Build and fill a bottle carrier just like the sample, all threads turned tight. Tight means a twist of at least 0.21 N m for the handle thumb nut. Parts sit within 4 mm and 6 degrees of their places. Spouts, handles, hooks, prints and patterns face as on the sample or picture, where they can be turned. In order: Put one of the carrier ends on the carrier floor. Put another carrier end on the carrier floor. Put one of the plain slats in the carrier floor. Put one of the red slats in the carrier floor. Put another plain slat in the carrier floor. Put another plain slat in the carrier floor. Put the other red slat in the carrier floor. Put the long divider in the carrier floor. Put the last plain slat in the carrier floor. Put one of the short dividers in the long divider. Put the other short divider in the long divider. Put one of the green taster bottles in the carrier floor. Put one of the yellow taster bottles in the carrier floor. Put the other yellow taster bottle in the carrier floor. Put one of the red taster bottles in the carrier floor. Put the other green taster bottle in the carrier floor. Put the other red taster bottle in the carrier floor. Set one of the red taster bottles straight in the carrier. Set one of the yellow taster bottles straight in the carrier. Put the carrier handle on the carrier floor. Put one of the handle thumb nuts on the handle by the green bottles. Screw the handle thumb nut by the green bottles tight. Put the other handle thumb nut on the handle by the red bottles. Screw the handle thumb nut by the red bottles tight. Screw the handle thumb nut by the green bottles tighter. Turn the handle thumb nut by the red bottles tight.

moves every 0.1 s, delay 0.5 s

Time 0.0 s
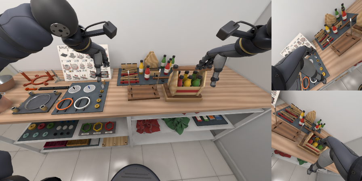C545 R573555324500600500504500600096t515488623i521606624m504606625r487607622l472604602e622503235 L467556332500600500496500400096t515512623i521394624m504394625r487393622l472396602e391534290 E502544

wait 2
Li501500500r500511501l500502501
Li502500500m501500500r500542494l502524507
Li502500500m502500500r502563467l506554496
Lr503549448l507560468
Lr502521458l504536455
Ll501510466
Ll500500487
Lr500500498
R500499500 L500499500r500500498l501500498
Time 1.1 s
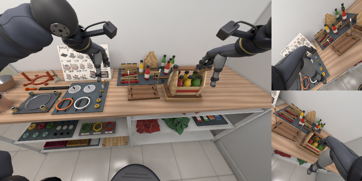C545 R573555324500600500504500600096t515488623i521606624m504606625r487607622l472604602e622503235 L467556332500600500496500400096t515512623i523395624m505394625r489451601l476440605e391534290 E502544

R500495500e500495500 L500495500r500500498e500495500
R500490500e500489500 L500490500r500500498e500489500
R500485500e500484500 L500485499l500499499e500485500
R500481499e500482500 L500481499r500499499e500482500
R500477499e500480499 L500477500r500499499l500499499e501479500
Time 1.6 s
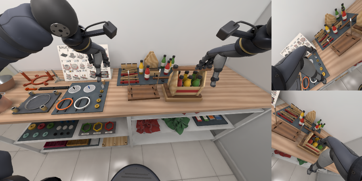C545 R573555324500600500504500600096t515488623i521606624m504606625r487607622l472604602e622503235 L467556332500600500496500400096t515512623i523394624m506394625r490461569l478462563e391534290 E502544

R500475500e499479499 L500475500e501478500
R500477500e499480500 L500478500e500479500
R500480500e500481500 L500480500e500480500
R500481500e500481500 L500480500e500481500
R500482500e500481500 L500481500e500481500
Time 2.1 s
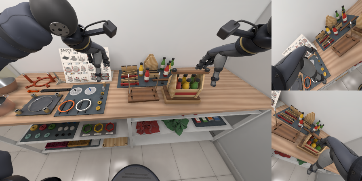C545 R574554324500600500504500600096t515488623i521606624m504606625r487607622l472604602e622503235 L467555332500600500496500400096t515512623i523394624m506394625r490460567l479461560e391534290 E502544

R500482500e500481500 L500482500e500482500
R500482500e500481500 L500482500e500482500
R500480500e500481500 L500481500e500481500
R500480499e500481500 L500481500e500481500
R500481499e501481500 L500481500e500481500
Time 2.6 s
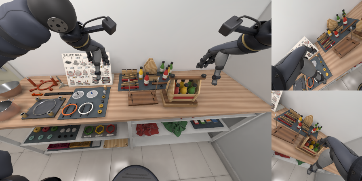C545 R574553324500600500504500600096t515488623i521606624m504606625r487607622l472604602e622503235 L467554332500600500496500400096t515512623i523394624m506394625r490460567l479461560e391534290 E502544

R500481500e500480500 L500480499e500480500
R499481500e500480501 L500480499e500480500
R500480500e500480500 L500480500e500480500
R500481500e500480500 L500481500e500481500
R500481500e500480500 L500481500e500481500
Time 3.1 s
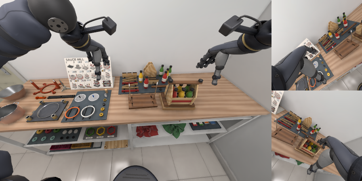C545 R574553324500600500504500600096t515488623i521606624m504606625r487607622l472604602e622503235 L467554332500600500496500400096t515512623i523394624m506394625r490460567l479461560e391534290 E502544

R500481500e500480500 L500481500e500480500
R500479500e500480500 L500480500e500480500
R500479500e500480500 L500479500e500480500
R500481499e500480500 L500480500e500480500
R500481499e500480500 L500481500e500480500
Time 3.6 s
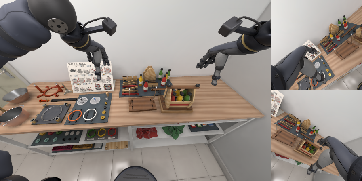C545 R574553324500600500504500600096t515488623i521606624m504606625r487607622l472604602e622503235 L467554332500600500496500400096t515512623i523394624m506394625r490460567l479461560e391534290 E502544

R500480500e500480500 L500481500e499480500
R500482500e501481501 L500483500e499481500
R500487500e501483501 L500487500e498484500
R500493500e500489501 L499492500e499490500
hold
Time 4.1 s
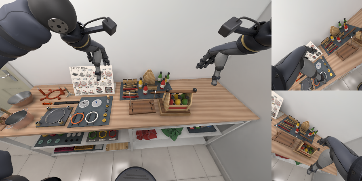C545 R574554324500600500504500600096t515488623i521606624m504606625r487607622l472604602e622504235 L467554332500600500496500400096t515512623i523394624m506394625r490460567l479461560e391534290 E502544

hold
hold
hold
hold
B500500499
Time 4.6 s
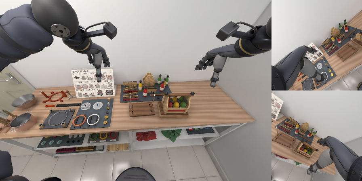C545 R574556324500600500504500600096t515488623i521606624m504606625r487607622l472604602e622503236 L467556332500600500496500400096t515512623i523394624m506394625r490460567l479461560e391534290 E502544

B500500495
B500500486
R500499500 B500500476
L502500499 B500500466
R502500499 L503500499 B500500458
B500500450
R502500499 B500500443
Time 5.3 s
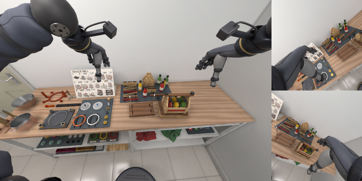C545 R574555324500600500504500600096t515488623i521606624m504606625r487607622l472604602e622503234 L467556332500600500496500400096t515512623i523394624m506394625r490460567l479461560e391534291 E502544

L501499500 B500500437
B500500432
B500500427
R501500499 B500500423
B500500421
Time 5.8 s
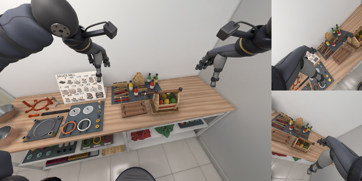C545 R574555324500600500504500600096t515488623i521606624m504606625r487607622l472604602e622503235 L467556332500600500496500400096t515512623i523394624m506394625r490460567l479461560e391534290 E502544

B500500420
R500499499 B500500420
B500500421
B500500423
B500500426
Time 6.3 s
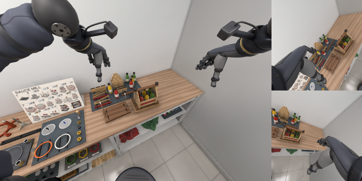C545 R574555324500600500504500600096t515488623i521606624m504606625r487607622l472604602e622503235 L467556332500600500496500400096t515512623i523394624m506394625r490460567l479461560e391534290 E502544

B500500430
B500500436
B500500443
B500500450
R498500500 B500500457
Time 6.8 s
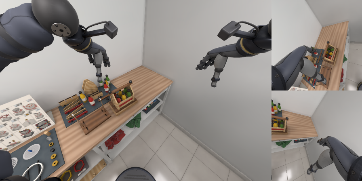C545 R574555324500600500504500600096t515488623i521606624m504606625r487607622l472604602e622503235 L467556332500600500496500400096t515512623i523394624m506394625r490460567l479461560e391534290 E502544

B500500465
L498500500 B500500475
B500500484
R498499501 L498500499
B505500500
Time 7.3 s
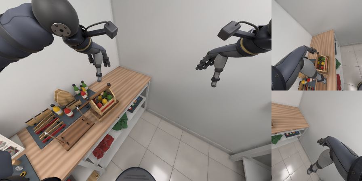C545 R574555324500600500504500600096t515488623i521606624m504606625r487607622l472604602e622503235 L467556332500600500496500400096t515512623i523394624m506394625r490460567l479461560e391534290 E502544

B515500504
L499501503 B526500506
B536500508
B545500510
B553501512
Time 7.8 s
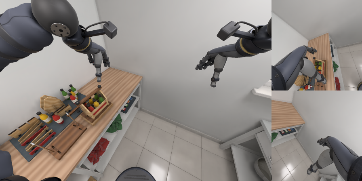C545 R574555324500600500504500600096t515488623i521606624m504606625r487607622l472604602e622503235 L467556332500600500496500400096t515512623i523394624m506394625r490460567l479461560e390534290 E502544

B559501513
B563501512
B564501512
B564501513
B562501512
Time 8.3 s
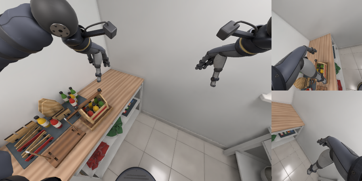C545 R573555324500600500504500600096t515488623i521606624m504606625r487607622l472604602e622503236 L467556332500600500496500400096t515512623i523394624m506394625r490460567l479461560e391534291 E502544

B558501511
B551500510
B544500508
B535500508
B525500507
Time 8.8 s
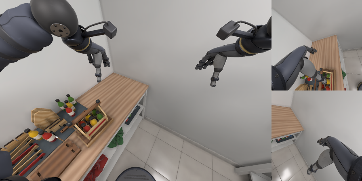C545 R574555324500600500504500600096t515488623i521606624m504606625r487607622l472604602e622503235 L467556332500600500496500400096t515512623i523394624m506394625r490460567l479461560e391534290 E502544

B513500503
B504500503
B500500511
B499500525
R498500499 B499500539
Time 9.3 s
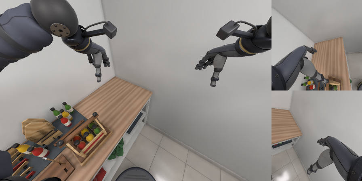C545 R574555324500600499504501600096t515488623i521606624m504606625r487607622l472604602e622503234 L467556332500600500496500400096t515512623i523394624m506394625r490460567l479461560e391534289 E502544

L497501502 B500500551
B501500560
R498500502 B500500567
R499499500 L498500499 B500500571
B500500574
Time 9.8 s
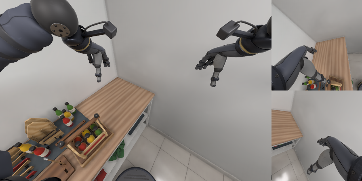C545 R573555325500600500504500600096t515488623i521606624m504606625r487607622l472604602e621503238 L466556332500600500496500400096t515512623i523394624m506394625r490460567l479461560e389534289 E502544

B500500574
B500500570
B500500564
L501500501 B500500556
B500500546
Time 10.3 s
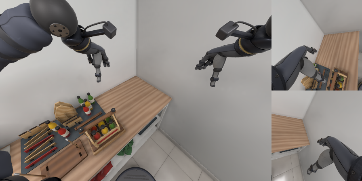C545 R573555324500600499504501600096t515488623i521606624m504606625r487607622l472604602e622502235 L466556332500600500496500400096t515512623i523394624m506394625r490460567l479461560e390534289 E502544

B500500534
L502499499 B500500521
R502500499
R503500499 L503500500
hold
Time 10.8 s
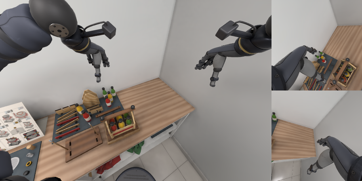C545 R573555325500600500504500600096t515488623i521606624m504606625r487607622l472604602e622502237 L466556332500600500496500400096t515512623i523394624m506394625r490460567l479461560e389534288 E502544

hold
hold
hold
E503501
E520506
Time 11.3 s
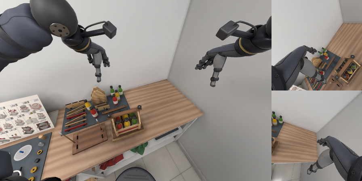C545 R574555324500600500504500600096t515488623i521606624m504606625r487607622l472604602e622503235 L467556332500600500496500400096t515512623i523394624m506394625r490460567l479461560e391534290 E502544

E550514
E584523
E609530
E618533
E609531
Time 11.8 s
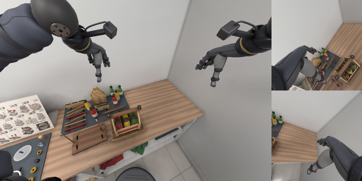C545 R574555324500600500504500600096t515488623i521606624m504606625r487607622l472604602e622503235 L467556332500600500496500400096t515512623i523394624m506394625r490460567l479461560e391534290 E502544

E584524
hold
hold
hold
hold
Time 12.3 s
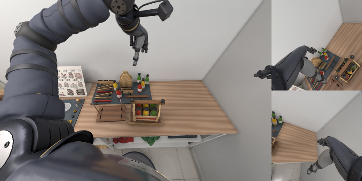C552 R608552287500600500545500589096t515488623i521606624m504606625r487607622l472604602e615500186 L515553339500600500454500411096t515512623i523394624m506394625r490460567l479461560e428531332 E527551

hold
hold
hold
L499506510500499499500t500495501i500509501m500506500
L499513521500498499500t500488501i500515501m500512500
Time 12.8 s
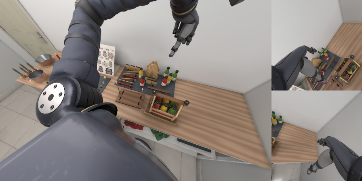C556 R621550255500600500569500572096t515488623i521606624m504606625r487607622l472604602e598498156 L546551331500600500431500428096t515512623i523394624m506394625r490460567l479461560e461529350 E544556

L498521531500497498500t500488501i501513500m500512500
L497527537501496497500t500487500i501511500m500512500
L497530540501495496500t500488500i500512500m500512500
L498531541501495496500t500488500i500512500m500512500
L498531541501494495500t500488500i500512500m500512500
L498532540501494495500t500489500i500512500m500512500
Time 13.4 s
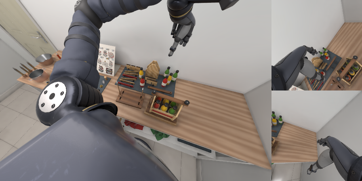C556 R621550254500600500569500572096t515488623i521606624m504606625r487607622l472604602e598498156 L546555337501600500432501427084t515503624i523407625m506403625r490460567l479461560e459532351 E544556

L498532541501494495500t500490500i500512500m500512500
L497532541501494495500t500491500i500505500m500512500e489513498
L497532541501493495500t500490500i500505500m500505500e491511497
L497532540501493495500t500497500m500504500e494511498
L497532540501493495500t500496500
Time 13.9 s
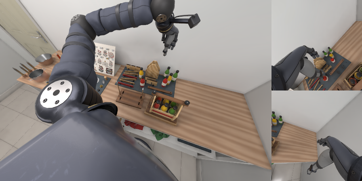C556 R621550254500600500569500572096t515488623i521606624m504606625r487607622l472604602e598498156 L545572360509600502440506420046t515485624i524425625m506422625r490460567l479461560e449543351 E544556

L498531541501494495500t500493498i499504499m500505499r500500499l500500499
L498532541501494495500t500497500i499500500m500501500
L498532540501494495500i500499500
L498532540501494495500
L499533539501494495500t500501500l500500501
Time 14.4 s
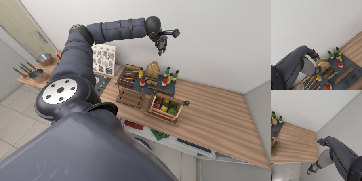C556 R621551254500600500569500572096t515488623i521606624m504606625r487607622l472604602e598498156 L544590382517598504451512414023t515473625i524436626m506435626r490460567l479461560e443551350 E544556

L499535537501494496500e515513502
L499537535501494496500e517513502
L500538531501495496500
L500538526501495496500l501500500
L500535519
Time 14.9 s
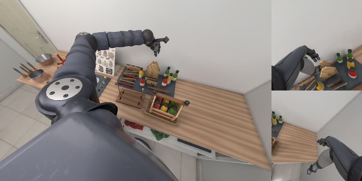C556 R621550254500600500569500572096t515488623i521606624m504606625r487607622l472604602e598498156 L543608405525597508462517409018t515470624i524436625m506436625r490460566l478461559e445559350 E544556

L500532513500498499500
L501529508
L501525505
L500515502
hold
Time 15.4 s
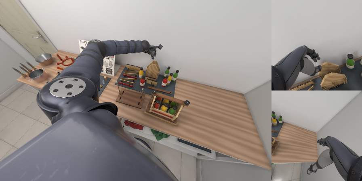C556 R621550254500600500569500572096t515488623i521606624m504606625r487607622l472604602e598498156 L542628422530595511472520406019t515470624i524436625m506436625r490460566l479461560e454567351 E544556

hold
hold
hold
hold
L501506500
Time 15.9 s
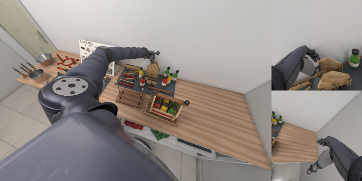C556 R621550254500600500569500572096t515488623i521606624m504606625r487607622l472604602e598498156 L542640425530595511473520406019t515470624i524436625m506436625r490460566l479461560e461574350 E544556

L500512501
L500514500
L500513500
L500511500
L500506500
L500503500
Le501498500
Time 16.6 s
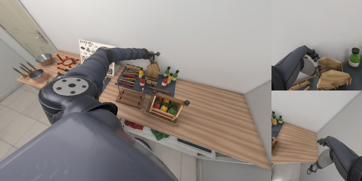C556 R621550254500600500569500572096t515488623i521606624m504606625r487607622l472604602e598498156 L542643426530595511473520406019t515470624i524436625m506436625r490460566l479461560e462575350 E544556

hold
hold
Lt500496500i500504500m500504500
Li500505500m500505500
Lt500496500i500505500m500505500
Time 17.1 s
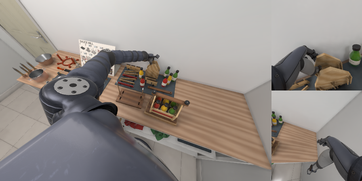C556 R621550254500600500569500572096t515488623i521606624m504606625r487607622l472604602e598498156 L542647426531595511473520406019t515470624i524436625m506436625r490460566l479461560e464578349 E544556

Lt500496500i500505500m500505500
Lt500496500i500505500m500505500
Lt499500500i500505500m500506500
Lt500497499i500501499m500502499
Lt501491497i499502498m500502497r500500499l500500498
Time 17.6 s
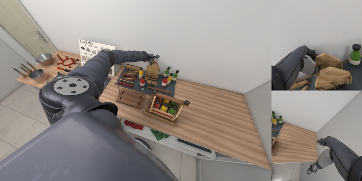C556 R621550254500600500569500572096t515488623i521606624m504606625r487607622l472604602e598498156 L542648426530595511473520406013t515467624i524439625m506439626r490460566l479461560e464577349 E544556

Lt501486496i499503498m500503497r500500497
Li499505498m500505497l501500497
Lt501490497r500500497
Lr500500497l501500498
Lr500500497l500500498
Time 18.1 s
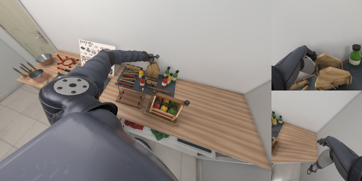C556 R621550254500600500569500572096t515488623i521606624m504606625r487607622l472604602e598498156 L542647426530595511473520406007t515467625i524445626m506445626r490460566l479461560e464577349 E544556

Lr500500497l500500498
hold
L500498500r500499497l500499498
L500489500
L500478500
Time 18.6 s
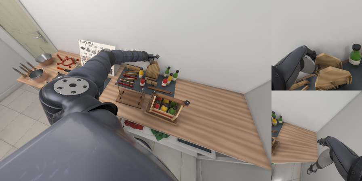C556 R621550254500600500569500572096t515488623i521606624m504606625r487607622l472604602e598498156 L542648426530595511473520406006t515464624i524443625m506443625r490460561l479461556e464577349 E544556

L499468500r500499499l500499498
L498462499
L498459499e486479504
L498458499500502499500r499499499e487478504
L497458500500506500500
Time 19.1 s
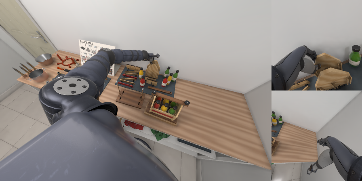C556 R621550254500600500569500572096t515488623i521606624m504606625r487607622l472604602e598498156 L542645426530595511473520406006t515464624i524443625m506443625r490459557l478460553e463576349 E544556

L496457500500510500500
L493456499500512500500
L490455498500513500500
L484456496500515500500
L477459495499516500500
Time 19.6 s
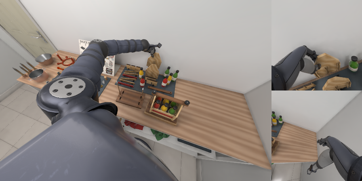C556 R621550254500600500569500572096t515488623i521606624m504606625r487607622l472604602e598498156 L542623426531594511471520406005t515464624i524443625m506444625r490458556l478459551e456567351 E544556

L469472493499516500500
L463487492500516500500
L460504491500517499500
L459517490500518499500
L461525488500518500500t502489496m500505498r500499500
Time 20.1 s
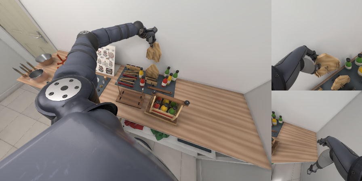C556 R621550254500600500569500572096t515488623i521606624m504606625r487607622l472604602e598498156 L536600424532595503449520416005t515464624i524444625m506444625r490458556l478459551e447557351 E544556

L464528486500519500500
L469530482499519500500
L473530477500518500500e489503495
L479529471500518500500e488502493
L485528466500519500500
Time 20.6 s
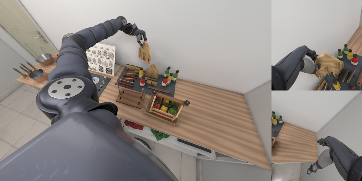C556 R621550254500600500569500572096t515488623i521606624m504606625r487607622l472604602e598498156 L515599419532594493426521436005t515464624i524444625m506444625r490458556l478459551e433558346 E544556

L492527461500519500500
L498524458500518500500
L504522455499518501500
L509520454499518501500
L513519453500518500500
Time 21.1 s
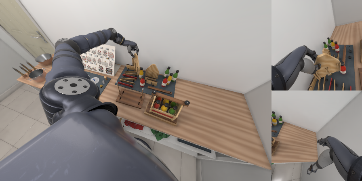C556 R621550254500600500569500572096t515488623i521606624m504606625r487607622l472604602e598498156 L499617404527594482407521469005t516464624i524443625m507444625r490457556l478459551e424562342 E544556

L515518453500517500500
L515517454499515500500
L515517454499514500500
L514517456500511500500e502502501
L513515461500507500500
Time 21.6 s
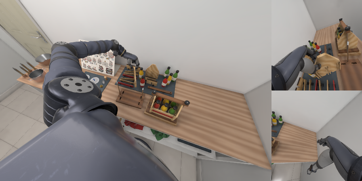C556 R621550254500600500569500572096t515488623i521606624m504606625r487607622l472604602e598498156 L501629382520595474402520498005t516464624i524443625m507444625r490457556l478459551e421563339 E544556

L509513471500504500500
L506512479
L503507489
hold
L500500500
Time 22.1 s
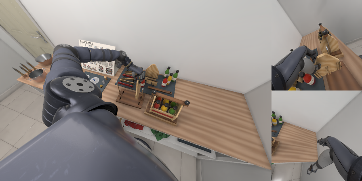C556 R621550254500600500569500572096t515488623i521606624m504606625r487607622l472604602e598498156 L509638357512595470405520523005t516464624i524443625m507444625r490457556l478459551e422566339 E544556

hold
L501500500499500500500
L506503499496502503500
L511505498494504506500
L509505499496503505500
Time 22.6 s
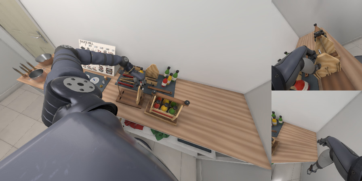C556 R621550254500600500569500572096t515488623i521606624m504606625r487607622l472604602e598498156 L511642349512595470405520525005t516464624i524443625m507444625r490457556l478459551e422567339 E544556

L504504500
L500502500500500500500m499504499
hold
hold
hold
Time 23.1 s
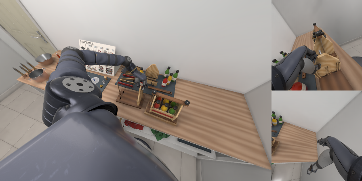C556 R621550254500600500569500572096t515488623i521606624m504606625r487607622l472604602e598498156 L514644349506593464405516528005t516464624i524443625m507444625r490457556l478459551e426570341 E544556

L500500500
L500501499501500501500
L500502499
L500502500
L499503500
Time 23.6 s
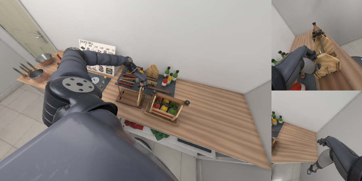C556 R621550254500600500569500572096t515488623i521606624m504606625r487607622l472604602e598498156 L514645349505593464405516528005t516464624i524443625m506444625r490457556l478459551e428571342 E544556

L499504500
L500503500
hold
hold
hold
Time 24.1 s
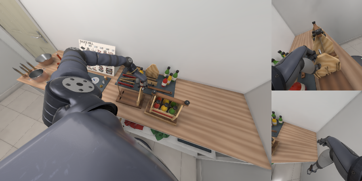C556 R621550254500600500569500572096t515488623i521606624m504606625r487607622l472604602e598498156 L514646349504593465405515528005t516464624i524443625m506444625r490457556l478459551e428571342 E544556

Lt502481492i498510496m499509495r500500501l500500501
L500502500t503469485i496517493m499515492
L500505500t504464481i496519492m499518490
L500507500i496519491r500500499l501500500
L499509500l501500499
L499510500
L499512500r500499499
L498513500
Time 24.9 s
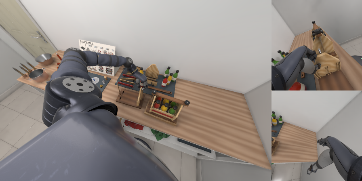C556 R621550254500600500569500572096t515488623i521606624m504606625r487607622l472604602e598498156 L514646349504593465405515528004t516462623i524443625m506444625r490457557l478459552e428571342 E544556

L498514500
L498515500
L498515500
L498516500
hold
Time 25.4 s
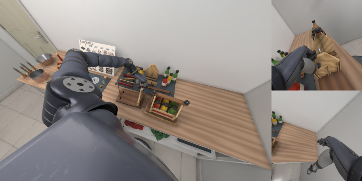C556 R621550254500600500569500572096t515488623i521606624m504606625r487607622l472604602e598498156 L514649349505593464405515528003t516462623i525443625m506444625r490457556l478459551e429573342 E544556

hold
hold
hold
L497508500t502469484i495518492m499518490
L497506500t501476489i496515494m499514493
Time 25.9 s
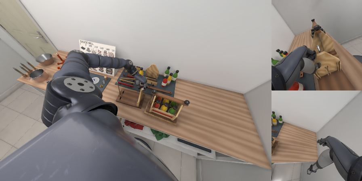C556 R621550255500600500569500572096t515488623i521606624m504606625r487607622l472604602e598498157 L515651349505593465405516528003t517461623i525443625m506443625r490457556l478459551e430575343 E544556

L498503500t501480492i497513495m499512494
L498500500t500483494i498511496m500510495
L499500500t500486495i498510497m501509496
Lt500487495i498508497m500508496
Lt500488496m500507497
Lt500489496i498507497
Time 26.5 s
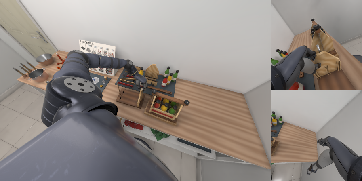C556 R621550254500600500569500572096t515488623i521606624m504606625r487607622l472604602e598498156 L514651349505593464405515528003t517461623i524443625m506443625r490457556l478459551e430574342 E544556

Lt500492497i499505498m500505497
Lt500497499i500502500m499502499
Lt500501500i500499500m499499500
Lt500502500i500498500m500498500
Lt500503500i500497500m500497500
Lt500504500i500496500m500496500
Li500496500m500495500r500502504l500500503
L500500500t499503501r500501503l500501503
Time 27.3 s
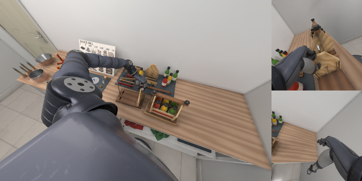C556 R621550254500600500569500572096t515488623i521606624m504606625r487607622l472604602e598498156 L514651348504593465405515528006t517463623i524442626m506443626r490457556l478459551e429574342 E544556

Lr500502506l501502506
Lr500501504l500501503
Lt499501500r500500504l500500503
Lr500500502l500500502
Lr500500502
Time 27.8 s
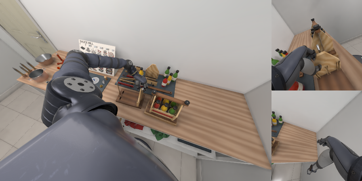C556 R621550254500600500569500572096t515488623i521606624m504606625r487607622l472604602e598498156 L514651348504593464405515528017t516468624i524436626m506436626r490458559l478459553e429574342 E544556

Lr500500502l500500501
Lr500500502l500500501
Lr500501501e497509495
Lr500501501e496515492
Le496516492
Le497515492
Le497516491
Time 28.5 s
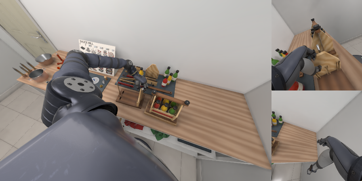C556 R621550254500600500569500572096t515488623i521606624m504606625r487607622l472604602e598498156 L514651348504593464405515528019t515470624i524436626m506436626r490459565l478460558e429574342 E544556

Le499517491
Le499518490
Le500519490
Le501520489
Le503521488
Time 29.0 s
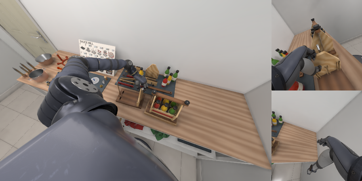C556 R621550254500600500569500572096t515488623i521606624m504606625r487607622l472604602e598498156 L514651348504593464405515528019t515470624i524436626m506436626r490460566l478460559e428581338 E544556

Le505522487
Le506524486
Le508524485
Le507517489
hold
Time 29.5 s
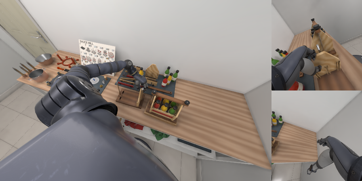C556 R621550254500600500569500572096t515488623i521606624m504606625r487607622l472604602e598498156 L514651349504593464405515528019t515470624i524436626m506436626r490460566l478460559e427591332 E544556

hold
L500489500
L501478502499499500500
L505477512498494500500
L508483523496489499500
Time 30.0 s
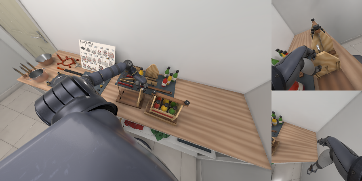C556 R621550254500600500569500572096t515488623i521606624m504606625r487607622l472604602e598498156 L514651349504593464405515528019t515470624i524436626m506436626r490460566l478460559e430602325 E544556

L510487530495485499500
L511490531494483499500
L510492530494483499500
L509492528494483499500
L508492526494483499500
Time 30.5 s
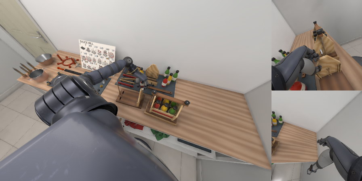C556 R621550254500600500569500572096t515488623i521606624m504606625r487607622l472604602e598498156 L515645351505593463404515524019t515470624i524436626m506436626r490460566l478460559e430601327 E544556

L508493525495483499500
L508494525495483499500
L508493525494483499500
L508493524494483499500
L508493524495483499500
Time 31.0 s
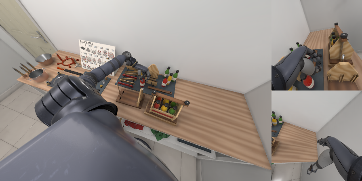C556 R621550254500600500569500572096t515488623i521606624m504606625r487607622l472604602e598498156 L521638368521587456402518489019t515470624i524436626m506436626r490460566l478460559e436601330 E544556

L508494524495483499500
L508493523494482499500
L508493524494482499500
L508493524495483499500
L509494524495483499500
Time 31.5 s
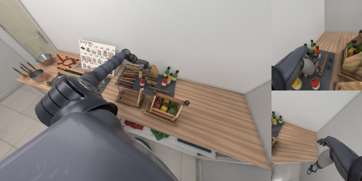C556 R621550254500600500569500572096t515488623i521606624m504606625r487607622l472604602e598498156 L526635380535582456410517459019t515470624i524436626m506436626r490460566l478460559e439601331 E544556

L509495526494483499500
L510498527494483499500
L510501527495483499500
L509510525495483500500
L508519522495483500500
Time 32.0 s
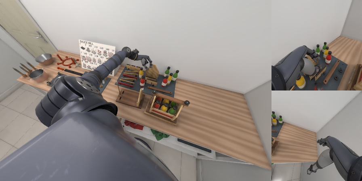C556 R621550254500600500569500572096t515488623i521606624m504606625r487607622l472604602e598498156 L531630395552576462431511429019t515470624i524436626m506436626r490460566l478460559e443600333 E544556

L505525515496487499500
L503525507498492499500
L501516502499496500500
hold
L499500500
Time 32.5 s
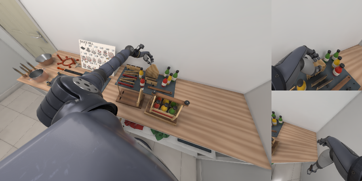C556 R621550254500600500569500572096t515488623i521606624m504606625r487607622l472604602e598498156 L536631409563572471455504411019t515470624i524436626m506436626r490460566l478460559e449599336 E544556

hold
L500501500
L500505500
L500510500500501500500
L500513500
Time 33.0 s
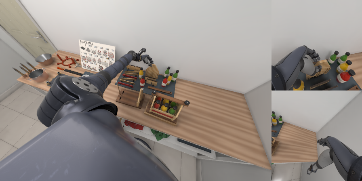C556 R621550254500600500569500572096t515488623i521606624m504606625r487607622l472604602e598498156 L538640413567570477468500405019t515470624i524436626m506436626r490460566l478460559e454602335 E544556

L500513500
L500510500
L500506500
L500503500
hold
hold
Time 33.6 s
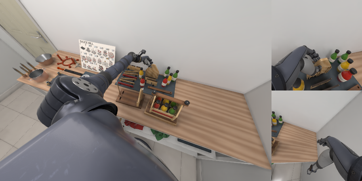C556 R621550254500600500569500572096t515488623i521606624m504606625r487607622l472604602e598498156 L538644413567570476467500406019t515470624i524436626m506436626r490460566l478460559e456603334 E544556

hold
Lt500495500i500506500m500505500
hold
Lt500495500i500507500m500506500
Lt500496500i500507500m500506500
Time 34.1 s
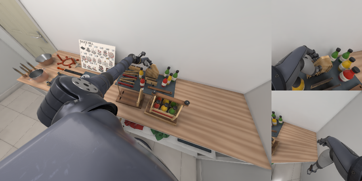C556 R621550254500600500569500572096t515488623i521606624m504606625r487607622l472604602e598498156 L538648413567570477467500406019t515470624i524436626m506436626r490460566l478460559e458604334 E544556

Lt500496500i500507500m500506500
Lt500500499i499501499m500506500
Lt500494498i499504498m500502498
Lt501489496i499505497m500502497r500500498l501500499
Lt501484495i499506498m500503497r500500497l501499497
Lt501486496r500500497
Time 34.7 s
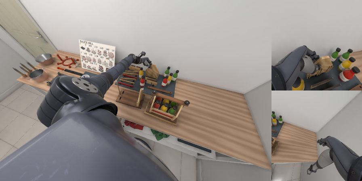C556 R621550254500600500569500572096t515488623i521606624m504606625r487607622l472604602e598498156 L538647413567570477467500406007t515466625i525444627m506444626r490460566l478460559e458604334 E544556

Li498507498m499505498r500500497l501500498
Lr500500497l500500498
Lt501488496r500500497l500500498
hold
Lr500500497l500499498
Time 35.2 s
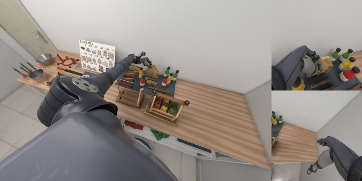C556 R621550254500600500569500572096t515488623i521606624m504606625r487607622l472604602e598498156 L538648413567571477467500406005t515465624i524445626m507444625r490460564l479460557e458604334 E544556

L500494499
L500484499e489494504
L500471500r500499498l500499498
L499459500
L499452498500498500500
L499448497500496500500r499498499
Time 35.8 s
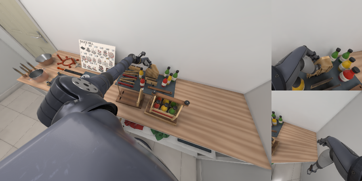C556 R621550254500600500569500572096t515488623i521606624m504606625r487607622l472604602e598498156 L538648413567570477467500406005t515465624i524445626m506444625r490460559l479459554e458604334 E544556

L499447495500493500500
L498447493500489500500
L497448488500486500500
L496448484499484499500
L495453477499484499500
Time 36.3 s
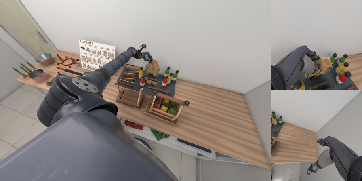C556 R621550254500600500569500572096t515488623i521606624m504606625r487607622l472604602e598498156 L538628413567571478469500405005t515465624i524445626m506444625r490459556l478458551e448597337 E544556

L493461470500484499500
L492475463500484500500
L491491458499484500500
L489506455499484500500
L488517453499483500500
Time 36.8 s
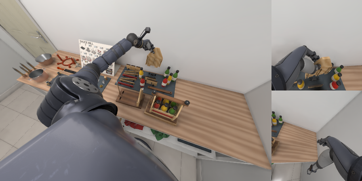C556 R621550254500600500569500572096t515488623i521606624m504606625r487607622l472604602e598498156 L537602408570571493489500401005t515465624i524445626m506444625r490458556l478458551e440591338 E544556

L485523454499482500500
L482526457499482500500
L478527461499482500500
L473527464499482500500e494518479
L469528467499481500500e491515478
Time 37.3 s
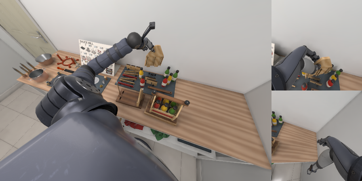C556 R621550254500600500569500572096t515488623i521606624m504606625r487607622l472604602e598498156 L531592387568571517524501403005t515465624i524445626m506444625r490458556l478458551e433595333 E544556

L465529471499481501500e488513477
L462529476499482501500e485511475
L460529479499482501500e481507474
L458528482499482501500e481509467
L457528485499482501500e482516453
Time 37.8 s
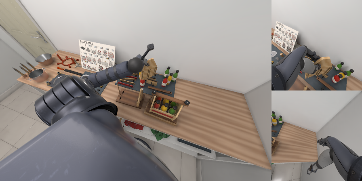C556 R621550254500600500569500572096t515488623i521606624m504606625r487607622l472604602e598498156 L520604368561570538552500415005t515465624i524445626m506444625r490458556l478458551e430604324 E544556

L456529487499483500500e485519441
L456529488500484501500e488517435
L460530488500485501500e494514433
L465531490500486501500e502512434
L473530492500489500500e506508447
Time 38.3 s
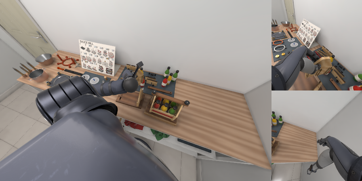C556 R621550254500600500569500572096t515488623i521606624m504606625r487607622l472604602e598498156 L496620355543570557580500440005t515465624i524445626m506444625r490458556l478458551e419611304 E544556

L484527495500494500500
L493518498500497500500
L497508500
hold
L500500499
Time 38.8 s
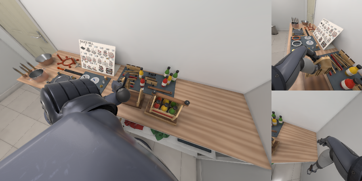C556 R621550254500600500569500572096t515488623i521606624m504606625r487607622l472604602e598498156 L475634350526570566593500463005t515465624i524445626m506444625r490458556l478458551e416617275 E544556

hold
L498501500501498499500
L492505502504494498500
L491506503505494497500
L495504501503497498500
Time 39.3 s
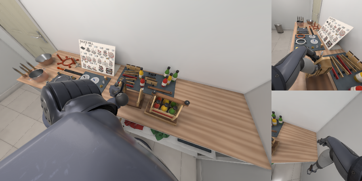C556 R621550254500600500569500572096t515488623i521606624m504606625r487607622l472604602e598498156 L470642349522570568595500469005t515465624i524445626m506444625r490458556l478458551e417617267 E544556

L498502500
L500501500
hold
hold
hold
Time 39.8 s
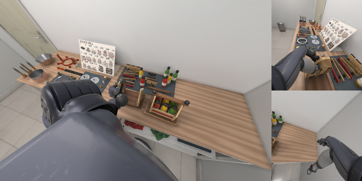C556 R621550254500600500569500572096t515488623i521606624m504606625r487607622l472604602e598498156 L468644349520567572597499475005t515465624i524445626m506444625r490458556l478458551e417618264 E544556

L500500500t503488496i498508497r500499500
L500501500501499500500
L500502499
L500503499
L500504500
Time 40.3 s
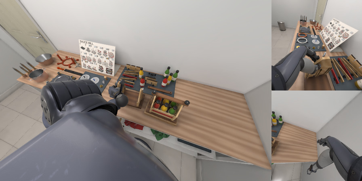C556 R621550254500600500569500572096t515488623i521606624m504606625r487607622l472604602e598498156 L468645350519566573597498476005t515465624i524445626m506444625r490458556l478458551e417618264 E544556

L500505500
hold
hold
hold
L500501500t500488496
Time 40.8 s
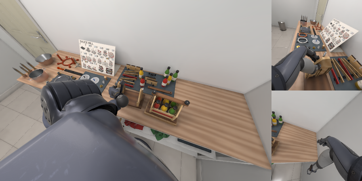C556 R621550254500600500569500572096t515488623i521606624m504606625r487607622l472604602e598498156 L468645350519565573597499476005t515465624i524445626m506444625r490457556l478458551e418618264 E544556

L500498500
L500497501
L500496501
hold
hold
hold
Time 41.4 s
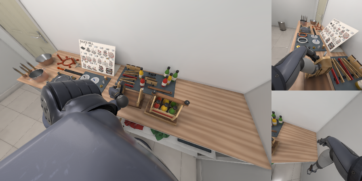C556 R621550254500600500569500572096t515488623i521606624m504606625r487607622l472604602e598498156 L468646350519565573597499476005t516465624i524445626m506444625r490457556l478458551e418618263 E544556

L500501499501500500500
L500502499502501500500t500488496i499507497
L499503499e496497500
L499503499501500500500e498498501
L500504499e500499500
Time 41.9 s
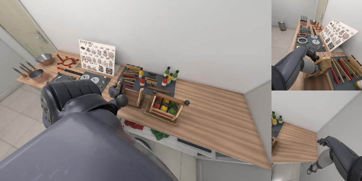C556 R621550254500600500569500572096t515488623i521606624m504606625r487607622l472604602e598498156 L468645350519565573597499476005t516465624i524445626m506444625r490457556l478458551e418618264 E544556

L500504499
L500504500
hold
Lt498488497
hold
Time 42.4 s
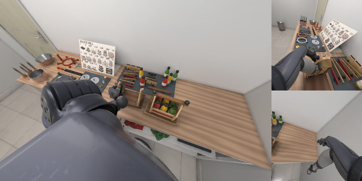C556 R621550254500600500569500572096t515488623i521606624m504606625r487607622l472604602e598498156 L467646349519564575597499476005t516465624i525446626m506444625r490457556l478458551e417618263 E544556

hold
L499501500
L500498499
L500497500
L500496500
Lt501487496i498506498m500505498
hold
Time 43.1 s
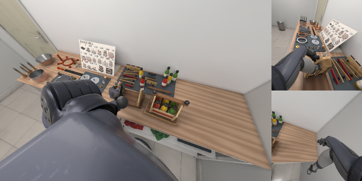C556 R621551254500600500569500572096t515488623i521606624m504606625r487607622l472604602e598498156 L468646350519563575597499476005t515465625i525446626m506444625r490457556l478458551e417618263 E544556

hold
L500501500501498497500
L500502499502496495500
L500502499502497496500
L500503499
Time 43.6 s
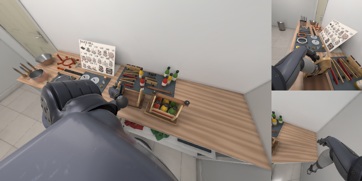C556 R621550254500600500569500572096t515488623i521606624m504606625r487607622l472604602e598498156 L468645349519564574597499476005t514465625i524446625m506444625r490457556l478458551e417618263 E544556

L500503500
L500504500
Lt502487496
L500504501
hold
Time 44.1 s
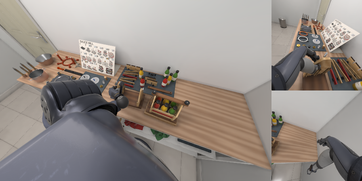C556 R621550254500600500569500572096t515488623i521606624m504606625r487607622l472604602e598498156 L468646349519561576598495479005t514465625i524446626m506444626r490457556l478458551e419618261 E544556

hold
L500500501
L500498501
L500497501
L500496501
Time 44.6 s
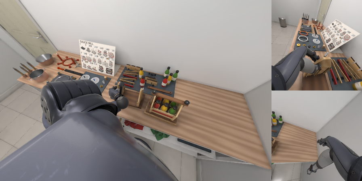C556 R621550254500600500569500572096t515488623i521606624m504606625r487607622l472604602e598498156 L467646349520561577598495479005t515465625i524446626m506444626r490457556l478458551e419618261 E544556

Le498499504
hold
L500499499
hold
hold
L500502500502501500500
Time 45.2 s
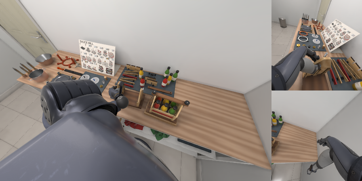C556 R621550254500600500569500572096t515488623i521606624m504606625r487607622l472604602e598498156 L468645349520561577598495479005t515465625i524445626m506444626r490457556l478458551e419618261 E544556

L500503500503501499500
L500503500502501499500
L500503500
L500504500
L500504500
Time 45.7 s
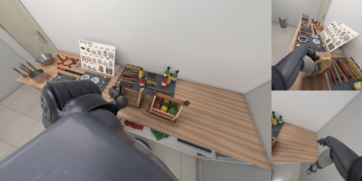C556 R621550254500600500569500572096t515488623i521606624m504606625r487607622l472604602e598498156 L468645349520561577598495479005t515465625i524445626m506444626r490457556l478458551e418618262 E544556

hold
L500502499
L500502500
hold
Lt503483494i498508497m500507496
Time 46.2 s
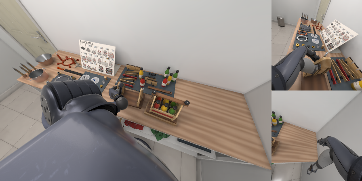C556 R621550254500600500569500572096t515488623i521606624m504606625r487607622l472604602e598498156 L468647349521559578597494478005t515465625i524446626m506444626r490457556l478458551e417617261 E544556

Lt504471487i496514494m499513493r500501501l501501501
L500502500t506461479i495520491m498518490r500500501
L500504500t506461478i495520490m498519489
L500507500i496521490r500499499l500500499
L500509500
L500510500e505503493
L500512500e508504489
L500514499e508504490
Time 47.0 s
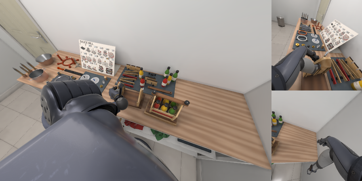C556 R621550254500600500569500572096t515488623i521606624m504606625r487607622l472604602e598498156 L468647349521559578597495478004t515463624i523445626m507444625r490458557l479459552e417618261 E544556

L500515500e505503494
L499515500
L499514500
L500515500
L500515500
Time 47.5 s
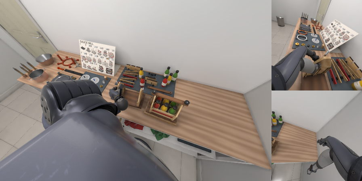C556 R621550254500600500569500572096t515488623i521606624m504606625r487607622l472604602e598498156 L468649350521558579597495478003t516463624i523445626m508444625r490457556l478459551e419618259 E544556

hold
hold
hold
L500506501t500466482i496521490m497518490
L499501501t499472488i497517493m498515493
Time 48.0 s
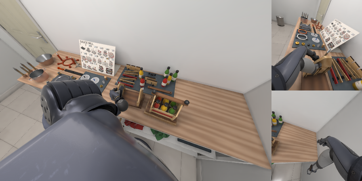C556 R621550255500600500569500572096t515488623i521606624m504606625r487607622l472604602e598498157 L468652350521557579597495478003t520462624i523445626m508443625r490457556l478459551e421619258 E544556

L499500501t498477490i498515494m498513494
Lt498480492i498513495m497511495
Lt498482493i496511496m496509496
Lt498483494i496510496m497508496
Lt499488496i498507497m499506497
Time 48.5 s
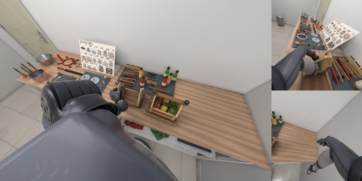C556 R621550254500600500569500572096t515488623i521606624m504606625r487607622l472604602e598498156 L468652349521558578597495478004t520463624i524445626m509444625r490457556l478459551e421619257 E544556

Lt500496499i500503499m500502499
Lt501501500i501499500m501499500
Lt501502500i501498500m501498500
Lt500502500i501497500m501497500
Lt500503500i500496500m501496500
Lt498505500i499492500m500494500r500502503l500500503
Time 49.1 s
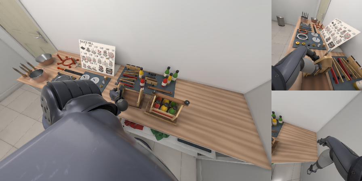C556 R621550254500600500569500572096t515488623i521606624m504606625r487607622l472604602e598498156 L468652349521559578597494478005t518464624i524445626m506443626r490457556l478459551e421619256 E544556

Lt497503500m499496500r500501503l500501503
Li499497500r500502506l501502506
Lt498500500r500501504l500501503
hold
Lr500500502l500500502
L500498500r500500502
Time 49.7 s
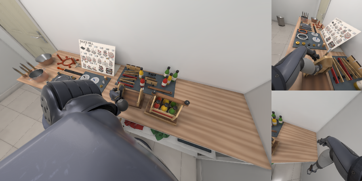C556 R621550254500600500569500572096t515488623i521606624m504606625r487607622l472604602e598498156 L468652349521559578597494478016t519469625i525439626m508438626r490457557l478459551e421619256 E544556

L500487500r500500502
L500478500r500500502l501500501e497499504
L500484500t499499500l501500501e497499504
hold
hold
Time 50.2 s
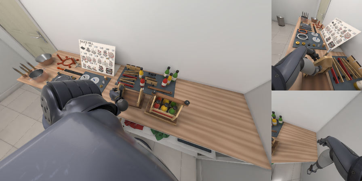C556 R621550254500600500569500572096t515488623i521606624m504606625r487607622l472604602e598498156 L468652349521559578597494478020t516471625i524436626m507436626r490459563l478460557e421619256 E544556

hold
L504484499499502502500t500498499i500503499m500502499
L509468497498505505500t501493498i499505498m500504498r500500499e497500509
L518467493498508507500t500496500i500504500m500504500r500501501e501502514
L528475491497511508500t500499500i500501500m499500500r500501500e508507516
L534488496496511509500t500496499i500502499m499502499r500500499l500500499e515512518
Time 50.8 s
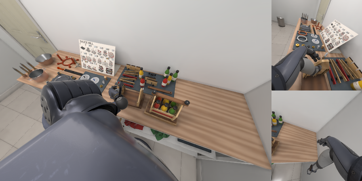C556 R621550254500600500569500572096t515488623i521606624m504606625r487607622l472604602e598498156 L468645349521559578597494478019t515470625i524436626m507436626r490459565l479460559e420619257 E544556

L534500504496511509500t500501500i500501500m500501500r499500500l500500501e518512522
L528508519496512509500t500497499i500502500m500503500r500500499l500501500e512508529
L520512533496514510500t500493498i499504499m500504499r500500497l500500498e505503535
L513514541496514511500t500501501i500499500m500501500r500500501l500500501e500498538
L508514543495515511500t500501500i500500501r500500501l500500501e497493538
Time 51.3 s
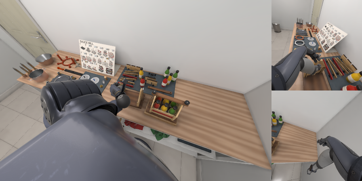C556 R621550254500600500569500572096t515488623i521606624m504606625r487607622l472604602e598498156 L476633346524564573594502467011t515466624i524440625m506439625r490460566l479460559e421620262 E544556

L505513543495515511500t500505502i500497501m500498501r500500502e494490537
L504512542495515511500t500502501i500499500e494488536
L503511542495514511500e495486535
L502511542496514511500e496484535
L502512543496515511500
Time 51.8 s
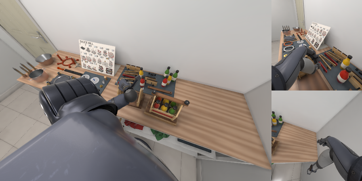C556 R621550254500600500569500572096t515488623i521606624m504606625r487607622l472604602e598498156 L490638360527575560580518443004t515462623i523443625m506443624r490460565l479461559e426623283 E544556

L501513543495515511500
L501513543495514511500
L501513543495514511500
L502515543495515511500
L502516544495515511500
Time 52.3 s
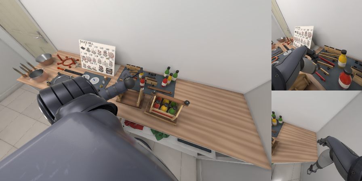C556 R621550254500600500569500572096t515488623i521606624m504606625r487607622l472604602e598498156 L491645381524585547559526424009t515465624i523441625m506441625r490460566l478461559e424617299 E544556

L502519545495515511500
L502523546496514511500
L502528543496514511500
L502532537496513510500
L502531525498509507500
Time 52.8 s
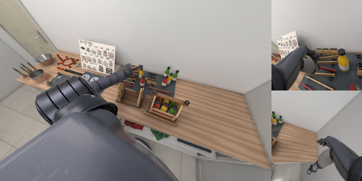C556 R621550254500600500569500572096t515488623i521606624m504606625r487607622l472604602e598498156 L492652404516593533530527409009t515465624i523441625m506441625r490460566l478461559e427609316 E544556

L502527513499505504500
L501517504
hold
hold
L500501499
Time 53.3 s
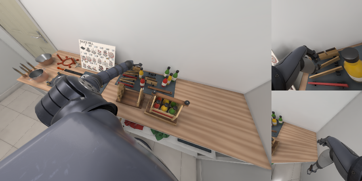C556 R621550254500600500569500572096t515488623i521606624m504606625r487607622l472604602e598498156 L492666428503597522500522402009t515465624i523441625m506441625r490460566l478461559e444604330 E544556

L500502500
L500506500500499500500
L500511500500498500500
L500514500
L501513500
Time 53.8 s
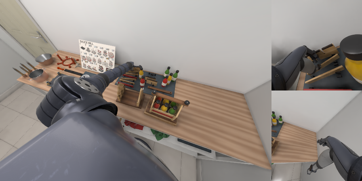C556 R621550254500600500569500572096t515488623i521606624m504606625r487607622l472604602e598498156 L493673431501598521494521402009t515465624i523441625m506441625r490460566l478461559e451604332 E544556

L500509500
L500506499
L500503500
L499501500
hold
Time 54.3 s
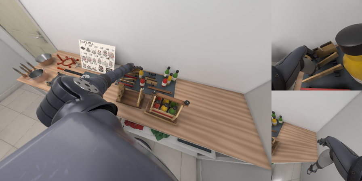C556 R621550254500600500569500572096t515488623i521606624m504606625r487607622l472604602e598498156 L493679431501598521496521402009t515465624i523441625m506441625r490460566l478461559e456605332 E544556

hold
Lt500496500i500503500m500503500
L500500500t500495500i500504500m500504500
Lt500495500i500504500m500504500
Lt500499500i500501500m501500500
Lt500495498i500501499m500501499
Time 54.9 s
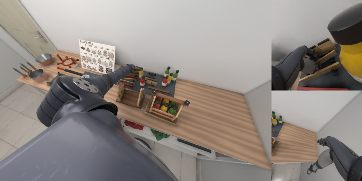C556 R621550254500600500569500572096t515488623i521606624m504606625r487607622l472604602e598498156 L493681431501598521496521402009t515465624i523441625m506441625r490460566l478461559e458606332 E544556

Lt501490496i499503498m500503498r500500497l501500497
Lt501491497
Li499504499m500504498r500500497
Lr500500497l501499498
Ll501499498
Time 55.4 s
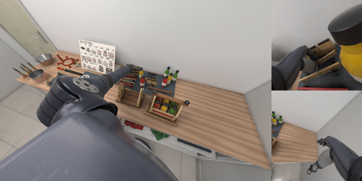C556 R621550254500600500569500572096t515488623i521606624m504606625r487607622l472604602e598498156 L493681431501598521496521402004t515462625i524444625m507443625r490460566l478461559e458606332 E544556

Lr500500497l500500498
L500498500r500500497l500500498
L500490500
L499481499r500499498l500499498e482495502
L495476493
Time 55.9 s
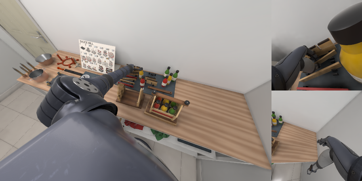C556 R621550254500600500569500572096t515488623i521606624m504606625r487607622l472604602e598498156 L493681431501598521496521402002t515461624i524444625m507444625r490460561l479460556e458606332 E544556

L491476486499501500500
L485478475498503500500r499499499l500499499
L481480466498505500500
L483482459498506500500
L489482454498506500500r500498499
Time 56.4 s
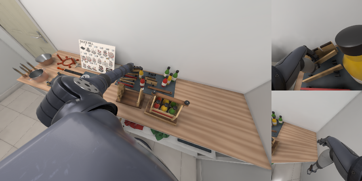C556 R621550254500600500569500572096t515488623i521606624m504606625r487607622l472604602e598498156 L492674430500598521496521402002t515461624i523444625m507444625r490459558l479459552e450604332 E544556

L497483452497506500500e461475491
L504484452497506500500e469475494
L509485453497506500500
L513486453497506501500
L515486454497506501500
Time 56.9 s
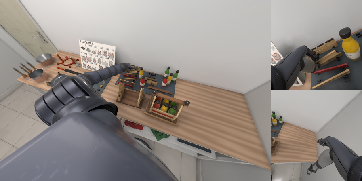C556 R621550254500600500569500572096t515488623i521606624m504606625r487607622l472604602e598498156 L485664414502598519489519402002t515461624i523444625m507444625r490459557l478458551e429599327 E544556

L515487454497506500500
L515488457497505500500
L514490462498504500500
L511495470499503500500e499500499
L508500478499502500500
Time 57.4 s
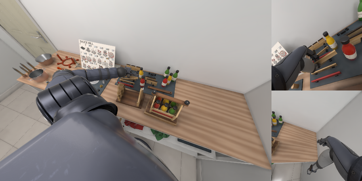C556 R621550254500600500569500572096t515488623i521606624m504606625r487607622l472604602e598498156 L488655387502599514478514404002t515461624i523444625m507444625r490457556l478458551e412588322 E544556

L504501489
L501501496499500500500
hold
hold
L499502496499500499500
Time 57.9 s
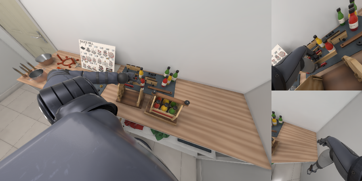C556 R621550254500600500569500572096t515488623i521606624m504606625r487607622l472604602e598498156 L495650367503599511470512405002t515461624i523444625m507444625r490457556l478458551e409585321 E544556

L498505492498500499500
L498508493
L499511497
L499512500
L500511501
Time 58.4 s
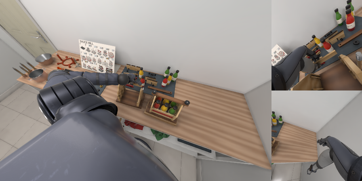C556 R621550254500600500569500572096t515488623i521606624m504606625r487607622l472604602e598498156 L496651365503599510470511405002t515461624i523444625m507444625r490457556l478458551e409586320 E544556

L500510500
L500509500
L500510499
L500510500
L500506500
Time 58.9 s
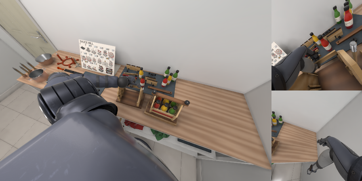C556 R621550254500600500569500572096t515488623i521606624m504606625r487607622l472604602e598498156 L495656362504600508470509405002t515461624i523444625m507444625r490457556l478458551e409588319 E544556

hold
hold
hold
L500505500
L500510500
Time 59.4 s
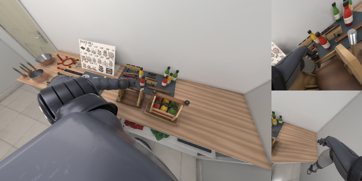C556 R621550254500600500569500572096t515488623i521606624m504606625r487607622l472604602e598498156 L495661363504600508470509405002t515461624i523444625m507444625r490457556l478458551e410592317 E544556

L499512500
L499513500
L500518500
L500522500
L500523500
L500522500e507511495
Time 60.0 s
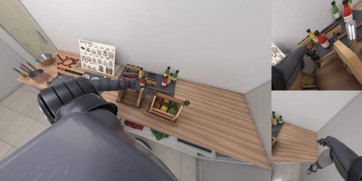C556 R621550254500600500569500572096t515488623i521606624m504606625r487607622l472604602e598498156 L495664363504600508470509405002t515461624i523444625m507444625r490457556l478458551e411594316 E544556

L500516500
L500509500
hold
hold
Lt501494498i500503499m499502499
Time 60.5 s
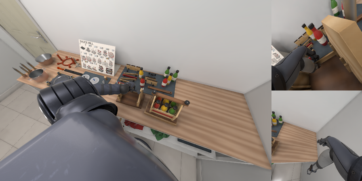C556 R621550254500600500569500572096t515488623i521606624m504606625r487607622l472604602e598498156 L495675363504600508470509405002t515461624i524444625m507444625r490457556l478458551e413600312 E544556

Lt500498500i500501500m500501500
Lt500501500i500499500m500499500
Lt500502500i500498500m500498500
Lt500503500i500497500m500497500
Lt500503500i500497500m500497500
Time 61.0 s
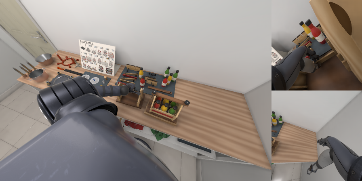C556 R621550254500600500569500572096t515488623i521606624m504606625r487607622l472604602e598498156 L495679363504600509470509405002t515461624i524444625m507444625r490457556l478458551e414602311 E544556

Lt500503500r500501502l500501501
Lt500503500r500503504l501503503
Lr500502506l501502505
Lr500501504l500501503
L500498500l500500502
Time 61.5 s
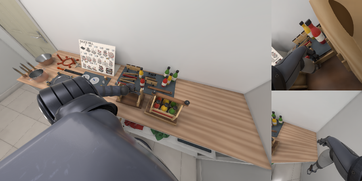C556 R621550254500600500569500572096t515488623i521606624m504606625r487607622l472604602e598498156 L495679363504600508470509405008t515464624i524441625m506441625r490457556l478458551e414602311 E544556

L500489500r500500502l500500502
L500481500r500500502
L500485500r500500502l501500502
Lr500500502l501500502
Lr500500502
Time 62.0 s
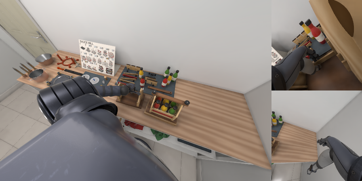C556 R621550254500600500569500572096t515488623i521606624m504606625r487607622l472604602e598498156 L495679363504600508470509405012t515467624i524440625m507440625r490460562l478461556e414602311 E544556

Ll500500501
L500498501t500498500i500502500m500502501
L499487508500500501500t500495499m500501500
L498478518500500502500t500498500m500501500
L497481530499500504500
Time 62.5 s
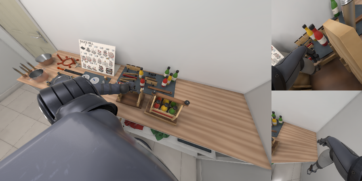C556 R621550254500600500569500572096t515488623i521606624m504606625r487607622l472604602e598498156 L495673362504600508470509405012t515467624i524440625m507440625r490460565l479461559e413599313 E544556

L496490540499500506500
L496498546500500507500
L496504548500501507500
L496508548499501507500
L495509548499500507500
L495509546500500506500
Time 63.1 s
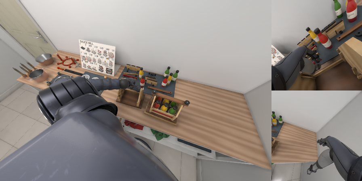C556 R621550254500600500569500572096t515488623i521606624m504606625r487607622l472604602e598498156 L494666370501600508470508405008t515464624i524442625m506441625r490460566l479461559e413595318 E544556

L496510542501501506500
L497511534501501505500
L497510525500500503500
L498506513
hold
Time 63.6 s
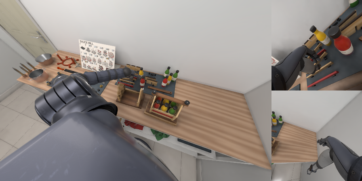C556 R621550254500600500569500572096t515488623i521606624m504606625r487607622l472604602e598498156 L491669396488599506469502405009t515465624i524442625m506441625r490460566l479461559e425597326 E544556

L500500499
hold
L500501500
L500505500
L500510500
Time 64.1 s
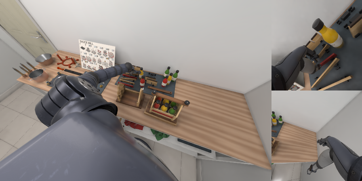C556 R621550254500600500569500572096t515488623i521606624m504606625r487607622l472604602e598498155 L489673412480598506468499405009t515465624i524442625m506441625r490460566l479461559e438600331 E544556

L500513499
L499513499
L500510499
L500506500
L500503501
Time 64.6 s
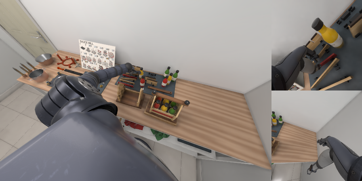C556 R621550254500600500569500572096t515488623i521606624m504606625r487607622l472604602e598498156 L489674413481598506468500405009t515465624i524442625m506441625r490460566l479461559e438600331 E544556

hold
hold
hold
Lt500495500i500505500m500505500
hold
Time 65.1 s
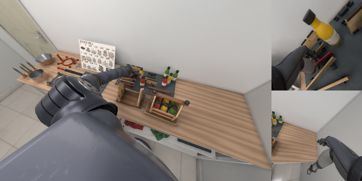C556 R621550254500600500569500572096t515488623i521606624m504606625r487607622l472604602e598498156 L489680412481598506468500405009t515465624i524442625m506441625r490460566l479461559e441603330 E544556

Lt500495500i500506500m500505500
Lt500497499i499502499m500501499
Lt501493497i499503498m499502498r500500499l500500499
Lt501490496i499504498m499503498r500500497l501500497
hold
Lr500500497l501499497
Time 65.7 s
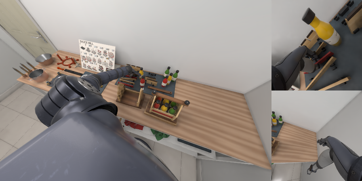C556 R621550254500600500569500572096t515488623i521606624m504606625r487607622l472604602e598498156 L489680412481598506468500405003t515463625i524445626m507444626r490460566l479461559e441603330 E544556

Lm500504498r500500497
Ll500500498
Lt501492498r500500497l500500498
L500494500e496495503
L500484500r500499497l500499498
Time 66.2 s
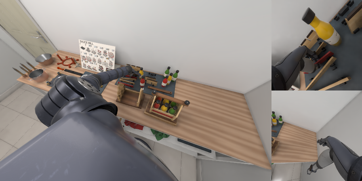C556 R621550254500600500569500572096t515488623i521606624m504606625r487607622l472604602e598498156 L489680412480598506468500405002t515461624i524445626m506444625r490460563l479461557e441603330 E544556

L499475495
L498472486
L496472476501500500500i498505498r500499499l500499499
L496472465
L500474457501499500500
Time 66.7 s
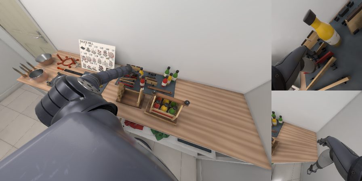C556 R621550254500600500569500572096t515488623i521606624m504606625r487607622l472604602e598498156 L489677412480598507468500405002t515461624i524445626m506444625r490459559l479460553e439601331 E544556

L505477453501499499500r499499499l500499499
L511479452501499499500
L515480453
L516481455500499500500e496498498
L516484458
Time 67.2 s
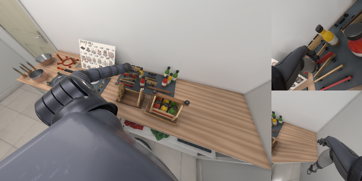C556 R621550254500600500569500572096t515488623i521606624m504606625r487607622l472604602e598498156 L488663400481598508468502405002t515461624i523445625m506444625r490458557l478459552e427595329 E544556

L514489464500500500500
L511495472
L507499482500500500500
L503500493
L501500499
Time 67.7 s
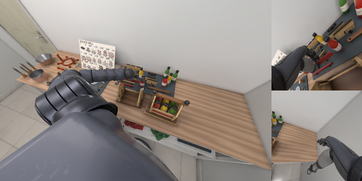C556 R621550254500600500569500572096t515488623i521606624m504606625r487607622l472604602e598498156 L496651373482598510470504405002t515461624i523445625m506444625r490457556l478458551e419591326 E544556

hold
hold
L499503495499499500500
L498505491498497501500
L498508493498498501500
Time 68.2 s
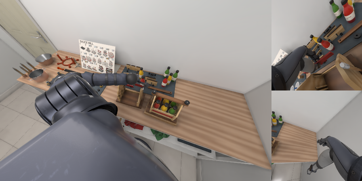C556 R621550254500600500569500572096t515488623i521606624m504606625r487607622l472604602e598498156 L499650364482598511469505405002t515461624i523445625m506444625r490457556l478458551e420594325 E544556

L500510498
L500512500
L500511500
L500510500
L500509500
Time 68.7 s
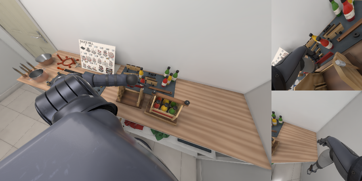C556 R621550254500600500569500572096t515488623i521606624m504606625r487607622l472604602e598498156 L498652362481598508472502404002t515461624i523445625m506444625r490457556l478458551e420595324 E544556

L500510500
L500510500
L500506500
L500502500
hold
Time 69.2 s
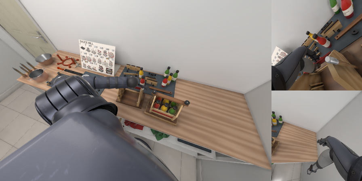C556 R621550254500600500569500572096t515488623i521606624m504606625r487607622l472604602e598498156 L498658362481598508472502404002t515461624i523445625m506444625r490457556l478458551e421598322 E544556

hold
L500504499
L500509499
L500512500500500501500t500492497i500504499
L500512500
L501515500501500501500
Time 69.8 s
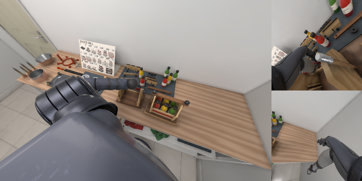C556 R621550254500600500569500572096t515488623i521606624m504606625r487607622l472604602e598498156 L498661362481598508472502404002t515461624i523445625m506444625r490457556l478458551e421599321 E544556

L500519499
L500515499e503503499
L500508500e501500501
L500503500
hold
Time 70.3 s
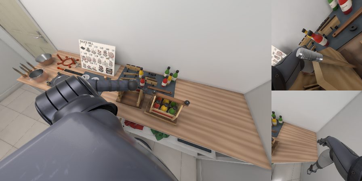C556 R621550254500600500569500572096t515488623i521606624m504606625r487607622l472604602e598498156 L498665362480598508472502404002t514461624i524445626m506444625r490457556l478458551e423601320 E544556

hold
hold
Lt500496499i499502499m500502499
Lt501500500i500501500m500501500
Lt500501500i500498500m500498500
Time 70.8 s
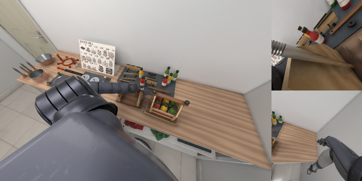C556 R621550254500600500569500572096t515488623i521606624m504606625r487607622l472604602e598498156 L499672362479597508472502404002t514461624i524445626m506444625r490457556l478458551e424604319 E544556

Lt500503500i500497500m500497500
Lt500504500i500496500m500496500
Li500496500
Lr500502503l500500503
Lr500502506l500501504
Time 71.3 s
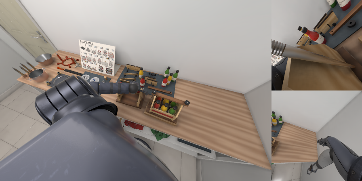C556 R621550254500600500569500572096t515488623i521606624m504606625r487607622l472604602e598498156 L499672362479597508472502404003t514462624i524444626m506444625r490457556l478458551e424604319 E544556

Ll501503506
Lr500500502l501501503
L500494500r500500502
L500484500r500500502l500500502
L498476504499500499500
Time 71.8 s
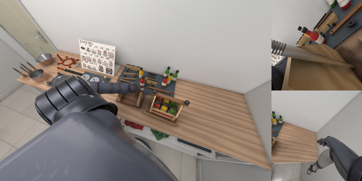C556 R621550254500600500569500572096t515488623i521606624m504606625r487607622l472604602e598498156 L499672362479597508472502404012t514466624i524439626m506439625r490459558l478458553e424604319 E544556

L496472510499498497500r500500502
L492476521499495495500r500500502
L488487532498493493500l501500501
L484498539497492491500r500500501
L483505543497491490500l501501501
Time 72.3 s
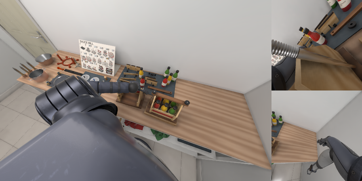C556 R621550254500600500569500572096t515488623i521606624m504606625r487607622l472604602e598498156 L499669362479597509472502404012t515466624i524439626m506439625r490460563l478460557e424603320 E544556

L483510545498492491500
L483513545498494493500
L484515542499496496500e508501506
L486517538
L489519531
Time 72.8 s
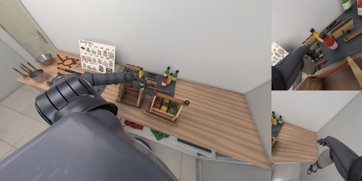C556 R621550254500600500569500572096t515488623i521606624m504606625r487607622l472604602e598498156 L494660375489599504481501402012t515466624i524439626m506439625r490460565l479460559e419594324 E544556

L493520522
L496515512
L498506504
hold
L500500499
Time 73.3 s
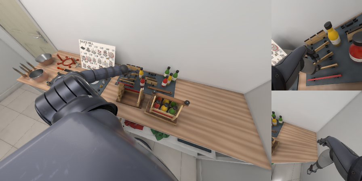C556 R621550254500600500569500572096t515488623i521606624m504606625r487607622l472604602e598498156 L485667398500600500491500400012t515466624i524439626m506439625r490460566l479461560e422594326 E544556

hold
L500503500
L500508500
L500512499
L500513499
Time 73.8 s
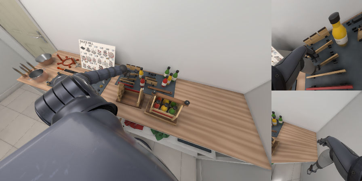C556 R621550254500600500569500572096t515488623i521606624m504606625r487607622l472604602e598498156 L483673404500600500491500400012t515466624i524439626m506439625r490460566l479461560e426597327 E544556

L500512500
L500508500
L500505500
hold
hold
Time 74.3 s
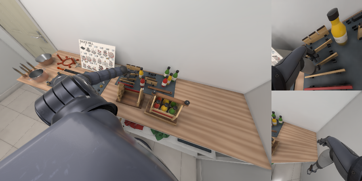C556 R621550254500600500569500572096t515488623i521606624m504606625r487607622l472604602e598498156 L483677404500600500491500400012t515466624i524439626m506439625r490460566l479461560e428600326 E544556

hold
Lt500495500i500506500m500505500
hold
Lt500495500i500507499m500505500
Lt500495500i499507499m500505500
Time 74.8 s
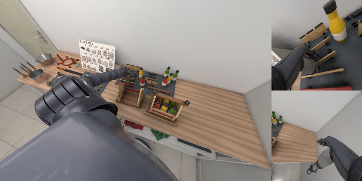C556 R621550254500600500569500572096t515488623i521606624m504606625r487607622l472604602e598498156 L483680404500600500491500400012t515466624i524439626m506439625r490460566l479461560e429601325 E544556

Lt501499499i499502499m500501499
Lt501494498i499503499m500502499r500500499l500500499
Lt501489496i499504498m500503498r500500497l500500497
hold
Li499505498m499504498r500500497l501500497
L500494500t501491497r500500497
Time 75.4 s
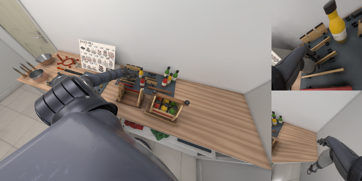C556 R621550254500600500569500572096t515488623i521606624m504606625r487607622l472604602e598498156 L483680404500600500491500400003t514463625i524445626m506445626r490460566l479461560e429601325 E544556

L500486500l501499498
L500477498500501500500m500504498r500500497l500499498
L501470494
L503467486500503499500r500499497l500500498
L505469474501505499500
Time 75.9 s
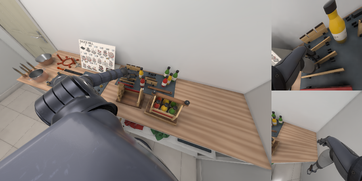C556 R621550254500600500569500572096t515488623i521606624m504606625r487607622l472604602e598498156 L483680404500600500491500400002t515462624i524445626m506445625r490460563l479461557e429601325 E544556

L508472465501506500500r500499498l500499498e476475498
L510475460501506500500e480475499
L512478459501506500500
L515480459501507500500r500499499l500499499
L515483461500507499500
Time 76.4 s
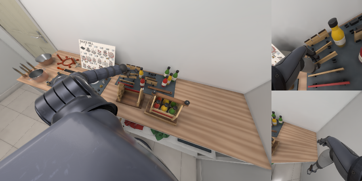C556 R621550254500600500569500572096t515488623i521606624m504606625r487607622l472604602e598498156 L484667401500600500489500401002t515462624i524446625m506445625r490460559l479460553e422594326 E544556

L514486464500506499500
L513491470500504500500r499499499
L510496476500503500500
L507500485
L503501494
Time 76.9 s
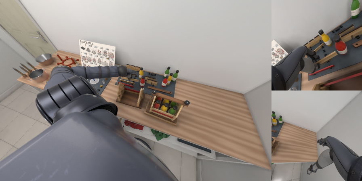C556 R621550254500600500569500572096t515488623i521606624m504606625r487607622l472604602e598498156 L490654380500600504477504403002t515462624i524446625m506445625r490459557l478459551e412583325 E544556

L501500499500500500500
L500500500
hold
L499502497500499500500
L498504493499497499500
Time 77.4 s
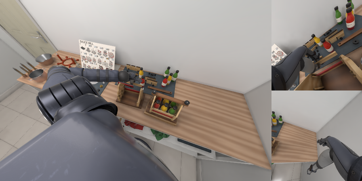C556 R621550254500600500569500572096t515488623i521606624m504606625r487607622l472604602e598498156 L496650365501600504470504405002t515462624i524446625m506445625r490457556l478458551e410583324 E544556

L498506493499497499500
L499509496
L500511499
L500512500
L500511500
L500509500
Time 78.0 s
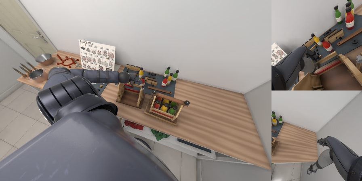C556 R621550254500600500569500572096t515488623i521606624m504606625r487607622l472604602e598498156 L496651363502600503473504404002t515462624i524446625m506445625r489457556l478458551e410584322 E544556

L500509500
L500510500
L500509500
hold
hold
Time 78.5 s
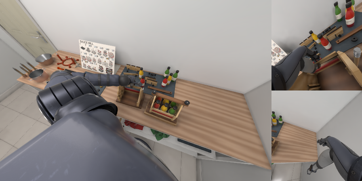C556 R621550254500600500569500572096t515488623i521606624m504606625r487607622l472604602e598498156 L495657363502600503473504404002t515462624i524446625m506445625r489457556l478458551e411588321 E544556

hold
L499506500500500501500
L499513500500499502500
L500512500
L500507500500500501500
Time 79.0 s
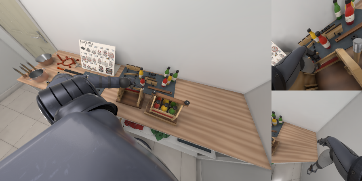C556 R621550254500600500569500572096t515488623i521606624m504606625r487607622l472604602e598498156 L496661363502600503473504404002t515462624i524446625m506445625r489457556l478458551e412591319 E544556

L500503500
hold
hold
Lt501493498i499504499
Lt500498500i500501500m500501500
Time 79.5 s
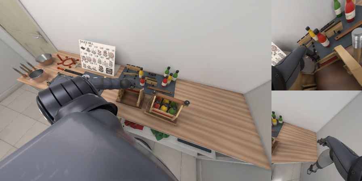C556 R621550254500600500569500572096t515488623i521606624m504606625r487607622l472604602e598498156 L495665363500600503474503404002t515462624i524446625m506445625r489457556l478458551e413594318 E544556

Lt500501500i500499500m500499500
Lt500502500i500498500m500498500
Lt500503500i500496500m500496500
Lt500504500i500496500m500496500
Lt500503500i500496500r500501502l500501502
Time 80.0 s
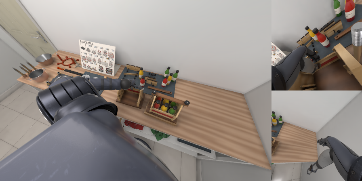C556 R621550254500600500569500572096t515488623i521606624m504606625r487607622l472604602e598498156 L495666363500600503474503404002t515462624i524445626m506445625r489457556l478458551e413594318 E544556

Lt501501500r500501504l500501503
Lr500502507l501502506
Ll501501504
Li499500500r500500502l500500503
Lr500500502l500500502
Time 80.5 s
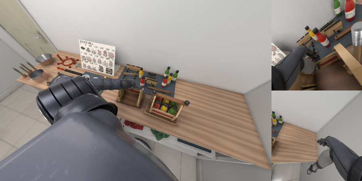C556 R621550254500600500569500572096t515488623i521606624m504606625r487607622l472604602e598498156 L495666363500600503474503404010t514466625i524442626m506441625r489457556l478458551e413594318 E544556

L500498500e499496503
L500488500r500500502
L498479504500500501500r500500502l501500501
L494482516501501504500
L489491529502502508500
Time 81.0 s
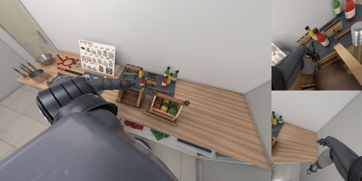C556 R621550254500600500569500572096t515488623i521606624m504606625r487607622l472604602e598498156 L495666363500600503474503404012t515467625i524439626m506439625r490460562l478460557e413594318 E544556

L486504539503502512500l500501501
L485516544503502515500
L485524544503502516500
L487526540504502515500
L490525530503502512500
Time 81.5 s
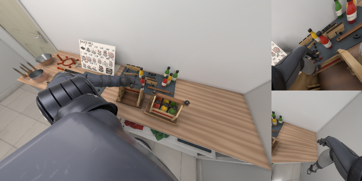C556 R621550254500600500569500572096t515488623i521606624m504606625r487607622l472604602e598498156 L494659366497600504473503404012t515467625i523439626m506439625r490460565l479460559e413589321 E544556

L493522520502502508500
L497513510502501504500
L499504503
hold
hold
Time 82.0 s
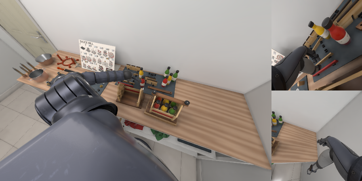C556 R621550254500600500569500572096t515488623i521606624m504606625r487607622l472604602e598498156 L485668388472595510469500405012t515467625i523439626m506439625r490460566l478461560e422595325 E544556

L500505499
L500511499
L500514499
L500513500
L500510500
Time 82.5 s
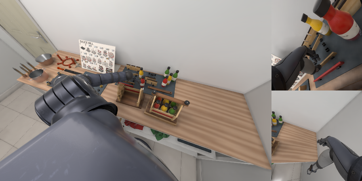C556 R621550254500600500569500572096t515488623i521606624m504606625r487607622l472604602e598498156 L483674394464593512467500405012t515467625i523439626m506439625r490460566l478461560e427599326 E544556

L501506500
L500503500
hold
hold
hold
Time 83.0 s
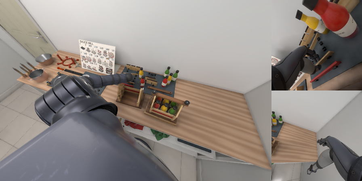C556 R621550254500600500569500572096t515488623i521606624m504606625r487607622l472604602e598498156 L483679394464593512468500405012t515467625i523439626m506439625r490460566l478461560e429602325 E544556

Lt500494500i500506500m500505500
hold
Lt500494500i500507500m500506500
Lt500498500i500506500m500506500
Lt500496499i500503499m500502499
Lt501491497i499504498m500503498r500500498l501499498
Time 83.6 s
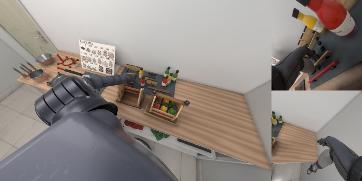C556 R621550254500600500569500572096t515488623i521606624m504606625r487607622l472604602e598498156 L483681394465593512467500405012t515467625i523439626m506439625r490460566l478461560e430603324 E544556

Lt501489496i499505497m499503497r500500497
Li499504497l501499497
Lr500500497
Lr500500497l500500498
Lt501491497l500500498
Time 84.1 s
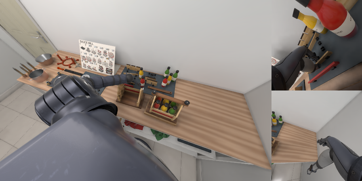C556 R621550254500600500569500572096t515488623i521606624m504606625r487607622l472604602e598498156 L483681394465593512467500405002t515463625i524446627m507445626r490460566l478461560e430603324 E544556

Li498506498r500499497l500500498
hold
L500494500r500499497l500499498
L500483500
L500471500e489483508
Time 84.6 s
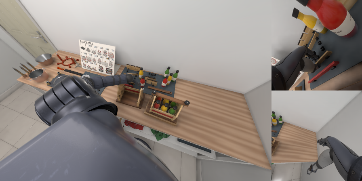C556 R621550254500600500569500572096t515488623i521606624m504606625r487607622l472604602e598498156 L483681394465593512468500405002t515461624i524445626m506445625r490460561l479460556e430603324 E544556

L500460500r500499498l500499498
L501453502
L503449503
L506447505
L509448507
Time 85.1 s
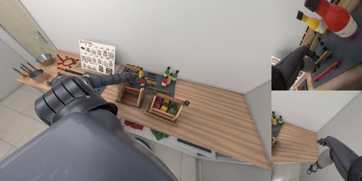C556 R621550254500600500569500572096t515488623i521606624m504606625r487607622l472604602e598498156 L483676394465593512467500405002t515461624i523445626m506444625r490459557l478459553e429601325 E544556

L514452512500500500500
L520457517
L526470522
L532486527
L535500525501500500500
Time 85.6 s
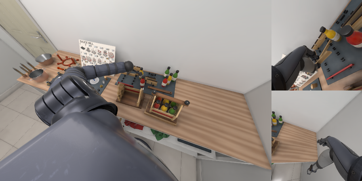C556 R621550254500600500569500572096t515488623i521606624m504606625r487607622l472604602e598498156 L485649396465593513467500406002t515461624i523445626m506444625r490458556l478458551e423589330 E544556

L534507518
L527509501
L516505481e505505498
L504501464e488503495
L495498454501499499500e478502492
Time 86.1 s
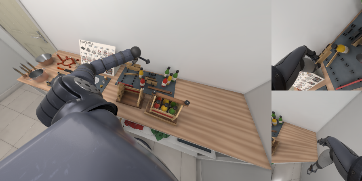C556 R621550254500600500569500572096t515488623i521606624m504606625r487607622l472604602e598498156 L500633408465593512468500405002t515461624i523445626m506444625r490458556l478458551e440592338 E544556

L490496449
L488494448
L486494448500500500500
L485493448
L484493448
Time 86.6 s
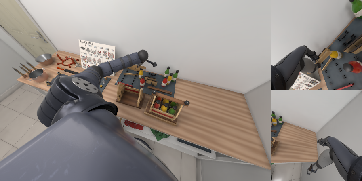C556 R621550254500600500569500572096t515488623i521606624m504606625r487607622l472604602e598498156 L508635399465593514468502405002t515461624i523445626m506444625r490458556l478458551e444594337 E544556

L484494448500499500500
L484497448e485496492
L484500448e487499492
L484508450500500501500e490505489
L485516453e492510486
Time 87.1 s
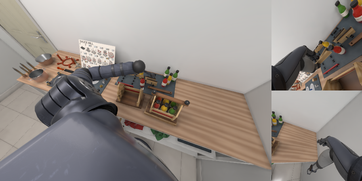C556 R621550254500600500569500572096t515488623i521606624m504606625r487607622l472604602e598498156 L501632371466593515468503405002t515461624i523445626m506444625r490458556l478458551e430593332 E544556

L488524460e493511485
L492533471
L495535482
L497531491
L499521497
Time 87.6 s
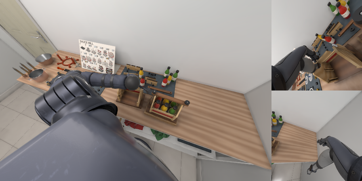C556 R621550254500600500569500572096t515488623i521606624m504606625r487607622l472604602e598498156 L492633343466593516468504405002t515461624i523445626m506444625r490458556l478458551e422593327 E544556

hold
L500501500
hold
hold
L502503505500499502500
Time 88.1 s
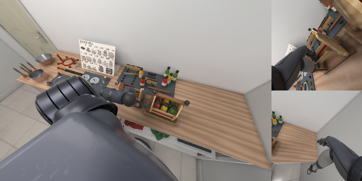C556 R621550254500600500569500572096t515488623i521606624m504606625r487607622l472604602e598498156 L489649332465593515469504405002t515461624i523445626m506444625r490458556l478458551e419599319 E544556

L504506510499498503500
L504508507499498502500
L501510503
L500511500
L499511499
L500510499
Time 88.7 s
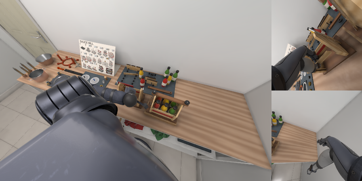C556 R621550254500600500569500572096t515488623i521606624m504606625r487607622l472604602e598498156 L490651333464592515469503405002t515461624i523445626m506444625r490458556l478458551e420600319 E544556

L500509500
L500510500
L500510500
L500506500
hold
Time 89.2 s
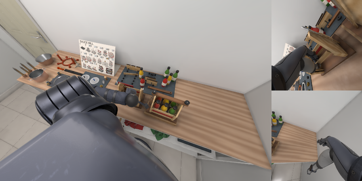C556 R621550254500600500569500572096t515488623i521606624m504606625r487607622l472604602e598498156 L490657334462592513471502404002t515461624i523445626m506444625r490458556l478458551e421603318 E544556

hold
L500505500
L500510500
L500512500500500501500e503502500
L500513500
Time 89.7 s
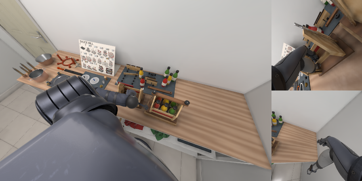C556 R621550254500600500569500572096t515488623i521606624m504606625r487607622l472604602e598498156 L490661334462592514471502404002t515461624i523445626m506444625r490458556l478458551e422604316 E544556

L500517500
L500522500
L500524500
L500523500i499507497m500503499r500499500
L500516500
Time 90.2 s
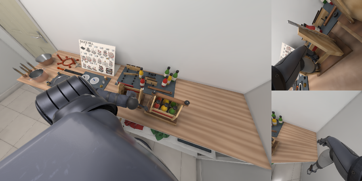C556 R621550254500600500569500572096t515488623i521606624m504606625r487607622l472604602e598498156 L490666334462591514471502404002t515461624i523445626m506444625r490458556l478458551e422605316 E544556

L500509500
hold
hold
hold
Lt501493498i499505498m500502499
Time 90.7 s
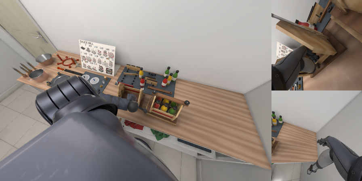C556 R621550254500600500569500572096t515488623i521606624m504606625r487607622l472604602e598498156 L490678334462591513471502404002t515461624i524445625m506444625r490457556l478458551e424609313 E544556

Lt500498500i500502500m500501500
Lt500501500i500499500m500499500
Lt500502500i500498500m500498500
Lt500503500i500497500m500496500
Lt500504500i500496500m500496500
Li500496500
hold
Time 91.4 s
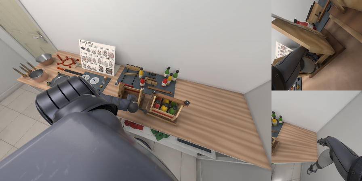C556 R621550254500600500569500572096t515488623i521606624m504606625r487607622l472604602e598498156 L490679334462591514471502404002t515462625i524445626m506444625r490457556l478458551e424609313 E544556

hold
hold
hold
hold
L500498500
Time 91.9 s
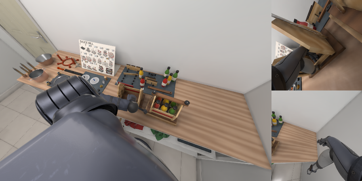C556 R621550254500600500569500572096t515488623i521606624m504606625r487607622l472604602e598498156 L490679334462591514471502404011t514467625i524441625m506440625r490457556l478458551e424609313 E544556

L500488500
L499476502r500501502l500500502
L497468512r500502506l501502505
L495465523499501499500r500501504l500501503e491476520
L494468535l501502505e489469523
L492472543499501499500r500502504e489467521
L490476547499501499500l501501504e489466519
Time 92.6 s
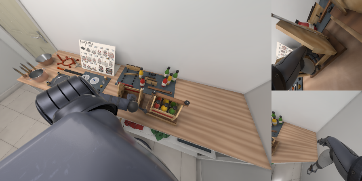C556 R621550254500600500569500572096t515488623i521606624m504606625r487607622l472604602e598498156 L490675335462591514471502404013t514467625i524439625m506439625r490457556l478458551e424609313 E544556

L490479549499501499500
L490484550499501499500r500500502
L490491550
L491504546r500499501
L492518540500501499500
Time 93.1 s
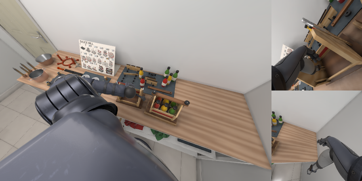C556 R621550254500600500569500572096t515488623i521606624m504606625r487607622l472604602e598498156 L487658351463592513469501405013t514467625i524439625m506439625r490460563l479461558e418595322 E544556

L494533529
L496541518
L499540509
L500532503
L500518499
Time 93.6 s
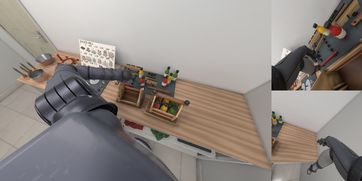C556 R621550254500600500569500572096t515488623i521606624m504606625r487607622l472604602e598498156 L482654378464593512468500405013t514467625i524439625m506439625r490460566l479461559e416583329 E544556

hold
hold
hold
L500506500
L500511500500500501500
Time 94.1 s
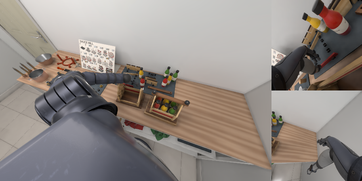C556 R621550254500600500569500572096t515488623i521606624m504606625r487607622l472604602e598498156 L480673385465593512467500406013t514467625i524439625m506439625r490460566l479461559e421594326 E544556

L500513500
L500512500
L500510500
L500507500
hold
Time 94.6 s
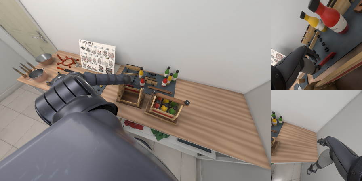C556 R621550254500600500569500572096t515488623i521606624m504606625r487607622l472604602e598498156 L480676385465593512467500406013t514467625i524439625m506439625r490460566l479461559e422596325 E544556

hold
hold
Lt501494500i500505500m500505500
hold
Lt500494500i499506500m500505500
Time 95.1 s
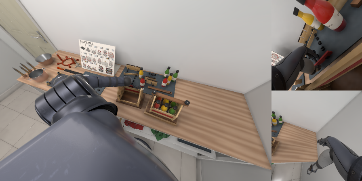C556 R621550254500600500569500572096t515488623i521606624m504606625r487607622l472604602e598498156 L480680385464593512467500406013t514467625i524439625m506439625r490460566l479461559e424598324 E544556

Lt500494500i499506500m500505500
Lt500497499i499502499m500501499
Lt501492497i499503498m500502498r500500499l500500499
Lt501489496i499504498m500503498r500500497l500500497
Lm500504498l501500497
Li499506498m500505498r500500497
L500494500r500500497l501499498
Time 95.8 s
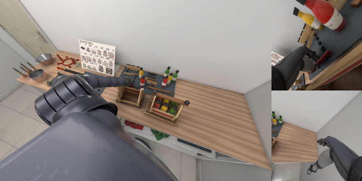C556 R621550254500600500569500572096t515488623i521606624m504606625r487607622l472604602e598498156 L480680385464593512467500406003t515463626i524445626m506445626r490460566l479461559e424598324 E544556

L500484500l500500498
L500472500i499505498r500500497l500500498e491481508
L500462500l500500498
L501454500r500499497l500499498
L501450499
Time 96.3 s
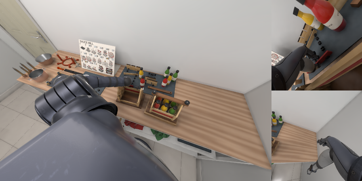C556 R621550254500600500569500572096t515488623i521606624m504606625r487607622l472604602e598498156 L480680385464593512467500406002t515461625i524445626m507444625r490460563l479461557e424598324 E544556

L502447499
L503447500m499505498r499499499l500499499
L505447500500499500500
L506448500
L509449500501500500500t502490497r500499499l500499499
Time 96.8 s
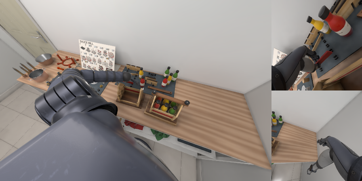C556 R621550254500600500569500572096t515488623i521606624m504606625r487607622l472604602e598498156 L480664385465593513467500406002t515461625i524445625m507444625r491460558l479460553e419588328 E544556

L513451499
L519460498
L526475498
L529490493500499500500
L528504483e524522506
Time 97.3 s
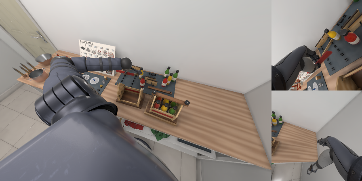C556 R621550254500600500569500572096t515488623i521606624m504606625r487607622l472604602e598498156 L482635385465593513468501405002t515461625i524445625m506444625r490459557l478459552e415574332 E544556

L521512471501500499500e515517501
L509514459
L498515451
L491514449
L488515450501499500500
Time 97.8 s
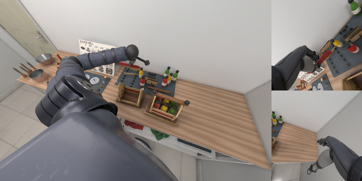C556 R621550254500600500569500572096t515488623i521606624m504606625r487607622l472604602e598498156 L493617383465593513468501405002t515461625i524445625m506445625r490458556l478458551e424580336 E544556

L487516452
L487521454
L487526457
L489531463
L492536472
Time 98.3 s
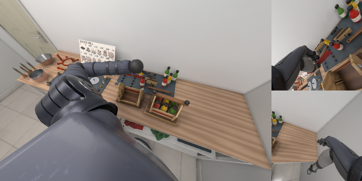C556 R621550254500600500569500572096t515488623i521606624m504606625r487607622l472604602e598498156 L497625358466593515468503405002t515461625i524445625m506445625r490458556l478458551e424587333 E544556

L495535482e498511489
L497530492
L499520498
L500509499
hold
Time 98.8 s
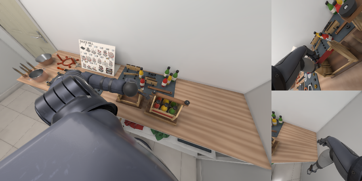C556 R621550254500600500569500572096t515488623i521606624m504606625r487607622l472604602e598498156 L490637337466593515469504405002t515461625i524445625m506445625r490458556l478458551e421593326 E544556

hold
hold
hold
L502502505499500501500
L503505509499500502500
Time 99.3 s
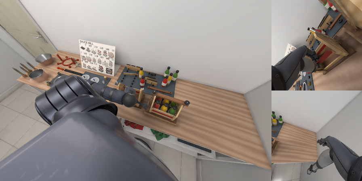C556 R621550254500600500569500572096t515488623i521606624m504606625r487607622l472604602e598498156 L489650332466593515469504405002t515461625i524445625m506445625r490458556l478458551e420597322 E544556

L503508506
L501510502500500501500
L500512500
L500511499
L499510499
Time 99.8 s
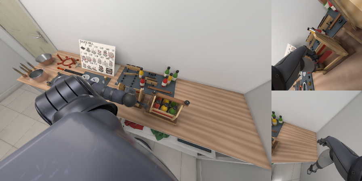C556 R621550254500600500569500572096t515488623i521606624m504606625r487607622l472604602e598498156 L490651333465592514469503405002t515461625i524445625m506445625r490458556l478458551e421598323 E544556

L500510500
L500510500
L500510500
L500506500
hold
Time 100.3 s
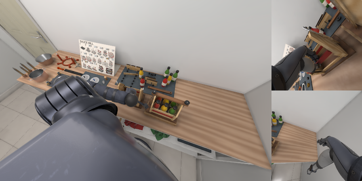C556 R621550254500600500569500572096t515488623i521606624m504606625r487607622l472604602e598498156 L490657334463592514469502405002t515461625i524445625m506445625r490458556l478458551e422600321 E544556

hold
L500505500
L500509500t500490497i499504499r500499500
L500511500499499500500
L500512500
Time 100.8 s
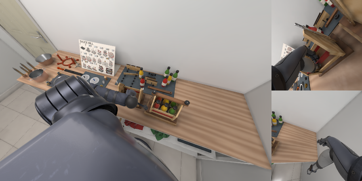C556 R621550254500600500569500572096t515488623i521606624m504606625r487607622l472604602e598498156 L490661334463592514469502405002t515461625i524445625m506445625r490458556l478458551e422601320 E544556

L500516500
L500518500
L500514500e503503499
L500508500
L500504500
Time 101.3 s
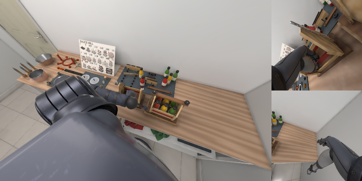C556 R621550254500600500569500572096t515488623i521606624m504606625r487607622l472604602e598498156 L490664334463592513469502405002t515461625i524445626m506445625r490457556l478458551e422602319 E544556

hold
hold
Lt501495498i500502499m500503499
Lt500501500i500501500m500501500
Lt500501500i500498500m500498500
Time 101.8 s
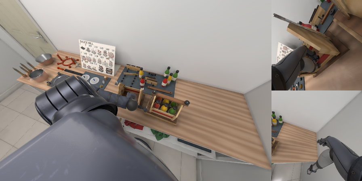C556 R621550254500600500569500572096t515488623i521606624m504606625r487607622l472604602e598498156 L490672334463592513470501405002t515461625i524445626m506445625r490457556l478458551e424604318 E544556

Lt500502500i500497500m500497500
Lt500503500i500496500m500496500
Lt500505500i500495500m500495500r500501502l500501501
Li500497500m500497500r500502504l501502505
Lr500501503l500501503
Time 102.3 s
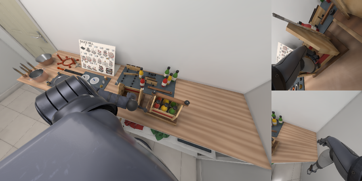C556 R621550254500600500569500572096t515488623i521606624m504606625r487607622l472604602e598498156 L490672334463592513470501405003t514463625i524444626m506444626r490457556l478458551e424604318 E544556

Lr500501506l501501505
Ll500501504
Lt501500500r500501505
Lr500500502l500500502
L500493500r500500502
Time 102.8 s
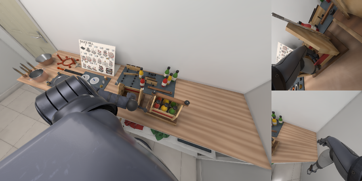C556 R621550254500600500569500572096t515488623i521606624m504606625r487607622l472604602e598498156 L490672334463592513470501405014t514468625i524439626m506439626r490459559l478460554e424604318 E544556

L500481500l501500501
L500470503
L500462509501501499500
L501462520502501498500
L501468532503501498500
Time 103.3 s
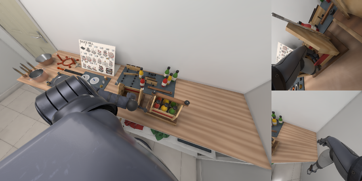C556 R621550254500600500569500572096t515488623i521606624m504606625r487607622l472604602e598498156 L490672334463592513470501405014t515468625i524439626m506439626r490460565l478460559e423604318 E544556

L502477542503501497500
L503486549503502496500e495474515
L503494551504502496500
L502499552504502496500
L502502552504502496500
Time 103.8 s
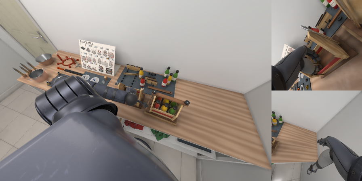C556 R621550254500600500569500572096t515488623i521606624m504606625r487607622l472604602e598498156 L490656339465592515469503405014t515468625i524439626m506439626r490460566l479461560e421597323 E544556

L502504551504502495500
L503505551505502495500
L502506552505502495500
L502506552505503495500
L502506552505503495500
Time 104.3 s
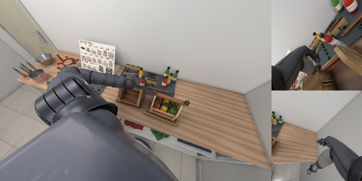C556 R621550254500600500569500572096t515488623i521606624m504606625r487607622l472604602e598498156 L492649368472593522466512407014t515468625i524439626m506439626r490460566l479461560e419585330 E544556

L503506551504502496500
L503507551504502496500e519509506
L503508551505502496500e522510507
L503509551505502496500
L503512549504502496500
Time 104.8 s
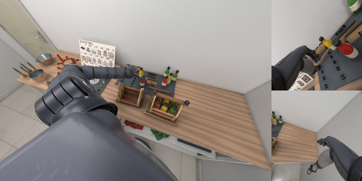C556 R621550254500600500569500572096t515488623i521606624m504606625r487607622l472604602e598498156 L493652394480593530464522409014t515468625i524439626m506439626r490460566l479461560e421586331 E544556

L503514547503502496500
L503518539503502497500
L503520527
L502517514
L501509505501500500500
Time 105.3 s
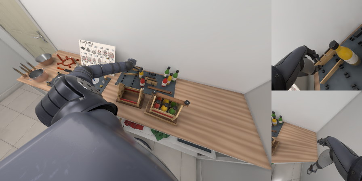C556 R621550254500600500569500572096t515488623i521606624m504606625r487607622l472604602e598498156 L495655423489592537463531412014t515468625i524439626m506439626r490460566l479461560e432592335 E544556

hold
hold
hold
L500505500
L499511500
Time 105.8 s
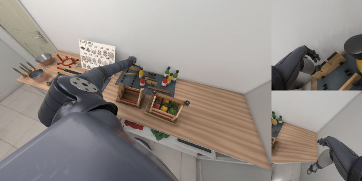C556 R621550254500600500569500572096t515488623i521606624m504606625r487607622l472604602e598498155 L496664441494591541462536414014t515468625i524439626m506439626r490460566l479461560e451597338 E544556

L500513500
L500513499
L500510499
L500506499
L500503500
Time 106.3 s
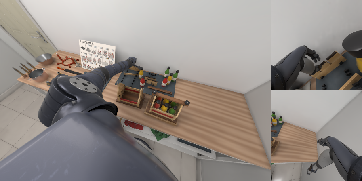C556 R621550254500600500569500572096t515488623i521606624m504606625r487607622l472604602e598498156 L496665442494591541463536415014t515468625i524439626m506439626r490460566l479461560e453598338 E544556

hold
hold
hold
Lt500493500i500507500m500506500
hold
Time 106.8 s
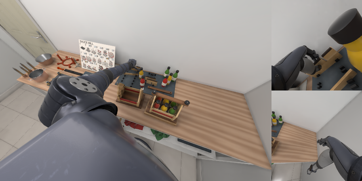C556 R621550254500600500569500572096t515488623i521606624m504606625r487607622l472604602e598498156 L496671441494591541463536415014t515468625i524439626m506439626r490460566l479461560e458600337 E544556

Lt500493499i499507499m500506499
Lt500498499m500506499
Lt500495498m500502499
Lt501490497i499505498m500503498r500500498l500500498
Lt501488496r500500497
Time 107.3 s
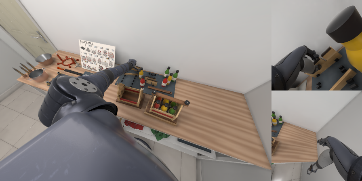C556 R621550254500600500569500572096t515488623i521606624m504606625r487607622l472604602e598498156 L496671441494591541463536415008t515465625i524442626m506442626r490460566l479461560e459600337 E544556

Ll501500497
Lm500504498r500500497
L500499500t501490497i499506498r500500497l501500498
Lr500500497l500500498
hold
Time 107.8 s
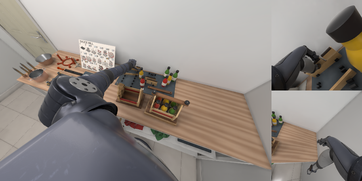C556 R621550254500600500569500572096t515488623i521606624m504606625r487607622l472604602e598498156 L496671441494591541463536415003t515463625i524445626m506445625r490460565l479460558e459600337 E544556

Lm499504498r500500497l500500498
L500494500
L500484500r499499497l500499498
L495478498
L489478494500501500500
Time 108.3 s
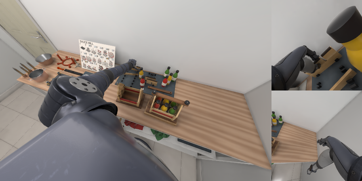C556 R621550254500600500569500572096t515488623i521606624m504606625r487607622l472604602e598498156 L496671441494591541463536415002t515462624i524445626m507445625r491460561l479460555e459600337 E544556

L479482488500503500500i499504499r500499499l500499499
L468486481500505500500e449483493
L462488476500506499500e445478490
L460488472500507499500r500498499
L464487467500508500500
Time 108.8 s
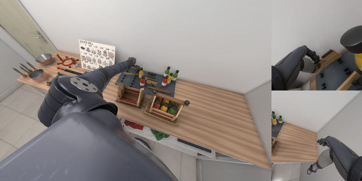C556 R621550254500600500569500572096t515488623i521606624m504606625r487607622l472604602e598498156 L495664441494591542463536415002t515462624i524446625m506445625r490459557l479459552e452598337 E544556

L473487463500508500500
L484487459499508500500
L493486456499508500500e470463489
L499485454500508500500e478455496
L504486454500508500500e491444508
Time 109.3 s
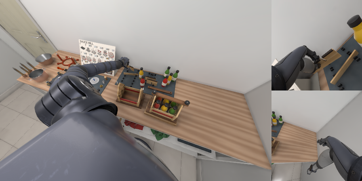C556 R621550254500600500569500572096t515488623i521606624m504606625r487607622l472604602e598498156 L477657429498590543454537419002t515462624i524446626m506445625r490457556l478458551e425589332 E544556

L510487454500508500500e509435522
L514488453499508499500
L515487453499508499500
L515487453499508500500
L516487454500507500500
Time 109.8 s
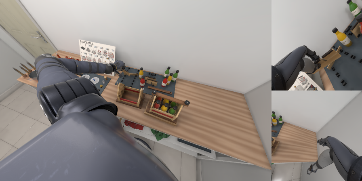C556 R621550254500600500569500572096t515488623i521606624m504606625r487607622l472604602e598498156 L471649405504590542442537427002t515462624i524446626m506445625r490457556l478458551e406570325 E544556

L516487454500506500500e511484505
L516488454500505500500e508489504
L516492455e501502501
L516497458e494516498
L514505464e484531492
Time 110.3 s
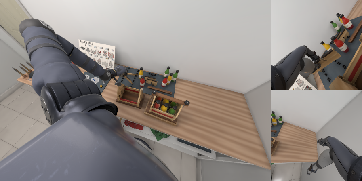C556 R621550254500600500569500572096t515488623i521606624m504606625r487607622l472604602e598498156 L479642379511591541432536436002t515462624i524446626m506445625r490457556l478458551e414541335 E544556

L510513472e475544484
L506518483e475545478
L503518492e481537480
L501511498e490520488
hold
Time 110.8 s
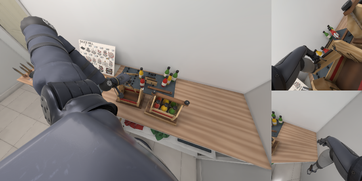C556 R621550254500600500569500572096t515488623i521606624m504606625r487607622l472604602e598498156 L489639353513591540429536440002t515462624i524446626m506445625r490457556l478458551e413544335 E544556

hold
hold
hold
hold
L499500500
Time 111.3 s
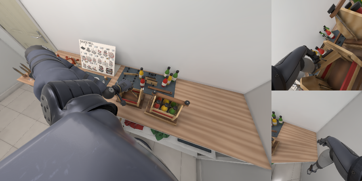C556 R621550254500600500569500572096t515488623i521606624m504606625r487607622l472604602e598498156 L491646348513591540429537440002t515462624i524446626m506445625r490457556l478458551e406560327 E544556

L499500500
hold
hold
hold
L500500500498494501500
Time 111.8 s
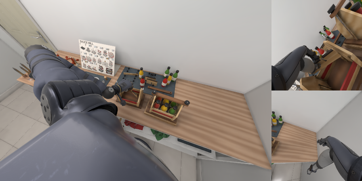C556 R621550254500600500569500572096t515488623i521606624m504606625r487607622l472604602e598498156 L491645348513591540429537440002t515462624i524446626m506445625r490457556l478458551e405560327 E544556

L501500501495488502500
L502500501494485502500
L502500501494485502500
L502500500494485502500
L502501501495485503500
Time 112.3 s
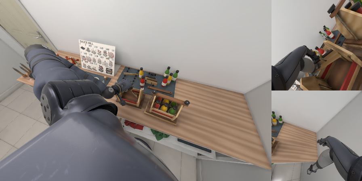C556 R621550254500600500569500572096t515488623i521606624m504606625r487607622l472604602e598498156 L490646349512591540429536439002t515462624i524446626m506445625r490457556l478458551e405559327 E544556

L501501501495485503500
L501501501494485502500
L501501501494485502500i499505498m500503499
L501501501495486503500
L501501501497492502500
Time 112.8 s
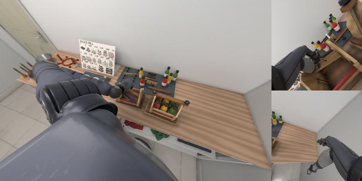C556 R621550254500600500569500572096t515488623i521606624m504606625r487607622l472604602e598498156 L491646349499595531448526418002t515462624i524446626m506445625r490457556l478458551e403573321 E544556

L501502500
L500503500500499500500
L500504500
L500505500
L500506500
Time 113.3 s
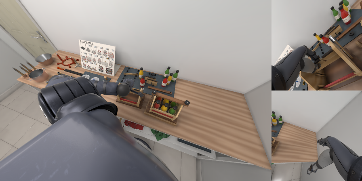C556 R621550254500600500569500572096t515488623i521606624m504606625r487607622l472604602e598498156 L491647349487597519471515405002t515462624i524446625m506444625r490457556l478458551e409592316 E544556

L500508500
L500509500
hold
hold
hold
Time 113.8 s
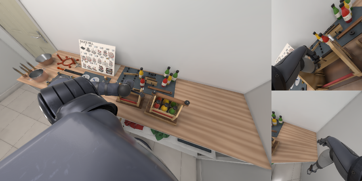C556 R621550254500600500569500572096t515488623i521606624m504606625r487607622l472604602e598498156 L491649349487597519472515405002t515462624i524446626m506444625r490457556l478458551e410593315 E544556

L500505500
L500511500500501500500
L500513499
L500512499
L500517500e503505497
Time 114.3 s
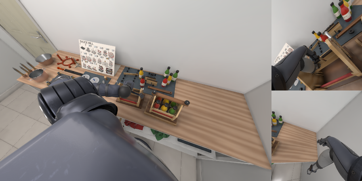C556 R621550254500600500569500572096t515488623i521606624m504606625r487607622l472604602e598498156 L491652349487597519472515405002t515462624i524446626m506444625r490457556l478458551e410595314 E544556

L500522500
L500524500
L500523499
L500516500
L500508500
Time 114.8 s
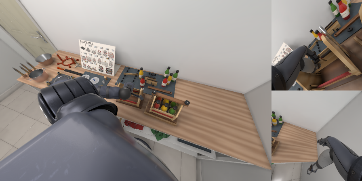C556 R621550254500600500569500572096t515488623i521606624m504606625r487607622l472604602e598498156 L491658349487597519471515405002t515462624i524446626m506445625r490457556l478458551e410597312 E544556

L500503500t502491497
hold
hold
hold
hold
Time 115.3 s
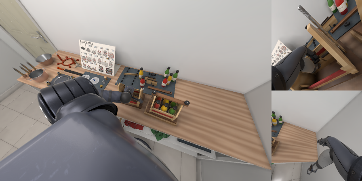C556 R621551254500600500569500572096t515488623i521606624m504606625r487607622l472604602e598498156 L491669349487597519471514405002t515462624i524446626m506444625r490457556l478458551e412601309 E544556

hold
L501500500
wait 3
Lt501495499i499503499m500502499
Lt501500500i500501500m500501500
Lt500501500i500498500m500498500
Lt500502500i500497500m500497500
Lt500503500i500496500m500496500
Lt500504500i500496500m500496500
Li500496500r500501502l500501503
Lt500501500m500499500r500502506
Lr500501504l501503504
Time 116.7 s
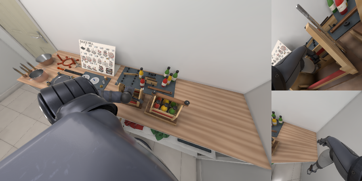C556 R621551254500600500569500572096t515488623i521606624m504606625r487607622l472604602e598498156 L491669349487597519471515405005t515464625i524444626m506443625r490457556l478458551e413602309 E544556

Li499500500r500503504l501501504
Lr500502504l501501504
hold
L500494500l500500502
L500482500r500499502
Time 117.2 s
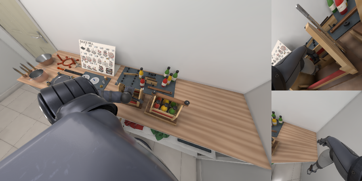C556 R621551254500600500569500572096t515488623i521606624m504606625r487607622l472604602e598498156 L491669349487597519471515405013t515467625i524439626m507439625r490459560l478460554e413602309 E544556

L499472504
L499468512
L499473525e499481519
L500483539e502483520
L499493548e506489517
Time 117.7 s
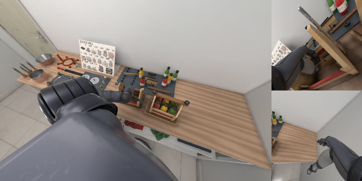C556 R621551254500600500569500572096t515488623i521606624m504606625r487607622l472604602e598498156 L492667349487597519471515405013t515467625i523439626m507439625r490461564l479461559e413602309 E544556

L499501552499499501500e510497514
L499506553499497503500e517506512
L500509552498496505500
L500511551498496506500
L500512551498495507500
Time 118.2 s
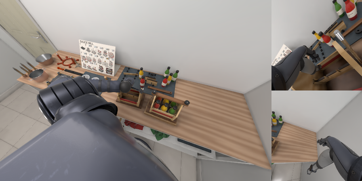C556 R621550254500600500569500572096t515488623i521606624m504606625r487607622l472604602e598498156 L491654365487597519471514405013t515467625i523439626m507439625r490460566l479461559e412592319 E544556

L500514551497494507500
L501516551497494507500
L501518549498495507500
L500520547499496506500
L500521538499497505500
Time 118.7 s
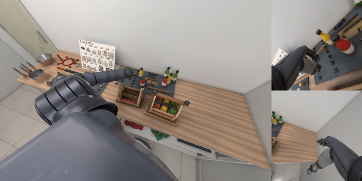C556 R621550254500600500569500572096t515488623i521606624m504606625r487607622l472604602e598498156 L490659391478597514476509403013t515467625i523439626m507439625r490460566l479461559e422596324 E544556

L500522526499497504500
L500518514
L500509505501500501500
hold
hold
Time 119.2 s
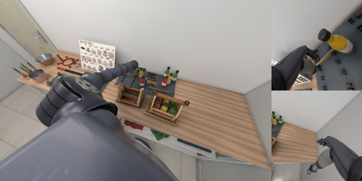C556 R621550254500600500569500572096t515488623i521606624m504606625r487607622l472604602e598498156 L490668417466594506486501401013t515467625i523439626m507439625r490460566l479461559e446603332 E544556

hold
hold
L500506499
L499511499
L500513499
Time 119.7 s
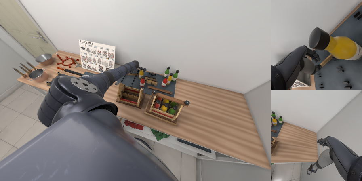C556 R621550254500600500569500572096t515488623i521606624m504606625r487607622l472604602e598498156 L490674423463593505487500401013t515467625i523439626m507439625r490460566l479461559e459603335 E544556

L500512500
L500510500
L500507500
hold
hold
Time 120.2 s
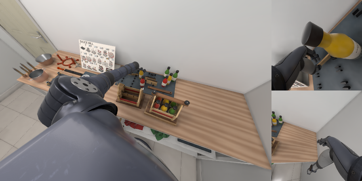C556 R621550254500600500569500572096t515488623i521606624m504606625r487607622l472604602e598498156 L490678422463593505487500401013t515467625i523439626m507439625r490460566l479461559e461604334 E544556

hold
Lt500494500i500506500m500505500
L500500500
Lt500494500i500507500m500505500
Lt500494500i500507500m500505500
Lt500499499i500501499m500503500
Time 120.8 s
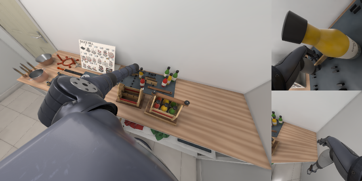C556 R621550254500600500569500572096t515488623i521606624m504606625r487607622l472604602e598498156 L490681422463593505487500401013t515467625i523439626m507439625r490460566l479461559e463604334 E544556

Lt501493498i499504498m500502499
Lt501488495i498506497m499503497r500500497l500500498
Ll501500497
Lm499504498r500500497
L500494500t501490497r500500497l501499497
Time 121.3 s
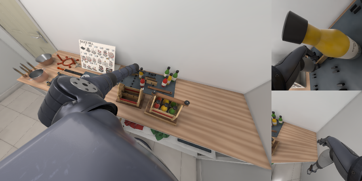C556 R621550254500600500569500572096t515488623i521606624m504606625r487607622l472604602e598498156 L490681423463593505487500401003t515462626i524445627m507445626r490460566l479461559e463604334 E544556

L500484500
L499472500r500500497l500500498
L500462499m500504498r500500497l500500498
L500454499e476487507
L502449498r499499498l500499498
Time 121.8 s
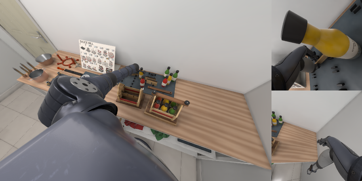C556 R621550254500600500569500572096t515488623i521606624m504606625r487607622l472604602e598498156 L490681422463593505487500401001t515461624i524445626m506444625r490460562l479461556e463604334 E544556

L503448497500501500500
L504448496500503500500
L506448493500504500500r500499499l500499499
L508448490500504500500
L512453486500504500500
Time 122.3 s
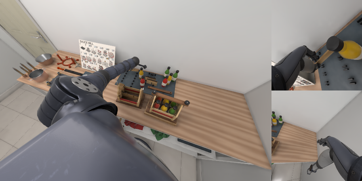C556 R621550254500600500569500572096t515488623i521606624m504606625r487607622l472604602e598498156 L490661422463593505487501401002t515461625i524445626m506444625r491460558l479460553e453601336 E544556

L517461480501505500500r500499499
L520471472501505500500e495494502
L522483462500504500500e495499499
L517493454500504500500
L509500450501505500500
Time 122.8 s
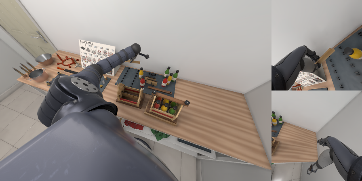C556 R621550254500600500569500572096t515488623i521606624m504606625r487607622l472604602e598498156 L493633418464593508481501402002t515461625i524445626m506444625r490458557l478458551e444593339 E544556

L500503448500504500500
L494506447500503499500
L489507448
L487508449
L486508450499500501500
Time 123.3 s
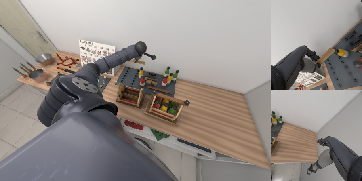C556 R621550254500600500569500572096t515488623i521606624m504606625r487607622l472604602e598498156 L503622399465593514472504404001t515461625i524445626m506444625r490458556l478458551e440591338 E544556

L485510450e482496490
L484512451
L484515452
L484519453
L485524456
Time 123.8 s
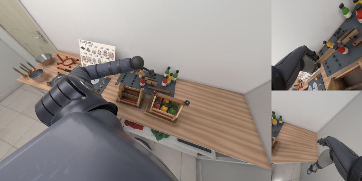C556 R621550254500600500569500572096t515488623i521606624m504606625r487607622l472604602e598498156 L499625371466593516468505405001t515461625i524445626m506444625r490458556l478458551e428592332 E544556

L488530463
L491534472
L494534482
L497529490
L499520496e499504497
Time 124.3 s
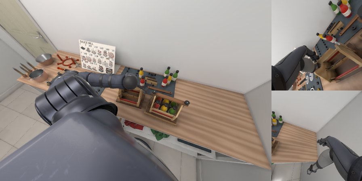C556 R621551254500600500569500572096t515488623i521606624m504606625r487607622l472604602e598498156 L490633344466593516468505405001t515461625i524445626m506444625r490458556l478458551e419592326 E544556

hold
hold
L500499500
hold
L500501502501500499500
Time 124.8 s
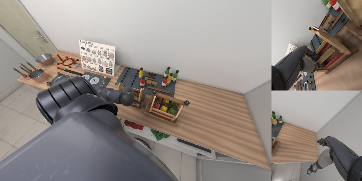C556 R621551254500600500569500572096t515488623i521606624m504606625r487607622l472604602e598498156 L486650333465593515468504405002t515461625i524445626m506444625r490458556l478458551e416598317 E544556

L502503507502499496500
L502506507501498496500
L501509504
L500511501
L500512499
L500511499
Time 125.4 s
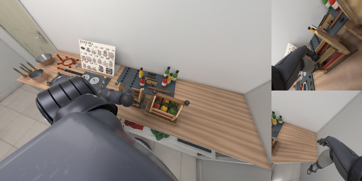C556 R621550254500600500569500572096t515488623i521606624m504606625r487607622l472604602e598498156 L487651333467593516468505405002t515461625i524445626m506444625r490458556l478458551e415597317 E544556

L500509500
L500509500
L500511500
L499509500
hold
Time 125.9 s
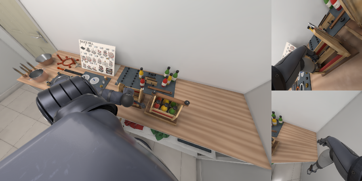C556 R621550254500600500569500572096t515488623i521606624m504606625r487607622l472604602e598498156 L487656335469594516470506405002t515461625i524445626m506444625r490458556l478458551e415599316 E544556

hold
hold
L501507500501501500500
L501513500
L500511500
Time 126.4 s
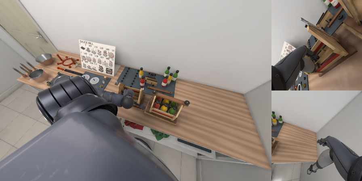C556 R621550254500600500569500572096t515488623i521606624m504606625r487607622l472604602e598498156 L487661335469594516470507405002t515461625i524445626m506444625r490458556l478458551e416600315 E544556

L500507500
hold
hold
hold
Lt501495499i499503499m500502499
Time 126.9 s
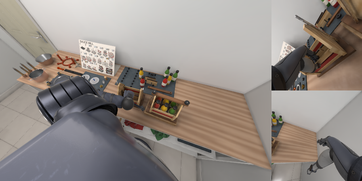C556 R621550254500600500569500572096t515488623i521606624m504606625r487607622l472604602e598498156 L487665335469593517469507405001t515461625i524445626m506444625r490458556l478458551e416601314 E544556

Lt499500500i500501500m500501500
Lt500501500i500498500m500498500
Lt500502500i500497500m500497500
Lt500503500i500496500m500496500
Lt500505500i500495500m500495500r500501502l500501501
Lm500498500r500503503l500501504
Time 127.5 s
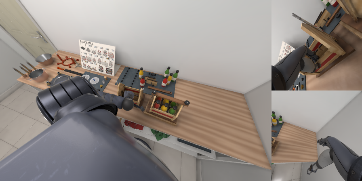C556 R621550254500600500569500572096t515488623i521606624m504606625r487607622l472604602e598498156 L487666335469594517469507405002t515462625i523445626m506444625r490458556l478458551e416602313 E544556

Lm500499500r500501506l500501503
Lt501500500r500501504l501501505
Lr500500503
Li500501500r500500502l501501504
Lr500500502l500500502
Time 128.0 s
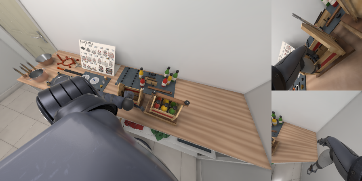C556 R621550254500600500569500572096t515488623i521606624m504606625r487607622l472604602e598498156 L487666335469594517469507405011t514466625i524440626m506440625r490458557l478459551e416602313 E544556

L500493500r500500502
L500481500r500500502l500500501
L503469503r500500502
L508460509499500499500e502488516
L517462518498500497500
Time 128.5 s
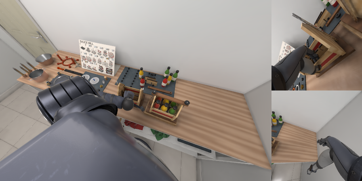C556 R621550254500600500569500572096t515488623i521606624m504606625r487607622l472604602e598498156 L487666335469594517469507405014t515467625i524438626m506439625r490460563l479461558e416602313 E544556

L525470529498501496500
L532480535497501495500
L535488539497501495500
L537494541497500495500
L537498541497500494500e529509512
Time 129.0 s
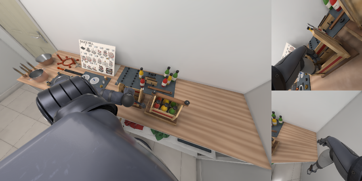C556 R621550254500600500569500572096t515488623i521606624m504606625r487607622l472604602e598498156 L489653337470594517469507405013t515467625i524439626m506439625r490460566l479461560e416598317 E544556

L537501540497501493500e529506512
L536502541497501493500
L536504541497501494500
L537505540497501494500
L537509540497501494500
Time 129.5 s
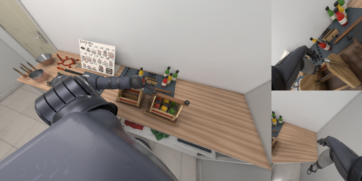C556 R621550254500600500569500572096t515488623i521606624m504606625r487607622l472604602e598498156 L506643355478597512469504405013t515467625i524439626m506439625r490460566l479461560e428601324 E544556

L535513540498500494500
L532520536498500494500
L528528531498500495500
L521532524499500496500
L512532514
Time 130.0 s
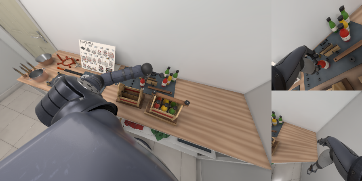C556 R621550254500600500569500572096t515488623i521606624m504606625r487607622l472604602e598498156 L529645380491599504468501405013t515467625i524439626m506439625r490460566l479461560e451605331 E544556

L504525505501500499500
L500513501
hold
hold
hold
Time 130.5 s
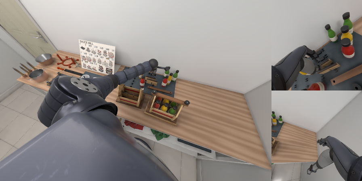C556 R621550254500600500569500572096t515488623i521606624m504606625r487607622l472604602e598498156 L544656396499600499468499405013t515467625i524439626m506439625r490460566l479461560e466606332 E544556

L499506500
L499511500
L499513500e501500499
L500513500
L500510500
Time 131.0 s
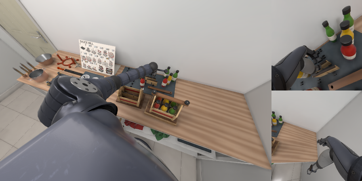C556 R621550254500600500569500572096t515488623i521606624m504606625r487607622l472604602e598498156 L545663397500600500468500405013t515467625i524439626m506439625r490460566l479461560e469607331 E544556

L500507500500500499500
L500503500
hold
hold
Lt500494500i500506500m500504500
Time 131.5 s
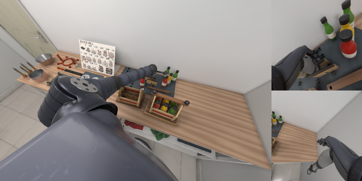C556 R621550254500600500569500572096t515488623i521606624m504606625r487607622l472604602e598498156 L545668397500600500468500405013t515467625i524439626m506439625r490460566l479461560e470608330 E544556

Lt500493500i500507500m500505500
Lt500493499i500508499m500505500
Lt500494499i500506499m500505500
Lt500498499i500502499m500506500
Lt500495499i499504499m500501499
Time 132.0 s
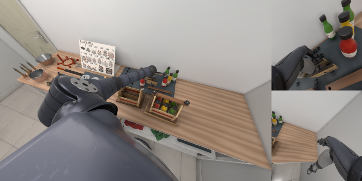C556 R621550254500600500569500572096t515488623i521606624m504606625r487607622l472604602e598498156 L545670397500600500468500405013t515467625i524439626m506439625r490460566l479461560e470608330 E544556

Lt501490497i499505498m500502498r500500498l500500499
Lt501486496i498506498r500500497l501500497
Lt501488496m500504498r500500497
Lr500500497l501500497
Lr500500497
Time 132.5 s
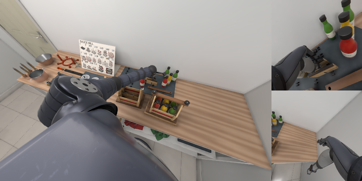C556 R621550254500600500569500572096t515488623i521606624m504606625r487607622l472604602e598498156 L545670397500600500468500405003t515464625i524446626m506446626r490460566l479461560e470608330 E544556

Lr500500497l500500498
hold
L500498500r500499497l500500498
L500489500
L500477500r500499498l500499498
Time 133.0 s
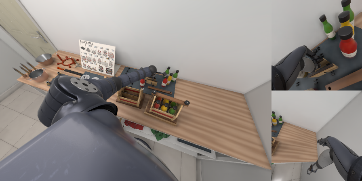C556 R621550254500600500569500572096t515488623i521606624m504606625r487607622l472604602e598498156 L545670397500600500468500405001t515461625i524445626m507445626r490460562l479461556e470608330 E544556

L499465500
L498456500500501500500r499499499l500499498
L496450499500506500500
L493448499500512501500
L488449499499517501500r500499499l500499499e475478516
L483452497499519500500
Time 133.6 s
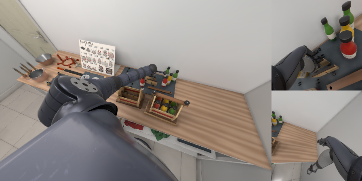C556 R621550254500600500569500572096t515488623i521606624m504606625r487607622l472604602e598498156 L545665397500600500468500405001t515461625i524445626m507445626r491459558l479460553e469608330 E544556

L476458496499519500500
L469467495499519500500
L463478494500519500500
L459489493500519500500
L458498492499518500500
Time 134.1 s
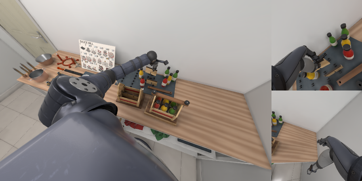C556 R621550254500600500569500572096t515488623i521606624m504606625r487607622l472604602e598498156 L542639397500600500453500412001t515461625i524445626m507445626r490458557l478459551e459600337 E544556

L458504491499518499500
L460508488499519499500
L463509484499519500500
L467509477500519500500
L471509472500519500500
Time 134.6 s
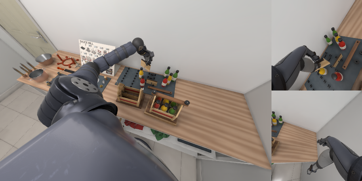C556 R621550254500600500569500572096t515488623i521606624m504606625r487607622l472604602e598498156 L525623394500600501425500434001t515461625i524445626m507445626r490458556l478458551e438589339 E544556

L478510466499518500500
L484511462499518500500
L491511458499519500500e492455501
L496511456500519500500
L498513454500519500500
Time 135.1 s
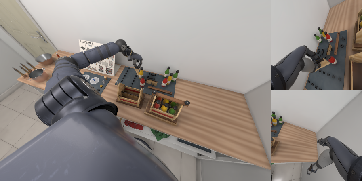C556 R621550254500600500569500572096t515488623i521606624m504606625r487607622l472604602e598498156 L504627385501600500406501465001t515461625i524445626m507445626r490458556l478458551e416575332 E544556

L500515452499518501500
L500519455499517500500
L500523461499515500500
L500523474500510500500
L500521487500506500500e496530493
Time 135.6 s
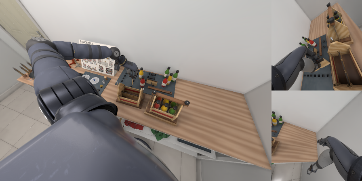C556 R621550254500600500569500572096t515488623i521606624m504606625r487607622l472604602e598498156 L496633364501600501400501499001t515461625i524446626m507444626r490458556l478458551e409552331 E544556

L500513494
hold
hold
hold
hold
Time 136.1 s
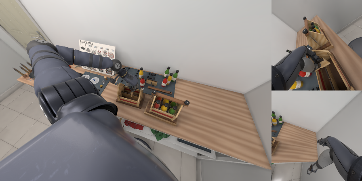C556 R621550254500600500569500572096t515488623i521606624m504606625r487607622l472604602e598498156 L496643343500600500404500528001t515461625i524446626m507444626r490458556l478458551e408558330 E544556

hold
L499500501
L499500501
hold
Lt502490497i499506498m499505497r500499500
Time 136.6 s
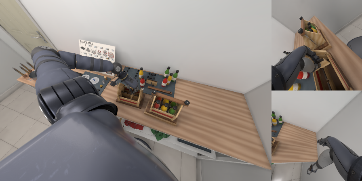C556 R621550254500600500569500572096t515488623i521606624m504606625r487607622l472604602e598498156 L496646341500600500405500530001t515461625i524446626m507444626r490458556l478458551e408562329 E544556

hold
hold
L500502500499497497500
L501504501498495496500
L500504501498496497500
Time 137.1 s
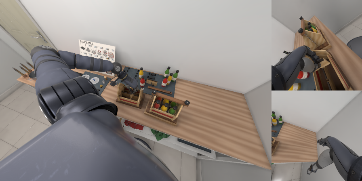C556 R621550254500600500569500572096t515488623i521606624m504606625r487607622l472604602e598498156 L496646341500600500405500530001t515461625i524446626m507445626r490458556l478458551e408562329 E544556

L500502500
L500501500
hold
hold
hold
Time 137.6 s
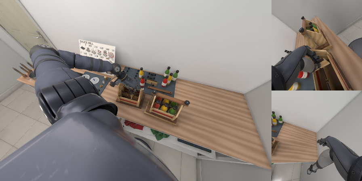C556 R621550254500600500569500572096t515488623i521606624m504606625r487607622l472604602e598498156 L496647342503600498404503526001t515462625i524446626m506445625r490457556l478458551e407561329 E544556

hold
hold
L501500499
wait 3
L500501500500500501500
L500502500
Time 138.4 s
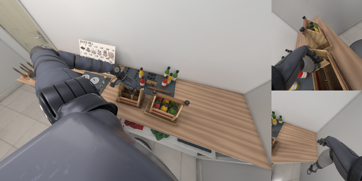C556 R621550254500600500569500572096t515488623i521606624m504606625r487607622l472604602e598498156 L496648342504600498403505525001t515462625i524446626m506445625r490457556l478458551e407561329 E544556

L500502500500500501500
L500502500m500504499
L500504500
L500506500
L500509500
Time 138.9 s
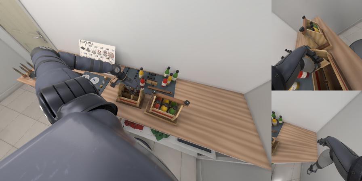C556 R621550254500600500569500572096t515488623i521606624m504606625r487607622l472604602e598498156 L497648341504600497403504525001t515462625i524446626m506445625r490457556l478458551e407562329 E544556

L500512500
L500508500
L500503500
hold
hold
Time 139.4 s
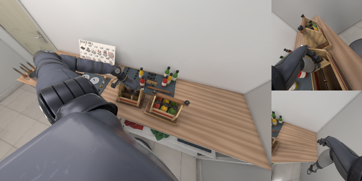C556 R621550254500600500569500572096t515488623i521606624m504606625r487607622l472604602e598498156 L496651342503600498403503525002t515462625i524446626m506444626r490457556l478458551e407565328 E544556

L500501499500500499500
L500503500501501498500
L499504500
L499504500500500500500
L500505500
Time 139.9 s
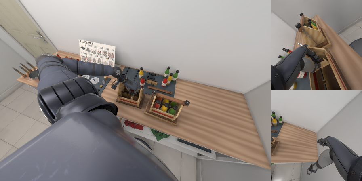C556 R621550254500600500569500572096t515488623i521606624m504606625r487607622l472604602e598498156 L497654342503600497403504525002t515462625i524446626m506444626r490457556l478458551e407570327 E544556

L501505500
L500506499
L500506500
L500504500
hold
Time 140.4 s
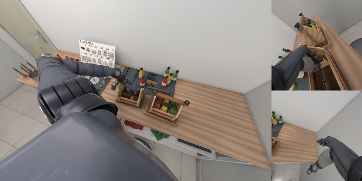C556 R621550254500600500569500572096t515488623i521606624m504606625r487607622l472604602e598498156 L496656342504600498403505526002t515462625i524446626m506444626r490457556l478458551e407572326 E544556

hold
L500501500
L500502500
L500503500m499505497
L500503500
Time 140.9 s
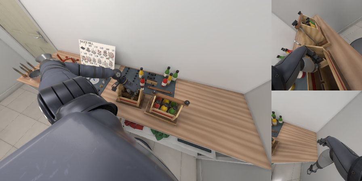C556 R621550254500600500569500572096t515488623i521606624m504606625r487607622l472604602e598498156 L497658341504600498403505526002t515462625i524446626m506444626r490457556l478458551e408574325 E544556

L500504500
L500505500
L500505500
L500504500
L500504500
L500504500
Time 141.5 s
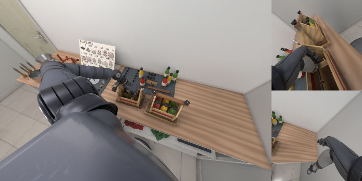C556 R621550254500600500569500572096t515488623i521606624m504606625r487607622l472604602e598498156 L497660341504600498403505526001t515462625i524446626m506445625r490457556l478458551e408575325 E544556

hold
hold
hold
L500504500
L500508499
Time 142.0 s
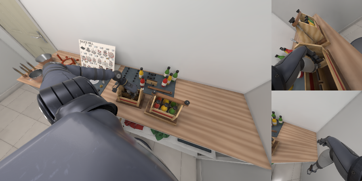C556 R621550254500600500569500572096t515488623i521606624m504606625r487607622l472604602e598498156 L497662342504600498403505526001t515462625i524446626m506445625r490457556l478458551e408578324 E544556

L500509499
L500509500500500501500
L500507500
L500504500
hold
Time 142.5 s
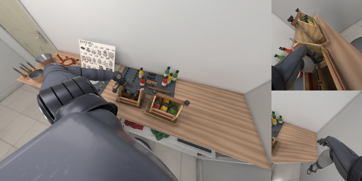C556 R621550254500600500569500572096t515488623i521606624m504606625r487607622l472604602e598498156 L497664342504600498403505526001t515462625i524446626m506445625r490457556l478458551e408579324 E544556

hold
Lt501492498i499505499m500503499
L500501500t501497499i500502499m500501499
Lt500501500i500499500m500499500
Lt500502500i500498500m500498500
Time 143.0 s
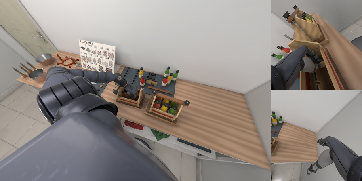C556 R621550254500600500569500572096t515488623i521606624m504606625r487607622l472604602e598498156 L497668341504600498403504525001t515462625i524446626m506445625r490457556l478458551e409583323 E544556

Lt500503500i500496500m500497500
Lt500504500i500496500m500496500
Lt500504499i499494499m500496500r500501502l500501503
Li499496499m500498500r500502506
Li500498500r500501504l501502506
Ll501501503
Li500501500r500500502
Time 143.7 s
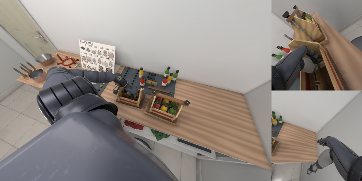C556 R621550254500600500569500572096t515488623i521606624m504606625r487607622l472604602e598498156 L496668341503600498403504526006t515464625i524443626m506442625r490457556l478458551e409583323 E544556

Ll500500502
L500498500r500500502
L500488500r500500502
L499479502500499500500r500500502l500500502
L499479513499495500500
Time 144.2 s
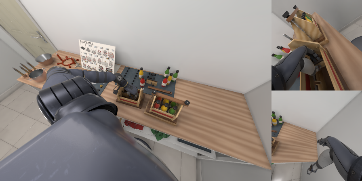C556 R621550254500600500569500572096t515488623i521606624m504606625r487607622l472604602e598498156 L497668341504600498403504526014t515468624i524438626m506439625r490459561l479460556e409583323 E544556

L499484526498491499500r500501501
L498487537498487499500r500501501
L498489543498484499500r500501501
L498490543497483499500
L498490541497482500500t500499500
L500490539498482500500
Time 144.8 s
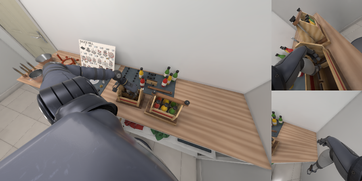C556 R621550254500600500569500572096t515488623i521606624m504606625r487607622l472604602e598498156 L496661344504600498403504522014t515468624i524439626m506439625r490459565l478461559e408577325 E544556

L502490537498482499500
L506489535498482499500
L510488533498482500500
L515488530498482500500
L520488526498483499500
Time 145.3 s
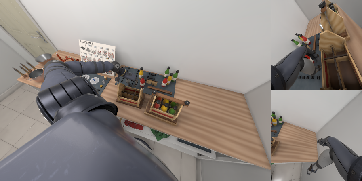C556 R621550254500600500569500572096t515488623i521606624m504606625r487607622l472604602e598498156 L496655365506600494400506493014t515468624i524439626m506439625r490460566l478461559e410577326 E544556

L526487519498483499500
L530487514498482500500
L533488509498482500500
L535490505498482499500
L537493502497482499500
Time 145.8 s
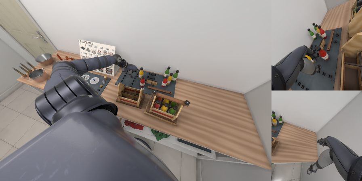C556 R621550254500600500569500572096t515488623i521606624m504606625r487607622l472604602e598498156 L500648384510599492409506459013t515467624i524439626m506439625r490460566l478461559e416580330 E544556

L538499501497482499500
L537511501498481499500
L533523501498482499500
L524534500498483500500
L515540500498485500500
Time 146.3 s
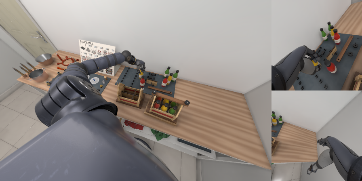C556 R621550254500600500569500572096t515488623i521606624m504606625r487607622l472604602e598498156 L517642392514599491427504432013t515467624i524439626m506439625r490460566l478461559e427587334 E544556

L507537500499490500500
L502530500
L500517500
hold
hold
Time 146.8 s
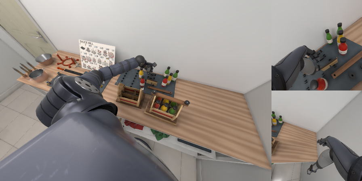C556 R621550254500600500569500572096t515488623i521606624m504606625r487607622l472604602e598498156 L535650392518598491454501411013t515467624i524439626m506439625r490460566l478461559e445601333 E544556

hold
L500505500
L500511500500500499500
L500513499
L500512500
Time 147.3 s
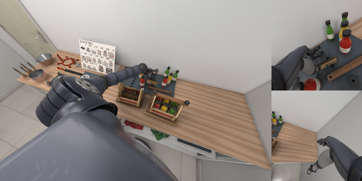C556 R621550254500600500569500572096t515488623i521606624m504606625r487607622l472604602e598498156 L537663392519598492462500408013t515467624i524439626m506439625r490460566l478461559e451607330 E544556

L499510500
L500507500
hold
L500501499
hold
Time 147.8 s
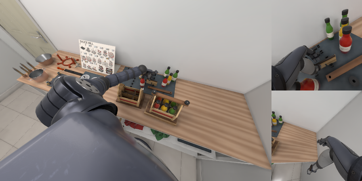C556 R621550254500600500569500572096t515488623i521606624m504606625r487607622l472604602e598498156 L537667392520598492462500408013t515467624i524439626m506439625r490460566l478461559e452608329 E544556

hold
Lt500497500i500505500m501504500
Lt500496500i500506500m501505500
Li500506500m500505500
Lt500496501i500506500m500505500
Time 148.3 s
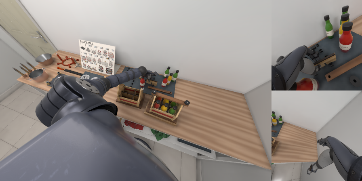C556 R621550254500600500569500572096t515488623i521606624m504606625r487607622l472604602e598498156 L537670392520598492462500408013t515467624i524439626m506439625r490460566l478461559e453609328 E544556

Lt500496500i500506499m500505500
Lt500498499i500503499m500501499
Lt501493497i499503498m499502498r500500499l501500499
Lt501490496i498504498m499503498r500500497l501500497
hold
Lr500500497l501500497
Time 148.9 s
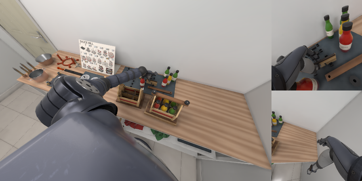C556 R621550254500600500569500572096t515488623i521606624m504606625r487607622l472604602e598498156 L537670392520598492462500408004t515464625i524445626m506445626r490460566l478461559e452609328 E544556

Li499505498r500500497
Lr500500497l500500498
hold
L500498500r500500497l500500498
L500489500e496494504
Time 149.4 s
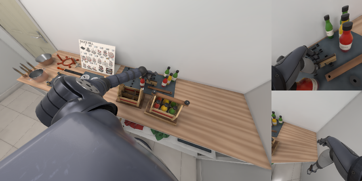C556 R621550254500600500569500572096t515488623i521606624m504606625r487607622l472604602e598498156 L537670392520598492462500408002t515463624i524446626m506446625r490460563l479460557e452609328 E544556

L500477500r500499498l500499498e493491507
L499465500
L498455500500501500500
L497450500500507500500r499499499l500499499
L496451498500514500500
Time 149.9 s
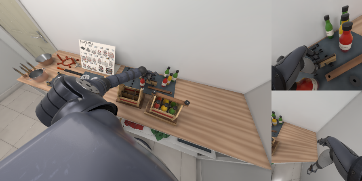C556 R621550254500600500569500572096t515488623i521606624m504606625r487607622l472604602e598498156 L537670392520598492462500408002t515463624i524446625m506446625r491460559l479460554e452609328 E544556

L493454497500518500500
L491458496499519500500r500498499
L487463494499519500500
L483468492500519500500
L478476490500519500500
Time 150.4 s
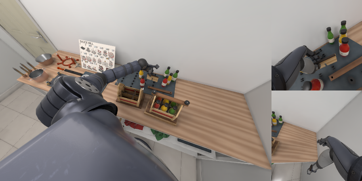C556 R621550254500600500569500572096t515488623i521606624m504606625r487607622l472604602e598498156 L536650392519598492458501409002t515463624i524447625m506446625r490459557l478459552e447602333 E544556

L474484488499519500500
L472494487499519500500
L471502486499519500500
L471509486499519500500
L472512486500519500500
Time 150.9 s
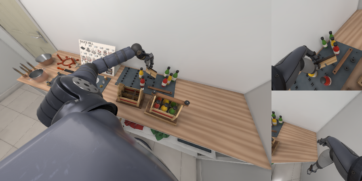C556 R621550254500600500569500572096t515488623i521606624m504606625r487607622l472604602e598498156 L529627388514598486427501432002t515463624i524447625m506446625r490457556l478459551e434587338 E544556

L472513486500519500500
L472514485499519500500
L473515483499519500500
L473515482500519500500
L473516480500520500500
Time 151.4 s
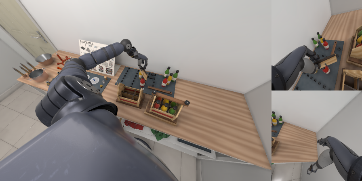C556 R621550254500600500569500572096t515488623i521606624m504606625r487607622l472604602e598498156 L515626381509598481409500459002t515463624i524447625m506446625r490457556l478459551e424581336 E544556

L473517477500519500500e489491495
L476519474500518500500e489490495
L479520472500517500500
L485519476500514500500
L490516483500510501500
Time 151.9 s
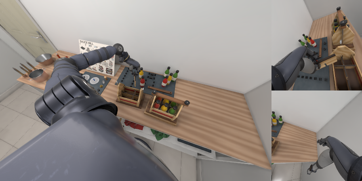C556 R621550254500600500569500572096t515488623i521606624m504606625r487607622l472604602e598498156 L500634372502598479400500493002t515463624i524447625m506446625r490457556l478459551e416577332 E544556

L495510491
L499503498499501500500
L500500500
hold
hold
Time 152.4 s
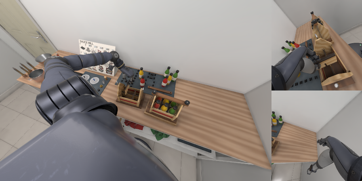C556 R621550254500600500569500572096t515488623i521606624m504606625r487607622l472604602e598498156 L487644359496598480403501526002t515463624i524447625m506446625r490457556l478459551e411574329 E544556

L500502499500497498500
L501504499500495496500
L500504499
L500503500
hold
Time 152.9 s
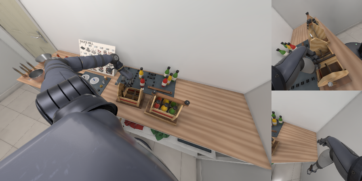C556 R621550254500600500569500572096t515488623i521606624m504606625r487607622l472604602e598498156 L486647357494598480404501530002t515463624i524447625m506446625r490457556l478459551e411574328 E544556

hold
Lm500504498
hold
hold
L500501500501500500500
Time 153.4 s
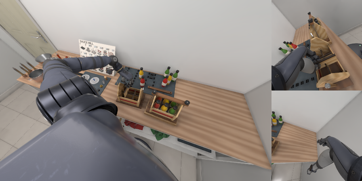C556 R621550254500600500569500572096t515488623i521606624m504606625r487607622l472604602e598498156 L486648356499598479403504525002t515463624i524447625m506446625r490457556l478459551e410574327 E544556

L500502500
L499502500
L499503499
L500504499
L500505500
L500509500
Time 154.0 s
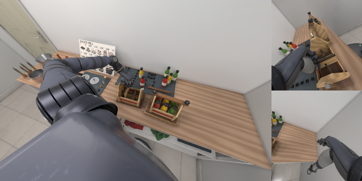C556 R621550254500600500569500572096t515488623i521606624m504606625r487607622l472604602e598498156 L486648357499598480403504525002t515463624i524447625m506446625r490457556l478459551e410574327 E544556

L500512500
L500508500
hold
L500500500
hold
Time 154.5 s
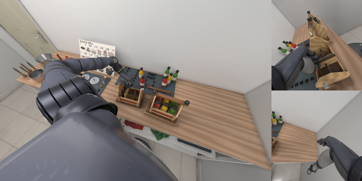C556 R621550254500600500569500572096t515488623i521606624m504606625r487607622l472604602e598498156 L486650357499598480403504525002t515463624i524447625m506446625r490457556l478459551e410576327 E544556

hold
L500502500
L500504500
L500505499
L500504500
L500504500
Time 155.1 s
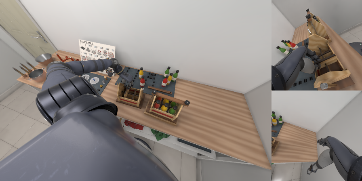C556 R621550254500600500569500572096t515488623i521606624m504606625r487607622l472604602e598498156 L486654357499598480403504525002t515463624i524447625m506446625r490457556l478459551e411579326 E544556

L500505500
L500506500
L500506500
L500504500
hold
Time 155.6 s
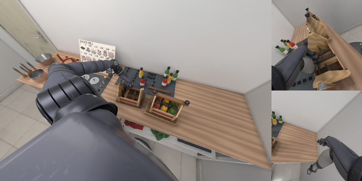C556 R621550254500600500569500572096t515488623i521606624m504606625r487607622l472604602e598498156 L486656356499598480403504525002t515463624i524447625m506446625r490457556l478459551e411580326 E544556

hold
hold
L500501499
L500502499
L500503500
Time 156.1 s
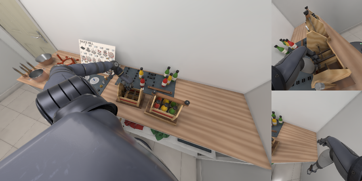C556 R621550254500600500569500572096t515488623i521606624m504606625r487607622l472604602e598498156 L486659356499598480403504525002t515463624i524447625m506446625r490457556l478459551e412582326 E544556

L500503500
L500504500
L500505500
L500504500
L500503500
L500504500
L500504500
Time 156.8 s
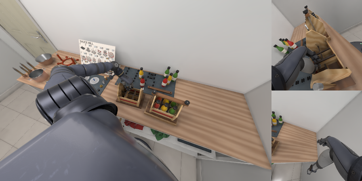C556 R621550254500600500569500572096t515488623i521606624m504606625r487607622l472604602e598498156 L486660356499598480403504525002t515463624i524447625m506446625r490457556l478459551e412583325 E544556

L500503500
hold
hold
hold
L500503500
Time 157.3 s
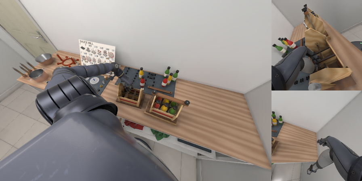C556 R621550254500600500569500572096t515488623i521606624m504606625r487607622l472604602e598498156 L486663356499598480403504525002t515463624i524447625m506446625r490457556l478459551e413585325 E544556

L500507500
L500509499500499501500
L500509500
L500507500501500500500
L500504500
L500502500
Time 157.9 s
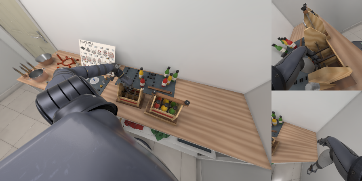C556 R621550254500600500569500572096t515488623i521606624m504606625r487607622l472604602e598498156 L486664356499598480403504525002t515463624i524447625m506446625r490457556l478459551e414586325 E544556

hold
hold
Lt501493498i499503499
Lt500498500i500501500m500501500
Lt500501500i500499500m500499500
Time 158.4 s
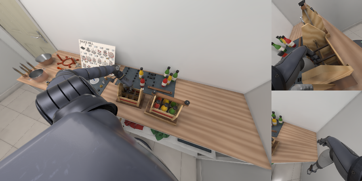C556 R621550254500600500569500572096t515488623i521606624m504606625r487607622l472604602e598498156 L486668356498598481403503525002t515463624i524447625m506446625r490457556l478459551e415589324 E544556

Lt500502500i500498500m500498500
Lt500503500i500497500m500496500
Lt500503500i500496500m500496500
Li500495500m500496500r500501502l500501501
Lr500501504l501503503
Lt501500500r500503505l501502505
Lm500499500r500501506
L500497499
L499481500500498500500r500499503l500500502
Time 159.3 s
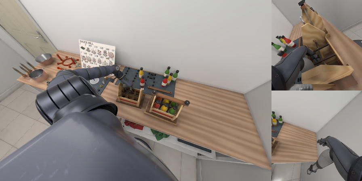C556 R621550254500600500569500572096t515488623i521606624m504606625r487607622l472604602e598498156 L486668356498598481403503525010t514467624i524442626m506441625r490457556l478459551e415589324 E544556

L498464501500496500500r500500502
L494459501501493501500l500500502e481453506
L491461501502490501500r500501501e483439509
L493464500501490500500l500500502e494420517
L496471500501491500500r500500501e512414523
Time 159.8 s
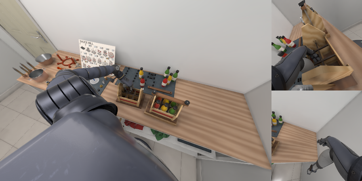C556 R621550254500600500569500572096t515488623i521606624m504606625r487607622l472604602e598498156 L486667356498598481403503525013t515467624i524439626m506439625r490459564l479461556e415589324 E544556

L495476502501491501500
L493477503501492501500
L492476503501492500500
L488470503502490501500
L480459505503485501500
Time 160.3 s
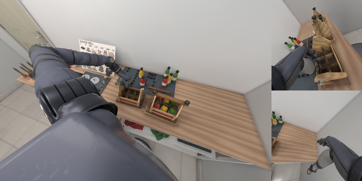C556 R621550254500600500569500572096t515488623i521606624m504606625r487607622l472604602e598498156 L483646357500599483401502510013t515467624i524439626m506439625r490460566l478461559e408560329 E544556

L474453508503483501500
L472454509503482501500
L470456510502482502500e484471461
L468456512502483502500e486475460
L473454510503483502500e490476460
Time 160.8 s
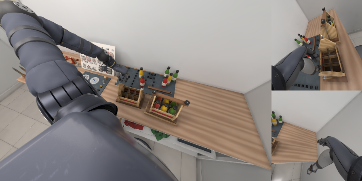C556 R621550254500600500569500572096t515488623i521606624m504606625r487607622l472604602e598498156 L478631359501599487400500492013t515467624i524439626m506439625r490460566l478461560e413530331 E544556

L481451506503482502500e495475459
L493449500503482502500e502472461
L505448494503483501500e509470463
L514453490502484501500e514470467
L517461489502486501500e517473473
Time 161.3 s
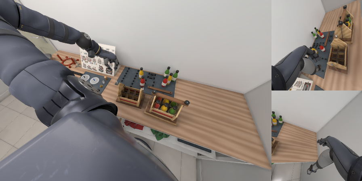C556 R621550254500600500569500572096t515488623i521606624m504606625r487607622l472604602e598498156 L461603365502600494410499455013t515467624i524439626m506439625r490460566l478461560e404508306 E544556

L513476493501491501500e513482482
L505491498
hold
L499501502500500499500
hold
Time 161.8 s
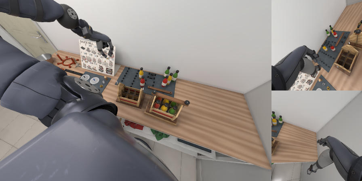C556 R621550254500600500569500572096t515488623i521606624m504606625r487607622l472604602e598498156 L463577362500600500428500430013t515467624i524439626m506439625r490460566l478461560e409492287 E544556

L500500499
hold
Ri501500500r500489501l500498501
Ri502500500m501500500r500458494l502476507
Ri502500500m502500500r502437467l506446496
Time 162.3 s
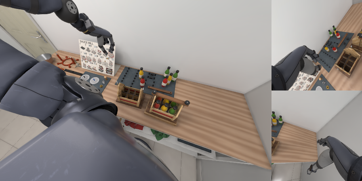C556 R621550254500600500569500572096t515488623i521606624m504606625r487607622l472604602e598498155 L464575362500600500431500428013t515467624i524439626m506439625r490460566l478461560e411490284 E544556

Rm502500500r503451448l507440468
Rl505464455
Rl501490466
Rl500501485
Rr500501495
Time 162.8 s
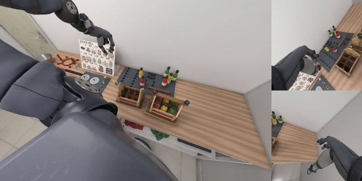C556 R621550254500600500569500572096t515488623i523605624m505606625r487575619l473587608e598498156 L464575361500600500431500428013t515467624i524439626m506439625r490460566l478461560e410491285 E544556

Rl500501497 B500500502
B500500506
B500500512
B500500518
B500500523
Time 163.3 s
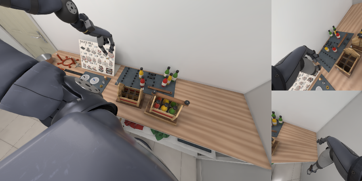C556 R621550254500600500569500572096t515488623i523606624m506606625r490539570l479538562e598498156 L464575362500600500431500428013t515467624i524439626m506439625r490460566l478461560e410491285 E544556

B500500529
R499500501 L499500500 B500500535
B500500540
B500500544
B500500549
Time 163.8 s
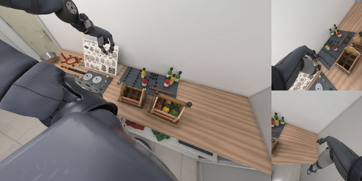C556 R621550254500600500569500572096t515488623i523606624m506606625r490540566l478539559e598498156 L464575362500600500431500428013t515467624i524439626m506439625r490460566l478461560e410491285 E544556

B500500554
B500500559
L499500500 B500500562
R500500501 B500500566
B500500570
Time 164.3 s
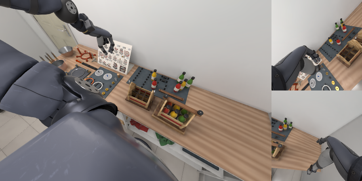C556 R621550255500600500569500572096t515488623i523606624m506606625r490540566l478539559e597498154 L464575361500600500431500428013t515467624i524439626m506439625r490460566l478461560e411491286 E544556

B500500573
L499499499 B500500575
B500500578
B500500581
B500500582
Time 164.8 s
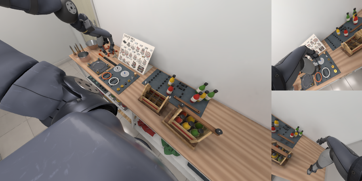C556 R621550255500600500569500572096t515488623i523606624m506606625r490540566l478539559e596498153 L464575361500600500431500428013t515467624i524439626m506439625r490460566l478461560e412491287 E544556

B500500583
B500500584
B500500585
B500500586
R499499500 B500500585
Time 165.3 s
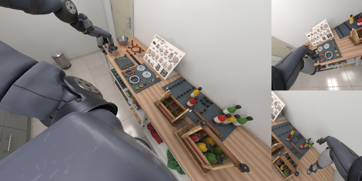C556 R621550255500600500569500572096t515488623i523606624m506606625r490540566l478539559e596498153 L464575361500600500431500428013t515467624i524439626m506439625r490460566l478461560e412491287 E544556

B500500584
B500500583
L500500500 B500500582
B500500580
R500500499 B500500578
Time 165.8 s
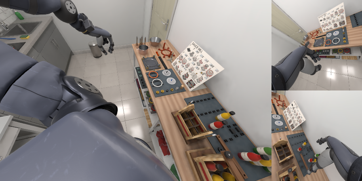C556 R621550255500600500569500572096t515488623i523606624m506606625r490540566l478539559e596498153 L464575361500600500431500428013t515467624i524439626m506439625r490460566l478461560e412491287 E544556

B500500575
B500500572
B500500569
B500500565
B500500561
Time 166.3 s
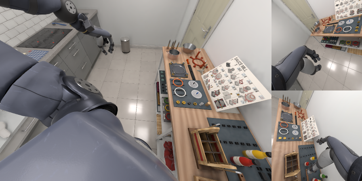C556 R621550255500600500569500572096t515488623i523606624m506606625r490540566l478539559e596497153 L464575361500600500431500428013t515467624i524439626m506439625r490460566l478461560e412491287 E544556

B500500557
L501500500 B500500552
R500500499 B500500547
B500500543
R501500499 B500500538
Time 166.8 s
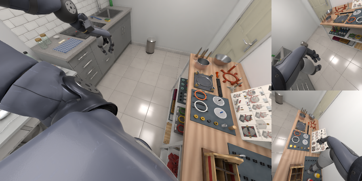C556 R621550255500600500569500572096t515488623i523606624m506606625r490540566l478539559e596497154 L464575361500600500431500428013t515467624i524439626m506439625r490460566l478461560e411491286 E544556

B500500532
B500500526
R500500499 B500500521
L501500500 B500500516
R501500499 L502500500 B500500510
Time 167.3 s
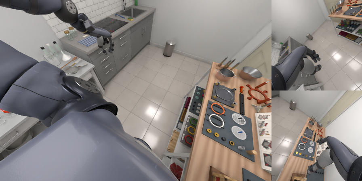C556 R621550255500600500569500572096t515488623i523606624m506606625r490540566l478539559e597498155 L464575361500600500431500428013t515467624i524439626m506439625r490460566l478461560e411491286 E544556

R501500499 B499500504
B493500504
B481500509
B467500517
B455499523
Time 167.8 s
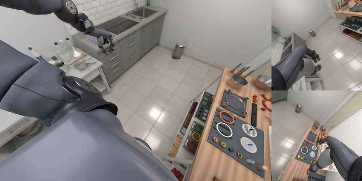C556 R621550255500600500569500572096t515488623i523606624m506606625r490540566l478539559e598498155 L464575362500600500431500428013t515467624i524439626m506439625r490460566l478461560e410491285 E544556

R492496494 L492497493 B446499528
L493498495 B441499530
R498499498 B440499530
B444499529
B452499524
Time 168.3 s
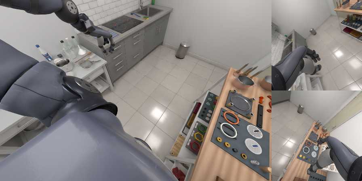C557 R621551254499600499569501572096t515488623i523606624m506606625r490540566l478539559e597498155 L464575361500600499431499428013t515467624i524439626m506439625r490460566l478461560e411490286 E544556

B463499519
R504502502 L505501503 B476500512
hold
B499500494
B501500483
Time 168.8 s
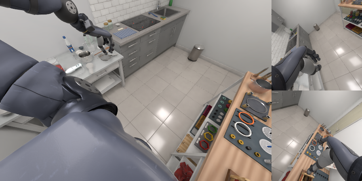C556 R621550255500600500569500572096t515488623i523606624m506606625r490540566l478539559e600498158 L464575362501600500431501428013t515467624i524439626m506439625r490460566l478461560e414491288 E544556

B501500470
B500500460
R498498495 L498498496 B500500451
L499498497 B500500443
R500500498 B500500435
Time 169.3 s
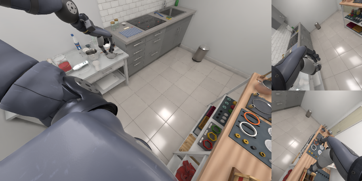C556 R621550254500600500569500572096t515488623i523606624m506606625r490540566l478539559e599498156 L465575362501600500431501428013t515467624i524439626m506439625r490460566l478461560e410491284 E544556

B500500430
L502501501 B500500426
B500500424
B500500422
B500500423
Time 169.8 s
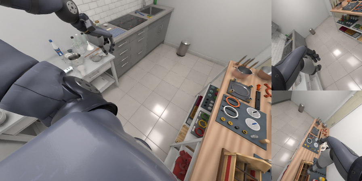C556 R621550254500600500569500572096t515488623i523606624m506606625r490540566l478539559e600498159 L465575362500600500431500428013t515467624i524439626m506439625r490460566l478461560e409491284 E544556

B500500426
L500500501 B500500431
B500500437
B500500445
B500500454
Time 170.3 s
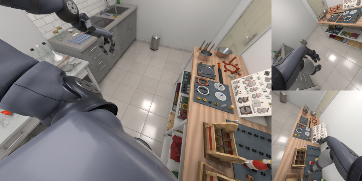C556 R621550254500600500569500572096t515488623i523606624m506606625r490540566l478539559e598498155 L465575362500600500431500428013t515467624i524439626m506439625r490460566l478461560e410490285 E544556

R499499500 L498500499 B500500463
B500500473
R499500501 B500500485
R499500502 L499500500
hold
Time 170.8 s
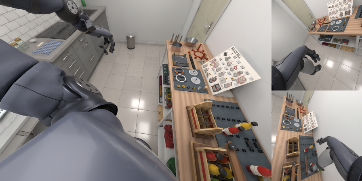C556 R621550254500600500569500572096t515488623i523606624m506606625r490540566l478539559e598498155 L465575362500600500431500428013t515467624i524439626m506439625r490460566l478461560e410490285 E544556

L499500501
R500500500
hold
hold
E496500
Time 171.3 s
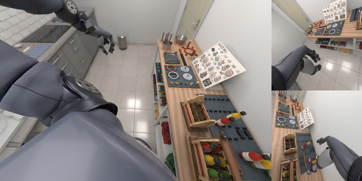C556 R621550254500600500569500572096t515488623i523606624m506606625r490540566l478539559e598498156 L464575361500600500431500428013t515467624i524439626m506439625r490460566l478461560e410491285 E544556

E478499
E448497
E413494
E384492
E364491
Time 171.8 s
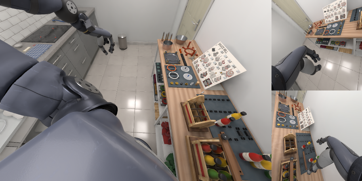C556 R621550254500600500569500572096t515488623i523606624m506606625r490540566l478539559e598498156 L464575362500600500431500428013t515467624i524439626m506439625r490460566l478461560e410491285 E544556

E357491
E363492
E382493
E411494
E447496
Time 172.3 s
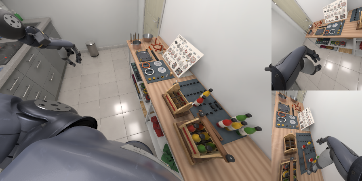C555 R596551305500600500529500596096t515488623i523606624m506606625r490540566l478539559e620499206 L408576330500600500471500404013t515467624i524439626m506439625r490460566l478461560e395491237 E517554

hold
hold
hold
hold
hold
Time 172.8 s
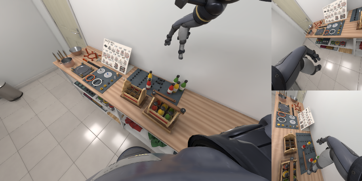C553 R540552343500600500473500596096t515488623i523606624m506606625r490540566l478539559e613499273 L368576262500600500527500404013t515467624i524439626m506439625r490460566l478461560e407492176 E484552

hold
R509491498t500504501i500493501m500496500
R520484496t500512501i500485501m500488500
R534489493i500486500m500488500
R546499491t500513500i501489500m500488500
R552506490t500512500i501488500m500488500
R551511491t500513500i500487500m500488500
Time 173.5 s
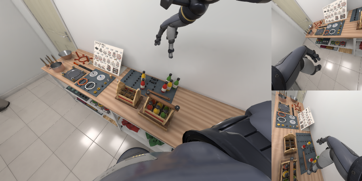C552 R533552345500600500467500595096t515488623i523606624m506606625r490540566l478539559e610500279 L366576254500600500533500405013t515467624i524439626m506439625r490460566l478461560e410492171 E481552

R539512494500501499500t500513500i500488500m500488500
R526511498499503499500t500511500i500495500m500488500e511557513
R517509500499504498500t500503500i500497500m500495500e500564529
R516509500500504498500t500502500m500496500e489571540
R521512501500505499500i500498500e485565530
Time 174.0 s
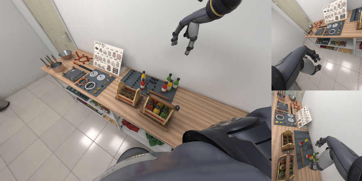C552 R553548341500600500468500595067t515505624i524585625m506589625r490540566l478539559e626518273 L366577254500600500533500405013t515467624i524439626m506439625r490460566l478461560e410492171 E481552

R529520506500510500500t501513498i499493499m500493498r500500498l501500499e489550510
R537530511499517499500t500502500i500499500m500499500r499500500l501500500e496539493
R536533515499520499500i500502500r500500501e501526484
R530533519500520499500r500500501e505514480
R523533522500520499500e504508485
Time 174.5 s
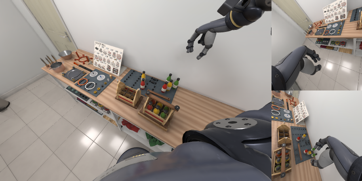C552 R568554339500600500472500596041t515518624i524574625m506575625r490540566l478539559e630555284 L366577254500600500533500405013t515467624i524439626m506439625r490460566l478461560e410492171 E481552

R519533524500520499500e502506491
R516532526500520499500
R514532526500520499500
R512531526501520499500
R510530526501519500500
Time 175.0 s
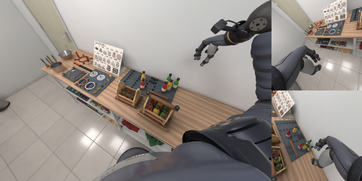C552 R584569346499600500500500600036t515521624i524573625m506572625r490540566l479539559e627575282 L366576254500600500533500405013t515467624i524439626m506439625r490460566l478461560e410492171 E481552

R509530527501519500500e499485512
R509530527501520500500e494493517
R508530528501520500500e487506523
R508530528500520499500
R507532528500519499500
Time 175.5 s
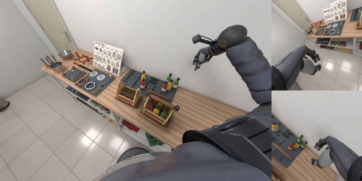C552 R593586360500600499536501593037t515521624i524573625m506572625r490540566l479539559e628574280 L366576254500600500533500405013t515467624i524439626m506439625r490460566l478461560e410492171 E481552

R506532528501519500500
R507534528501519500500
R508536528500519499500
R508539529500519499500
R508542529501519500500
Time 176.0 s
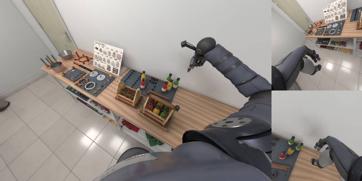C552 R598603375500600499568501573037t515521624i524573625m506572625r490540566l479539559e623575290 L366576254500600500533500405013t515467624i524439626m506439625r490460566l478461560e410492171 E481552

R507545526501517500500
R506547521500514499500
R504542513500508499500
R503534507
R502520502
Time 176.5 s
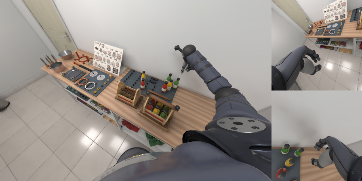C552 R602622391500600499589501545037t515521624i524573625m506572625r490540566l479539559e605588304 L366576254500600500533500405013t515467624i524439626m506439625r490460566l478461560e410492171 E481552

hold
R501501499
hold
R500501500
R500505499
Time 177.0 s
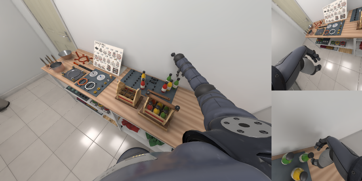C552 R604644400500600499597500526037t515521624i524573625m506572625r490540566l479539559e589592313 L366576254500600500533500405013t515467624i524439626m506439625r490460566l478461560e410492171 E481552

R500510498
R500512498501501500500
R500513499
R500511500
R500507500
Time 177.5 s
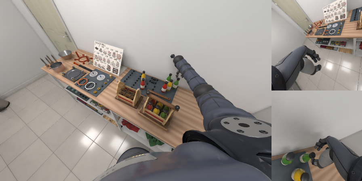C552 R604646401500600500597500526037t515521624i524573625m506572625r490540566l479539559e589593313 L366576254500600500533500405013t515467624i524439626m506439625r490460566l478461560e410492171 E481552

R500503500
hold
hold
Rt500504500i500497500m500497500
Rt500506500i500496500m500495500
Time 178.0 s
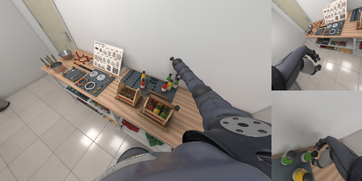C552 R604652400500600500597500525037t515521624i524573625m506572625r490540566l479539559e587595313 L366576254500600500533500405013t515467624i524439626m506439625r490460566l478461560e410492171 E481552

Ri500496500m500495500
Rt500505500i500496500m500495500
Rt500504500i500496500m500495500
Rt500499500i500496500m500495500
Rt500498500i500496500m500495500
Ri500496500m500500499
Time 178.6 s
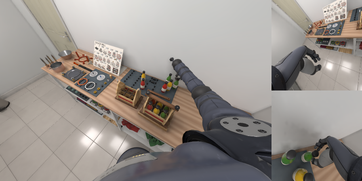C552 R604653400500600501597500525031t515524624i524571625m506570625r490540566l479539559e587595313 L366576254500600500533500405013t515467624i524439626m506439625r490460566l478461560e410492171 E481552

Ri500496500m500501500
Ri500495500
Rt500504500i500499500m500499500
Rt500509498i499498499m500496498r500500498l500500499
Rt501511497i499497498m500496498r500500497l500500497
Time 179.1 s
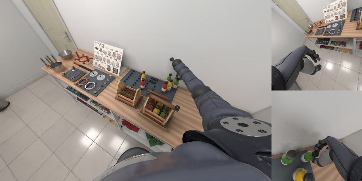C552 R604653400500600501597500525023t515525625i524564625m506562626r490540566l479539559e587595313 L366576254500600500533500405013t515467624i524439626m506439625r490460566l478461560e410492171 E481552

Ri499495498m500496498r500500497
Rt501510497i499493498m500495498r500500497l501500497
Rt501512497m500494498r500500497
Ri499493498r500500497l501501498
R500498500t501513497r500500497l500500498
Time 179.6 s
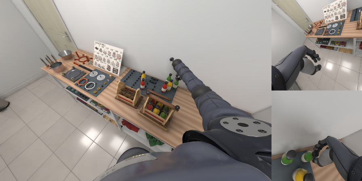C552 R604653400500600501597500525020t515528624i524562626m506562625r490540565l479539559e587595313 L366576254500600500533500405013t515467624i524439626m506439625r490460566l478461560e410492171 E481552

R500490500l500500498
R500478500r500501497l500500498
R499465500500499500500l500501498
R497454500t501515496i499492497m500493497
R494448500500495501500t501517495i499491497m500492497r499501499l500501499
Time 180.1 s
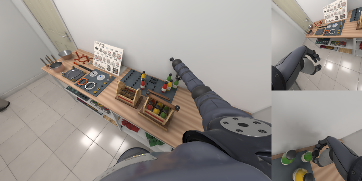C552 R604653400500600501597500525019t515528624i524561625m506562625r490540560l479540555e587595313 L366576254500600500533500405013t515467624i524439626m506439625r490460566l478461560e410492171 E481552

R490447500500491501500t501519494i498490496m499491496l500501499
R485448501500489500500i498490497r500501499
R479450502499488500500r500502499
R471455503499487500500m500492497e500486507
R463462503500486500500e495488509
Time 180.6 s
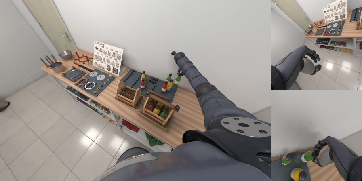C552 R603636400500600501596500527018t515528624i524561625m507562625r490541557l479541552e590592312 L366576254500600500533500405013t515467624i524439626m506439625r490460566l478461560e410492171 E481552

R455472504500486500500e489493509
R450481505500485500500
R447490505500485500500
R446496505500485501500
R446501504500486501500
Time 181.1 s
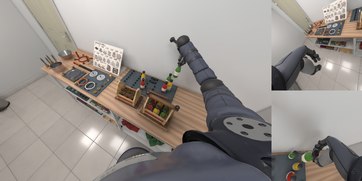C552 R592610401500600500588500548018t515529624i524561625m506562625r490543556l478541551e594585314 L366576254500600500533500405013t515467624i524439626m506439625r490460566l478461560e410492171 E481552

R447502503500486500500
R446503502500486500500
R446503500500487500500
R446504497500488500500
R447503495501490501500e476501505
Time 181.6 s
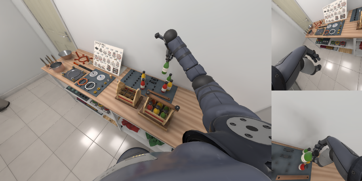C552 R564603404500600500571500570018t515529624i524561625m506562625r490543556l478541551e585584320 L366577254500600500533500405013t515467624i524439626m506439625r490460566l478461560e410492171 E481552

R448504492501494501500e474501504
R448505489500497500500e470502503
R449506484
R450506480
R452507477
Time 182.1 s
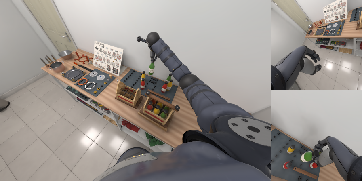C552 R534606404500600500552500585018t515529624i524561625m506562625r490543556l478541551e571586324 L366577254500600500533500405013t515467624i524439626m506439625r490460566l478461560e410492171 E481552

R454509474
R456513472
R459518473e476509492
R466525477
R473530483
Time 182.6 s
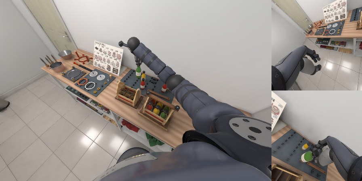C552 R504610395500600500548500588018t515529624i524561625m506562625r490543556l478541551e551589324 L366576254500600500533500405013t515467624i524439626m506439625r490460566l478461560e410492171 E481552

R483530489
R493525494
R499514498t502518494m500491496
hold
hold
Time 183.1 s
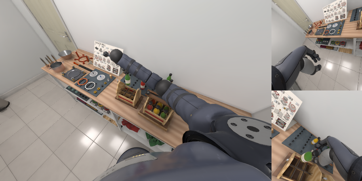C552 R484620383500600500548500588018t515529624i524561625m506562625r490543556l478541551e540593321 L366576254500600500533500405013t515467624i524439626m506439625r490460566l478461560e410492171 E481552

R500499500
hold
R497500501
R494501503
R492502504501500499500
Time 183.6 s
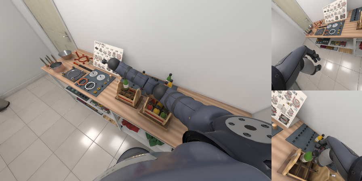C552 R481629380500600500548500588018t515529624i524561625m506562625r490543556l478541551e537597317 L366576254500600500533500405013t515467624i524439626m506439625r490460566l478461560e410492171 E481552

R492503503
R494506502
R498510501
R500515499
R501519499
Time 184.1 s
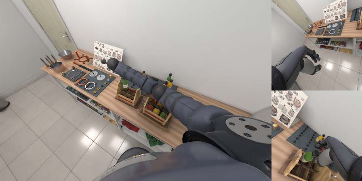C552 R479630381500600500548500588018t515529624i524561625m506562625r490543556l478541551e535597317 L366576254500600500533500405013t515467624i524439626m506439625r490460566l478461560e410492171 E481552

R501522500
R500524500
R499522499
R500518499
R501514500
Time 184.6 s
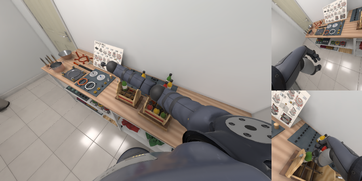C552 R477636382501600501548499588018t515529624i524561625m506562625r490543556l478541551e533597316 L366576254500600500533500405013t515467624i524439626m506439625r490460566l478461560e410492171 E481552

R501509500
R500504500
R500501500
R500500499
hold
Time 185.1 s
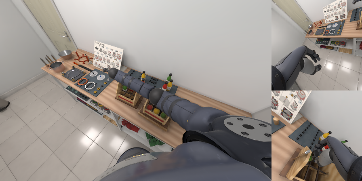C552 R477649382501600501548499588018t515529624i524561625m506562625r490543556l478541551e532601313 L366576254500600500533500405013t515467624i524439626m506439625r490460566l478461560e410492171 E481552

hold
hold
hold
Rt502514496i498492497m499493497
Rt501505499i499497499m500497499
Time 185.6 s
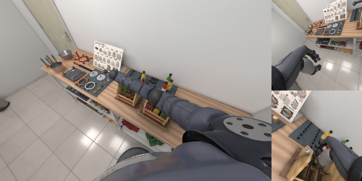C552 R477650382501600501548499588018t515529624i524561625m506562625r490543556l478541551e531602312 L366576254500600500533500405013t515467624i524439626m506439625r490460566l478461560e410492171 E481552

Rt500499500i500501500m500501500
Rt499498500i500502500m500502500
R500500500t499498500i500503500m500504500
Rt500497500i500504500m500504500
R500500500500500499500t500493500i500509500m500509500r500499502l501498502
Rt500495500m500507500r500498506l501498505e500496503
Rt500498500r500499504l500499504
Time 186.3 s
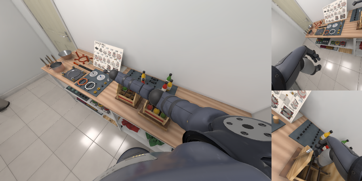C552 R477650382501600501548499588020t516527624i524562625m506562625r490543556l478541551e531602313 L366576254500600500533500405013t515467624i524439626m506439625r490460566l478461560e410492171 E481552

Rl500499503
Rr500500502l500500502
hold
Rr500500502l501500502
Rr500500502
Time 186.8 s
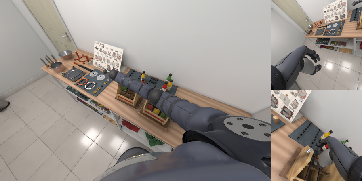C552 R477650382501600501548498588036t515521624i524571625m506571625r490541559l479540553e531601313 L366576254500600500533500405013t515467624i524439626m506439625r490460566l478461560e410492171 E481552

R501499500r500500502l500500502
R501489500r500500502l500500502
R502479502
R511479511501497500500r500499501
R523486521502494500500r500499501
R533493529504491500500
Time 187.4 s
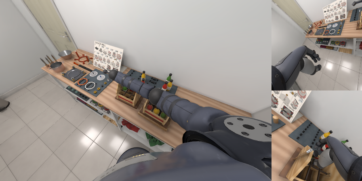C552 R477650382502600501548498588037t515521624i524573625m506573625r490541564l479539558e531601313 L366577254500600500533500405013t515467624i524439626m506439625r490460566l478461560e410492171 E481552

R539498534505488499500
R541502537505487499500
R541502537505486499500
R541503536505486499500e535494505
R541504536506486499500e531492505
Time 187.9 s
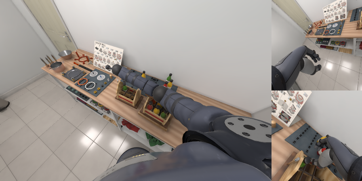C552 R486642391502600505541495591037t515521624i524573625m506573625r490540566l479539560e541599317 L366577254500600500533500405013t515467624i524439626m506439625r490460566l478461560e410492171 E481552

R540504535506487499500
R538504534505488499500
R532504529504491499500
R524504523503494500500
R513504512502496500500
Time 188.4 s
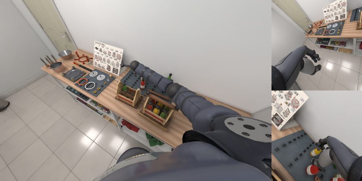C552 R506643409502599513518487597037t515521624i524573625m506573625r490540566l479539560e555597319 L366576254500600500533500405013t515467624i524439626m506439625r490460566l478461560e410492171 E481552

R504501504
hold
hold
R499505499
R499511499500501500500
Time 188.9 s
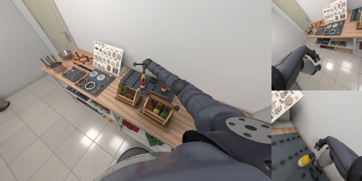C552 R523646425500598520501480598037t515521624i524573625m506573625r490540566l479539560e563593321 L366576254500600500533500405013t515467624i524439626m506439625r490460566l478461560e410492171 E481552

R500514499
R500513500
R500510500
R500507499
hold
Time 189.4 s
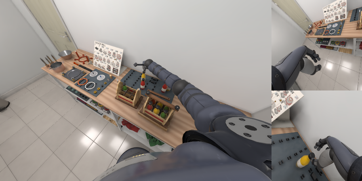C552 R523647425500598521500479598037t515521624i524573625m506573625r490540566l479539560e563593321 L366577254500600500533500405013t515467624i524439626m506439625r490460566l478461560e410492171 E481552

hold
R500500500
hold
Rt500504500i500496500m500496500
Ri500495500m500495500
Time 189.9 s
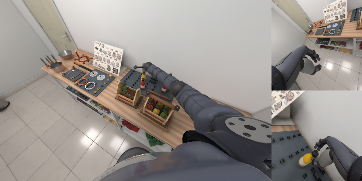C552 R523653425500598521501479598037t515521624i524573625m506573625r490540566l479539560e560595321 L366577254500600500533500405013t515467624i524439626m506439625r490460566l478461560e410492171 E481552

Rt500504500i500495500m500495500
Rt500503500i500495500m500495500
Rt500503500i500495500m500495500
Rt500503500i500495500m500495500
Rt500504500i500495500m500495500
Rt500501500i500499500m500499500
Rt500508498i499497499m500497498r500500499l500500499
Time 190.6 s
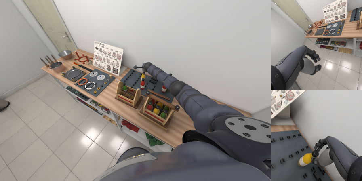C552 R523653425500598521501479598027t515525624i524568625m506567625r490540566l479539560e560595321 L366577254500600500533500405013t515467624i524439626m506439625r490460566l478461560e410492171 E481552

Rt501516495i499493497m500494496r500500497l501500497
Rt502520494i498491497m500491496
Rt502518494r500500497l501501497
Rt502518495i498490497m499490497r500500497l501500497
Rr500500497l500500498
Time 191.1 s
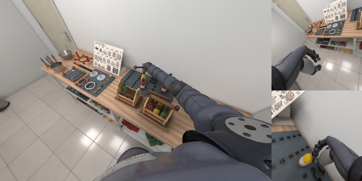C552 R523653425500598521501479598021t515527625i524563626m506563626r490540566l479539560e560595321 L366577254500600500533500405013t515467624i524439626m506439625r490460566l478461560e410492171 E481552

Rr500500497l500500498
R500498500
R500490500t502519494i499490497r500501497l500501498
R500478500
R500465500
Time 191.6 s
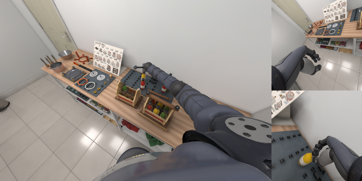C552 R523653425500598521501479598018t515529624i523563625m506563625r490540562l479540556e560595321 L366577254500600500533500405013t515467624i524439626m506439625r490460566l478461560e410492171 E481552

R500456499500499500500r499501499l500501499e517487505
R499453497500493500500e521485505
R499455496500486500500e522485503
R498460496500483501500r500501499l500501499e521485502
R498464496500482501500
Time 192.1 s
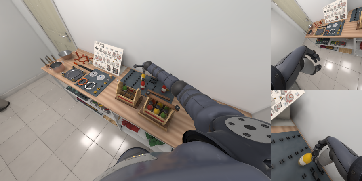C552 R523647424500598521501479598018t515529624i524562625m506562625r490541557l479540552e564593321 L366577254500600500533500405013t515467624i524439626m506439625r490460566l478461560e410492171 E481552

R497469494500482500500
R496469493500482500500
R494471490500482500500
R493473489500481500500
R492478486500481500500
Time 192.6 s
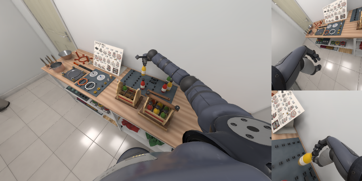C552 R522624423496598521481479596018t515529624i524562625m506562625r490542556l478542551e575586323 L366577254500600500533500405013t515467624i524439626m506439625r490460566l478461560e410492171 E481552

R490481484500482501500
R488486482499482500500
R487491480499482500500
R487498479500482500500
R487503479500482500500
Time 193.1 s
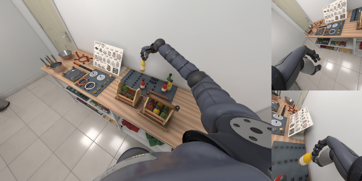C552 R520610419490598519452479585018t515529624i524562625m506562625r490542556l478542551e579581324 L366577254500600500533500405013t515467624i524439626m506439625r490460566l478461560e410492171 E481552

R487507480500482500500
R487509480500482500500
R487512480499482500500
R487513481499482500500
R487513481500481501500
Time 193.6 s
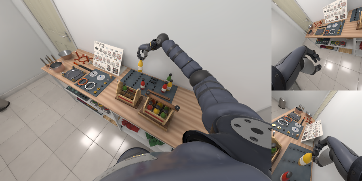C552 R513604409485598514426479564018t515529624i524562625m506562625r490542556l478542551e581580323 L366577254500600500533500405013t515467624i524439626m506439625r490460566l478461560e410492171 E481552

R488513481500482501500
R487514480500482500500
R487515480500482499500
R486515479500482500500
R485516479500482500500
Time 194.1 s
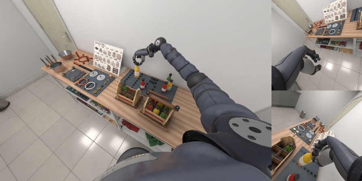C552 R505610398481598507408480535018t515529624i524562625m506562625r490542556l478542551e578583323 L366576254500600500533500405013t515467624i524439626m506439625r490460566l478461560e410492171 E481552

R484517478500482500500e486503502
R485518478499483500500
R488517481499486500500
R491515485500490500500
R496509492500495500500
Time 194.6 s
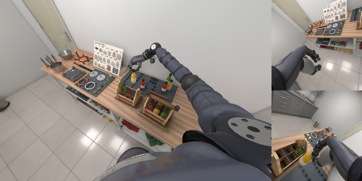C552 R498618387479598501402479501018t515529624i524562625m506562625r490542556l478542551e572587323 L366576254500600500533500405013t515467624i524439626m506439625r490460566l478461560e410492171 E481552

hold
hold
hold
R500499500
hold
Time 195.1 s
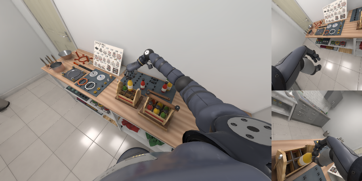C552 R491628376480598495406479474018t515529624i524562625m506562625r490542556l478542551e565589323 L366577254500600500533500405013t515467624i524439626m506439625r490460566l478461560e410492171 E481552

R499502500501500498500
R498505499
R499508499501500498500
R500511500
R500515500500500500500
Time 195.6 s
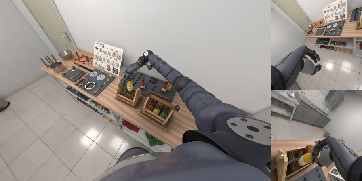C552 R491629375480598494406479473018t515529624i524562625m506562625r490542556l478542551e565590323 L366576254500600500533500405013t515467624i524439626m506439625r490460566l478461560e410492171 E481552

R500519499
R500523500
R500524500
R501522499
R500518500
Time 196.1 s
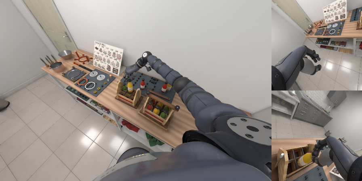C552 R490633376483598495406482472018t515529624i524562625m506562625r490542556l478542551e564590323 L366576254500600500533500405013t515467624i524439626m506439625r490460566l478461560e410492171 E481552

R500512500
R500507500
R500504499
R500503499
hold
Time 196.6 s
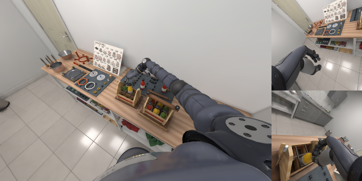C552 R490645375482598495406482472018t515529624i524562625m506562625r490542556l478542551e560594321 L366576254500600500533500405013t515467624i524439626m506439625r490460566l478461560e410492171 E481552

hold
R501499500
hold
hold
hold
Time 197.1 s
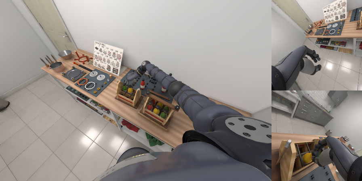C552 R490650375482598495406482472018t515529624i524562625m506562625r490542556l478542551e558595321 L366576254500600500533500405013t515467624i524439626m506439625r490460566l478461560e410492171 E481552

R500500500t501510497i499495498m500496498
Rt500501500i500499500m500499500
Rt500499500i500502500m500501500
Rt500498500i500503500m500503500
Rt500497500i500504500m500504500
Rt500493500i500508500m500509500r500499502l500499501
Rt500495500i500507500r500497503l501498505
Rr500499506l500499503
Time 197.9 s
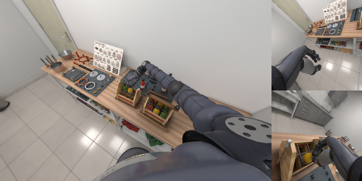C552 R490650376482598495406482472020t515527624i524563625m506562626r490542556l478542551e558595321 L366576254500600500533500405013t515467624i524439626m506439625r490460566l478461560e410492171 E481552

Rr500499504l501499505
Rl501499504
Rr500500502
Rr500500502l500499502
Rr500500502
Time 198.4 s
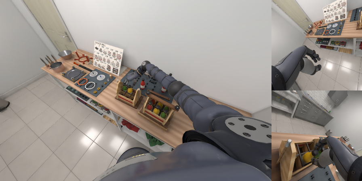C552 R490650376482598495406482472036t515521624i524572625m506572626r490540559l478540554e558595321 L366576254500600500533500405013t515467624i524439626m506439625r490460566l478461560e410492171 E481552

Rr500500502l500500501
R500493500r500500502
R500482499
R509478501500502500500
R524484505500506499500e528496499
R539492507499510498500e536497495
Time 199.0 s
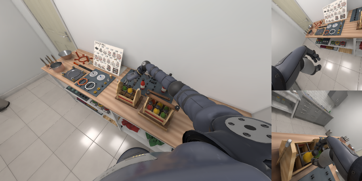C552 R490650376482598495406482472037t515521624i524573625m506573626r490540564l478539559e558595321 L366576254500600500533500405013t515467624i524439626m506439625r490460566l478461560e410492171 E481552

R549497509499513498500e541500490
R554499510499516498500e542500487
R555501510499518497500e541499485
R553501510499518497500e538497485
R552502509499518497500e535495485
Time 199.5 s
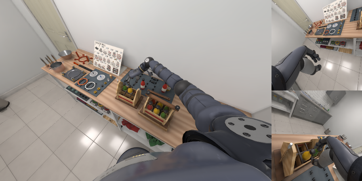C552 R497642377483599496404483478037t515521624i524573625m506573626r490540566l478539559e566594321 L366577254500600500533500405013t515467624i524439626m506439625r490460566l478461560e410492171 E481552

R551501510499519497500
R551501510499519496500
R552502510499519496500
R552502510499519497500
R552501510499518497500
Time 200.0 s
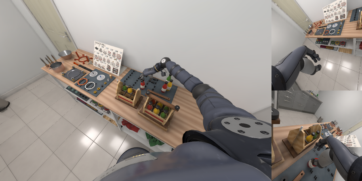C552 R526642382488599499401488510037t515521624i524573625m506573626r490540566l478539559e587593314 L366576254500600500533500405013t515467624i524439626m506439625r490460566l478461560e410492171 E481552

R553501511499518496500
R553502511499517496500
R551503510499515497500
R545504509500513498500
R536505508500510498500e504495499
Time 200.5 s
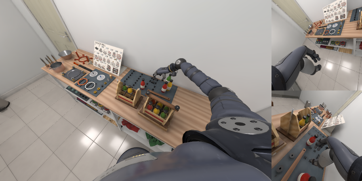C552 R555643388494600500411494545037t515521624i524573625m506573626r490540566l478539559e603589306 L366577254500600500533500405013t515467624i524439626m506439625r490460566l478461560e410492171 E481552

R524505505500506498500e502496501
R510502502
hold
hold
hold
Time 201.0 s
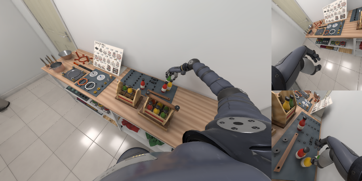C552 R582645393499600500427499568037t515521624i524573625m506573626r490540566l478539559e609586302 L366577254500600500533500405013t515467624i524439626m506439625r490460566l478461560e410492171 E481552

R500506500
R500511500
R499513500
R500513500
R500510500
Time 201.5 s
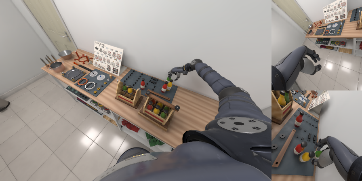C552 R586646394500600500429500571037t515521624i524573625m506573626r490540566l478539559e610585302 L366576254500600500533500405013t515467624i524439626m506439625r490460566l478461560e410492171 E481552

R499506500
R499503500
hold
hold
hold
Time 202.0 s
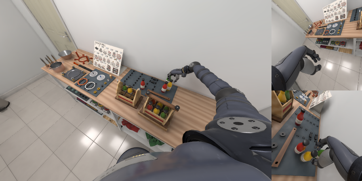C552 R586652394500600500429500571037t515521624i524573625m506573626r490540566l478539559e608587302 L366576254500600500533500405013t515467624i524439626m506439625r490460566l478461560e410492171 E481552

Rt500505500i500495500m501494500
hold
Rt500505500i500495500m500494500
Rt500504500i500495500m500494500
Rt500504500i500495500m500494500
Rt500504500i500495500m500494500
Rt500499500i500495500m500499499
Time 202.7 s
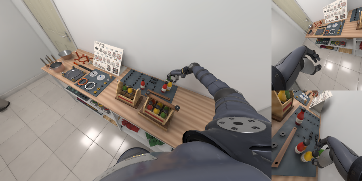C552 R586653394500600500429500571034t515522624i524571625m506571626r490540566l478539559e607588303 L366576254500600500533500405013t515467624i524439626m506439625r490460566l478461560e410492171 E481552

Ri500494500
Rt500506498i499498499m500496498
Rt501515496i499496498m499492498r500501498l501500498
Rt502518496i498495498m499492498r500500497
Ri499494498r500500497l501500497
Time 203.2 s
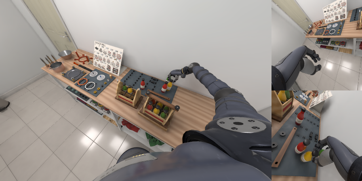C552 R586653394500600500429500571021t515527625i524563626m507562626r490540566l478539559e607588303 L366576254500600500533500405013t515467624i524439626m506439625r490460566l478461560e410492171 E481552

Rt501515496m500492497r500500497
Ri499493498r500500497l501500498
R500500500r500500497l500500498
hold
Rr500501497l500500498
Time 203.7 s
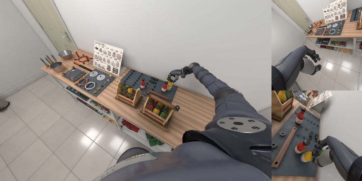C552 R586653394500600500429500571018t515528624i524561625m506561625r490540564l479539558e607588303 L366576254500600500533500405013t515467624i524439626m506439625r490460566l478461560e410492171 E481552

R500494500
R500483500l500501498
R500470501t500516495m500491496r499501498
R500458500t500518495i498492497m500490496
R500450499t501519494i498491497m499489495r500501499l500501499
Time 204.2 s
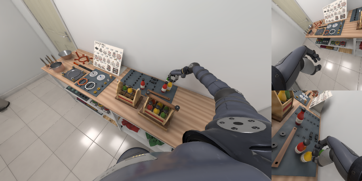C552 R586653394500600500429500571018t516528624i524561626m506561626r490540559l479539554e607588303 L366576254500600500533500405013t515467624i524439626m506439625r490460566l478461560e410492171 E481552

R499447499t501520494i498490497m499488495r500502499
R497447499500497501500l500501499
R494446498499493501500e503480506
R487448497499489500500
R478454494500487500500
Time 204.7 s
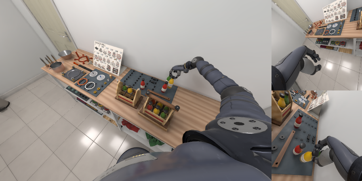C552 R586639394500600500429500571018t515529624i524561625m507561626r490541556l478540552e611583301 L366576254500600500533500405013t515467624i524439626m506439625r490460566l478461560e410492171 E481552

R467466490500486500500
R457480488500485500500
R450490486500484500500
R448494485499483500500
R447496486499482500500
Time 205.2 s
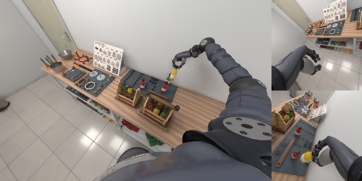C552 R582610393500600500421500562017t515528624i523561626m506561626r490543556l478542551e614573303 L366576254500600500533500405013t515467624i524439626m506439625r490460566l478461560e410492171 E481552

R447496486500482501500
R447496485500482501500e478504515
R447496484500482500500e476502516
R447497483500482500500
R448497483500483500500
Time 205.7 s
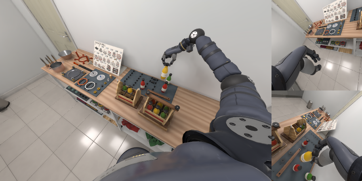C552 R557602386501600500406501535017t515528624i523561626m506561626r490543556l478542551e608573309 L366576254500600500533500405013t515467624i524439626m506439625r490460566l478461560e410492171 E481552

R448497484500483500500
R448498483500484501500
R448498482500486501500
R448498482500487500500
R450501482500490500500t500520494i499491497
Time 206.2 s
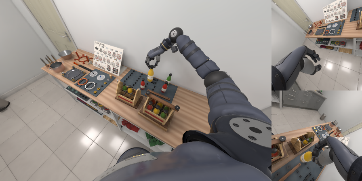C552 R528601378500600500400500501017t515528624i523561626m506561626r490543556l478542551e595576318 L366577254500600500533500405013t515467624i524439626m506439625r490460566l478461560e410492171 E481552

R453507483e472503506
R461518486500499501500e479507502
R472532490
R484543493500500500500
R494547497
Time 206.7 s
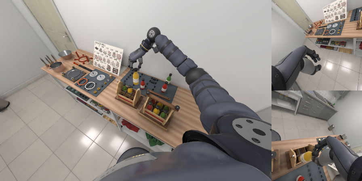C552 R499600368500600500403500474017t515528624i523561626m506561626r490543556l478542551e576578326 L366576254500600500533500405013t515467624i524439626m506439625r490460566l478461560e410492171 E481552

R499542499
R501533500
R500519499m500488494
R500507499
hold
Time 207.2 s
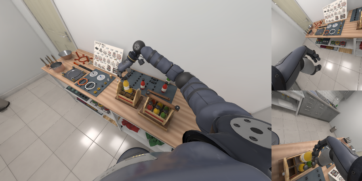C552 R483617363500600500404500471017t515528624i524561626m506561626r490543556l478542551e565584326 L366577254500600500533500405013t515467624i524439626m506439625r490460566l478461560e410492171 E481552

hold
hold
hold
hold
R500498500
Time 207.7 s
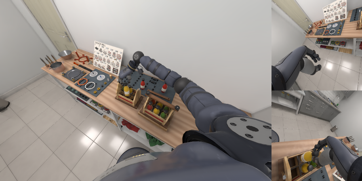C552 R483629362500600500404500472017t515528624i524561625m507561626r490543556l478542551e564591323 L366577254500600500533500405013t515467624i524439626m506439625r490460566l478461560e410492171 E481552

hold
hold
hold
R501502499500500501500
R500506499501500502500
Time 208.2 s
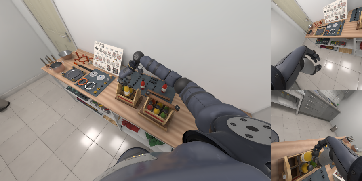C552 R483629362500600500404500472017t515528624i524561625m507561626r490543556l478542551e565591322 L366577254500600500533500405013t515467624i524439626m506439625r490460566l478461560e410492171 E481552

R500509500
R500511500
R500516499
R500520499
R500523500
R501524500
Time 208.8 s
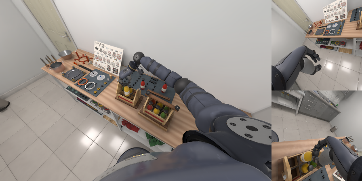C552 R483630362499600500404499472017t515528624i524561625m507561626r490543556l478542551e565592322 L366577254500600500533500405013t515467624i524439626m506439625r490460566l478461560e410492171 E481552

R501522500t502520494i498492497m498487494
R500518499
R500513499
R500507500
R500504500
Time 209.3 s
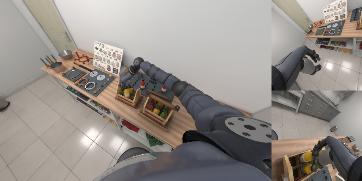C552 R483640362499600501404499471017t515528625i524561625m507561626r490543556l478542551e564595320 L366577254500600500533500405013t515467624i524439626m506439625r490460566l478461560e410492171 E481552

R500502500
hold
hold
R500499499
hold
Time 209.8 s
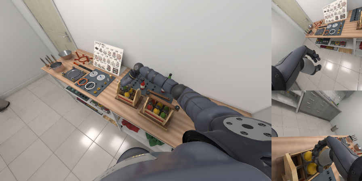C552 R483650362498600501404499472017t515528625i524561625m505560625r490543556l478542551e563599318 L366577254500600500533500405013t515467624i524439626m506439625r490460566l478461560e410492171 E481552

hold
hold
Rt500510498i499496499m500494497
Rt501500500i500499500m500499500
Rt500499500i500502500m500501500
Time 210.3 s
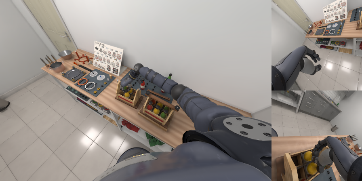C552 R483650362498600501404499472017t515528625i524561625m505560625r490543556l478542551e562599318 L366577254500600500533500405013t515467624i524439626m506439625r490460566l478461560e410492171 E481552

R501500500t500498500i500503500m500503500
Rt500497500i500504500m500504500
Rt500493500i500508500m500510500r500499502l500499501
Rt499495500i500508500m501510500r500497503l501497503
Rr500498506l501498505
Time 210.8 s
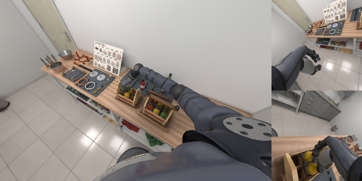C552 R483650362498600501404499472020t516526625i524561626m505561626r490543556l478542551e562599318 L366577254500600500533500405013t515467624i524439626m506439625r490460566l478461560e410492171 E481552

Rm501502500r500499504
hold
Rt500501500r500500502l500500502
hold
Rr500500502l500500502
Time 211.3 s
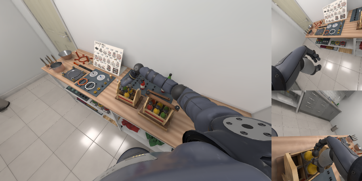C552 R483650363498600501404499472037t515520625i524572626m506573626r490540559l478539554e562599318 L366577254500600500533500405013t515467624i524439626m506439625r490460566l478461560e410492171 E481552

Rr500500502
Rr500500502l501500502
Rr500500502
R500494500
R500484500e505493505
R505479505500503500500e509490506
R514483513499507500500
R522489520499512500500
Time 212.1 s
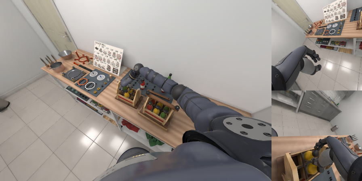C552 R483650363498600501404499472037t515521625i524572626m506573626r490540565l479539559e562599318 L366577254500600500533500405013t515467624i524439626m506439625r490460566l478461560e410492171 E481552

R527495525500515500500
R527498527500517500500
R526499526500517500500
R525500524500517500500
R524502523500517500500
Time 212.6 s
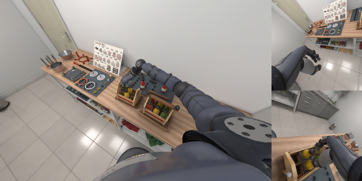C552 R489642368499600500402499482037t515521625i524572626m506573626r490540566l479539560e568595320 L366576254500600500533500405013t515467624i524439626m506439625r490460566l478461560e410492171 E481552

R524502523500517499500
R525502524500518499500
R526503525500517500500
R527505526500517500500
R525505525500515500500
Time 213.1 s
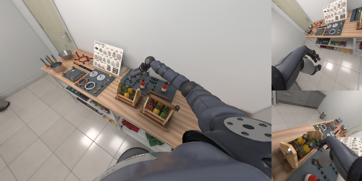C552 R503642381499600500401499514037t515521625i524572626m506573626r490540566l479539560e575594319 L366576254500600500533500405013t515467624i524439626m506439625r490460566l478461560e410492171 E481552

R521506521500512500500
R514506514500507499500
R506503505500503499500
hold
hold
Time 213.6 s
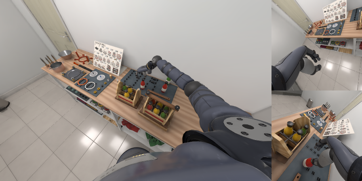C552 R516644394499600500409500542037t515521625i524572626m506573626r490540566l479539560e578593318 L366576254500600500533500405013t515467624i524439626m506439625r490460566l478461560e410492171 E481552

R500500500
hold
hold
hold
hold
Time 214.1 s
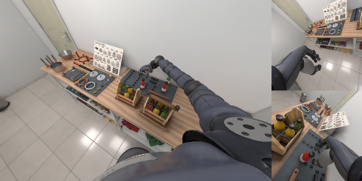C552 R520646399500600499414500550037t515521625i524572626m506573626r490540566l479539560e578592319 L366576254500600500533500405013t515467624i524439626m506439625r490460566l478461560e410492171 E481552

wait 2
R500506500
R500512500
R500514500
R499513500
R499510500
R500506500501500500500
R501503500
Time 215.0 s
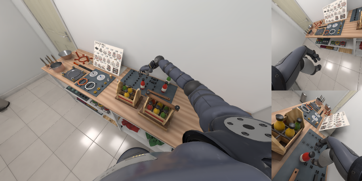C552 R520646399500600500414500550037t515521625i524572626m506573626r490540566l479539560e577592319 L366576254500600500533500405013t515467624i524439626m506439625r490460566l478461560e410492171 E481552

hold
hold
hold
Rt500507500i500494500m500494500
hold
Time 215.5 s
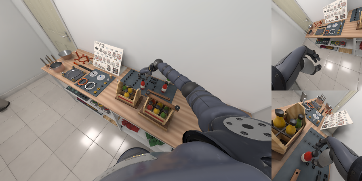C552 R520653399500600500414500550037t515521625i524572626m506573626r490540566l479539560e575594318 L366576254500600500533500405013t515467624i524439626m506439625r490460566l478461560e410492171 E481552

Rt500507500i500494500m500494500
Rt500506500i500494500m500494500
Rt500503500i500494500m500494500
Rt500500499i500498499m500494499
Rt501510497i499496498m500497498
Rt502519495i499494498m500495497r500500497l500500498
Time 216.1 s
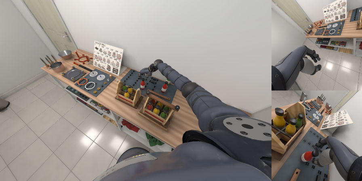C552 R520653399500600500414500550027t515526625i524568626m506568626r490540566l479539560e575595318 L366576254500600500533500405013t515467624i524439626m506439625r490460566l478461560e410492171 E481552

Rt502525492i499491497m500492496
Rt502522493i499490497r500500497l501500497
Ri498489497m499490496r500500497
Rl501501497
Rr500500497
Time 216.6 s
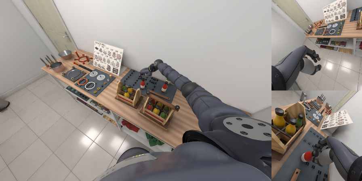C552 R520653399500600500414500550020t515528625i524563625m506562626r490540566l479539560e575595318 L366576254500600500533500405013t515467624i524439626m506439625r490460566l478461560e410492171 E481552

hold
Rt503521493r500501497l500500498
R500494500
R500485500e507492502
R499472500500498500500r499501498l500501498
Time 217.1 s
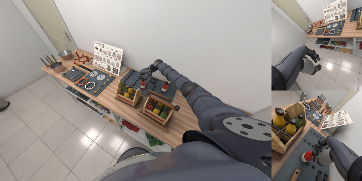C552 R520653399500600500414500550018t514531624i524563626m506563625r490540561l479539556e575595318 L366576254500600500533500405013t515467624i524439626m506439625r490460566l478461560e410492171 E481552

R499462499500495500500
R499459498500491501500
R498461498500486500500
R496466497500483500500
R495469496500482500500
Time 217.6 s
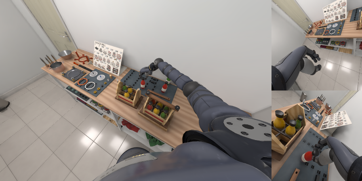C552 R521649399500600500413500550018t514531624i524563626m506563625r490541558l479540553e576593318 L366577254500600500533500405013t515467624i524439626m506439625r490460566l478461560e410492171 E481552

R492474493499482500500
R489479490499483500500
R486487486500483500500
R484495482500482500500
R483501480500482500500
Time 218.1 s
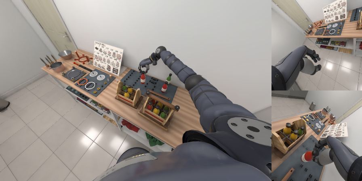C552 R519628397500600500403500525018t514531624i524563626m506563625r490542556l478541551e576584323 L366577254500600500533500405013t515467624i524439626m506439625r490460566l478461560e410492171 E481552

R483503479500482500500
R484505477499482500500
R485505476499482500500
R485506475500483500500
R485506474500483500500t504520493r500501500l500501500e496504499
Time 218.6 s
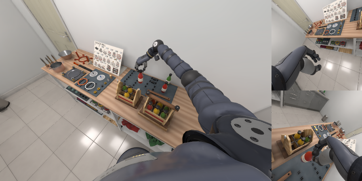C552 R512622391500600500400500495018t514531624i524563626m506563625r490542556l478541551e571581326 L366577254500600500533500405013t515467624i524439626m506439625r490460566l478461560e410492171 E481552

R486508476500485500500
R488510480500488500500
R492509486499492500500
hold
hold
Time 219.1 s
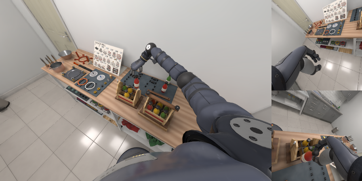C552 R503626378500600500407500462018t514531624i524563626m506563625r490542556l478541551e567584325 L366577254500600500533500405013t515467624i524439626m506439625r490460566l478461560e410492171 E481552

hold
hold
hold
R503500498
R507502497499500501500i498488496
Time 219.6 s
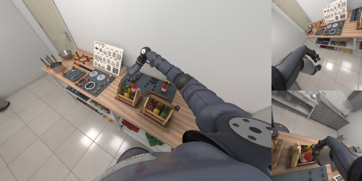C552 R499629370500600499415500448018t515531624i524564626m506563625r490543556l478542551e565586325 L366576254500600500533500405013t515467624i524439626m506439625r490460566l478461560e410492171 E481552

R510503496498500501500
R509503496
R505507497
R502511499
R500515500
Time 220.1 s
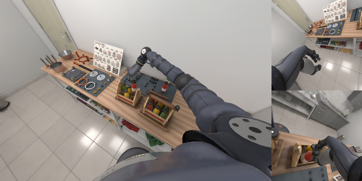C552 R500630370499600499415499448018t515531624i524564626m506563625r490543556l478542551e566587324 L366577254500600500533500405013t515467624i524439626m506439625r490460566l478461560e410492171 E481552

R499519500
R500524499
R500525499
R500522500
R500518500
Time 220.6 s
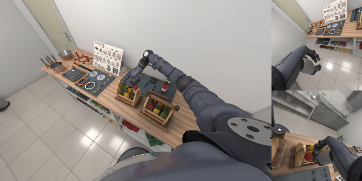C552 R503634369499600497415498448018t515531624i524563626m506563625r490543556l478542551e568589323 L366576254500600500533500405013t515467624i524439626m506439625r490460566l478461560e410492171 E481552

R500512500
R500507500
R500504500
hold
R501500499
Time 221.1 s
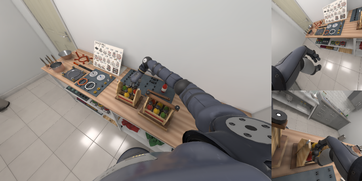C552 R503647369499600497415498448018t515531624i524563626m506563625r490543556l478542551e565593321 L366576254500600500533500405013t515467624i524439626m506439625r490460566l478461560e410492171 E481552

hold
R500499500t502520493m500491496
hold
R500500500t501515495i498491497m500493497
Rt501505499i499497499m500498499
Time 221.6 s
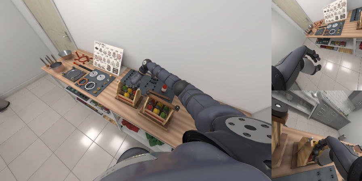C552 R503650369499600497415498448018t515531624i524563626m506563625r490543556l478542551e564594321 L366576254500600500533500405013t515467624i524439626m506439625r490460566l478461560e410492171 E481552

Rt501500500i500501500m500501500
Rt501498500i500503500m500502500
Rt501497500i500503500m500503500
Rt500496500i500504500m500504500
Rt500493500i500507500m500508500r500499502l501498502
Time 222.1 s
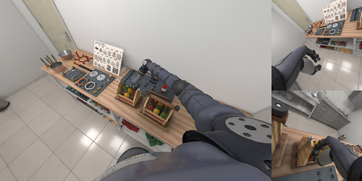C552 R503651369499600497415498448019t515530624i524563626m506563625r490543556l478542551e564594321 L366576254500600500533500405013t515467624i524439626m506439625r490460566l478461560e410492171 E481552

Rr500498506l500499503
Rm500504500r500498506l501498506
Rr500500502
Rr500500502l500500503
Rr500499503l500500502
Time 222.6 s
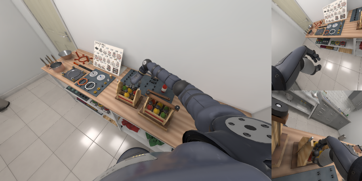C552 R503651369499600497415498448028t515525625i524568626m506568625r490543556l478542551e564594321 L366576254500600500533500405013t515467624i524439626m506439625r490460566l478461560e410492171 E481552

hold
Rr500500502
R500498500r500501502l500500501
R500487500
R502477501
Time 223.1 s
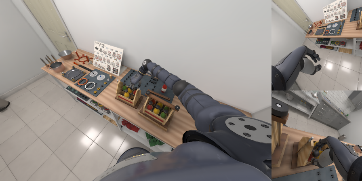C552 R503651369499600497415498448038t515521625i524573626m506573625r490541563l478540558e564594321 L366576254500600500533500405013t515467624i524439626m506439625r490460566l478461560e410492171 E481552

R511476506501504500500
R523480511502509500500e525491500
R534487517503513500500
R541493521504515499500
R542498521505517499500
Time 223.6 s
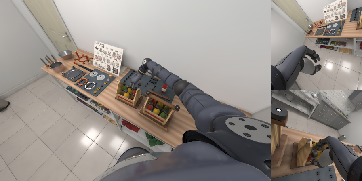C552 R503647369499600497415498448038t515521625i524573626m506573625r490541566l478539559e564593321 L366576254500600500533500405013t515467624i524439626m506439625r490460566l478461560e410492171 E481552

R539500520505518499500
R537502519505518499500
R536503519506517499500
R535503518506517499500
R535503518505517499500
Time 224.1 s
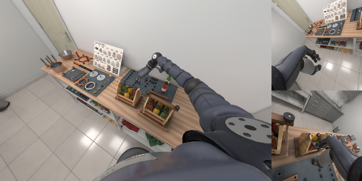C552 R519639377500600503406501467038t515521625i524573626m506573625r490541566l478539560e577590320 L366577254500600500533500405013t515467624i524439626m506439625r490460566l478461560e410492171 E481552

R534503518505517499500
R534503518505518499500
R534503518505518499500e516495492
R534503518506517498500
R534503518506517498500
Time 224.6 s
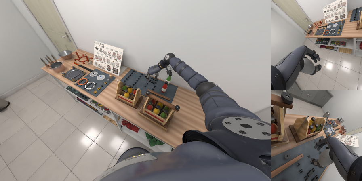C552 R539640388504599513400504500038t515521625i524573626m506573625r490541566l478539560e591590314 L366577254500600500533500405013t515467624i524439626m506439625r490460566l478461560e410492171 E481552

R535503519505517499500
R538504520505517499500
R538504521506518499500
R539504521506517499500
R539505520505516499500
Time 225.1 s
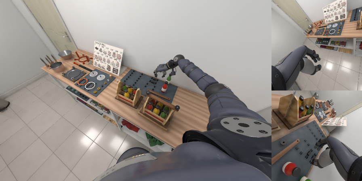C552 R558642399512597520406505534038t515521625i524573626m506573625r490541566l478539560e599588310 L366576254500600500533500405013t515467624i524439626m506439625r490460566l478461560e410492171 E481552

R533505518504513499500
R524505514503509499500
R513503508
R504501502
hold
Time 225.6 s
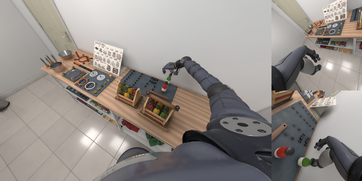C552 R580644410521595523422501562038t515521625i524573626m506573625r490541566l478539560e601587308 L366576254500600500533500405013t515467624i524439626m506439625r490460566l478461560e410492171 E481552

hold
R500505500
R500511501500501500500
R499513501
R500513500
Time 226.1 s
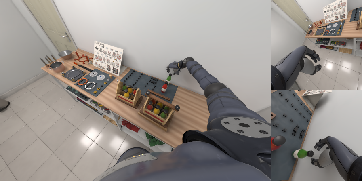C552 R589646415524594524429500571038t515521625i524573626m506573625r490541566l478539560e598587310 L366576254500600500533500405013t515467624i524439626m506439625r490460566l478461560e410492171 E481552

R500510500
R500507500
hold
hold
hold
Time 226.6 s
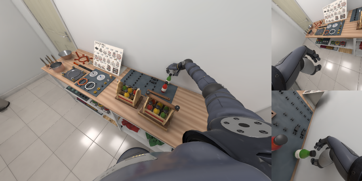C552 R589650415524594524430500571038t515521625i524573626m506573625r490541566l478539560e597589311 L366576254500600500533500405013t515467624i524439626m506439625r490460566l478461560e410492171 E481552

Rt500506500i500494500m500495500
hold
Rt500505500i500494500m500495500
Rt500505500i500494500m500495500
Rt500505500i500494500m500495500
Rt499500500i500494500m500494500
Ri500499500m500494500
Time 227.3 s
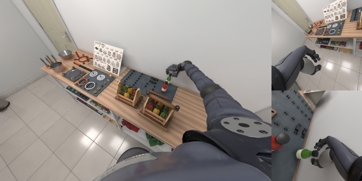C552 R589653415524594524430500571035t515522625i524572626m506572626r490541566l478539560e595590311 L366576254500600500533500405013t515467624i524439626m506439625r490460566l478461560e410492171 E481552

Rt500503499i500497499m500499499
Rt501513497i499495498m500498498r500500499l501500499
Rt502520495i499492497m500495497r500500497l501500497
Rt502521494i498490497m500492497
Rr500500497l501500497
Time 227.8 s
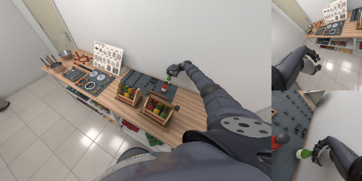C552 R589653415524594524430500571022t515527625i524563626m506564626r490541566l478539560e595590311 L366576254500600500533500405013t515467624i524439626m506439625r490460566l478461560e410492171 E481552

Ri498489497r500500497
Rr500500497l500500498
Rm499491496r500500497l500500498
Rt503520493r500500497l500500498
Rt504521493i498489496l500501498
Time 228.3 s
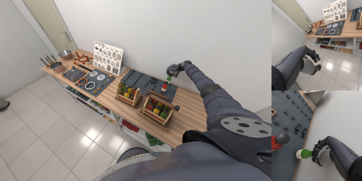C552 R589653415524594524430500571019t515529625i524562626m506563625r490541564l479539557e595590311 L366576254500600500533500405013t515467624i524439626m506439625r490460566l478461560e410492171 E481552

R499494499r500501497l500501498
R498485499
R492477497500498500500
R481476491500495500500i497488496r499501499l500501499
R470477486500492500500e516493491
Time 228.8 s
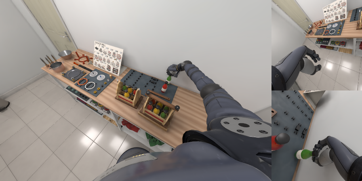C552 R589653415524594524430500571018t514529624i524562626m506562625r490540559l479540553e595590311 L366576254500600500533500405013t515467624i524439626m506439625r490460566l478461560e410492171 E481552

R461478483500490500500e514493493
R457477482500488500500r500502499
R456478481500487500500
R456478481500486501500
R456478480500486501500
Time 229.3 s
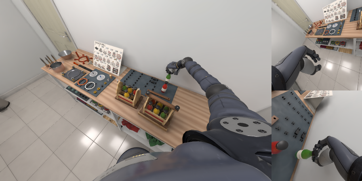C552 R583644412523594525426500568018t515529624i524563626m506562625r490542556l478541551e600588309 L366576254500600500533500405013t515467624i524439626m506439625r490460566l478461560e410492171 E481552

R456478480500485500500
R456478481499485500500
R456477481499485501500
R456477481500484500500
R456478481500484500500
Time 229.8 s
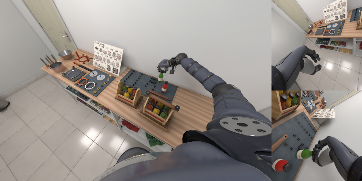C552 R557631402516594531411500546018t515529624i524563626m505562625r490543556l478542551e605585306 L366576254500600500533500405013t515467624i524439626m506439625r490460566l478461560e410492171 E481552

R456478481500484500500
R457477481500484500500e483496514
R456477481499484501500e480495515
R456478481499484501500e477496515
R456478481500484500500e475496515
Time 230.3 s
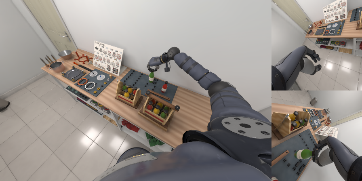C552 R535620392507594534402500521018t515529624i524563626m505562625r490543556l478542551e601585310 L366576254500600500533500405013t515467624i524439626m506439625r490460566l478461560e410492171 E481552

R456479481500485500500e473496515
R455481481500485500500e470496515
R455488481500486500500e468498513
R455497481500486501500e468500510
R459510482500487501500
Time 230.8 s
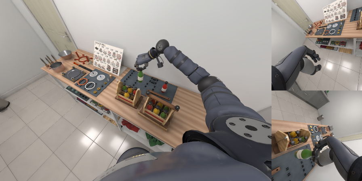C552 R510609382497594534400500490018t515529624i524563626m505562625r490543556l478542551e591583317 L366577254500600500533500405013t515467624i524439626m506439625r490460566l478461560e410492171 E481552

R466522485500488500500
R476530490500490500500t502520494i498487496m500492497
R486531494500492501500
R493530496500494500500
R496529497500496500500
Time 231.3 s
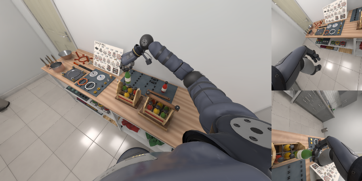C552 R485604372487594532407500464018t515529624i524563626m505562625r490543556l478542551e574582325 L366577254500600500533500405013t515467624i524439626m506439625r490460566l478461560e410492171 E481552

R498527498
R499524499500499500500
R499517499
R499507499
hold
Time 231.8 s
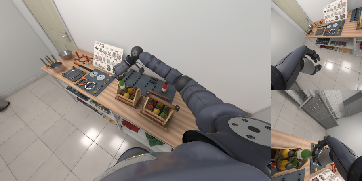C552 R475620367483594529414500449018t515529624i524562626m506562625r490543556l478542551e565588324 L366577254500600500533500405013t515467624i524439626m506439625r490460566l478461560e410492171 E481552

hold
hold
hold
R501498500
hold
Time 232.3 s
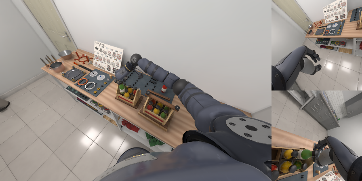C552 R474629367482594529415500448018t515529624i524562626m506562625r490543556l478542551e563593322 L366577254500600500533500405013t515467624i524439626m506439625r490460566l478461560e410492171 E481552

hold
hold
R497500501499500500500
R494502503498500500500
R491502504498500500500
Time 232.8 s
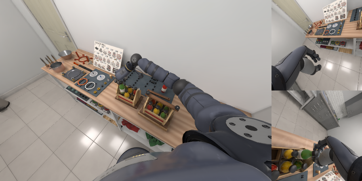C552 R474629367482594529415500448018t515529624i524562626m506562625r490543556l478542551e563593322 L366577254500600500533500405013t515467624i524439626m506439625r490460566l478461560e410492171 E481552

R492503504498500500500
R495506502
R499510501
R501515500500500500500
R501519499
R500523499
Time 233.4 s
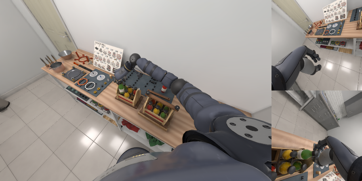C552 R472630368482595526415498448018t515529624i524562626m506562625r490543556l478542551e560592322 L366577254500600500533500405013t515467624i524439626m506439625r490460566l478461560e410492171 E481552

R500525500
R500523500
R501518499
R501512499
R500508499
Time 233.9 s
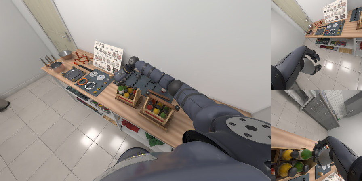C552 R471637369482595525415498448018t515529624i524562626m506562625r490543556l478542551e557594321 L366577254500600500533500405013t515467624i524439626m506439625r490460566l478461560e410492171 E481552

R500504500
R500502500
hold
hold
hold
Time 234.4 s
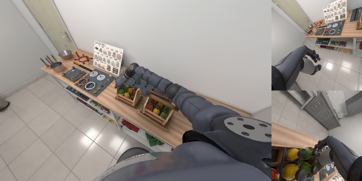C552 R471649369482595525415498448018t515529624i524562626m506562625r490543556l478542551e555598319 L366577254500600500533500405013t515467624i524439626m506439625r490460566l478461560e410492171 E481552

R501499500t501511497i499493498m500496499
Rt501500500i500499500m500499500
Rt500499500i500502500m500501500
Rt500498500i500503500m500503500
Rt500497500i500504500m500504500
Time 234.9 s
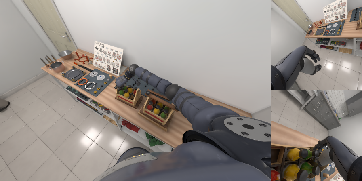C552 R471650369482595525415498448018t515529624i524562626m506562625r490543556l478542551e555599318 L366577254500600500533500405013t515467624i524439626m506439625r490460566l478461560e410492171 E481552

Rt500493500i500508500m500508500r500499502l500499501
Rt500492499i499508499m500507499r500496504l501497503
Rt500496499i499505499r500499505l501498505
Rm501502500r500499503
Rt500501500r500501504l500500502
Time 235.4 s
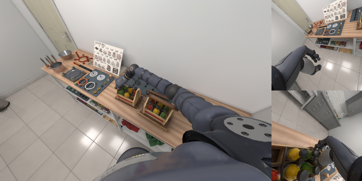C552 R471650369482595525415498448023t515527625i524565626m506564626r490543556l478542551e555599318 L366577254500600500533500405013t515467624i524439626m506439625r490460566l478461560e410492171 E481552

Rr500501503l500501503
Rr500501503l500500504
Rr500500502l500500502
Rl501500501
R500494500r500499501
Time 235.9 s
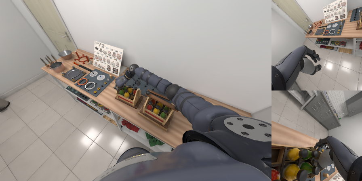C552 R471650369482595525415498448038t515520624i523573625m506572625r490541561l479539556e555599318 L366577254500600500533500405013t515467624i524439626m506439625r490460566l478461560e410492171 E481552

R500483500
R508478502499501500500r500499501e512491506
R521483504498503500500
R534490508498506499500
R544495510497509499500
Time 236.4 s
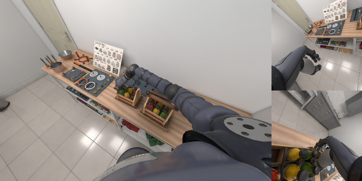C552 R471650369482595525415498448038t515520624i523573625m507573625r490541565l479539559e555599319 L366577254500600500533500405013t515467624i524439626m506439625r490460566l478461560e410492171 E481552

R550497511496511499500
R551499511495511499500
R551500512495511499500
R551501511495512499500
R550500511495513499500e531493491
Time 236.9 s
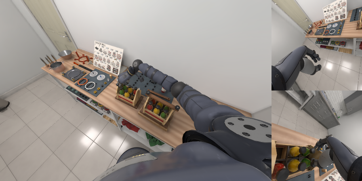C552 R482641372485596524411497454038t515520624i523573625m507573625r490540566l479539559e567596319 L366576254500600500533500405013t515467624i524439626m506439625r490460566l478461560e410492171 E481552

R551501510495513499500e529491491
R552501510495513499500
R552501510494513499500
R551501510494513499500
R550501509495513498500
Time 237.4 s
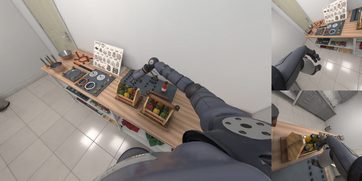C552 R507641377490598519404496473038t515520624i523573625m507573625r490540566l479539559e581595316 L366576254500600500533500405013t515467624i524439626m506439625r490460566l478461560e410492171 E481552

R551501509495513498500
R552501509496512499500
R551503509496511499500
R549504509496510499500
R542506507497508499500
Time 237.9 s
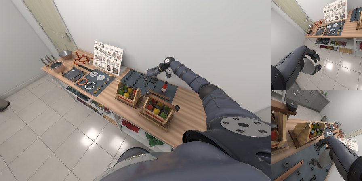C552 R536642382495599510400496498038t515520624i523573625m507573625r490540566l479539559e595591311 L366577254500600500533500405013t515467624i524439626m506439625r490460566l478461560e410492171 E481552

R533508505498506499500
R521507504498504499500
R508503502
hold
hold
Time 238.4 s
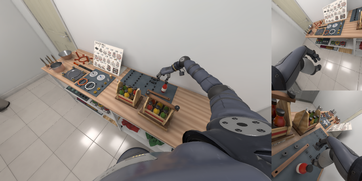C552 R563643387499600502402498520038t515520624i523573625m507573625r490540566l479539559e602588308 L366577254500600500533500405013t515467624i524439626m506439625r490460566l478461560e410492171 E481552

hold
R500505500
R500511500
R499514500
R499513500
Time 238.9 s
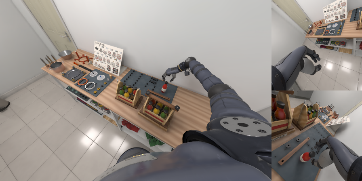C552 R573646388500600500404500526038t515520624i523573625m507573625r490540566l479539559e602587308 L366577254500600500533500405013t515467624i524439626m506439625r490460566l478461560e410492171 E481552

R500510500
R500506500
R500503500e501498501
hold
hold
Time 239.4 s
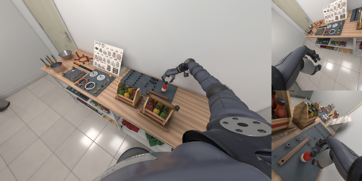C552 R573650388500600500404500526038t515520624i523573625m507573625r490540566l479539559e600588309 L366577254500600500533500405013t515467624i524439626m506439625r490460566l478461560e410492171 E481552

hold
Rt500504500i500497500m500496500
Ri500496500m500495500
Rt500504500i500496500m500495500
Rt500503500i500496500m500495500
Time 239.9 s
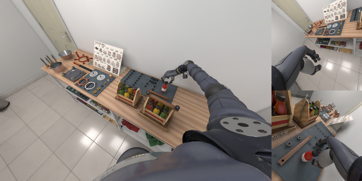C552 R573653388500600500404500526038t515520624i523573625m507573625r490540566l479539559e599588309 L366576254500600500533500405013t515467624i524439626m506439625r490460566l478461560e410492171 E481552

Rt500503500i500496500m500495500
Rt500503500i500496500m500495500
Rt500503500i500496500m500499500
Rt500504500i500496500m500501500
Rt500499500i500496500
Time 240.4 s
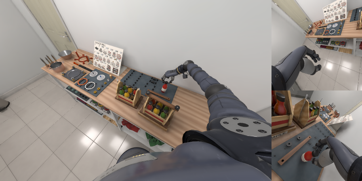C552 R573653388500600500404500526029t515524624i523569625m507567625r490540566l479539559e599588309 L366576254500600500533500405013t515467624i524439626m506439625r490460566l478461560e410492171 E481552

Rt500504499i500498499m500496498
Rt501511497i499495498m499493497r500500497l500500498
Ri499497498m499494498
Rt501512497i499495499m500494499r500500497l501500497
Rt501513497r500500497
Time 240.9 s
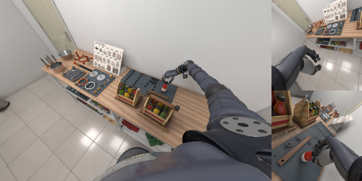C552 R573653388500600500404500526022t515528624i524564626m507565626r490540566l479539559e599588309 L366576254500600500533500405013t515467624i524439626m506439625r490460566l478461560e410492171 E481552

Ri499493499m500493498r500500497l501500498
Ri499493498r500500497l500500498
Rt501513496r500500497l500500498
hold
Rt501514496m500493497r500501498l500501498
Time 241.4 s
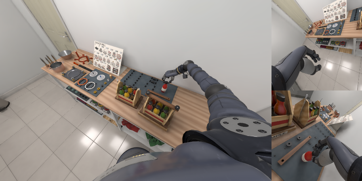C552 R573653388500600500404500526019t515529624i523563625m506563625r490540563l479539556e599588309 L366576254500600500533500405013t515467624i524439626m506439625r490460566l478461560e410492171 E481552

Rt501515496
R500501500m500492497r499501498l500501498
Ri499493498
Rt501516496r500501499l500501499
Rt501517495i499492498r500502499
Rt501518494i499492497m499491496
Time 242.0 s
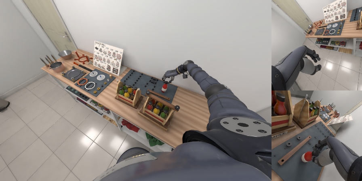C552 R573653388500600500404500526019t516529624i523563625m506562625r490541558l479540553e599588309 L366576254500600500533500405013t515467624i524439626m506439625r490460566l478461560e410492171 E481552

R499495500i499491497
R499485499
R493474497501498500500
R482468493501495500500
R471466489500492500500
R464464487500490500500
R462464486500488500500
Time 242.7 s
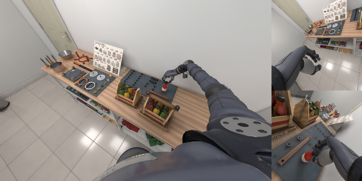C552 R573651388500600500403500526018t516529624i524562625m506562625r490543556l478542551e599588309 L366576254500600500533500405013t515467624i524439626m506439625r490460566l478461560e410492171 E481552

R461464485499487500500
R461464485499487501500
R461464485500486501500e490491512
R461464485500485500500
R461464485500485500500
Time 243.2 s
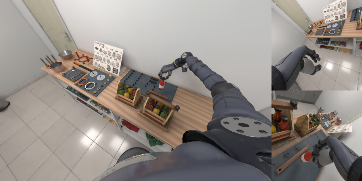C552 R560634383500600501401500513018t516530624i524562625m506562625r490543556l478542551e604584308 L366576254500600500533500405013t515467624i524439626m506439625r490460566l478461560e410492171 E481552

R461464485500485500500
R460464485499485500500
R460464485499485500500t500517495
R461465485500485501500
R460468485500486501500
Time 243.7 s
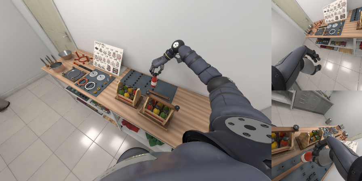C552 R538615375500600501401500486018t516530624i524562625m506562625r490543556l478542551e599580313 L366576254500600500533500405013t515467624i524439626m506439625r490460566l478461560e410492171 E481552

R458473484500486500500
R459486484500487500500
R462503485500488500500e472499508
R469521488499489500500e478506503
R477536491500489500500
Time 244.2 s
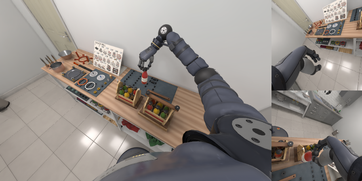C552 R514594366500600500410500457018t515529624i524562625m506562625r490543556l478542551e581575325 L366577254500600500533500405013t515467624i524439626m506439625r490460566l478461560e410492171 E481552

R484546494500489501500
R490549496500489501500
R494546497500492500500
R497541498500496500500
R499535499500498500500
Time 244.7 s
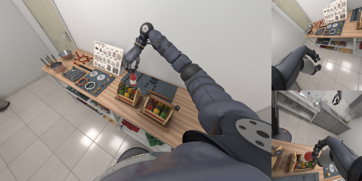C552 R496600359500600500422500437018t515529624i524562625m506562625r490543556l478542551e567576328 L366577254500600500533500405013t515467624i524439626m506439625r490460566l478461560e410492171 E481552

R500529499
R500519499t499518494
hold
hold
hold
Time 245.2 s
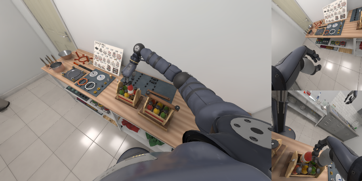C552 R492622358500600499431499428018t515529624i524562625m506562625r490543556l478542551e562584326 L366577254500600500533500405013t515467624i524439626m506439625r490460566l478461560e410492171 E481552

hold
R500499500
R500498500
hold
hold
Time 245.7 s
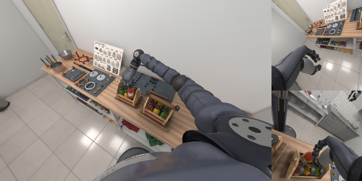C552 R492629358500600500431500428018t514529624i524562625m506562625r490543556l478542551e562588324 L366577254500600500533500405013t515467624i524439626m506439625r490460566l478461560e410492171 E481552

hold
R504501498
R507502496499500501500
R509503495498500501500
R509503495
R505506497499500500500
R501510499
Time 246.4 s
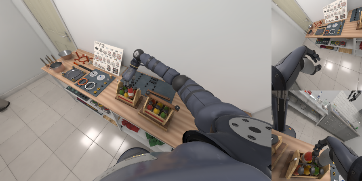C552 R492629358500600500431500428018t514529624i524562625m506562625r490543556l478542551e562588324 L366577254500600500533500405013t515467624i524439626m506439625r490460566l478461560e410492171 E481552

R500516500e500503499
R499520499t501517495i498491497m501490496e499504498
R500523500
R501524500
R501522499
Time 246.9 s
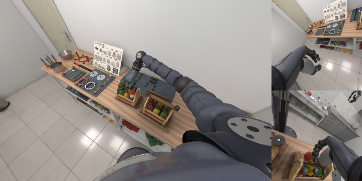C552 R496631356499600498431498428018t514529624i524562625m506562625r490543556l478542551e565590323 L366577254500600500533500405013t515467624i524439626m506439625r490460566l478461560e410492171 E481552

R500518499
R500513500
R500508500
R500504500
R500502500
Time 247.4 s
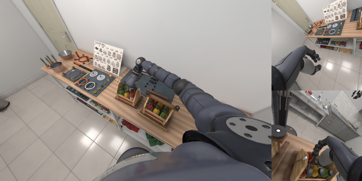C552 R496643356499600497431497428018t514529624i523562625m507562625r490543556l478542551e564593321 L366577254500600500533500405013t515467624i524439626m506439625r490460566l478461560e410492171 E481552

Rt502518494
hold
hold
R501498500
R501497500
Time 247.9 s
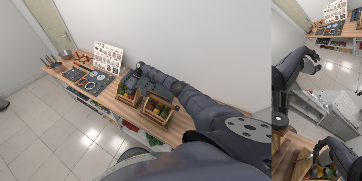C552 R496650356499600497431497428018t514529624i523562625m507562625r490543556l478542551e562595320 L366577254500600500533500405013t515467624i524439626m506439625r490460566l478461560e410492171 E481552

R501498500
R501500500
hold
hold
hold
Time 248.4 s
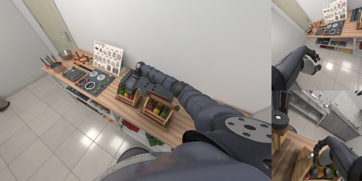C552 R496650356499600497431498428018t515529624i523562625m507562625r490543556l478542551e562595320 L366577254500600500533500405013t515467624i524439626m506439625r490460566l478461560e410492171 E481552

Rt501509498i499496499m499495498
Rt500501500i500499500m500499500
Rt500499500i500501500m500502500
R500500500t500498500i500503500m501503500
Rt500497500i500504500m500504500
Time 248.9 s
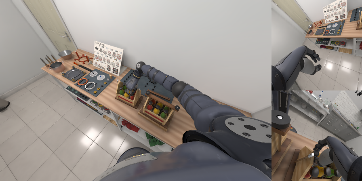C552 R496650356499600497431497428018t515529624i523562625m507562625r490543556l478542551e562595320 L366577254500600500533500405013t515467624i524439626m506439625r490460566l478461560e410492171 E481552

Rt500493500i500508500m500509500r500499502l500499501
Rt500495500i500509500r500497503l501497503
Ri500505500r500498506l501498505
Rm499501500r500499504l500499503
Rl500500502
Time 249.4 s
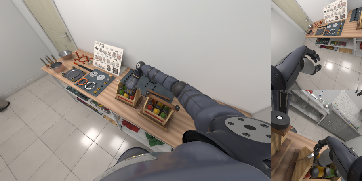C552 R496650356499600497431497428023t515527624i524564625m507565626r490543556l478542551e562595320 L366577254500600500533500405013t515467624i524439626m506439625r490460566l478461560e410492171 E481552

Rr500500502l500500502
hold
Rr500500502l501500502
Rr500500502
R500496499r500500502l500500502
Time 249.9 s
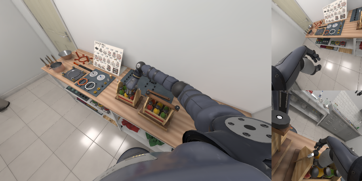C552 R496650356499600497431498428037t515521624i524573625m506573626r490540562l478539556e562595320 L366577254500600500533500405013t515467624i524439626m506439625r490460566l478461560e410492171 E481552

R500489499r500500502
R500484500l500500501
R500482500
R500487500
R500494500
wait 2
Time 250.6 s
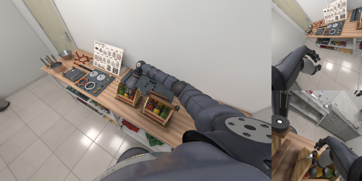C552 R496647356499600497431498428037t515521624i524573625m506573626r490540566l478539559e563595320 L366577254500600500533500405013t515467624i524439626m506439625r490460566l478461560e410492171 E481552

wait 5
R501496508500504500500
R503493517501508500500
R507495523502512499500
R511501525501514499500
R513506522501513500500
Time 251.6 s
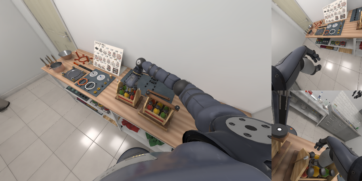C552 R496643356499600497431498428037t515521624i524573625m506573626r490540566l478539559e564593321 L366577254500600500533500405013t515467624i524439626m506439625r490460566l478461560e410492171 E481552

R513508516501510500500
R509506508501505500500
hold
hold
hold
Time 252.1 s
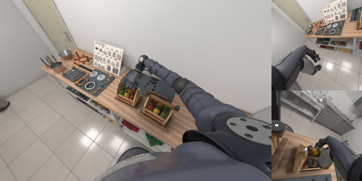C552 R499641365500600499420499440037t515521624i524573625m506573626r490540566l478539559e564591322 L366577254500600500533500405013t515467624i524439626m506439625r490460566l478461560e410492171 E481552

R500506499
R500511499
R500513500
R500512500
R499510500
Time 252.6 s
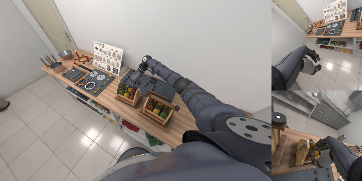C552 R502644369500600500415500447037t515521624i524573625m506573626r490540566l478539559e566592322 L366577254500600500533500405013t515467624i524439626m506439625r490460566l478461560e410492171 E481552

R499507500
R500503500
hold
hold
R500500500500501500500t500505500i500495500m500494500
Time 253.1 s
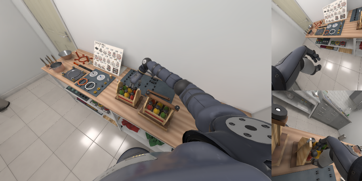C552 R502649369500600500415500447037t515521624i524573625m506573626r490540566l478539559e565593321 L366577254500600500533500405013t515467624i524439626m506439625r490460566l478461560e410492171 E481552

hold
Ri500495500m500494500
Rt500504500i500495500m500494500
Ri500495500m500494500
Rt500504500i500495500m500494500
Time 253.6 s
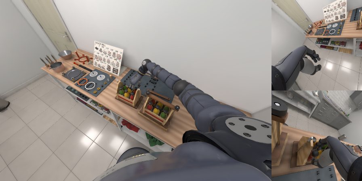C552 R502651369500600500415500447037t515521624i524573625m506573626r490540566l478539559e564594321 L366577254500600500533500405013t515467624i524439626m506439625r490460566l478461560e410492171 E481552

Rt500499500i500495500m500494500
Rt500501500i500499500m500498499
Rt500510498i499497499m500496498r500500499l500500499
R501500500t501519495i499494498m500494497r500500497l501500497
Rt502522493i499491497m500491495
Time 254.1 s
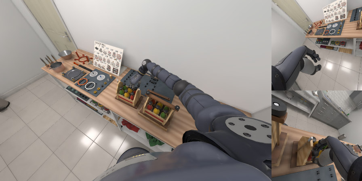C552 R502651369500600500415500448021t515527624i524564626m506563626r490540566l478539559e564594321 L366577254500600500533500405013t515467624i524439626m506439625r490460566l478461560e410492171 E481552

Rt502520494m499490495r500500497l501501497
Rt502520493i498489496m499488495r500500497
Rr500500497l500500498
Rt501518495i498491497m500490496r500500497l500500498
Rt501515496i499493498m500492497l500501498
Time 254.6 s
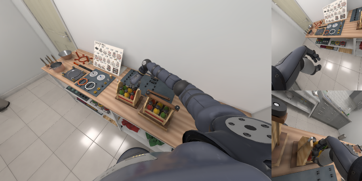C552 R502651369500600500415500448018t515529624i524563626m506561626r490540564l479539558e564594321 L366577254500600500533500405013t515467624i524439626m506439625r490460566l478461560e410492171 E481552

Rr500501497l500501498
Rl500501498
R500498500
R500497499r499501499l500501499
R500497499
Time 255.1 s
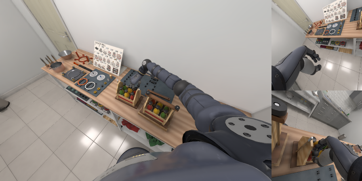C552 R502651369500600500415500448018t515529624i524562625m506561626r490540559l479540554e564594321 L366577254500600500533500405013t515467624i524439626m506439625r490460566l478461560e410492171 E481552

R500498499t502516496i498492498r500501499l500501499
R500498498t502517495m499491496r500501499
Rt502519494i498491497m499490496e504497501
Rt502521493i498489496m500489495
R500499500r500501500
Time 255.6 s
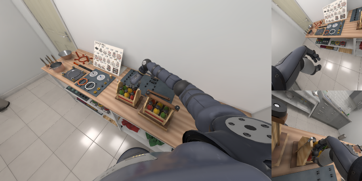C552 R502650369500600500415500448018t515529624i524562625m506561626r490541557l478541551e565594321 L366577254500600500533500405013t515467624i524439626m506439625r490460566l478461560e410492171 E481552

hold
hold
R499499499
R498499498
R499500498
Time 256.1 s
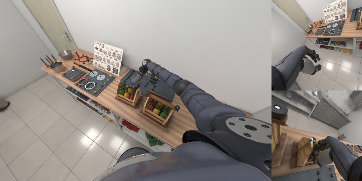C552 R502650369500600500415500448017t516529624i524562626m506561626r490542556l478542551e566593321 L366577254500600500533500405013t515467624i524439626m506439625r490460566l478461560e410492171 E481552

R500501499
hold
hold
hold
Rt501511498i499495499m499495498
Rt501500500i500499500m500499500
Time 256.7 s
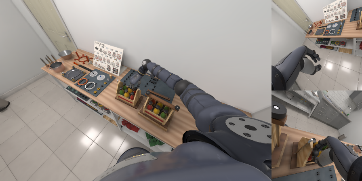C552 R502650368500600500415500448018t516529624i524562625m507561626r490543556l478542551e566593321 L366577254500600500533500405013t515467624i524439626m506439625r490460566l478461560e410492171 E481552

Rt500499500i500501500m500501500
Rt500498500i500503500m501503500
Rt500497500i500504500m500504500
Rt500493499i500508499m500511499r500499502l500499501
Ri500508500m500511499r500500504l501497503
Rt499497500m500506500r500499504l500499504
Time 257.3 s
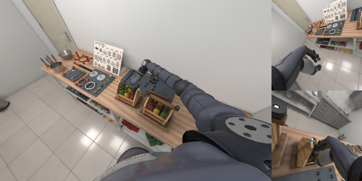C552 R502650368500600500415500448019t516528625i524562626m506561626r490543556l478542551e566593321 L366577254500600500533500405013t515467624i524439626m506439625r490460566l478461560e410492171 E481552

Ri500502500m500501500r500497504l500499503
Rr500498504l501499505
Rt500501500r500499505
Rl501500504
hold
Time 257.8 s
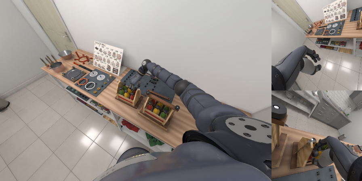C552 R502650368500600500415500448036t516521624i524571625m507572625r490542558l478541552e566593321 L366577254500600500533500405013t515467624i524439626m506439625r490460566l478461560e410492171 E481552

Rl500500501
R500496500
R500489500
R500484500
R500482500
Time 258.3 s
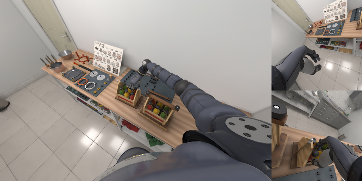C552 R502650368500600500415500448037t515521624i524573625m507573625r490540565l479539559e566593321 L366577254500600500533500405013t515467624i524439626m506439625r490460566l478461560e410492171 E481552

R500486500
hold
hold
R500500500
hold
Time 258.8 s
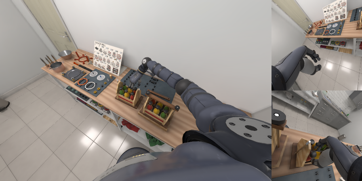C552 R502645368500600500415500448037t515521624i524573625m507573625r490540566l479539560e567592321 L366577254500600500533500405013t515467624i524439626m506439625r490460566l478461560e410492171 E481552

R496499502500501500500
R489497505500503500500
R483496509500506500500
R478498512500509499500
R477502512500509499500
R480505510501508500500
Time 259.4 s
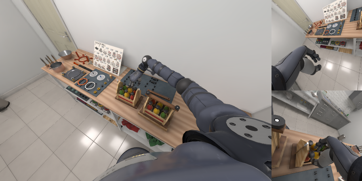C552 R502643368500600500414500448037t515521624i524573625m507573625r490540566l479539560e567591322 L366577254500600500533500405013t515467624i524439626m506439625r490460566l478461560e410492171 E481552

R487504507501505500500
R495502503
hold
hold
hold
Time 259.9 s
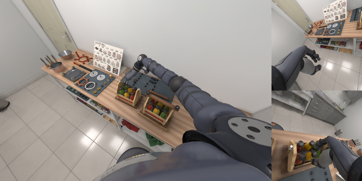C552 R491642374501600499408500460037t515521624i524573625m507573625r490540566l479539560e559590324 L366577254500600500533500405013t515467624i524439626m506439625r490460566l478461560e410492171 E481552

R500505500500501500500
R500511500
R500514500500500501500
R500513500
R500510500
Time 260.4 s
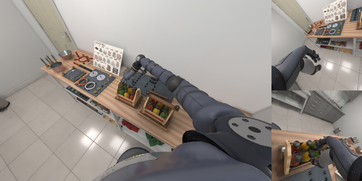C552 R489643375501600500407501463037t515521624i524573625m507573625r490540566l479539560e555589324 L366576254500600500533500405013t515467624i524439626m506439625r490460566l478461560e410492171 E481552

R500506500
hold
hold
hold
Rt500505500i500495500m500495500
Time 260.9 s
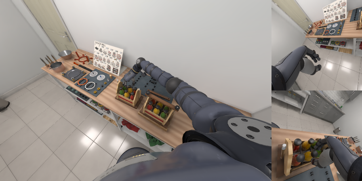C552 R489649375500600500407500463037t515521624i524573625m507573625r490540566l479539560e554591323 L366577254500600500533500405013t515467624i524439626m506439625r490460566l478461560e410492171 E481552

hold
Rt500505500i500495500m500495500
Rt500505500i500495500m500495500
Rt500504500i500495500m500495500
Rt500502500i500495500m500495500
Rt500499500i500495500m500494500
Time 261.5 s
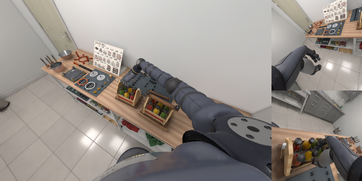C552 R489650375500600500407500463032t515523624i524570625m507570625r490540566l479539560e553592323 L366577254500600500533500405013t515467624i524439626m506439625r490460566l478461560e410492171 E481552

Rt500505499i500498499m499498499
Rt501515496i499496498m499496497r500500498l500500498
Rt502522493i498493497m499494496r500500497
Rt502521493i498491497m500492496r500500497l501500497
R500500500t502519494i498490497m500491497r500500497
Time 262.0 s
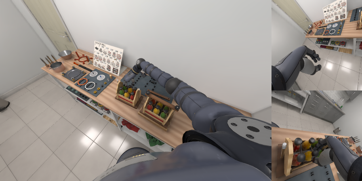C552 R489650375500600500407500463022t515527625i524563626m507564626r490540566l479539560e553592323 L366577254500600500533500405013t515467624i524439626m506439625r490460566l478461560e410492171 E481552

Rr500500497l501501497
Rr500500497
Rr500500497l500500498
Rr500501497l500500498
R500498500
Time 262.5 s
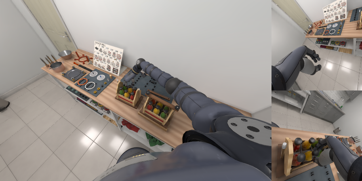C552 R489650375500600500407500463018t515530624i524563625m506563625r490540563l479539557e553592323 L366577254500600500533500405013t515467624i524439626m506439625r490460566l478461560e410492171 E481552

R501497500
Rr499501499l500501499
R501498500
R502498500
Rr500501499l500501499
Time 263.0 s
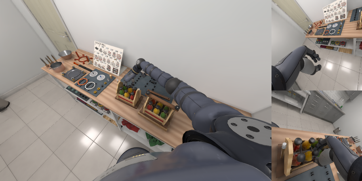C552 R489650375500600500407500463018t515530624i523563625m506563625r491541558l479540553e553592323 L366577254500600500533500405013t515467624i524439626m506439625r490460566l478461560e410492171 E481552

hold
hold
hold
R500500499
R500501499
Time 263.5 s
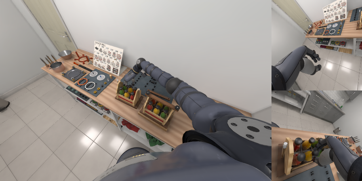C552 R490650375500600500407500463018t515530624i523563625m506563625r490542557l478541552e554591323 L366577254500600500533500405013t515467624i524439626m506439625r490460566l478461560e410492171 E481552

hold
R500500500
hold
hold
Rt501510497i499495498m500495498
Rt500499500i500499500m500499500
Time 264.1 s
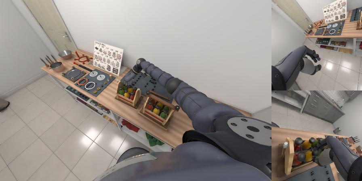C552 R490650375500600500407500463018t515530624i523563625m506563625r490542556l478542551e554592323 L366577254500600500533500405013t515467624i524439626m506439625r490460566l478461560e410492171 E481552

Rt500499500i500502500m500502500
Rt500498500i500503500m500503500
Rt500497500i500504500m500504500
Rt500493500i500507500m500508500r500499502l500499501
Rt500493500r500497503l500498504
Rt500495500i500504500r500499506l500499503
Rt500499500r500499504l501499506
Rl501499504
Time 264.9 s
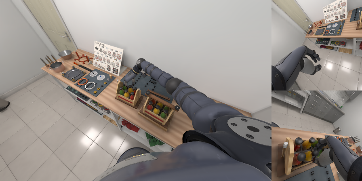C552 R490650375500600500407500463023t515527624i524565625m506565625r490542556l478542551e554592323 L366577254500600500533500405013t515467624i524439626m506439625r490460566l478461560e410492171 E481552

Rr500500502l501499504
Rr500500502
Rr500500502
Rr500500502
R500496500
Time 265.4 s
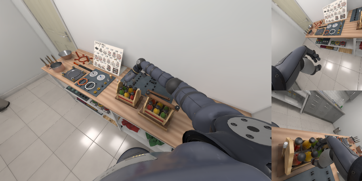C552 R490650375500600500407500463038t515520624i524572625m506573625r490540562l478540556e554592323 L366577254500600500533500405013t515467624i524439626m506439625r490460566l478461560e410492171 E481552

R500489500
R500484500
R500482500r500500501
R501486500
hold
hold
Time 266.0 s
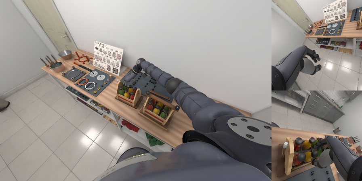C552 R490650375500600500407500463037t515520624i524572625m506573625r490540565l479539560e554591323 L366577254500600500533500405013t515467624i524439626m506439625r490460566l478461560e410492171 E481552

hold
Re502494503
Re505489505
R500499500e506487506
Re506486506
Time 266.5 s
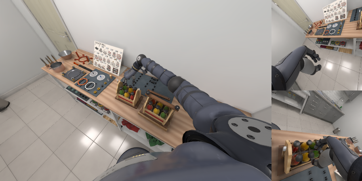C552 R490643375500600500407500463037t515520624i524572625m506573625r490540566l479539560e556590324 L366577254500600500533500405013t515467624i524439626m506439625r490460566l478461560e410492171 E481552

Re506485506
Re504485506
Re502486506
Re501486505
Re501487504
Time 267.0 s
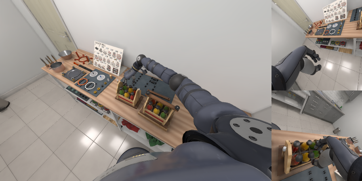C552 R490643375500600500407500463037t515520624i524572625m506573625r490540566l479539560e558586326 L366577254500600500533500405013t515467624i524439626m506439625r490460566l478461560e410492171 E481552

hold
hold
hold
R510497504500507500500t500501500m500499500
R520495507500515500500t501506499i500497499m500497499r500500499l500500499
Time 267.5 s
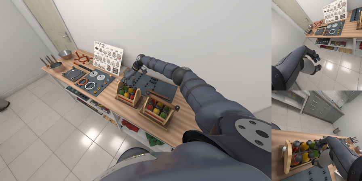C552 R490643375500600500407500463037t515520624i524572625m506573625r490540566l479539560e560578329 L366577254500600500533500405013t515467624i524439626m506439625r490460566l478461560e410492171 E481552

R525497506500518500500t500502500i500499500m500499500r500501500l500501500
R525500504500518500500t500506499i500497500m500497499r500500499l500500499e533495495
R524503503500518500500t500498501i500500501m500501501r500500501l500500501e532494493
R521504501500519500500m500501500e530496492
R520505500500519500500i500501500e529495491
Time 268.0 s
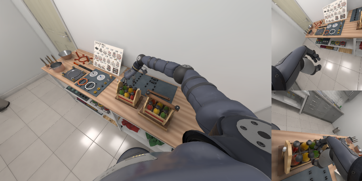C552 R491642376500600500406500467037t515521624i524573625m506572625r490540566l479539560e563576329 L366577254500600500533500405013t515467624i524439626m506439625r490460566l478461560e410492171 E481552

R520505500500518500500t500499500
R520505501500518501500
R520505500500519501500
R519506500500519500500
R518505500500518500500
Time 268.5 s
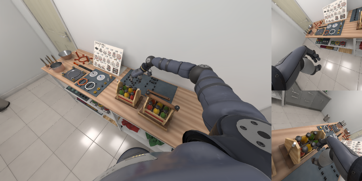C552 R504642378500600500400500502033t515523624i524571626m506571625r490540566l479539560e580574326 L366576254500600500533500405013t515467624i524439626m506439625r490460566l478461560e410492171 E481552

R518505499500518500500
R517505499500519500500
R517505500499519500500
R518505500499519500500
R518505500500519500500
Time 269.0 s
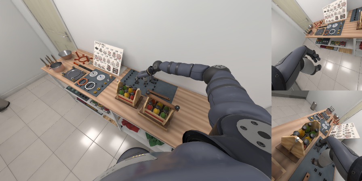C552 R515645378500600500407500536034t515522625i524571625m506571625r490540567l479539560e593571321 L366576254500600500533500405013t515467624i524439626m506439625r490460566l478461560e410492171 E481552

R517506499500519500500
R517506499500519500500e509501493
R517506500500519500500
R517506500500519500500
R517507499500518500500
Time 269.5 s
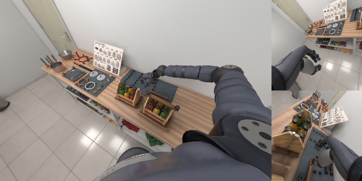C552 R525648378500600500425500566034t515522625i524571625m506571625r490540567l479539560e600568317 L366576254500600500533500405013t515467624i524439626m506439625r490460566l478461560e410492171 E481552

R517507499500518500500
R518507500500519500500
R517508500500519500500
R517509499500519500500
R516510499499519500500
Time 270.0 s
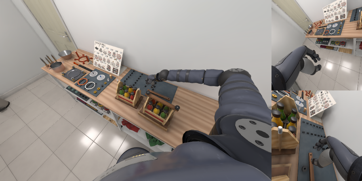C552 R534651378500600500453500588034t515522625i524571625m506571625r490540567l479539560e605570313 L366576254500600500533500405013t515467624i524439626m506439625r490460566l478461560e410492171 E481552

R517511499499519500500
R516512499500518499500
R516514500500518499500e496506501
R516515500500518500500e495505502
R515517499500519500500
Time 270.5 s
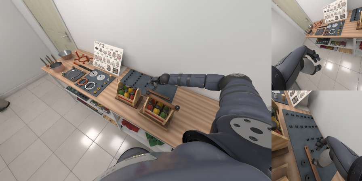C552 R544656377500600500487500599034t515522625i524571625m506571625r490540567l479539560e607574310 L366576254500600500533500405013t515467624i524439626m506439625r490460566l478461560e410492171 E481552

R513520499500519500500
R511522500500518500500
R508524500500514500500
R506524500500509499500
R503516500500504499500
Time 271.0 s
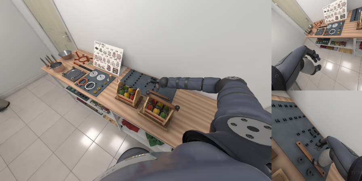C552 R554664377500600500526500597034t515522625i524571625m506571625r490540567l479539560e605579310 L366576254500600500533500405013t515467624i524439626m506439625r490460566l478461560e410492171 E481552

hold
hold
hold
hold
R501505500
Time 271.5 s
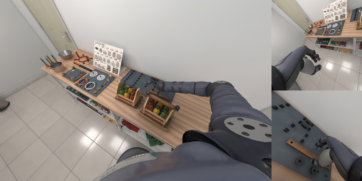C552 R558675377500600500549500587034t515522625i524571625m506571625r490540567l479539560e600585311 L366576254500600500533500405013t515467624i524439626m506439625r490460566l478461560e410492171 E481552

R501510500500501500500
R500513499
R499513499
R500511499
R500507500
hold
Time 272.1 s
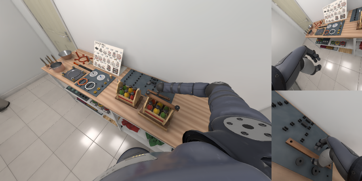C552 R559677377500600500550500587034t515522625i524571625m506571625r490540567l479539560e599586311 L366576254500600500533500405013t515467624i524439626m506439625r490460566l478461560e410492171 E481552

hold
hold
Rt500506500i500495500m500496500
hold
Rt500505500i500495500m500496500
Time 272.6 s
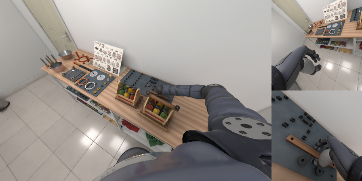C552 R559683377500600500550500586034t515522625i524571625m506571625r490540567l479539560e596590311 L366576254500600500533500405013t515467624i524439626m506439625r490460566l478461560e410492171 E481552

Rt500505500i500495500m500496500
Rt500504500i500495500m500496500
Rt500499500i500499500m500496500
Rm500495500
Rt500506498i500497499m500499499r500500499l500500499
Rt501512497i499495499m500499499r500500497l500500497
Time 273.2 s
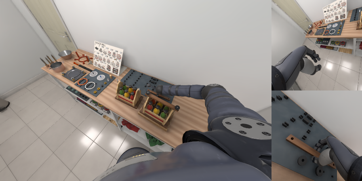C552 R559683377500600500550500586022t515528625i524565625m506566625r490540567l479539560e596590311 L366576254500600500533500405013t515467624i524439626m506439625r490460566l478461560e410492171 E481552

Rt501514497i499494499m500498499l501500497
Rt501512497m500496498r500500497
Rt501510498i499493498r500500497l501501497
Rr500500497
Rr500500497l500500498
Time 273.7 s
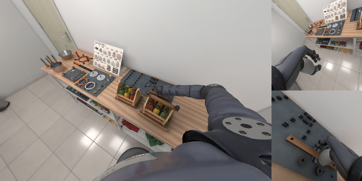C552 R559683377500600500550500586020t515528624i524563625m506564625r490540566l478539560e596590311 L366576254500600500533500405013t515467624i524439626m506439625r490460566l478461560e410492171 E481552

Rt501511497r500500497l500500498
R500494500
R500484500r500501497l500501498e507489501
R497471500e509484503
R490461500e510482502
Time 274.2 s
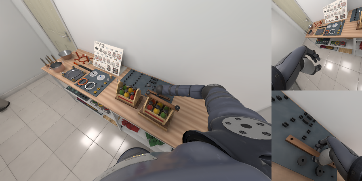C552 R559683377500600500550500586019t515530625i524563626m507564625r490540561l479540555e596590311 L366576254500600500533500405013t515467624i524439626m506439625r490460566l478461560e410492171 E481552

R481457500t502511497r499501499l500501499e505485504
R472458499e497488508
R464460499500499500500e489491512
R458463499r500502499e484495513
R457466498e479496515
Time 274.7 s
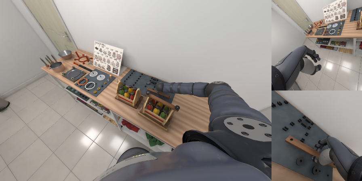C552 R558674377500600500551500586019t515530624i524563626m507564625r490541557l479541552e599586311 L366576254500600500533500405013t515467624i524439626m506439625r490460566l478461560e410492171 E481552

R456468497e476495516
R455468496500499500500
R455469495
R455470494
R454471493e464493515
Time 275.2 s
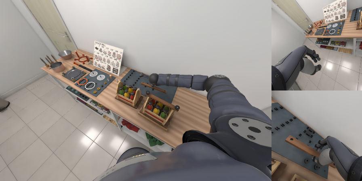C552 R540652376500600500550500587019t515530624i524563626m507564625r490542556l478542551e596580316 L366577254500600500533500405013t515467624i524439626m506439625r490460566l478461560e410492171 E481552

R453473493
R453474493500499500500
R455479493
R458488493
R467499494e468498503
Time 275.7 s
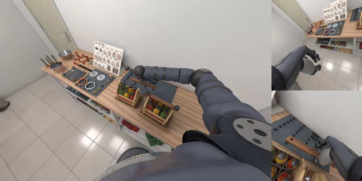C552 R515635374500600500549500587019t515530624i524563626m507564625r490543556l478542551e581578324 L366576254500600500533500405013t515467624i524439626m506439625r490460566l478461560e410492171 E481552

R480511496
R491514499
R498509500
R500502500
hold
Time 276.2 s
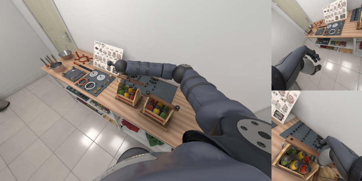C552 R491625370500600500548500588019t515530624i524563626m507564625r490543556l478542551e559576329 L366577254500600500533500405013t515467624i524439626m506439625r490460566l478461560e410492171 E481552

hold
hold
R500501500499501502500
R501503500499502504500
R501504500
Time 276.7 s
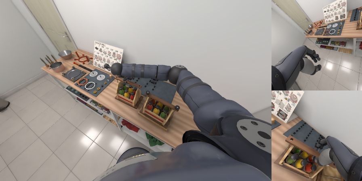C552 R487629369500600500548500588019t515530624i524563626m507564625r490543556l478542551e553577329 L366576254500600500533500405013t515467624i524439626m506439625r490460566l478461560e410492171 E481552

R501503500
hold
hold
hold
R500501500
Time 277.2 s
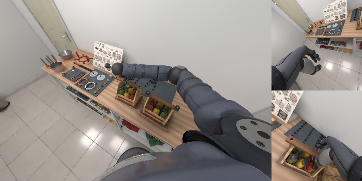C552 R487630369496600499550502587019t515530624i524563626m507564625r490543556l478542551e554578329 L366577254500600500533500405013t515467624i524439626m506439625r490460566l478461560e410492171 E481552

R500502500
R500503500
R500503500
R500502499
R500502499
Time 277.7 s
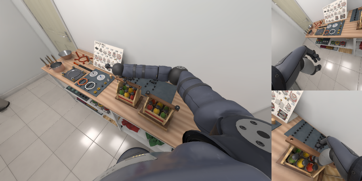C552 R487631369496600499550502587019t515530624i524563626m507564625r490543556l478542551e555578329 L366577254500600500533500405013t515467624i524439626m506439625r490460566l478461560e410492171 E481552

R500502500
R500502500t503511497i499493498m499497499
R500501500
hold
hold
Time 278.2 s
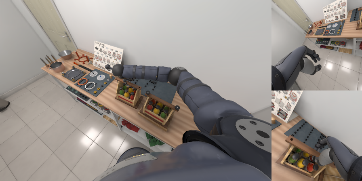C552 R487632369496600499550502587019t515530624i524563626m507564625r490543556l478542551e554579328 L366576254500600500533500405013t515467624i524439626m506439625r490460566l478461560e410492171 E481552

R500502500
R500506500500499500500
R500510500
R501511500
R500510499
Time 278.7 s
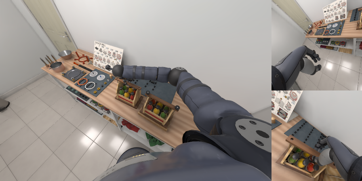C552 R487633369496600499550502587019t516530624i524563626m506564625r490543556l478542551e554579328 L366576254500600500533500405013t515467624i524439626m506439625r490460566l478461560e410492171 E481552

R500508499
R500504500t501510498
hold
hold
hold
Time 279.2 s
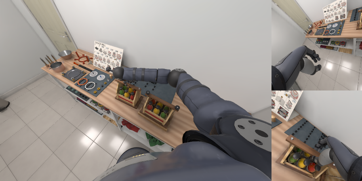C552 R487637369496600499549502587019t516530624i524563626m506564625r490543556l478542551e554581328 L366576254500600500533500405013t515467624i524439626m506439625r490460566l478461560e410492171 E481552

Rt501506499i500496499m500499500
Rt500500499i500501500m500501500
Rt500499500i500502500m500502500
R500501500t500497500i500503500m500503500
Rt500496500i500504500m500504500
Rt500492500i500508500m500508500r500499502l500499501
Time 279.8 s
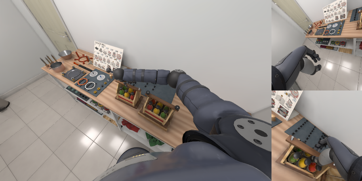C552 R486639369496600499549502587020t515529625i524563626m506564625r490543556l478542551e554582327 L366576254500600500533500405013t515467624i524439626m506439625r490460566l478461560e410492171 E481552

Rm500505501r500497503l500498504
Rr500498506l500499503
Rt500499500m500501500r500499504l501499506
hold
Rr500500502l501499504
Rr500500502
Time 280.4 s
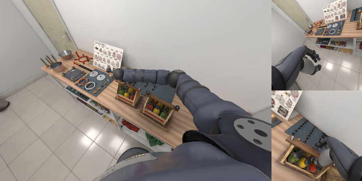C552 R486639369496600499549502587034t515522625i524571626m506571625r490542557l478541552e554582327 L366576254500600500533500405013t515467624i524439626m506439625r490460566l478461560e410492171 E481552

Rr500500502
Rr500500502
R501493500r500500502
R501481500
R503470500500498500500r500500501e507485505
R507464499500493500500e515480506
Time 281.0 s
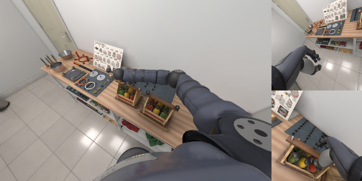C552 R486639369496600499549502587038t515520625i524573626m506573625r490540564l479539559e554582327 L366576254500600500533500405013t515467624i524439626m506439625r490460566l478461560e410492171 E481552

R516468498500488500500
R527480497500485500500
R535494497500483500500
R536506497500482500500
R534513497500481500500
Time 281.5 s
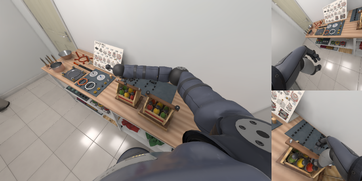C552 R487630369496600499546502589038t515520625i524573626m506573625r490540566l479539560e556579328 L366577254500600500533500405013t515467624i524439626m506439625r490460566l478461560e410492171 E481552

R531515497500481500500e544496484
R529515497501482500500e540495483
R528515497501482500500
R527515498500481500500
R527515498500481500500
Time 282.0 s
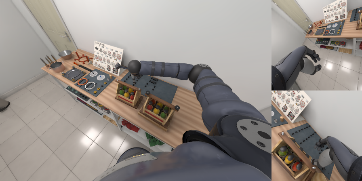C552 R503625367497600499517502598038t515520625i524573626m506573625r490540566l479539560e577573327 L366577254500600500533500405013t515467624i524439626m506439625r490460566l478461560e410492171 E481552

R528516497500482500500
R527516498500482500500
R526516498500482500500
R526515498501482500500
R526516497501482500500
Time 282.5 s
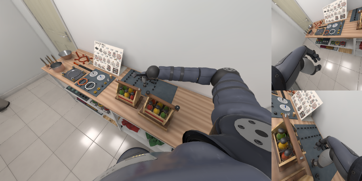C552 R519633366498600499481501598038t515520625i524573626m506573625r490540566l479539560e599571317 L366577254500600500533500405013t515467624i524439626m506439625r490460566l478461560e410492171 E481552

R526517497500481500500
R527517498500481500500
R527517498500481500500
R526519498500482499500
R525520498501482499500
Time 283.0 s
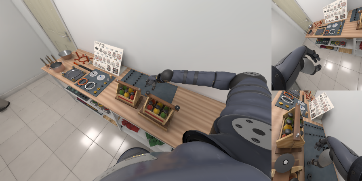C552 R534641365499600499449500586038t515520625i524573626m506573625r490540566l479539560e612568307 L366577254500600500533500405013t515467624i524439626m506439625r490460566l478461560e410492171 E481552

R523523497501482500500
R523527498501481500500
R520531498500481500500
R517535498500481500500
R512536498501483500500e487522506
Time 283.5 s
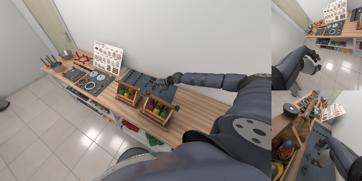C552 R548651363500600499423501564038t515520625i524573626m506573625r490540566l479539560e618565301 L366576254500600500533500405013t515467624i524439626m506439625r490460566l478461560e410492171 E481552

R507533499501489500500
R503524500501494500500
R501511499
hold
hold
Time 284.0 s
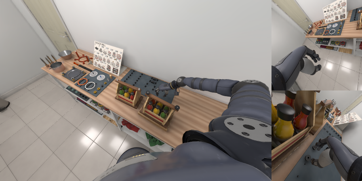C552 R559668362500600499406500534038t515520625i524573626m506573625r490540566l479539560e615574301 L366576254500600500533500405013t515467624i524439626m506439625r490460566l478461560e410492171 E481552

hold
R500505501
R500510501499500499500
R499513500
R500513500500500500500
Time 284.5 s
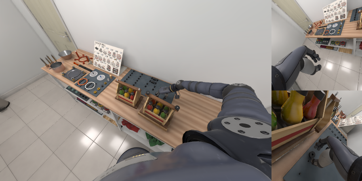C552 R561677362500600500403499526038t515520625i524573626m506573625r490540566l479539560e611580303 L366577254500600500533500405013t515467624i524439626m506439625r490460566l478461560e410492171 E481552

R500510500
R500506500
hold
hold
R500504500
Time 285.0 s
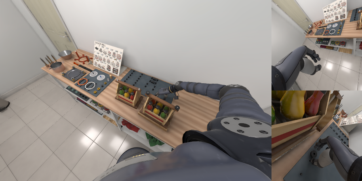C552 R560681362500600499403501526038t515520625i524573626m506573625r490540566l479539560e609583303 L366577254500600500533500405013t515467624i524439626m506439625r490460566l478461560e410492171 E481552

Rt500501499
Ri500495499m501496500
Rt499500500i500494500
Rt500499500i500495500m500495500
Ri500495500m500495500
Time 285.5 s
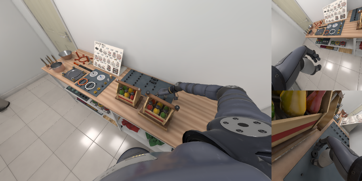C552 R560682363500600500404500526039t515520625i524573626m506573625r490540566l479539560e608585304 L366577254500600500533500405013t515467624i524439626m506439625r490460566l478461560e410492172 E481552

Ri500494500m500495500
Rt500499501i500495500m500495500
Ri500495500m500495500
Ri500494500m500495500
Ri500495500m500495500
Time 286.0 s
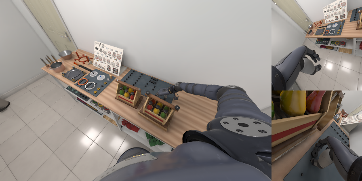C552 R560682363500600500404501526033t515519624i524567625m506567625r490540566l479539560e608585304 L366577254500600500533500405013t515467624i524439626m506439625r490460566l478461560e410492171 E481552

Ri500494500m500495500
Ri500494500m500495500
Rt500503500i500497500m500499500
Rt500507499i499498499m500499499r500500499l500500499
Rt500512498i498497498m500497498r500500497l500500497
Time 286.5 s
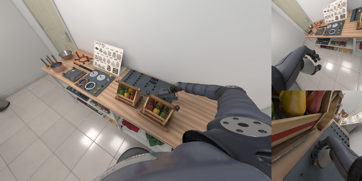C552 R560682363500600500404500526025t515519624i524559626m506560625r490540566l479539560e608585304 L366577254500600500533500405013t515467624i524439626m506439625r490460566l478461560e410492172 E481552

Rl501500497
Ri499496498r500500497
Rt501510499m499496498r500500497l501501497
hold
Rr500500497l500500498
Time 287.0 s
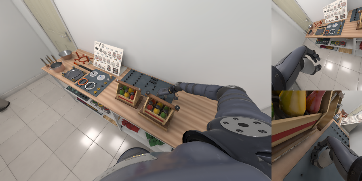C552 R560682363500600500404500526022t515519624i524555626m507557625r490540565l479539559e608585304 L366577254500600500533500405013t515467624i524439626m506439625r490460566l478461560e410492171 E481552

R500502500r500500497l500500498
R500493499
R499481500
R497467501t500508499m500497499r499501499l500501499
R492457501t500507499i499497499e513473500
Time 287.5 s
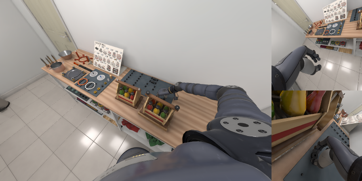C552 R561682363501600500404501526021t515520624i524555625m506557625r490540560l479540555e608585304 L366577254500600500533500405013t515467624i524439626m506439625r490460566l478461560e410492171 E481552

R482455503r500502500l500501500
R472457506
R464462508
R459467510
R455473510500498500500
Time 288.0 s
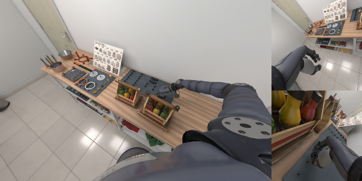C552 R559672362500600500403500526021t515521625i524556625m506557625r490541558l479540552e612579302 L366577254500600500533500405013t515467624i524439626m506439625r490460566l478461560e410492171 E481552

R454476510500497500500e478495522
R452478511500495500500e473495524
R452479511500493500500e469499524
R451480511500492500500e466500523
R451481511500491500500e463497523
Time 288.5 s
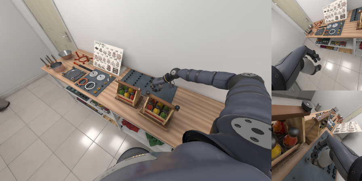C552 R539649367500600500403500525021t515521625i524556626m506557625r490542558l478541553e610569309 L366576254500600500533500405013t515467624i524439626m506439625r490460566l478461560e410492171 E481552

R451482510500491500500
R451482510500492500500
R450482510501492500500
R450483510501493500500
R450484509500495500500
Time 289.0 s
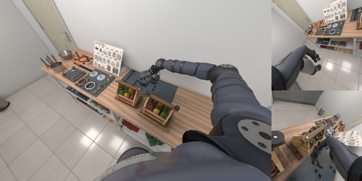C552 R515639372501600500401501514021t515521625i524556626m506557625r490542558l478541553e596568319 L366577254500600500533500405013t515467624i524439626m506439625r490460566l478461560e410492171 E481552

R450486508e449494509
R451489507e450494505
R456494506e453498501
R467502504e462502498
R479508503
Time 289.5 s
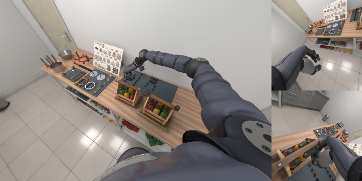C552 R488630378501600500400501499021t515521625i524556626m506557625r490542558l478541553e572567329 L366576254500600500533500405013t515467624i524439626m506439625r490460566l478461560e410492171 E481552

R491507501
hold
R501500500
hold
hold
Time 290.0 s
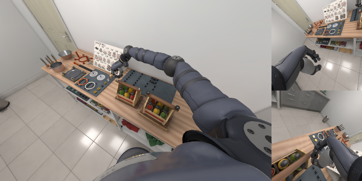C552 R465627381501600499400501498021t515521625i524556626m506557625r490542558l478541553e547566331 L366577254500600500533500405013t515467624i524439626m506439625r490460566l478461560e410492171 E481552

R498502500499500501500
R497503500498500502500
R498503500
R500502500
R500501500
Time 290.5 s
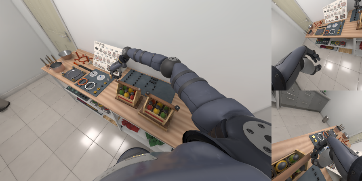C552 R464628381501600500400501498021t515521625i524556626m506557625r490542558l478541553e542567331 L366577254500600500533500405013t515467624i524439626m506439625r490460566l478461560e410492171 E481552

hold
hold
R499501499499500501500
R498502499497500502500
R498503500498500502500
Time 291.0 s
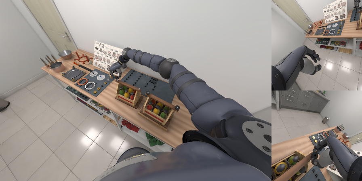C552 R463630381499600498400499498021t515521625i524556626m506557625r490542558l478541553e541569330 L366577254500600500533500405013t515467624i524439626m506439625r490460566l478461560e410492171 E481552

R499503500
R500503500
R501503500
R500505500
R500505500
R500504500
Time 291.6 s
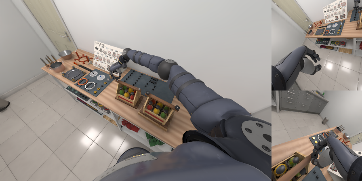C552 R462631381497600495400497498021t515521625i524556626m506557625r490542558l478541553e540570330 L366577254500600500533500405013t515467624i524439626m506439625r490460566l478461560e410492171 E481552

R500503500
hold
hold
R500501500501513498500
R500501499503526497500e532484508
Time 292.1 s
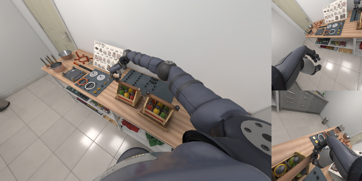C552 R462633381497600495400497498021t515521625i524556626m506557625r490542558l478541553e539571329 L366577254500600500533500405013t515467624i524439626m506439625r490460566l478461560e410492171 E481552

R501501498503530497500
R502501498502529499500
R501501498501528500500t502507499m500494497e504471504
R501501498499528500500t502507499m500493497
R501501497499528500500t503507499r499501499l500501499e495486501
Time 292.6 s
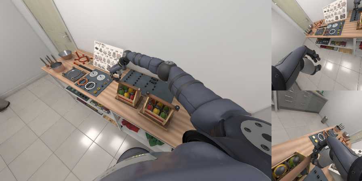C552 R462634381498600496400498506021t515521624i524556625m506558625r490542558l478541553e542571330 L366577254500600500533500405013t515467624i524439626m506439625r490460566l478461560e410492171 E481552

R500501496499531499500m499493497r499501498e498504499
R500501496500535499500e496517498
R500501497500539500500t501505499l500500499e486516498
R501501498500545500500i500497499
R501501498500549499500t500502499
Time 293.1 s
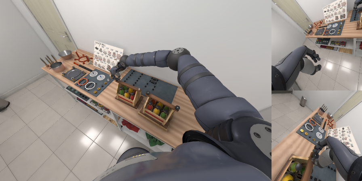C552 R462634381500600500417500556020t513523624i524556625m507560626r490542558l478541553e548556332 L366577254500600500533500405013t515467624i524439626m506439625r490460566l478461560e410492171 E481552

R501502497499551499500
R500501497499551499500e449509484
R500500497499546499500
R499499499500541499500t499505499m500494498e451519474
R499501498500530499500
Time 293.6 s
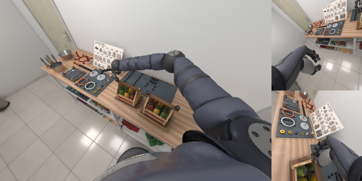C552 R461633380499600500471500596015t516528623i523553624m506565627r490543556l478542551e543561331 L366576254500600500533500405013t515467624i524439626m506439625r490460566l478461560e410492171 E481552

R501503496499515499500t500505500i500498500m500491498
Rt500503500m499490497
hold
hold
R500499499500500500500
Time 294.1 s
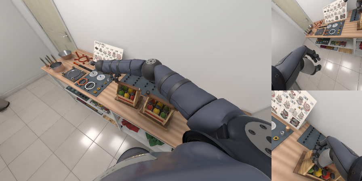C552 R461633381499600501554500584014t516528623i523551624m506562626r490543556l478542551e518567323 L366576254500600500533500405013t515467624i524439626m506439625r490460566l478461560e410492171 E481552

hold
Rt499504499i499498500m500489496
R500500497
R500499499500500500500
Ri500499500
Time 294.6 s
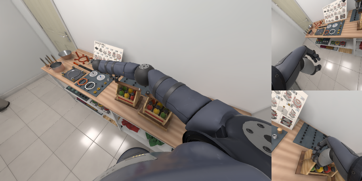C552 R461633381500600502565499576010t517531623i523549624m507561627r490543556l478542551e512569319 L366576254500600500533500405013t515467624i524439626m506439625r490460566l478461560e410492171 E481552

R500500498t499504500i500498500m499490497
hold
Rt499504500
R500502495498498500500t499502499i501503500m499495497r500500501l500500501
R500503492497496499500t499494500i503518503m500506498r500499504
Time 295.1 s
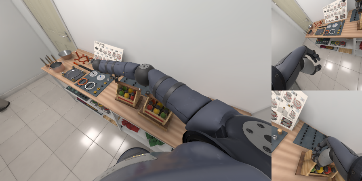C552 R461633382499600503564498577006t517532623i522547624m507558626r490543556l478542551e513569320 L366576254500600500533500405013t515467624i524439626m506439625r490460566l478461560e410492171 E481552

R500504492497494499500t498488501i502524502m500517499r500498508l501497505
R500503494497493499500t498486501i501522500m500515498r500499505l501498504
R501501497498495500500t499490501i499514499m498512499
R501499499499497500500t500496500m499504499r500500502l500500502
R501500500500498500500t500499500m499501500
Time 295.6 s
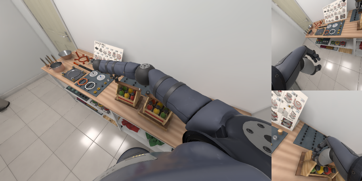C552 R461633382499600503563498577004t517533624i523546624m507557627r490543556l478542551e514568320 L366576254500600500533500405013t515467624i524439626m506439625r490460566l478461560e410492171 E481552

Rr500500502
Rl501500502
Rr500499501
hold
Rr500499501l500500501
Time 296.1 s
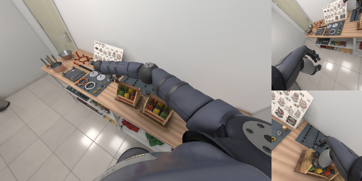C552 R461634380500600500555500583041t515519624i524574625m506576625r490541563l478540556e517569323 L366576254500600500533500405013t515467624i524439626m506439625r490460566l478461560e410492171 E481552

hold
R501500499
R503501497
R504501495
R505502495e509508502
R504501497
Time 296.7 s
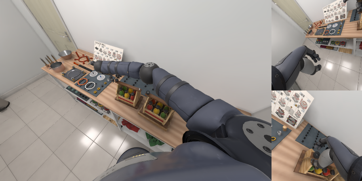C552 R461634380500600500555500584042t515519624i524575625m506575625r490540566l478539559e518569323 L366576254500600500533500405013t515467624i524439626m506439625r490460566l478461560e410492171 E481552

hold
hold
R500500500500480500500
R500500499500459500500
R503500499500451500500e553494516
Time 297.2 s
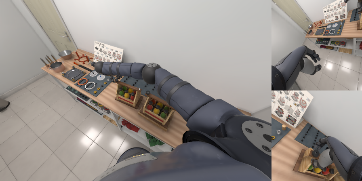C552 R463635378500600500555500584041t515519624i524575625m506575625r490540566l478539559e521570324 L366576254500600500533500405013t515467624i524439626m506439625r490460566l478461560e410492171 E481552

R504500499500450500500
R503500500499450500500
R501500500499451500500e535494505
R500500500500456500500e526492503
R500499500500460501500e517491502
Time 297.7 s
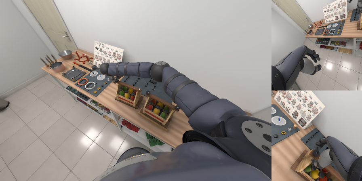C552 R463635378500600500519500598041t515519624i524575625m506575625r490540566l478539559e532571328 L366577254500600500533500405013t515467624i524439626m506439625r490460566l478461560e411492171 E481552

R501500501500463501500
R502499503500467501500
R501500502500469501500
R500500501500468501500
R500500501500467500500
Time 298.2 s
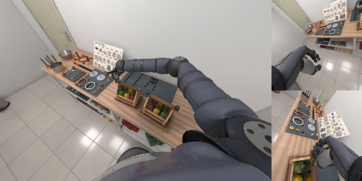C552 R464635378501600500431501572041t515519624i524575625m506575625r490540566l478539559e553566332 L366577254500600500533500405013t515467624i524439626m506439625r490460566l478461560e410492171 E481552

R499500501501465499500
R499500500501470500500
R499500500500483500500
R500500500500495500500
hold
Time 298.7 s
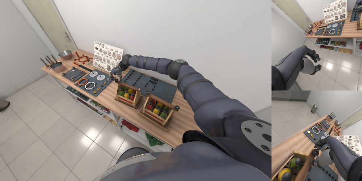C552 R464635379500600500403500525041t515519624i524575625m506575625r490540566l478539559e552570331 L366577254500600500533500405013t515467624i524439626m506439625r490460566l478461560e410492171 E481552

hold
hold
Rt500502500i500497500m500498500
Rt500511500i500489500m500490500
R501500500t500512500i500488500m500489500
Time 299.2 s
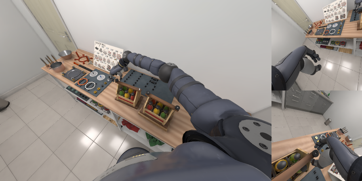C552 R464635379500600500400500491041t515519624i524575625m506575625r490540566l478539559e542574329 L366577254500600500533500405013t515467624i524439626m506439625r490460566l478461560e410492171 E481552

R501500500t500502500i500499500m500499500
Rt500505499i499498499m500499499r500501498l501500499
Rt500506498i499497499m500497499r500500497l501500497
Rt501508498i499495499m500495499r500500497
Ri500495499r500500497l501500497
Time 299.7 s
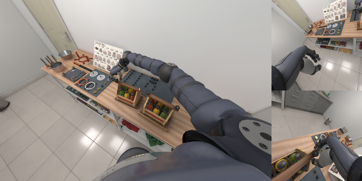C552 R464635379500600500400500491029t515525624i524568626m506569625r490540566l478539559e542574329 L366577254500600500533500405013t515467624i524439626m506439625r490460566l478461560e410492171 E481552

Rr500500497
Rr500500497l500500498
R501500501500501500500t500506499r500500497l500500498
R501500501500512500500l500501498
R501500500500526499500r500501497l500501498e527492505
R502500499500533500500
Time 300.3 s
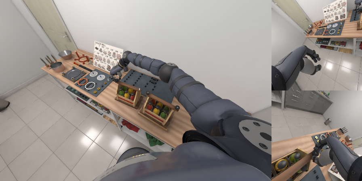C552 R464635379500600500400500491022t515530624i524566625m506567625r490540563l479539556e542574329 L366577254500600500533500405013t515467624i524439626m506439625r490460566l478461560e410492171 E481552

R502500499500533501500
R501500499500532500500i499496499r500501499l500501499
R501501499500531500500e505491502
R501501499500532500500r500501499l500501499e502506499
R500500499500537500500t502505499m500495499r500501499e496515497
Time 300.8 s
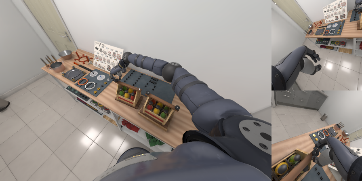C552 R464635379501600500401501510022t515530624i524566625m506567625r490540559l479540553e548572330 L366577254500600500533500405013t515467624i524439626m506439625r490460566l478461560e410492171 E481552

R500500499500542500500i499495499
R500500499500547500500
R499500499500551500500
R499500499500554499500e453505492
R498500500500554499500
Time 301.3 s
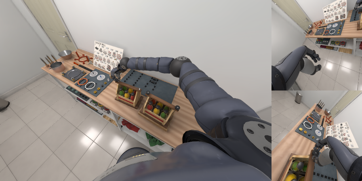C552 R464635378500600500424500565021t515531624i524566625m506568625r490542557l478541551e554568331 L366577254500600500533500405013t515467624i524439626m506439625r490460566l478461560e410492171 E481552

R499500500500550499500
R499500500500544500500
R500500500500538500500
R500500499500524499500
hold
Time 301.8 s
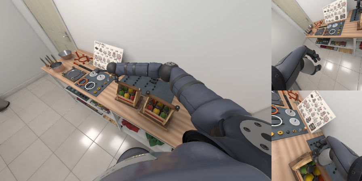C552 R463635378499600500503500600021t516530624i524566625m506567625r490542556l478542551e539573329 L366576254500600500533500405013t515467624i524439626m506439625r490460566l478461560e410492171 E481552

R500499499500501500500
hold
Rt501505498i499497499m500497498r500501500
Rt500502500i500499500m500499500
R500500500500499500500t500499500i500501500m500501500r500499500
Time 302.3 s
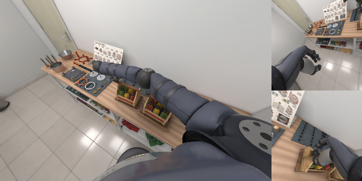C552 R463635379500600500570500572021t515529624i524565625m506566625r490542556l478542551e514574319 L366577254500600500533500405013t515467624i524439626m506439625r490460566l478461560e410492171 E481552

R500500500500496500500t500498500i500502500m500502500r500499500
R501500500500491500500t500497500i500503500m500503500e514499508
R501500499500478500500t500496500i500504500m500504500
R501500499500464500500t500492500i500507500m500507500r500498502l500499501
R502500499500454500500m500505500r500499506l501498505e553498520
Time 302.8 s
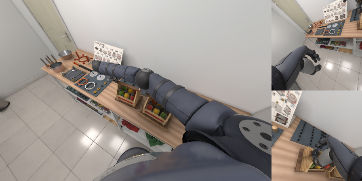C552 R463635378500600500570500571022t516529624i524566625m506567625r490543556l478542551e513574319 L366577254500600500533500405013t515467624i524439626m506439625r490460566l478461560e410492171 E481552

R503500500500450500500l500499504
R503499500499449500500r500500504l500499503
R502500500499448500500l500500502e544494508
R500499500500451501500r500500502
R500499501500457501500l500500502e524491503
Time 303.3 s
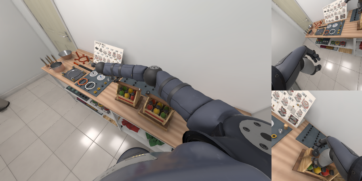C552 R463635378500600500543500590033t515524624i524571626m506572625r490541557l478541551e526574325 L366577254500600500533500405013t515467624i524439626m506439625r490460566l478461560e410492171 E481552

R501500502499461501500r500500502
R501499503500464501500r500500502l500500502
R500499502500466501500
R501499502500467500500l501499502
R501500502500467500500
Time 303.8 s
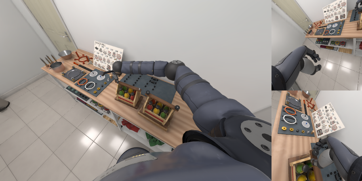C552 R463634378501600500452501588041t515519624i524575626m506575625r491540563l478540556e550571331 L366576254500600500533500405013t515467624i524439626m506439625r490460566l478461560e410492171 E481552

R499500501500466500500
R499500501500465500500
R499500500500475500500
R499500499501489500500
hold
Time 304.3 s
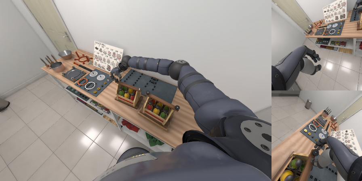C552 R464634379501600500408501538041t515519624i524575626m506575625r491540566l478539559e553572331 L366576254500600500533500405013t515467624i524439626m506439625r490460566l478461560e410492171 E481552

R501499500500500500500
hold
hold
Rt500501500i500498500m500498500
Rt500510500i500489500m500490500
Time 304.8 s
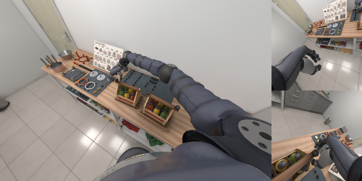C552 R464635379500600500400500491041t515519624i524575626m506575625r491540566l479539560e542575329 L366577254500600500533500405013t515467624i524439626m506439625r490460566l478461560e410492171 E481552

R500501500t500502500i500498500m500499500l500500499
Ri500498500m500499500
Rt500503500i500494500m500494500
Rt500504500i500494500m500494500
Rt500504500i499495499m500494499
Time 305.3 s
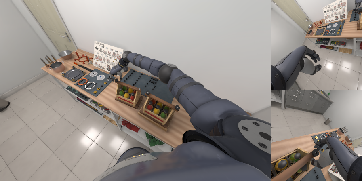C552 R464634379500600500400500491040t515519624i524574626m506575625r491540566l479539560e542575329 L366576254500600500533500405013t515467624i524439626m506439625r490460566l478461560e410492171 E481552

Rt500504500i499499499m500500499
Rt500504500
Rt500501500i500498500m500498500
Rt500504499i499495499m500495499r499500499l500501499
Rt500506498i499493498m500493498r499500497l501500497
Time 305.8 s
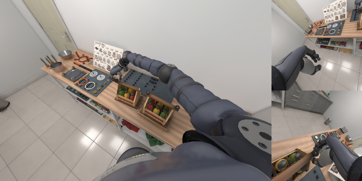C552 R463635379500600500400500491025t515526624i524566626m506567626r491540566l479539559e541575329 L366576254500600500533500405013t515467624i524439626m506439625r490460566l478461560e410492171 E481552

Rr500500497l501500497
Rr500500497l501501497
Rr500500497l501500498
R502499501500510500500r500500497l500500498
R502499500500525500500r500500497l500500498e529495505
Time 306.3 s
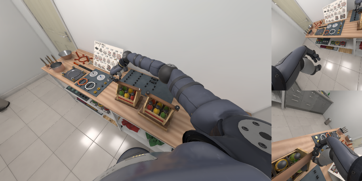C552 R463635379500600500400500491023t515528624i524566626m507566626r490540565l479539559e541575329 L366576254500600500533500405013t515467624i524439626m506439625r490460566l478461560e410492171 E481552

R503499500501533500500
R503499499500534501500r500501497l500501498
R502500499500534501500i499495499m499495498
R502500498500533500500m499494498e509498500
R501499498500534500500r500501499l500501499
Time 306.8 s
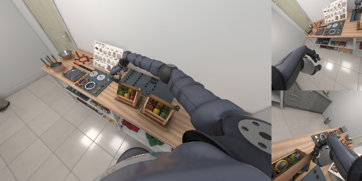C552 R464635379501600500400501497022t515528624i524564625m507565625r490540560l479539555e544575329 L366577254500600500533500405013t515467624i524439626m506439625r490460566l478461560e410492171 E481552

R501500499500537500500t501505499
R501500499501540500500r499501499l500501499
R500500498501544500500r499501499
R500499499500550500500
R500499499500554500500r500501500
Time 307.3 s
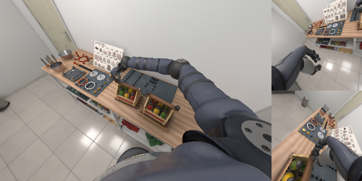C552 R464635378501600500416501555022t515529624i524565625m506566625r490541557l479540552e554571331 L366576254500600500533500405013t515467624i524439626m506439625r490460566l478461560e410492171 E481552

R499499499501555500500e447502489
R499499499501551500500
R499499499500544499500m500495498
R499499500500539499500
R500499499500526500500
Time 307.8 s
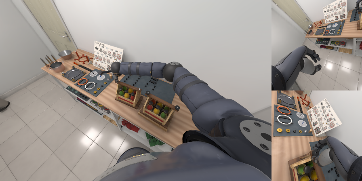C552 R463635378500600499480501598022t515529624i524565625m506566625r490542556l478542551e545573329 L366577254500600500533500405013t515467624i524439626m506439625r490460566l478461560e410492171 E481552

hold
R500499498500502500500
hold
Ri500497499m500496499
Rt500502500i500499500m500498500
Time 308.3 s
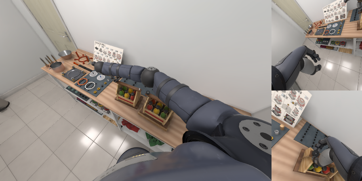C552 R463635379500600500567500574021t514528624i524564625m506565625r490543556l478542551e514574319 L366577254500600500533500405013t515467624i524439626m506439625r490460566l478461560e410492171 E481552

Rt500499500i500501500m500501500
R500499499500496500500t500498500i499501500m500502500
R500499499500492500500t500496500i499502500m500503500
R500500499500479500500t500495500i500503500m500503500
R501500499500464500500t500493500i500509499m500507499r500498503l500499503e547502520
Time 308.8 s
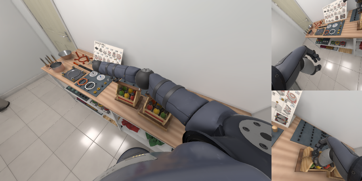C552 R463635378500600500570501571022t515528624i524564625m506565625r490543556l478542551e513574319 L366576254500600500533500405013t515467624i524439626m506439625r490460566l478461560e410492171 E481552

R502500499500455500500r500497504
R503500499500451500500i500505500r500498506l501498506e553495517
R503501500500449500500i500501500m500501500l500499503
R502500500499448500500l500500503
R501499500499451501500i500499500r500500502l500500502e536494505
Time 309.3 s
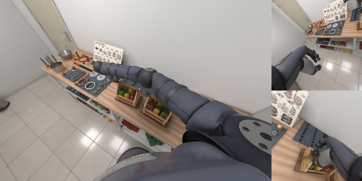C552 R462635378500600500558500582030t515524624i523568626m507570626r490543556l478542551e520575322 L366577254500600500533500405013t515467624i524439626m506439625r490460566l478461560e410492171 E481552

R501499502500456501500r500500502e525489504
R501499502500460501500r500500502l501500501
R501499502500463501500r500500502l501500501
R500499503500466501500
R501500503500468500500
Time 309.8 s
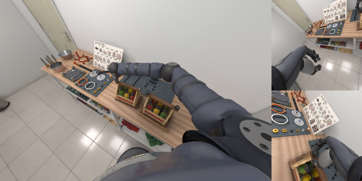C552 R463635378501600500470501595041t515519624i524575625m507575625r490540563l478540557e546573330 L366576254500600500533500405013t515467624i524439626m506439625r490460566l478461560e410492171 E481552

R500500502500467500500l500499501
R499500501500465500500
R499499501500464500500
R499500500500474501500
R499500499500489501500
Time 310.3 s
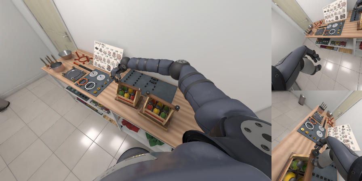C552 R464635379501600500411501545041t515519624i524575625m507575625r490540566l479540559e553572330 L366576254500600500533500405013t515467624i524439626m506439625r490460566l478461560e410492171 E481552

hold
hold
hold
hold
Rt500505500i500495500m500494500
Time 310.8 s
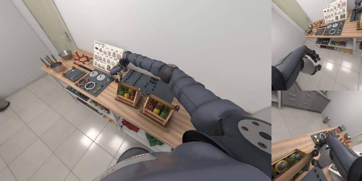C552 R464635379500600499400500493041t515519624i524575625m507575625r490540566l478539560e542575329 L366576254500600500533500405013t515467624i524439626m506439625r490460566l478461560e410492171 E481552

Rt500511500i500489500m500488500
Rt500502500i500497500m500497500
Rt500505499i500498499m500499499r500500499l500500499
Rt501508498i500497499m500497498r500500497l501500497
hold
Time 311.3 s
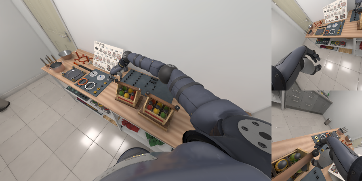C552 R463635379500600500400500491041t515519624i524575625m507575625r490540566l478539560e541575329 L366576254500600500533500405013t515467624i524439626m506439625r490460566l478461560e410492171 E481552

Rr500500497l501501497
Rr500500497l501501497
Rt500505499m499497500
Rr500500497l500500498
R501500500501504500500l500500498
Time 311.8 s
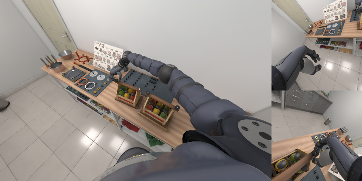C552 R464635379500600500400500491024t515528623i524567625m507568624r490540565l479539558e541575329 L366576254500600500533500405013t515467624i524439626m506439625r490460566l478461560e410492171 E481552

R501500501501517499500i499497499m500497499r500501497l500500498
R501500500500529499500t500506499l500501498e529493504
R502500499500534500500i499497500
R502500499500534501500r500501499l500501499
R500500499500533501500i499496499m500496499l500501499
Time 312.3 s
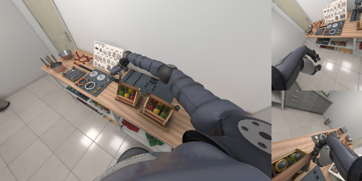C552 R464635379500600500400500492022t515529623i524566625m506567625r490540560l479540554e542575329 L366576254500600500533500405013t515467624i524439626m506439625r490460566l478461560e410492171 E481552

R500501499500533500500t501504499m500495499r500501499
R500501499499535500500r499501499
R500500499500537500500r499501499
R500500499500540500500r500501499
R499500500500546500500
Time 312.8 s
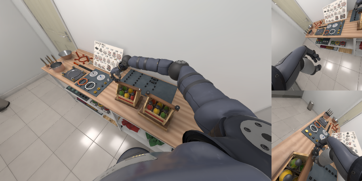C552 R464635378501600500411500545022t515530624i524567625m506568625r490541557l478541551e553571331 L366576254500600500533500405013t515467624i524439626m506439625r490460566l478461560e410492171 E481552

R499500500500551500500r500501500
R499500500500554500500e453505491
R499500500500553500500
R499500500500547500500
R499500501500542500500
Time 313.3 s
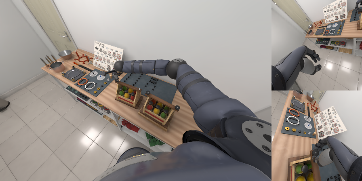C552 R463635378500600500460500592022t515530624i523567625m506567625r490542556l478542551e550569331 L366576254500600500533500405013t515467624i524439626m506439625r490460566l478461560e410492171 E481552

R500500500500534499500
R500500499500519499500t502507499i500498500
hold
hold
R501500500
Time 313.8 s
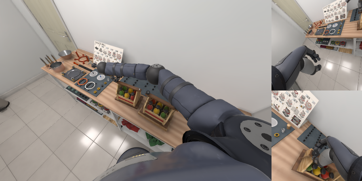C552 R463635379499600500551501586022t514529624i523566625m506566625r490543556l478542551e526573325 L366576254500600500533500405013t515467624i524439626m506439625r490460566l478461560e410492171 E481552

Rt500504499m500497499
Rt500501500i500499500m500499500
R500500500500498500500t500499500i500501500m500501500
R500500500500495500500t500498500i500503500m500503500
R501500500500488500500t500497500i500504500m500504500e518498510
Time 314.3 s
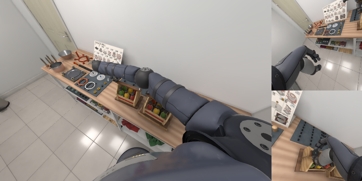C552 R463635378500600500570500571022t515530624i524566625m506567625r490543556l478542551e513573319 L366576254500600500533500405013t515467624i524439626m506439625r490460566l478461560e410492171 E481552

R501500500500473500500t500494500i500506500m500505500r500499501l500500501
R502500499500460500500t500492500i500505500m500505500r500497503l500499504
R502500499500453501500i500504500r500498506l500499503e555497519
R502500499499450501500r500499506l501498505
R502500499499448500500r500500503l500500503
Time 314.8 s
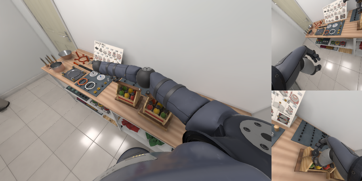C552 R463635379501600500563500577027t515527624i524569625m506570625r490543556l478542551e517572321 L366576254500600500533500405013t515467624i524439626m506439625r490460566l478461560e410492171 E481552

R501500500500448500500t500499500r500500502l500500503e543494506
R501499501500454501500r500500502
R501499502500460501500e520490503
R501500502500462501500r500500502l501500501
R501498502500465501500
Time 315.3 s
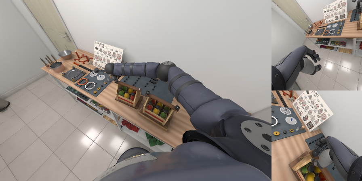C552 R463635378501600499491501600040t515520624i524575625m506575626r490540562l478540556e539572329 L366576254500600500533500405013t515467624i524439626m506439625r490460566l478461560e410492171 E481552

R500499502500468501500
R500499502500469500500r500500501l500499501
R500500502500467499500
R499500501500466500500
R499501501500466500500
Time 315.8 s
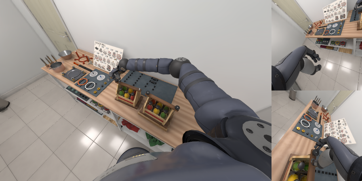C552 R464635378501600500422501562041t515519624i524575625m506575626r490540565l478540558e554568331 L366577254500600500533500405013t515467624i524439626m506439625r490460566l478461560e410492171 E481552

R499500500500476500500
hold
R501500500501498500500
hold
hold
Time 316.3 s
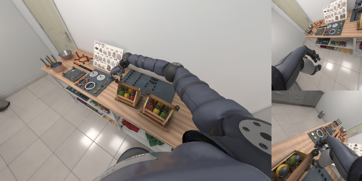C552 R464635379501600500400501506041t515519624i524575625m506575626r490540566l478539559e548574330 L366577254500600500533500405013t515467624i524439626m506439625r490460566l478461560e410492171 E481552

Rt500502500i500498500m500497500
Rt500511500i500489500m500489500
Rt500506500i500494500m500494500
Rt500505499m500498499r500500499l500500499
Rt500503500i500495500m500499499r500499500l501500500
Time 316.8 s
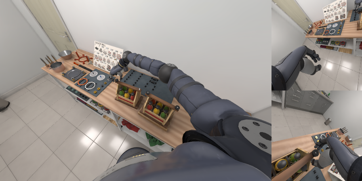C552 R464635379500600500400500491041t515519624i524575625m506575626r490540566l478539559e541574329 L366577254500600500533500405013t515467624i524439626m506439625r490460566l478461560e410492171 E481552

Ri500495500m500499500r500499500
Ri500499500m500500501r500500501l500500501
Rt501500500i499497499m500499500r500501500
Rt501504499i499495499m500498499r500501498l500500499
Rt501508498i499494498m500496498r500500497l501500497
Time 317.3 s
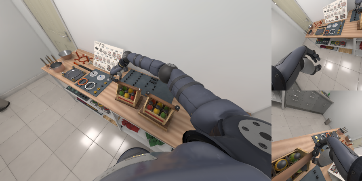C552 R464635379500600500400500491025t515527624i524567625m506568625r490540566l479539559e542574329 L366577254500600500533500405013t515467624i524439626m506439625r490460566l478461560e410492171 E481552

Rt500507498r500500497
Rt500507498i499494499r500500497l501500497
R501500500500501500500r500500497
R501500500500512500500r500500497l500500498
R501500500500526500500r500500497l500500498e530494504
R502500500500533500500
R502500499500534500500r500501497l500501498
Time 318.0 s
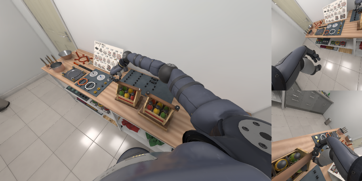C552 R464635379500600500400500491022t515529624i524566625m506566625r490540563l479539557e542574329 L366577254500600500533500405013t515467624i524439626m506439625r490460566l478461560e410492171 E481552

R501500499500533501500e514489503
R501500499500533501500e509499500
R501500499500534500500m500495499r499501499l500501499
R501500499500536500500
R500500499500538500500
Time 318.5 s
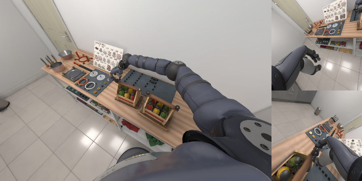C552 R464635379501600500406501535022t514530624i524565626m506567625r490540559l479539553e552570331 L366576254500600500533500405013t515467624i524439626m506439625r490460566l478461560e410492171 E481552

R500500499500543499500t502506499i499494498r500501499l500501499
R500500499500550499500
R499500500500554499500e455505492
R499500499500554499500
R499499499500550499500
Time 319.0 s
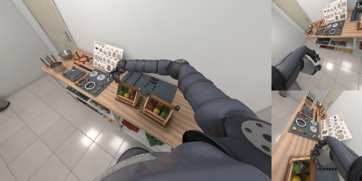C552 R464635378500600500441500581021t514530623i524565626m507567625r490542557l478541552e553570331 L366577254500600500533500405013t515467624i524439626m506439625r490460566l478461560e410492171 E481552

R499499500500544500500
R499499500500539500500
R500499499500526499500
hold
hold
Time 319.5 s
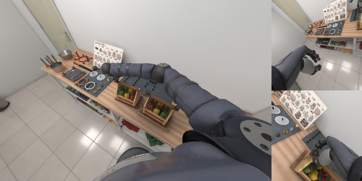C552 R463635378500600500530500595021t515529624i524565625m507566625r490542556l478542551e534573328 L366576254500600500533500405013t515467624i524439626m506439625r490460566l478461560e410492171 E481552

hold
Rt501506499i499496499m499497499r500501500
R500499500500499500500t500503500i500498500m500499500
R500499500500496500500t500499500i500501500m500501500r500499500
R500500499500491500500t500498500i500502500m500502500r500499500e515498508
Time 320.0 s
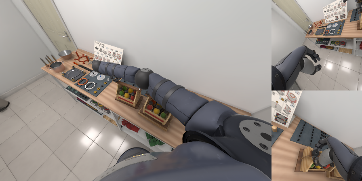C552 R463635378501600500571500571021t515529624i524565625m507566625r490542556l478542551e513573319 L366577254500600500533500405013t515467624i524439626m506439625r490460566l478461560e411492171 E481552

R501500499500477500500t500497500i500503500m500503500
R501500499500463500500t500496500i500504500m500504500
R502501499500455501500t500492500i500507500m500507500r500500503l500499503
R503500499499451501500m500505500r500499504e555497516
R503500500500449500500r500497504l501498506
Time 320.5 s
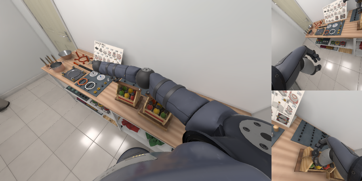C552 R463635379500600500567500574024t515528624i524566626m506568626r490542556l478542551e514573319 L366576254500600500533500405013t515467624i524439626m506439625r490460566l478461560e410492171 E481552

R501500500500448500500r500499506l500499503e542493508
R501500500499452500500l500500503
R501499501500458501500l500500502e525490503
R501499501500461501500r500500502
R501499502500464501500
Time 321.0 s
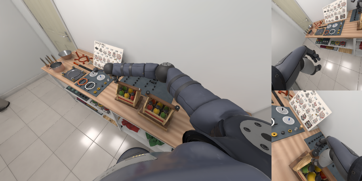C552 R463635378501600500497500600039t515520624i524574626m506575626r490541559l478541554e537573328 L366576254500600500533500405013t515467624i524439626m506439625r490460566l478461560e410492171 E481552

R500499503500467501500l501500501
R500500503500469500500
R500500502500468500500
R500500501500466500500l500499501
R500501501500465500500
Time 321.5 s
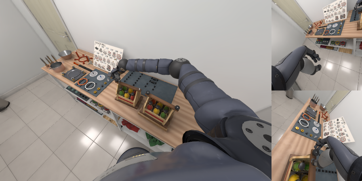C552 R464635378501600500420500560041t515519624i524575626m506575626r490540565l478540558e554569331 L366576254500600500533500405013t515467624i524439626m506439625r490460566l478461560e410492171 E481552

R499500500500473500500
R499500499500487500500
R500499500501496500500
R501499500
hold
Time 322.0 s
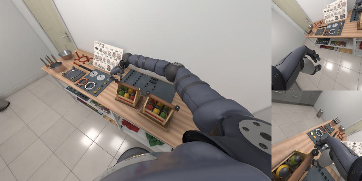C552 R464635379500600500400500509041t515519624i524575626m506575626r490540566l479539560e549574330 L366576254500600500533500405013t515467624i524439626m506439625r490460566l478461560e410492171 E481552

hold
Rt500508500i499490500m500491500
Rt501502500i499497500m500498500
R500500500t501507499i499495499m500496499r500500499l500501498
Rt500504500i500494499m500494499r500500501l501500500
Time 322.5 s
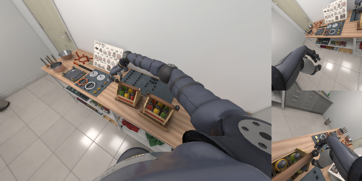C552 R464635379500600500400500491041t515519624i524575626m506575626r490540566l479539560e542575329 L366577254500600500533500405013t515467624i524439626m506439625r490460566l478461560e410492171 E481552

Rt500503500i500494500m500495500r500500501
Rt500502500i500501500m500496500l500500501
Rt500503500m500501500
hold
Rt499500500i500498500m500498500
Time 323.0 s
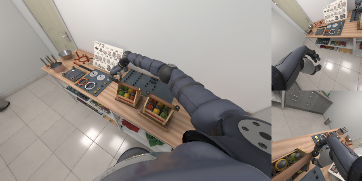C552 R464635379500600501400500491029t515525624i523568625m506570625r490540565l478539559e542575329 L366577254500600500533500405013t515467624i524439626m506439625r490460566l478461560e410492171 E481552

Rt500503499i500495499m500495499r500500498l500500499
Rt500506498i500494499m500494498r500500497l501500497
Rr500500497
Rt500507498r500500497l501501497
R501500500r500500497
R501500500500508500500i499496499r500500497l500500498
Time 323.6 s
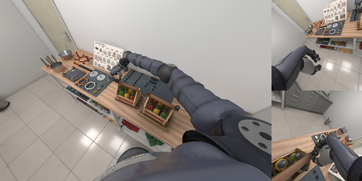C552 R464635379500600501400500491024t515528624i524568626m506568626r490540566l478539560e542575329 L366576254500600500533500405013t515467624i524439626m506439625r490460566l478461560e410492171 E481552

R501500500500522500500r500500497l500500498e525495504
R502500500500531500500t501504499i499497499m500496499r500500497l500500498
R502500499500534500500t501505499r500501498l500501498
R502500499500534500500t501506499i499496499m499495499l500501498
R501501499500533501500r499501499e510497501
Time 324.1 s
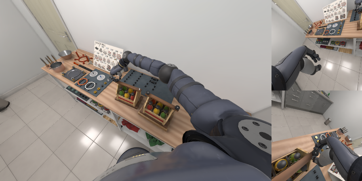C552 R464635379500600500400500496022t515529624i524566625m507566625r490540561l479540555e544575329 L366577254500600500533500405013t515467624i524439626m506439625r490460566l478461560e410492171 E481552

R501501499500533500500m499494498r499501498l500501499e503505499
R501500499499536500500l500501499
R500500499500539500500i500495499r500501499
R499501499500543500500m500494498r500502499
R499500499500549499500
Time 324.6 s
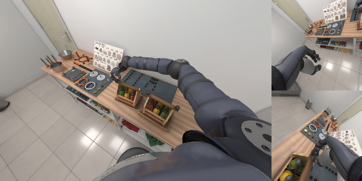C552 R464635378501600500412500548022t515530624i524567625m506567626r490541558l479541552e553570331 L366577254500600500533500405013t515467624i524439626m506439625r490460566l478461560e410492171 E481552

R499500499500553499500e455503494
R499500499500554499500
R499500500500551499500
R499500500500545499500
R499500500500541500500
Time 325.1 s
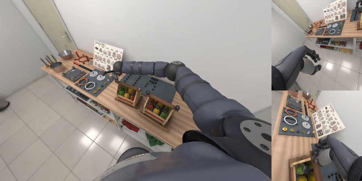C552 R463635378499600499467500594022t515530624i524566625m506566625r490543556l478542551e550572330 L366576254500600500533500405013t515467624i524439626m506439625r490460566l478461560e410492171 E481552

R500500500500529500500
R500500499500513499500
Ri499499500m500497499
Rt502505499r500500501
Rr500499501l501499501
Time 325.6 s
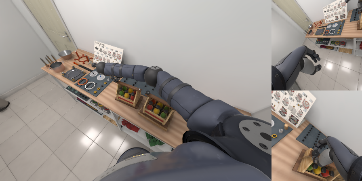C552 R463635379500600500556500583022t514529624i524565625m506566625r490543556l478542551e524574324 L366576254500600500533500405013t515467624i524439626m506439625r490460566l478461560e410492171 E481552

Rr500499502
Rt501503499m500498499r500500501
Rt500501500i500499500m500499500r500501499l500501500
R500500500500499500500t500499500i500501500m500501500
R500500500500496500500t500498500i500502500m500502500l500501499
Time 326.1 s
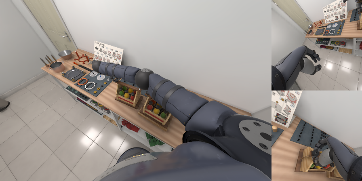C552 R463635379500600500570500571022t515529624i524566625m506566625r490543557l478542551e513574319 L366576254500600500533500405013t515467624i524439626m506439625r490460566l478461560e410492171 E481552

R500500500500489500500t500496500i500504500m500503500
R501500499500474500500t500495500i500505500m500504500e537500518
R502500499500461500500t500493500i500507500m500506500r500498503l500499501
R503500499499454500500r500499503l501497504
R503500499499450501500r500498506l501498506e555497515
R502500499500448501500r500499505l500499505
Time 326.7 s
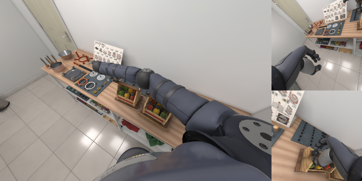C552 R463635379500600500567500574026t515527624i524567626m506568625r490543557l478542551e514574319 L366576254500600500533500405013t515467624i524439626m506439625r490460566l478461560e410492171 E481552

R501499500500448500500r500500503l500499504e543493507
R501499501500452500500r500500502l500500502
R501499502500457501500r500500502e523491503
R501500501499461501500l500500501
R501498502500464501500
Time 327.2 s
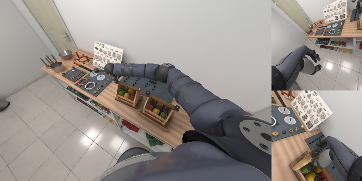C552 R463635378500600500494500600040t515520624i524575626m506574626r490541562l479540556e538574328 L366576254500600500533500405013t515467624i524439626m506439625r490460566l478461560e410492171 E481552

R500498503500467501500r500500501
R500500503500467500500
R500500502500466500500
R499500501500465500500
R499500501501467500500
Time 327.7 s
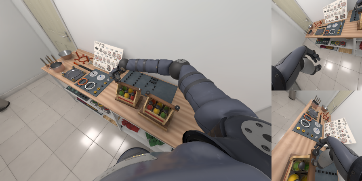C552 R464635378501600500422501562040t515519624i524575626m506575626r490541565l478539559e554570331 L366576254500600500533500405013t515467624i524439626m506439625r490460566l478461560e410492171 E481552

R499500499501478500500
R500500499500491500500
hold
hold
Rt500503501i500496500m500496500
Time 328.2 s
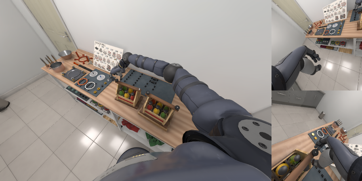C552 R464635379500600500400500504040t515519624i524575626m506575626r490541566l478539560e547575329 L366576254500600500533500405013t515467624i524439626m506439625r490460566l478461560e410492171 E481552

Rt500511501i500488500m500488500
Rt500503499i500497499m500498499
Rt500502500i500497500m500498500
Rt500501500i500498500m500498500
Rt501507499i500495499m500495499r500500499l501500499
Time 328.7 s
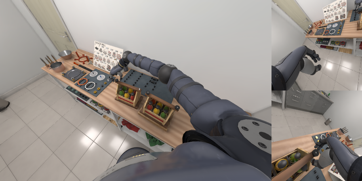C552 R464635379500600500400500490040t515519624i524575626m506574626r490541566l478539560e541575329 L366576254500600500533500405013t515467624i524439626m506439625r490460566l478461560e410492171 E481552

Rt501510498i499494499m500494498r500500497l501500497
Rm500495498
Rr500500497l501500497
Rr500500497
R501500500500502500500l501500498
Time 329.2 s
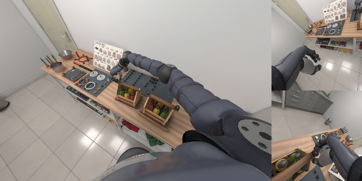C552 R464635379500600500400500491026t515526625i524567626m506567626r490541566l478539560e541575329 L366576254500600500533500405013t515467624i524439626m506439625r490460566l478461560e410492171 E481552

R501500501500513500500r500500497l500500498
R501500500501527500500e530494505
R502500500501534500500r500501497l500500498
R502500499500534501500
R501500499500533501500
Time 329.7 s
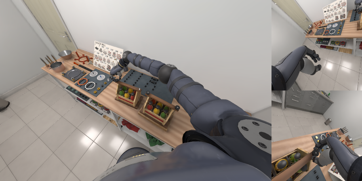C552 R464635379500600500400500492022t515529624i523566626m506566625r490540561l480539555e542575329 L366577254500600500533500405013t515467624i524439626m506439625r490460566l478461560e410492171 E481552

R501500499500533500500r499501498l500501499
R501500499500534500500
R500500499500536500500l500501499
R500500499500539500500r500501499l500501499
R500500499500544500500
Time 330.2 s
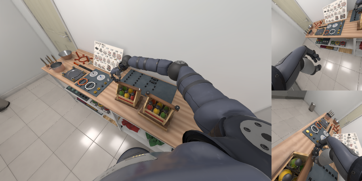C552 R464635379500600500409500541022t515530624i524566626m506567625r491541558l479539553e553572331 L366577254500600500533500405013t515467624i524439626m506439625r490460566l478461560e410492171 E481552

R499500499500550499500
R499500500500553499500
R499499500501554500500e448505488
R499499500501550500500
R499499500500543499500
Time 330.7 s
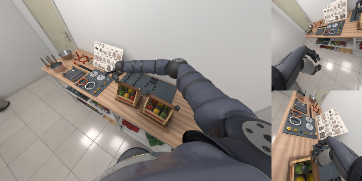C552 R463635378500600499456500590022t515530624i524566626m506567625r490542556l478541551e551569331 L366577254500600500533500405013t515467624i524439626m506439625r490460566l478461560e410492171 E481552

R500499500500537499500
R500499500500524500500
hold
hold
hold
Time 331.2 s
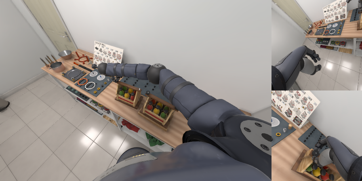C552 R463635379500600500554500584022t514529624i523565626m506566625r490543556l478541551e522573323 L366577254500600500533500405013t515467624i524439626m506439625r490460566l478461560e410492171 E481552

Rt501503499i500498499m500498499
Rt500501500i500499500m500499500
Rt500499500i500502500m500502500
Rt500498500i500503500m500503500
Rt500496500i500504500m500504500
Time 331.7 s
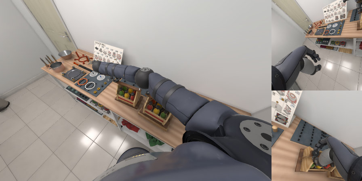C552 R463635379500600500570500571022t515529624i523565626m506566625r490543556l478541551e513573319 L366577254500600500533500405013t515467624i524439626m506439625r490460566l478461560e410492171 E481552

Rt500494500i500506500m500505500r500499502l500499502
Rt500494500r500499504l500499503
Rl501499506
Rt501498500r500499506l501499505
Rl500500503
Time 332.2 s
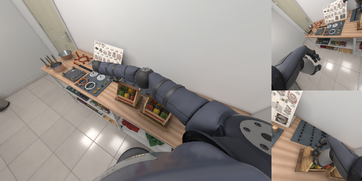C552 R463635379500600500570500571026t514527624i524568626m506569625r490543556l478541551e513573319 L366577254500600500533500405013t515467624i524439626m506439625r490460566l478461560e410492171 E481552

R501495499r500499505l500500502
R501483499r500500502l500500502
R502471500500498500500r500500502
R506465500500493500500e523482516
R514468500500488500500e534482521
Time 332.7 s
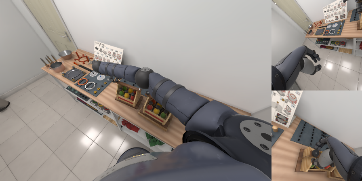C552 R463635379500600500570500571038t515521624i524573626m506574625r490541562l479539557e513573319 L366577254500600500533500405013t515467624i524439626m506439625r490460566l478461560e410492171 E481552

R523479499500484500500
R528492499499482500500
R529502499499482500500
R527508498500482500500
R524512498500481500500
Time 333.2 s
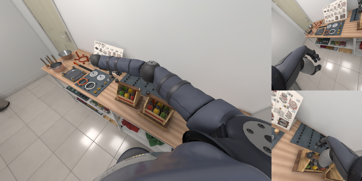C552 R465622379500600500565500576038t515521624i524573626m506574625r490540566l478539559e519567324 L366577254500600500533500405013t515467624i524439626m506439625r490460566l478461560e410492171 E481552

R522513498499481500500
R522513498499482500500
R522514499500482500500e536500498
R521514499500482500500
R520513499500482500500
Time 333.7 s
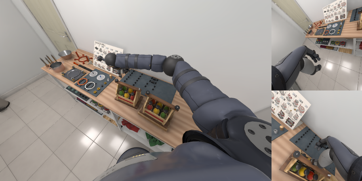C552 R480621378500600500532500595038t515521624i524573626m506574625r490540566l478539559e550566332 L366576254500600500533500405013t515467624i524439626m506439625r490460566l478461560e410492171 E481552

R519514499500481500500
R519514499500481501500
R519514499500482500500
R519514499500482500500
R518514499500482500500
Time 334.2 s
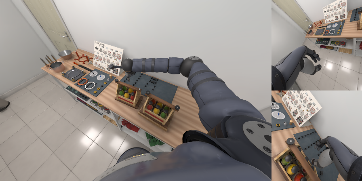C552 R490628377500600500501500600038t515521624i524573626m506574625r490540566l478539559e566567331 L366576254500600500533500405013t515467624i524439626m506439625r490460566l478461560e410492171 E481552

R519514499500482500500e523497491
R519514499499481500500e520495492
R518513499499482501500e518496492
R518514499500482501500
R518515499500481500500
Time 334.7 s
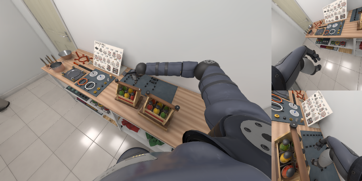C552 R502637376501600500463500593038t515521624i524573626m506574625r490540566l478539559e584568325 L366576254500600500533500405013t515467624i524439626m506439625r490460566l478461560e410492171 E481552

R518515498500481500500
R518514498500482500500
R519514499500482500500
R519515499500481500500
R518516498500481500500
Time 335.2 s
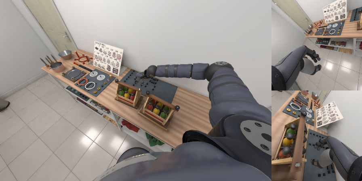C552 R511644376500600500436500577038t515521624i524573626m506574625r490540566l478539559e592567322 L366577254500600500533500405013t515467624i524439626m506439625r490460566l478461560e410492171 E481552

R518516498500481500500
R519516498500481500500
R519517498501481500500
R518517497501481500500
R519518497500481500500
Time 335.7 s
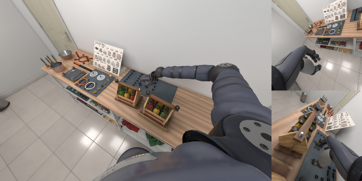C552 R521652375500600500413500550038t515521624i524573626m506574625r490540566l478539559e597567319 L366577254500600500533500405013t515467624i524439626m506439625r490460566l478461560e410492171 E481552

R520519498500481500500
R520520498500481500500
R521521497500481500500
R521522497500482499500
R520522498501483499500
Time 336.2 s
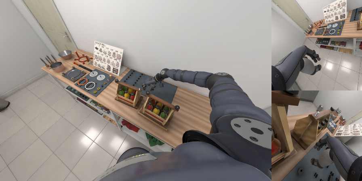C552 R531661374500600500401500517038t515521624i524573626m506574625r490540566l478539559e597577316 L366577254500600500533500405013t515467624i524439626m506439625r490460566l478461560e410492171 E481552

R515517498501487500500
R507508499500494500500
hold
hold
R500505500
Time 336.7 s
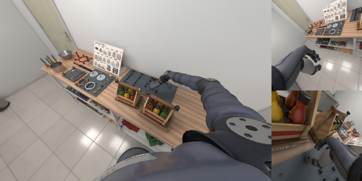C552 R543673372500600500402500483038t515521624i524573626m506574625r490540566l478539559e591586316 L366577254500600500533500405013t515467624i524439626m506439625r490460566l478461560e410492171 E481552

R500511500
R499514500
R499513501
R500510501
R500506500
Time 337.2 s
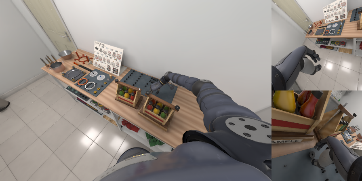C552 R546676372500600500403500474038t515521624i524573626m506574625r490540566l478539559e586589317 L366577254500600500533500405013t515467624i524439626m506439625r490460566l478461560e410492171 E481552

R500503499
hold
hold
hold
Rt500504500i500494500m500495500
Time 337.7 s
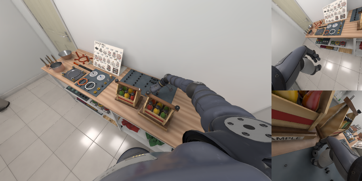C552 R545683372500600500403500474038t515521624i524573626m506574625r490540566l478539559e580593317 L366577254500600500533500405013t515467624i524439626m506439625r490460566l478461560e410492171 E481552

hold
Rt500504500i500494500m500495500
Rt500503500i500494500m500495500
Rt500503500i500494500m500495500
Rt500503501i500494500m500495500
Rt500499500i500499499m500495500
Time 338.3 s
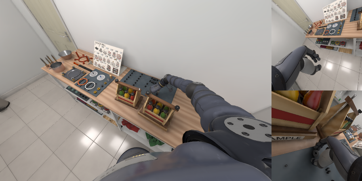C552 R545683372500600500403500474036t515522624i524572626m506572625r490540566l478539559e579593317 L366577254500600500533500405013t515467624i524439626m506439625r490460566l478461560e410492171 E481552

Rm500494500
Rt500504499i500497499m500499499
Rt500510498i499494499m500499498r500500499l501500499
Rt500511498r500500497l501500497
Rm500498499
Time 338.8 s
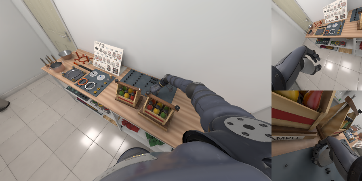C552 R545683372500600500403500474023t515525625i524563626m506564626r490540566l478539559e579593317 L366577254500600500533500405013t515467624i524439626m506439625r490460566l478461560e410492171 E481552

Rt502508499r500500497l500500497
Rr500500497
Rr500500497l500501498
hold
hold
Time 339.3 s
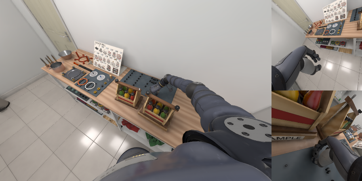C552 R545683372500600500403500474021t514526624i524562626m507562625r490540565l479539558e579593317 L366577254500600500533500405013t515467624i524439626m506439625r490460566l478461560e410492171 E481552

R500490500r500501499l500501499e511490502
R500478500
R500466500500499500500
R498458499500497500500i499494498r499501499
R495452498500491500500
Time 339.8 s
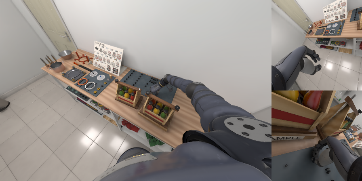C552 R545683372500600500403500474021t515526625i524562626m507562625r490540560l479540554e579593317 L366577254500600500533500405013t515467624i524439626m506439625r490460566l478461560e410492171 E481552

R492451496500485500500
R488453495500483500500t501509498l500500499e503477508
R484457494499482500500t502510498i499494499m499497500r500501499e497479509
R481462492499482500500t502511497i499493498m499496499r500501498e493483509
R478466490499482500500r500501498l501500499e490486509
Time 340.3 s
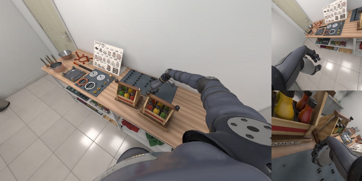C552 R545667372500600500404500471021t515526625i524562625m507562625r490542559l478541553e590584317 L366576254500600500533500405013t515467624i524439626m506439625r490460566l478461560e410492171 E481552

R475469488499482500500t501510498
R471472487500482500500m500497499l500501499
R468474486500482500500
R465477485500482500500
R464481485499483500500
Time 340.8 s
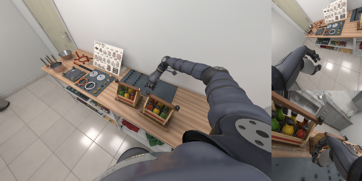C552 R537643368500600500419500441021t515526624i524562626m506562625r490543558l478541552e592573321 L366576254500600500533500405013t515467624i524439626m506439625r490460566l478461560e410493171 E481552

R465487485499485500500e474493510
R474499489500490500500
R484508493500495500500
R493508496
hold
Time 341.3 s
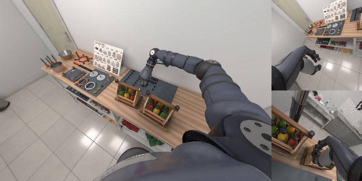C552 R518628360500600500447500415021t515526625i524562626m506562625r490543557l478542551e580567327 L366577254500600500533500405013t515467624i524439626m506439625r490460566l478461560e410492171 E481552

R501501500
hold
hold
R499501499499500500500
R499503499498500500500
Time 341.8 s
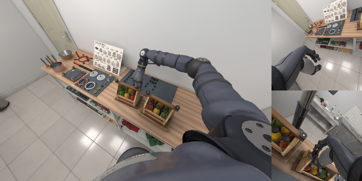C552 R509629356500600500455500411021t515526625i524562626m506562625r490543557l478542551e574567329 L366576254500600500533500405013t515467624i524439626m506439625r490460566l478461560e410492171 E481552

R500504499498500500500
R501503500
hold
hold
hold
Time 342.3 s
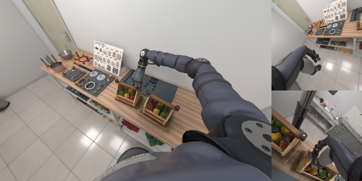C552 R509630356500600499455499411021t515526625i524562626m506562625r490543557l478542551e574567329 L366576254500600500533500405013t515467624i524439626m506439625r490460566l478461560e410492171 E481552

R500500500499500499500
R499501500
R499503500499500499500
R500503500
R500503499
R500504499
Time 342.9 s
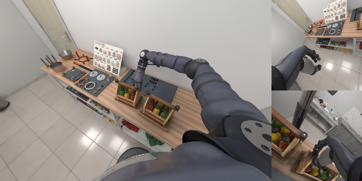C552 R509631356501600497455498411021t515526625i524562626m506562625r490543557l478542551e572568329 L366576254500600500533500405013t515467624i524439626m506439625r490460566l478461560e410492171 E481552

R501505500
R500505500
R500504500
R500504500
hold
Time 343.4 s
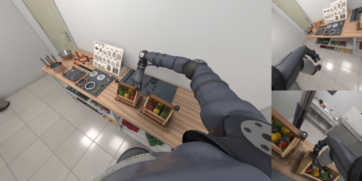C552 R509632356501600496455497411021t515526625i524562626m506562625r490543557l478542551e571569329 L366576254500600500533500405013t515467624i524439626m506439625r490460566l478461560e410492171 E481552

hold
R501501500502522500500
R502501499504545501500e552498485
R503501499503554501500t502510498i498492498m500498500r500500499
R503501498501554501500
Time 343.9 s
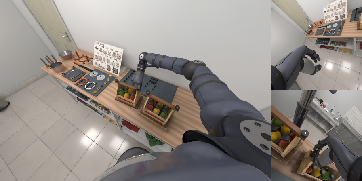C552 R509634356501600496455497411021t515526625i524562626m506562625r490543557l478542551e571570329 L366576254500600500533500405013t515467624i524439626m506439625r490460566l478461560e410492171 E481552

R503501498500549501500e540489481
R502501498500544500500t505509498m500496498
R502501498500540500500
R502501497500536500500
R502501495500534500500e512498492
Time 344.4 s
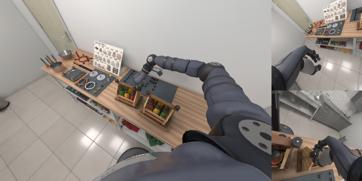C552 R509634356501600500411501454021t513527624i524562626m506562626r490543556l478542551e587569324 L366576254500600500533500405013t515467624i524439626m506439625r490460566l478461560e410492171 E481552

R501501495499534500500e509513491
R501501495499535500500e506525490
R500501495500538500500e500533491
R499501495500541500500e492538493
R499501496500547500500e481537499
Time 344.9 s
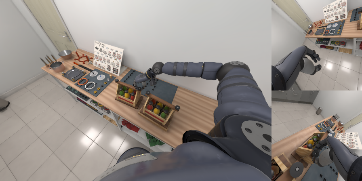C552 R510634356501600500404501529021t513527624i524563626m506563626r490543556l478542551e601564317 L366576254500600500533500405013t515467624i524439626m506439625r490460566l478461560e410492171 E481552

R499500498501546500500
R499500499501528500500
hold
hold
R499500499
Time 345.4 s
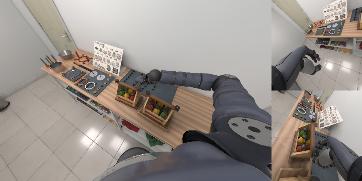C552 R509635355500600499446501584021t514527624i524563626m506563626r490543556l478542551e602577313 L366576254500600500533500405013t515467624i524439626m506439625r490460566l478461560e410492171 E481552

Rt503506499i499494498m500498499
Rt501501500i500499500m500499500
Rt500499500i500501500m500501500
Rt500498500i500502500m500503500
Rt500497500i500504500m500504500
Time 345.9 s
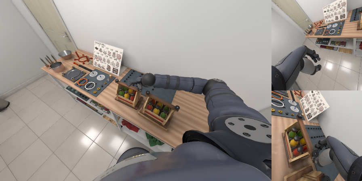C552 R509635355500600500477500597021t514527624i524562626m506562626r490543556l478542551e595585314 L366577254500600500533500405013t515467624i524439626m506439625r490460566l478461560e410492171 E481552

Rt501495500i500507500m500507500r500500501l500500501
Rt501493500i500511500m500510500r500498504l501498503
Rt501496500i500508500r500499503l501497504
Rr500498506l500499504
Rl500500503
Rm501500500r500499505l500500503
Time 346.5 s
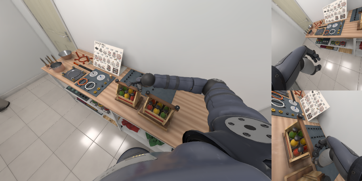C552 R509635355500600500477500597028t513523625i524566626m506566626r490543556l478542551e595585314 L366577254500600500533500405013t515467624i524439626m506439625r490460566l478461560e410492171 E481552

Rr500500502
Rr500500502
Rl501500501
hold
hold
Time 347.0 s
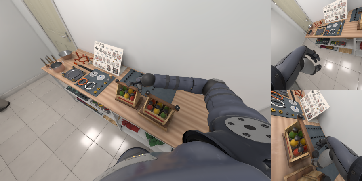C552 R509635355500600500477500597042t514518624i524575626m506575626r490540563l478540557e595585314 L366577254500600500533500405013t515467624i524439626m506439625r490460566l478461560e410492171 E481552

Rl500499501
hold
R501500501
R501500503
R502500503
R501500502
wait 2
R501500499500478500500
R502500499499456499500
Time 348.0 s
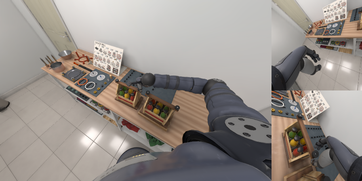C552 R509635355500600500477500597042t514518624i524575626m507575626r490540566l478539559e595585314 L366577254500600500533500405013t515467624i524439626m506439625r490460566l478461560e410492171 E481552

R503499500500453500500e521474496
R502499501500458501500
R501499502500461501500
R500499503500463501500
R500500502500464500500
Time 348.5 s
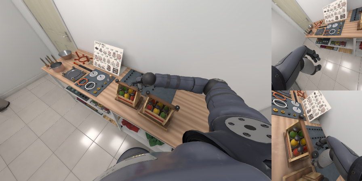C552 R510635355500600500465500594042t515518624i524575626m507575626r490540566l478539559e598583313 L366577254500600500533500405013t515467624i524439626m506439625r490460566l478461560e410492171 E481552

R500500501500464500500
R500499501500461501500
R500499501500457501500
R499500501500453500500
R498500502500449500500e459501521
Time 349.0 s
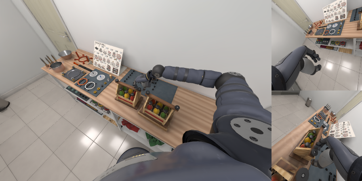C552 R510635356501600500409501541042t515518624i524575626m507575626r490540566l478539559e603573313 L366576254500600500533500405013t515467624i524439626m506439625r490460566l478461560e410492171 E481552

R498500501500447500500
R498500500500447500500
R499500500500462499500i500498499
R500499500500483499500i500499499
hold
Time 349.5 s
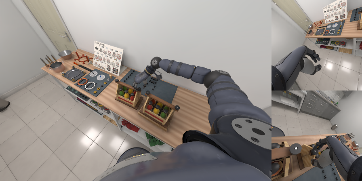C552 R510635357500600500406500466042t515518624i524575626m507575626r490540566l478539559e592576320 L366576254500600500533500405013t515467624i524439626m506439625r490460566l478461560e410492171 E481552

hold
hold
hold
hold
R499501500
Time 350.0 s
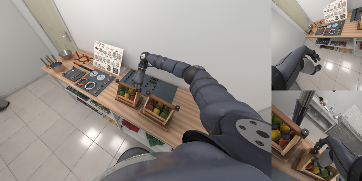C552 R510634357500600499454499411042t515518624i524575625m507575626r490540566l478539559e573576327 L366577254500600500533500405013t515467624i524439626m506439625r490460566l478461560e411492171 E481552

hold
hold
R500495500
R500491500
R500488501
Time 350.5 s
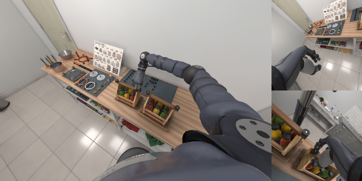C552 R510634357500600500455500411042t515518624i524575625m507575626r490540566l478539559e572576327 L366576254500600500533500405013t515467624i524439626m506439625r490460566l478461560e410492171 E481552

R500489500
R500493500
hold
hold
hold
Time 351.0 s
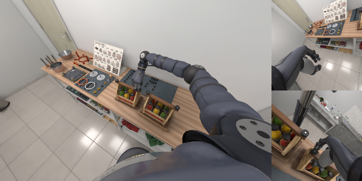C552 R510633357500600500455500411042t515518624i524575625m507575626r490540566l478539559e572575327 L366576254500600500533500405013t515467624i524439626m506439625r490460566l478461560e410492171 E481552

R500500496
R500501493
R501509495
R501517498e500505498
R500513500e499502499
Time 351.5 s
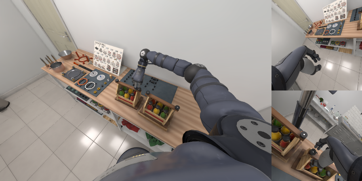C552 R510630357500600500454500411042t515518624i524575625m507575626r490540566l478539559e573574328 L366576254500600500533500405013t515467624i524439626m506439625r490460566l478461560e410492171 E481552

hold
R499500500
hold
hold
hold
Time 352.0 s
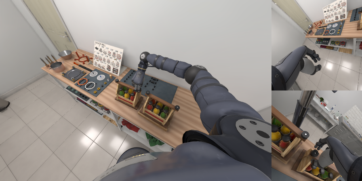C552 R510634355500600500454500411042t515518624i524575625m507575626r490540566l478539559e574575327 L366576254500600500533500405013t515467624i524439626m506439625r490460566l478461560e410492171 E481552

hold
hold
R501500500
R501499500
hold
hold
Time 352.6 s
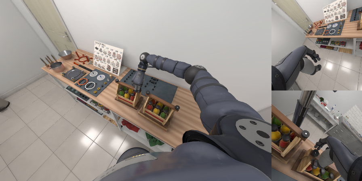C552 R509635355500600500454500411042t515518624i524575625m507575626r490540566l478539559e574575327 L366576254500600500533500405013t515467624i524439626m506439625r490460566l478461560e410492171 E481552

hold
Rt500509500i500492501m500491500
Rt500512500i500489500m500488499
Rt500502500i500497500m500498499
Rt501505499i499498499m499497499r500500499l501500499
Rt501507498i499497499m499496499r500500497l501501497
Rt501509498i500496499m500495499
Rt500505499r500500497l501500497
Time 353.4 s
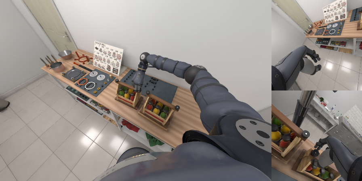C552 R510635355500600500454500411038t515520625i524573626m507573626r490540566l478539559e574575327 L366576254500600500533500405013t515467624i524439626m506439625r490460566l478461560e410492171 E481552

Ri500496499m500496499r500500497l500500498
Rl500500498
Rr500500497l500501498
R501500500501511500500t501505499l501501498
R502500500501530500500r500501498l500501498
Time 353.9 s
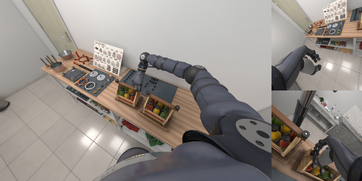C552 R510635355500600500454500411022t515530624i524567625m506566625r490540563l479540557e574575327 L366576254500600500533500405013t515467624i524439626m506439625r490460566l478461560e410492171 E481552

R502500500500543501500t501506499m500496499r500501498l500501498
R502500500500548501500i499496500e543498482
R502500499500548500500r500501498l500501499
R502501499500548500500
R501501499500546501500
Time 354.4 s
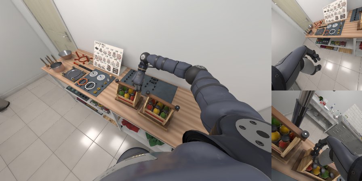C552 R510635355500600500449500414022t515530624i524567625m506566625r490540559l479540554e576576326 L366577254500600500533500405013t515467624i524439626m506439625r490460566l478461560e410492171 E481552

R501500498500541501500i499495498m500495498r499502499
R501501498500538500500
R500501498500537500500e509510490
R500500498500538500500e504526487
R500500498500540500500e496536487
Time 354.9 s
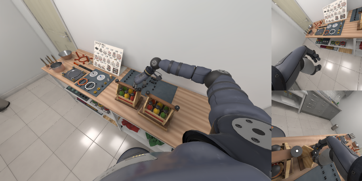C552 R510635355501600500400501492021t515530624i524567626m506566625r490541557l478542551e600574316 L366577254500600500533500405013t515467624i524439626m506439625r490460566l478461560e410492171 E481552

R499501498500544500500
R499500498501547499500t503506498
R499500499501548499500
R498500500500540500500
R499500499500521500500
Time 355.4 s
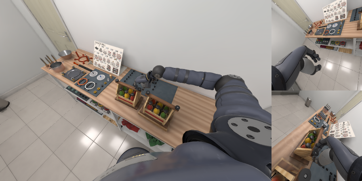C552 R510634354500600500416501554021t514530624i524567625m506566625r490543556l478542551e604578311 L366576254500600500533500405013t515467624i524439626m506439625r490460566l478461560e410492171 E481552

R499500499
hold
R500499499500500499500
hold
hold
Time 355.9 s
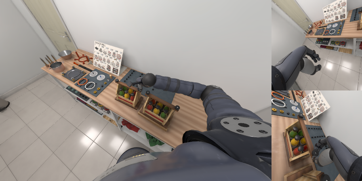C552 R510635354500600500481500598022t515529624i524566625m506565625r490543556l478542551e594593310 L366576254500600500533500405013t515467624i524439626m506439625r490460566l478461560e410492171 E481552

R499500499t501504500i500498500m500498500
R499500499500499500500t500501500i500499500m500499500
R499500499500496500500t500499500i500501500m500501500
R500500499500490500500t500497500i500503500m500503500
R500500499500472500500t500496500i500504500m500504500
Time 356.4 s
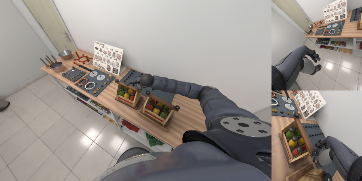C552 R510635354500600500487500599021t515529624i524566625m506565625r490543556l478542551e592594311 L366576254500600500533500405013t515467624i524439626m506439625r490460566l478461560e410492171 E481552

R501500499499455500500t500493500i500507500m500507500r500499502l500499501
R503500500500452500500t500493500i500505500m500507499r500498504l500498503e525472497
R503499501500456501500m500505500r501497505l501497504
R502499502500458501500m500501500r500499506l501499505
R501500503500459500500
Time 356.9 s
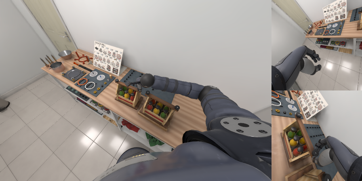C552 R510635354500600500479500598025t515528624i524568625m506567625r490543556l478542551e593593310 L366576254500600500533500405013t515467624i524439626m506439625r490460566l478461560e410492171 E481552

R500499503500460500500r500501503l500500503
R500499502500459501500r500500502
R500499501500457501500r500500502
R500500501500455500500l501500501
R499500501500451500500t500499500
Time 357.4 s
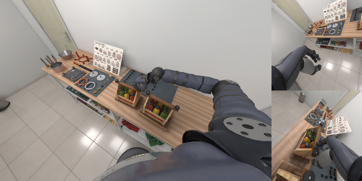C552 R510635354501600500414501551040t515520624i524574625m506575625r490540562l478539556e603581310 L366576254500600500533500405013t515467624i524439626m506439625r490460566l478461560e410492171 E481552

R498499502500447500500e456499523
R498500501500445500500
R498500500500452500500e457490519
R499499500500473499500
R501499500
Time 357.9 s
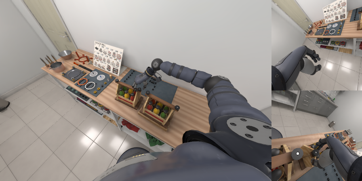C552 R510635355501600500403501474040t515519624i524575625m506575625r490541566l478539559e594581316 L366576254500600500533500405013t515467624i524439626m506439625r490460566l478461560e410492171 E481552

hold
R502501500500500500500
hold
hold
hold
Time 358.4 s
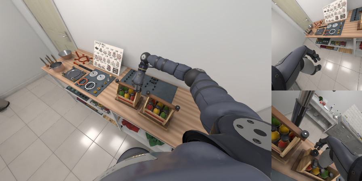C552 R510634355499600500454500411041t515519624i524575625m506575625r490541566l479539559e574579326 L366577254500600500533500405013t515467624i524439626m506439625r490460566l478461560e411492171 E481552

hold
R500500499
hold
hold
hold
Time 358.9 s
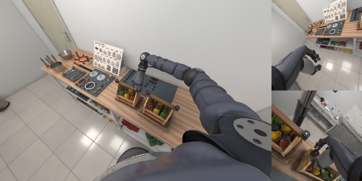C552 R510635355500600500455500411041t515519624i524575625m506575625r490541566l479539559e573579326 L366576254500600500533500405013t515467624i524439626m506439625r490460566l478461560e410492171 E481552

Rt500501500i500499500m500498500
Rt500510500i500490500m500490500
Rt500512500i500488500m500489500
Rt501502500i500499500m500499500
Rt501503499i499500499m500500499r500500498l500500499
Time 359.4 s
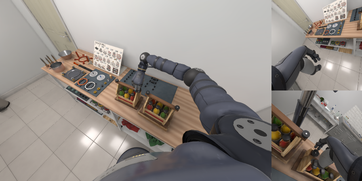C552 R510635355500600500455500411041t515519624i524575625m506575625r490541566l479539559e573579326 L366576254500600500533500405013t515467624i524439626m506439625r490460566l478461560e410492171 E481552

Rt501505499i499498499m500499499r500500497l500500497
R500500500t500508499i499495499m500495499r500500497l501500497
Rr500500497
Rt500505499i500495499m500496499r500500497l501501498
Rl500500498
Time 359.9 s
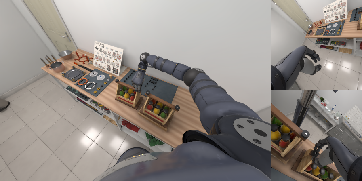C552 R510635355500600500455500411026t515527624i524568626m506568625r490541566l479539559e573579326 L366576254500600500533500405013t515467624i524439626m506439625r490460566l478461560e410492171 E481552

Rt500504499i500497500m500498500r500500497l500500498
R501500500500514500500l500501498
R502500500500534500500r500501498
R502500500500545500500t501505499i499496499m500497499l500501499
R502500499500548500500t502506499m500496499r500501499e543499481
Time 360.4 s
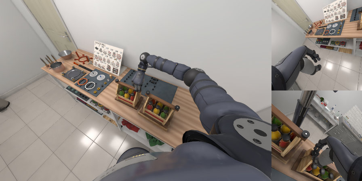C552 R510635355500600500455500411022t515529624i524567625m506566625r490541561l479540555e574579326 L366576254500600500533500405013t515467624i524439626m506439625r490460566l478461560e410492171 E481552

R502500499500548501500i499495499
R501500498500548501500t503507499r500501499l500501499
R501500498500546500500m500495498r499501498
R501500498500542500500
R500500497500540501500l500500499e515503487
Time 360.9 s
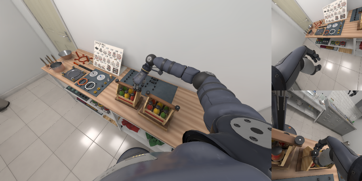C552 R510635355501600500417501444021t514530624i524567625m506566625r490541558l479541553e584580322 L366576254500600500533500405013t515467624i524439626m506439625r490460566l478461560e410492171 E481552

R499501497500540501500e507520485
R499500497500542500500e499530486
R499500497500545499500
R498501497501547499500t504506498
R498500498501548500500
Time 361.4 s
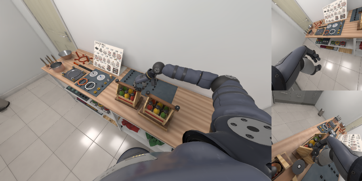C552 R510635354501600500403501525021t514530624i524567626m506566625r490542557l478542552e602578313 L366577254500600500533500405013t515467624i524439626m506439625r490460566l478461560e410492171 E481552

R498500498500545500500
R498500499500528500500
R498500499500510499500
R498499498500502499500
hold
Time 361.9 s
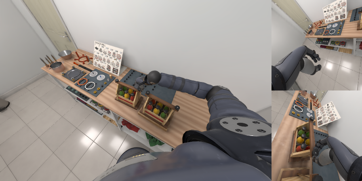C552 R510635354500600500453500588021t514530624i524567626m506566625r489542556l478542551e600590308 L366576254500600500533500405013t515467624i524439626m506439625r490460566l478461560e410492171 E481552

hold
Rt503505499i499496499m500497499
R498500499500498500500t501502500i500499500m500499500
R498500499500495500500t500499500i500501500m500501500
R499500498500490500500t500498500i500502500m500502500
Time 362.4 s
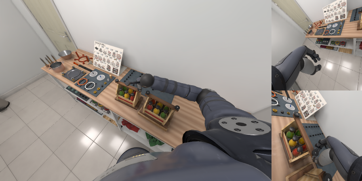C552 R510635354500600500486500599021t515530624i524567626m506565625r489542556l478542551e591597309 L366576254500600500533500405013t515467624i524439626m506439625r490460566l478461560e410492171 E481552

R499500498500472500500t500497500i500503500m500504500
R500500499500455499500t500496500i500504500m500504500
R502500500500452500500t500492500i500506499m500507499r500499502l501498502e525470500
R502500501500455501500m500506499r500498506l501497503
R502499502500457501500i500503500m500503500r500500505l500499504
R501499502500459500500r500500503l500500503
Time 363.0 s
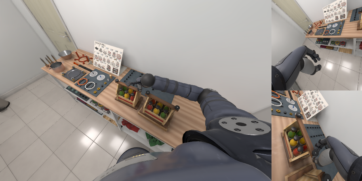C552 R510635354500600500479500598024t515528624i524568626m506567626r489542556l478542551e593596309 L366576254500600500533500405013t515467624i524439626m506439625r490460566l478461560e410492171 E481552

R500499502500459500500t500499500r500500502l501500502
R499500502500457500500i500499500r500500502l501500502
R500500502500455500500r500500502
R499500501500451500500r500500502l500500502
R499500501500448500500r500500502
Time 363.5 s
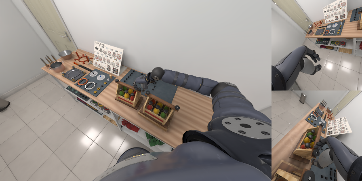C552 R510635354501600500413501550040t515520624i524575625m506575625r490541561l478539554e603583309 L366576254500600500533500405013t515467624i524439626m506439625r490460566l478461560e410492171 E481552

R498499501500446500500l500500502
R498500500500445500500r500499501e451490524
R498500500500458499500
R500499500500480499500
hold
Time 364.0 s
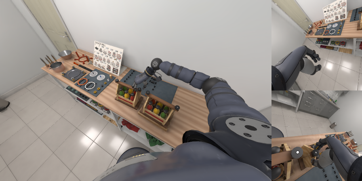C552 R510635355501600501405501469040t515519624i524575625m506575625r490541564l478539557e593583316 L366576254500600500533500405013t515467624i524439626m506439625r490460566l478461560e410492171 E481552

hold
R501500500
Rt500508500i500491500m500492500
R500501500t500511500i500488500m500488500
Rt501501500i500499500m500499500
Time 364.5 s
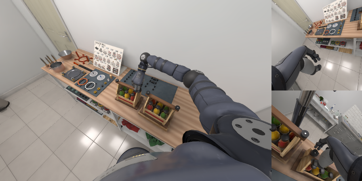C552 R510635355500600500455500411040t515519624i524575625m506575625r490540566l478539559e574581325 L366577254500600500533500405013t515467624i524439626m506439625r490460566l478461560e411492171 E481552

Rt501504499i500498499m500499499r500500499l501500499
R501500500500510500500t501506499i499498499m500498499r500500497l501500497
R502500501500530500500t500509499i499495499m500495499
R503500500500543500500r500500497l501500497e541503484
R502500499500547500500t501505499i500495499m500497499r500500497
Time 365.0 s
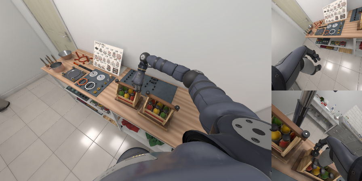C552 R510635355500600500455500411027t515526624i524567626m506568625r490540566l478539559e573581325 L366577254500600500533500405013t515467624i524439626m506439625r490460566l478461560e410492171 E481552

R502500498500548501500t502505499m500496499l501501498
R502500498500549501500t503505499r500500497l500500498
R501500498500547500500l500500498e533492482
R501500498500544500500r500501497l500500498
R501500497500542501500e517503486
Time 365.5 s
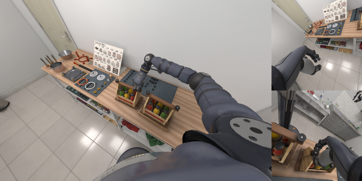C552 R510635355501600500425501434022t514530624i523567625m506567625r490540563l479539556e583582321 L366577254500600500533500405013t515467624i524439626m506439625r490460566l478461560e410492171 E481552

R500500497500542501500e508522483
R500500497500544500500t504505499i499495499r500501499l500501499e498532483
R499500497501546500500
R499500497501547500500
R498500498500548500500r500501499l500501499
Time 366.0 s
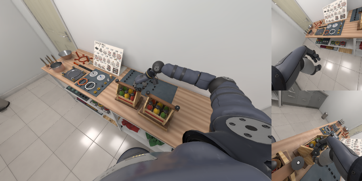C552 R510635354501600500403501523022t514530624i524567625m506566625r490541558l479540553e603581310 L366577254500600500533500405013t515467624i524439626m506439625r490460566l478461560e410493171 E481552

R498500499500545499500
R498499499501529499500
hold
R499500499500502500500
hold
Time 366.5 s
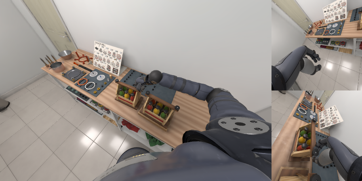C552 R510635354500600500453500588022t515530624i524567625m506567625r490542557l478541551e596596306 L366577254500600500533500405013t515467624i524439626m506439625r490460566l478461560e410492171 E481552

Rt502504499i499496499m500498499
Rt501501500i500499500m500499500
R499500499500498499500t500499500i500501500m500501500
R499500499500495500500t500498500i500502500m500502500
R500500499500490500500t500497500i500503500m500504500
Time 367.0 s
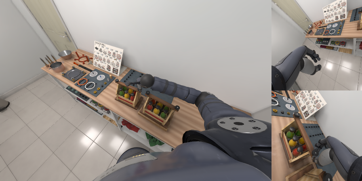C552 R510635354500600500486500599022t515530624i524566625m506566625r490542556l478542551e590600307 L366577254500600500533500405013t515467624i524439626m506439625r490460566l478461560e410492171 E481552

R501500499500473500500t500496500i500504500m500504500
R502500500500456500500t500492500i500506500m500507500r500500503l500498504
R502499500500452500500m500506500r500499504l500499503e527470501
R502499501500454500500m500503500r500498507l501498505
R502499502500456501500l501500503e510476507
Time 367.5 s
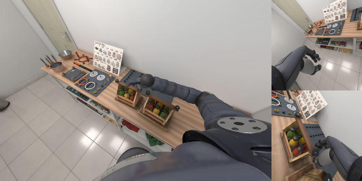C552 R510635354500600500483500598025t515528624i524568626m506568625r490542556l478542551e591600307 L366577254500600500533500405013t515467624i524439626m506439625r490460566l478461560e410492171 E481552

R501499502500458501500m500499500r500499505l500500503e502476512
R500499503500459501500r500500502l500500502
R500499503500457500500r500500502e485493515
R500500502500455500500l500500501
R500499502500453500500l500500501
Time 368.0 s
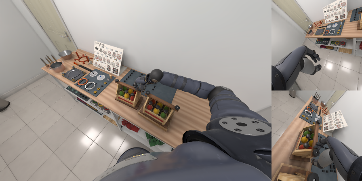C552 R510635353501600500422501563040t515520624i524575626m506576625r490541561l478540555e602588307 L366576254500600500533500405013t515467624i524439626m506439625r490460566l478461560e410492171 E481552

R499500501499449500500
R498500501500446500500l501499501
R498500500500446500500
R498499500500458500500
R499499500500479499500
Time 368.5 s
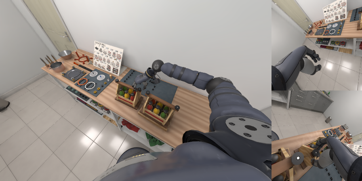C552 R510635355501600501401501487041t515519624i524575626m506575625r490540566l478540558e597582314 L366576254500600500533500405013t515467624i524439626m506439625r490460566l478461560e410492171 E481552

hold
hold
hold
hold
Rt500503500i500495500m500496500
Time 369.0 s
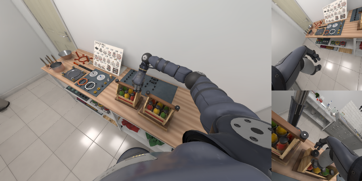C552 R510635355499600500451500413041t515519624i524575626m506575625r490540566l479539559e575582324 L366577254500600500533500405013t515467624i524439626m506439625r490460566l478461560e410492171 E481552

Rt500511500i500488500m500488500
R500500500t500504500i500498500m500498500
Ri500497500m500498500
Rt500503500m500495499
Rt500503501i500498500m500495500
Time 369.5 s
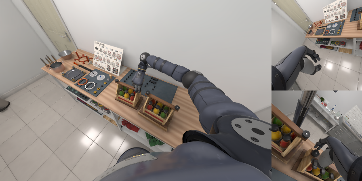C552 R510635355500600500455500411041t515519624i524575626m506575625r490540566l479539559e572582325 L366576254500600500533500405013t515467624i524439626m506439625r490460566l478461560e410492171 E481552

Rt500504501m500499500
Rt500500499i499497499m500498499
Rt500504499i499495499m500496499r500500499l500500499
Rt500503499i499496499m500497499r500500497l500500498
Rl500500497
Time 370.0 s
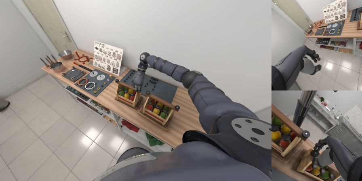C552 R510635355500600500455500411027t515525624i524568626m506568625r490540566l479539559e573582325 L366576254500600500533500405013t515467624i524439626m506439625r490460566l478461560e410492171 E481552

Rt500504499i500496499m500497499r500500497
R501501501500503500500t501505499r500500497l501501498
R501501501500520500500i500495499m500496499r500500497l501501498e520500494
R502500501500538500500t501506499i499495499r500500497l500501498
R503500500500547501500t501506498r500500497l500500498
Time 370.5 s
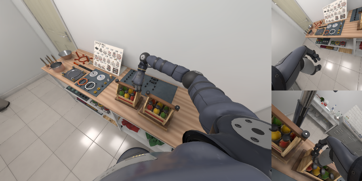C552 R510635355500600500455500411023t515528624i524566626m507566626r491540564l479539558e573582325 L366576254500600500533500405013t515467624i524439626m506439625r490460566l478461560e410492171 E481552

R503500499500548501500m499496498l500500498
R502500499500548501500i499494498r499501498l500501498e541497479
R502500499500548500500t502505499
R501500498500547500500l500501499
R501500498500545501500r500501499l500501499e521503483
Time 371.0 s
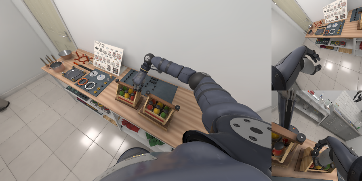C552 R510635355501600500419501441021t515530624i524566626m507566626r491540559l479540554e585583321 L366576254500600500533500405013t515467624i524439626m506439625r490460566l478461560e410492171 E481552

R501500497500544501500e511519481
R500500497500544500500e501529482
R500500498500545500500t503506499r500501499
R499500497501547500500
R499500498501548500500
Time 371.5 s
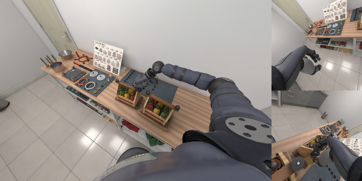C552 R510635355501600500401501516021t514530624i524566625m506565625r490541557l478541552e600581313 L366576254500600500533500405013t515467624i524439626m506439625r490460566l478461560e410492171 E481552

R499500499500548500500
R499499499500536500500
R499499499500517499500
hold
hold
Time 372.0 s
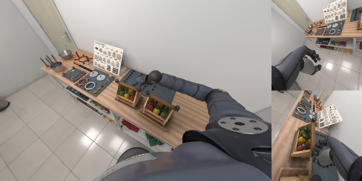C552 R510635354500600500447500585021t514530624i524566625m506566625r490542556l478542551e600593306 L366577254500600500533500405013t515467624i524439626m506439625r490460566l478461560e410492171 E481552

Rt502504499i499496499m500498499r500501500
R499500499500499500500t500501500i500499500m500499500r500501500
R499500499500496500500t500499500i500501500m500501500r500499500
R500499499500490500500t500498500i500502500m500502500r500499500
R501500499500472500500t500496500i500503500m500504500
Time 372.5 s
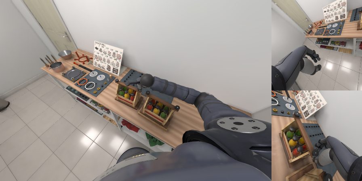C552 R510635354500600500486500599021t515529624i524566625m506565625r490542556l478542551e590601306 L366577254500600500533500405013t515467624i524439626m506439625r490460566l478461560e410492171 E481552

R501500499500455500500t500495500i500504500m500504500
R502500499500450501500t501492500i500506500m500508500r500498503l500500503
R502500500500450501500m501506500r500499506l500499504e521463508
R501500502500453501500m501503500r500499505l501497504e512458516
R502499504500458501500l501498504e501469516
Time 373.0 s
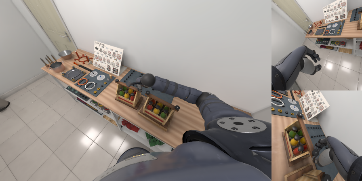C552 R510635354501600500465501594027t514527624i524569625m506568625r490542556l478542551e595598306 L366577254500600500533500405013t515467624i524439626m506439625r490460566l478461560e410492171 E481552

R501499503500460500500r500500502l500500503e492487513
R500499502500459500500r500500502l500500503
R500499501500457501500i499500500r500500502
R500499501499453501500r500500502
R499500501500449500500r500500502
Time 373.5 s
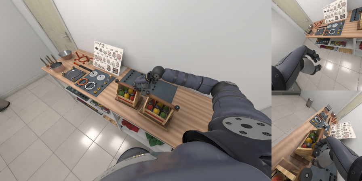C552 R510635354501600500408501539041t515519624i524574625m506575625r490540562l479540556e603583309 L366576254500600500533500405013t515467624i524439626m506439625r490460566l478461560e410492171 E481552

R498500502500446500500
R498500501500446499500e450494522
R498499500500460499500
R499499500500482499500
hold
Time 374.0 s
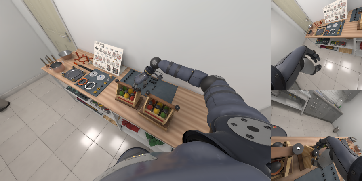C552 R510635355500600500409500458041t515519624i523575625m507575625r490540565l479539559e593582317 L366576254500600500533500405013t515467624i524439626m506439625r490460566l478461560e410492171 E481552

hold
R502500500501500500500
hold
R499501500500500500500t500505500i500495500m500495500
Rt500512500i500488500m500488500
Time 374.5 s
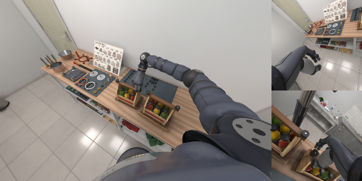C552 R510635355500600500454500411041t515519624i523575625m507575625r490540566l479539559e574580325 L366577254500600500533500405013t515467624i524439626m506439625r490460566l478461560e411492171 E481552

Ri500488500m500488500
Rt500501500i500499500m500499500
Rt500503499i500499499m500500499r500500499l500500499
Rt501509497i499496498m499497498r500500497l500500497
Rt501512496i499494498m499495497l501500497
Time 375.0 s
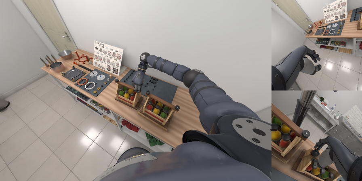C552 R510635355500600500455500411035t515522624i523572625m507572625r490540566l479539559e574580325 L366576254500600500533500405013t515467624i524439626m506439625r490460566l478461560e410492171 E481552

Rt501510497i499494498r500500497
R501500500500504500500t501511497i499491498m500493498r500500497l501501498
R501500500500522500500l500500498
R502500500500539500500r500500497l500500498
R503500500500546500500l500500498e543501482
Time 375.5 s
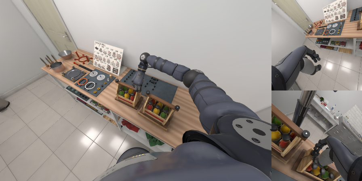C552 R510635355500600500455500411022t515530623i524567625m506566625r490540564l479539557e573580325 L366576254500600500533500405013t515467624i524439626m506439625r490460566l478461560e410492171 E481552

R502500499500548500500r500501497l500501498
R502500499500548500500
R502500499501547500500
R501500499501545501500t503511497r499501499l500501499
R501500498500542501500
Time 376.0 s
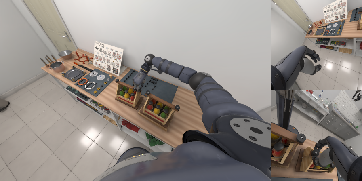C552 R510635355500600500424500435020t514530623i524566625m506565625r491540560l479540554e582582322 L366576254500600500533500405013t515467624i524439626m506439625r490460566l478461560e410492171 E481552

R501500497500541500500e512510486
R500500497500542500500r500501499e503528483
R500500498500544500500e495532486
R500500498500547500500
R499500498500548499500
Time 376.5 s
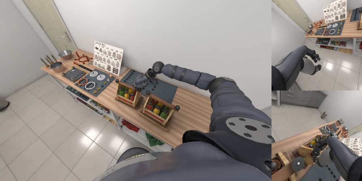C552 R510635355501600500401500517020t514531623i524566625m506565625r490541557l479541552e601580313 L366577254500600500533500405013t515467624i524439626m506439625r490460566l478461560e410492171 E481552

R498500499500548499500
R498500499501538500500
R499499499501519500500
Rt505512497i499492498r500501499
hold
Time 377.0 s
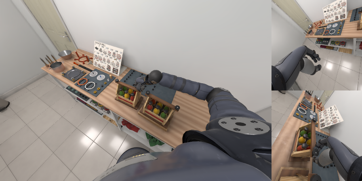C552 R510635354500600499446500584020t514531623i524566625m506565625r490542556l478541551e601591306 L366576254500600500533500405013t515467624i524439626m506439625r490460566l478461560e410492171 E481552

hold
Rt502506499i499496499m500497499
Rt499500500i499500500m500501500
Rt499499500i500501500m500502500
Rt500497500i500503500m500503500
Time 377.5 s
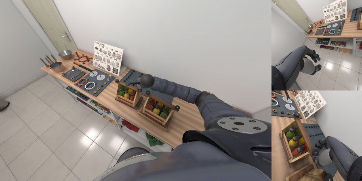C552 R510635354500600500486500599020t514530623i524566625m506565625r490543556l478541551e590600307 L366576254500600500533500405013t515467624i524439626m506439625r490460566l478461560e410492171 E481552

Rt500496500i500503500m500503500
Rt501493500i500506500m500507500r500498502l500499502
Rt501493500m500507500r500497504l500499504
Rm500504500r500500505l500499503
Rt501497501r500499504l501499505
Rr500500502
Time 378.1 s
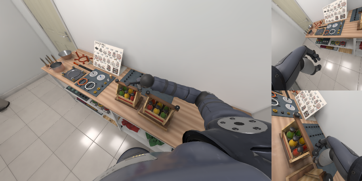C552 R510635354500600500486500599025t514528624i524568626m506567625r490543556l478541551e590600307 L366576254500600500533500405013t515467624i524439626m506439625r490460566l478461560e410492171 E481552

Rr500500502l501499504
Rr500500502l500500502
R500500500500497500500
R500500500500494500500r500500502
R501500500500482500500r500500502
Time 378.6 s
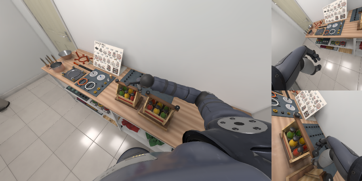C552 R509635354500600500486500599040t515520624i524574626m506575625r490541561l478540556e590600307 L366576254500600500533500405013t515467624i524439626m506439625r490460566l478461560e410492171 E481552

R502501499499463499500
R502500500500452500500r500500501
R502499500500453501500e523469503
R502500501500456501500
R501499502500457501500
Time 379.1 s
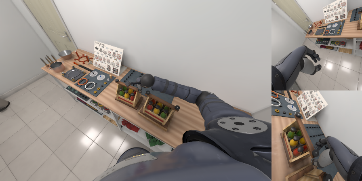C552 R509635354500600500478500598040t515519625i524574626m506575625r490540564l479539559e593598307 L366576254500600500533500405013t515467624i524439626m506439625r490460566l478461560e410492171 E481552

R500499502500458501500
R500499502500457500500
R500500501500455500500
R499500501500453500500
R499500502500449500500
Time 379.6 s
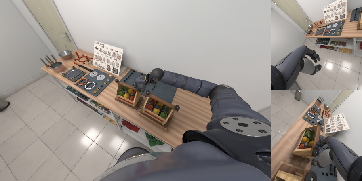C552 R510635354501600500418501557040t515519625i524574626m506575625r490540566l479539559e602586308 L366576254500600500533500405013t515467624i524439626m506439625r490460566l478461560e410492171 E481552

R499500501500446500500
R498500500500446500500e453492524
R498499500500451500500
R499499500500470500500
R500500500500490499500
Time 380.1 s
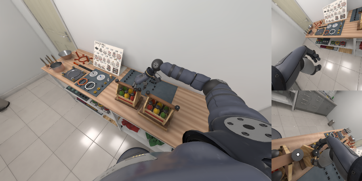C552 R510635355501600500403501477040t515519625i524574626m506575625r490540566l479539559e594585315 L366576254500600500533500405013t515467624i524439626m506439625r490460566l478461560e410492171 E481552

hold
hold
hold
Rt500502500i500498500
Rt500510500i500490500m500491500
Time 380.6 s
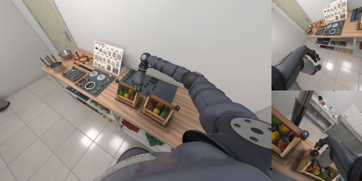C552 R510635355499600500454500411040t515519625i524574626m506575625r490540566l479539559e574583324 L366577254500600500533500405013t515467624i524439626m506439625r490460566l478461560e411492171 E481552

R500501499t500512500i500488500m500489500
Rt500506500i500494500m500490500
Rt500505499i499500499
Ri499495498m500499499
Rt501510497i499492498m500497498r500500498l500500498
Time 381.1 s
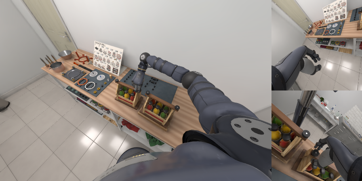C552 R510635355500600500455500411040t515520625i524574626m506575625r490540566l479539559e572582325 L366576254500600500533500405013t515467624i524439626m506439625r490460566l478461560e410492171 E481552

Rt501511497i499491499m500496498r500500497l501500497
Rm500495498
Ri499492498r500500497l501501498
Rr500500497l500500498
R501500501500512500500l500500498
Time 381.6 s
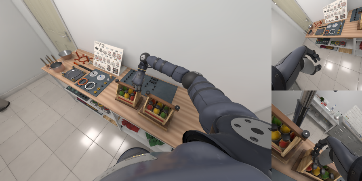C552 R510635355500600500455500411022t515529624i524566625m506566625r490540565l479539559e573583325 L366576254500600500533500405013t515467624i524439626m506439625r490460566l478461560e410492171 E481552

R502500501500530500500r500500497l500500498e529502490
R502500500500542500500t502511497i498492498m500495498l500501498
R502500500500546500500t502513496i498491497m500494498r499501497l500501498
R502500500500547500500t503514496i498490497m500493498l500501498
R502500499501547500500e538496480
R501500499501546501500r500501499l500501499
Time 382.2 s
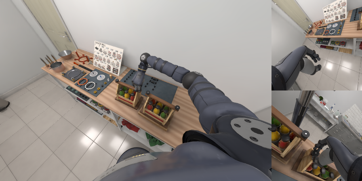C552 R510635355500600500448500414021t515530624i525565626m506565625r491540560l479540555e575583324 L366577254500600500533500405013t515467624i524439626m506439625r490460566l478461560e410492171 E481552

R501500499500544501500m500493497
R500500499500534501500
R500500499500517501500t503514496r500502499
hold
hold
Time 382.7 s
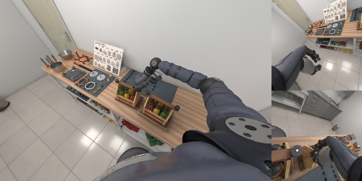C552 R510635355501600500402501481020t514530624i525565626m506565625r490541557l478541552e595584315 L366576254500600500533500405013t515467624i524439626m506439625r490460566l478461560e410492171 E481552

hold
hold
hold
R501500499
hold
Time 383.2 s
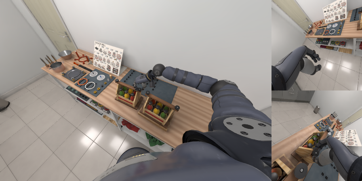C552 R510635354500600500404500528020t514530624i525565626m506565625r490543556l478542551e602583310 L366577254500600500533500405013t515467624i524439626m506439625r490460566l478461560e410492171 E481552

R501500499500500499500
hold
Rt504514496
R501500499500503500500e501505497
R501500498500519500500e502517489
R501500497500536500500e499531482
R500500497500546500500e488544479
R500500498500551500500e477544485
R500499498500541500500
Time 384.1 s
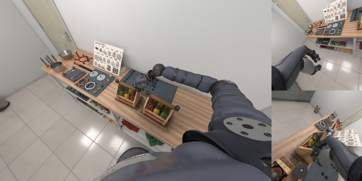C552 R510635354500600500404500529020t515530624i525565626m506565625r490543556l478542551e602583310 L366577254500600500533500405013t515467624i524439626m506439625r490460566l478461560e410492171 E481552

R500499499501520500500
hold
hold
Rt503509497i498492498m500495498
Rt501503499i499498499m500499499
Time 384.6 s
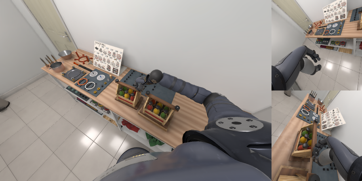C552 R510635354500600499440500580020t515531624i525565626m506565625r490543556l478542551e597599302 L366576254500600500533500405013t515467624i524439626m506439625r490460566l478461560e410492171 E481552

Rt500499500i500501500m500501500
Rt499498500i500502500m500502500
Rt500497500i500503500m500503500
R500500499t500495500i500504500m500504500
Rt500491500i499508499m500509500r500499502l500500503
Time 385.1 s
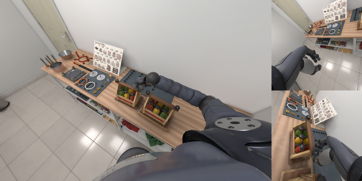C552 R510635354500600500455500589020t516530624i525566626m506565625r490543556l478542551e595602302 L366576254500600500533500405013t515467624i524439626m506439625r490460566l478461560e410492171 E481552

Ri499506499r500498506l501498505
Ri499503500m501503500r500498504l501497504
Rr500498506l500498504
Ri500499500r500499505l500499503
hold
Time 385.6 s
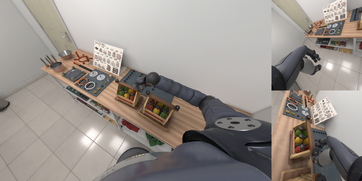C552 R510635354500600500455500589028t515526624i525570626m506570625r490543556l478542551e595602302 L366576254500600500533500405013t515467624i524439626m506439625r490460566l478461560e410492171 E481552

R500500500500499500500r500500502l501500502
R500500500500496500500
R501500500500489500500
R501500500500473499500
R502500500500460499500
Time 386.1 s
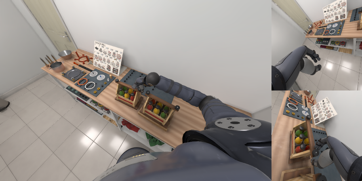C552 R510635354500600500455500589041t515519624i524575625m507575625r490540564l478539558e595602302 L366576254500600500533500405013t515467624i524439626m506439625r490460566l478461560e410492171 E481552

R502500501499454500500
R502500502499453501500
R501499502500453501500
R500499502500453501500
R499499502500453500500
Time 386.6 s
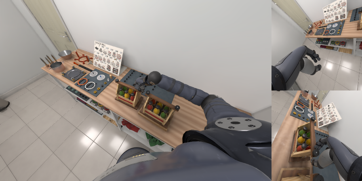C552 R510635354501600500437500578041t515519624i524575625m507575625r490540566l479539560e598599303 L366576254500600500533500405013t515467624i524439626m506439625r490460566l478461560e410492171 E481552

R499500501500453500500
R499500501500452500500
R499500501500452500500
R498499501500453500500
R498500500500458500500
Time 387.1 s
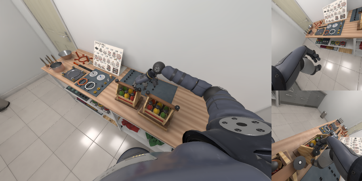C552 R511635354501600500400501502041t515519624i524575625m507575625r490540566l479539560e597591309 L366576254500600500533500405013t515467624i524439626m506439625r490460566l478461560e410492171 E481552

R499500500500475500500
hold
R501500500501499499500
hold
R501500500500500500500
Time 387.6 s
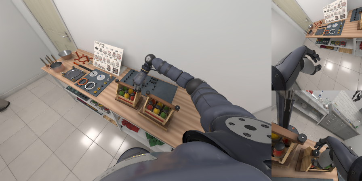C552 R510635355500600500436500423041t515519624i524575625m507575625r490540566l479539560e577589320 L366576254500600500533500405013t515467624i524439626m506439625r490460566l478461560e410492171 E481552

R500500500
Rt500504500i500496500m500496500
Rt500511500i500489500m500489500
R500500500t500511500i500489500m500489500
Rt500501500i499500500m499500500
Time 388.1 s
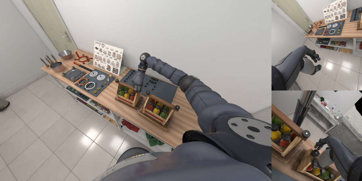C552 R510635355500600500455500411041t515519624i524575625m507575625r490540566l479539560e571588323 L366576254500600500533500405013t515467624i524439626m506439625r490460566l478461560e410492171 E481552

Rt500502499i499500499m499500499r500500499l500500499
Rt501508497i499497498m500497498r500500497l500500497
Rt501515496i500491498m500492498l501500497
Rr500500497
R500500500500505500500t501511497r500500497l501501497
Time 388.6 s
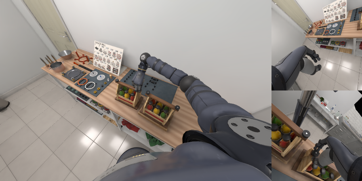C552 R510635355500600500455500411024t515528624i524567626m507567625r490540566l479539560e571588323 L366576254500600500533500405013t515467624i524439626m506439625r490460566l478461560e410492171 E481552

R501500500500525500500
R502500500500545500500t501512497i498492498m500494498r500500497l500500498
R502500499500553500500r500500497l500500498
R501500499500549500500e542505477
R501500499500529501500
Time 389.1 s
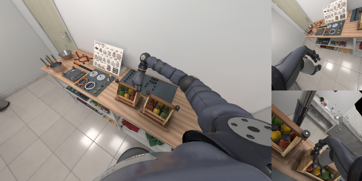C552 R510635355500600500454500411021t515530623i524566625m506566625r490540562l479539556e572588323 L366576254500600500533500405013t515467624i524439626m506439625r490460566l478461560e410492171 E481552

Rt503512497r499501498l500501499
hold
R500500500500500500500
Rr500502499l500501499
R501500499500505500500
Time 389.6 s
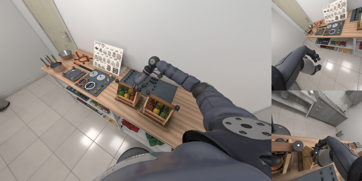C552 R510635355501600500405500469021t514531623i524566625m506566625r491540558l479540553e590592313 L366576254500600500533500405013t515467624i524439626m506439625r490460566l478461560e410492171 E481552

R501500499500524500500
R501501499500542500500
R500500498500550500500e518515475
R500500498500549500500e502533472
R500500499500533501500e495529479
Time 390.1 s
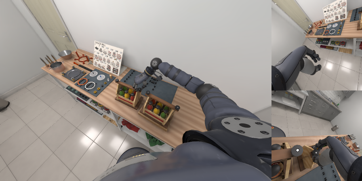C552 R510635355500600500404500472021t515530624i524566625m506566625r490541557l478541552e591592313 L366576254500600500533500405013t515467624i524439626m506439625r490460566l478461560e410492171 E481552

hold
Rt504512497m500493498
hold
R500500499500503499500
R500500498500520499500
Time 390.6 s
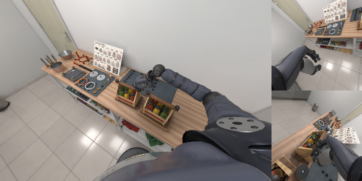C552 R510635354500600500409500541021t514531624i524566625m506566625r490542556l478542551e598599303 L366576254500600500533500405013t515467624i524439626m506439625r490460566l478461560e410492171 E481552

R500500498500539500500
R499500498500550500500
R499500499500553500500
R499500499500537500500
R499500499501515500500
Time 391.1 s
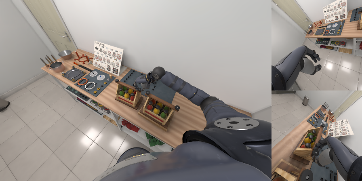C552 R510635354500600500415500553021t515530624i524566625m506566625r490542556l478542551e597602300 L366576254500600500533500405013t515467624i524439626m506439625r490460566l478461560e410492171 E481552

hold
hold
Rt504510497i499493498m500494498
Rt502504499i500497499m500498499
Rt500499500i500501500m500501500
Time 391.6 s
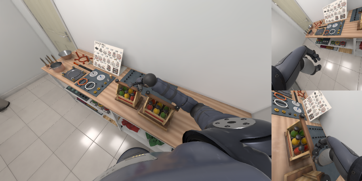C552 R510635354499600500476500597021t515531624i524566625m506566625r490542556l478542551e586613297 L366577254500600500533500405013t515467624i524439626m506439625r490460566l478461560e410492171 E481552

Rt500498500i500502500m500502500
Rt500497500i499503500m500503500
Rt500496500i500504500m500504500
Rt500492500i500507500m500507500r500500503l501498502
Rt500493500i500504500m500505500r500499504l501497503
Rt501495500i500502500r500497504l500499505
Rr500499505l500499504
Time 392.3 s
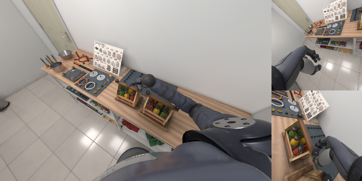C552 R510635354500600500479500598024t514529624i524568625m506567625r490542556l478542551e585613297 L366577254500600500533500405013t515467624i524439626m506439625r490460566l478461560e410492171 E481552

Rr500499504
Rr500500504l500500502
Rl501500502
R500500500499497500500r500500502
R500500500500492500500t500499500l500500502
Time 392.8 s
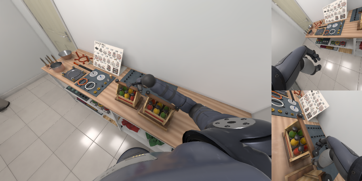C552 R510635354500600500479500598039t515520624i524574625m506575625r490541560l479539554e585613297 L366577254500600500533500405013t515467624i524439626m506439625r490460566l478461560e410492171 E481552

R501500500500477499500
R502500500500459499500
R503499501500450500500
R503500501499449501500
R501500502499450501500e508481513
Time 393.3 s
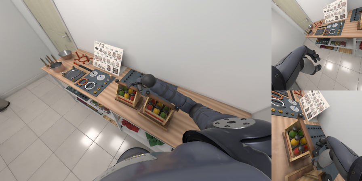C552 R510635354500600500475500597040t515520624i524574625m506575625r490540566l479539559e586612297 L366577254500600500533500405013t515467624i524439626m506439625r490460566l478461560e410492171 E481552

R500499502500450501500
R500499502500449501500
R500500502500448501500
R499500501500447500500
R499499501500447500500
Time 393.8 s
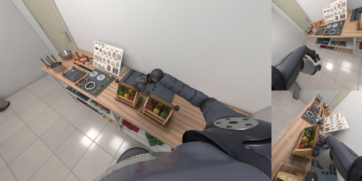C552 R510636354501600500419501558041t515519624i524574625m506575625r490540566l478539560e597602301 L366576254500600500533500405013t515467624i524439626m506439625r490460566l478461560e410492171 E481552

R498499501500447500500
R498500501500447500500
R498500500500461500500
R499499500500483499500
hold
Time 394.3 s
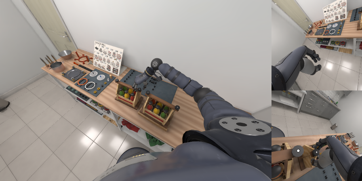C552 R510635355501600500406501466041t515519624i524574625m506575625r490540566l478539560e587596312 L366576254500600500533500405013t515467624i524439626m506439625r490460566l478461560e410492171 E481552

hold
R502501499500500500500
hold
Rt500504500i500496500m500495500
Rt500511500i500489500m500488500
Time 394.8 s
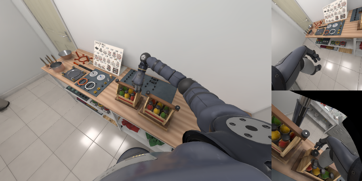C552 R510635355500600500455500411041t515519624i524574625m506575625r490540566l478539560e570591322 L366577254500600500533500405013t515467624i524439626m506439625r490460566l478461560e411492171 E481552

Rt500511500i500489500m500488500
Rt500509500i500495500m500495500
Rt500499501i500501500m500501500
R501501501t500503499i499497499m500496498r500500499l501500499
Rt501509497i499493498m500492497r500500497l501500497
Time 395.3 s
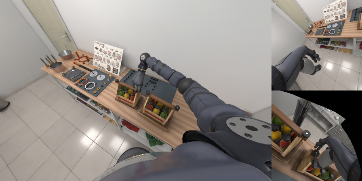C552 R510635355500600500455500411039t515520624i524573625m506573625r490540566l478539560e569591322 L366576254500600500533500405013t515467624i524439626m506439625r490460566l478461560e410492171 E481552

Rt501514496i499490498m499490497
Rr500500497l501500497
Rr500500497l501501497
R501500501500505500500m500492497r500500497
R501500501501525500500t502514496r500500497l500500498
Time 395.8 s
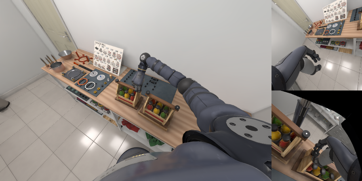C552 R510635355500600500455500411024t515528625i524567626m506566626r490540566l479539560e569591322 L366576254500600500533500405013t515467624i524439626m506439625r490460566l478461560e410492171 E481552

R502501501501545500500r500500497l500500498
R502500500500553501500
R502500499500550501500
R501500500500530501500r499501499l500501499
R500500500500511501500t506513497m500491497
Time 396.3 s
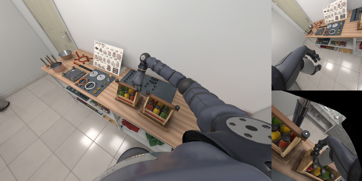C552 R510635355500600500452500412020t514529624i524565626m506564626r490540561l479540555e570591322 L366576254500600500533500405013t515467624i524439626m506439625r490460566l478461560e410492171 E481552

hold
Rt508513496m500490496r500501499l500501499
hold
hold
R501500501i498493498m499491497r500502499
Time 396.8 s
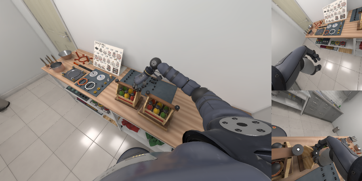C552 R510635354500600500405500470020t511530624i525564626m506565626r490540558l479540553e587597311 L366576254500600500533500405013t515467624i524439626m506439625r490460566l478461560e410492171 E481552

R501500501500500499500
Rt508514497
hold
hold
R502500500500504500500
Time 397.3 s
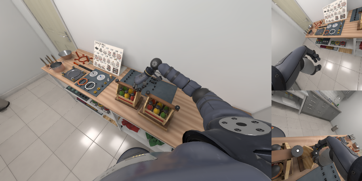C552 R510635354499600500404499472020t512529624i525564625m507564625r490541557l478542551e588597311 L366576254500600500533500405013t515467624i524439626m506439625r490460566l478461560e410492171 E481552

R502500500500524500500
R502501499500544500500
R501501498500551500500t506514496i498491497e520514474
R500500498500550501500e503527472
R501500500501534501500
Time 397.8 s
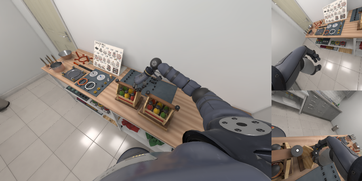C552 R510635355500600500404500472020t514529624i524564626m506564626r490543556l478542551e588597311 L366576254500600500533500405013t515467624i524439626m506439625r490460566l478461560e410492171 E481552

R502500502501514500500t504513496i499495498m499488495
hold
hold
R502500501500500500500
hold
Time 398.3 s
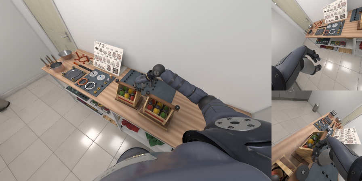C552 R510635354500600499409500540019t516530624i524562625m506566626r490543556l478542551e595604301 L366576254500600500533500405013t515467624i524439626m506439625r490460566l478461560e410492171 E481552

hold
hold
R502500502500498500500t506512497i499497500m499489496
R502500502500495500500t503506499i499499500m500495499
R502500502500494500500t500499500i500500499m500501500
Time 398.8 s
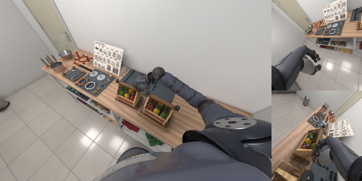C552 R510636354500600500414500551019t515529624i524561624m506567626r490543556l478542551e595606299 L366577254500600500533500405013t515467624i524439626m506439625r490460566l478461560e410492171 E481552

R502500502500494500500t500498500i500501499m500502500
R502500502500496500500t500497500i500502500m500503500
R501500502500497500500t500496500i500503500m500504500
R501500501t500492500i500509500m500508499r500498502l500499502
Ri499511500m500506499r500499504l500499503
Rm500503499r500499503l501497504
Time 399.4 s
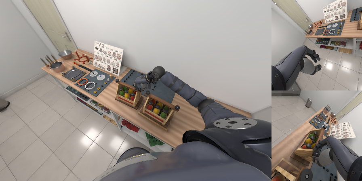C552 R510635354500600500411500545021t515529624i524562625m507567626r490543556l478542551e595605300 L366576254500600500533500405013t515467624i524439626m506439625r490460566l478461560e410492171 E481552

Ri500503501r500499506l501499505
Rm500499500
Ri500499500r500499504l500500503
Rr500500502
Rr500500502l500500502
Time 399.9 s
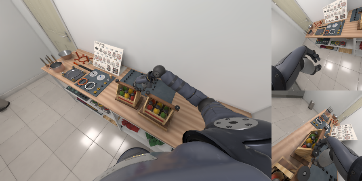C552 R510635354500600500409500541040t515520624i524574625m507576625r490541559l478540554e595604300 L366576254500600500533500405013t515467624i524439626m506439625r490460566l478461560e410492171 E481552

R499500500
hold
hold
hold
R500488500t500502500m500499500
R499475500t501507499i500497500m500497499r500500498l500500498
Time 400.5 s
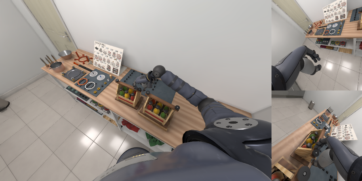C552 R510635354500600500409500541041t515519624i524575625m507575625r490540565l478539559e595604300 L366576254500600500533500405013t515467624i524439626m506439625r490460566l478461560e410492171 E481552

R497464502500498500500t500502500i500499500m500499500r499500500l500500499
R493459503500495500500t500507499i500496499m500496499r500500499l501500499
R485460508500492499500t500497501i500500501m500500501r500500501l501500501
R477467512500490499500i500501501
R468481517500488500500
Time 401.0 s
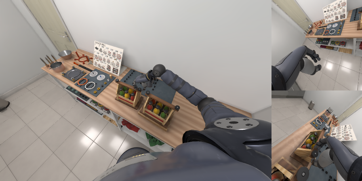C552 R510632354500600500409500541039t515520624i524575625m507574625r490540566l478539560e595604301 L366576254500600500533500405013t515467624i524439626m506439625r490460566l478461560e410492171 E481552

R462496520500487500500t500498500m500501500
R459508522500487500500
R459517522500486500500
R460522521500486500500
R460524521501487501500
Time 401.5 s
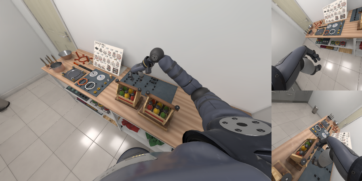C552 R502613359500600500404500528036t515522624i524573626m507573625r490540566l479539560e586597312 L366576254500600500533500405013t515467624i524439626m506439625r490460566l478461560e410492171 E481552

R462524520501488501500
R465524519501489500500
R471521516501492500500
R479517511501495500500
R490510506501497500500
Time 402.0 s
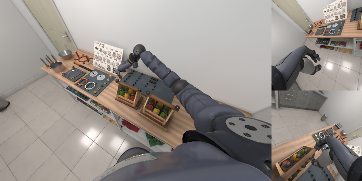C552 R480620370501600499400501502038t515520624i524573626m507573625r490540566l479539560e562593322 L366576254500600500533500405013t515467624i524439626m506439625r490460566l478461560e410492171 E481552

hold
hold
hold
hold
hold
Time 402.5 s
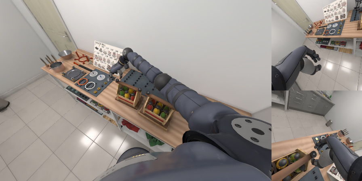C552 R464631378501600499401501486038t515520624i524573626m507573625r490540566l479539560e537585324 L366577254500600500533500405013t515467624i524439626m506439625r490460566l478461560e410492171 E481552

R500509500t500498500i500501500m500502500
R502516500
R502511500t500499500
R501503501
hold
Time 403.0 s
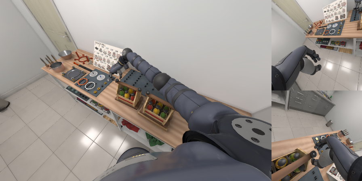C552 R464631379501600500401501486038t515520624i524573626m507573625r490540566l479539560e535584324 L366576254500600500533500405013t515467624i524439626m506439625r490460566l478461560e410492171 E481552

hold
hold
Rt500509500i500490500m500491500
Rt500512500i500487500m500488500
Rt500511500i500493500m500489500
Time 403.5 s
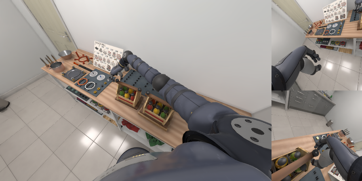C552 R464635379501600500401501486041t515519624i524574626m507575625r490540566l479539560e535586323 L366576254500600500533500405013t515467624i524439626m506439625r490460566l478461560e410492171 E481552

Rt500504500i500498499
Rt500502499i499494499m500498499
R501500500t501508497i499491498m499496497r500500498l500500498
Rt501515495i499489497m499493496r500500497
Rr500500497l501500497
Rt501515496i498490497m500493498r500500497
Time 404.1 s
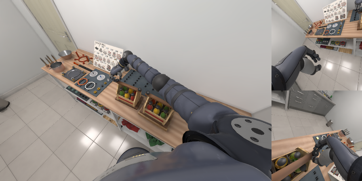C552 R464635379500600500401501486023t515528625i524566626m507566626r490540566l479539560e535586323 L366576254500600500533500405013t515467624i524439626m506439625r490460566l478461560e410492171 E481552

Rr500500497l501500498
R501499500500509500500r500500497l500500498
R502500499500526500500r500500497l500500498
R502500499500538501500
R502500499500544501500t503515496m500492497r500501497l500501498
R501500498500546500500
R500500498500547500500
R500500498500547500500i498489497r499501499l500501498
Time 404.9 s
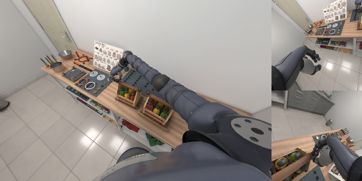C552 R464635379501600500400501491021t515529624i524564626m506565625r490540561l479539555e537587323 L366577254500600500533500405013t515467624i524439626m506439625r490460566l478461560e410492171 E481552

R500500498500547500500
R499499498500548499500
R499499498500548499500t504514496r500502499
R499499498500548499500
R498500498500547499500e459482499
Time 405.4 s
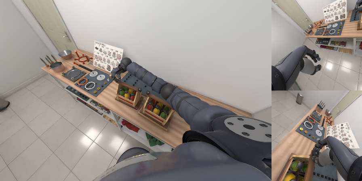C552 R464635378500600500424500565020t514529624i524564626m507566626r490541557l479540553e548599318 L366576254500600500533500405013t515467624i524439626m506439625r490460566l478461560e410492171 E481552

R498500498500546499500e462468507
R499500498499544499500e462460508
R499499499499540499500e459457503
R499499499500527499500
hold
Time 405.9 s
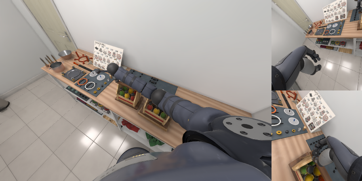C552 R464635378499600500504500600021t515529624i524564626m507566626r490543556l478541551e532602312 L366576254500600500533500405013t515467624i524439626m506439625r490460566l478461560e410492171 E481552

hold
R500499499499500500500
hold
hold
hold
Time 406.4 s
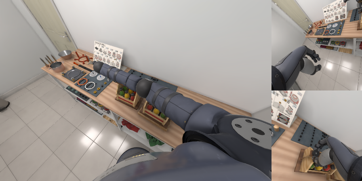C552 R464636378500600501569500572020t515529624i524563626m507565625r490543556l478541551e513584314 L366577254500600500533500405013t515467624i524439626m506439625r490460566l478461560e410492171 E481552

hold
Rt502509498i499494498m499494498
Rt500501500i500499500m500499500
Rt500499500i500501500m500501500
Rt500498500i500502500m500502500
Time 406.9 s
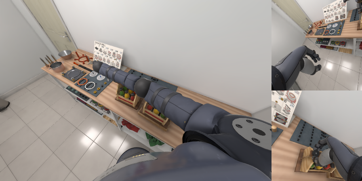C552 R463635378500600500571500571020t515529624i524563626m507565626r490543556l478541551e512584314 L366576254500600500533500405013t515467624i524439626m506439625r490460566l478461560e410492171 E481552

Rt500497500i500503500m500503500
Rt500494500i499508499m500505499r500499501l500499501
Rt500492500i499511499m500508499r500499502l501498503
Ri499507499m500505499r500498506l501499505
Rt501497500i500502500m500502500r500499504l500499504
Rr500497504
Rr500498503l500500502
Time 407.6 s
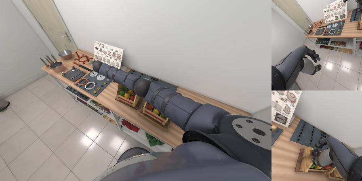C552 R463635378500600500570500571027t514526624i525567626m507569626r490543556l478541551e512584314 L366576254500600500533500405013t515467624i524439626m506439625r490460566l478461560e410492171 E481552

Rr500499503e503497502
R501499500500498500500l501500502
R501499500500495500500
R500500500500486500500r500501501l500500502e521503511
R500500500500471500500r500501501e542506518
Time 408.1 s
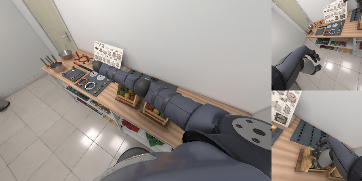C552 R463635378500600500571500571041t515519624i524575625m507575625r490540562l478539556e512584314 L366576254500600500533500405013t515467624i524439626m506439625r490460566l478461560e410492171 E481552

R502500499500458500500r500501501l500500501
R503501498499450500500
R503501499499447500500
R502500500500446501500
R501499500500446501500
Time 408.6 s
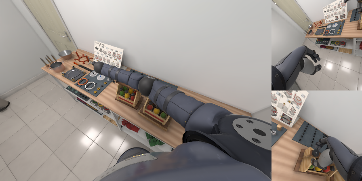C552 R463635378501600500558499582041t515519624i524575625m507575625r490540565l478539559e517584317 L366577254500600500533500405013t515467624i524439626m506439625r490460566l478461560e410492171 E481552

R501499501500450501500
R501498502500455501500
R501499502500458501500
R500499502500460501500
R500499503500461501500
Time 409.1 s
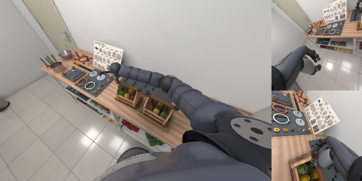C552 R464635378501600500467500594041t515519624i524575625m507575625r490540566l478539559e545588324 L366576254500600500533500405013t515467624i524439626m506439625r490460566l478461560e410492171 E481552

R500499503500461500500
R499500502500461500500
R498499501500463500500e460483501
R498499500500476501500
R500499500500491500500
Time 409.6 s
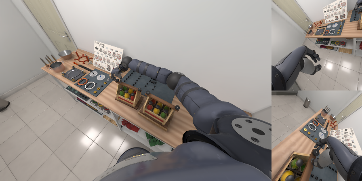C552 R465635378501600500408500540041t515519624i524575625m507575625r490540566l478539559e554585326 L366576254500600500533500405013t515467624i524439626m506439625r490460566l478461560e410492171 E481552

R502500499500498500500
hold
hold
hold
hold
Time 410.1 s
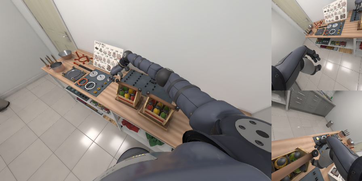C552 R464635379500600500401500483041t515519624i524575625m507575625r490540566l478539559e539579327 L366577254500600500533500405013t515467624i524439626m506439625r490460566l478461560e410492171 E481552

R499500500t500507500i500492500m500493500
Rt500512500i500488500m500488500
R500500500t500511500i500489500m500489500
Rt500504499i500498499m499498499
Rt501508498i499497499m499497498r500500498l501500498
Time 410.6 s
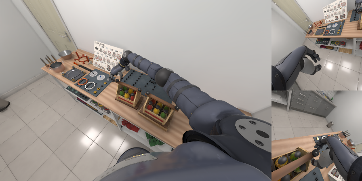C552 R464635379500600500402500482041t515519624i524575625m507575625r490540566l478539559e538579327 L366576254500600500533500405013t515467624i524439626m506439625r490460566l478461560e410492171 E481552

Rt501514496i499494498m499495497r500500497
Rt501513496i499493498m500494498r500500497l501500497
R500500500t501514496i499491498m500493498r500500497
R500500500500508500500r500500497l501500498
R501500500500523499500m500493498r500500497l500500498
R502500500500534499500r500500497l500500498
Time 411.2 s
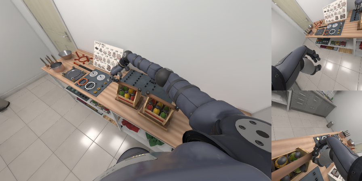C552 R464635379500600500402500482023t515528624i524566625m506566625r490540565l479539559e538579327 L366576254500600500533500405013t515467624i524439626m506439625r490460566l478461560e410492171 E481552

R501500498500538500500
R500501498500540501500r500501497l500501498e522516494
R500501498500541501500e508528488
R500500499500544500500e494532484
R499500500500548499500t504513496m499492497r499501499l500501499
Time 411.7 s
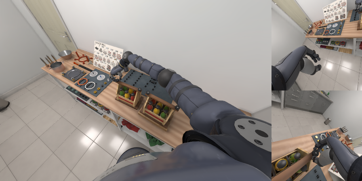C552 R465635379501600500400501505021t514529624i524565626m506566625r490540560l479539555e548582327 L366577254500600500533500405013t515467624i524439626m506439625r490460566l478461560e410492171 E481552

R500500500500536500500
R500500500501516500500
Rt504511497i499495498m500492497r500502499l500501499
Rt505513497m500491497
Ri499495498
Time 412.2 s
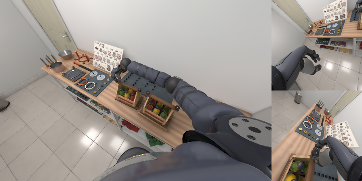C552 R464635378500600500426500567021t513530624i524564625m506566625r491541557l479540552e552592323 L366576254500600500533500405013t515467624i524439626m506439625r490460566l478461560e410492171 E481552

R501500500499516499500
R501500499499539499500
R500500499500552500500
R500500500500554500500
R502500500500539499500t509513496i498496499m499488495
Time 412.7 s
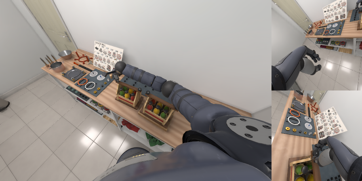C552 R464635378500600501451499587020t513530624i524563625m506566625r490543556l478542551e548595321 L366577254500600500533500405013t515467624i524439626m506439625r490460566l478461560e410492171 E481552

R504500499500517499500t504510497m499486495
R505500499500504499500t503509497i499499500m499486495
R506500498500501499500t498505498m499485494
hold
Rt497507498i499499500m500485495
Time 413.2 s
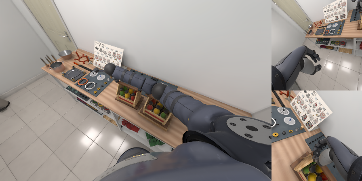C552 R463635378499600500516501599017t515533623i524560624m507569626r490543556l478542551e533595317 L366577254500600500533500405013t515467624i524439626m506439625r490460566l478461560e411492171 E481552

R501499499500500500500m500487495
Rt496509498
R501499498
hold
R501499499500500500500
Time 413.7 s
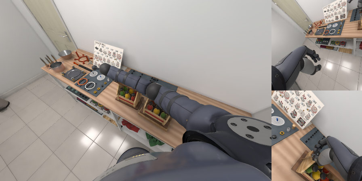C552 R463635378500600500531500595013t519534623i523559624m506567625r490543556l478542551e527594316 L366577254500600500533500405013t515467624i524439626m506439625r490460566l478461560e410492171 E481552

Rt495509497
hold
hold
R503500498499496500500t496508498m499489496
R503500497499493499500t498503499i501500500m500495498
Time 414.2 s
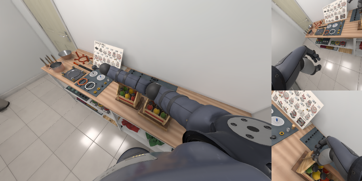C552 R463635379500600501532499595013t519534623i523559624m507566625r490543556l478542551e527594316 L366577254500600500533500405013t515467624i524439626m506439625r490460566l478461560e410492171 E481552

R503500497499492499500t500499500i500501500m500501500
R503500497500492500500t499498500i500502500m500502500
R503500498500494500500t498497500i499503500m500502500
R502501499499496500500t498495500i499503500m500503499
Rt497488500i500511500m500508499r500498504l500498503
Rt497488500i501513500m500507499r500499503l500499503
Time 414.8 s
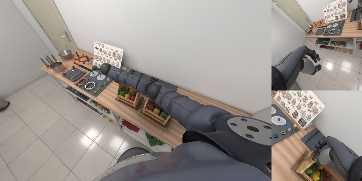C552 R463635378500600500526500596014t519534624i523559624m507567626r490543556l478542551e529594316 L366577254500600500533500405013t515467624i524439626m506439625r490460566l478461560e410492171 E481552

Rt497492500m499503500r500498507l501498506
Ri501503500r500500504l501500503
Rt499499501i500500501r500500504l500500503
Rm500499500r500500502l500500502
R500499500500497500500r500500502
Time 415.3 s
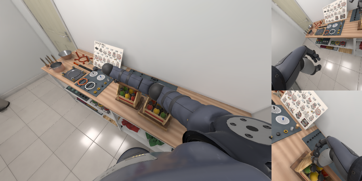C552 R464635378500600500519500598033t518524624i523569625m507574625r490542558l478541552e531595317 L366577254500600500533500405013t515467624i524439626m506439625r490460566l478461560e410492171 E481552

R501500499501482500500
R501501499500467500500r500499501l501500501
R502500500500460500500r500499501
R502499501500461500500r500499501l500499501e532497507
R501499501500476501500l500499501
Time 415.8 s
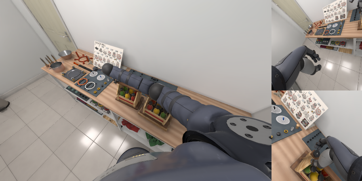C552 R463635378500600500519501598042t515518625i524575626m506575625r490541564l478540558e531595317 L366577254500600500533500405013t515467624i524439626m506439625r490460566l478461560e410492171 E481552

R500499501500492501500
hold
R499500499
hold
R503500499
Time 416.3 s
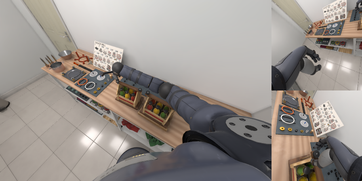C552 R464635378501600500460500592042t515519625i523575626m506575625r490540566l479539559e544596320 L366576254500600500533500405013t515467624i524439626m506439625r490460566l478461560e410492171 E481552

R505500499
hold
hold
hold
R500499499t500506500i500494500m500495500
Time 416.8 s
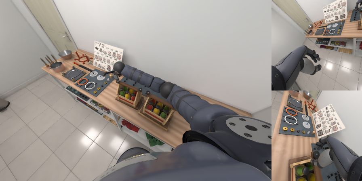C552 R464635378500600500458500591042t515519625i523575626m506575625r490540566l479539560e547596320 L366577254500600500533500405013t515467624i524439626m506439625r490460566l478461560e410492171 E481552

hold
R501500500t500506500i500494500m500495500
Rt500505500i500494500m500495500
Rt500505500i500494500m500495500
Rt500505500i500499500m501500500
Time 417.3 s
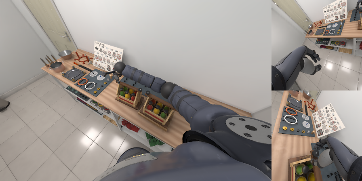C552 R465635378500600500458500591041t515519625i523575626m506575625r490540566l479539560e548596320 L366577254500600500533500405013t515467624i524439626m506439625r490460566l478461560e410492171 E481552

Rt500505500m500501500
Rt500501499i500496499m500498499
Rt501510497i499490498m499492498r500500499l500500499
Rt502519493i498486496m499487496r500500497l501500497
Rt502525490i498484494m499485494
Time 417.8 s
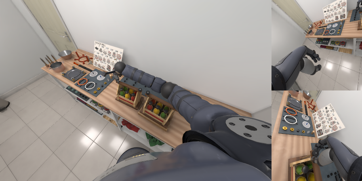C552 R465635378500600500458500591024t515528625i524566626m506568626r490540566l479539560e548596320 L366577254500600500533500405013t515467624i524439626m506439625r490460566l478461560e410492171 E481552

Ri498485495m500487495r500500497l501501497
Rt503525491m500487495r500500497
Rr500500497l500500498
Rr500500497l500500498
hold
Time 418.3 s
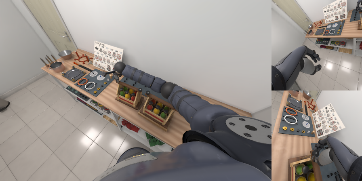C552 R465635378500600500458500591020t515531624i524564626m506566625r490540564l479539558e548596320 L366577254500600500533500405013t515467624i524439626m506439625r490460566l478461560e410492171 E481552

R500499499500505500500r500501497l500501498
R500499499500516500500
R500499499500523500500
R500499499500525500500r499501499l500501498
R500499500500525500500
R501499500500526500500t509525491m500486494r500501499l500501499
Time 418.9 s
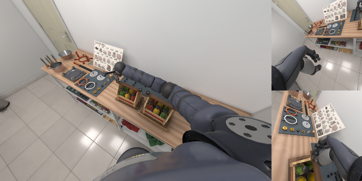C552 R465635378500600500458500591019t515531624i525564625m506566625r490540559l479540554e548596320 L366577254500600500533500405013t515467624i524439626m506439625r490460566l478461560e410492171 E481552

R501499500500526499500
R502499500500526499500t515525491m499484494r500502499e475492497
R502499499500520500500
R502499498500510500500t519525491
Rt520525490
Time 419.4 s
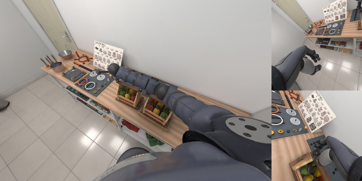C552 R465635377500600500495500600018t509532623i525562625m506567625r490541557l478541551e539597318 L366577254500600500533500405013t515467624i524439626m506439625r490460566l478461560e410492171 E481552

Rt521525490i496487495
hold
R500499499500499500500t512513497i497493498m499492497
R500499499499496500500t499500500i500499500m500499500
R501499499499495500500t500499500i500501500m500501500
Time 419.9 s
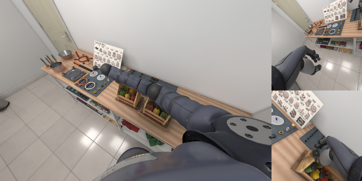C552 R465635378500600500531500595017t505532623i526562625m507567625r490543556l478542551e529595316 L366577254500600500533500405013t515467624i524439626m506439625r490460566l478461560e410492171 E481552

R501499499500494500500t500497500i500502500m500503500
R500500499500494500500t501496500i500503500m500504500
R500500499500496500500t503491500i500508499m500507499r500499502l500499501
Rt506490501i499511500m500506500r500496504l501497503
R500500500500499500500t506493501i498507500m500503500r500499505l500499504
Rt505496501r500499503l500499503
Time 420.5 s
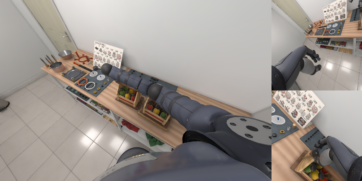C552 R465635378500600500527500596020t505531623i526564626m507568626r490543556l478542551e530595316 L366577254500600500533500405013t515467624i524439626m506439625r490460566l478461560e410492171 E481552

Rt503499501r500500502
Rt502499500r500500502l500500503
Rt502500500r500500502
Rr500500502l501501503
R500493500t501504500i500498500m500498500r500499503l501499502
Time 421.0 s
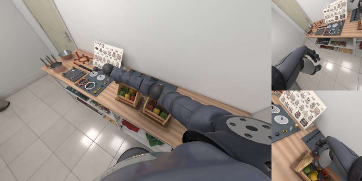C552 R465635378500600500520500598040t512520624i524575625m507576625r490541560l478540554e532596317 L366577254500600500533500405013t515467624i524439626m506439625r490460566l478461560e410492171 E481552

R501481500t501510499i499496500m500495499r500500501l501499500
R504470498500496500500t500504500i500498500m500498500r500500502l500499501
R508464496500489500500t500497500i500501500l500500501
R515468493500483500500i500501500
R522477489500481500500e538499508
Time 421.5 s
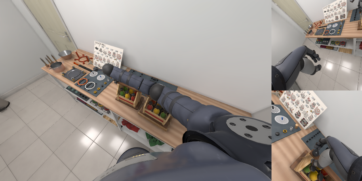C552 R464634377500600500520500598040t515520624i524574625m507575625r490540564l479540559e532596317 L366577254500600500533500405013t515467624i524439626m506439625r490460566l478461560e410492171 E481552

R527487487499481500500t500499500
R528495486499481500500
R527500486499482500500
R526502486500482499500
R526503487500481500500
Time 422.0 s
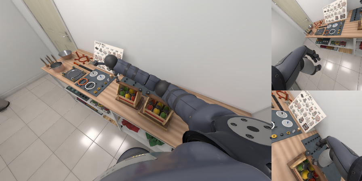C552 R469619375500600501502499600037t515521624i524573625m507573625r490540566l478539560e539594320 L366577254500600500533500405013t515467624i524439626m506439625r490460566l478461560e410492171 E481552

R526504487499481500500
R526505487499481500500
R527505487500481500500
R527506487500482500500
R527507487499482500500
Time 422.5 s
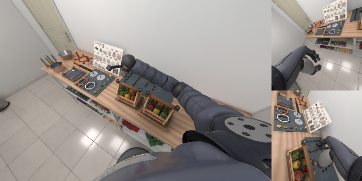C552 R484617367500600501467499594038t515520624i523573625m507573625r490540566l478539560e562596320 L366577254500600500533500405013t515467624i524439626m506439625r490460566l478461560e410492171 E481552

R527510486499481500500
R528513486500481500500
R525518488500483500500
R518523491499487500500
R510520495499492500500
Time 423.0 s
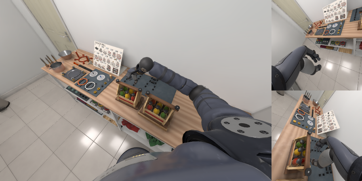C552 R498620360500600500436500577038t515520624i523573625m507573625r490540566l478539560e584596314 L366577254500600500533500405013t515467624i524439626m506439625r490460566l478461560e410492171 E481552

hold
hold
R499500500
hold
R501500500500490500500t500499500i500502500m500502500
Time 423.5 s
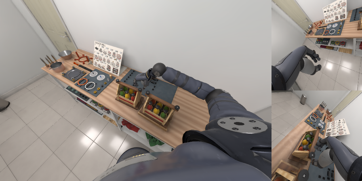C552 R511630354500600500416500554038t515520624i523573625m507573625r490540566l478539560e600593305 L366576254500600500533500405013t515467624i524439626m506439625r490460566l478461560e410492171 E481552

R501500501500472500500
R500500501500469501500
R499500501500483501500t500499500
hold
hold
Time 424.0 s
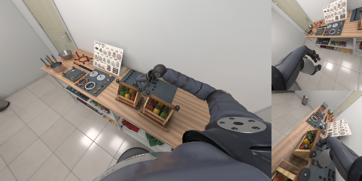C552 R511631354500600500414501551038t515520624i523573625m507573625r490540566l478539560e601593304 L366577254500600500533500405013t515467624i524439626m506439625r490460566l478461560e410492171 E481552

hold
hold
hold
R501500501
R501500500
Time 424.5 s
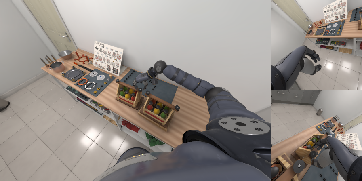C552 R511631354500600500402500521041t515519624i523575625m507575625r490540566l478539560e600591307 L366577254500600500533500405013t515467624i524439626m506439625r490460566l478461560e410492171 E481552

hold
hold
hold
R501509500
R501516501
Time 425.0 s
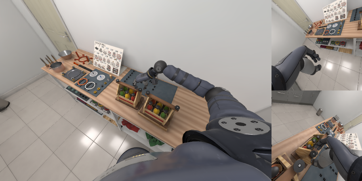C552 R511631354500600500402500521041t515519624i523575625m507575625r490540566l478539560e600591307 L366577254500600500533500405013t515467624i524439626m506439625r490460566l478461560e410492171 E481552

R501512500
R500504500
hold
hold
hold
hold
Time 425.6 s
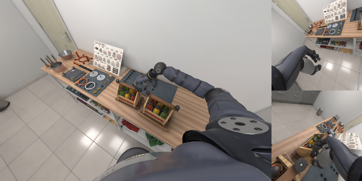C552 R512635354500600500402500521041t515519624i523575625m507575625r490540566l478539560e600593306 L366577254500600500533500405013t515467624i524439626m506439625r490460566l478461560e410492171 E481552

hold
R500499500
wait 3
Rt500505500i500495500m500495500
hold
Ri500495500m500495500
Rt500504500i500495500m500495500
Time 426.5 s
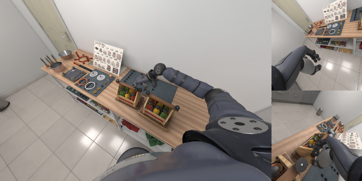C552 R511635354500600500402500521041t515519624i523575625m507575625r490540566l478539560e600593306 L366577254500600500533500405013t515467624i524439626m506439625r490460566l478461560e410492171 E481552

Ri500495500m500495500
Rt500504500i500495500m500494500
Rt500504500i500499500m500499500
Rt500504500
Rt500503499i500496499m499496498
Rt501512496i499490497m499490496r500500498l501500498
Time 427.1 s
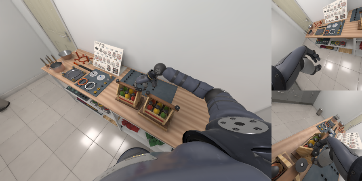C552 R511635354500600500402500521028t515525624i524568626m507568626r490540566l478539560e600593306 L366577254500600500533500405013t515467624i524439626m506439625r490460566l478461560e410492171 E481552

Rt502521493i498485496m499485495r500500497l501500497
R500500500t502524491i498485495m499485494r500500497
Rt502524491r500500497l501500497
Ri498487496r500500497
Rr500500497l500500498
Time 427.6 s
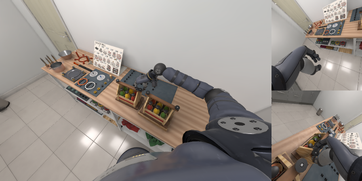C552 R511635354500600500402500521023t515529624i524566626m506566626r490540566l478539560e600593306 L366577254500600500533500405013t515467624i524439626m506439625r490460566l478461560e410492171 E481552

Rr500500497l500500498
R501500500500506500500
R501500500500516500500r500501498l500501498
R501500500500523499500
R501500500500525499500
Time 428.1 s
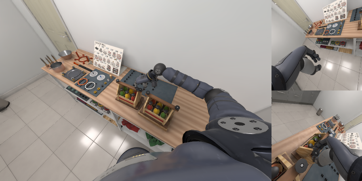C552 R511635354500600500402500521019t516530624i524564625m505564625r490540561l479539555e600593306 L366577254500600500533500405013t515467624i524439626m506439625r490460566l478461560e410492171 E481552

R501500500500526500500m501486494r499501498l500501499
R501500500500526500500
R501500500500526500500t510523492l500501499
R501500501500526500500t512523492m499484494r500502499l500501499
R501499501500520499500t515523492
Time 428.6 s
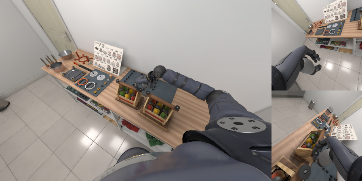C552 R511636354500600500411500545018t512530623i525563625m505564625r491541558l479540553e601593305 L366577254500600500533500405013t515467624i524439626m506439625r490460566l478461560e410492171 E481552

R502499501500510499500
R502500501t516524492i496489496m499484493
hold
R502500501500501500500t517524492
hold
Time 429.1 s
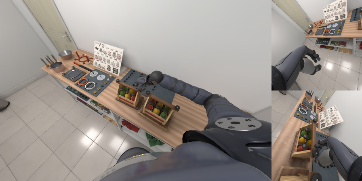C552 R511635354500600500442500582017t507531623i525561625m506565626r490543556l478542551e599599302 L366577254500600500533500405013t515467624i524439626m506439625r490460566l478461560e410492171 E481552

R501500500500500500500t518525491
hold
hold
hold
R500500500500500500500t517525490
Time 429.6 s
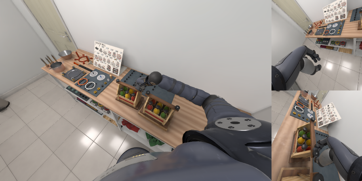C552 R511635354500600500444500583018t509531623i525561625m506565626r490543556l478542551e598600302 L366577254500600500533500405013t515467624i524439626m506439625r490460566l478461560e410492171 E481552

hold
hold
hold
R502500501500499500500t512518494i497491497m500488495
R503500501500497499500t504505499i499497499m500496499
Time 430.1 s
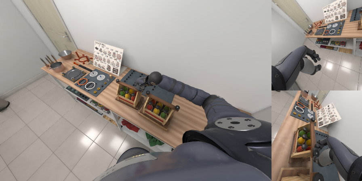C552 R511635353500600500443500582018t511530623i525561625m506565626r490543556l478542551e598600302 L366577254500600500533500405013t515467624i524439626m506439625r490460566l478461560e410492171 E481552

R502500501500496499500t500499500i500501500m500501500
R502500501500495500500t499498500i500502500m500502500
R502500501500496500500t500497500i500503500m500503500
R502500501499498500500t500496500i500505500m500504500
Rt501491500i500511499m500508499r500499502l500499501
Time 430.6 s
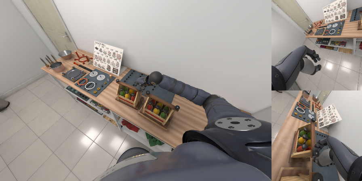C552 R511635353500600500441499580019t513530624i525562625m506566626r490543556l478542551e599599302 L366577254500600500533500405013t515467624i524439626m506439625r490460566l478461560e410492171 E481552

R500500500500499500500t502493500i499511499m500506499r500498506l501498505
Ri498506500r500498504l500499504
Rt502498501i499500501r500499506l501499506
Rr500499505
Rm500499500l501499503
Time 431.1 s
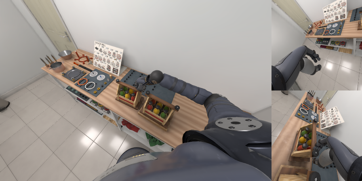C552 R511635354500600500435500576033t512523624i525570625m506572626r490543556l478542551e599598302 L366577254500600500533500405013t515467624i524439626m506439625r490460566l478461560e410492171 E481552

R500498500t500496500i500504500m500504500r500500502
R500488500t500491500i500509500m500509500l500500501
R501475500r500500501
R504465497
R509461493
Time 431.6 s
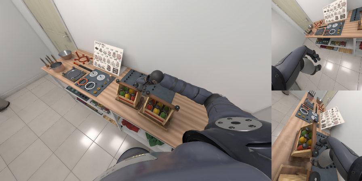C552 R511635354500600500435500576042t515518625i524575626m506576625r490540564l479539558e600598302 L366577254500600500533500405013t515467624i524439626m506439625r490460566l478461560e410492171 E481552

R522465490
R534472489
R543479494
R545482502
R540485509
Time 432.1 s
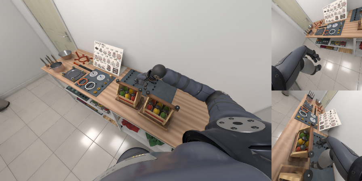C552 R513624353500600500435500576059t515510625i524584626m506584625r490540566l479539559e601594304 L366577254500600500533500405013t515467624i524439626m506439625r490460566l478461560e410492171 E481552

R531489512
R517494509
hold
hold
hold
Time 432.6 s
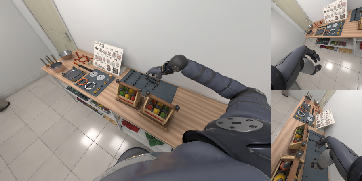C552 R532610351500600500435500576059t515510625i524584626m506584625r490540566l479539560e616580297 L366576254500600500533500405013t515467624i524439626m506439625r490460566l478461560e410492171 E481552

hold
hold
hold
hold
hold
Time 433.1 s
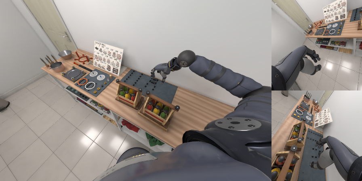C552 R539608353500600500434500576059t515510625i524584626m506584625r490540566l479539560e622573293 L366577254500600500533500405013t515467624i524439626m506439625r490460566l478461560e410492171 E481552

hold
hold
hold
hold
hold
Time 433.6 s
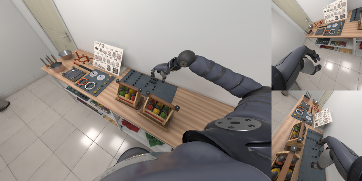C552 R539608353500600500435500576059t515510625i524584626m506584625r490540566l479539560e621573293 L366577254500600500533500405013t515467624i524439626m506439625r490460566l478461560e410492171 E481552

hold
hold
hold
hold
hold
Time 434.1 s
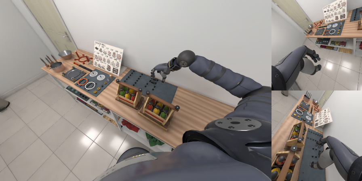C552 R539608353500600500435500576059t515510625i524584626m506584625r490540566l479539560e621573293 L366577254500600500533500405013t515467624i524439626m506439625r490460566l478461560e410492171 E481552

done
